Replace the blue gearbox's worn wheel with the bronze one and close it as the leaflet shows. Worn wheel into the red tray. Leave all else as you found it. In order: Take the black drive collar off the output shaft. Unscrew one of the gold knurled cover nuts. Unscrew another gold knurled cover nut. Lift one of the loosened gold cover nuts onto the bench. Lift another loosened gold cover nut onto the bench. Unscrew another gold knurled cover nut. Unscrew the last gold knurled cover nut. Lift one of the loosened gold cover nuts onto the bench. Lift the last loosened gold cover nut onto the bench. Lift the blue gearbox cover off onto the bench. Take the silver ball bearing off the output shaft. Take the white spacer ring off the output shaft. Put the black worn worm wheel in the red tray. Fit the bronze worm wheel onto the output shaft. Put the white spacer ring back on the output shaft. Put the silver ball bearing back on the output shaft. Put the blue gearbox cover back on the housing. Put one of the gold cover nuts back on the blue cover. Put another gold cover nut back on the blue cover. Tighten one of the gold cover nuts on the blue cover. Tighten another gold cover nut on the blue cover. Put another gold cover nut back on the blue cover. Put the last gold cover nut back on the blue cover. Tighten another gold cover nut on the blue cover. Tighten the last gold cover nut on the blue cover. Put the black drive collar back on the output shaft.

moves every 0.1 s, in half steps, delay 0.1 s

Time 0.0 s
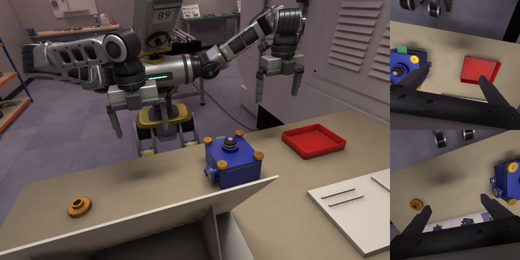C533 R463579370500600500597500523110e396535395 L562578410500600500597500523110e572530481

hold
R500496500 L500496500
R500484500e500484500 L500484500e500484500
R500468500e500468500 L500468500e500468500
R500456500e500458500 L500456500e500458500
R500448500e501454501 L500448500e497454500
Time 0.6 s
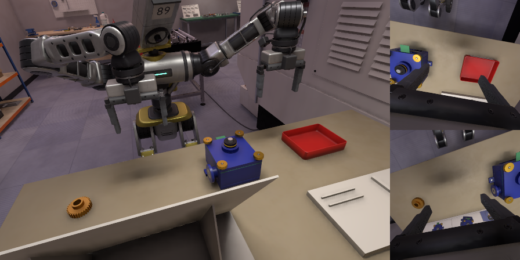C533 R463572370500600500597500523110e396529395 L562572410500600500597500523110e572524481

R500450500e501454501 L500450500e497454500
R500454500e500458500 L500454500e499456499
R500460500e500460500 L500460500e500460500
R500462500e500460500 L500462500e500460500
R500462500e500460500 L500462500e500460500
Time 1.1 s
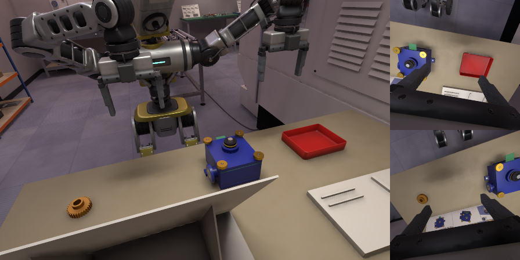C533 R463560370500600500597500523110e396518396 L562559410500600500597500523110e571513481

R500460500e500460500 L500460500e500460500
R500462500e500460500 L500462500e500462500
R500468500e499462499 L500468500e503464500
R500478500e497470497 L500478500e504470501
hold
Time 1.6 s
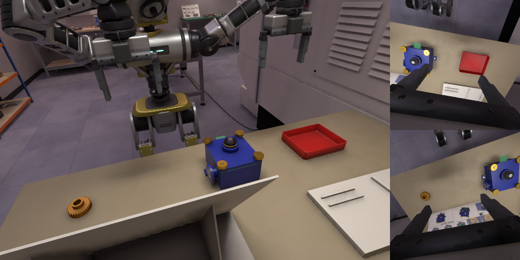C533 R463551370500600500597500523110e396508396 L562550410500600500597500523110e572503481

hold
hold
hold
hold
B502500503
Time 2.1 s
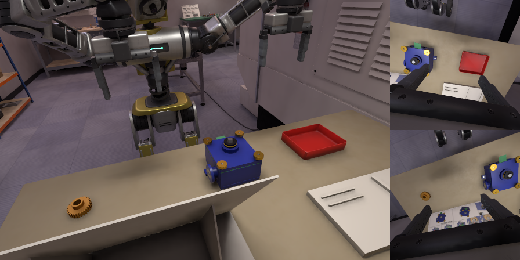C533 R463551370500600500597500523110e396507395 L562550410500600500597500523110e572503481

B511500516
B524501533
R505502497 B535502548
L504504498 B539502554
B536501550
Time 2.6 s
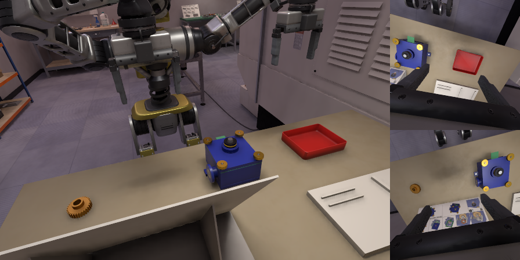C533 R482551359500600500594500535110e412507377 L574550412500600500594500535110e575503484

B526501537
L497498500 B512500518
R496498502
hold
hold
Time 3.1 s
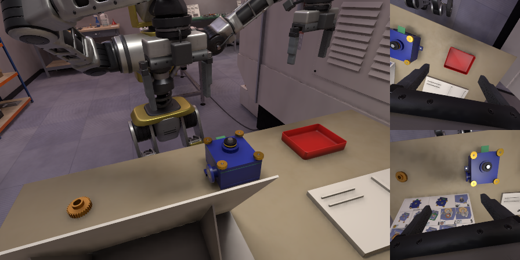C533 R491551355500600500591500542110e421507367 L580550414500600500591500542110e577503485

hold
hold
hold
R486510501500504500460
R473522503500512500460
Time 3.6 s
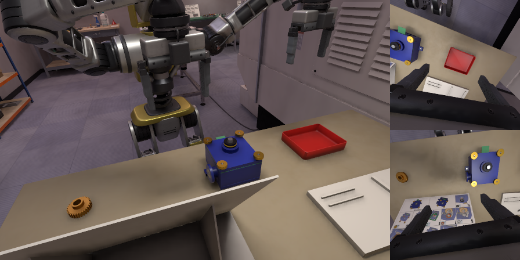C533 R490552355500600500591500540101e420508367 L581550414500600500591500541110e577503486

R459530504500544500460
R451534507500580500471
R445538507500596500500e442496505
R444542506500598500500e442496507
R444542506500600500500e442498507
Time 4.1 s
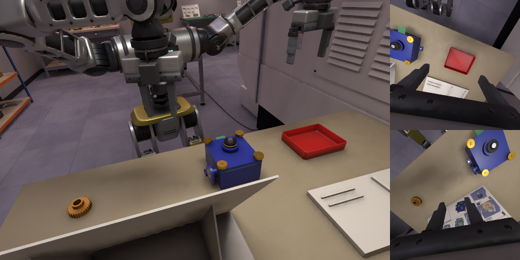C533 R479560356500600499599500484042e409508367 L581550414500600500591500542110e577503486

R442542507501600499500e444500509
R442542507500600500500e444500512
R444542506501600501500e450504511
R444542506501600501500e451504513
R445540507500600500500e453506514
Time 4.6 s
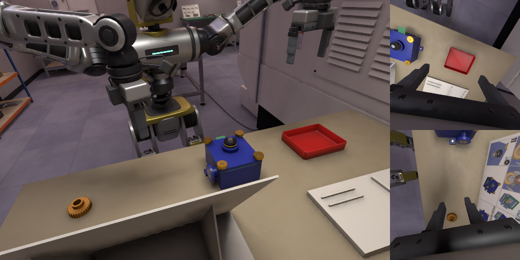C533 R462573358500600500538500408042e392508370 L581550414500600500591500542110e577503486

R451538507500598500500e457504515
R458534505500598500500e467504513
R470528503500600500500e476510506
R483520501500594500500e484514499
R492510500501558501500e494510497
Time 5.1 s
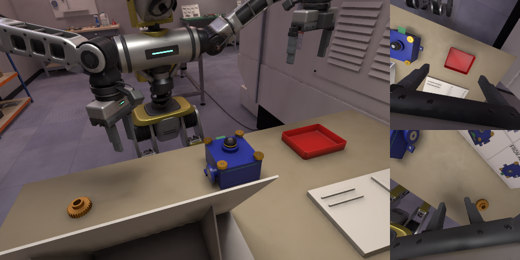C533 R453581359500600500451500413042e383511372 L581550414500600500591500541110e577502486

R497502500500522500500
R500500500500504500500
hold
hold
hold
L503500503499498501500
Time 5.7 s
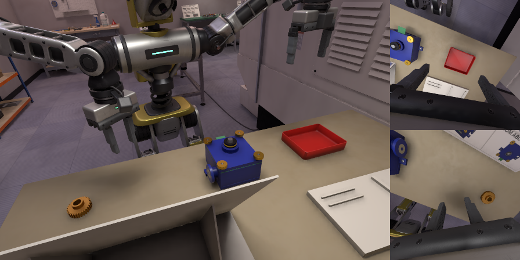C533 R452582359500600500443500418042e383511372 L581550414500600500591500542110e577503486

L506500505496496502500
L510500509496492502500
L512502511495490503500e501506520
L515502513493490505500e500506524
L515502516492488506500e500512530
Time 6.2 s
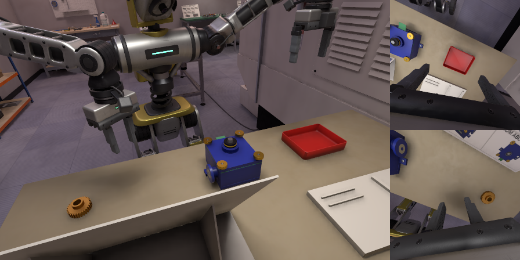C533 R452582359500600500443500418042e383511372 L583551416497600495588505548110e577505490

L517504517491486508500e503518532
L517506517488484508500e505524537
L517510517486482509500e505526537
L514512518487482512500e505532537
L512516513487484515500e506538535
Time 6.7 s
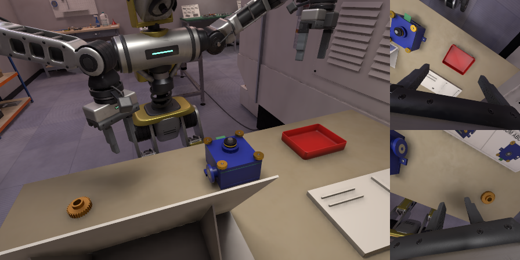C533 R452582359500600500443500418042e383511372 L588553421490598483579518559110e578511500

L508520509485484516500e508544534
L504522504484484518500e509550532
L499522499483484519500e509552526
L492524491484486521500e510556519
L483526483483490522500e511560512
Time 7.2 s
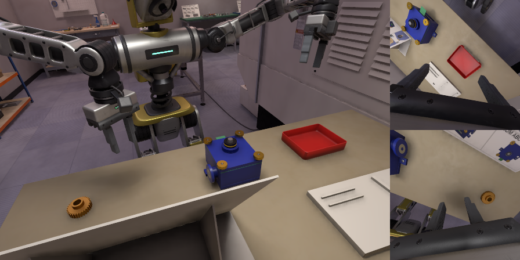C533 R452582359500600500443500418042e383511372 L588558421477591466565540565110e581525507

L476526473481492524500e512562505
L467522465483496525500e514564494
L458520457484498526500e516560485
R500500500 L449518449486502525500e514562475
Re500500500 L442512445487506523500e515558462
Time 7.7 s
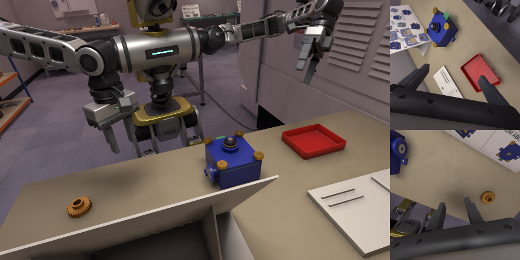C533 R452582359500600500443500418042e383511372 L578564411459578452551563559110e584541505

L436512443491510525500e516554452
L427508440493514523500e515544438
L420508442498518520500e513534431
L415504445501522517500e511520424
L409500448502524513500e508510419
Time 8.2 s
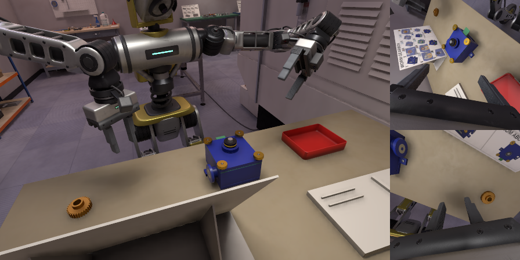C533 R452581359500600500443500418042e383511372 L558566396438566457545574550110e588552488

L405498453503524505500e504504418
L406496458506526500500e501490415
L407494465507526495500e497478414
L411494471507524493500e493466418
L415498478508522488500e489454423
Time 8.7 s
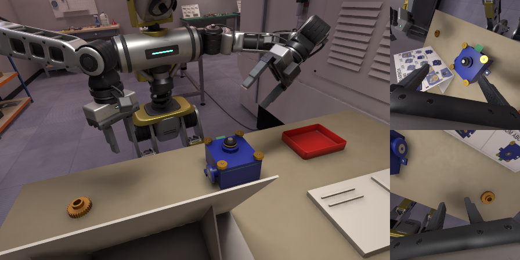C533 R452581359500600500443500418042e383511372 L533565385431568477556571542110e588549465

Re499500501 L425500484510522482500e483446429
L434504489509520478500e479442433
L444506493509516475500e476434443
L455508497508512473500e472430451
L467508498507510471500e468430458
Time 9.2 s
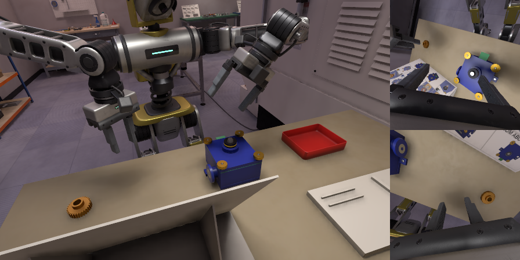C533 R452582359500600500443500418042e383511372 L516567382444583494576554537110e582532448

L479508497505508470500e465430464
L490510499505504470500e464432471
L499508499505502470500e463434478
L504506498503500470500e462440482
L511504497503498470500e463442488
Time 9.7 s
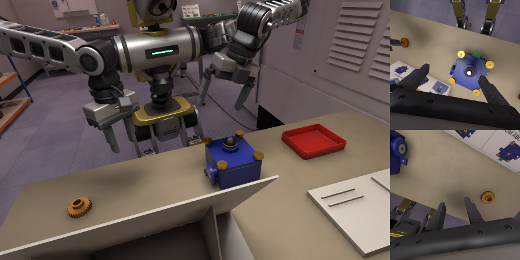C533 R452582359500600500443500418042e383511372 L514569382469595500589529536110e572514441

L515502498503498473500e463444494
L518500498500496476500e466450496
L521498497499496477500e470458500
L521496497500496479500e472464502
L520496499500496482500e475470501
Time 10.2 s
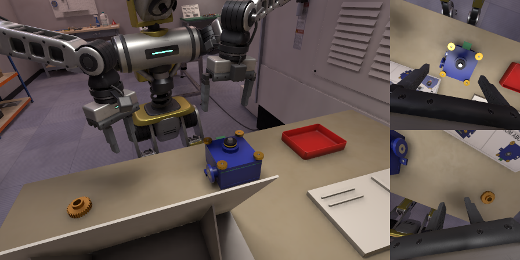C533 R452582359500600500443500418042e383511372 L519569381491600500592508539110e563502440

L515496498499496486500e479476503
L513496498498496490500e485480502
L508496500500498494500e490486502
L504498501501500496500
hold
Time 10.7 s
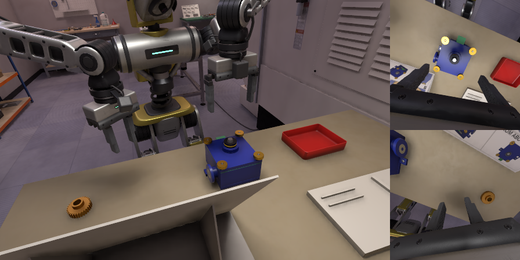C533 R452581359500600500443500418042e383511372 L522568381500600500591500541110e560497440

hold
L500512500500500500460
L501528499500500500460
L503546500500500500460
L500556500500500500484
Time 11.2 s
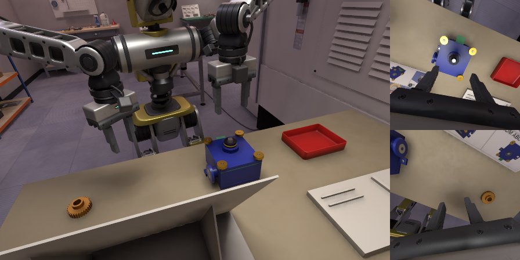C533 R452582359500600500443500418042e383511372 L522574381500600500591500541061e560499439

L501550501
L500536500
L500518500
hold
L500500500
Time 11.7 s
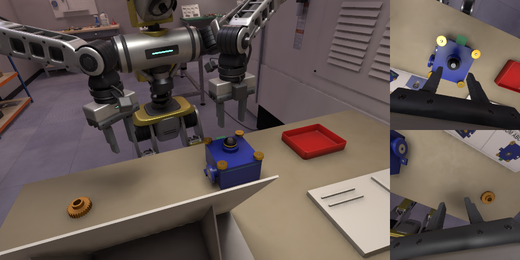C533 R452582359500600500443500418042e383511372 L522582381500600500591500541054e561503436

hold
L501502499
L500514497e494500495
L498530496
L497544495
L498552496
L500550497
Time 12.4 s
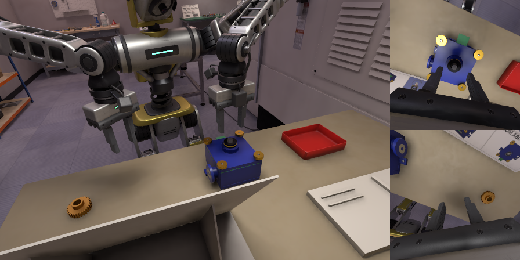C533 R452582359500600500443500418042e383511372 L522589380500600500591500541054e560506433

L499544499e511532485
L500536500e512530489
L500528500
L500514500
hold
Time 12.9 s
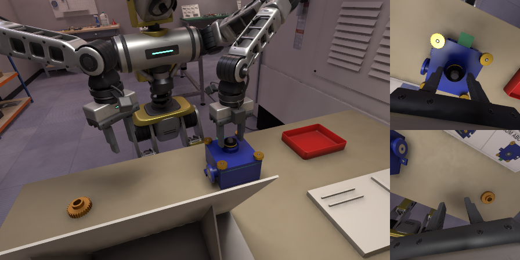C533 R452581359500600500443500418042e383511372 L522599380500600500591500541054e562511430

hold
hold
L500500500500500500460
L500500500500500500460
L500500500500500500460
L500500500500500500490
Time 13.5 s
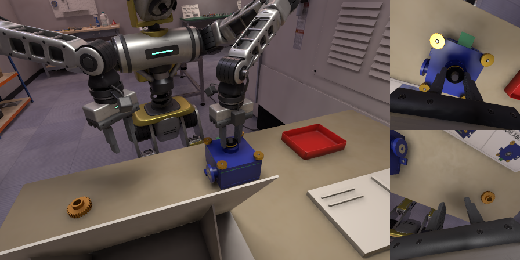C533 R452582359500600500443500418042e383511372 L522599380500600500591500541037e562511430

L500492500500500500490
L500474500500500500490
L510460498500506500500
L531456495500518500500
L559462491500528500500
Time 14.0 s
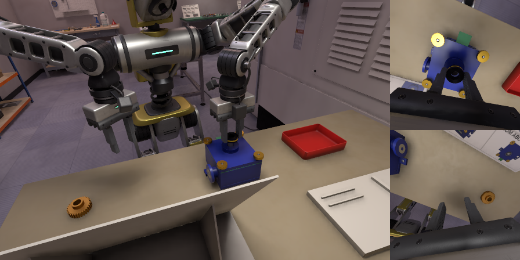C533 R452582359500600500443500418042e383511372 L524592379500600500593500536037e564510433

L587478487500536500500
L604492483500538500500e536520532
L611498481500538500500e531522528
L611498481500540497500e528526523
L611500484500540497500e524526516
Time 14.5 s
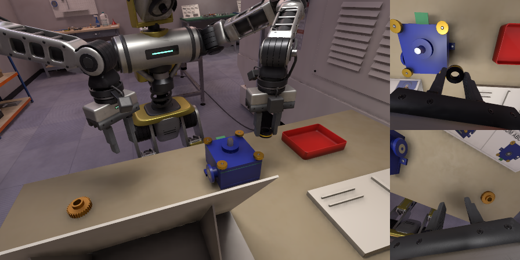C533 R452581359500600500443500418042e383511372 L551589375500600500600500502037e573515441

L611502484500540500500e519526512
L608506484500540500500e514528505
L601522483499540499500e510534495
L588548485500540497500
L564576488500540497500
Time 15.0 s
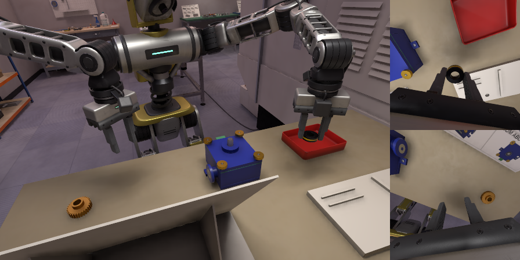C533 R452582359500600500443500418042e383511372 L579594371500600500594500466037e577524441

L536598492499540499500
L514602496500540500500e499552483
L503594497500540500500e495544482
L497574497499532499500
L497550500499520499500
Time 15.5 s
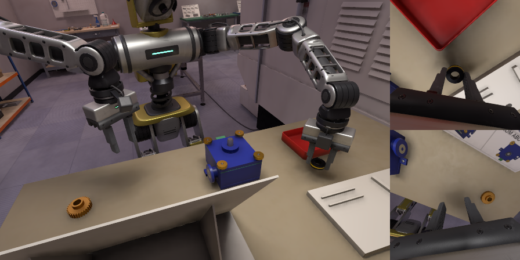C533 R452581359500600500443500418042e383511372 L584618370500600500577500436037e576538437

L500526500500510500500
hold
hold
hold
hold
L499500501500500500514
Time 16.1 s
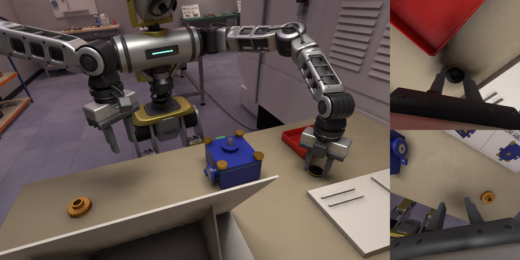C533 R452582359500600500443500418042e383511372 L584622370500600500574500433037e576540436

hold
L500500500
hold
R504500501 L500498500
R516504509500502500500 L500484500500504500500
R532508518500510500500 L500464500500512500500
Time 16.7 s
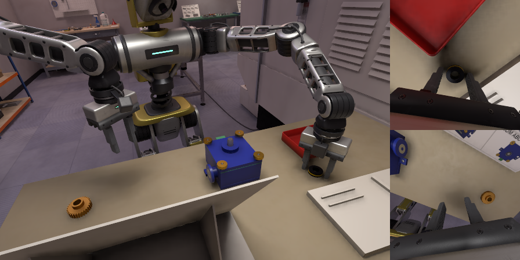C533 R453582360500600500443500418042e384511372 L584621370500600500574500433051e576539437

R554514530500534500500 L500440500500544500500
R573518538500562500500 L496424499500578500500e505464518
R586520545500576500500 L484418499500596500500e504462514
R589522547500578500500 L469420499500600500500e501462511
R589522547500578500500 L447434496501598501500e496470504
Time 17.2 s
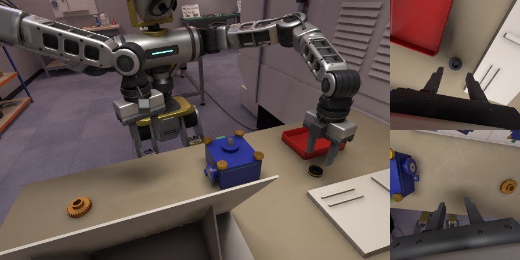C533 R470586369500600500413500451042e406505369 L581603370501600500524499403051e577530440

R588522549500578500500 L427452494501598501500e493478496
R589520547499578499500 L416474495500598500500e491486489
R588522546499578499500 L412490494500598500500e488492484
R586526545501578499500 L409498494500600500500e485496478
R579532541501576499500 L408502495500600500500e483500474
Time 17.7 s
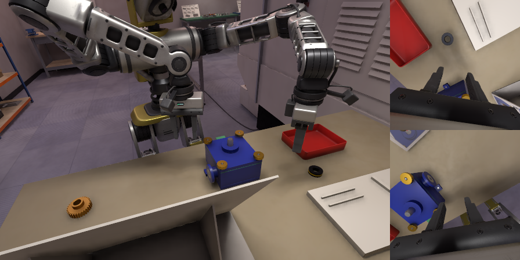C533 R494592382499600500402499521042e435502374 L561594368500600500438500422051e575526437

R558536531500570500500 L409506494500598500500e480504471
R534536519499560499500 L419514495501596501500e480508471
R515532508499536499500 L440522495501588501500e484514475
R503526500 L464528498500576500500e492516485
R500516500 L484530499500546500500
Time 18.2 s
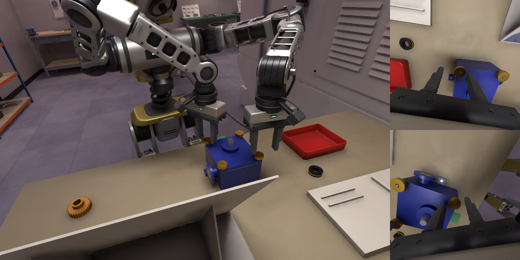C533 R505600388500600500424500565042e447503379 L542597367500600500401500490051e571528432

R499506499501500499500 L496526499
R500500500 L500516500
R500500500500500500500
hold
hold
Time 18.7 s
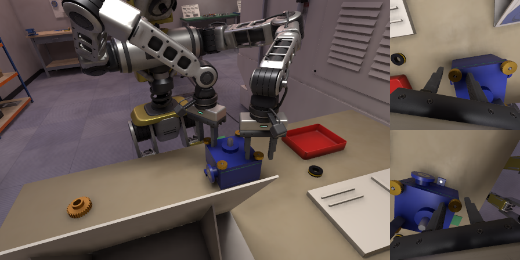C533 R505602388500600500424500565042e448504379 L540602367500600500400500510051e570531430

R499498499500500500460 L500498500500500500460
R500498500500500500460 L500498500500500500460
R500500500500500500472 L500500500500500500460
L503500500500500500475
R500500500500496500500 L501500499500496500500
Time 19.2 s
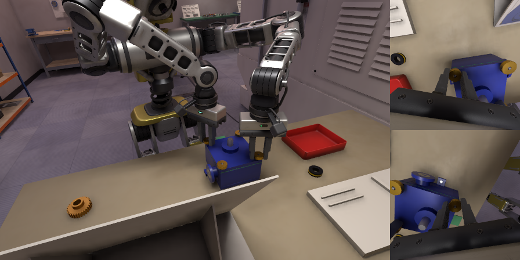C533 R505602388500600500424500565026e448504379 L540602367500600500400500510025e570531430

R500500500500474500500 L501500499500474500500
R500500500500444500500 L501500499500444500500
R499500501500414500500 L501500499499414499500e497490500
R499500501500394500500 L501500499499392499500
R499500501500384500500 L501500499500382500500e496486499
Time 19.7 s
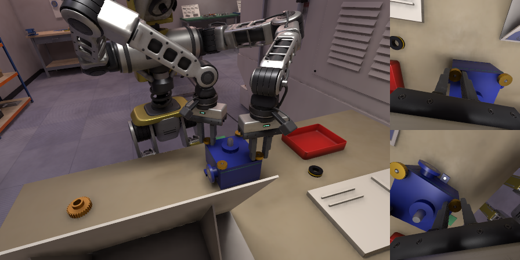C533 R505602388500600500403500523026e446509375 L540602367500600500407500464025e570530430

R499500501501382501500 L501500499499380499500
R499500501501380501500 L501500499499380499500
R497500500501380501500 L501500499500380500500e494484500
R496500502500382500500 L501500499500382500500
R496500502500382500500e492520488 L501500499499382499500
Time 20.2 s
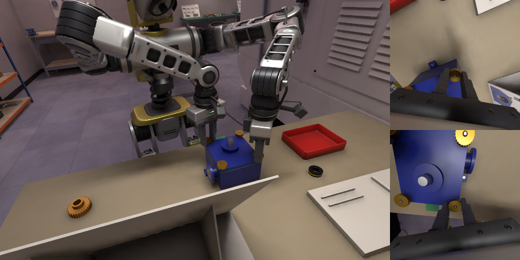C533 R505602388500600500435500424026e443516369 L540602367500600500489500401025e569526430

R496500502501380501500 L501500499499380499500
R496500499500380503500 L501500499499380499500e491482498
R496500499500382503500 L501500499500380500500
R496500499500382500500 L501500499500380500500
R496500499500382500500 L501500499499380499500e490482496
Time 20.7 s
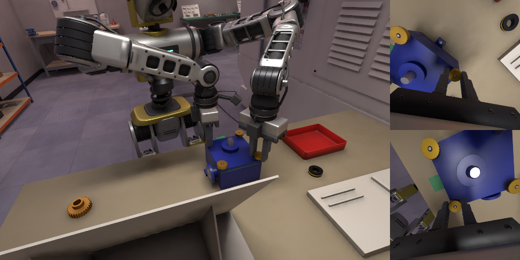C533 R506602388500600500537500407026e441522366 L540602367500600500583500444025e567523429

R496500499499382501500 L501500499500382500500
R497500497499382501500e498512496 L501500499500382500500e497496500
R497500497499380501500 L501500499500380500500
R497500497500380500500 L501500499500380500500
R498500496500382500500 L501500499500382500500e500500500
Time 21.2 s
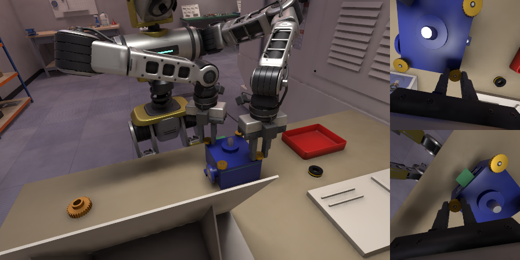C533 R505602388500600500600500491026e440527365 L540602367500600500588500548025e566521429

R498500496499382501500 L501500499500382500500
R500500497500382500500 L501500499500380500500e503504500
R500500497500380500500 L501500499500382500500
R500500497500382500500 L501500499500384500500
R501500499500396500500e500502500 L501500499500394500500
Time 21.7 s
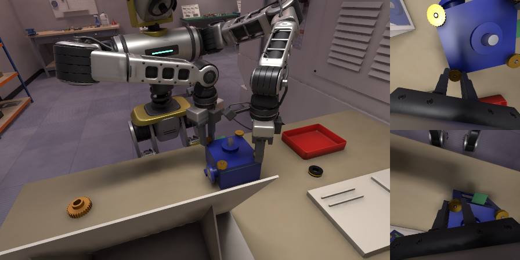C533 R505602388500600500554500584026e439531363 L539602367500600500499500600025e566521429

R501500499500414500500 L501500499500412500500
R501500499500448500500 L501500499500448500500
R501500499500480500500
hold
hold
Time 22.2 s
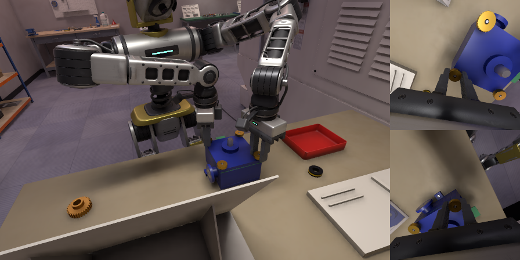C533 R505602388500600500505500600026e439531363 L539602367500600500449500586025e565519429

R501500499500528500510 L501500499500528500511
R501500499500558500500 L501500499500558500500e504506501
R501500499500586500500 L501500501500588500500
R501500501500606500500 L499500501500610500500
R500500503500616500500 L499500501500618500500e507514501
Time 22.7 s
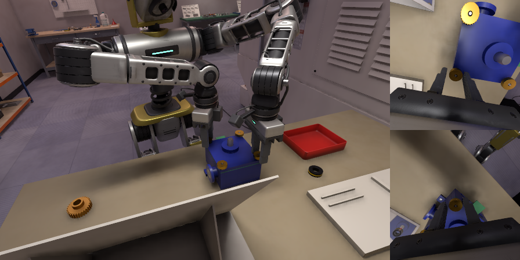C533 R505602388500600500550500587036e439530364 L540602367500600500494500600036e567522429

R499500501500616500500 L500500500501620499500
R499500499500616500500 L500500500500620500500
R500500500500618500500e505480507 L500500500500620500500e507514501
R501500501500618500500 L500502500500620500500
R500500500500618500500 L500500500500620500500
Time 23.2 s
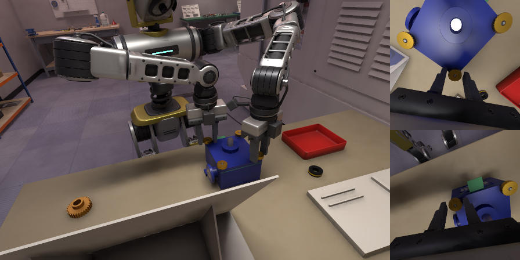C533 R505602388500600500600500508036e440527364 L540602367500600500581500559036e568525430

R500500500500618500500 L500500500501620499500e504512501
R500500500500616500500 L501500499501620499500
R500498500500616500500 L500500500500620500500e503510500
R500500500500618500500e505476510 L500500500500620500500
R500500500500618500500 L500500500500620500500
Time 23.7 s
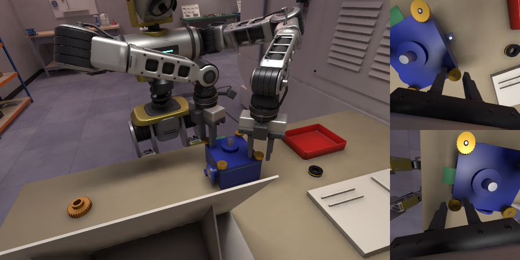C533 R505602388500600500545500411036e441521367 L540602367500600500584500445036e570529430

R500500500500616500500 L500500500500620500500e503510500
R500500500500616500500 L500500500500620500500
R500500500500618500500 L500500500500620500500
R500498500500618500500e509472516 L500500500500620500500e501508501
R500500500500618500500 L500500500500620500500
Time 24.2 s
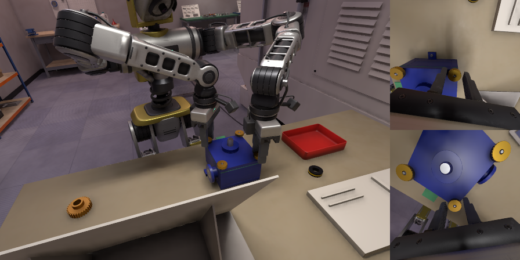C533 R505602388500600500442500419036e443515370 L540602367500600500488500401036e571532431

R500500500500616500500 L500500500500620500500e501504501
R500500500500616500500 L500502500501620499500
R500500500500618500500 L500500500499620499500
R500500500501616501500 L500500500500618500500e503506503
R500500500501604501500 L500500500500608500500
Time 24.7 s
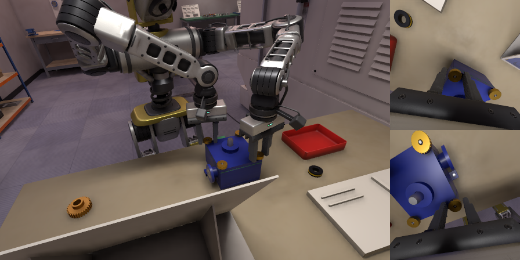C533 R505602388500600500401500513036e446508375 L540602367500600500406500466036e571534431

R500498500500586500500 L499500499500588500500
R500500500500550500500 L500500500500552500500
R500500500
R500500500500502500500
L500502500500500500500
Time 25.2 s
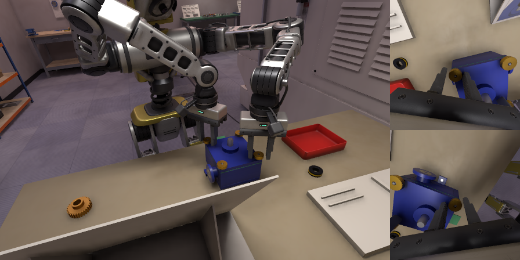C533 R505602388500600500420500560036e447505378 L540602367500600500402500518036e571535431

hold
R500500500500496500464 L499500501500496500464
R500500500500474500500 L499500501500472500500e499494499
R500500500500446500500 L503500500500444500500
R500500500500416500500 L503500500500414500500
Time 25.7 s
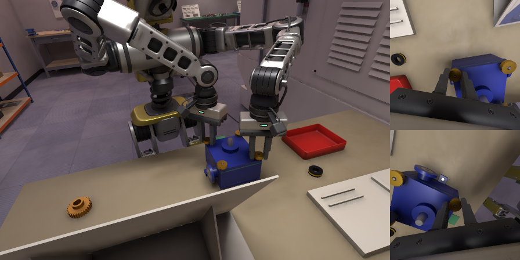C533 R505602388500600500410500543027e446507376 L540602367500600500400500498025e571534431

R500500500500394500500 L501500499500392500500e496492496
R500500500500384500500 L501500499500382500500
R500500500500382500500 L500500500500380500500e497486500
R500500500500382500500 L500500500500380500500
R500500500500382500500 L500500500500380500500
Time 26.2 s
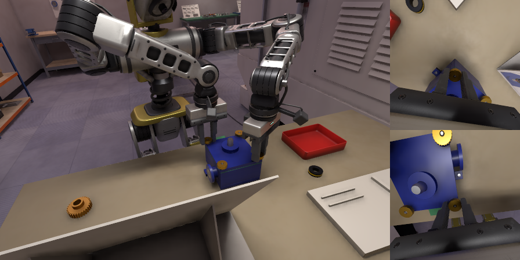C533 R505602388500600500417500444027e443514370 L540602367500600500452500412025e571532430

R500500500500382500500e492520488 L500500500500380500500e497490500
R500500500500384500500 L500500500500380500500
R499500499500384500500 L501500499500380500500
R499500499500382500500 L501500499499380499500e497488500
R499500499500382500500 L501500499499380499500
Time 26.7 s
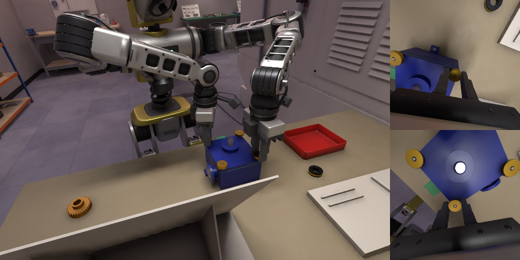C533 R505602388500600500510500401027e441520367 L540602367500600500556500417025e570530430

R499500499500382500500 L501500499500380500500e496486499
R499500499500382500500 L501500499499380499500
R499500499500382500500 L501500499499380499500e496488499
R499500499500382500500 L501500499500380500500
R499500499500382500500e498512496 L501500499500380500500e493484499
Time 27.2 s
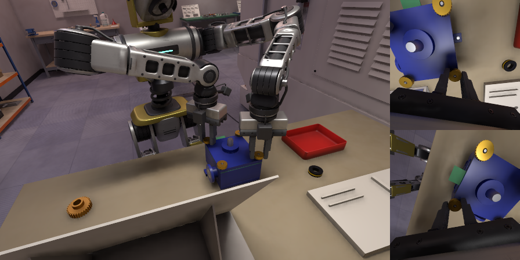C533 R505602388500600500588500453027e440525365 L540602367500600500600500502025e569528430

R499500499500384500500 L501500499500378500500
R499500499500382500500 L501500499499378499500
R499500499500382500500 L501500499499380499500e491482498
R499500499500382500500 L501500499500380500500
R499500499500382500500 L501500499500380500500e491484498
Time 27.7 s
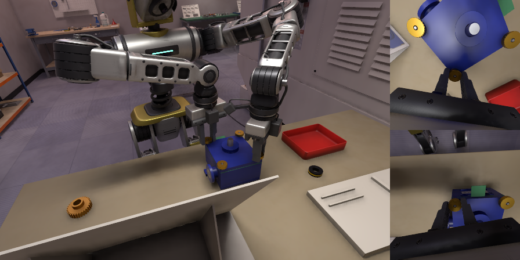C533 R505602388500600500576500564027e439530364 L539602367500600500532500595025e567523429

R499500499500384500500 L501500499500382500500
R499500499500396500500 L501500499500394500500e490484496
R500500500500414500500 L503500500500412500500
R500500500500450500500 L501500501500448500500
R500500500500482500500
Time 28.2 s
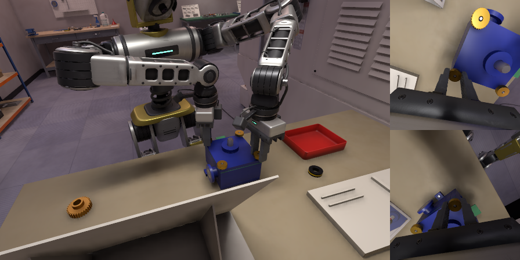C533 R505602388500600500505500600027e439532363 L539602367500600500451500587025e565520429

hold
L500500500500500500500
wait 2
R500500500500526500510e503490503 L501500501500528500511
R500500500500556500509 L501500501501558499500
R500500500500586500500 L501500501501588499500e504508501
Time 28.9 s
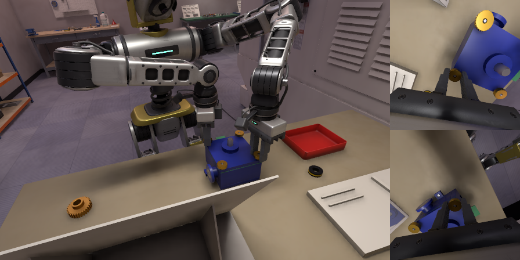C533 R505602388500600500516500599037e439531363 L539602367500600500462500592025e566520429

R500500500500606500500 L500500500500608500500
R500500500500614500500 L500500500500618500500
R500500500500616500500 L500502500500620500500e509516502
R500500500500618500500e503482505 L500500500500620500500
R500500500500618500500 L500500500500620500500
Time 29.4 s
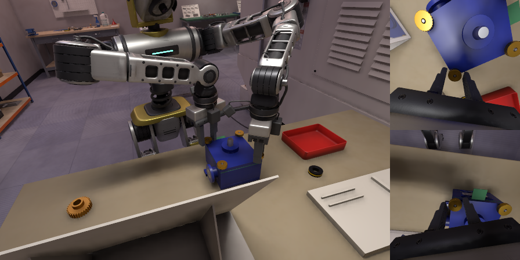C533 R505602388500600500591500541036e440528364 L540602367500600500558500582036e568524430

R501500501500618500500 L500500500500620500500e506514500
R500500500500618500500 L500500500501620499500
R500498500500618500500 L500500500501620499500
R500500500500618500500 L500502500500620500500e504512501
R500500500500616500500e503478508 L500500500500620500500
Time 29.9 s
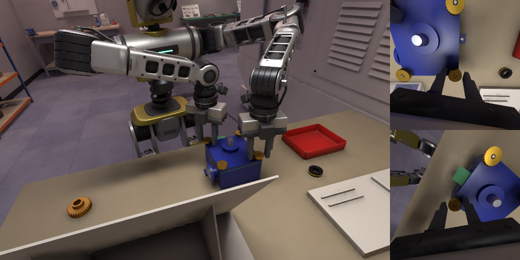C533 R505602388500600500579500438036e441524366 L540602367501600500599499485036e569528430

R500500500500616500500 L500500500500620500500
R500500500500618500500 L500500500500620500500e503510500
R500500500500618500500 L501500499500620500500
R499500499500618500500 L500500500501620499500
R500500500500618500500 L500500500501620499500e501510499
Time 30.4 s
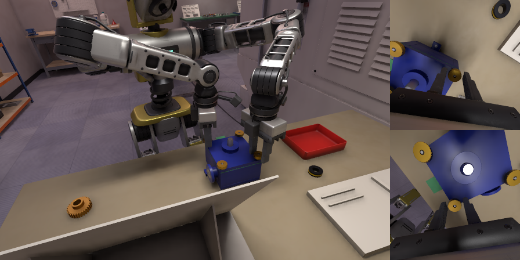C533 R505602388500600500483500402036e442519368 L540602367500600500531500405036e570531430

R500500500500616500500 L500500500500620500500
R500498500500616500500e511470518 L500500500500620500500e501506501
R500500500499618501500 L500500500500620500500
R500500500499618501500 L500500500500620500500e501504501
R500500500500618500500 L500502500500620500500
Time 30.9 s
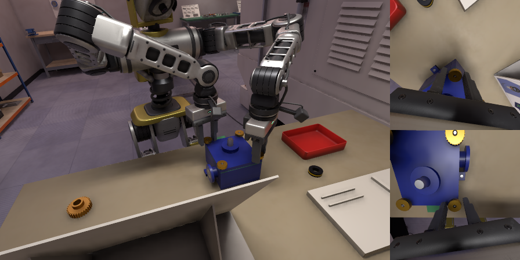C533 R505602388500600500405500469036e444511372 L540602367500600500429500430036e571533431

R500500500500614500500 L500500500500618500500
R500500500500602500500 L500500500500606500500e501502501
R500500500500586500500 L500500500500588500500
R500500500500552500500 L499498499500552500500
L500500500500520500500
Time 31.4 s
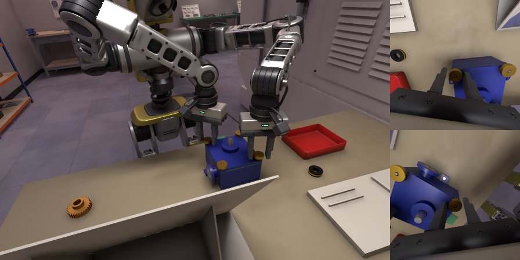C533 R505602388500600500417500556036e447506377 L540602367500600500401500515036e571534431

R500500500
hold
R500500500500500500500
hold
R500500500500486500464 L500500500500484500464
R500500500500460500500 L500500500500458500500
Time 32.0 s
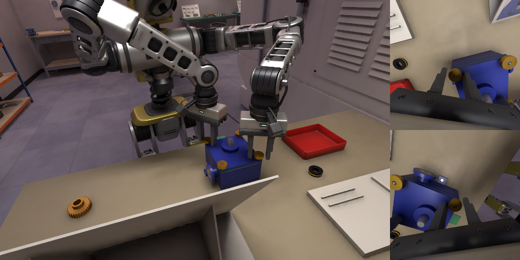C533 R505602388500600500419500558035e447506377 L540602367500600500402500518034e571535431

R500500500500430500500 L500500500500428500500
R500500500500404500500 L500500500500402500500e497492497
R500500500500388500500 L500500500500386500500
R500500500500382500500 L500500500500380500500
R500500500500382500500 L500500500500380500500e496490496
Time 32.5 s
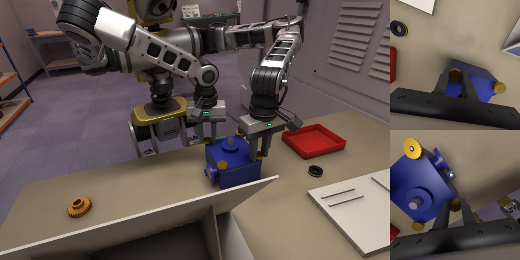C533 R505602388500600500401500484025e444512372 L540602367500600500419500442027e571534431

R500500500500384500500 L500500500500380500500
R500500500500384500500 L500500500500380500500
R500500500500382500500e492520488 L500500500500380500500e496488499
R499500499500382500500 L500500500500380500500
R499500499500382500500 L500500500500380500500
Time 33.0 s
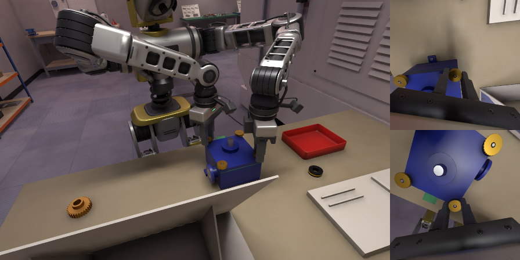C533 R505602388500600500468500405025e442519368 L540602367500600500516500401027e570531430

R499500499500382500500 L500500500500380500500e497490500
R499500499501382501500 L500500500500380500500
R499500499501382501500 L500500500500378500500e496488499
R499500499500382500500 L500500500500378500500
R499498499500384500500e497512495 L500500500500380500500e494484500
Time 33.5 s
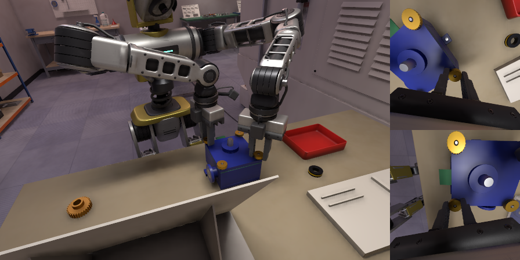C533 R505602388500600500569500428025e440525365 L540602367500600500595500470027e569528430

R499498499500384500500 L500500500499380499500
R499498499500382500500 L500500500499380499500e493482499
R499498499500382500500 L500500500500380500500
R499498499500382500500 L500500500500380500500
R499498499500382500500e500508497 L500500500500380500500e493484499
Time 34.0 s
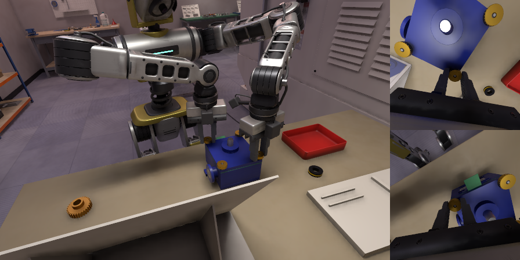C533 R505602388500600500596500527025e439529364 L540602367500600500570500572027e568525430

R499498499500382500500 L500500500500380500500
R499498499500382500500 L500500500500380500500e492480500
R499498499500390500500 L500500500500386500500
R500498500500404500500 L500500500500400500500
R500498500500430500500 L500500500499428499500
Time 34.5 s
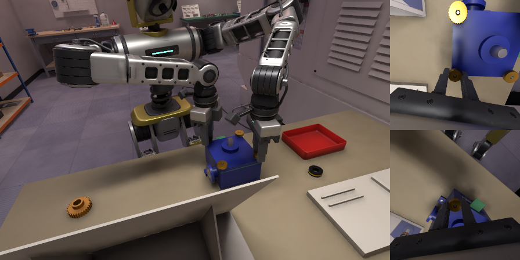C533 R505602388500600500525500597025e439532363 L540602367500600500471500596027e566520429

R500498500500466500500 L500500500499466499500
hold
hold
R500498500500528500511 L500500500500528500510e500500500
R500498500500558500500 L500500500500558500500
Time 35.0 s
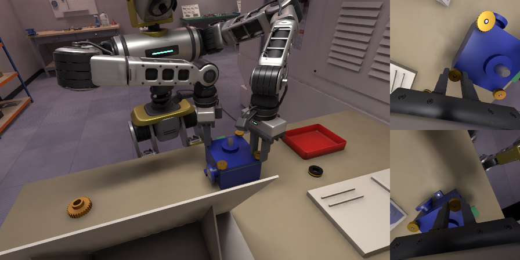C533 R505602388500600500504500600025e439532363 L540602367500600500451500587027e565520429

R500498500500586500500e504486504 L500500500500588500500
R500502500500604500500 L500500500500608500500
R500502500500614500500 L501500499500618500500e509512505
R500500500500618500500 L501500499500620500500
R500500500500618500500 L500498500500620500500
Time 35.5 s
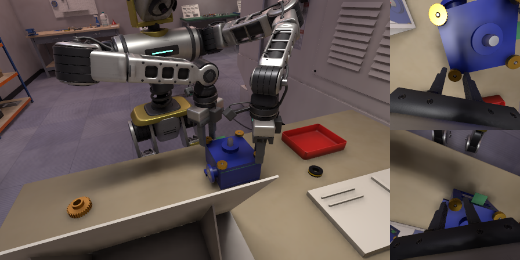C533 R505601388500600500580500560036e439529364 L540602367500600500538500592037e567524429

R500500500500618500500e503482505 L501500501500620500500e506512503
R500500500500618500500 L500500500500620500500
R500498500500618500500 L500500500500620500500
R500500500500618500500 L500500500500620500500e506510503
R500500500500618500500 L500500500501620499500
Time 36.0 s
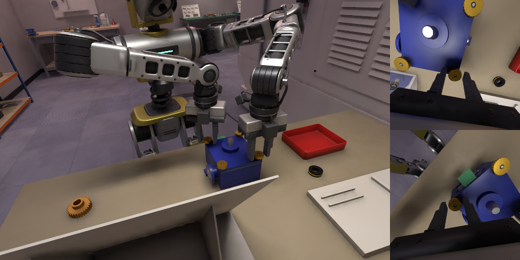C533 R505601388500600500590500457036e440525365 L540602367500600500600500507037e569527430

R500500500500616500500 L500500500501620499500
R500500500500616500500e503478508 L500502500500620500500e504512501
R500500500500618500500 L500500500500620500500
R500500500500618500500 L500500500500620500500
R499500501500618500500 L500500500500620500500e501508499
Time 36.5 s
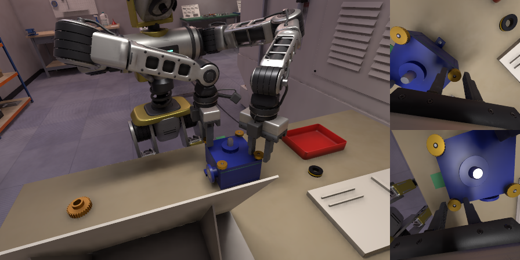C533 R505601388500600500515500401036e441521367 L540602367500600500560500420037e570530430

R500500500500618500500 L501500499500620500500
R500500500500618500500e508472515 L499500501500620500500
R500500500500618500500 L500500500500620500500
R500500500499616501500 L500500500500622500500e501504501
R500500500499616501500 L500500500500620500500
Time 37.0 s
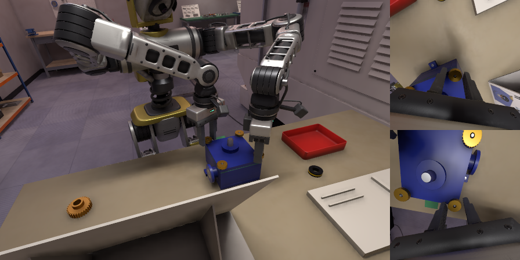C533 R505602388500600500414500450036e443513371 L540602367500600500446500416037e571533431

R500498500500618500500 L500500500500620500500
R500498500500616500500 L500500500500618500500e501504501
R500500500500604500500 L500500500500606500500
R500500500500586500500 L499498499499588499500
R500500500500550500500 L500502500500552500500
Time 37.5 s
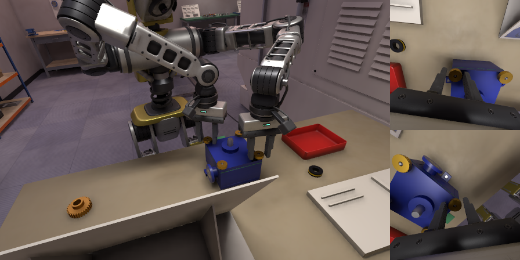C533 R505601388500600500412500547036e446507376 L540602367500600500400500504037e571535431

R500500500500518500500 L500500500500520500500
R500500500
L500500500
R500500500500494500464 L500500500500494500463
R500500500500472500500 L500500500500472500500
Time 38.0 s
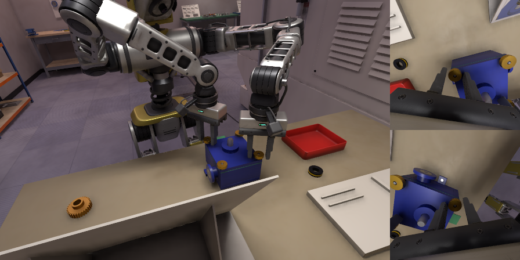C533 R505601388500600500419500559035e446506376 L540602367500600500402500519037e571535431

R500500500500446500500 L500500500500444500500e497492497
R500500500500416500500 L500500500500414500500
R500500500500394500500 L500500500500392500500
R500500500500384500500 L500500500500382500500e497494497
R500500500500382500500 L500500500500380500500
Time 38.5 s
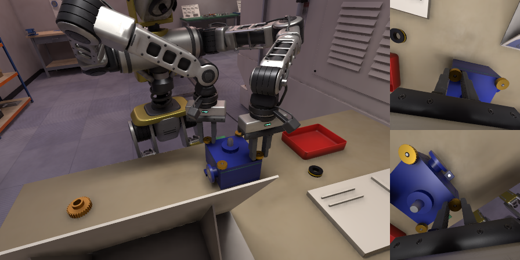C533 R505601388500600500400500494026e444512372 L540602367500600500413500451026e571534430

R500500500500382500500 L500500500500380500500e497486500
R500500500500384500500 L500500500500380500500
R499500501500384500500e494520489 L500500500499380499500
R497500500500382500500 L500500500499380499500
R497500500500382500500 L500500500500380500500e497488500
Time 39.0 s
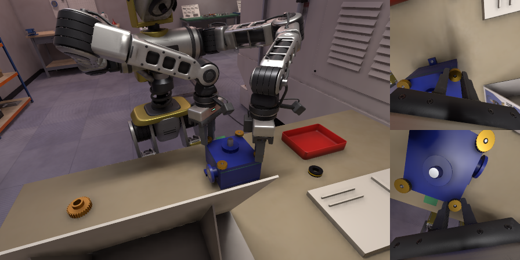C533 R505601388500600500458500409026e442519368 L540602367500600500504500400026e570531430

R499500499500382500500 L500500500500380500500
R499500499500382500500 L500500500499380499500
R499500499500382500500 L500500500500380500500e496488499
R499500499500382500500 L500498500500380500500
R499502499500382500500e497514495 L500498500500378500500e494486497
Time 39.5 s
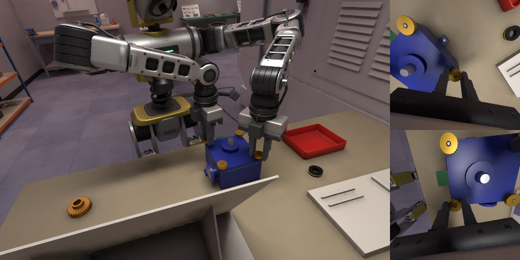C533 R505601388500600500561500421026e440525365 L540602367500600500591500459026e569528430

R499502499500382500500 L500498500500378500500
R499502499500382500500 L500498500500380500500e494486497
R499502499500382500500 L500498500500380500500
R499502499500382500500 L500498500499380499500e493482499
R499502499500382500500 L500498500500380500500
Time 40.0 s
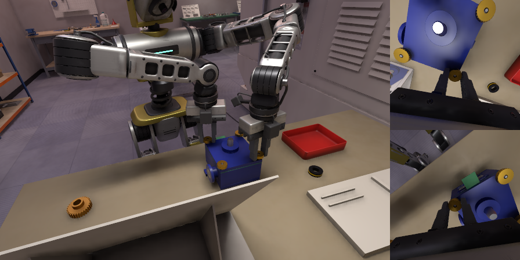C533 R505601388500600500599500517026e439528364 L540602367500600500577500563026e568525430

R499502499500382500500 L500498500500380500500e491482498
R500502497500382500500 L500498500500380500500
R500502497500384500500 L500498500500382500500e491484498
R501502499500396500500 L500498500500394500500
R500502500500414500500 L500498500500412500500e492482500
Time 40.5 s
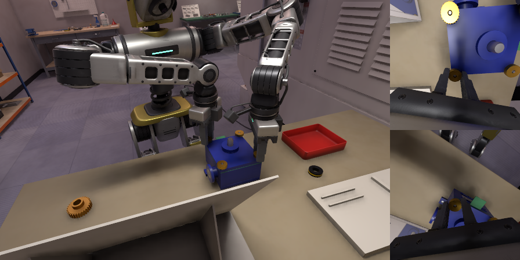C533 R505601388500600500532500595026e439532363 L540602367500600500480500598026e566521429

R500502500500448500500 L500498500499446499500
hold
hold
L500498500500500500500
hold
R500502500500506500510 L500500500500504500510
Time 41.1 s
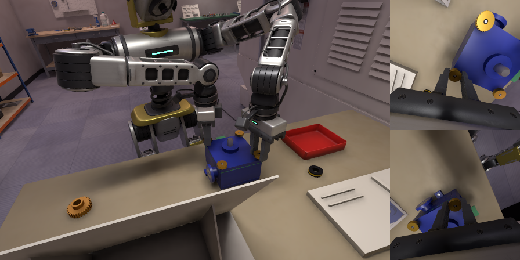C533 R505601388500600500501500600026e439533363 L540601367500600500449500586026e565519429

R500502500500528500500e503490503 L500500500500528500500
R500502500500554500500 L500500500500556500500
R501500501500584500500 L501500501500586500500
R500500500500606500500 L500500500500608500500e509514502
R501498499500616500500 L500500500500618500500
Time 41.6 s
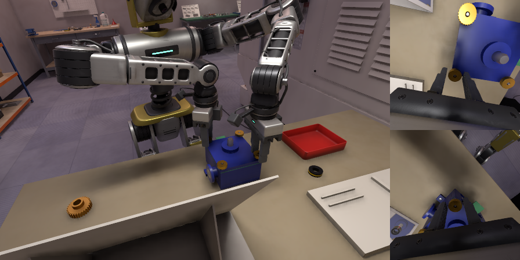C533 R505602388500600500538500593036e439531363 L540601367500600500485500599036e566521429

R500498500500618500500 L500500500501620499500
R500500500500618500500 L500500500501620499500e504512501
R499500501500618500500e503482505 L500500500500620500500
R500500500500618500500 L500500500500620500500
R501500501500618500500 L501500501500620500500
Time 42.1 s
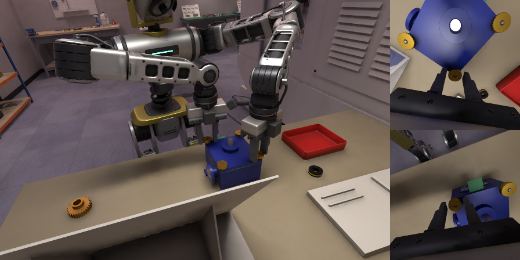C533 R505601388500600500599500510036e439528364 L540601367500600500581500558036e568525430

R500500500500618500500 L500502500500620500500e504510501
R500500500500618500500 L500500500501620499500
R500500500500618500500e506480508 L499500499501620499500
R500500500500618500500 L500500500500620500500
R500500500500618500500 L501500501500620500500e504510501
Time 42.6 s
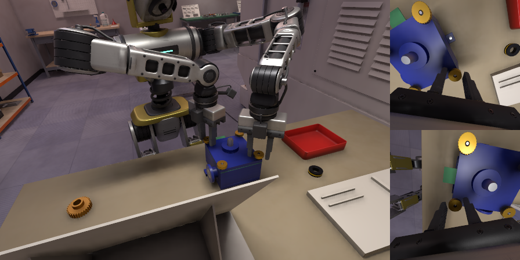C533 R505601388500600500546500411036e441522366 L540601367500600500583500444036e570530430

R500500500500616500500 L500500500500620500500
R500500500500616500500 L499500499500620500500
R500500500500618500500e506474514 L500500500501620499500e501506499
R500498500500618500500 L500500500501620499500
R500498500499618501500 L500500500500620500500
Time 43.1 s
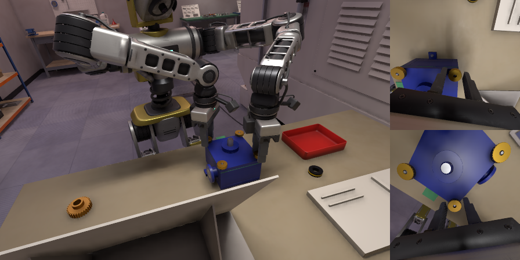C533 R505602388500600500443500418036e442516369 L540601367501600500487500401036e571532430

R500500500499618501500 L500502500500620500500e503506503
R500500500500618500500 L500500500500620500500
R500500500500618500500 L499498499500620500500
R500500500500616500500 L500500500500618500500e503506503
R500500500500604500500 L501502501500606500500
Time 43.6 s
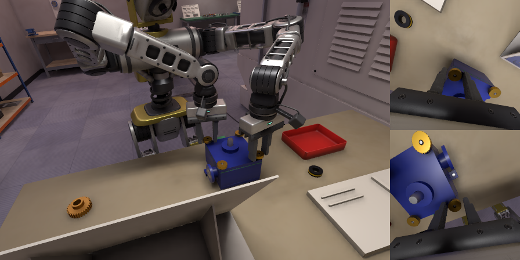C533 R505601388500600500400500501036e444511372 L539601367500600500410500457036e571534431

R500500500500586500500 L500500500500588500500
R500500500500550500500 L500500500500552500500
R500500500500518500500
L500500500500502500500
R500500500
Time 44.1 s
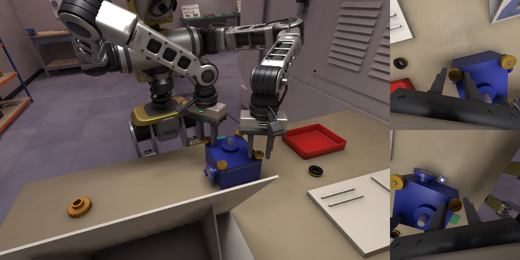C533 R505601388500600500420500559036e446507376 L540601367500600500402500519036e572535431

R500500500500494500463 L500500500500496500464
R500500500500474500500 L500500500500472500500e497492497
R500500500500446500500 L500500500500444500500
R500500500500416500500 L500500500500414500500
R500500500500394500500e491520484 L500500500500392500500e499492499
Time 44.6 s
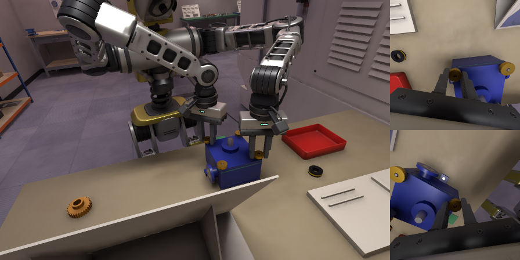C533 R505601388500600500406500535027e445510373 L540601367500600500400500491026e571534431

R500500500500384500500 L500500500500382500500
R500500500500382500500 L501500499500380500500
R500500500500382500500 L501500499500380500500e499490501
R500500500500382500500 L500500500500380500500
R500500500500382500500 L500500500500380500500
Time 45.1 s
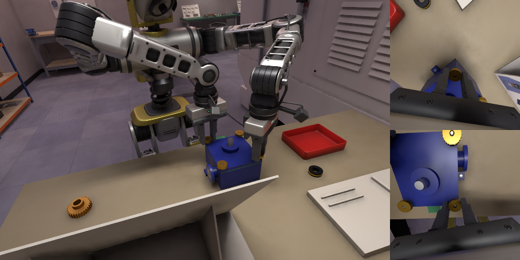C533 R505601388500600500424500435027e442517369 L539601367500600500461500408026e571532430

R499500499500382500500 L500500500500380500500e497488500
R499500499500382500500 L500500500500380500500
R499500499500382500500 L500500500499380499500
R499500499500382500500e495516493 L501500501499380499500e497488500
R499500499500382500500 L501500501500380500500
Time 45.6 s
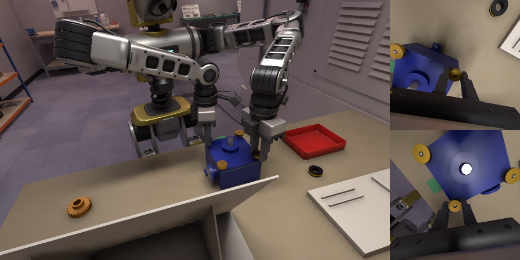C533 R505601388500600500522500402027e441523366 L540601367500600500565500424026e570530430

R499500499500382500500 L500500500500380500500e496486499
R499500499500382500500 L500500500500380500500
R499500499500382500500 L500500500500380500500e494486497
R499500499501382501500 L500500500500380500500
R499498499500380500500 L500500500500380500500e494484500
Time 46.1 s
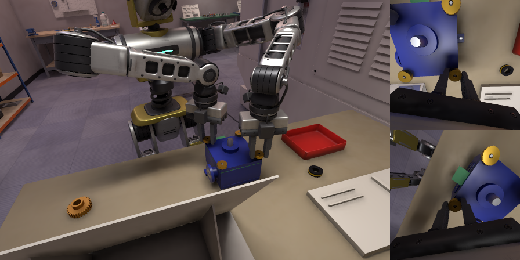C533 R505601388500600500597500474027e440527364 L540601367500600500597500524026e569526430

R499498499500382500500 L500500500500380500500
R499498499500382500500 L500498500500380500500
R499496499500382500500e499506499 L500498500500380500500e493482499
R500496500500382500500 L500496500500380500500
R500496500500384500500 L500496500499382499500
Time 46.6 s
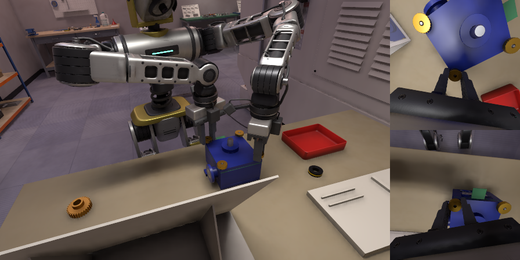C533 R505601388500600500567500574027e439530363 L540601367500600500522500597026e567522429

R500498500500394500500 L500496500499394499500e490480499
R501496499500414500500 L500498500500412500500
R500498500500448500500 L500498500500448500500
L500500500500480500500
hold
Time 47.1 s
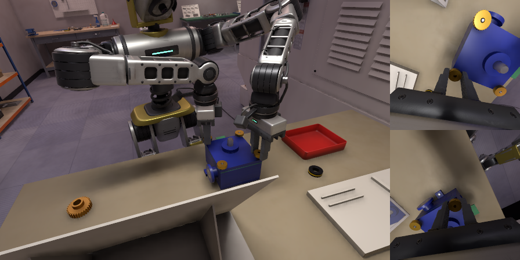C533 R505600388500600500500500600027e438532363 L540600367500600500450500587026e565519429

hold
R499484501 L500486500
R493470502500508500500 L504472504500508500500
R473468506500546500500 L517468517500542500500
R452476511500588500500e461466495 L530474532500580500500e532494539
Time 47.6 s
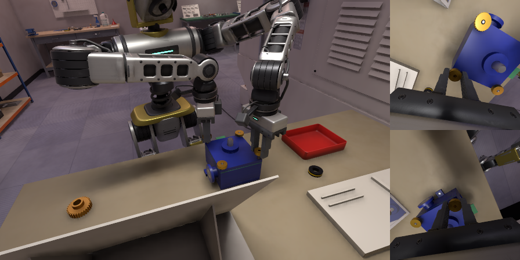C533 R504596388500600500506500600027e436529363 L540597368500600500455500589026e567518432

R437486513500608500500e449464494 L544484547501602501500e541500553
R429496514500610500500 L552494552501608501500e546510560
R426514514501610501500 L554512554500608500500e544520558
R433528512501612501500 L549528550501610499500e538526550
R450550511501612501500 L538550539501610499500e529534534
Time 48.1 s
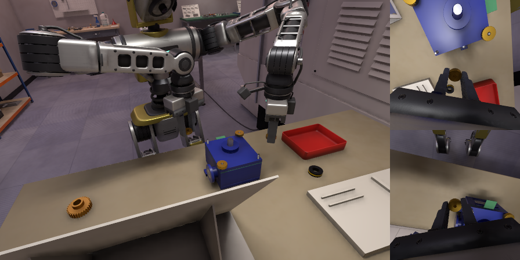C533 R486596391500600500586500550027e422523361 L553596380500600499546501589026e578521447

R466564508500612500500 L525564526501608499500e521540519
R480574504500610500500 L515576516501608499500e511540502
R490574502500610500500 L507576507500610500500e507540495
R497566500500612500500 L503566503500610500500e501532487
R500554500500606500500 L500554500500604500500
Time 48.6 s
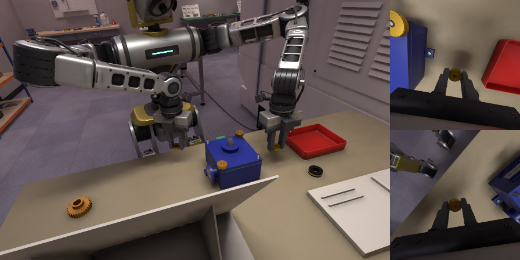C533 R479614393500600500588500453027e423531359 L558614386500600500600500509026e581532448

R500540500500578500500 L499540499500576500500
R500528500500546500500 L499528499500542500500
R500514500500520500500 L500512500500518500500
hold
hold
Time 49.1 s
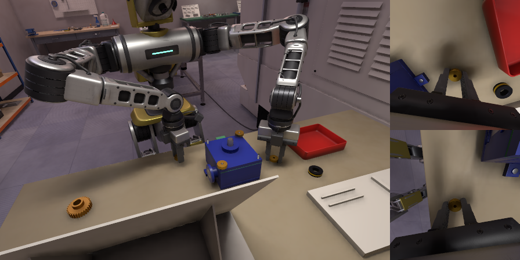C533 R479622393500600500554500416027e424536359 L558622385500600500592500461026e581535446

L500500500
R500500500500500500516 L500500500500500500516
hold
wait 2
R499498501 L500498500
R499482501500506500500 L500482500500506500500
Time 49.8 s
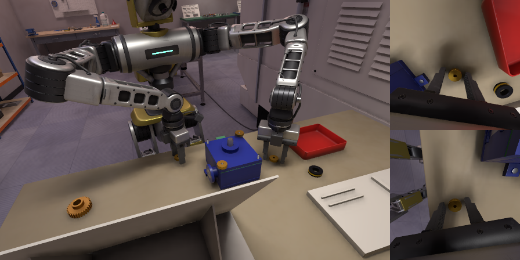C533 R479622393500600500554500416043e424536359 L558622386500600500592500461042e581535446

R500462500500520500500 L500464500500520500500
R501440499500554500500 L500452500500554500500
R503428497500588500500 L500446500500588500500e502478513
R511422491500606500500 L497442500500604500500e502474515
R517424483499608501500 L493442502500606500500e501478511
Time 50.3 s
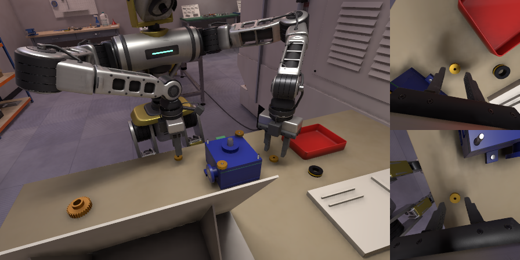C533 R480608392500600500509500400043e420527360 L558611385500600500564500423042e582530449

R531436469499608501500 L486442506500608500500e501480511
R543452458500608500500 L478446510501608499500e501482511
R552470448500608500500 L467454513501608499500e499488504
R556484443500608500500 L456466517500608500500e497490500
R558494442500608500500 L449478518501608501500e497490497
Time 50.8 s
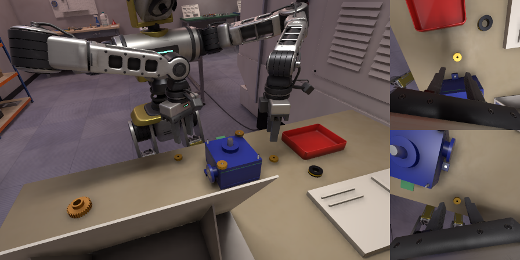C533 R490595382500600500421500439043e425521362 L551597388501600500471500404042e582526452

R559500443500608500500 L444490520501608501500e495496490
R559502440500608500500 L443498522500608500500e494502486
R559502440499608499500 L443504522500606500500e494500486
R556506443497606500500 L447510520500606500500e493504483
R552512448499606501500 L456514517500606500500e493506483
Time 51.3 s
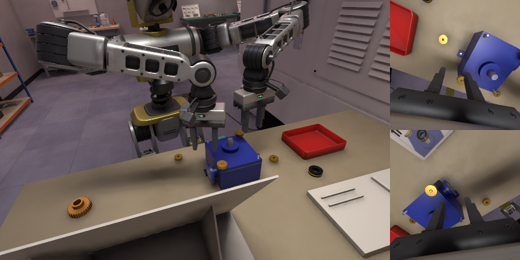C533 R506595366500600500406500533043e438522365 L537595393501600500404500472042e581526448

R540522461499602499500 L469520510501602501500
R526528475499590499500 L482522505501590501500
R511528488499556499500 L492526503500556500500
R503526497 L497526503
R500518500 L501518501
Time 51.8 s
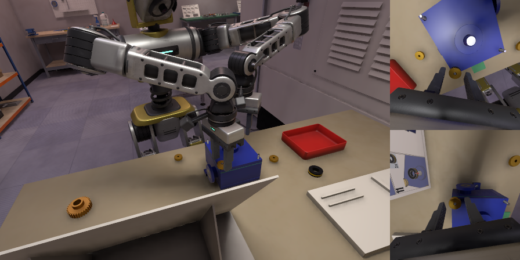C533 R514601359500600500452500588043e445526367 L531601396500600500410500544042e580530445

R500506500500500500500 L500506500
L500500500500500500500
hold
hold
R500500500500500500460 L501500499500500500460
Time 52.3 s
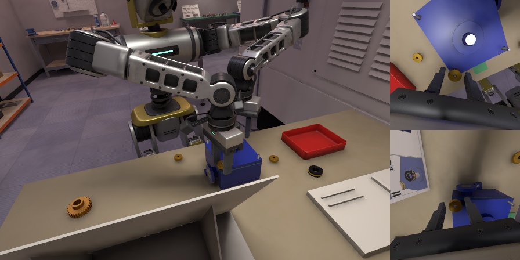C533 R514602359500600500452500588043e445526367 L531602396500600500410500544042e580530445

R500500500500500500460 L501500499500500500460
R500500500500500500466 L500500500500500500472
hold
R500500500500494500500 L500500500500494500500
R500500500500472500500 L500500500500472500500
R500500500500444500500 L500500500500446500500e499494499
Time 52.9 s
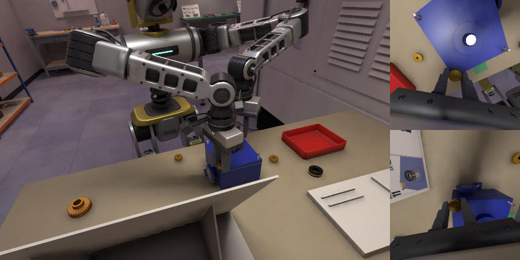C533 R514602359500600500449500586026e445527367 L531602396500600500409500540027e580530445

R500500500500414500500 L500500500500416500500
R501500501500392500500 L500500500500394500500e497494497
R501500501500382500500 L500500500500382500500
R501500501500378500500 L500500500500380500500e499494499
R499500501500378500500 L500500500500382500500
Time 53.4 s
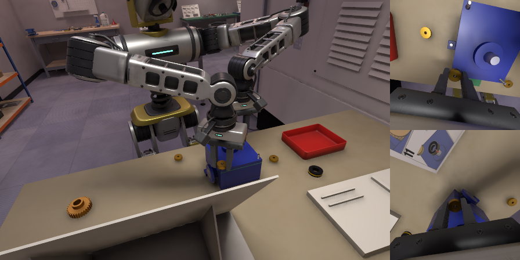C533 R514602359500600500401500515026e444530366 L531602396500600500410500455027e580529445

R499500501500380500500 L500500500500382500500e497490500
R499500501501380501500 L500500500499380499500
R499500501501378501500 L500500500499380499500
R497500500501378501500e497504497 L500500500500382500500e499490501
R496500502500380500500 L500500500500382500500
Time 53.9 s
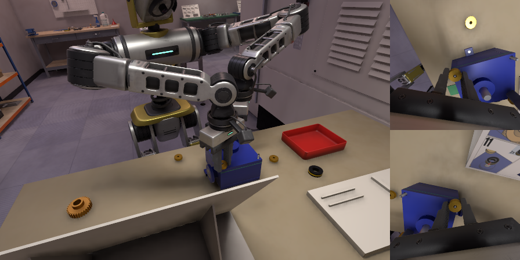C533 R514602359500600500435500424026e444533365 L531602396500600500488500401027e579527445

R497500500500380500500 L500500500499382499500
R497500500501378501500 L500500500499380499500e500490503
R496500499500378503500 L500500500499380499500
R496500499500380500500 L500500500500382500500
R497500497500380500500 L500500500500382500500e497490500
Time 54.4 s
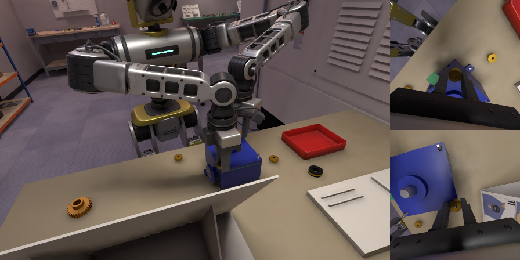C533 R514602359500600500549500413026e443536364 L531602396500600500588500453027e579525445

R497500497500380500500 L500500500499380499500
R497500497499380501500 L500500500499380499500
R498500496499380501500 L500498500500382500500e496488499
R498500496500378500500 L500498500500382500500
R500500497500378500500 L500498500500382500500
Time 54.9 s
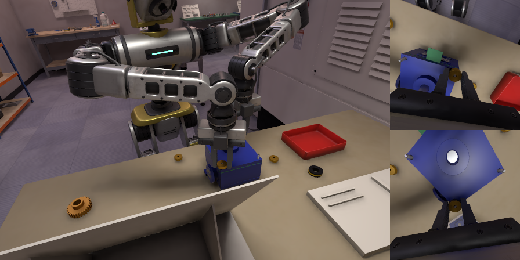C533 R514602360500600500600500505026e442538364 L531602396500600500583500556027e578522445

R501500496500380500500 L500498500500380500500e494488497
R501500496499382499500 L500498500500382500500
R503500497499392499500 L500498500500394500500
R501500499499410499500 L500498500500414500500e494490497
R501500499500448500500 L500498500500448500500
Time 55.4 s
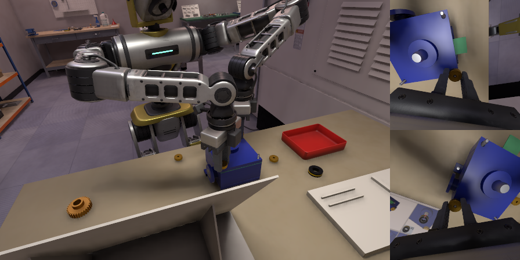C533 R514602359500600500546500589025e442539364 L531602396500600500495500600027e577520444

R500500500500482500500
hold
hold
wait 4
R500500500500526500511 L500496500500528500510
R500500500500558500500 L500496500500558500509
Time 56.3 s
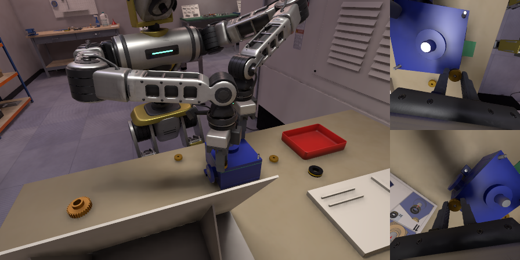C533 R514602359500600500534500594025e442539364 L531602396500600500482500598027e577520444

R500500500500588500500 L500498500500588500500e501506501
R500500500500608500500e501488501 L500502500500608500500
R500500500500618500500 L500500500500618500500
R500500500500620500500 L500500500500622500500
R500500500500620500500 L499502501501622499500e503510500
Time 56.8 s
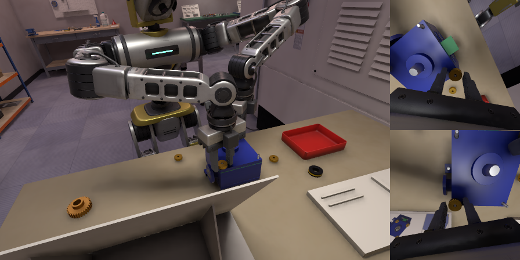C533 R514602359500600500591500542036e443538364 L531602395500600499557500582036e578521445

R500500500500620500500 L500500500501620499500
R500500500500620500500 L500500500500620500500
R500500500500620500500 L500500500500622500500e503510500
R500500500500622500500 L501500501500622500500
R500500500500622500500 L500500500500622500500e501502501
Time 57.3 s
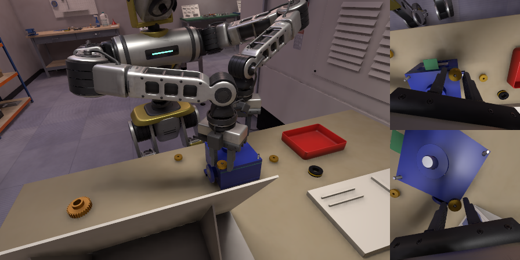C533 R514602359500600500571500430036e443536364 L531602396500600500596500473036e579525445

R500500500500620500500 L500500500500620500500
R500498500500620500500e503484503 L500500500501620499500
R500498500500620500500 L500500500501620499500
R500500500499620501500 L500500500500622500500
R500500500500620500500 L500500500500622500500e503506503
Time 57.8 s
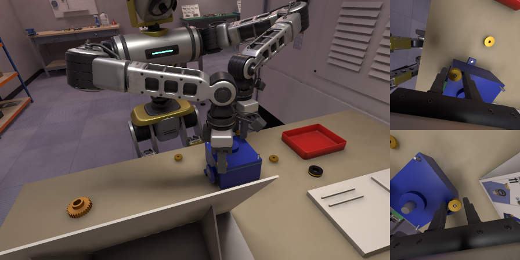C533 R514602359500600500468500405036e443533365 L531602396500600500519500402036e579527445

R500500500500620500500 L500500500500622500500
R500500500500620500500 L499500499500620500500e500502500
R500500500500620500500 L500500500500620500500
R500500500500620500500 L500500500500622500500
R500500500500620500500 L500500500500622500500e503502503
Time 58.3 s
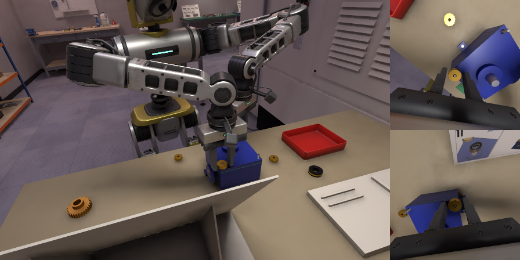C533 R514602359500600500401500486036e444530366 L531602396500600500420500440036e580529445

R500500500500620500500 L500500500500620500500
R500500500500618500500e509478508 L500500500500618500500
R500500500500608500500 L501502501500608500500
R500500500500590500500 L500500500500590500500
R500500500501552501500 L500500500500552500500
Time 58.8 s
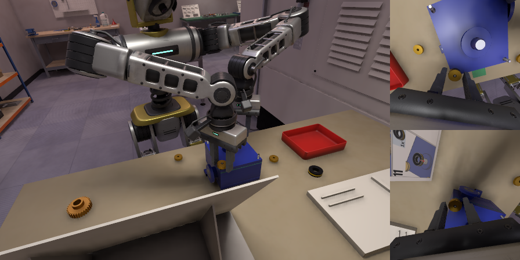C533 R514602359500600500438501578036e445526367 L531602396500600500408500539036e580530446

R500500500501518501500 L500500500500518500500
hold
L500500500500500500500
R500500500500494500464 L500500500500496500464
R500500500500472500500 L500500500500472500500e496494496
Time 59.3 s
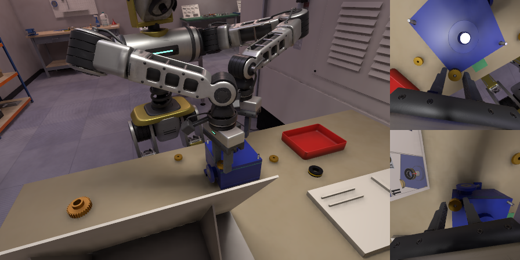C533 R514602359500600500450500587036e446526367 L531602396500600500415500553036e580531446

R500500500499446499500 L500500500500444500500
R500500500499414499500 L500500500500414500500
R500500500500392500500 L500500500500392500500e497494497
R500500500500382500500 L500500500500380500500
R500500500500380500500 L500500500500378500500e499488501
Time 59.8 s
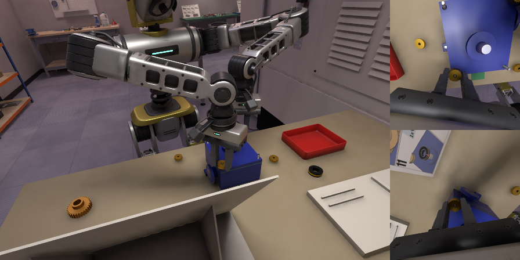C533 R514602359500600500410500544025e445528366 L531602396500600500400500497027e580529445

R500500500500380500500 L500500500500378500500
R500500500500380500500 L500500500500380500500
R500500500500380500500 L500500500500380500500e499494499
R500500500500380500500 L500500500500378500500
R500500500500380500500 L500500500500378500500
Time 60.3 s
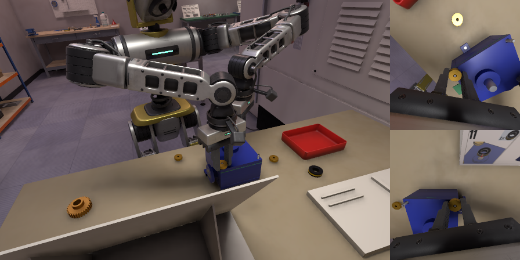C533 R514602359500600500427500431025e443532365 L531602396500600500469500405027e579527445

R500500500500380500500 L500500500500378500500e497490500
R500500500500378500500 L500500500500378500500
R500500500500378500500 L500500500500380500500
R500500500500380500500 L500500500499380499500e497492497
R500500500500380500500 L500500500499378499500
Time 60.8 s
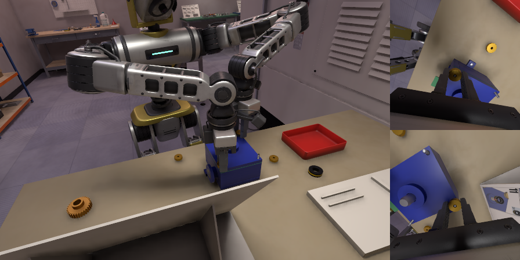C533 R514602359500600500529500404025e443535364 L531602396500600500572500431027e579525445

R500500500500380500500 L500500500500378500500e496488499
R500500500500380500500 L500500500500378500500
R500500500500380500500 L500500500500380500500
R500500500500380500500 L500500500500380500500e496488499
R500500500500380500500 L500500500500378500500
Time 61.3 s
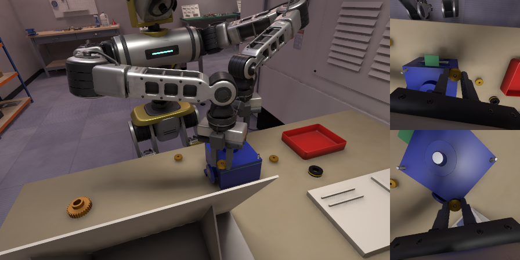C533 R514602359500600500596500472025e442537364 L531602396500600500597500524027e578524445

R500500500500380500500 L500500500500378500500
R500500500500380500500 L500500500500378500500e494488497
R500498500500382500500 L500500500499382499500
R500500500500392500500 L500500500500392500500
R500500500500410500500 L500502500500410500500e496490499
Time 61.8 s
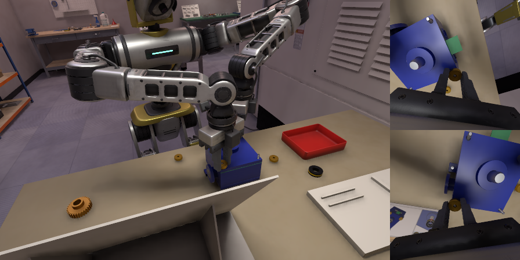C533 R514602359500600500561500579025e442539364 L531602396500600500512500599027e577520445

R500500500500448500500 L500502500500446500500
R500500500500482500500
hold
hold
R500500500500526500511 L500502500500528500510
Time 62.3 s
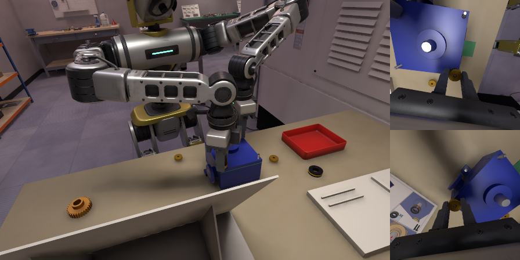C533 R514602359500600500532500595025e442540364 L531602396500600500479500598027e576519444

R500500500500558500500e504490501 L500502500500558500500
R500500500500588500500 L500500500500590500500
R500498500500608500500 L500498500500610500500e503508500
R500500500500618500500 L500500500500618500500
R500500500500620500500 L500502500500620500500
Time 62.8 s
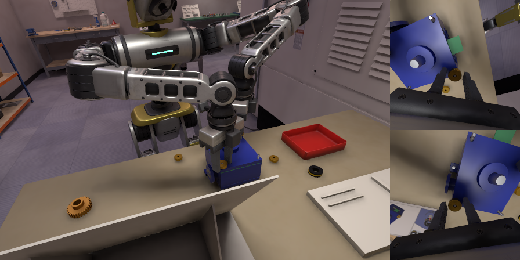C533 R514602359500600500586500552036e442538364 L531602396500600500548500588037e578522445

R500500500500620500500 L500500500500622500500e503510500
R500500500500620500500 L500500500500622500500
R500500500500620500500 L500500500500622500500
R500500500500620500500 L500500500500620500500e501506501
R500500500500620500500 L500500500500620500500
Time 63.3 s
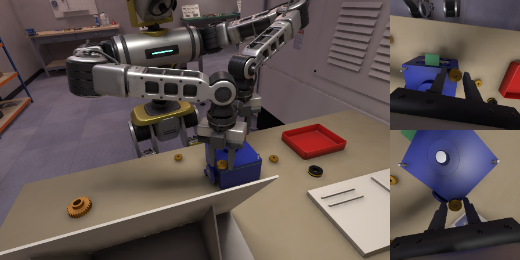C533 R514602359500600500584500447036e443536364 L531602396500600500600500495037e579524445

R500500500500620500500 L500500500500622500500
R501500499500620500500e503484503 L500500500500622500500e501508499
R500500500500620500500 L500500500500620500500
R500498500500620500500 L500500500500620500500e500502500
R500500500500620500500 L500500500500622500500
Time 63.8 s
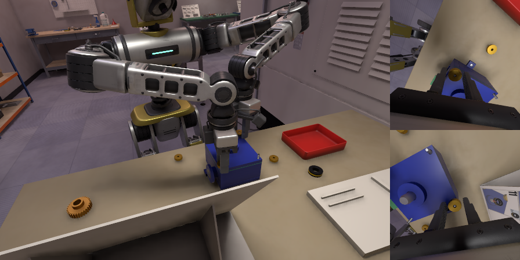C533 R514602359500600500490500400036e443534365 L531602396500600500540500408037e579526445

R500500500500620500500 L500500500500622500500
R500500500500620500500 L500500500500620500500e501508499
R500500500499620501500 L500500500500620500500
R500500500499620501500 L500500500499622499500e500502500
R500500500500620500500 L500500500500622500500
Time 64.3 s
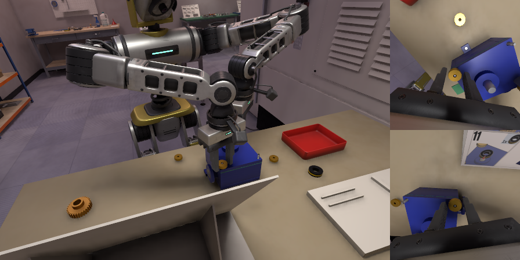C533 R514602359500600500407500464036e444531366 L531602396500600500435500424037e580528445

R500500500500620500500 L500500500500620500500
R500500500500620500500 L500500500500620500500e501504501
R501500501500618500500 L500500500500620500500
R500500500500608500500e505480507 L500500500500608500500
R500500500500590500500 L500500500500588500500
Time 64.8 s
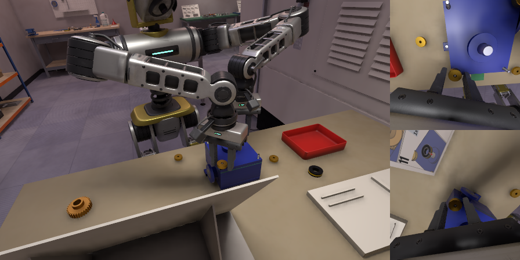C533 R514602359500600500425500566036e445527367 L531602396500600500403500523037e580530445

R500498500500552500500 L500500500500552500500
R499500501500518500500
L501500499500502500500
hold
R500500500500494500464 L500500500500496500463
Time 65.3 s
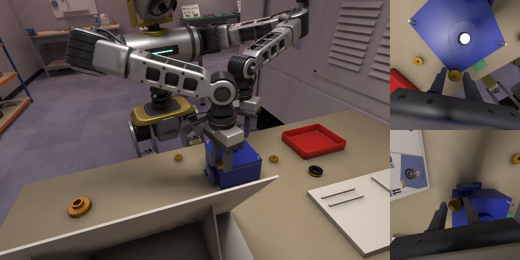C533 R514602359500600500450500587036e445526367 L531602396500600500415500553037e580530445

R500500500500472500500 L500500500500474500500
R500500500500444500500 L500500500500444500500e499496499
R500500500500414500500 L500500500500412500500
R500500500500392500500 L500500500500392500500e499488501
R500500500500382500500 L500500500500382500500
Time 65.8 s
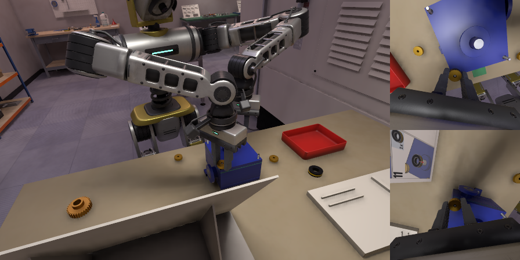C533 R514601359500600500416500553026e444528366 L531602396500600500400500507026e580529445

R500500500500380500500 L500500500500380500500
R500500500500380500500 L500500500500378500500e499494499
R500502500500380500500 L500500500500378500500
R500502500500380500500 L500500500500378500500e499490501
R500502500500380500500 L500500500500380500500
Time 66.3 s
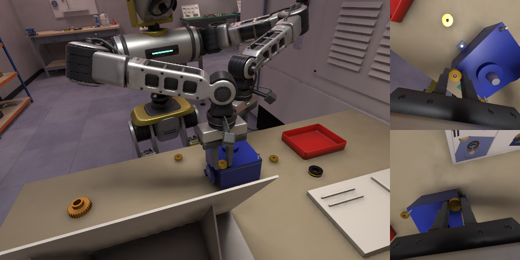C533 R514601359500600500414500449026e443532365 L531602396500600500450500414026e580527445

R500502500500378500500 L500500500500380500500
R500502500500378500500 L500500500500378500500e497494497
R500502500500380500500 L500500500500378500500
R500502500500380500500 L500500500500380500500e496488499
R500502500500380500500 L500500500500380500500
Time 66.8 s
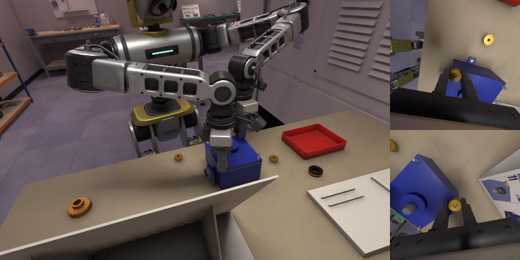C533 R514601359500600500508500400026e443535364 L531602396500600500555500417026e579526445

R500502500500380500500 L500502500500378500500
R500502500500378500500 L500502500500378500500e496492496
R500502500500378500500 L500502500500378500500
R500502500500380500500 L500502500500380500500
R500502500500380500500 L500502500500380500500e494488497
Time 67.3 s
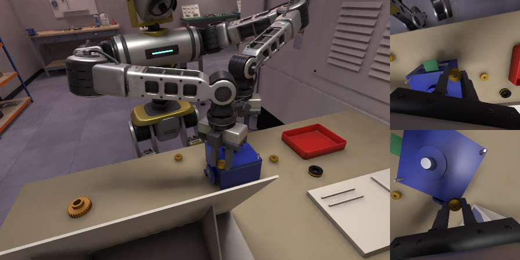C533 R514601359500600500593500463026e443537364 L531602396500600500599500513026e579524445

R500502500500378500500 L500502500500378500500
R500502500500378500500 L500502500500378500500
R500502500500380500500 L500502500500380500500e494490497
R500502500500382500500 L500502500500382500500
R500502500500394500500e500500500 L500502500500392500500
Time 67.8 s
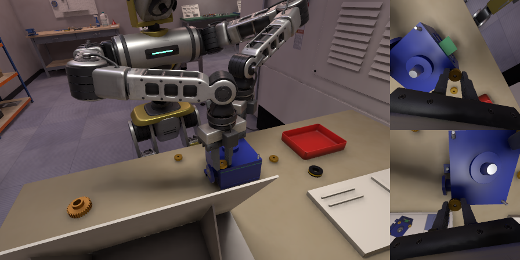C533 R514601359500600500575500566026e442539364 L531602396500600500533500594026e577521445

R500502500500412500500 L500502500500410500500
R500502500500446500500 L500502500500446500500
hold
hold
hold
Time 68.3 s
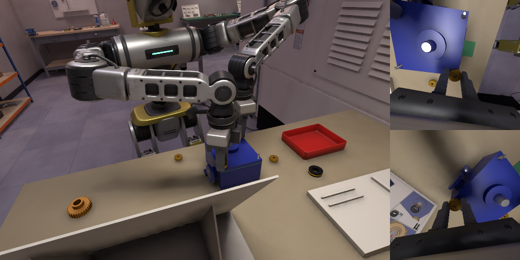C533 R514601359500600500531500595026e442539364 L531602396500600500480500598026e577520445

R500502500500528500510 L500502500500528500510
R500502500500558500500 L500502500500560500500e500500500
R500502500500588500500 L500502500500590500500
R500500500500608500500 L500498500500610500500
R500498500500618500500 L500500500500618500500e504510501
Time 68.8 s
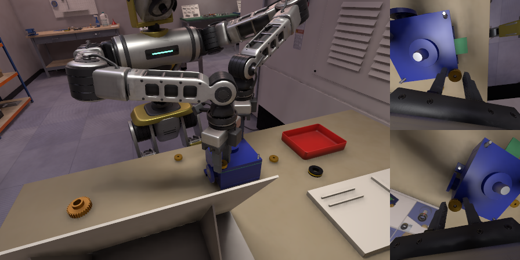C533 R514602359500600500572500570036e442539364 L531602396500600500528500596036e577521445

R501498499500620500500 L500500500500620500500
R500500500500620500500 L500500500500622500500
R500500500500622500500e501488501 L500500500500622500500e503508500
R500500500500622500500 L500502500500620500500
R500500500500620500500 L501500499499620499500
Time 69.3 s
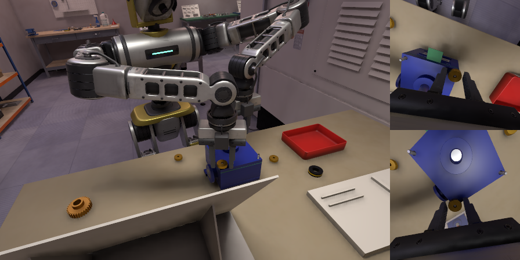C533 R514601359500600500594500467036e443536364 L531602396500600500599500517036e578524445

R500502500500620500500 L501500499500622500500e501506501
R500500500499620499500 L500500500501622499500
R500498500499620499500 L500500500500622500500
R500498500500620500500 L499500501500620500500e503508500
R500500500500622500500 L500500500500620500500
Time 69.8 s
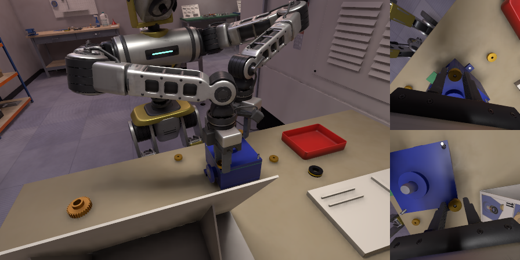C533 R514601359500600500513500401036e443535364 L531602396500600500559500419036e579526445

R500502500500622500500 L500500500500622500500
R500502500500620500500e504486504 L500500500500622500500e501504501
R500500500500620500500 L500500500500620500500
R500498500500620500500 L500500500500620500500
R500500500500620500500 L500500500500622500500e503504503
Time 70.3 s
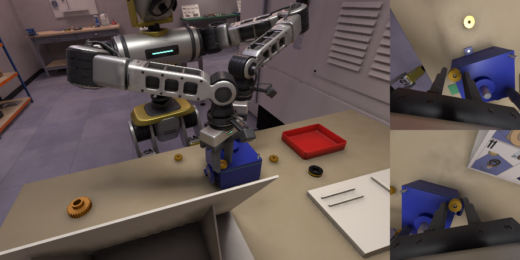C533 R514602359500600500417500445036e444532365 L531602396500600500453500412036e580528445

R500500500500620500500 L500500500500622500500
R500500500500620500500 L500500500500622500500
R500500500500620500500 L500502500500620500500e503502503
R500500500500618500500 L500500500500618500500
R500498500500608500500 L500500500500608500500
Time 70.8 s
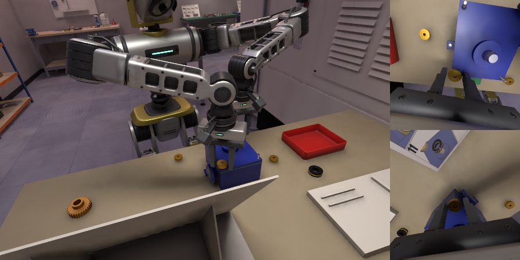C533 R514602359500600500413500550036e444528366 L531602396500600500400500503036e580529445

R500500500500590500500e507484507 L500500500500590500500
R500500500500552500500 L500500500500552500500
R500500500500518500500 L500500500500518500500
hold
hold
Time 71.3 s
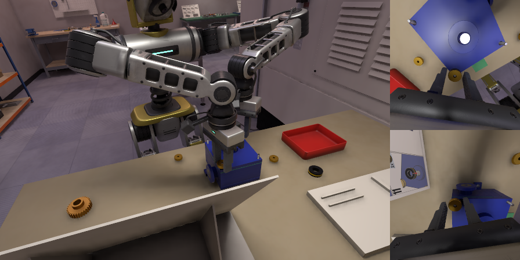C533 R514602359500600500451500587036e445526367 L531602396500600500415500553036e580530445

hold
hold
hold
L500502500
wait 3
R500500500500474500464 L500500500500474500464
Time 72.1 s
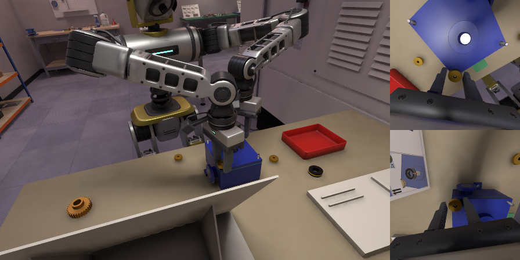C533 R514602359500600500450500587036e445526367 L531602396500600500415500553036e580531445

R500500500500442500500 L500500500500442500500e500494500
R500500500500412500500 L500500500500412500500
R500500500500392500500 L500500500500392500500e500490503
R500500500500382500500 L500500500500382500500
R500500500500380500500 L500500500500378500500
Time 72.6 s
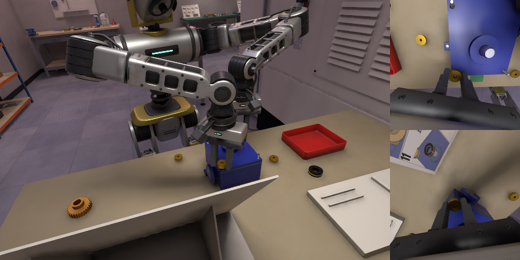C533 R514602359500600500403500523026e444529366 L531602396500600500403500475025e580529445

R500500500500380500500 L500500500500378500500e500490503
R500500500500380500500 L500500500500378500500
R500500500500380500500 L500500500499378499500
R500500500500380500500 L500500500500378500500e499494499
R500500500500380500500 L500500500500380500500
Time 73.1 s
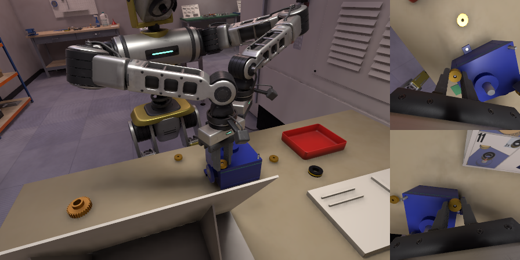C533 R514601359500600500427500431026e443532365 L531602396500600500470500405025e580528445

R500500500500378500500 L500500500500380500500
R500500500500378500500 L500498500500378500500e496490499
R500500500500380500500 L500498500500378500500
R500500500500380500500 L500498500500378500500
R500500500500380500500 L500498500500378500500e496492496
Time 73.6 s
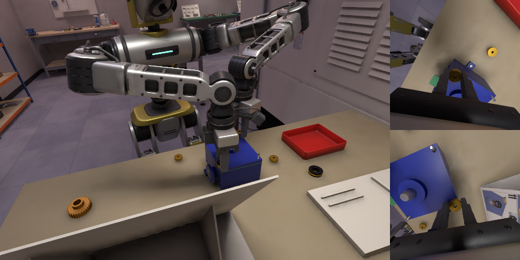C533 R514601359500600500540500408026e443536364 L531602396500600500579500439025e579526445

R500500500500380500500 L500498500500380500500
R500500500500380500500 L500498500500380500500e496486499
R500500500500380500500 L500498500500378500500
R500500500500378500500 L500498500500378500500
R500500500500378500500 L500498500500378500500e496488499
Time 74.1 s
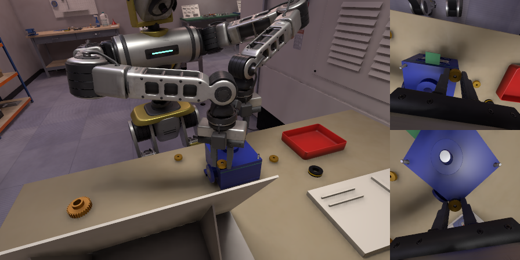C533 R514601359500600500599500483026e442537364 L531602396500600500594500534025e578524445

R500500500500380500500 L500498500500378500500
R500500500500380500500 L500498500500380500500
R500500500500382500500 L500498500500382500500e493490496
R500500500500392500500 L500498500500392500500
R500500500500412500500 L500498500500410500500
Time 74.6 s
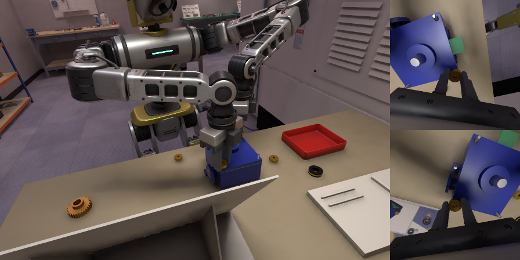C533 R514601359500600500553500585026e442539364 L531602396500600500504500600025e577521445

R500500500500448500500 L500498500500446500500
R500500500500480500500
hold
hold
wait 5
R500500500500528500510e501492501 L500496500500528500511e497494500
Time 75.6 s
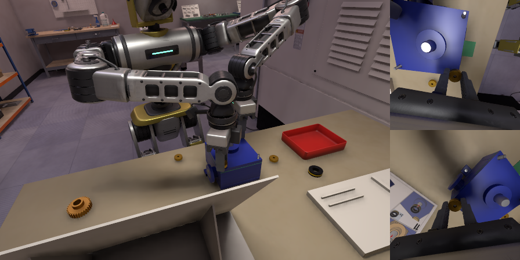C533 R514601359500600500531500595026e442540364 L531602396500600500480500598025e577521445

R500500500500558500509 L500496500500558500500
R500500500500588500500 L500498500500588500500
R501500499500608500500 L500502500500608500500e503510500
R500500500500618500500 L500502500500618500500
R500500500500620500500 L499500501501622499500
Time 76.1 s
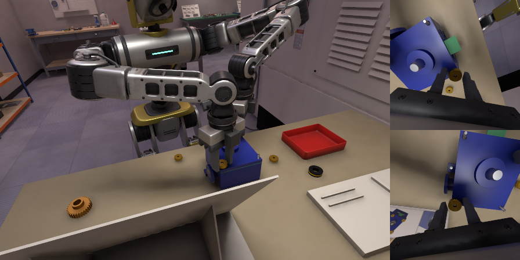C533 R514601359500600500591500542035e443538364 L531601395500600500558500582036e578522445

R500500500500620500500 L500500500501622499500e504508501
R500498500500620500500 L500502500500620500500
R500498500500620500500 L500500500500620500500
R500500500500622500500 L500500500500622500500e501508499
R500502500500622500500 L500500500500622500500
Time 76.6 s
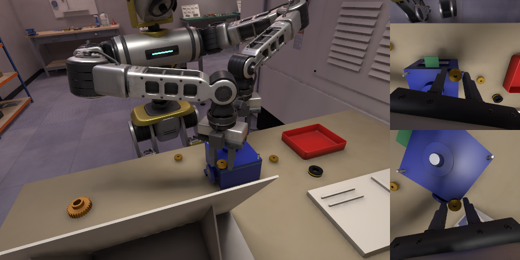C533 R514601359500600500578500438035e443537364 L531601396500600500599500484036e579525445

R500500500500620500500e503484503 L500500500500622500500
R500500500500620500500 L501500501501620499500
R500498500499620501500 L501500501501620499500e501502501
R500500500500620500500 L500500500500622500500
R500500500499620499500 L499500499500622500500
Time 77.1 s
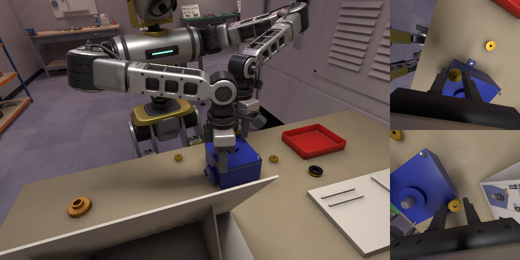C533 R514601359500600500479500402035e443534365 L531601396500600500529500404036e579527445

R500500500500620500500 L500500500500620500500e500506497
R500500500500620500500 L500500500500620500500
R500500500500622500500 L500500500500622500500
R500500500500622500500 L500500500500622500500e500504500
R500500500500620500500 L500500500500622500500
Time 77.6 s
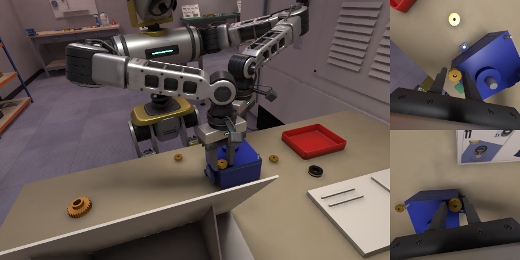C533 R514601359500600500403500476035e444531365 L531601396500600500427500432036e580529446

R500500500500620500500 L500500500500620500500
R500500500500620500500 L500500500500620500500e501502501
R500500500500618500500 L500500500500620500500
R500500500500606500500 L500500500500608500500
R500500500501588501500 L500500500500588500500
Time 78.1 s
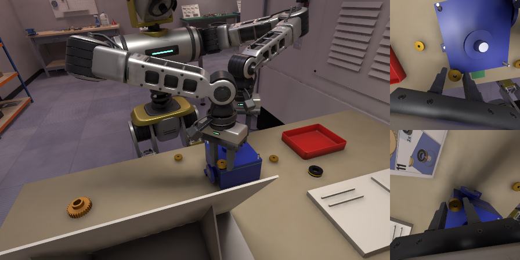C533 R514601359500600500432501573035e444528366 L531601396500600500405500532036e580530446

R500498500501552501500 L500500500500552500500
R500500500500520500500 L500500500500520500500
hold
hold
hold
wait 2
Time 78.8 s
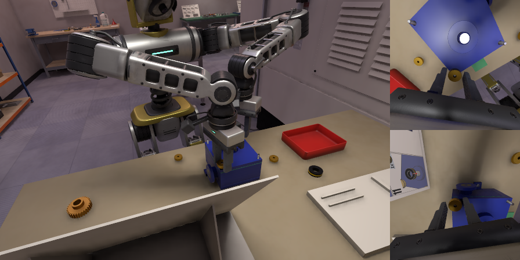C533 R514601359500600500451500587035e445527367 L531601396500600500415500553036e580531446

L500502500
hold
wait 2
R500500500500472500464 L500500500500472500464e497494497
R500500500500442500500 L500500500500442500500
R500500500500412500500 L500500500500412500500
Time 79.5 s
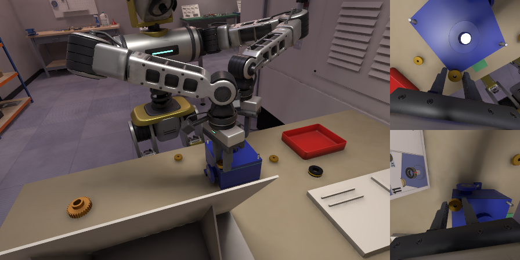C533 R514601359500600500439500579027e445528366 L531602396500600500409500541026e580530446

R500500500500392500500 L500498500500392500500e497490500
R500500500500382500500e497508497 L500498500500380500500
R500500500500380500500 L500498500500378500500
R500500500500378500500 L500498500500378500500
R500498500500378500500 L500498500500380500500
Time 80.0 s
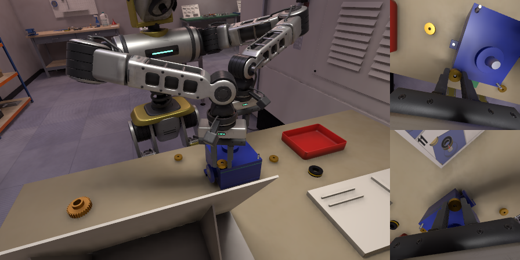C533 R514601359500600500400500491027e444531365 L531602396500600500417500444026e580529445

R501498499500380500500 L500498500500380500500e497490500
R501498499500380500500 L500498500500378500500
R501498499500380500500 L500498500500378500500
R501498499500378500500 L500498500500378500500e496492496
R501498499500378500500 L500498500500378500500
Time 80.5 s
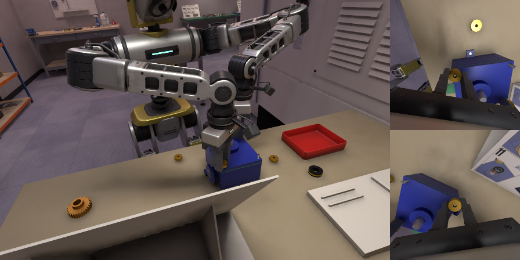C533 R514601359500600500464500407027e443534365 L531602396500600500514500401026e579527445

R501498499500380500500 L500498500500378500500e496488499
R500498500500380500500 L500498500500380500500
R500498500501380499500 L500498500500380500500
R500498500500380500500 L500498500500378500500e497488500
R500498500500378500500 L500498500500378500500
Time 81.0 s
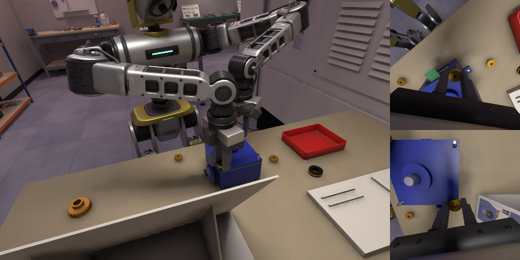C533 R514601359500600500559500419027e443536364 L531602396500600500591500458026e579526445

R500498500500378500500 L500498500500378500500
R500498500500380500500 L500498500500378500500e496488499
R500498500501380501500 L500498500500378500500
R500498500501378501500 L500496500500380500500
R501496501500378500500e501498501 L500498500500380500500e496488499
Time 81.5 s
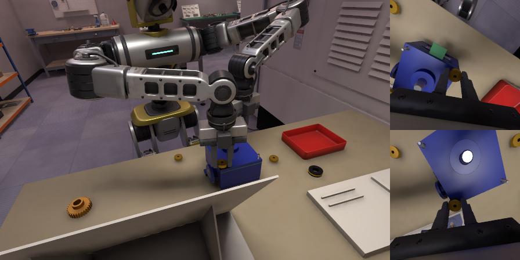C533 R514601359500600500596500528027e442539364 L531601396500600500570500572026e578522445

R500496500500382500500 L500498500500382500500
R500498500500394500500 L500496500500392500500
R500498500500412500500 L500496500500410500500e496488499
R500498500500448500500 L500498500500446500500
R500500500500480500500
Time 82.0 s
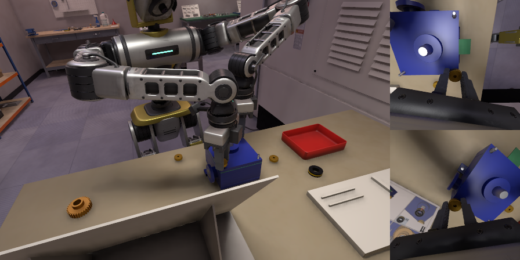C533 R514600359500600500539500592027e442539364 L531601396500600500488500599026e577520445

hold
R500500500
R499496501 L499498501
R497486500 L501486501
R494476497500506500500 L506474503500506500500
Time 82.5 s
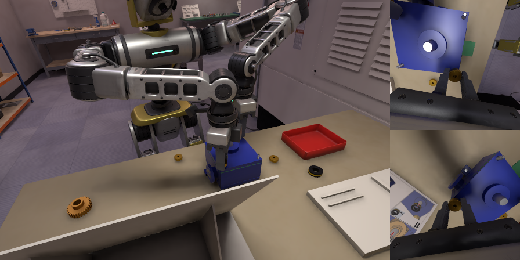C533 R514600359500600500530500595026e442538364 L531600396500600500480500598026e577519445

R471470490500538500500 L521470513500540500500
R444472482500574500500 L540474525500576500500
R422482476500594500500 L556484534500596500500e529514564
R412492475500600500500 L564496539501602499500e531518573
R408498471501602501500 L566512537501604499500e528528568
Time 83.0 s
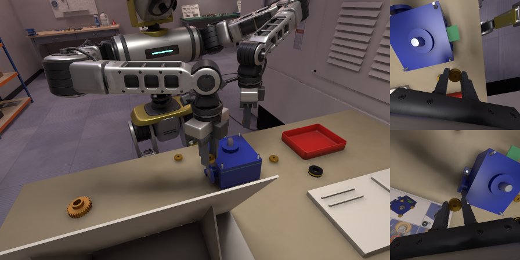C533 R501594355500600499576500566026e426534360 L540594401500600500535500594026e583521459

R408498471501602501500 L560530535501604499500e523534558
R408498471500600500500 L545552527501604499500e516534539
R408502471500600500500 L531566520500604500500e510534519
R408506471501602501500 L518574510500604500500e507534504
R412514472501602501500 L507576504500604500500e505542491
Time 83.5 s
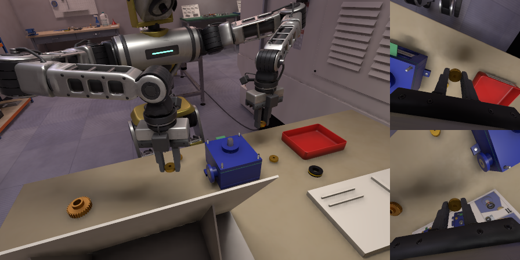C533 R476594347500600500598500478026e403532359 L553606409500600500597500525026e587531468

R419534476500602500500e431504514 L501566501500604500500
R432556480500602500500 L500552500500598500500
R455574487499600501500 L500538500499570499500
R477586493499600501500 L500528500499538499500
R491582498500602500500 L500514500500516500500
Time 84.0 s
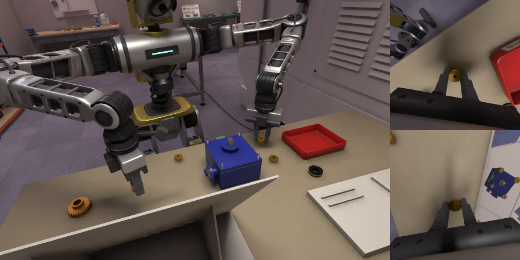C533 R459607342500600500540500408026e392538361 L553621409500600500586500449026e588537465

R497568500500596500500
R500548500500568500500 L500500500
R500530500500536500500
R500514500499514499500
hold
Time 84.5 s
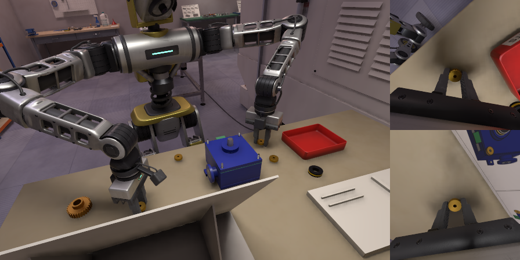C533 R459621342500600500480500402026e393544361 L553622409500600500584500445026e588537465

R500500500500500500500
hold
R500500500500500500513 L500500500500500500540
L500500500500500500540
L500500500500500500537
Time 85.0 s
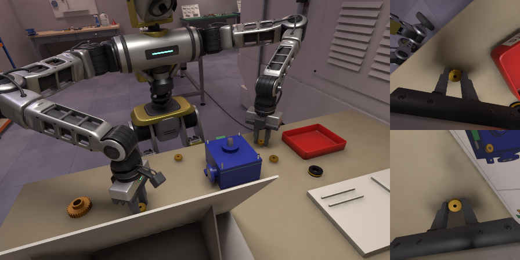C533 R459622342500600500479500402039e393544361 L553622409500600500584500445046e588537465

hold
R500496500 L500498500
R500478500 L500482500
R497456500e492476503 L500462500500498500500
R482430500e475460510 L500436500500494500500
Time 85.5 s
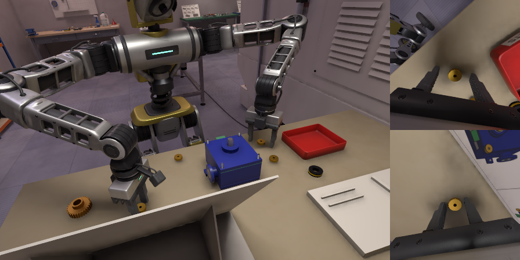C533 R458619342500600500479500402039e392541361 L553620409500600500584500446068e588536466

R462412501 L499414499500490500500
R441412500 L493402493500490500500
R425418500 L484402485500488500500e493460496
R415426499 L464418468500488500500e485452465
R411432501 L448436450500488500500
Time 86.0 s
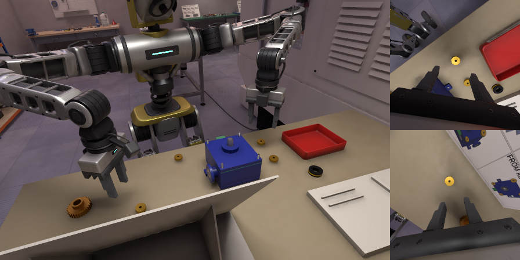C533 R444597342500600499479499402039e375533369 L551596407500600499589500454068e586526466

R408436501 L434462438503490500500
R414438501 L427482432500490500500
R431454500 L424496432500488500500
R449472500 L427502432499488501500e450484412
R473490500 L430514434499488501500
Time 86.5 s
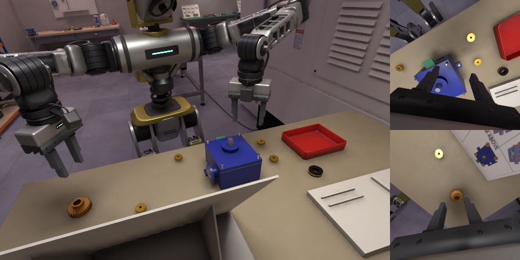C533 R423582342501600499479500402039e361534380 L532589390500600500593500463068e576520442

L439528442500490500500
R500500500 L461546465500492500500
L486556485
L500550497
L500534500
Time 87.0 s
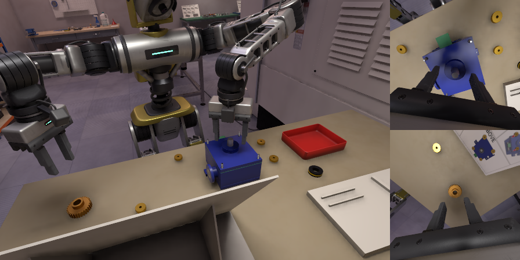C533 R421581342500600500479500402039e360534381 L522599380500600501595500470068e568525430

L500518500
hold
hold
hold
L500498500500500500460
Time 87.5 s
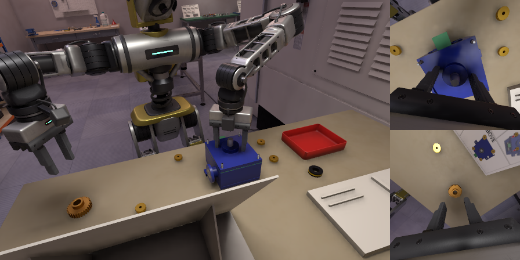C533 R421581342500600500479500402039e360534381 L522603380500600500595500470068e569526430

L500500500500500500460
L500500500500500500460
L500500500500500500490
L500494500500500500490
L500486500500500500490
L500476500
L499472499
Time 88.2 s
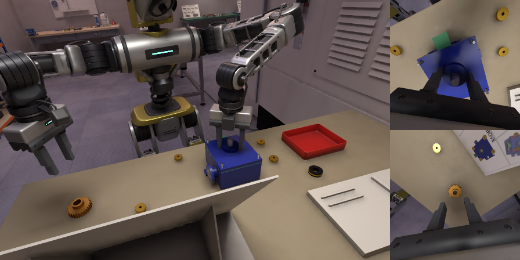C533 R421581342500600500479500402039e360534381 L522601380500600501595500470052e569525430

L499478499
L500484500
L500492500e499492501
Le499492501
hold
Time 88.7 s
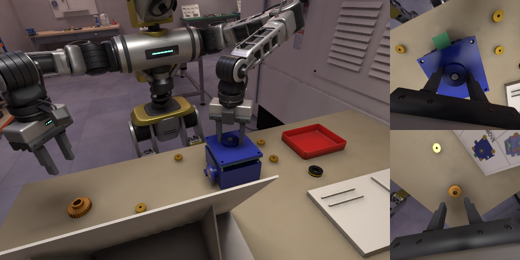C533 R421581342500600500479500402039e360534381 L522598380500600500595500470052e569523431

hold
R509500505500472494460
R519500512498446487500
R531498522495434485500
R543498533494434486500
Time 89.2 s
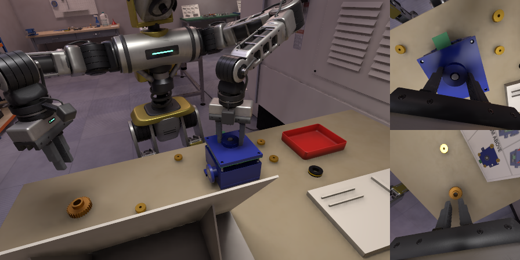C533 R424581344506600499504499400000e359535382 L522598380500600500595500470052e568523431

R553498540492434485500
R559498542491434486500
R560498543489434485500e509492492
R561498546486436485500e509492492
R561496546484436485500e511494491
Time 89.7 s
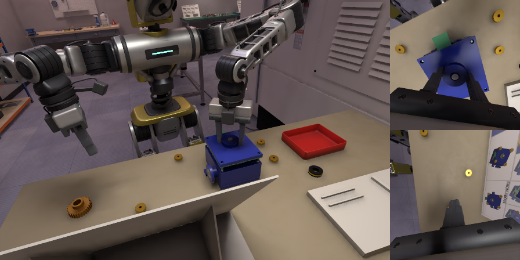C533 R439580354519598498560487421000e361534380 L522598380500600500595500470052e568523431

R561498546484436485500e513494488
R561498546484436485500
R561496546481438485500
R561496546478438486500
R561496546477438487500
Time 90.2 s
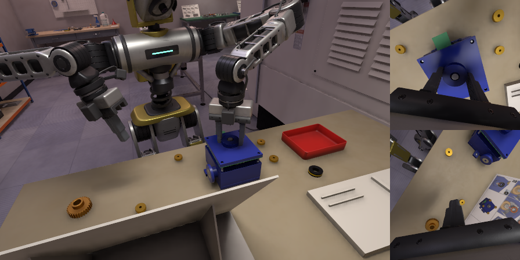C533 R453580366532595498589469466000e364533377 L522598380500600500595500470052e568523431

R559498545474438487500
R560498543472440486500
R559496545472442486500e537490477
R561496546469442486500e541488475
R561496546467442486500e547488475
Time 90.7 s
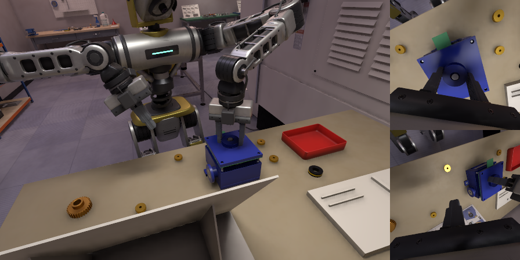C533 R471579379546589497584458533000e376531369 L521598380500600500595500470052e568523431

R561496546465442488500
R559496545465444488500
R559496545464446486500
R559496545461446487500
R559496545460446488500
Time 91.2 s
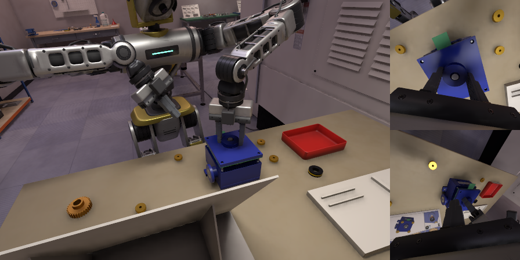C533 R487578391558581496549469582000e392529362 L521598380500600500595500470052e568523431

R562502539460448488500e573490485
R563514532460452488500
R559536518468466490500
R556554507481480494500
R548554497491490498500
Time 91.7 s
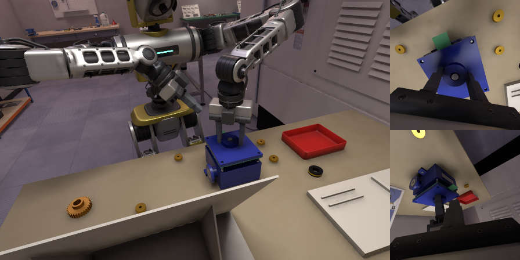C533 R504583399567574495510498600000e412531359 L522598380500600500595500470052e568523431

R539546495
R534540495
R530538497
R524538497
R517536499
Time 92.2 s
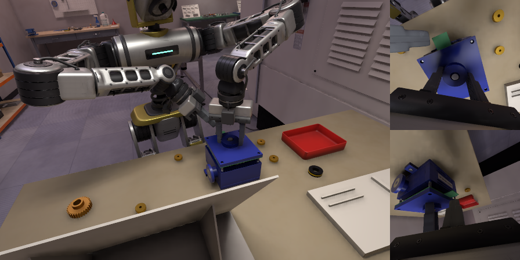C533 R514595399568574496507500600000e421540358 L522598380500600500595500470052e568523431

R508530500
R503524500
R500514500
hold
R500500500
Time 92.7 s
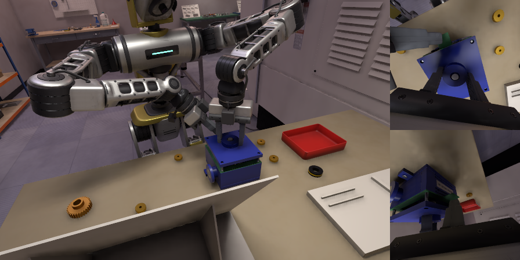C533 R515601398568573495507500600000e422544358 L522598380500600500595500470052e568523431

hold
R500496500
R496480502
R489460501
R468440503
R445426504500502500500e443436500
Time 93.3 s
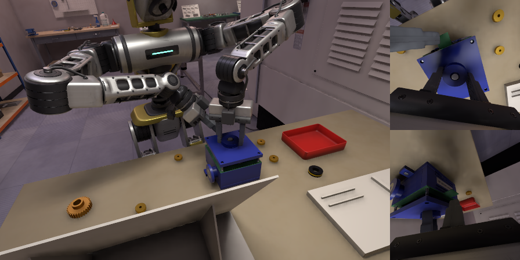C533 R514595399568573495507500600000e419538358 L522598380500600500595500470052e568523431

R435422504504506501500
R434428502511512502500
R436448491526528507500
R438472477539542511500
R437490465543550512500
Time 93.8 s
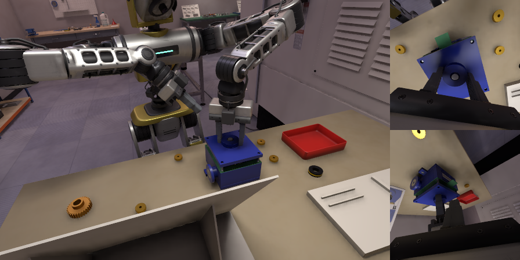C533 R497578398565576495522488597000e400527361 L522598380500600500595500470052e568523431

R438500458542554513500
R438504455540554512500
R439504454539554513500e430506524
R439504454536556514500e438506525
R441504455535558512500e446506527
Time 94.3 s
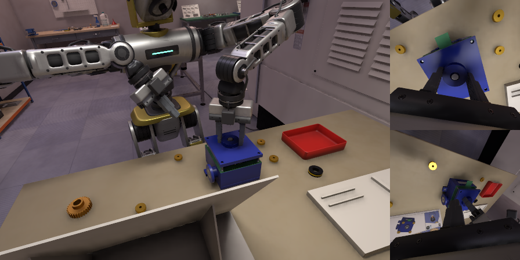C533 R480578386553585496566461564000e381530367 L521598380500600500595500470052e568523431

R441504455533558514500e448506526
R438504455533558514500e453504528
R438504455531560514500e458506526
R438504455528560514500
R439502454526560513500
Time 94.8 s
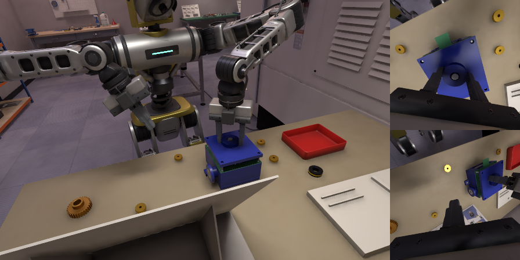C533 R464579374541591497591459506000e368532374 L522598380500600500595500470052e568523431

R438504455525562514500
R438504455522562514500
R441502455522562514500
R441502455519564515500
R438504455516564515500
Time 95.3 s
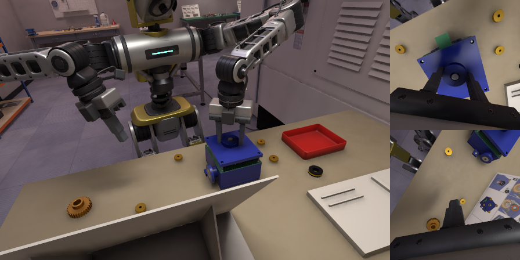C533 R448580362528596499581476447000e362534379 L522598380500600500595500470052e568523431

R438504455516564515500
R438502455515564513500e489496512
R438502455511566515500
R440502457509566516500
R445502459508566515500
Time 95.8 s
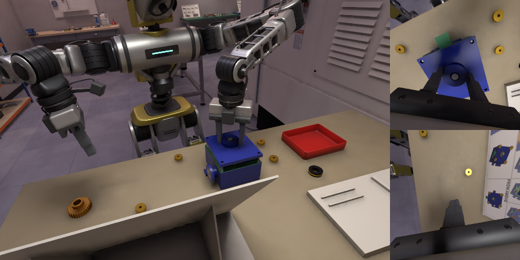C533 R433581351516599499543492410000e359534382 L522598380500600500595500470052e568523431

R451500464506566514500
R462500474505566515500
R475502483504560514500
R488502492502538510500
hold
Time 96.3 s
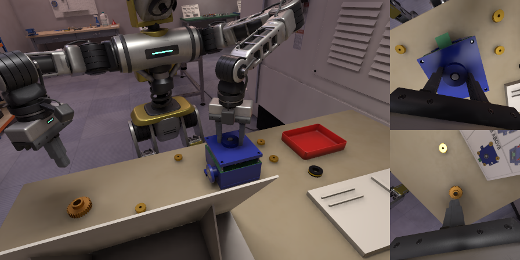C533 R421581342501600500481500402000e360534381 L522598380500600500595500470052e568523431

R499498501499502501500
hold
hold
L500482500
L500466500
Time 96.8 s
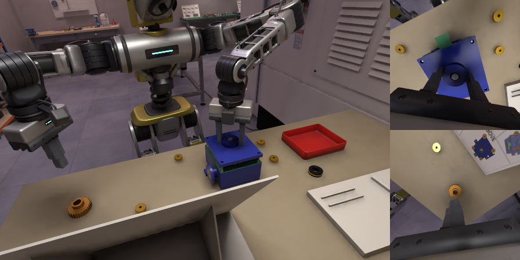C533 R421581342500600500479500402000e360534381 L522598380500600500595500470052e568523431

R500500500 L496454499
L484452497
L451460486
L418472478e445480456
L398484473e429486444
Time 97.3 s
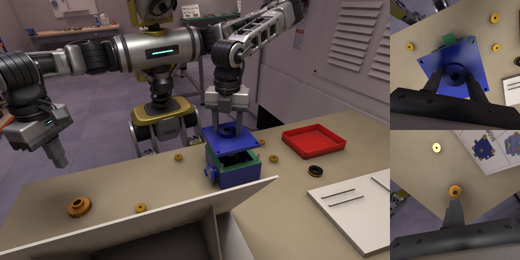C533 R421581342500600500479500402000e360534381 L515587378500600500595500470052e562518427

L392494471e422494443
L392502471e418502445
L395510470e416510449
L405532474e420520455
L420560479e430536461
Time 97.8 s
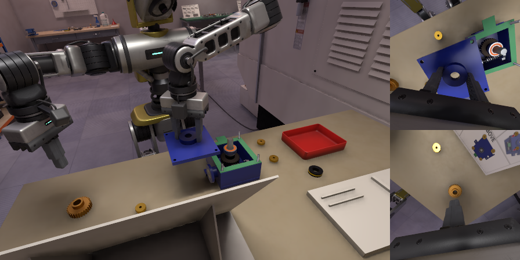C533 R421581342500600500479500402000e360534381 L486588370500600501595500470052e540520412

L450586487e452548470
L477600493e473554479
L496598496e485554484
L500588500e491548489
L501562501e497534495
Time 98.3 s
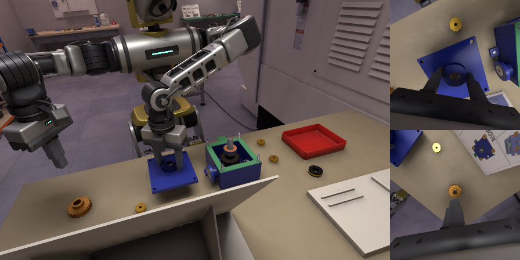C533 R421581342500600500479500402000e360534381 L477612367500600501595500470052e532533406

L501536501e496520496
L503514500
hold
hold
L500500500500500500513
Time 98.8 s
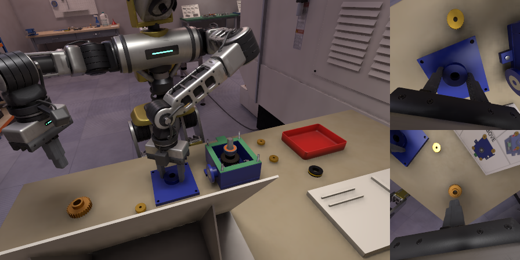C533 R421581342500600500479500402000e360534381 L477620368500600500595500470052e531536406

hold
hold
hold
L500498500
L500482500500498500500
L500460500500494500500
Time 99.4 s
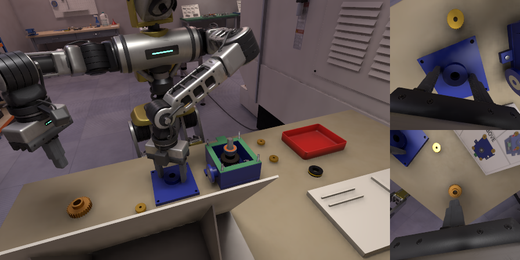C533 R421581342500600500479500402000e360534381 L477618368500600500595500470065e531536406

L501430501500486500500
L504408501500478500500e512444513
Re500494500 L517400505500474500500e522438520
L537406509500474500500e537440528
L565428518500474500500
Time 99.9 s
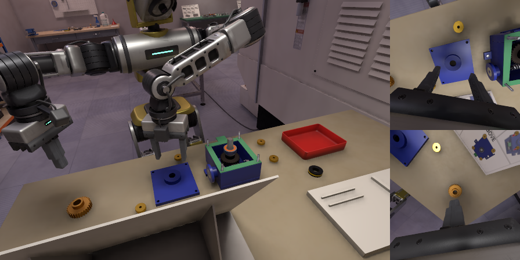C533 R421581342500600500479500402000e360534381 L481595369500600500599500489065e537522410

L586454524500474500500
L599476527500474500500
L604492528501474499500e578484551
L604500528503474500500e572490554
L599506527501474501500e568496556
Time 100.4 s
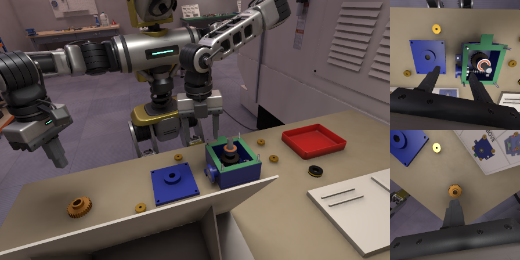C533 R421581342500600500479500402000e360533381 L506589376500600500599500513065e557516424

L588522525500474500500
L572540519501476499500
L542556510501486499500
L514562505
L501552501
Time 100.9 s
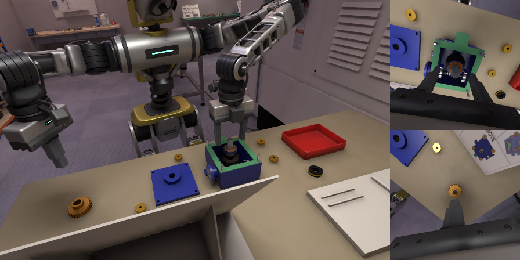C533 R421581342500600500479500402000e360533381 L522600380500600500596500529065e567521430

L499536499
L499518499
hold
hold
L500500500500500500460
L500500500500500500460
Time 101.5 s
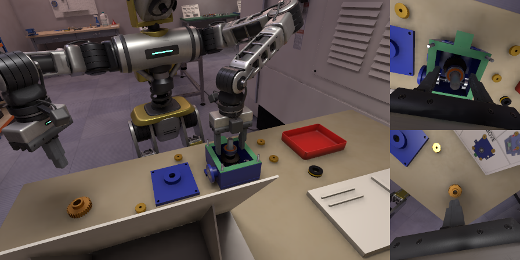C533 R421581342500600500479500402000e360533381 L521605380500600500596500529065e567524429

L500500500500500500460
L500500500500500500490
L500498500500500500490
L500484500500500500490
L500468500e498476509
L500456500
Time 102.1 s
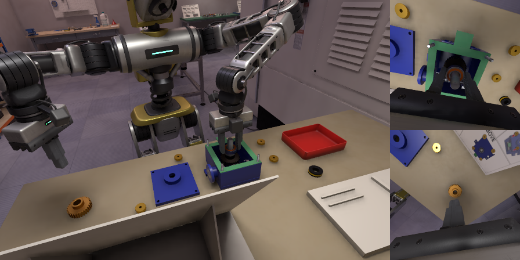C533 R421581342500600500479500402000e360534381 L522603380500600500596500529039e567521430

L503450500
L514448496
L531454493
L560468484
L588482477
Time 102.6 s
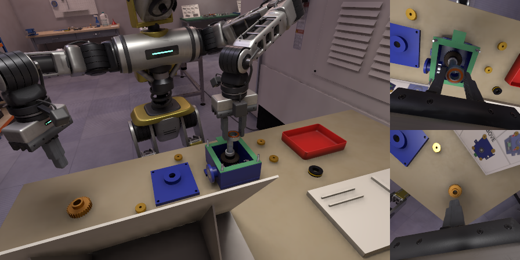C533 R421581342500600500479500402000e360534381 L526590379500600500596500529039e569518435

L602494473
L605500473e520512520
L602506473e513514512
L599516473e512520505
L585544477
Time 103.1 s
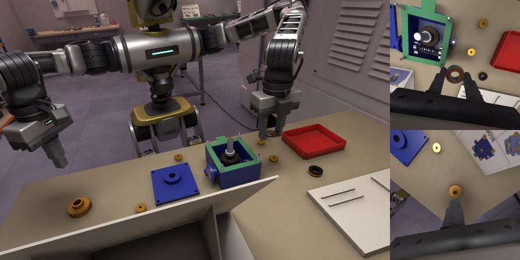C533 R421581342500600500479500402000e360534381 L553590372500600500596500529039e575522439

L567570482
L542590489
L518598495
L504594498e496540486
L500580500e493532483
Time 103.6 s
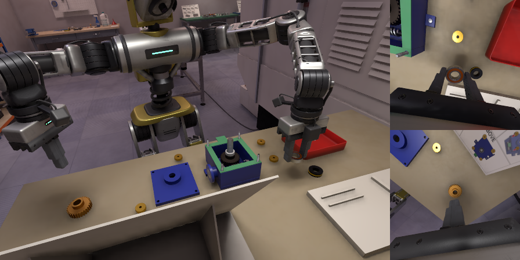C533 R421581342500600500479500402000e360533381 L566611368500600500596500529039e575535436

L499556499
L499534501
L499516501
L500504500
hold
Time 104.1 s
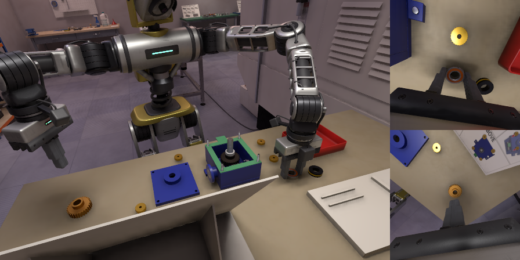C533 R421581342500600500479500402000e360533381 L566622368500600500596500529039e575539434

hold
L500500500500500500513
hold
hold
hold
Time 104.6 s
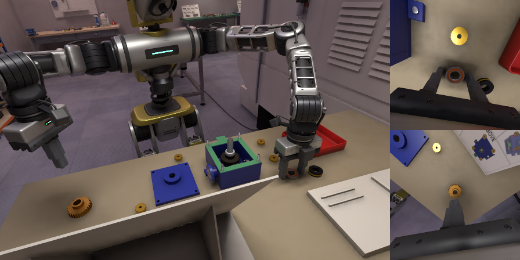C533 R421581342500600500479500402000e360533381 L566622368500600500596500529052e575539434

L500490500
L500470500
L500440500
L499412499
L490396502e502448518
L475394507e497440516
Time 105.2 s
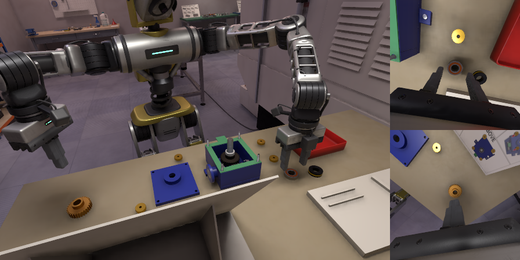C533 R421581342500600500479500402000e360533381 L565607368500600500596500529052e576530437

L451410513
L423434520
L404462527
L395482527
L392496527e479478481
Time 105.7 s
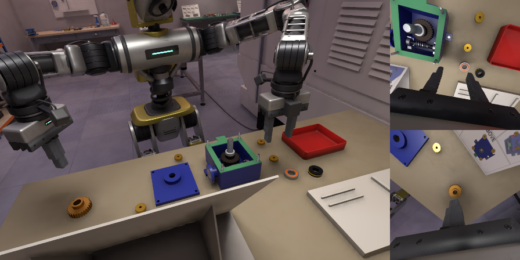C533 R421581342500600500479500402000e360534381 L547589373501600500596500529052e573520439

L392504527e473478476
L405520525
L423540520
L451558513
L479570505
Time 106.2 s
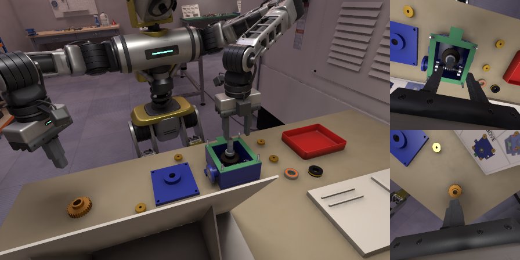C533 R421581342500600500479500402000e360534381 L523595379501600500596499529052e567519431

L497564500
L503548500e498518490
L500528500
L500512500
hold
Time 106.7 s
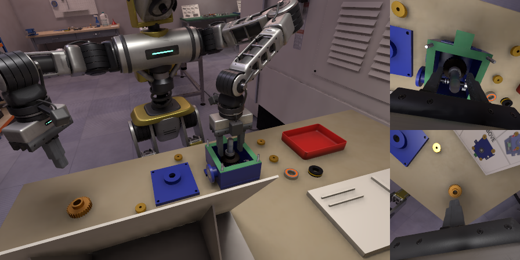C533 R421581342500600500479500402000e360534381 L521607380500600500596500529052e566524428

hold
hold
L500500500500500500460
L500500500500500500460
L500500500500500500460
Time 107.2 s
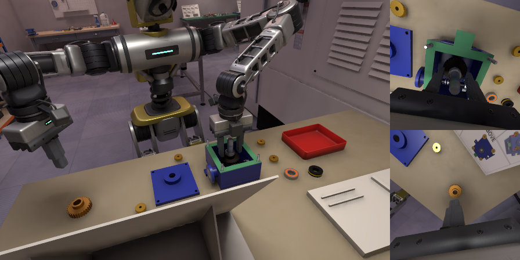C533 R421581342500600500479500402000e360534381 L522608380500600500596500529027e567524428

L500500500500500500490
L500490500500500500490
L500474500500500500490
L500458500
L499448501
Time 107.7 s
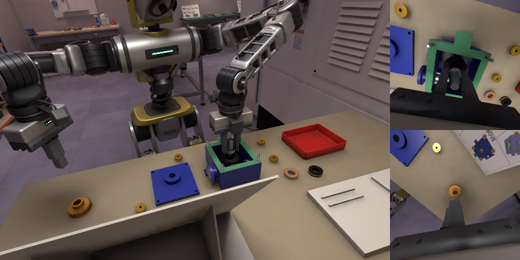C533 R421581342500600500479500402000e360534381 L522603380500600500596500529027e567522430

L501444499
L507446495
L527454479
L558468456e503496505
L580482440e501506499
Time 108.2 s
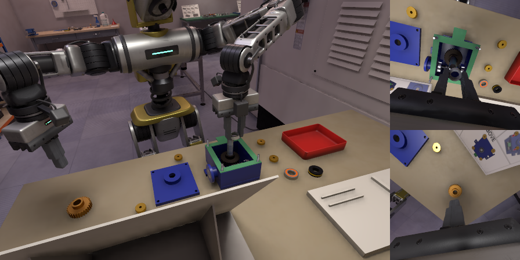C533 R421581342500600500479500402000e360534381 L528590375500600500596500529027e568518433

L590492433e500516492
L591500431e495524482
L591506431e489528474
L587522436e483534468
L578548443
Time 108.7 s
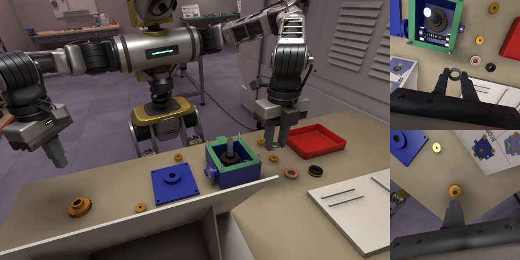C533 R421581342500600500479500402000e360533381 L552591357499600500596501529027e566525427

L558576456
L534600474
L513606488
L504602496
L501580499e491540489
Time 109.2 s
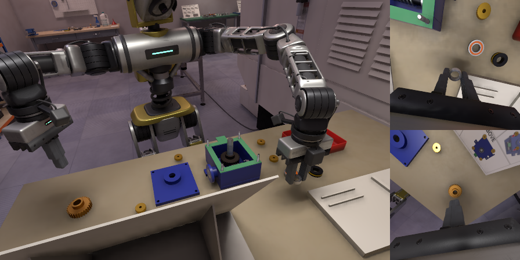C533 R421581342500600500479500402000e360533381 L560615351500600500596500529027e562541421

L500554500
L497528500
hold
hold
hold
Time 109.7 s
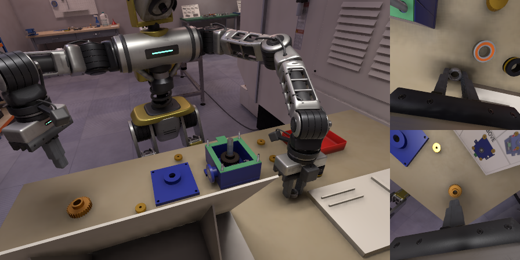C533 R421581342500600500479500402000e360533381 L560622351500600500596500529027e561545420

hold
L500500500500500500519
hold
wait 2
L500490500
L500472500
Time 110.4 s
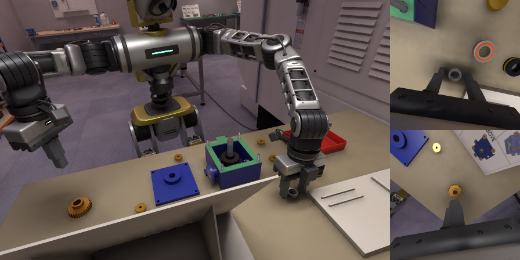C533 R421581342500600500479500402000e360533381 L560622351500600500596500529046e561544420

L501444499
L500416500
L493400505e509442514
L485396511e508434518
L467410524
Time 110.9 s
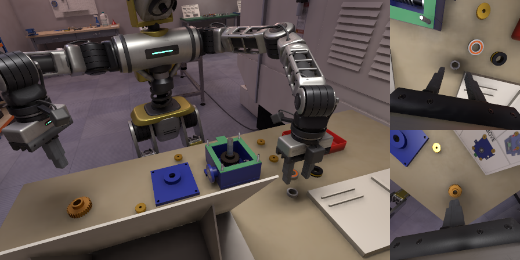C533 R421581342500600500479500402000e360534381 L559603352500600499596500529046e563532423

L444430541
L428456556
L418478561e515460532
L413492564
L412498566
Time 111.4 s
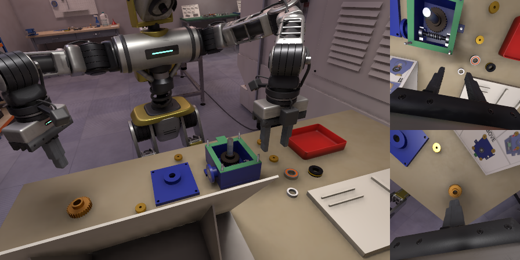C533 R421581342500600500479500402000e360534381 L542589364501600499596500529046e568520431

L414506563
L420516560
L435534546e493496493
L462558528e492512485
L485572511e498530482
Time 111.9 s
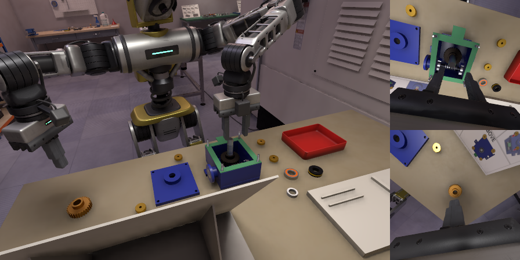C533 R421581342500600500479500402000e360533381 L524592378501600499596500529046e567517432

L497574503e499534483
L500562500
L500546500
L500528500
hold
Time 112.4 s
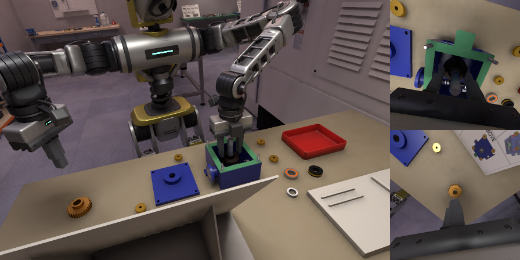C533 R421581342500600500479500402000e360534381 L522610380500600500596500529046e566526428

hold
hold
L500500500500500500460
L500500500500500500460
L500500500500500500466
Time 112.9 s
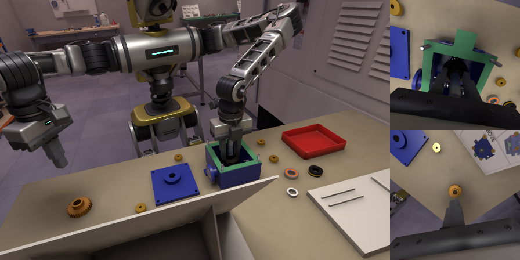C533 R421581342500600500479500402000e360534381 L522611380500600500596500529029e566526428

hold
L500490500
L500474500
L499456499
L500442500
L500440500
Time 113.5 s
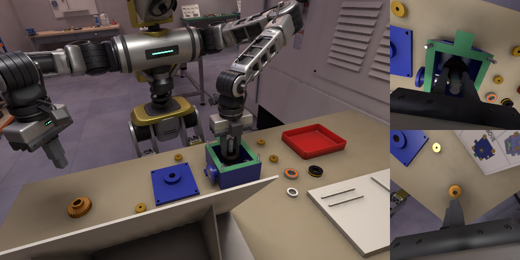C533 R421581342500600500479500402000e360534381 L522604380500600500596500529030e567522430

L500440500e498466514
L500442500
L501442501
L525450509
L561462519
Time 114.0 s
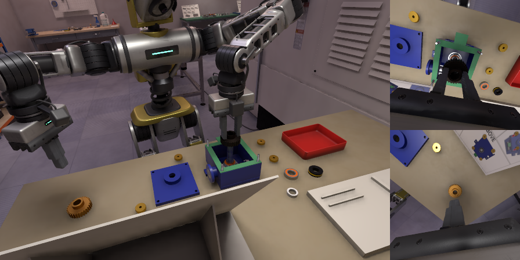C533 R421581342500600500479500402000e360534381 L522589380500600500596500529030e568515434

L589476529
L607488534e549508574
L610494536e544512574
L608498535e540516576
L610498534e534520573
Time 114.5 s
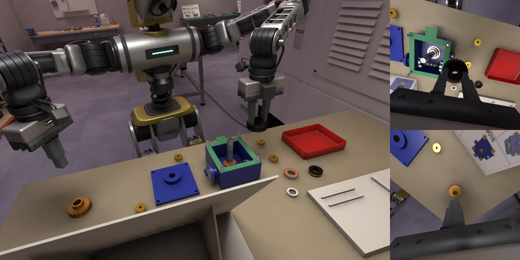C533 R421581342500600500479500402000e360534381 L547585388500600500596500529030e580518454

L611498535e528520568
L610498536e522520563
L608498535e517522556
L607504534e513522549
L605518532e511524542
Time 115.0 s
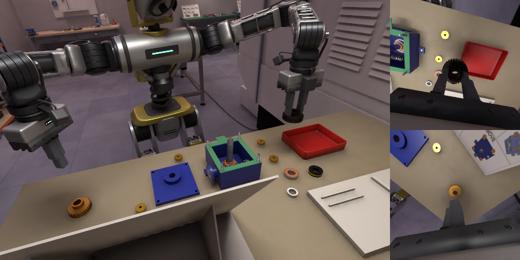C533 R421581342500600500479500402000e360534381 L577585398500600500596500529030e586524470

L591542530e509526529
L568570523
L542580513
L517566505e505532497
L503542500
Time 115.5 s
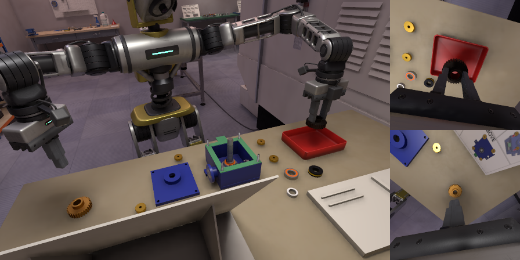C533 R421581342500600500479500402000e360534381 L596600404500600500596500529030e588532474

hold
L499500499
hold
hold
L500514500
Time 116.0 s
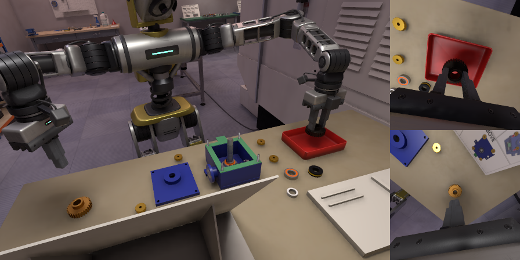C533 R421581342500600500479500402000e360534381 L596604404500600500596500529030e588533474

L500530500
L499546501
L499548501
L500540500
L501526499
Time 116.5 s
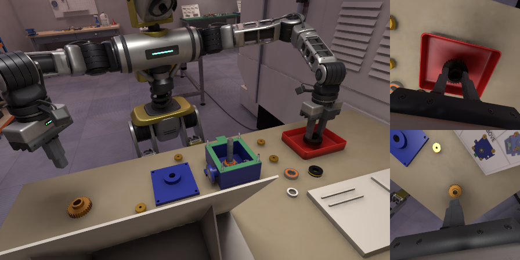C533 R421581342500600500479500402000e360534381 L596615404500600500596500529030e589537472

L500512500
hold
hold
R500500500500500500540 L499500501500500500513
R500500500500500500540
R500500500500500500536
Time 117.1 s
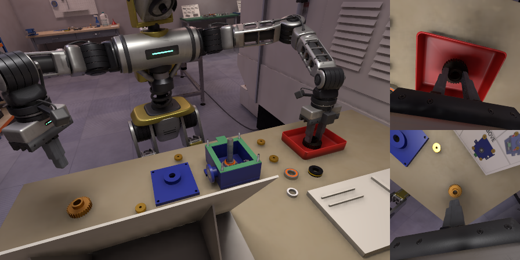C533 R421581342500600500479500402024e360534381 L595617404501600500596500529043e589537471

hold
hold
hold
R499508501 L500490500
R496524504500502500500 L500472500
R492546506500524500500 L490448502
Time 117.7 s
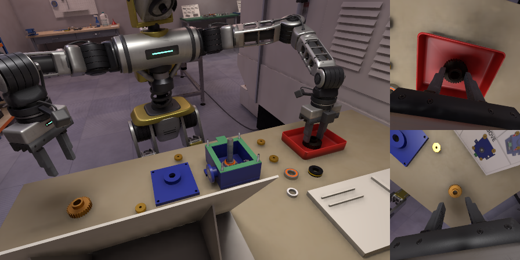C533 R421583343500600500478500402045e360534381 L595614404500600500596500529043e589537472

R488566508500560500500 L474424509e499472526
R485578511500584500500 L456412517
R484582512500592500500 L445410523501500501500
R489572509499594499500 L439414523
R493552505499594499500 L436418523
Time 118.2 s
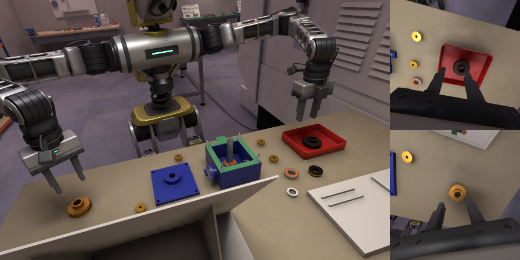C533 R417603345500600500420500440045e357540384 L584592408500600500596500529043e588531480

R496530502500574500500 L443432522
R499512501500538500500 L457452518
L474474511
hold
L497498500
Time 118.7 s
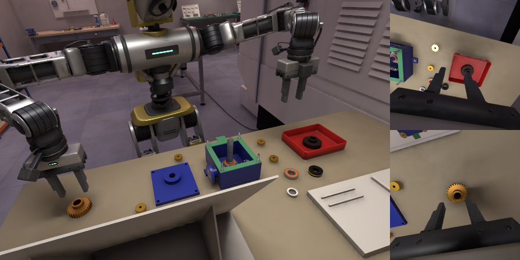C533 R417607345500600500404500471045e357541384 L574581412500600500596500529043e588529483

hold
hold
R494512497
R491526495
R491540495e504500496 Le500500500
R496542496
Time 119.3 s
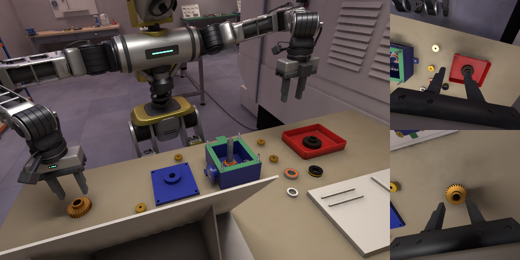C533 R416610345500600500404500471045e357541384 L574581412500600500596500529043e588529483

R499536499
R500530500
R500516500
hold
hold
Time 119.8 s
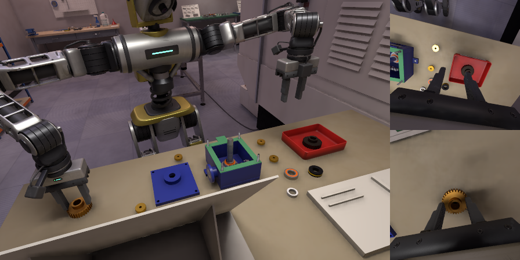C533 R415618344500600500404500471045e358542383 L574581412500600500596500529043e588529483

R500500500500500500460
R500500500500500500460
R500500500500500500460
hold
R500496500
R500480500
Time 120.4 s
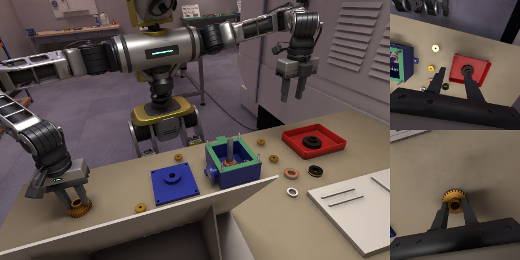C533 R415618344500600500404500471029e358542383 L574581412500600500596500529043e588529483

R500456500
R501426499
R504402501
R514392505
R529396510
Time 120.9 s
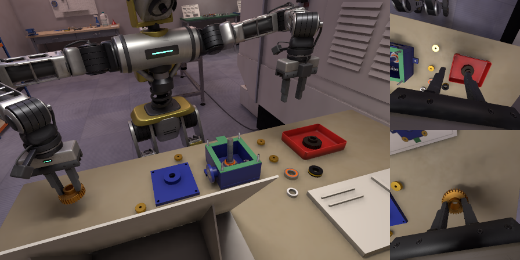C533 R416598345500600500404500471029e356539385 L574581412500600500596500529043e588529483

R556416518e532466470
R582440525e546460458
R597468530
R602488533
R605498535
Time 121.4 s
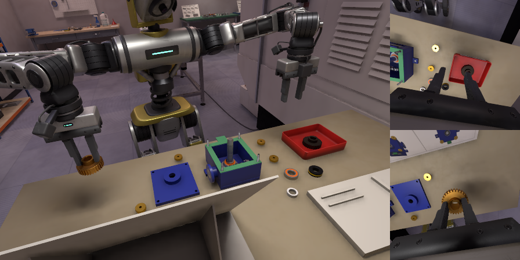C533 R434585351500600500404500471029e365532377 L574581412500600500596500529043e588529483

R605498535
R605498535e590474457
R605496535e597472463
R605498535
R604498534
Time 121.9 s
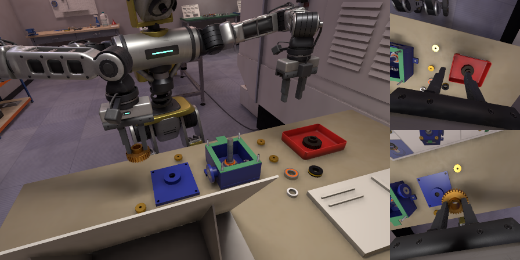C533 R465585361500600500404500471029e394525363 L574581412500600500596500529043e588529483

R604498534 L500500500
R604496534
R605496535
R605498535
R604498534
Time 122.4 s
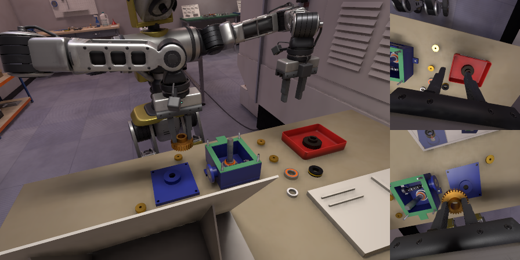C533 R493585370500600500404500471029e422523361 L574581412500600500596500529043e588529483

R604498534
R602500533
R597504530
R573510523
R548514516
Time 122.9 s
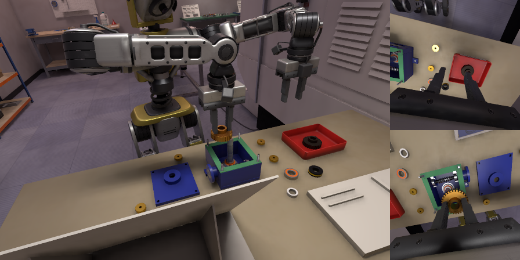C533 R519586379500600500404500471029e448526369 L574581412500600500596500529043e588529483

R522510506
hold
hold
hold
hold
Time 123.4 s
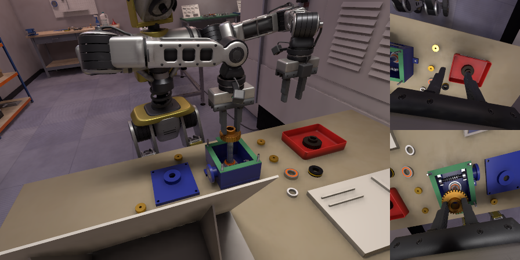C533 R522588380500600500404500471029e450527370 L574581412500600500596500529043e588529483

hold
R501506499
R501514499
R500520500
R500524500e503506500
R500532500e503510500
R500540500e504518498
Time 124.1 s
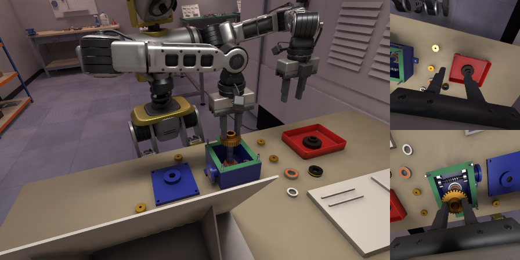C533 R522593380500600500404500471029e451529370 L574581412500600500596500529043e588529483

R499546501e504520498
R500546500e504522498
R500546500
R500544500
R500534500
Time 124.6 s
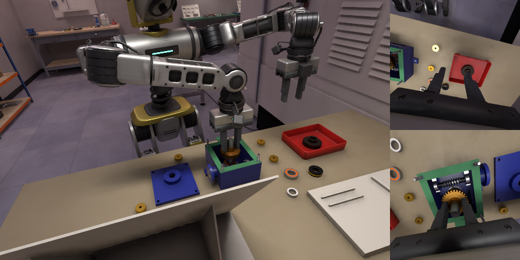C533 R522606380500600500404500471029e452536369 L574581412500600500596500529043e588529483

R500524500
hold
R499502501
hold
hold
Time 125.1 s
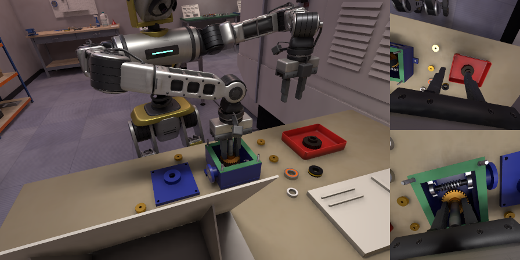C533 R522610380500600500404500471029e453537369 L574581412500600500596500529043e588529483

R500502500500500500514
hold
hold
hold
R500490500 L498504490
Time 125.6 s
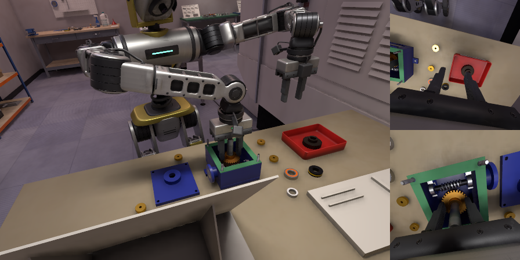C533 R522611380500600500404500471043e453537369 L574581412500600500596500529043e588529483

R500472500 L493512472
R499444499 L487522445e496478445
R499416499 L482534422
R481412494 L478540405
R448428480 L476546401
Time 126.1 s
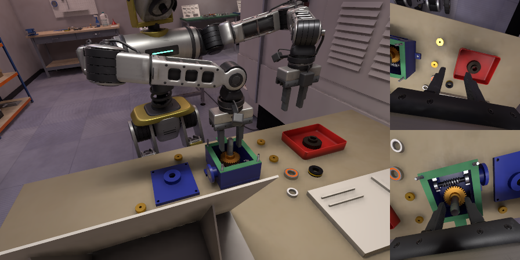C533 R521597380501600500404501471043e449529369 L571587399500600501596500529043e586525466

R418452469 L476546398
R403472464501500501500 L474544397
R399484463 L474544397
R397490462 L476544398e449522401
R397492462 L477546399
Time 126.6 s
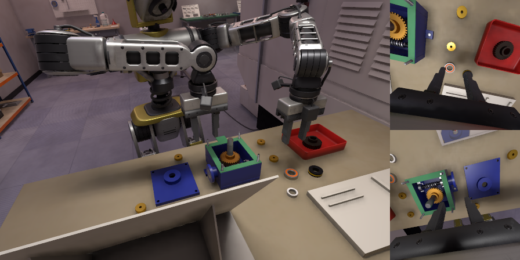C533 R499587371501600500404500471043e424524361 L565599371500600501596500529043e576530438

R397492462 L478550402
R397492462 L480552420
R397490462 L487548448
R396490463e399504517 L496534475
R397490465e401506524 L500514492
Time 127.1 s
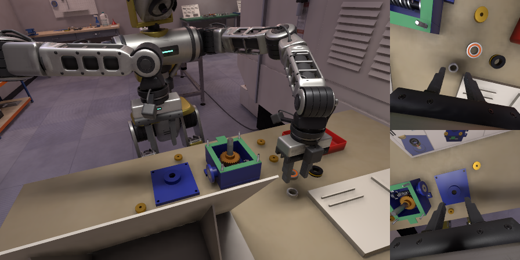C533 R471584361501600500404501471043e396525362 L560612352500600501596500529043e563540421

R399490463e405508531
R397492462e413512535
R397490462
R397490462
R399492463 L500502500
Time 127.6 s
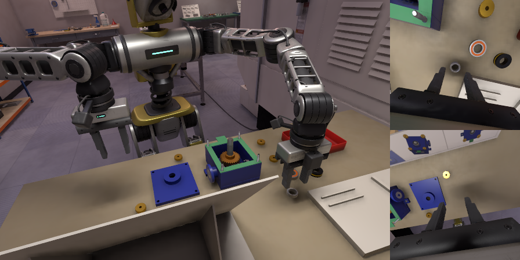C533 R444582351500600500404500470043e372529372 L560612351500600500596500529043e563541421

R402492463
R415496469
R438502477
R464504486
R484502494
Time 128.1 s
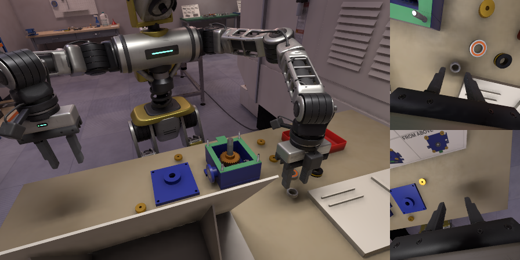C533 R423581343501600500404501470043e361533380 L560612351500600500596500529043e562541421

hold
hold
hold
L500510500
L500524500
L500534500
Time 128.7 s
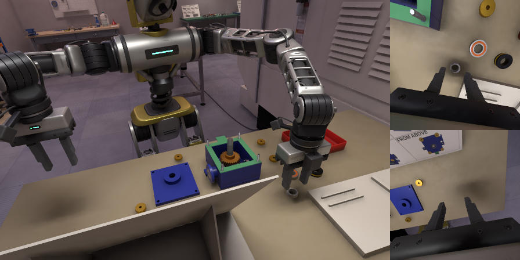C533 R421581342500600500404500471043e360534381 L560615351500600500596500529043e562542421

L501536499
L500532500
L500524500
L500512500
hold
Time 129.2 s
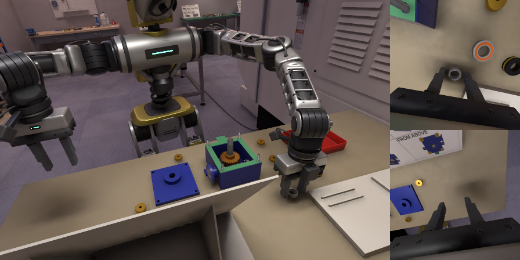C533 R421581342500600500404500471043e360534381 L560622351500600500596500529043e561546420

hold
L500500500500500500460
L500500500500500500460
L500500500500500500463
hold
L500492500
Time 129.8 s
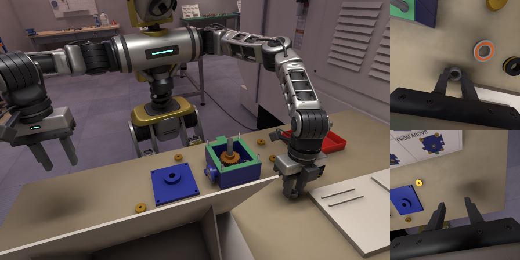C533 R421581342500600500404500471043e360534381 L560622351500600500596500529027e561546420

L500474500e503480500
L500448500e506464505
L500420500e509456508
L495404503e509448511
L489400509e509442516
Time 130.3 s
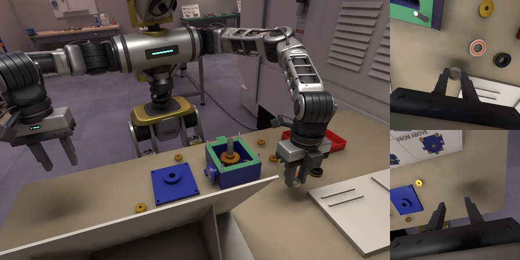C533 R421581342500600500404500471043e360534381 L560606351500600500596500529027e563537422

L473410521
L452426535
L435450549
L424474558
L417492563e514470526
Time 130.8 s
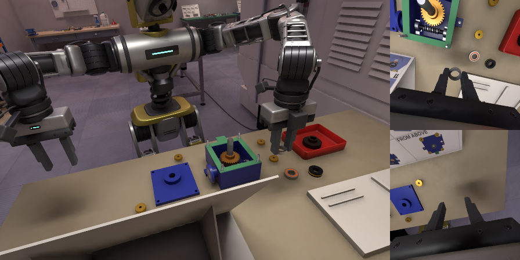C533 R421581342500600500404500471043e360534381 L546589361500600500596500529027e568525430

L414500563e507472519
L416502561
L418506561
L431510551
L452516535
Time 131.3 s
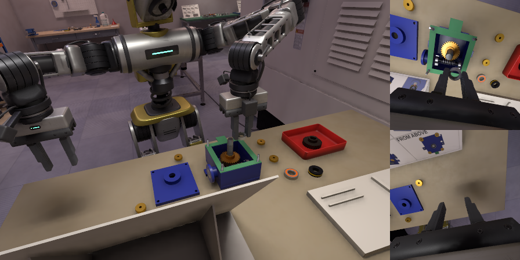C533 R421581342500600500404500471043e360534381 L525590377500600500596500529027e569520433

L473516519
hold
L497502503
hold
L500500500
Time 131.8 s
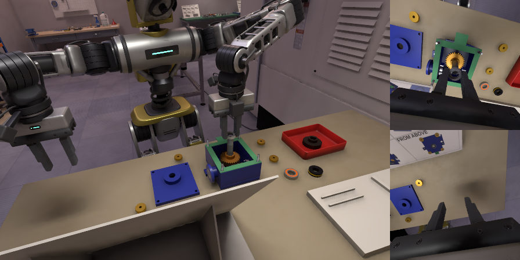C533 R421581342500600500404500471043e360534381 L522592380500600500596500529027e568520432

L501504499
L500514500
L499524501
L499532501e498510493
L500540500e497512492
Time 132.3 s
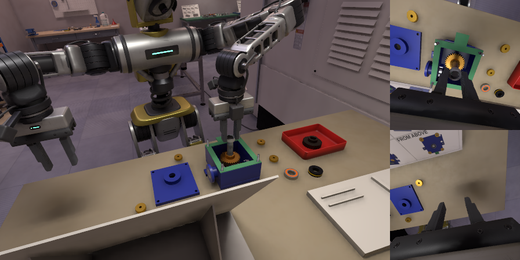C533 R421581342500600500404500471043e360534381 L521597380500600500596500529027e568522431

L500548500e498518490
L500548500
L500540500
L500526500
L500512500
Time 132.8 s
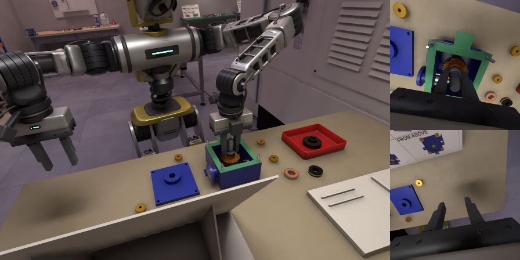C533 R421581342500600500404500471043e360534381 L522607380500600500596500529027e568527429

hold
hold
L500502500500498500529
hold
hold
hold
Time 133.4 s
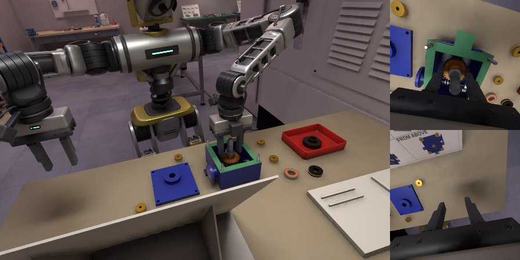C533 R421581342500600500404500471043e360534381 L521608380500600500596500530056e568527429

L500488500
L500472500
L503448497
L507422498
L531422493e510464528
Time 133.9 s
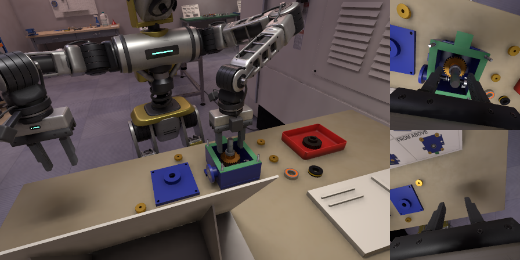C533 R421581342500600500404500471043e360534381 L522600380500600500596500530056e569522431

L566448484e517480532
L594474476
L602490473
L602500473
L602506473
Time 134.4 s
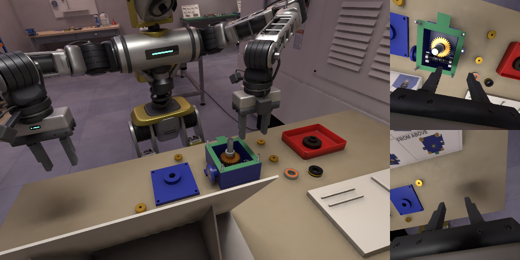C533 R421581342500600500404500471043e360534381 L542589374499600500596500530056e574522439

L598520475e510518507
L588544477
L567568482
L541588491
L518584495
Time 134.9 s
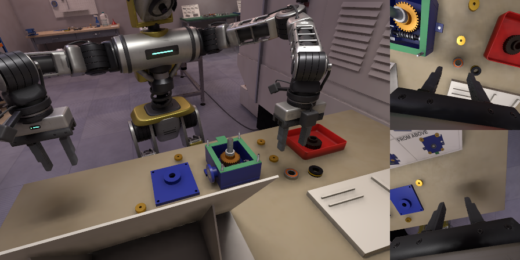C533 R421581342500600500404500471043e360534381 L564600369499600500596500530056e576531438

L505564497
L500538500e498512496
L499516501
hold
hold
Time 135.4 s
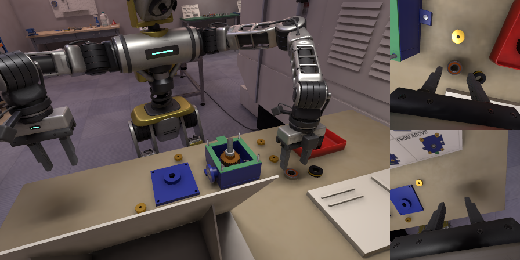C533 R421581342500600500404500471043e360534381 L566613368500600500596500530056e576535436

L500500500
L500506500
L500518500
L499528499
L500536497
L500536500
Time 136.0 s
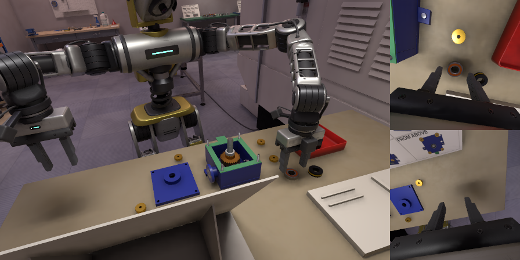C533 R421581342500600500404500471043e360534381 L565617368500600500595500530056e575538435

L500528500
L500518500
hold
hold
hold
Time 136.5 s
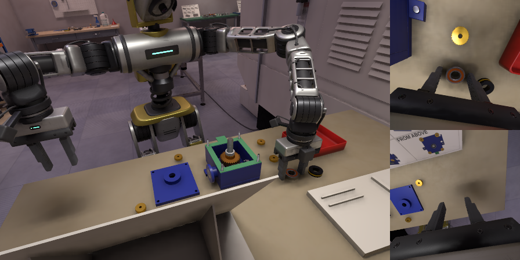C533 R421581342500600500404500471043e360534381 L565622368500600500596500530056e575541435

L500500500500500500460
L500500500500500500460
L500500500500500500460
hold
L500490500
L500474500
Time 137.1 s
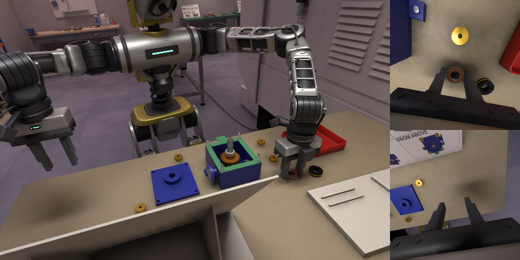C533 R421581342500600500404500471043e360534381 L565622368500600500596500530039e575540435

L500450500e503470508
L500424500e503458511
L496408502e504456514
L490402502e501454514
L472408507e498454511
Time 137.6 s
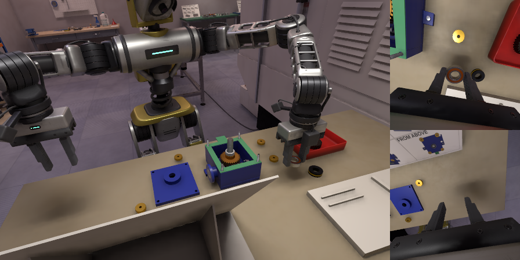C533 R421581342500600500404500471043e360534381 L565604368500600500596500530039e576530438

L448422513e496460510
L426446520e493466505
L412470523e490472499
L404488524e487478491
L401498524e484484485
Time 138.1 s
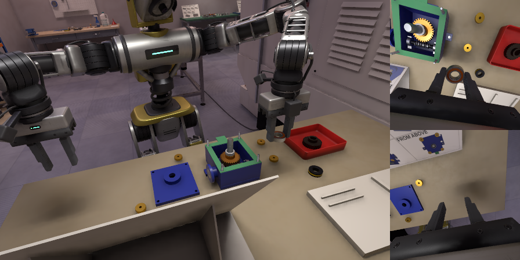C533 R421581342500600500404500471043e360534381 L548589373500600500595500530039e574522439

L402502525e480486480
L407506526e477488477
L422508521
L444514514
L469514507
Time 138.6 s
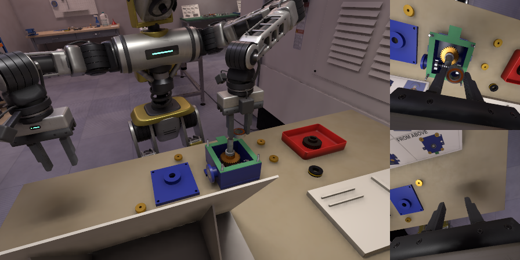C533 R421581342500600500404500471043e360534381 L524591379500600500596500530039e568519433

hold
hold
L500500500
hold
L500504500
L500512500
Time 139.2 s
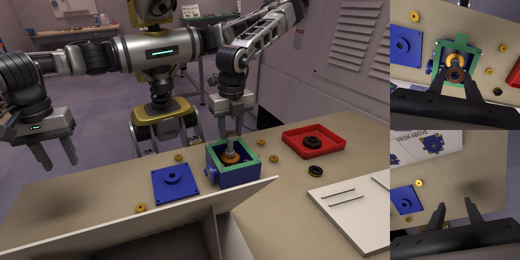C533 R421581342500600500404500470043e360534381 L522592380500600500596500530039e568520432

L500520500
L500524500
L500532500
L500542500
L500542500
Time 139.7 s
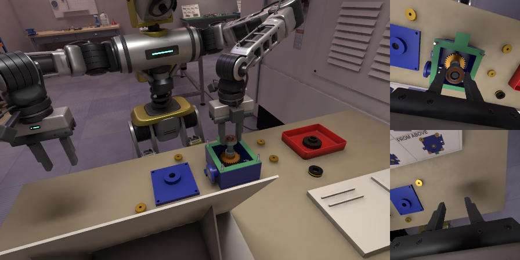C533 R421581342500600500404500471043e360534381 L522598380500600500596500530039e568522431

L500534500
L500522500
hold
hold
hold
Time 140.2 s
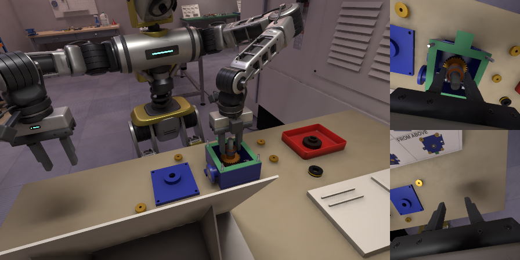C533 R421581342500600500404500471043e360534381 L521605380500600500596500530039e568526429

L500502500500500500529
hold
hold
hold
L500488500e499490501
L500470500e499478507
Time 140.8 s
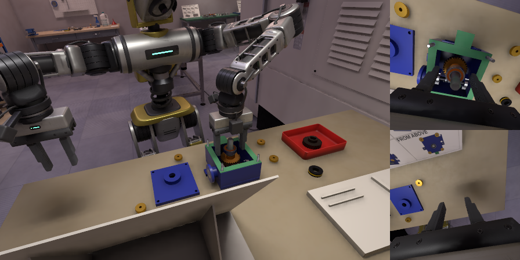C533 R421581342500600500404500471043e360534381 L521605380500600500596500530068e568526429

L491448498e495470506
L476428494e486464501
L448432486e468468482
L418460478e445480456
L398484470e427490443
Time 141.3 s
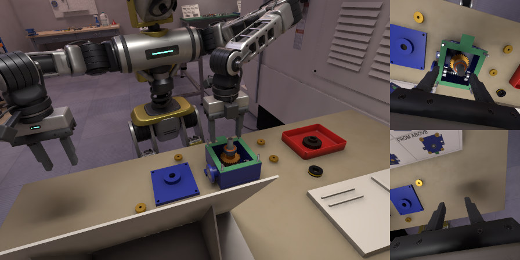C533 R421581342500600500404500471043e360534381 L514591378500600500596500530068e561518426

L392496471e420498442
L392506471e416504447
L394516472
L407538475
L428564481
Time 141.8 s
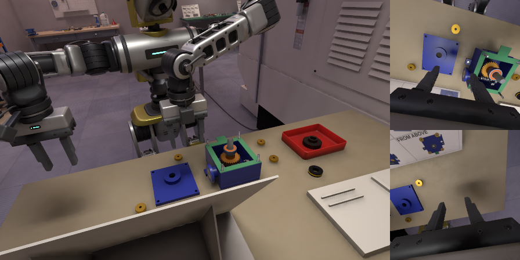C533 R421581342500600500404500471043e360534381 L485592370500600501596500530068e539521411

L455574487
L480564493
L494542497
hold
L500504500
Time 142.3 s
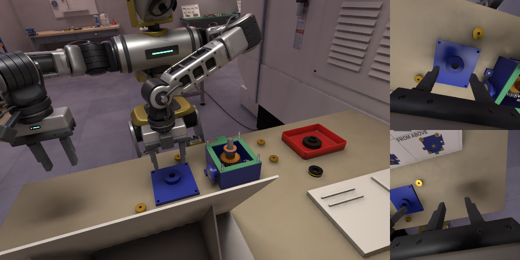C533 R421581342500600500404500470043e360534381 L477606368500600500596500530068e533529407

hold
hold
L500514500
L500530500e493510496
L500544500
L500548500
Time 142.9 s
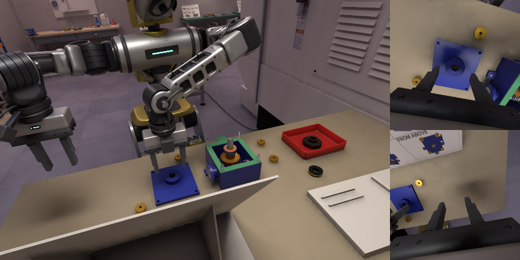C533 R421581342500600500404500471043e360534381 L477611367500600500596500530068e532531407

L500542500
L500532500
L500516500
hold
hold
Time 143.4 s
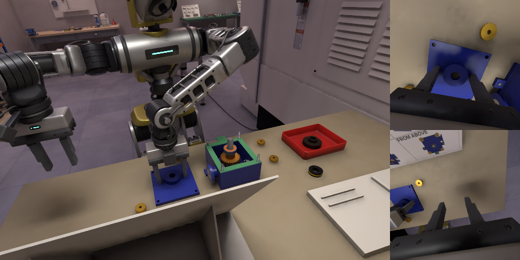C533 R421581342500600500404500471043e360534381 L477619367500600500596500530068e531536406

L501500501500500500460
L500500500500500500460
L500500500500500500460
L500500500500500500490
L500498500500500500490
L500484500500500500490
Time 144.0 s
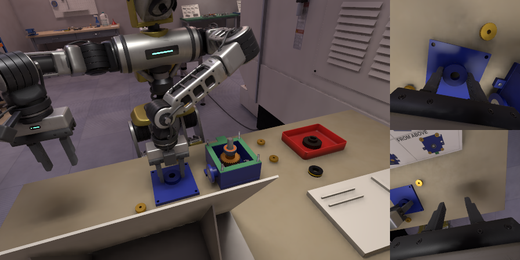C533 R421581342500600500404500471043e360534381 L477619368500600500596500530052e531536406

L500462500
L499432499e506456508
L501406499
L507396501
L519400506
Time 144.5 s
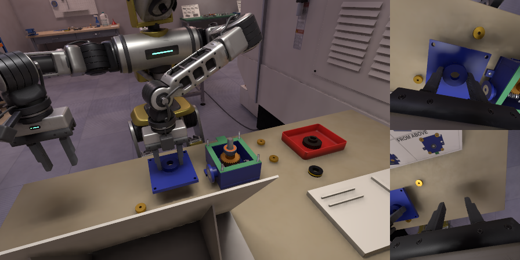C533 R421581342500600500404500471043e360534381 L477601368500600500596500529052e534526408

L543414512
L566432516e559458536
L585458522e570468541
L595480526e578484545
L599492527e578494548
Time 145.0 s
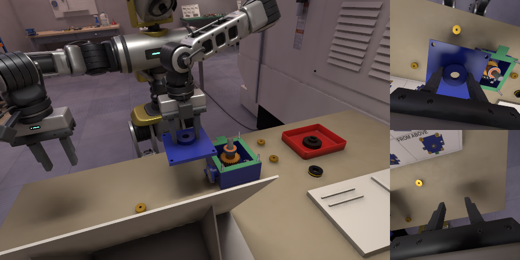C533 R421581342500600500404500471043e360534381 L495586373500600500596500529052e550517418

L599498527e574498553
L595502526e567500554
L591506525e560504553
L568510518
L543512512
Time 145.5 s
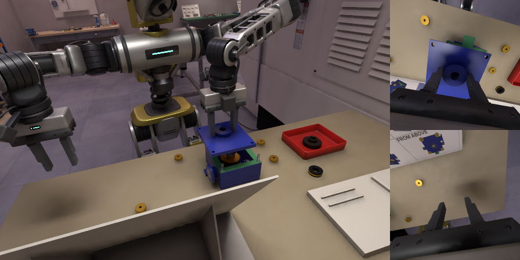C533 R421581342500600500404500471043e360534381 L519588379500600500596500530052e567518431

L519508506
hold
hold
L497506500
L497516500
L497522500
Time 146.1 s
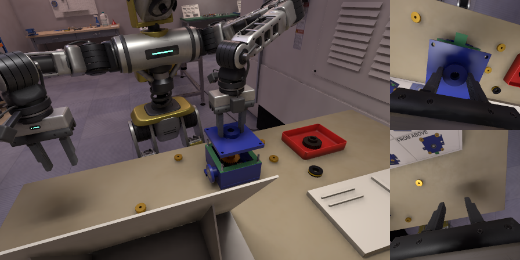C533 R421581342500600500404500471043e360534381 L522591380500600500596500530052e568519432

L500522500
L500522500
R500500500 L500522500
L500524500
L500524500
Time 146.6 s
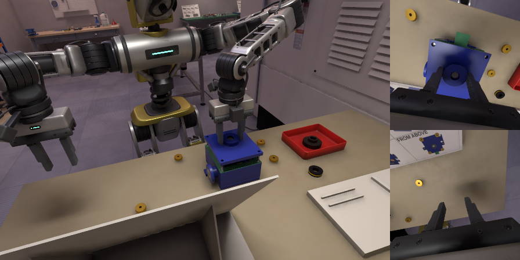C533 R421581342500600500404500471043e360534381 L522598380500600500596500530052e568523431

L500522500
L499520501
L499510501
hold
L500500500
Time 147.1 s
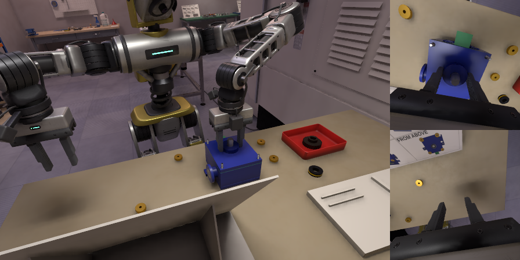C533 R421581342500600500404500471043e360534381 L521602380500600500596500529052e568525430

hold
L500498500
hold
hold
hold
L500500500500500500513
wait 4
R513510501500494500500 L500486500
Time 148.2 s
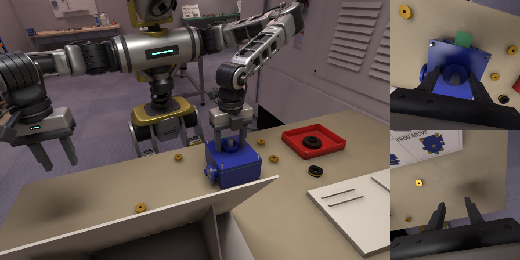C533 R421581342500600500404500471043e360534381 L521602380500600500596500529065e568525430

R530520500500486500500 L501466501
R551534500500454500500 L516448515500488500500
R565546499500418500500 L534440534500474500500
R575554500500398500500 L558454552500462500500
R579556498500392500500e560502457 L573476568500454500500e550484591
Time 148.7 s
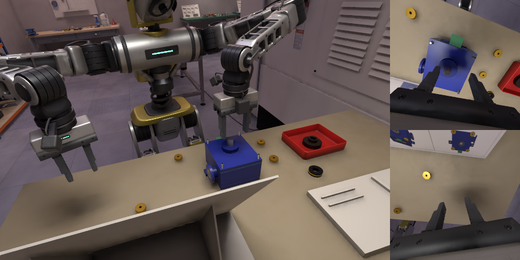C533 R435591342499600500433500426043e370534373 L528590386500600500589500545065e574520440

R581556500499392499500e564506458 L581494575500452500500
R579556498499392499500e563512463 L581504575500452500500
R574558499501392499500e566518465 L576524571501452501500
R565560499501392499500e564522471 L570546563503452500500
R548552500500392500500e547522480 L552570547501452499500
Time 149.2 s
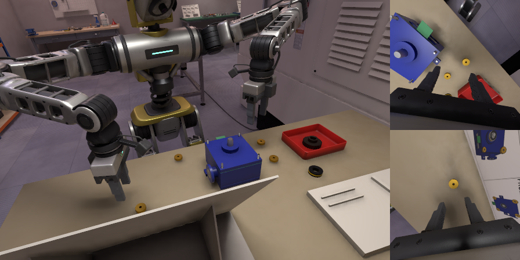C533 R455607342500600501526501403043e387538363 L549594405500600500561501579065e585524466

R527540500499396499500e525518490 L530590530501452499500
R511522499500428497500 L512582513500454500500e510548504
R501508499500470500500 L504560504500454500500
L501532501500468500500
L500512500
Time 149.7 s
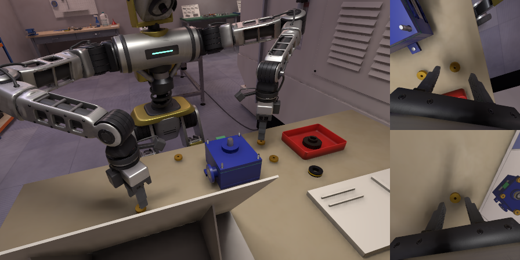C533 R459612342500600500571500429043e391540361 L553612409500600500525500597065e588533468

L499502499
R500500500
L500500500500500500478
R500510500 L500508500
R500520500 L500520500
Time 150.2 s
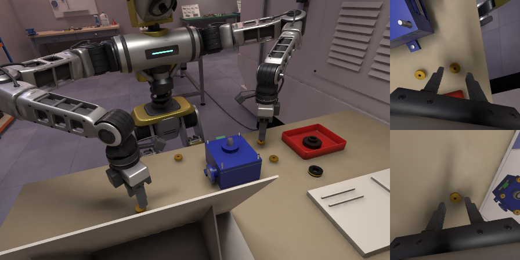C533 R459613342500600500571500429043e391540361 L553613409500600500524500597043e588533467

R500532500 L500530497
R500536500 L501536499
R500534500 L500532500
R500526500 L500526500
R500514500 L500514500
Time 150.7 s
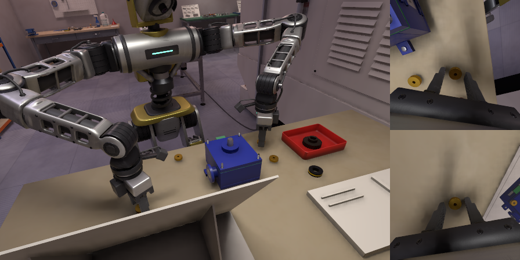C533 R459621342500600500571500429043e393544361 L553621409500600500524500597043e588537465

hold
hold
R500500500500500500460 L500500500500500500460
R500500500500500500460 L500500500500500500460
R500500500500500500460 L500500500500500500463
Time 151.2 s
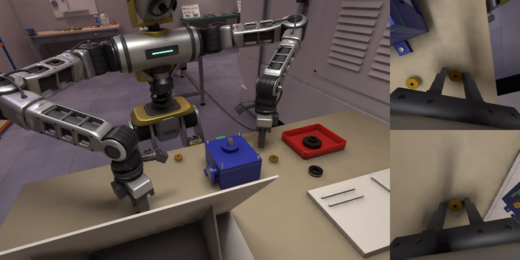C533 R459622342500600500570500429026e393545361 L553622409500600500524500597027e588537465

hold
hold
R500484500500496500500 L500486500
R500464500500492500500 L500470500
R503434500500470500500 L500444500500492500500
R506408500500444500500 L497422500500480500500
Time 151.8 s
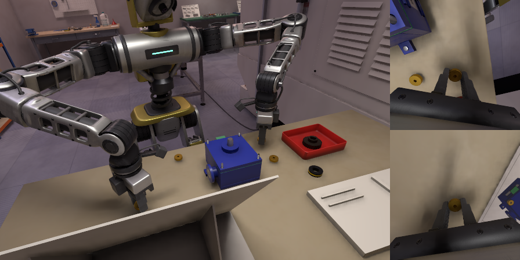C533 R459614342500600500577500437026e392541361 L553615409500600500522500598027e588535467

R523402507500428500500 L490408493500476500500
R545410516500426500500 L478408488500476500500
R572434522501426501500e562470488 L459426474500476500500
R591462528501426501500e581476487 L437450462500476500500
R601484531500424500500 L425478455503476500500
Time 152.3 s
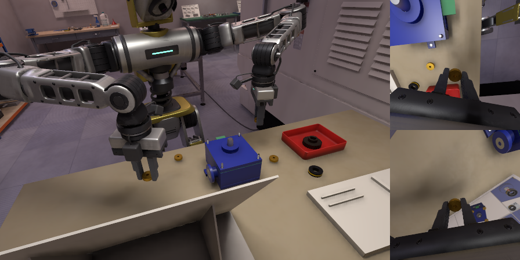C533 R473594346499600500600501499026e403533359 L544595404500600500500500600027e585527462

R605496532500426500500 L424496453500474500500e467476414
R605500532501426499500 L439510464499474501500e469484432
R607500534500426497500 L459516477499476501500
R605502532500426497500 L480514490499484501500
R601506531499426499500
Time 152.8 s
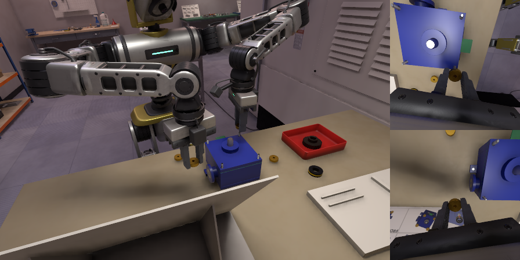C533 R501594355500600500578500563026e429534360 L531596396500600500479500598027e579523446

R579512525500426500500
R552516517500428500500
R526512507499450499500 L500500500
R509506502
R500502500500496500500
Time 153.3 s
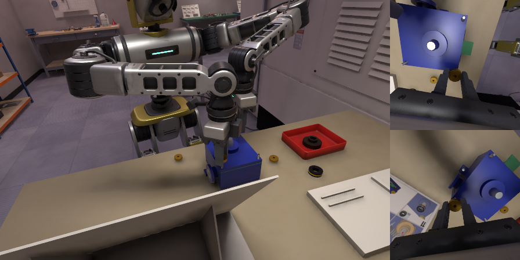C533 R514597359500600500538500592026e442537364 L531597396500600500479500598027e579524446

R499500499
hold
hold
R500506500 L500504500
R500516500 L501512499
R500522500 L501516499
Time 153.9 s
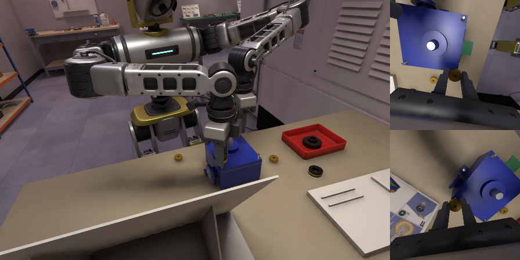C533 R514598359500600500538500593026e442538364 L531597396500600500479500598027e579524446

R501522499 L500516500
R500516500 L499514501
R500506500 L500514500
L500510500
hold
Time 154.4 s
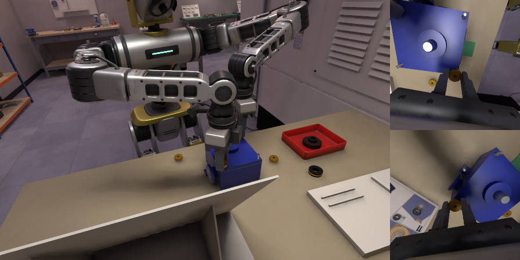C533 R514601359500600500538500593026e442540364 L531601396500600500479500598027e579526445

hold
R500502500500526500500 L500502500500528500500
R500502500500558500500 L500502500500558500500
R500502500500588500500 L500502500500588500500
R500502500500608500500 L499502499500610500500e500506497
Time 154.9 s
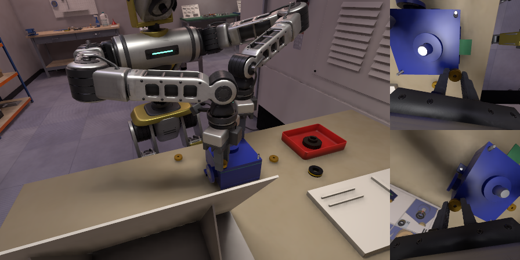C533 R514601359500600500562500579025e442539364 L531601396500600500506500600027e580527445

R500502500500616500500 L499502499500620500500
R499502499500618500500 L499502499500622500500e501502501
R499502499500620500500e501486501 L500502500500624500500
R499502499500620500500 L500502500500624500500
R499502499499618501500 L500502500500622500500
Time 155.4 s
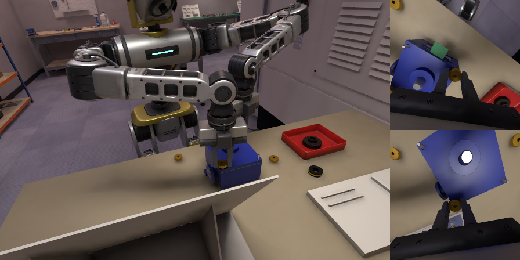C533 R514601359500600500599500483025e442537364 L531601396500600500592500539027e580528446

R499502499499618501500 L500502500500622500500e500508497
R499502499500620500500 L500502500500622500500
R499502499500620500500 L500502500500622500500e499500499
R499502499499620501500 L500502500500622500500
R499502499499618501500 L500502500500622500500
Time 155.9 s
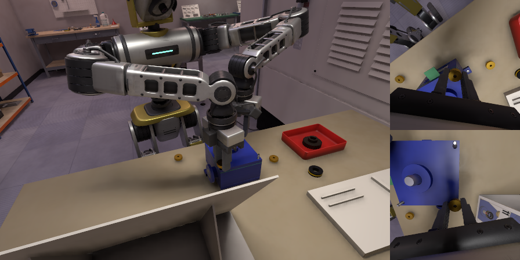C533 R514601359500600500530500405025e443535364 L531601396500600500575500434027e580530446

R499502499500618500500 L500502500500622500500
R499502499500620500500 L500502500500622500500e500502500
R499502499500620500500 L500502500500622500500
R499502499500620500500 L500502500500622500500
R500502500501618501500 L500502500500622500500e500506497
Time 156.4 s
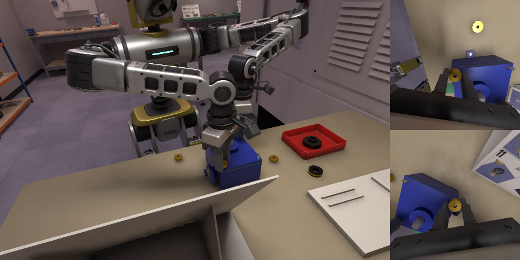C533 R514601359501600500429500430025e443533365 L531601396500600500474500404027e581532446

R500502500501618501500 L500502500500622500500
R500502500500620500500 L499502499500622500500
R500502500499620501500 L499502499500620500500e500502500
R500502500500618500500 L499502499500622500500
R500502500500616500500 L500502500500620500500
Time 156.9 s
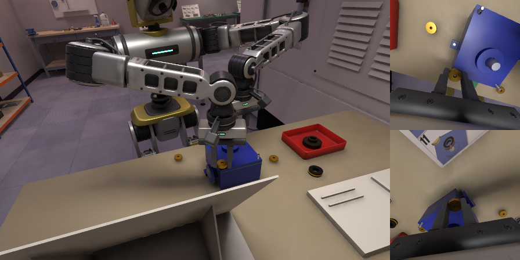C533 R514601359500600500405500531025e444530366 L531602396500600500402500481027e581533446

R500502500500606500500 L500502500500608500500e500502500
R500502500500588500500 L499502499500590500500
R500502500500552500500 L499502499500554500500
hold
hold
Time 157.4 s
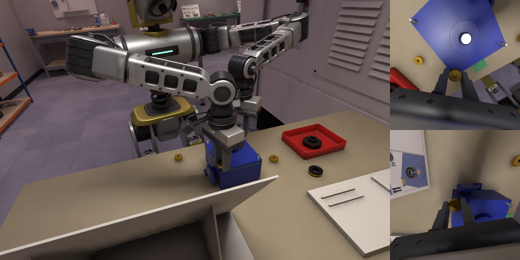C533 R514601359500600500451500587025e444528366 L531602396500600500416500554027e581533446

hold
L500500500500500500500
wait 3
R500502500500472500510 L500502500500472500510
R500502500500442500500 L499502499500440500509
R500502500500412500500 L499502499500410500500
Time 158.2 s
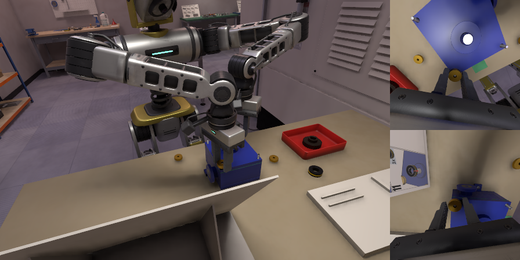C533 R514602359500600500434500575035e444529366 L531602396500600500407500536037e581533446

R500500500500390500500 L500500500500390500500e497494497
R500498500500380500500 L500500500500382500500
R500500500500380500500 L500500500500380500500
R500500500500380500500 L500500500500378500500e499496499
R500500500500380500500 L501500501500378500500
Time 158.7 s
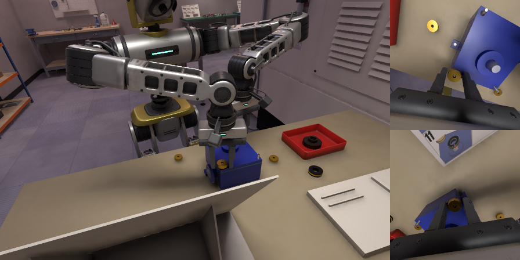C533 R514602359500600500400500491035e443532365 L531602396500600500416500445036e581533446

R500500500500378500500 L500500500500378500500e499490501
R501500499500378500500 L500500500500378500500
R500498500500380500500 L500498500500378500500
R500500500500380500500 L500498500500378500500e499494499
R500500500500380500500 L500500500500378500500
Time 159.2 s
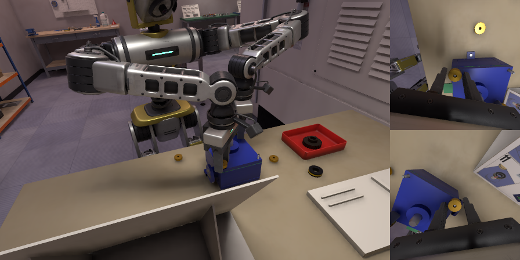C533 R514601359500600500475500403035e443536364 L531602396500600500524500403036e581531446

R500500500500380500500 L501500499500380500500
R500500500500378500500 L500502500500380500500e499494499
R500500500500378500500 L500500500500378500500
R500500500500380500500 L500500500500378500500
R500500500500380500500 L500500500500378500500e497494497
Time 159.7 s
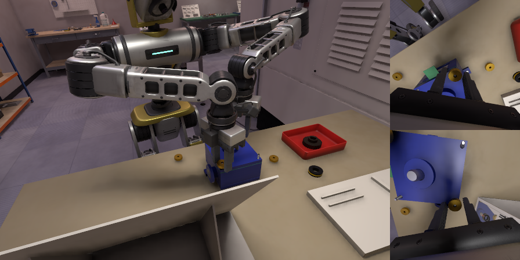C533 R514601359500600499576500435035e442538364 L531602396500600500598500479036e580530446

R500500500501378501500 L500500500500378500500
R500500500501378501500 L500500500500378500500e499488501
R500500500500380500500 L500500500500378500500
R500500500500380500500 L500498500500380500500
R500500500500378500500 L500498500500380500500e499496499
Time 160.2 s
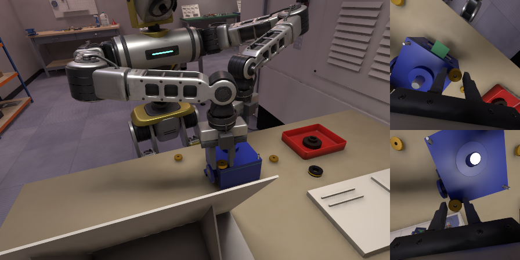C533 R514601359500600500592500539035e442539364 L531602396500600500561500579036e580528445

R501500501500380500500 L500500500499380501500
R500500500500394500500 L500500500499392501500e497490500
R500500500500412500500 L500500500500412500500
R500500500500448500500 L499500499500448500500
R500500500500480500500 L500502500500480500500
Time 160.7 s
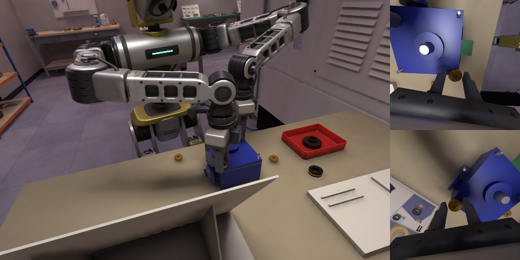C533 R514601359500600500531500595035e442540364 L531602395500600500481500598036e579526445

hold
hold
R500500500500528500464 L499500501500528500464
R500500500500560500500 L500500500500560500500
R500500500500588500500 L500500500500590500500
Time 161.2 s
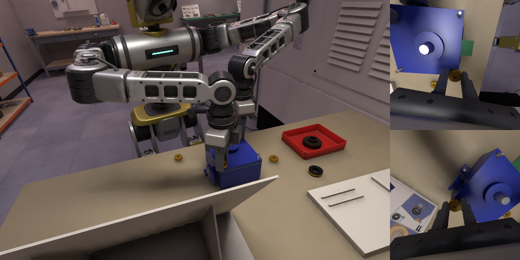C533 R514601359500600500548500587026e442540364 L531602396500600500500500600027e579527445

R500500500500608500500e501490501 L500500500500608500500e500502500
R500500500500620500500 L500500500500618500500
R500500500500622500500 L500500500500622500500
R499500499500620500500 L500500500500622500500e501502501
R499500499500620500500 L500500500500622500500
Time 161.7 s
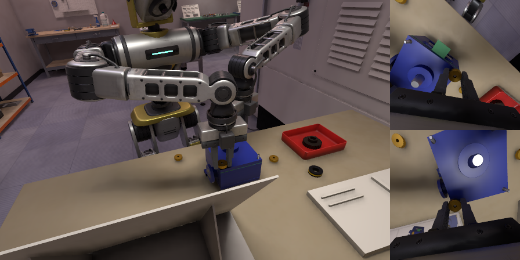C533 R514601359500600500599500512026e442539364 L531602396500600500581500558027e580529446

R499500499500622500500 L499500499500622500500
R499500499500622500500 L499500499500622500500
R499500499500622500500 L499500499500622500500e501502501
R499500499500622500500e501490501 L499500499500622500500
R499500499500620500500 L499500499500622500500
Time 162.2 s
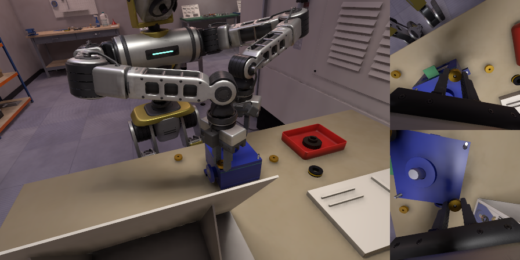C533 R514601359500600500545500410026e442537364 L531602396500600500582500443027e580530446

R499500499500620500500 L499500499500622500500
R499500499500622500500 L499500499500622500500e501502501
R499500499500622500500 L499500499500622500500
R499500499500622500500e503486503 L499500499500622500500
R497500500500620500500 L499500499500622500500
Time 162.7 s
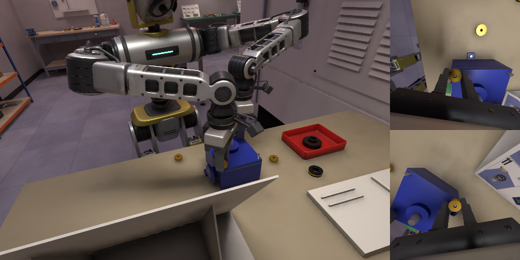C533 R514601359500600500439500421026e443535364 L531602396500600500484500401027e580531446

R497500500500620500500 L499500499500622500500
R499500501500622500500 L499500499500622500500e503502503
R499500501500622500500 L499500499500622500500
R500502500500620500500 L499500499500622500500
R500502500500620500500 L500500500500622500500e500502500
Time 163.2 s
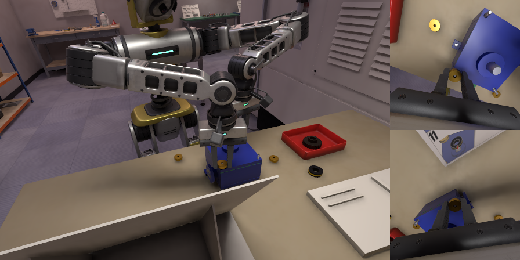C533 R514602359500600500402500519026e443532365 L531602396500600500404500472027e581533446

R500502500500618500500 L500500500500618500500
R500500500500608500500 L500500500500608500500
R500500500500590500500 L500500500500590500500
R500500500500552500500 L500500500500554500500
R500500500500518500500
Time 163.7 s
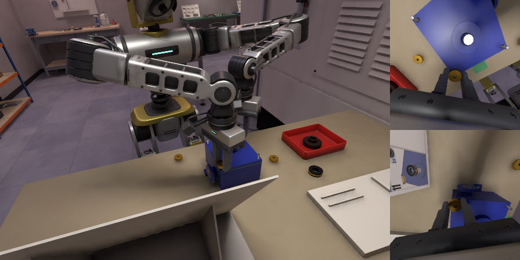C533 R514602359500600500450500586026e444529366 L531602396500600500416500554027e581534446

hold
hold
R500500500500474500510 L500500500500472500510e497494497
R500500500500442500500 L500500500500442500509
R500500500500412500500 L500500500500412500500
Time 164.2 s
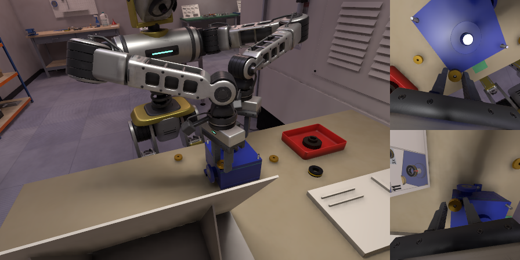C533 R514602359500600500434500575036e444530366 L531602396500600500407500537036e581534446

R500500500500392500500 L500500500500390500500e499494499
R500502500500382500500 L500500500500380500500
R500502500500380500500 L500500500500378500500
R500500500500378500500 L500500500500378500500e497496497
R500500500500378500500 L500500500500378500500
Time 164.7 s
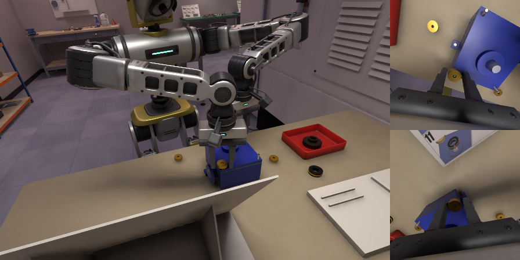C533 R514602359500600500402500480036e443533365 L531602395500600500423500436036e581533446

R500500500500380500500 L500500500500378500500e497494497
R500500500500380500500 L500500500500378500500
R500500500500380500500 L500500500500380500500e497494497
R500500500500378500500 L500500500500380500500
R500500500500378500500 L500500500500378500500e500490503
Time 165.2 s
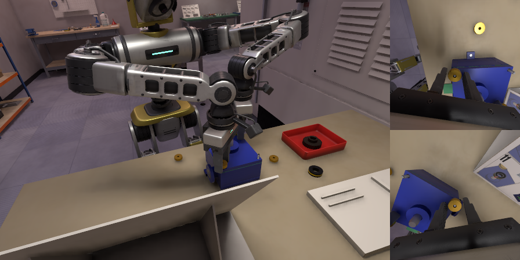C533 R514602359500600500475500403036e443536364 L531602395500600500523500403036e580531445

R500500500500380500500e500500500 L500500500500378500500
R500500500500380500500 L500500500500378500500
R500498500500378500500 L499500501500378500500
R500500500501378501500 L500500500500378500500e500496500
R500500500500380500500 L500500500500380500500
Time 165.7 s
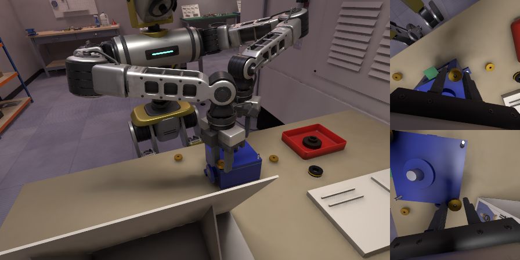C533 R514601359500600500576500435036e442537364 L531602396500600500598500479036e580530445

R500502500500380500500 L500500500500380500500e500490503
R500502500500380500500 L499500501500378500500
R500500500500378500500 L500500500500378500500
R500498500500378500500 L500500500500378500500e500494500
R500500500500380500500 L500500500500378500500
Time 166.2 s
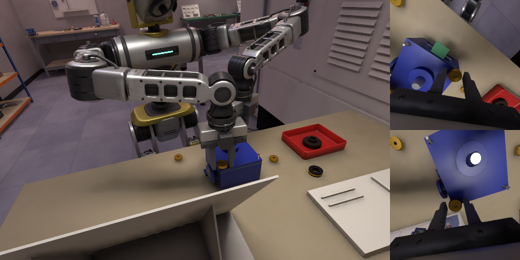C533 R514602359500600500592500540036e442539364 L531602396500600500562500579036e580528445

R500500500500382500500 L500500500500382500500e499488501
R500502500500392500500 L500500500500392500500
R500500500500412500500 L500498500499410499500
R500500500500448500500 L500500500500448500500
L500500500500482500500
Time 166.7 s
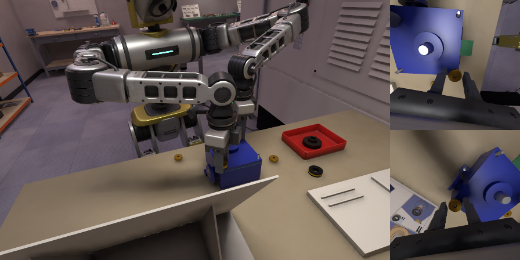C533 R514602359500600500531500595036e442540364 L531602396500600500481500598036e579527445

hold
L500500500
R500500500500504500464 L500500500500504500464
R500500500500526500500 L500500500500528500500
R500500500499556501500 L500500500500556500500
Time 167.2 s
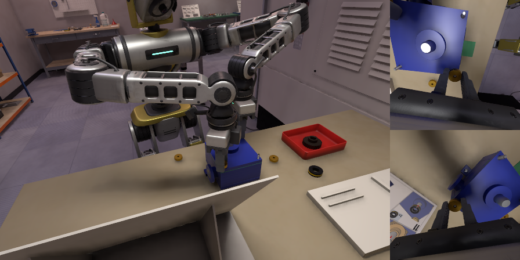C533 R514602359500600500537500593026e442540364 L531602396500600500488500599027e579527445

R500500500499586501500 L500500500500586500500e501502501
R500500500500608500500 L500500500500610500500
R500500500500618500500 L500500500500620500500
R499500499500622500500 L500500500500622500500e501504501
R499500499500622500500e504488501 L500500500500622500500
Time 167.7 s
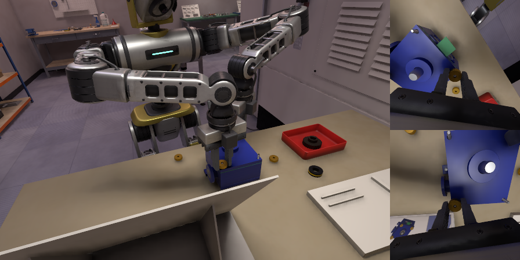C533 R514602359500600500597500523026e442540364 L531602396500600500575500567026e580529445

R499500499500620500500 L500500500500622500500
R499500499500620500500 L499500499500620500500
R499500499500622500500 L499502499500620500500e500506497
R499500499500622500500 L499502499500622500500
R499500499500620500500 L499502499500622500500
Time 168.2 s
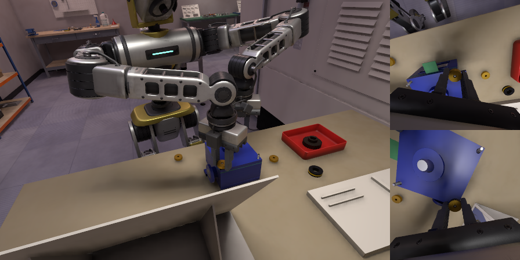C533 R514602359500600500563500423026e442537364 L531602396500600500593500462026e580530446

R499500499500620500500 L499502499500622500500e500500500
R499500499500622500500 L499502499500622500500
R499500499500622500500 L499502499500622500500
R499500499500622500500 L499502499500622500500
R499500499500620500500 L499502499500622500500e498504496
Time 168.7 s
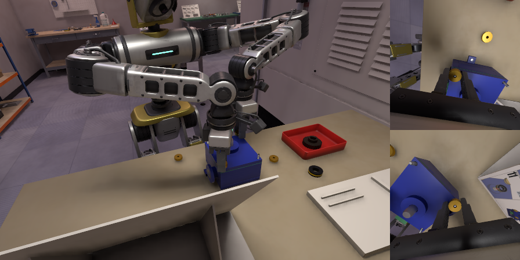C533 R514602359500600500459500409026e443536364 L531602396500600500506500400026e581532446

R499500499500620500500 L499502499500622500500
R499500499500622500500 L499502499500622500500
R500500500500622500500 L499502499500622500500e500502500
R499500501500620500500e504484504 L499502499500622500500
R500500500500620500500 L499502499500620500500
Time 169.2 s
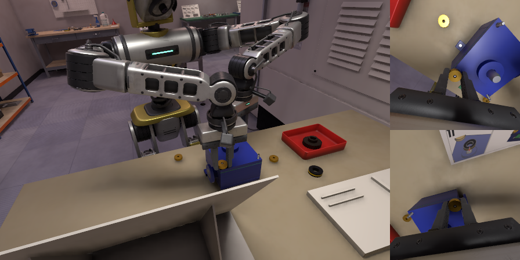C533 R514602359500600500400500497026e443533365 L531602396500600500413500451026e581532446

R500500500500622500500 L500502500500620500500
R500500500500620500500 L500502500500620500500e500504500
R500500500500606500500 L500502500500608500500
R500500500500588500500 L500502500500590500500
R500500500500552500500 L500502500500554500500
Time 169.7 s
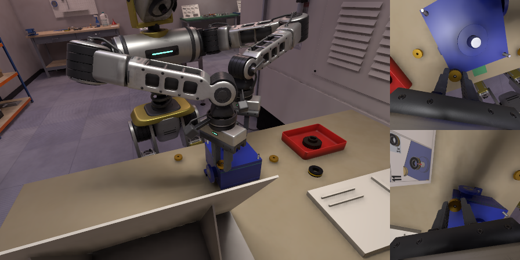C533 R514602359500600500443500582026e444530366 L531602396500600500412500547026e581534446

R500500500500520500500
hold
hold
R500500500500472500510 L500502500500472500510
R500500500500442500500 L500502500500440500500e499494499
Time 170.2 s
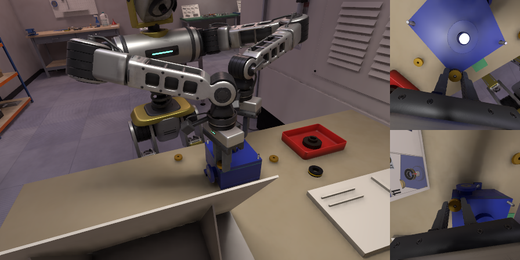C533 R514602359500600500444500583028e444530366 L531602396500600500413500549026e581534446

R500500500500412500500 L500502500500410500500
R500500500500390500500 L500502500500390500500
R500502500500380500500 L500502500500380500500e499496499
R500500500500380500500 L500502500500376500500
R499500499500380500500 L500500500500378500500
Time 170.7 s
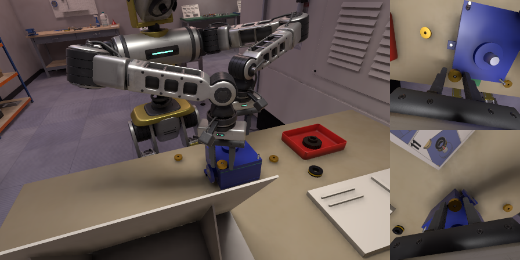C533 R514602359500600500400500501036e443533365 L531602396500600500411500455036e581533446

R500500500500380500500 L500498500500378500500e497496497
R500500500500378500500 L500500500500378500500
R500500500500378500500 L500500500500378500500e496492496
R500502500500380500500 L500500500500378500500
R500500500500380500500 L500498500500378500500
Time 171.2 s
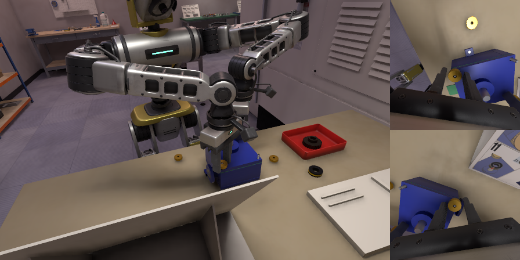C533 R514602359500600500455500411036e443536364 L531602395500600500502500400036e581532446

R500500500500378500500 L500500500500378500500e497496497
R500500500500378500500 L500500500500380500500
R500500500500380500500 L500500500500380500500e496494496
R500500500500380500500 L500500500500378500500
R500500500500378500500 L500500500500378500500e499490501
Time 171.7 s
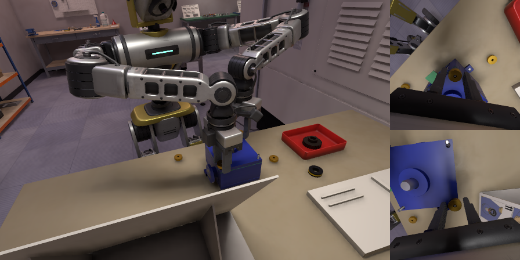C533 R514602359500600500551500414036e442537364 L531602396500600500585500448036e580531446

R500500500500378500500 L500500500500378500500
R500500500501380501500 L500500500500378500500
R500500500501380501500e501498501 L500500500500378500500e499492499
R501500501500378500500 L500500500500378500500
R500500500500378500500 L499500499500380500500
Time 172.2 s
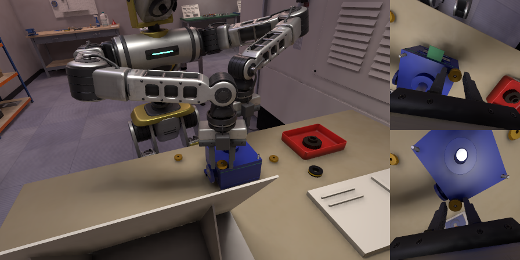C533 R514602359500600500598500519036e442539364 L531602395500600500577500564036e580529445

R500502500500380500500 L500500500500380500500e500496500
R501500499500382500500 L500500500500380500500
R500500500500392500500 L500500500500392500500e499490501
R500500500500412500500 L499500501499410501500
R500500500500448500500 L500500500500448500500
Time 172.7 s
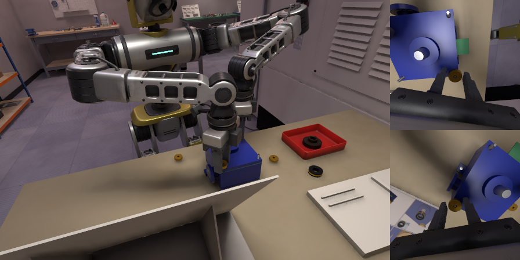C533 R514602359500600500537500593036e442540364 L531602396500600500488500599036e579527445

L500500500500482500500
hold
R500500500500500500500
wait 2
R500500500500528500464 L500500500500526500464
R500500500500558500500 L500500500500558500500
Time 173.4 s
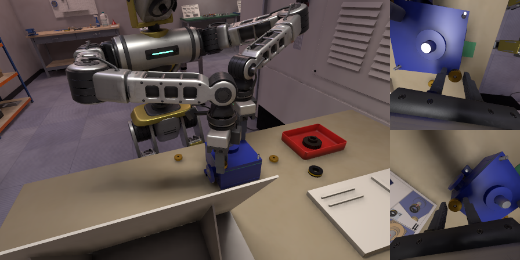C533 R514602359500600500529500596036e442540364 L531602396500600500480500598036e579527445

R500500500500588500500 L500500500500588500500e501500501
R500500500500608500500 L501500499500610500500
R500500500500618500500 L501500499500620500500
R500500500500622500500 L501500499500620500500e503504503
R500500500500622500500 L501500499500620500500
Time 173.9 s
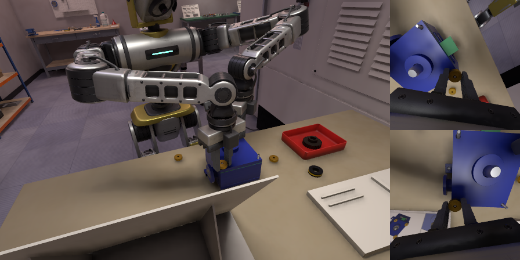C533 R514602359500600500594500534027e442540364 L531602396500600500566500575027e580529445

R500500500500622500500 L501500499500622500500
R500500500500620500500e501488501 L500500497500622500500e503506500
R500500500500620500500 L500500497500622500500
R500500500500622500500 L500500497500622500500e501500501
R500500500500622500500 L500500497500622500500
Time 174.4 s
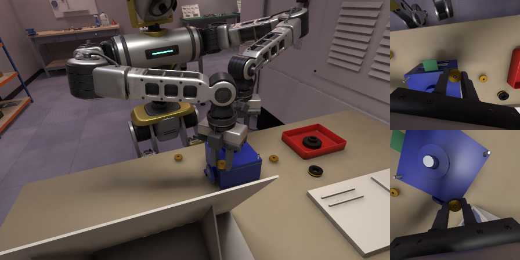C533 R514602359500600500572500431027e442538364 L531602396500600500596500473027e580530445

R500500500500620500500 L499500499500622500500
R500500500500620500500 L499500499499622501500e500504500
R500500500500622500500 L499500499500622500500
R499500499500622500500 L499500499500622500500
R499500499500622500500 L499500499501622501500e501502501
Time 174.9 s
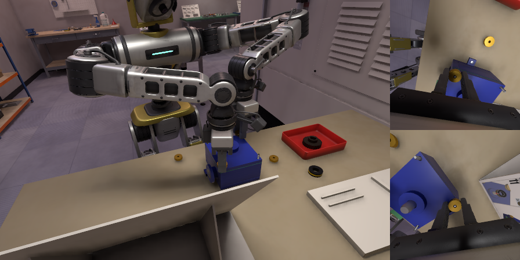C533 R514602359500600500469500405027e443536364 L531602396501600500518500402027e581532446

R499500499500622500500e503486503 L497500500501622501500
R500500500500622500500 L497500500500620500500
R500500500500620500500 L497500500500622500500
R500500500500620500500 L497500500500622500500
R500500500500622500500 L497500500501622501500e501500501
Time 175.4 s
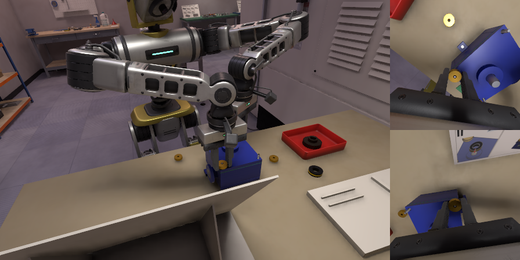C533 R514602359500600500401500485027e443533365 L531602395500600500419500441027e581533446

R500500500500622500500 L499500501500622500500
R500500500500618500500 L499500501500620500500
R500500500500606500500 L499500501500608500500
R499500499500590500500 L499500501501588499500e498500496
R500500500500554500500 L500500500501552499500
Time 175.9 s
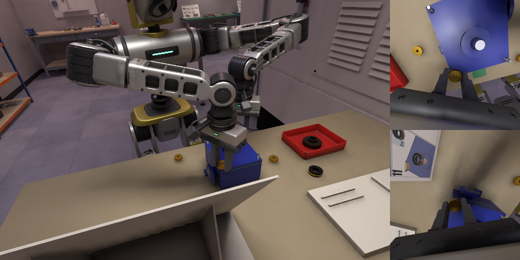C533 R514602359500600500438500578027e444531366 L531602395500600500409500540027e581534446

L500500500500520500500
hold
R500500500500500500500
R500500500500496500510 L500500500500494500510
R500500500500472500509 L500500500500472500509
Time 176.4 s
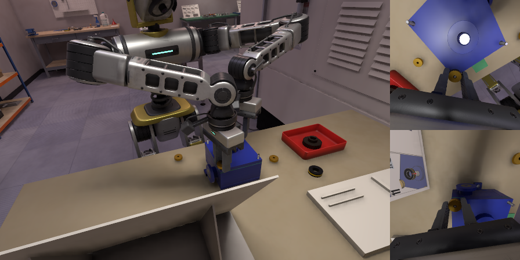C533 R514602359500600500450500587027e444530366 L531602395500600500416500554032e581534446

R500500500500444500500 L500500500500444500500
R499500499500414500500 L500500500500414500500e497496497
R499500499500392500500 L500500500500392500500
R500500500500382500500 L500500500500382500500e497494497
R500500500500380500500 L501500501500378500500
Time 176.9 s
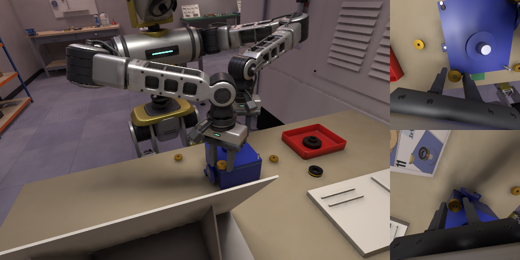C533 R514602359500600500406500534036e443533365 L531602395500600500401500487036e581533446

R500500500500378500500 L500500500500378500500e497494497
R500502500500378500500 L500500500500378500500
R500500500500380500500 L500500500500378500500
R500500500500380500500 L500500500500378500500e497494497
R500500500500378500500 L500500500500378500500
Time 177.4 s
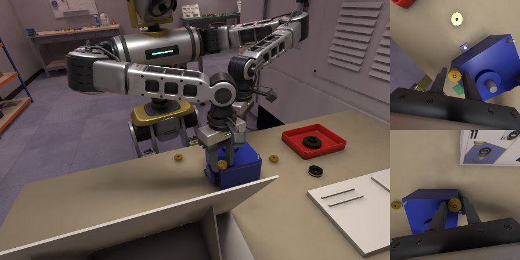C533 R514602359500600500428500431036e443536364 L531602396500600500469500405036e581532446

R500500500500378500500 L500500500500380500500
R500500500500380500500 L500500500500380500500e499494499
R500500500500380500500 L500500500500378500500
R500500500501380499500 L500500500500378500500e497494497
R500500500500378500500 L500500500500378500500
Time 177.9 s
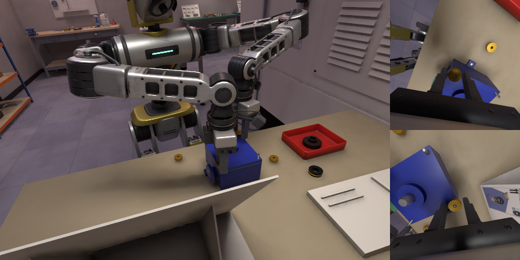C533 R514602359500600500519500402036e443537364 L531602395500600500564500423036e580531445

R500500500500378500500 L500500500500378500500e499490501
R501500501500378500500e500504500 L500500500500378500500
R500500500500380500500 L500500500500380500500
R500500500500380500500 L500500500500380500500
R500502500500380500500 L500500500500378500500
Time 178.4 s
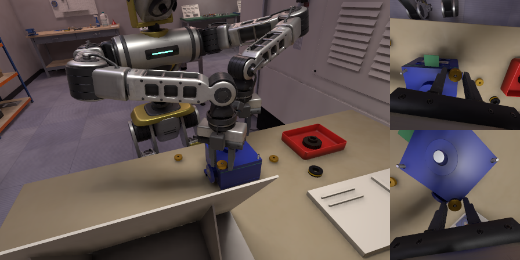C533 R514602359500600500597500474036e442539364 L531602395500600500597500524036e580529445

R500500500500378500500 L500500500500378500500e500492503
R500500500500378500500 L500500500499378501500
R500500500500382500500 L500500500500382500500
R500500500500394500500 L500500500500392500500e499492499
R500500500500412500500 L500500500500410500500
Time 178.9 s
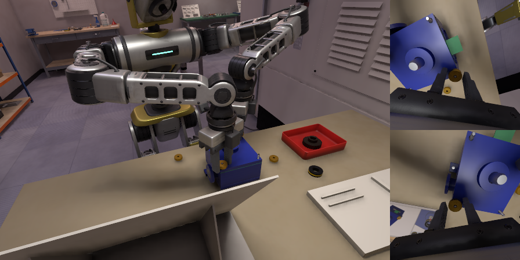C533 R514602359500600500558500581036e442541363 L531602396500600500512500599036e579528445

R500500500499446501500 L500500500500448500500
L500500500500482500500
hold
hold
R500500500500528500464 L500500500500526500464
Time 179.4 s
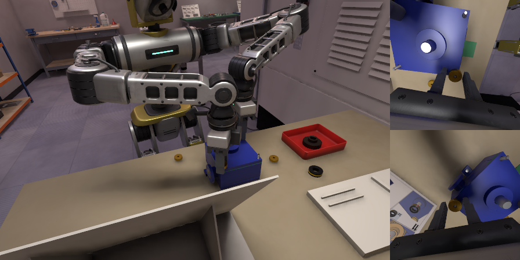C533 R514602359500600500529500596036e442541364 L531602396500600500479500598036e579527445

R500500500500558500500 L500500500500556500500
R500500500500588500500 L500500500500584500500
R500500500500608500500 L500500500500604500500e501502501
R500500500500618500500e501488501 L500500500500612500500
R500500500500620500500 L500500500500614500500
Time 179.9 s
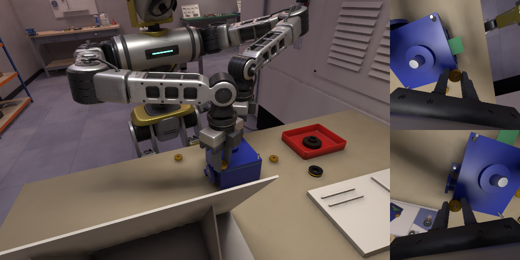C533 R514602359500600500584500554027e442540364 L531602396500600500545500589027e580529445

R499500499500620500500 L501500499500616500500e503502503
R499500499500620500500 L501500499500616500500
R499500499500622500500 L500500497500616500500
R499500499500622500500 L499500499500614500500
R499500499500620500500 L499500499500614500500e501502501
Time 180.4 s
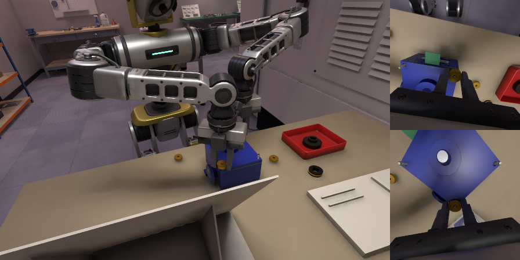C533 R514602359500600500586500449027e442538364 L531602396500600500600500504027e580531445

R499500499500620500500 L499500499500616500500
R499500499499620501500 L499500499500616500500
R499500499499620501500 L499500499500616500500e501500501
R499500499500620500500 L499500499500616500500
R499500499500620500500 L499502499500616500500
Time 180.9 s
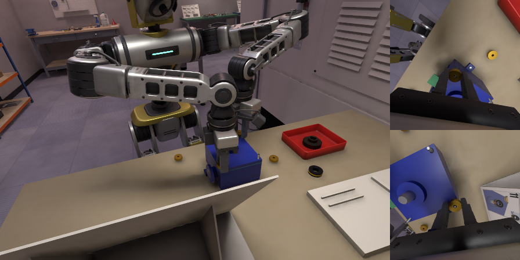C533 R514602359500600500493500400027e443537364 L531602396500600500553500415027e580531445

R499500499500620500500 L499502499501614501500
R499500499500622500500 L499502499501614501500e501500501
R497500500500622500500e503482503 L499502499500616500500
R499500501500620500500 L499502499500616500500
R499500501500620500500 L497502500500614500500
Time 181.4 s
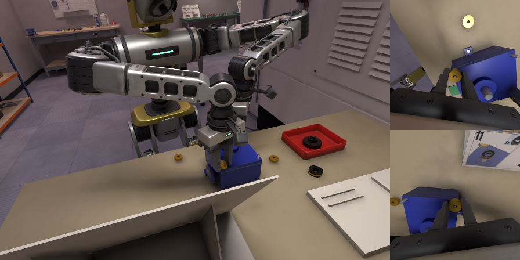C533 R514602359500600500408500461027e443534365 L531603396500600500451500413026e581532446

R499500499500618500500 L497502500500610500500
R499500499501592501500 L499502499500588500500
R499500499501562501500 L500500500500560500500e499500499
R499500499500534500500 L500500497500530500500
hold
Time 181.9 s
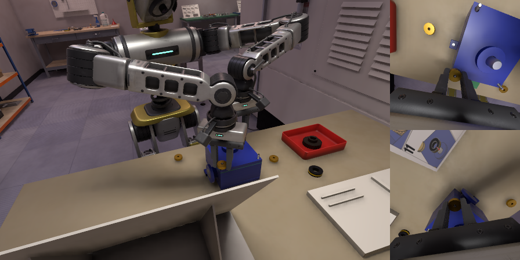C533 R514602359500600500408500539025e443532365 L531603396500600500404500471025e581533446

L499500499500502500500
hold
L499500499500506500500
L499500499500524500500
L499500499500538500500
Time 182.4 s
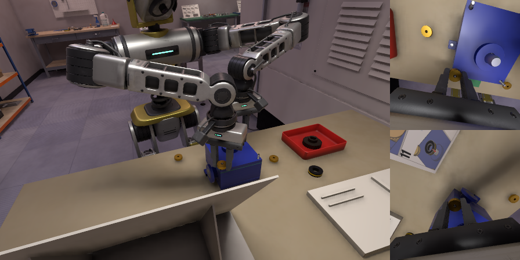C533 R514602359500600500409500541025e443532365 L531603396500600500403500476025e581533446

L499500499500530500500
hold
hold
R499500499500502500517 L499500499500504500517
hold
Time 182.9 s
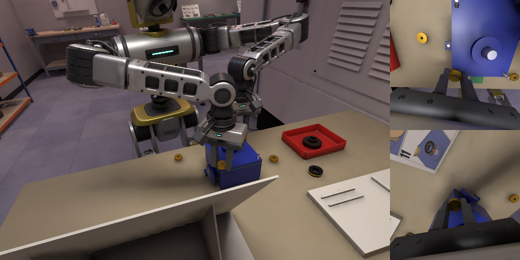C533 R514602359500600500409500541026e443532365 L531603396500600500400500492025e581534446

hold
hold
R501498501 L501498501500498500500
R500484500500498500500 L503482500500492500500
R496468504500488500500 L505466497500480500500
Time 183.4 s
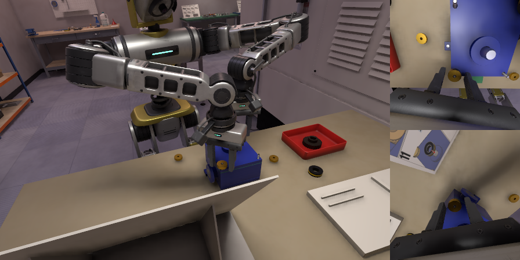C533 R514601359500600500409500542042e443531365 L531601396500600500400500491042e581533446

R480464520500454500500 L521464492500446500500e504478514
R462470536500420500500 L540472485500412500500e505482518
R452480548500404500500 L553484480500394500500e507490519
R446492554499400501500 L557492478500392500500e508494521
R445496555501400501500 L560500478500392500500e507498517
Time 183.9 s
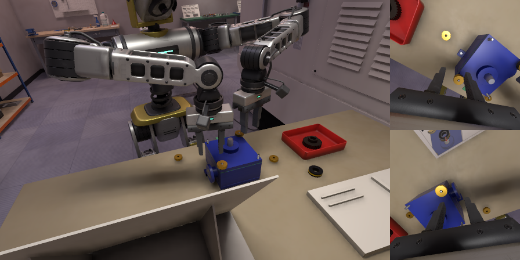C533 R504595369500600499403500475042e433527362 L541595392500600500434500425042e582529450

R442498556501402501500 L561506477500392500500e505506510
R442500556500402500500 L557520478500392500500e505510507
R445502555500400500500 L549534482500392500500e501510499
R446510554501400501500 L537544485499392499500e501516496
R445520553501400501500 L528552490499392499500e500518492
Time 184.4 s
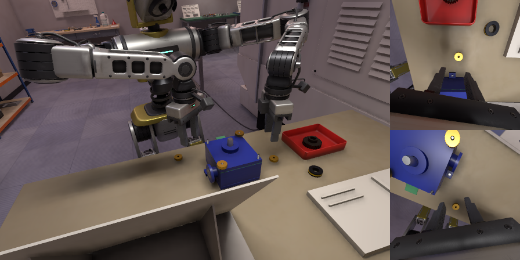C533 R489595384500600500462500408042e422527360 L555601386500600500528500404042e583532451

R452536545501402501500 L517554493500390500500e498514490
R461550538500402500500 L508546497500390500500
R475558528500400500500 L503534500500392500500
R485558516500400500500 L500522500500400500500
R493548507501400501500 L500510500500436500500
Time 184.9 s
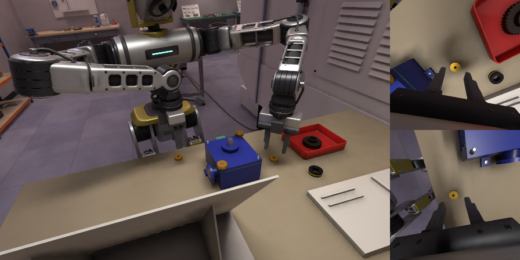C533 R480608393501600500550500414042e419535358 L557612386500600500596500470042e583536450

R496532502500408500500e506512500 L501502499500476500500
R500516500500442500500 L500500500500496500500
R500504500500478500500
hold
hold
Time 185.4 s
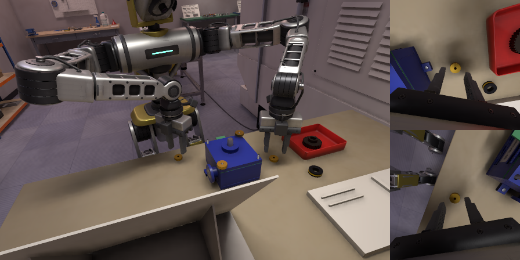C533 R479612393500600500583500444042e419537358 L557613386500600500598500481042e583536450

R500510500 L500510500
R500522500 L501522499
R500532500 L501534499
R500536500 L500536500
R500532500 L499532501
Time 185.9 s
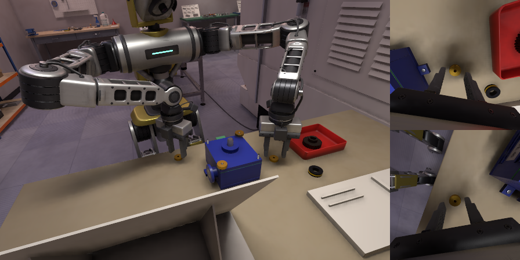C533 R479618393500600500583500444042e420540358 L558619385500600500598500481042e583539448

R500524500 L500522500
R500512500 L500512500
hold
L500500500
R500500500
R500500500500500500460 L500500500500500500460
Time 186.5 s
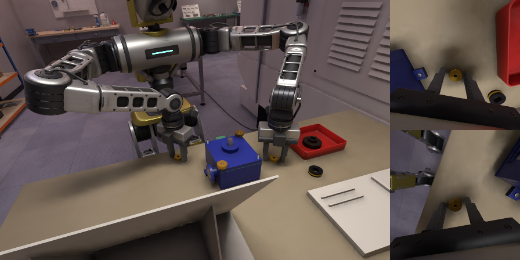C533 R479622393500600500583500444042e421542358 L558622385500600500598500481042e583540448

R500500500500500500460 L500500500500500500460
R500500500500500500463 L500500500500500500463
hold
R500498500 L500498500
R500484500500498500500 L500482500500496500500e500484503
R500464500500488500500 L500462500500484500500
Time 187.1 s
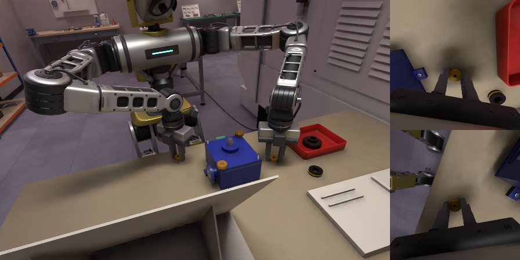C533 R479620393500600500583500444025e420542358 L558621385500600500598500482027e583539448

R500444500500456500500 L500444500500452500500
R503430500500422500500 L499430499500418500500
R507422498500406500500 L496422496500402500500e497462506
R515422495500402500500 L489422488500398500500e493458499
R532430494500402500500 L476432476500398500500e485464481
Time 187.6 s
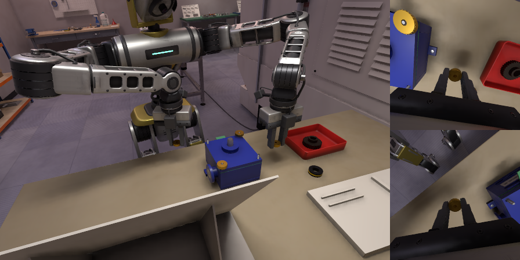C533 R481602392500600500600500507025e419531359 L556602384500600500587500550027e582530450

R551444492500402500500 L465444464500398500500e477468466
R566464486499402501500 L456464453500398500500e467474449
R576484484500400500500 L449484446500398500500e461482441
R574500486500400500500 L446500446500398500500e458490439
R567508488499402499500 L452508452499398501500e460494446
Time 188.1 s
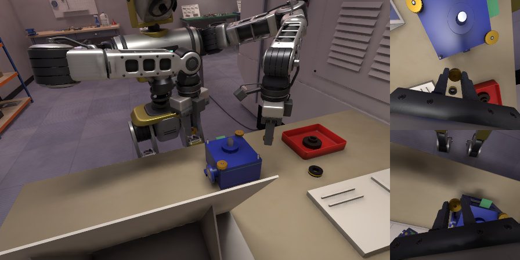C533 R498594389500600500556500583025e432530361 L545594372500600500511500599027e573525436

R546514490499402499500 L467514465499398501500e470498462
R528516493500408500500 L482514481500406500500e480500477
R514510496500442500500 L491508492499440499500e491500489
R506502500501478499500 Le499498499
L500500500500496500500
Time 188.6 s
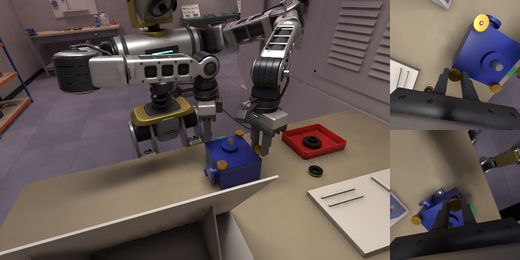C533 R505597388500600500497500600025e438534363 L540597367500600500449500586027e569524431

R497500500
hold
L499502501
R500506500 L499506501
R500512500 L500512500
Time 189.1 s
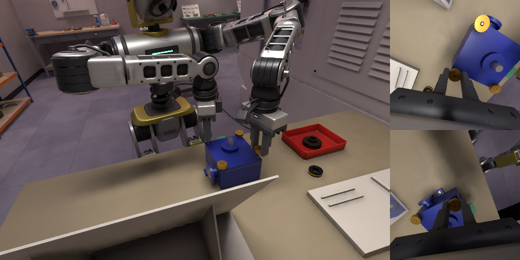C533 R505597388500600501497499600025e438534362 L539597367500600500449500586027e569524430

R500516500 L500514500
R500516500 L500514500
R499514501 L500514500
R500512500 L500514500
R500508500 L500510500
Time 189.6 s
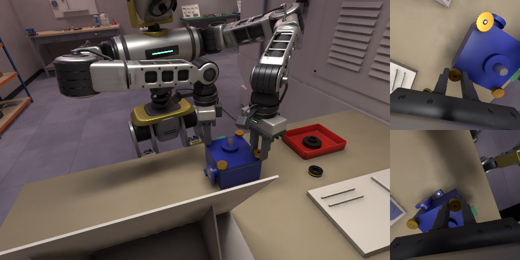C533 R505601388500600501497499600025e438536362 L540601367500600500449500586027e569526430

R499504499499500501500
hold
hold
R499502499499526501500 L500502500500528500500
R499502499499558501500 L500502500500558500500
R499502499500588500500 L500502500500588500500e503506503
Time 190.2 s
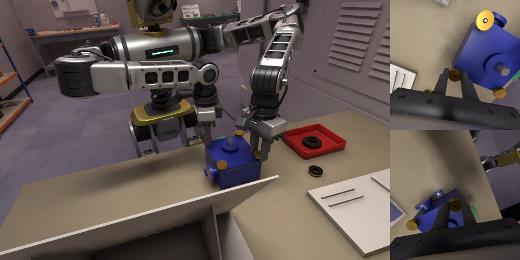C533 R505601388500600500510500600025e438536362 L540601367500600500461500592027e569527430

R499502499500608500500e503488503 L500502500500610500500
R499502499499616501500 L500502500500620500500
R499502499499620501500 L499502501500620500500
R499502499500620500500 L499502501500620500500e504510501
R499502499500620500500 L499502501501622501500
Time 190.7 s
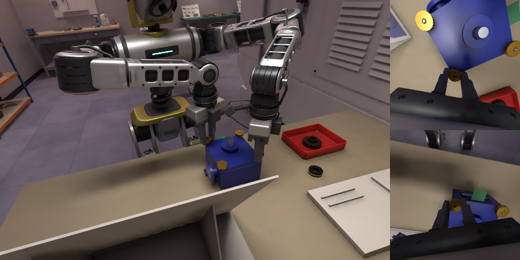C533 R505601388500600500589500546025e438534363 L540601367500600500558500582027e570530430

R499502499499620501500 L499502501501622501500
R499502499500620500500 L499502501500622500500e503506503
R499502499500620500500 L499502501500622500500
R499502499501618501500 L500502503503622500500
R499502499501618501500e502486504 L500502503501620499500e501510496
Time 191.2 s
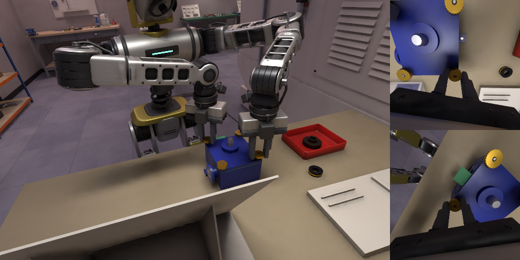C533 R505601388500600500581500442025e439532363 L540601367500600499599500484027e571533431

R499502499500620500500 L501502501501620499500
R499502499499620501500 L501502501501622499500
R497502500501620501500 L501502501500622500500e503506503
R497502500501618501500 L501502501500622500500
R497504500501618501500 L501502501501622499500
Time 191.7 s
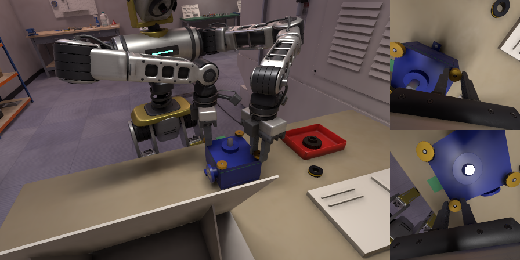C533 R505601388501600500485500401025e439528364 L539602367499600500529500404027e572535431

R497504500501620501500e505482507 L501502501501620499500e501504499
R497504500501620501500 L501502501500620500500
R497504500501618501500 L501502501500622500500
R497504500501618501500 L500502500500622500500e501506501
R497504500501620501500 L500502500500620500500
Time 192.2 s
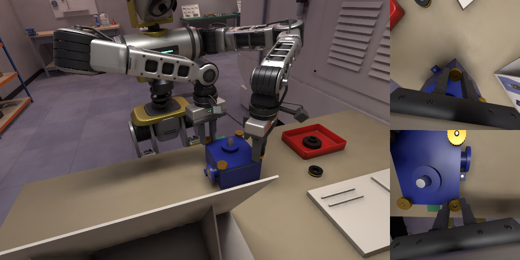C533 R505601388501600500406500467025e440523366 L539602367500600500426500432027e572537431

R497504500501618501500 L500502500500618500500e500502500
R497504500501606501500 L500502500500608500500
R499502501500586500500 L500502500500590500500
R499502501500552500500 L500502500500554500500
hold
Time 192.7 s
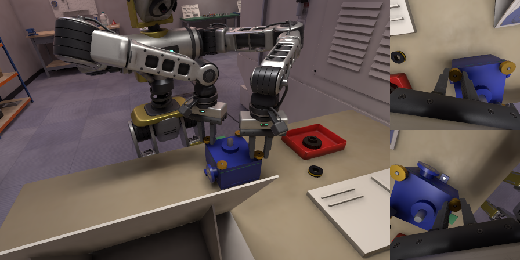C533 R505601388500600500417500556025e441520367 L540602367500600500402500520027e572538431

hold
hold
R500504500501472501511 L500502500500472500510e499494499
R500504500501442501500 L500502500500442500509
R500500500501412499500 L500502497500412500500
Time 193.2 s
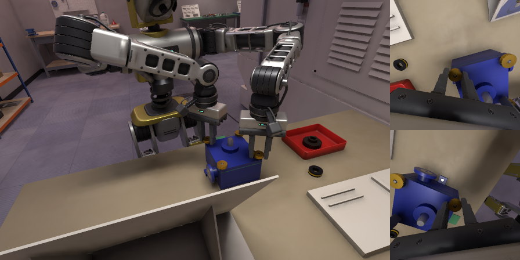C533 R505602388499600500412499548036e441521367 L540602367500600500401500510037e572537431

R500498500499390499500 L500500500500390500500e499494499
R500500500500380500500 L500498500500380500500
R500500500500380500500e497512495 L500498500499380499500
R500500500500380500500 L500500500500378500500
R500500500500380500500 L500500500500378500500e497490497
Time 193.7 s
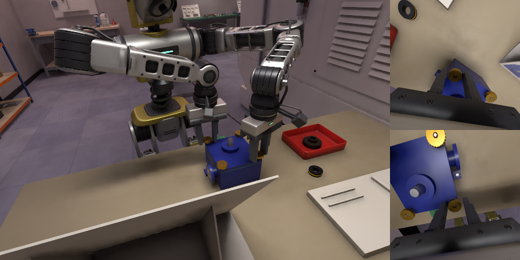C533 R505602388500600500413500450036e440525365 L540602367500600500439500421036e572536431

R500500500500380500500 L500500500500378500500
R500500500501380499500 L500498500500380500500
R500500500500378500500 L500500500500380500500e497492497
R500500500500378500500 L500500500500380500500
R500500500500380500500 L500500500500378500500
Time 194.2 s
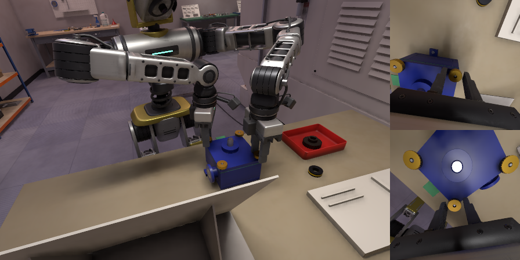C533 R505602388500600500506500400036e439530364 L540602367500600500545500410036e571534431

R500500500500380500500 L500500500500378500500e497494497
R500500500500380500500 L500500500500380500500
R500500500500380500500 L500500500500380500500e497488500
R500500500500378500500 L500500500500378500500
R500500500500378500500e499504499 L500498500500378500500e497488500
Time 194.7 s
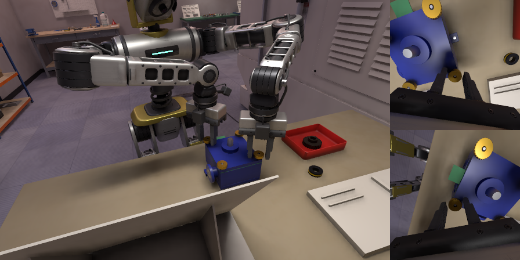C533 R505602388500600500592500461036e439533363 L540602367500600500600500501036e571532431

R500500500500380500500 L500500500500380500500
R500500500500380500500 L500500500500380500500e496486499
R500500500500380500500 L500500500500378500500
R500500500500380500500 L500498500499378501500
R500500500500378500500 L500500500499380501500e497488500
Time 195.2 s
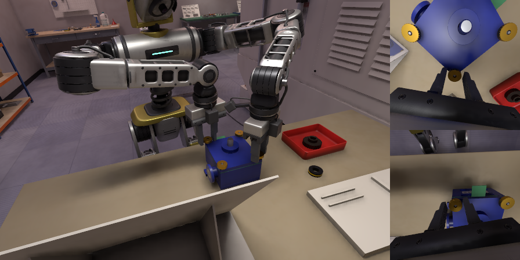C533 R505602388500600500582500557036e438535363 L540602367500600500553500585036e570530430

R500500500500380500500 L500500500500382500500
R500500500500394500500 L499500499500392500500
R500500500499412501500 L500500500500410500500
R500500500499448501500 L501500501500448500500
R500500500500480500500 L500500500500482500500
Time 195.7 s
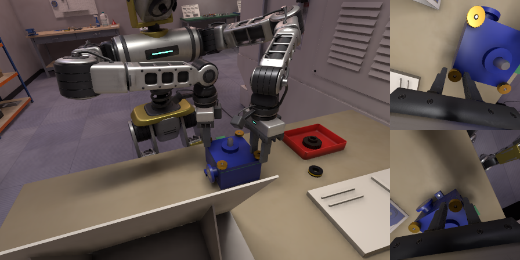C533 R505601388500600500492500600036e438537362 L540602367500600500452500588036e569527430

hold
hold
R501500501500528500464 L500500500500528500464e499498499
R501500501500558500500 L500500500500558500500
R500500500500588500500e503486503 L500500500500588500500
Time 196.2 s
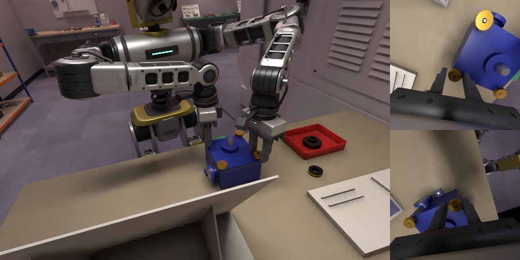C533 R505601388500600500502500600026e438537362 L540602367500600500462500592027e569527430

R500500500500610500500 L500500500500610500500
R500500500500620500500 L500500500500620500500e501508499
R499500499500620500500 L500500500500620500500
R499500499500620500500 L500500500500620500500
R499500499500622500500 L500500500500622500500e504508504
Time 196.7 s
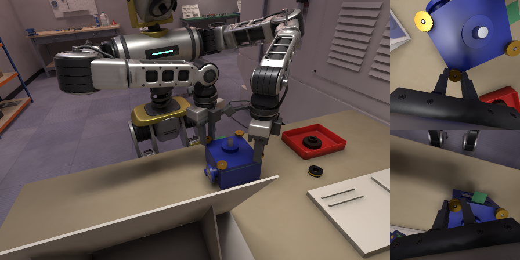C533 R505602388500600500586500552026e438534363 L540602367500600500558500581027e570531430

R499500499500622500500 L500500500500622500500
R499500499500622500500 L500500500500622500500
R499500499500620500500 L500500500500620500500e504508504
R497500497500620500500 L500500500500620500500
R497500497499622501500 L500500500500622500500e501504501
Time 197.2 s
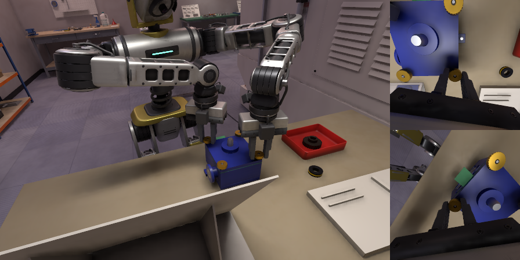C533 R505602388500600500584500446026e439532363 L540602367500600500599500483027e571533430

R497500497499622501500e502482504 L500500500500622500500
R497500497499622501500 L500500500500622500500
R496500499500620500500 L500500500500620500500
R496500499500620500500 L500500500500620500500e503506503
R496500499500622503500 L500500500500622500500
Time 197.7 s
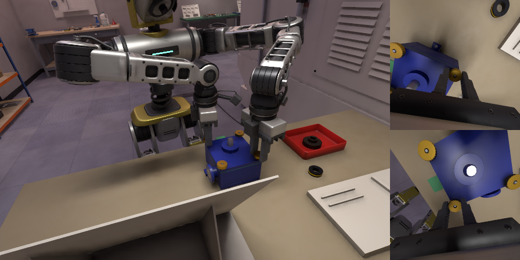C533 R505602388501600500489500401025e439529364 L540602367500600500528500404027e571535431

R497500500500622503500 L500500500500622500500
R497500500501620501500e505480507 L500500500500622500500e501504501
R497500500500620500500 L500500500500620500500
R497500500499622501500 L500500500500620500500
R497500500501622501500 L500500500500622500500e501504501
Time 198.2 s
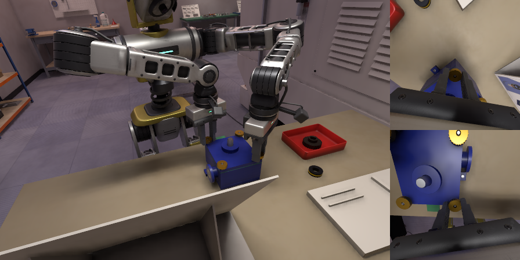C533 R505602388501600500406500466025e440524366 L540602367500600500426500432027e572537431

R497500500501618501500 L500500500500620500500
R497500500499606501500 L500500500500608500500
R497500500499588501500 L500500500500588500500e500502500
R497500500501554501500 L500500500500552500500
L500500500500520500500
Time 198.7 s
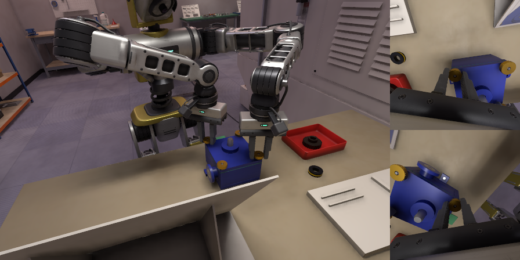C533 R505602388500600500417501556025e441520367 L540602367500600500402500520027e572538431

hold
hold
R499500501499472501511 L500500500500472500510
R499500501499442501500 L500500500500442500509
R500500500501410501500 L500500500500412500500e499494499
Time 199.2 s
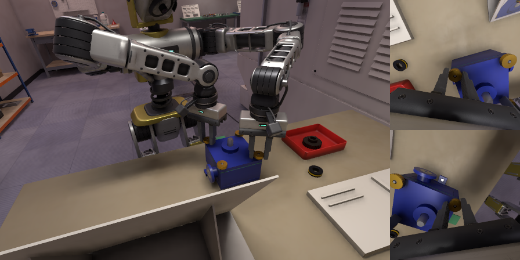C533 R505602388500600499412500548036e441521367 L540602367500600500401500510037e572538431

R500500497501390501500 L500500500500390500500
R500500500501382499500 L500500500500380500500
R500500500500380500500 L500500500500380500500e497490497
R500500500500380500500 L500500500500380500500
R500500500500380500500 L500500500500378500500
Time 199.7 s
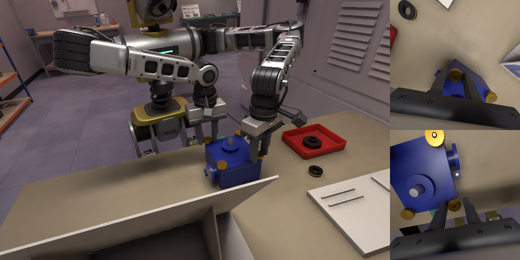C533 R505602388500600500413500451036e440526365 L540602367500600500439500421036e572536431

R500500500500378500500e498510496 L499500501500378500500e497494500
R500500500500378500500 L500500500500380500500
R501500501500380500500 L500500500500380500500
R500502500501380499500 L500500500500378500500e497492497
R500500500500380500500 L500500500500378500500
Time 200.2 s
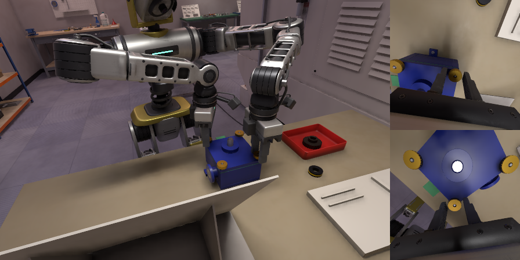C533 R505602388500600500506500400036e439530364 L540602367500600500544500410036e571535431

R500500500500380500500 L499498499500380500500e497488500
R501500501500378500500 L500500500500380500500
R500500497500378500500 L500500500500378500500
R500500500500380500500 L500500500500378500500e499490501
R500500500500380500500 L500500500500380500500
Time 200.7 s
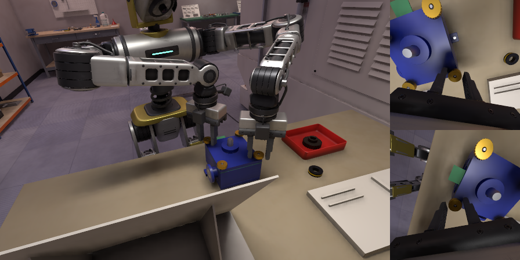C533 R505602388500600500592500461036e439533363 L540602367500600500600500501036e571532430

R500500500500380500500e500504500 L500500500500380500500e497486500
R500500500500380500500 L500500500499378501500
R500500500500378500500 L500500500500378500500
R500500500500378500500 L500500500500378500500e496488499
R500500500500380500500 L500500500500380500500
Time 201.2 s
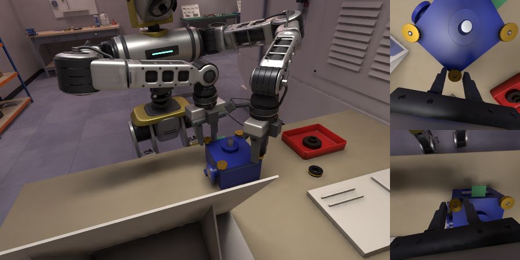C533 R505602388500600500575500566036e438535362 L540602367500600500543500590036e570530430

R500500500500382500500 L500500500500382500500
R500500500500392500500 L500500500500392500500e496488499
R500500500500412500500 L500500500500410500500
R500500500500448500500 L500500500500448500500
L500500500500482500500
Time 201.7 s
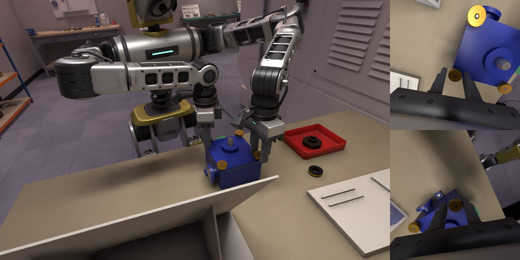C533 R505602388500600500492500600036e438537362 L540602367500600500452500588036e569527430

hold
hold
R500500500499526501464 L500500500500528500464
R500500500499558501500 L500500500500558500500
R500500500500588500500e501488501 L501500501500588500500e504506504
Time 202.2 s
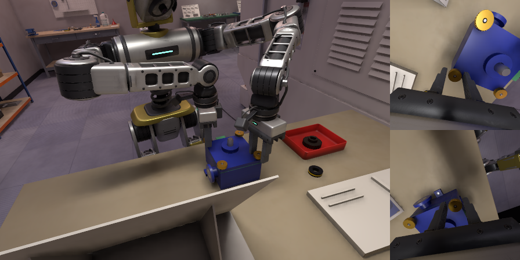C533 R505602388500600500502500600026e438537362 L539602367500600500462500592026e569528430

R500500500500608500500 L501502501500608500500
R499500499500618500500 L501502501500618500500e503508500
R499500499500622500500 L500502500500622500500
R499500499500622500500 L500502500500622500500
R499500499500620500500 L500502500500620500500e504508504
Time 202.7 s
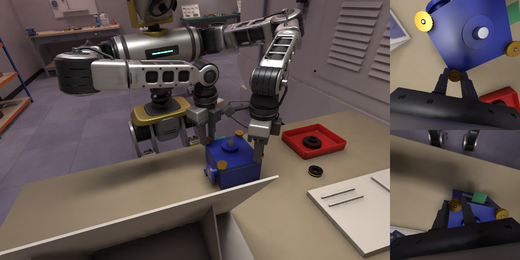C533 R505602388500600500586500551026e438535363 L539602367500600500559500581026e570531430

R499500499500620500500 L500502500500620500500
R499500499500622500500 L500502500500622500500
R499500499500622500500e500486503 L500502500500622500500e504508504
R499500499499620501500 L500502500500622500500
R497500497499620501500 L500502500500622500500
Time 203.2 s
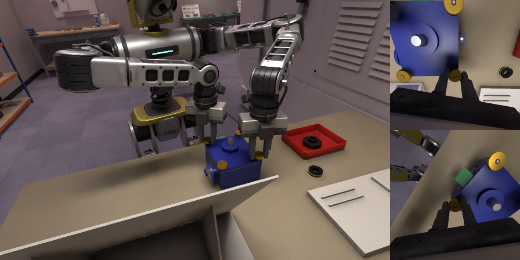C533 R505602388500600500584500446026e439532363 L540602367500600500599500483026e571533431

R497500497500620500500 L500502500500620500500e503506503
R497500497500622500500 L500502500500620500500
R496502499500622500500 L500502500500622500500
R496502499500620503500e503484505 L500502500501622499500e501504499
R497502500501620501500 L500502500501622499500
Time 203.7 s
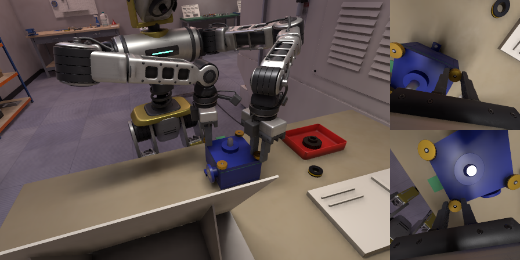C533 R505602388501600500489500401026e439529364 L540602367500600500528500404026e571535431

R497502500501622501500 L500502500500622500500
R497502500501620501500 L500502500500620500500e501504501
R497502500501620501500 L500502500500620500500
R497502500500620500500 L499502501500622500500
R497502500500622500500e503478508 L499502501500622500500e503506500
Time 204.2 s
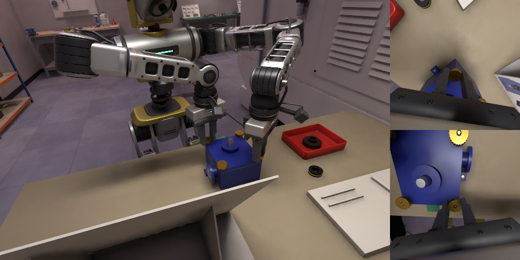C533 R505602388500600500406500466026e440525365 L540602367500600500426500432026e572537431

R497502500500620500500 L499502501500618500500
R499502501500606500500 L500502500500608500500
R499502501500588500500 L500502500500590500500
R499500501500552500500 L501502501500552500500
R499500501500520500500 L501502501501518499500
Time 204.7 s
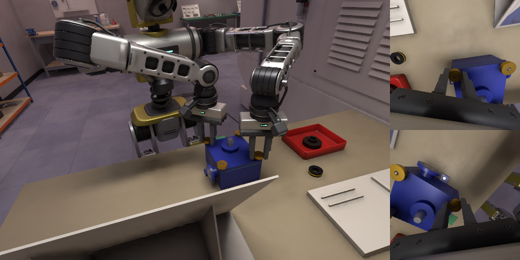C533 R505602388500600500417500556026e441521367 L540602367500600499402500520026e572538431

hold
L500502500500500500500
hold
hold
R499500501500472500510 L501502501500472500510e499492499
R499500501500440500500 L501502501500440500500
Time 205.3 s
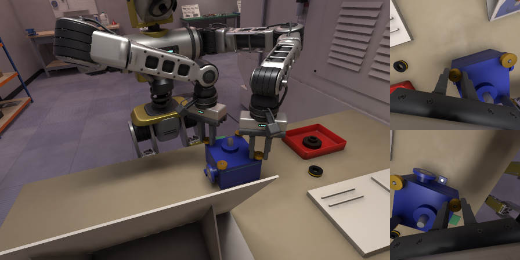C533 R505602388500600500419500559026e441521367 L540602367500600500403500524026e572539431

R499500501500410500500 L500498500500410500500
R501500499500390500500 L499498499500392500500e499496499
R501500499500380500500 L500500500500382500500
R500500500500380500500 L500500500500380500500e497490497
R500500500500380500500 L500500500500378500500
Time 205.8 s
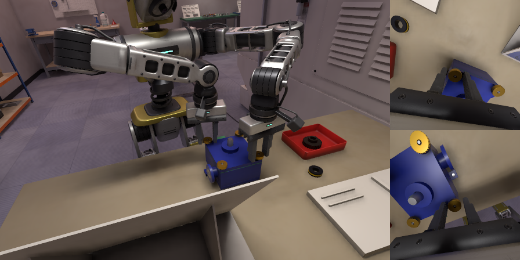C533 R505602388500600500405500470036e440526365 L540602367500600500423500436036e572537431

R500500500500380500500 L499498499500378500500
R501500499500378500500e498510496 L500500500500378500500e497490500
R500502500500378500500 L500500500500380500500
R500500500500380500500 L500500500500380500500
R500500500500380500500 L500500500500380500500
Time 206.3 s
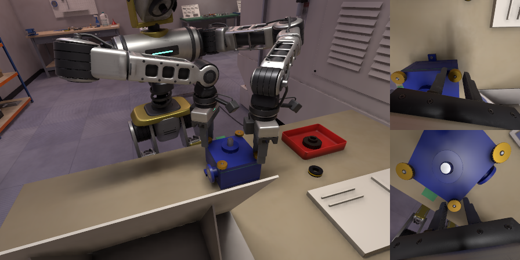C533 R505602388500600500485500401036e439530364 L540602367500600500523500403036e571535431

R500500500500378500500 L500500500500378500500e497492497
R499502501500378500500 L500500500500378500500
R500500500500380500500 L500500500500380500500e497486500
R500500500500380500500 L500500500500380500500
R500500500500380500500 L500500500500378500500
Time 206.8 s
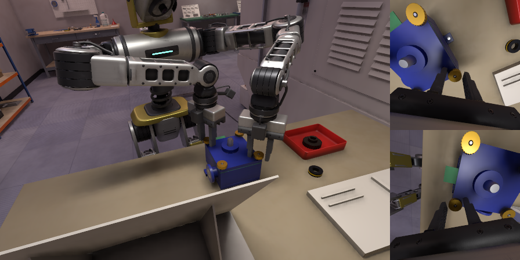C533 R505602388500600500582500442036e439533363 L540602367500600500598500478036e571533431

R500500500500380500500e499504499 L500500500500378500500e497494497
R501500499500378500500 L500500500500380500500
R500500500501378501500 L500498500500380500500e497488500
R499500499501380501500 L500500500500378500500
R500500500500380500500 L500500500500378500500e496486499
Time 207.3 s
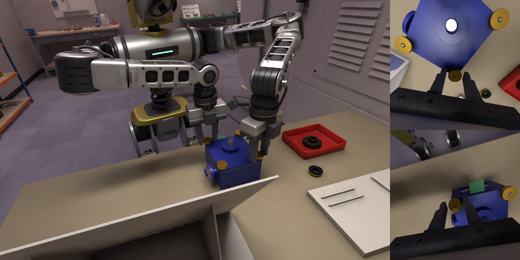C533 R505602388500600500588500548036e438535363 L540602367500600500563500578036e570531430

R500500500500380500500 L500500500500380500500
R500500500500382500500 L500500500500382500500
R500500500500392500500 L500500500500392500500e497490500
R500500500500410500500 L500500500500410500500
R501500501500448500500 L500500500500448500500
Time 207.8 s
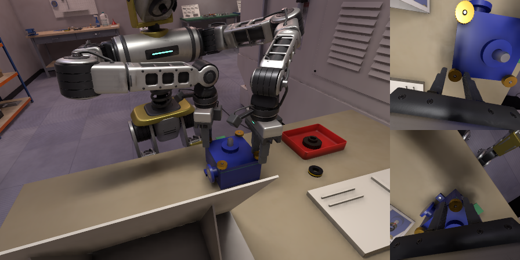C533 R505602388500600500503500600036e438537362 L540602367500600500464500593036e569528430

R500500500500482500500 L500502500500482500500
R500500500
R500500500500500500500
R500500500500504500464 L499500501500506500464
R500500500500528500500 L500500500500528500500
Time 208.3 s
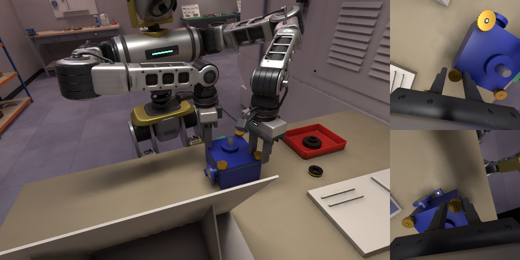C533 R505602388500600500488500599036e438537362 L540602367500600500450500587036e569528430

R500500500500556500500 L500500500500556500500
R500500500500586500500e501488501 L500500500500586500500e503504503
R500500500500608500500 L500500500500608500500
R500500500500618500500 L500500500500618500500
R500500497500622500500 L500500500500620500500e504508504
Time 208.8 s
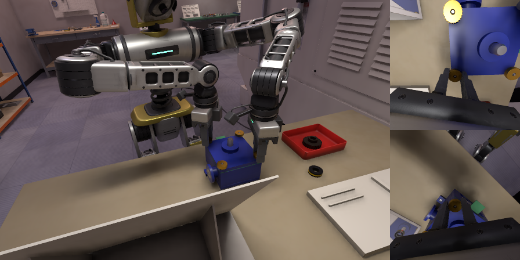C533 R505602388500600500554500584026e438536363 L540602367500600500518500598025e570530430

R500500497500622500500 L500500500500622500500
R500500497500622500500 L500500500500622500500
R500500497500622500500 L500500500500620500500e504508504
R499500499499620501500 L500500500500620500500
R497500497499620501500e503484503 L500500500500622500500e501506501
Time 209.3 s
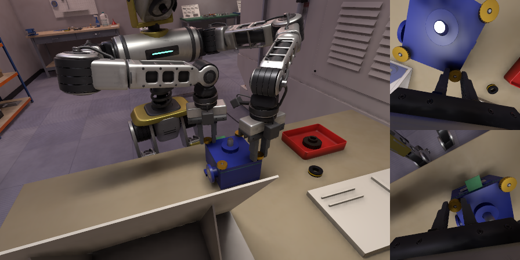C533 R505602388500600500599500488026e439534363 L540602367500600500596500527025e571533431

R497500497500622500500 L500500500500622500500
R497500497500622500500 L500500500500620500500
R497500497500622500500 L500500500500620500500e503506503
R497500497500622503500 L500500500500622500500
R496500499500620503500 L500500500500622500500e501504501
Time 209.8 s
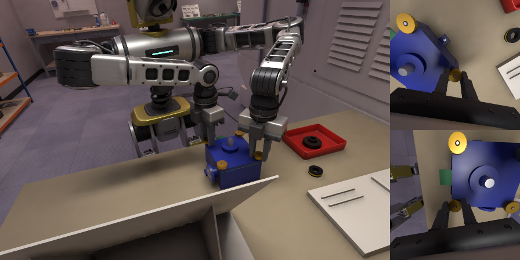C533 R505602388501600500533500406026e439531363 L540602367500600500567500426025e571535431

R496500499501620501500 L500500500500622500500
R496502499500622500500e502482504 L500500500501622499500
R497502500500622500500 L500500500501620499500
R497502500501620501500 L500500500500620500500e500500500
R497502500501620501500 L500500500500622500500
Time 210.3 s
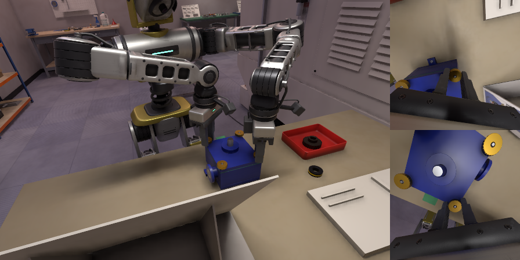C533 R505602388501600500430500429026e440527365 L540602367500600500463500407025e572536431

R497502500501622501500 L500500500500622500500
R497502500500622500500 L500500500500620500500
R497502500500618500500e506478508 L500500500500618500500e500502500
R499502501500606500500 L500500500500608500500
R499502501500588500500 L500500500500590500500
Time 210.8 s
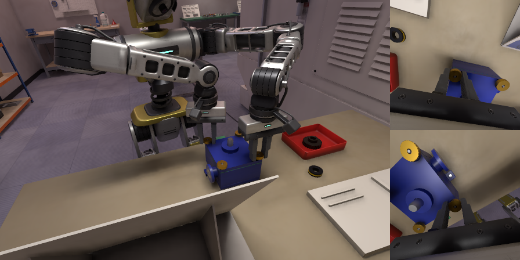C533 R505602388500600500404500529026e441522366 L540602367500600500400500491025e572538431

R499500501500554500500 L500500500500552500500
L500500500500520500500
hold
hold
R499500501500472500510 L500500500500472500511
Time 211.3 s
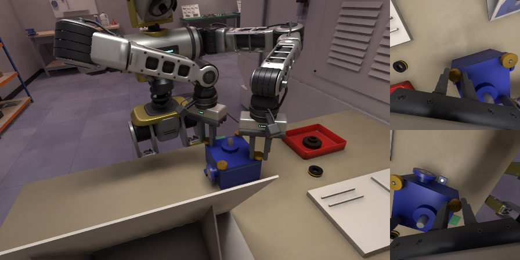C533 R505602388500600500419500559026e441521367 L540602367500600500403500524025e572538431

R499500501500442500509 L500500500500440500500e499494499
R500500500500412500500 L500500500500412500500
R501500499500390500500 L500500500500392500500e499494499
R501500499500380500500 L499500501500382500500
R500500500500380500500 L500500500500378500500e497490497
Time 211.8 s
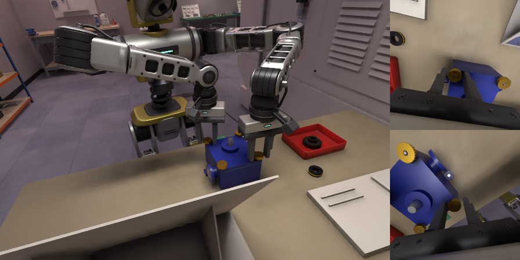C533 R505602388500600500400500492035e440525365 L540603367500600500411500455036e572537431

R500500500500380500500 L500500500500378500500
R500500500500380500500 L500500500500378500500
R501500499500380500500 L500500500500380500500e499496499
R500500500500378500500 L500500500500380500500
R500500500500378500500 L500498500500378500500e497490497
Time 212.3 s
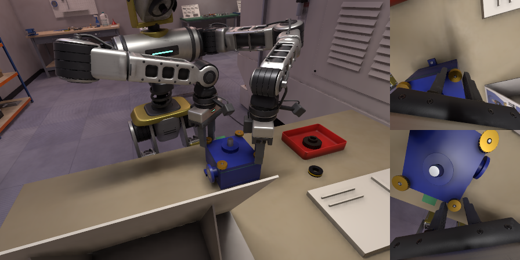C533 R505602388500600500463500407035e439530364 L540602367500600500501500400036e572536431

R500500500500380500500 L500500500500378500500
R500500500500380500500 L500500500500380500500e497492497
R500500500500378500500 L500502500500380500500
R500500500500378500500e499506499 L500500500500378500500e499490501
R500500500501380501500 L500500500500378500500
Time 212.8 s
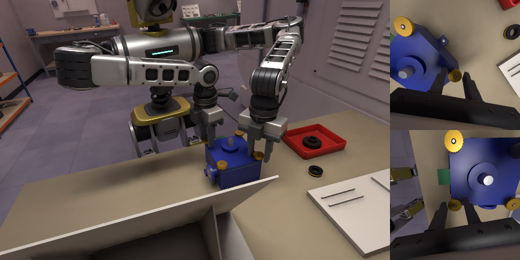C533 R505602388500600500567500426035e439533363 L540603367500600500590500457036e571534431

R500500500500380500500 L500498500500380500500
R500500500500380500500 L500500500500380500500e499490501
R500500500500380500500 L500500500500378500500
R500500500500380500500 L500500500500378500500e496486499
R500502500500378500500 L500500500500380500500
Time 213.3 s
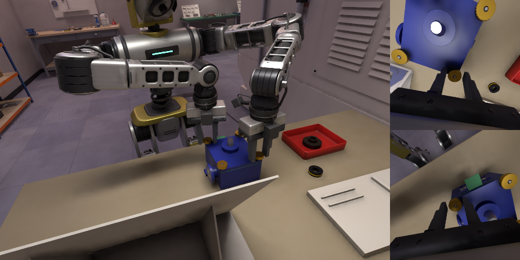C533 R505602388500600500596500527035e438535363 L540602367500600500578500563036e570531430

R500500500500378500500 L500500500500380500500
R500500500500380500500e500502500 L500500500500378500500e497488500
R500500500500382500500 L500500500500380500500
R500500500500392500500 L500500500499394499500
R500500500500410500500 L500500500500412500500e497490500
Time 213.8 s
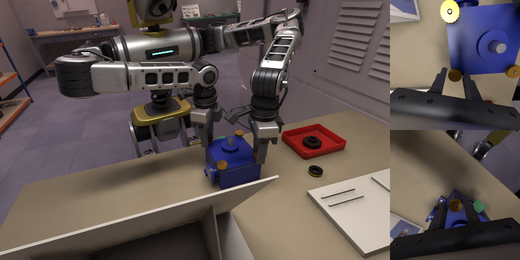C533 R505602388500600500520500598035e438537362 L540602367500600500480500598036e569529430

R500500500499448501500 L500500500500448500500
R500500500500482500500 L500500500500480500500
hold
R500500500500500500500 L500500500
R500500500500504500464 L500500500500506500464
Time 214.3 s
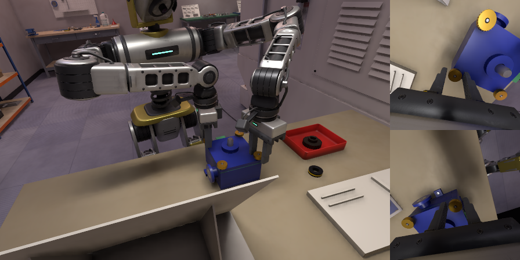C533 R505602388500600500487500599035e438537362 L540603367500600500449500586036e569528430

R500500500500528500500 L500500500500528500500
R500500500500556500500 L500500500500554500500
R500500500500586500500 L500500500500584500500
R501500499500608500500 L500500500500604500500e503504503
R501500499500620500500 L500500500500614500500
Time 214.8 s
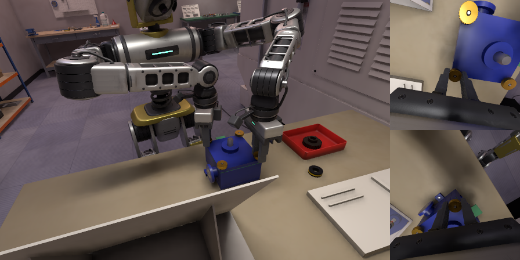C533 R505602388500600500535500594027e438537362 L540602367500600500495500600025e570530430

R501500499500622500500e503486503 L499500501500618500500
R500500497500622500500 L499500501500618500500
R500500497500620500500 L499500501500618500500e504508504
R500500497500622500500 L499500501500618500500
R498500496500622500500 L499500501500616500500
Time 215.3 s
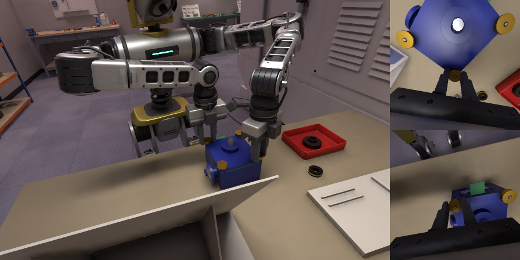C533 R505602388500600500598500521027e439534363 L540603367500600500579500561025e570532430

R498500496500622500500 L499500501500616500500e503504503
R497500497500622500500 L500500503500618500500
R497500497499622501500 L500500503500618500500
R497500497499620501500e502484504 L501500501501618499500e501506499
R497500497500620503500 L501500501501616499500
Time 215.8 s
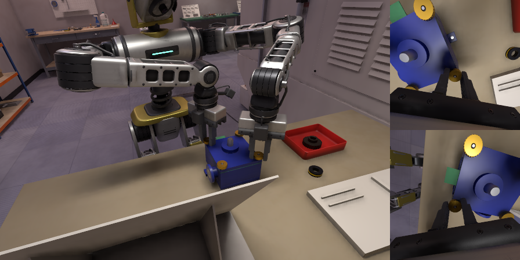C533 R505602388501600500553500415027e439532363 L539603367500600499586500449025e571534431

R496500499501622501500 L501500501501616499500
R496500499500622500500 L501500501501618499500e501504501
R496500499501622501500 L501500501501618499500
R494500500501622501500 L501500501501616499500
R496500502501620501500 L501500501500616500500e501504501
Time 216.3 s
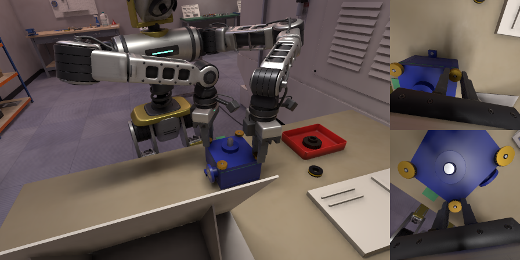C533 R505602388501600500447500415027e439529364 L539603367500600500496500400025e572537431

R496500502501620501500e505480507 L501500501500618500500
R496500502501618501500 L501500501500614500500
R499500499499594501500 L500500500500592500500
R499500499499562501500 L500500500500564500500
R499500499500534500500 L500500500500536500500
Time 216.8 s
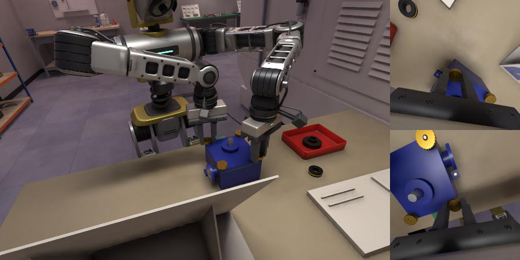C533 R505602388500600500400500493025e440525365 L540603367500600500418500442027e572538431

hold
hold
R499500499500504500514 L500500500499502499527
hold
hold
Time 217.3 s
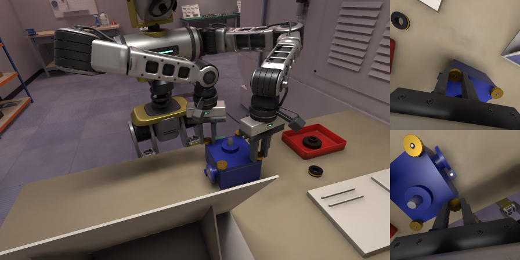C533 R505603388500600500400500502039e440525365 L540603367500600500413500450041e572538431

L500500500
R500498500 L500498500
R499482499 L500484500
R493464496 L507468501e502482504
R465452482 L534464504e509480514
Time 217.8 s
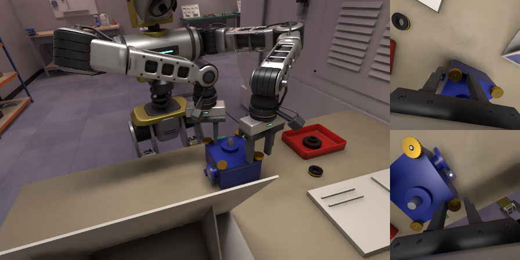C533 R505600388501600500400501504039e439523365 L540600367500600499413500451054e572536432

R434452465 L567468503e519484527
R417458455 L588480504e521494530
R409468451 L597490506e521500530
R408474450 L601500507e520508529
R407474451 L599506506e515510522
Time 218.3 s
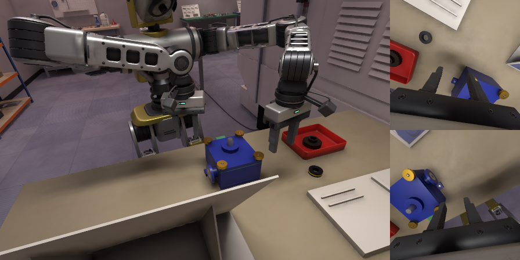C533 R486589377501600500400501504039e414518362 L560595368500600499413499451054e578535439

R405474450 L594518506e511512512
R405474450 L587534505501500499500
R408476450 L568558505
R414480452 L545574503
R431488463 L523566502
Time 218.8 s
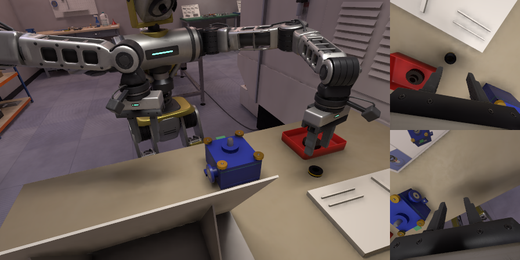C533 R461582364501600500400501504039e386520367 L582604370500600500413500451054e579541441

R452496476 L508546500
R477500487 L501524499
L500508500
hold
R500500500
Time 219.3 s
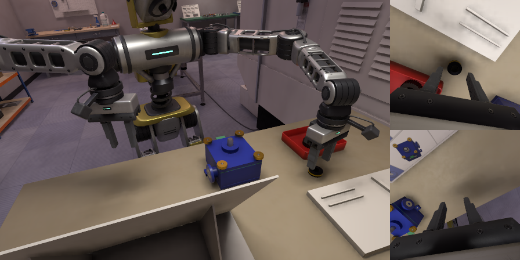C533 R452581359501600500400501503039e381522369 L584613370500600500413500451054e579545441

L500500500
L500510500
L501522501
L501532501
L500536500e495510493
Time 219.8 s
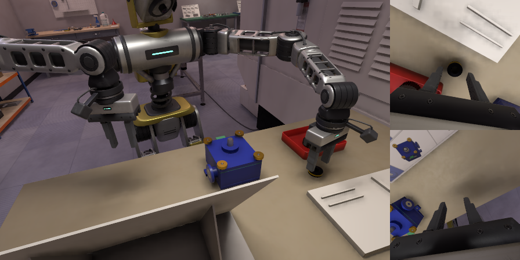C533 R452581359500600500400500503039e381522369 L584617370500600500413500451054e579546440

L499532501
L500524500
L500514500
hold
hold
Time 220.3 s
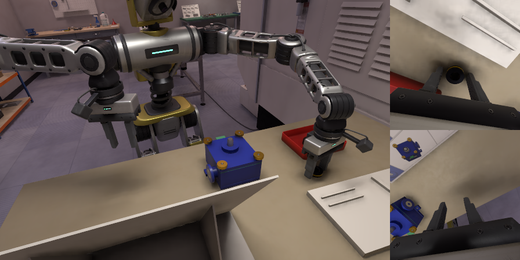C533 R452581359500600500400500503039e381521369 L584622370500600500413500451054e578548439

hold
L500500500500500500460
L500500500500500500460
L500500500500500500460
L500500500500500500490
L500496500500500500490
L500482500500500500490
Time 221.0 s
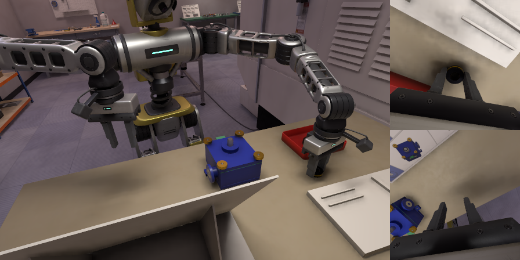C533 R452581359500600500400500503039e381521369 L584622370500600500413500451036e578548439

L500460500
L500430500
L499406501
L487394502e505452510
L472400504e502450510
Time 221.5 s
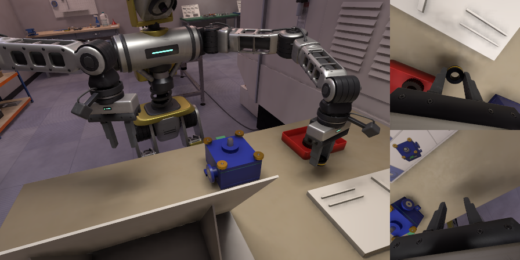C533 R452581359500600500400500503039e381522369 L584605370500600500413500451036e580540442

L447418509e500456508
L421440513
L403468515
L396486517
L393498517
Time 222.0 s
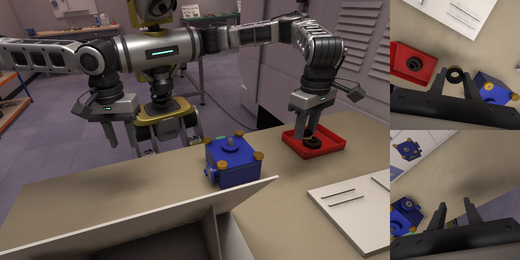C533 R452581359500600500400500503039e381522369 L565589373501600500413501451036e580532444

L392500516e488492481
L392500516e483490474
L392500516e480488471
L395504516e477488469
L402508517
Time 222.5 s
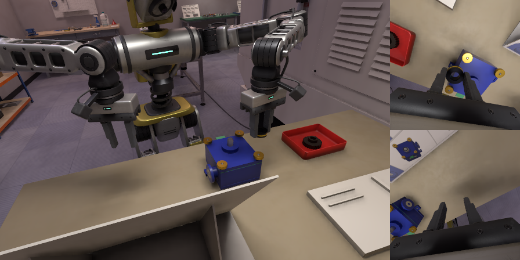C533 R452581359500600500400500503039e381522369 L536589377501600500413500451036e575530437

L424512513
L451516507
L479512503
L494504500
hold
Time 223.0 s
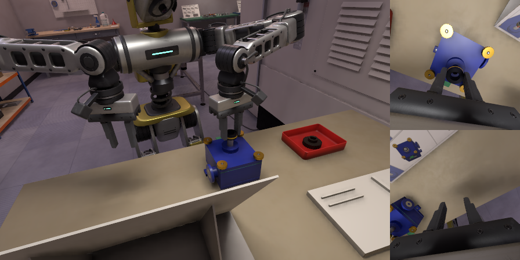C533 R452581359500600500400500503039e381522369 L522592380500600500413500451036e571530432

hold
L500506500
L500516500
L499522501
L499524501
L500524500
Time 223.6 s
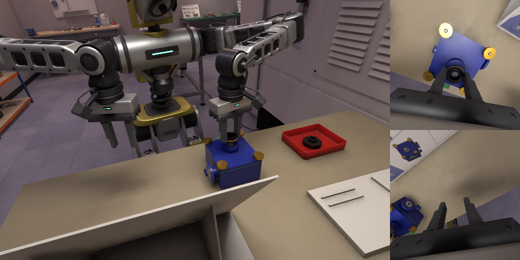C533 R452581359500600500400500503039e381522369 L521595380500600500413500451036e571532431

L500522500
L500512500
L500504500
hold
hold
L500502500500500500524
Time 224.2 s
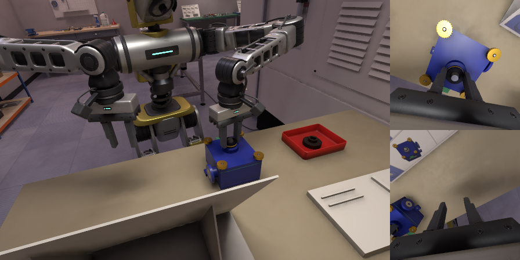C533 R452581359500600500400500503039e381522369 L521599380500600500413500451036e571534431

hold
hold
hold
L500488500
L501470501
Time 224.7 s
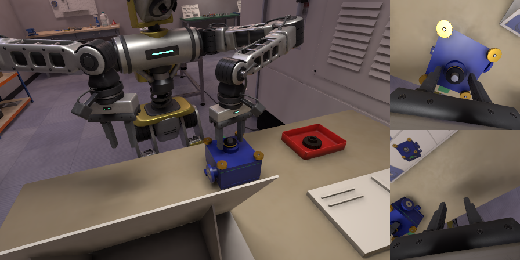C533 R452581359500600500400500503039e381522369 L521598380500600500413500451060e571534431

L518452513
L543444536e531472549
L565446553e545474575
L577458564e549486589
L582468568e548496599
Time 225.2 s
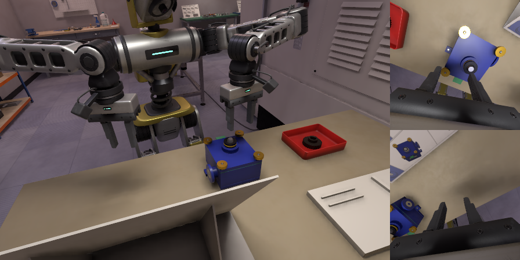C533 R452581360500600500400500503039e381522369 L534586390500600500413500451060e580528446

L583472569
L571480561
L553490545
L533498527
hold
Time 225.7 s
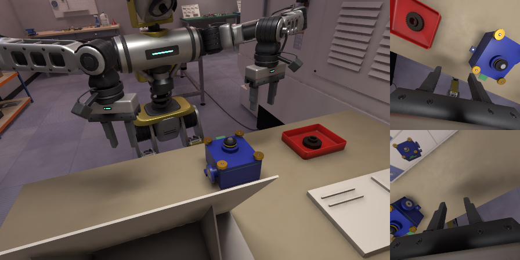C533 R452581359500600500400500503039e381522369 L550581404500600500413500451060e587530466

hold
L500500500500500500500
hold
hold
hold
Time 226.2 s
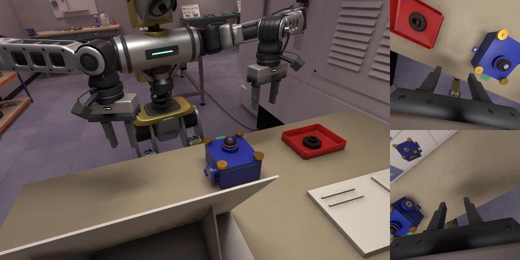C533 R452581359500600500400500503039e381522369 L550581404500600500413500451060e587530466

hold
hold
hold
hold
hold
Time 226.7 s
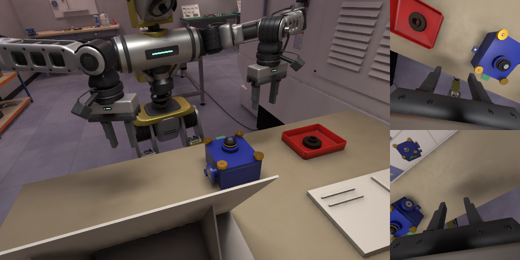C533 R452581359500600500400500503039e381522369 L550581404500600500413500451060e587530466

hold
hold
hold
hold
hold
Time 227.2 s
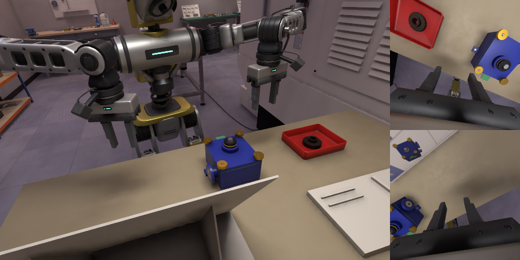C533 R452581359500600500400500503039e381522369 L550581404500600500413500451060e587530466

done
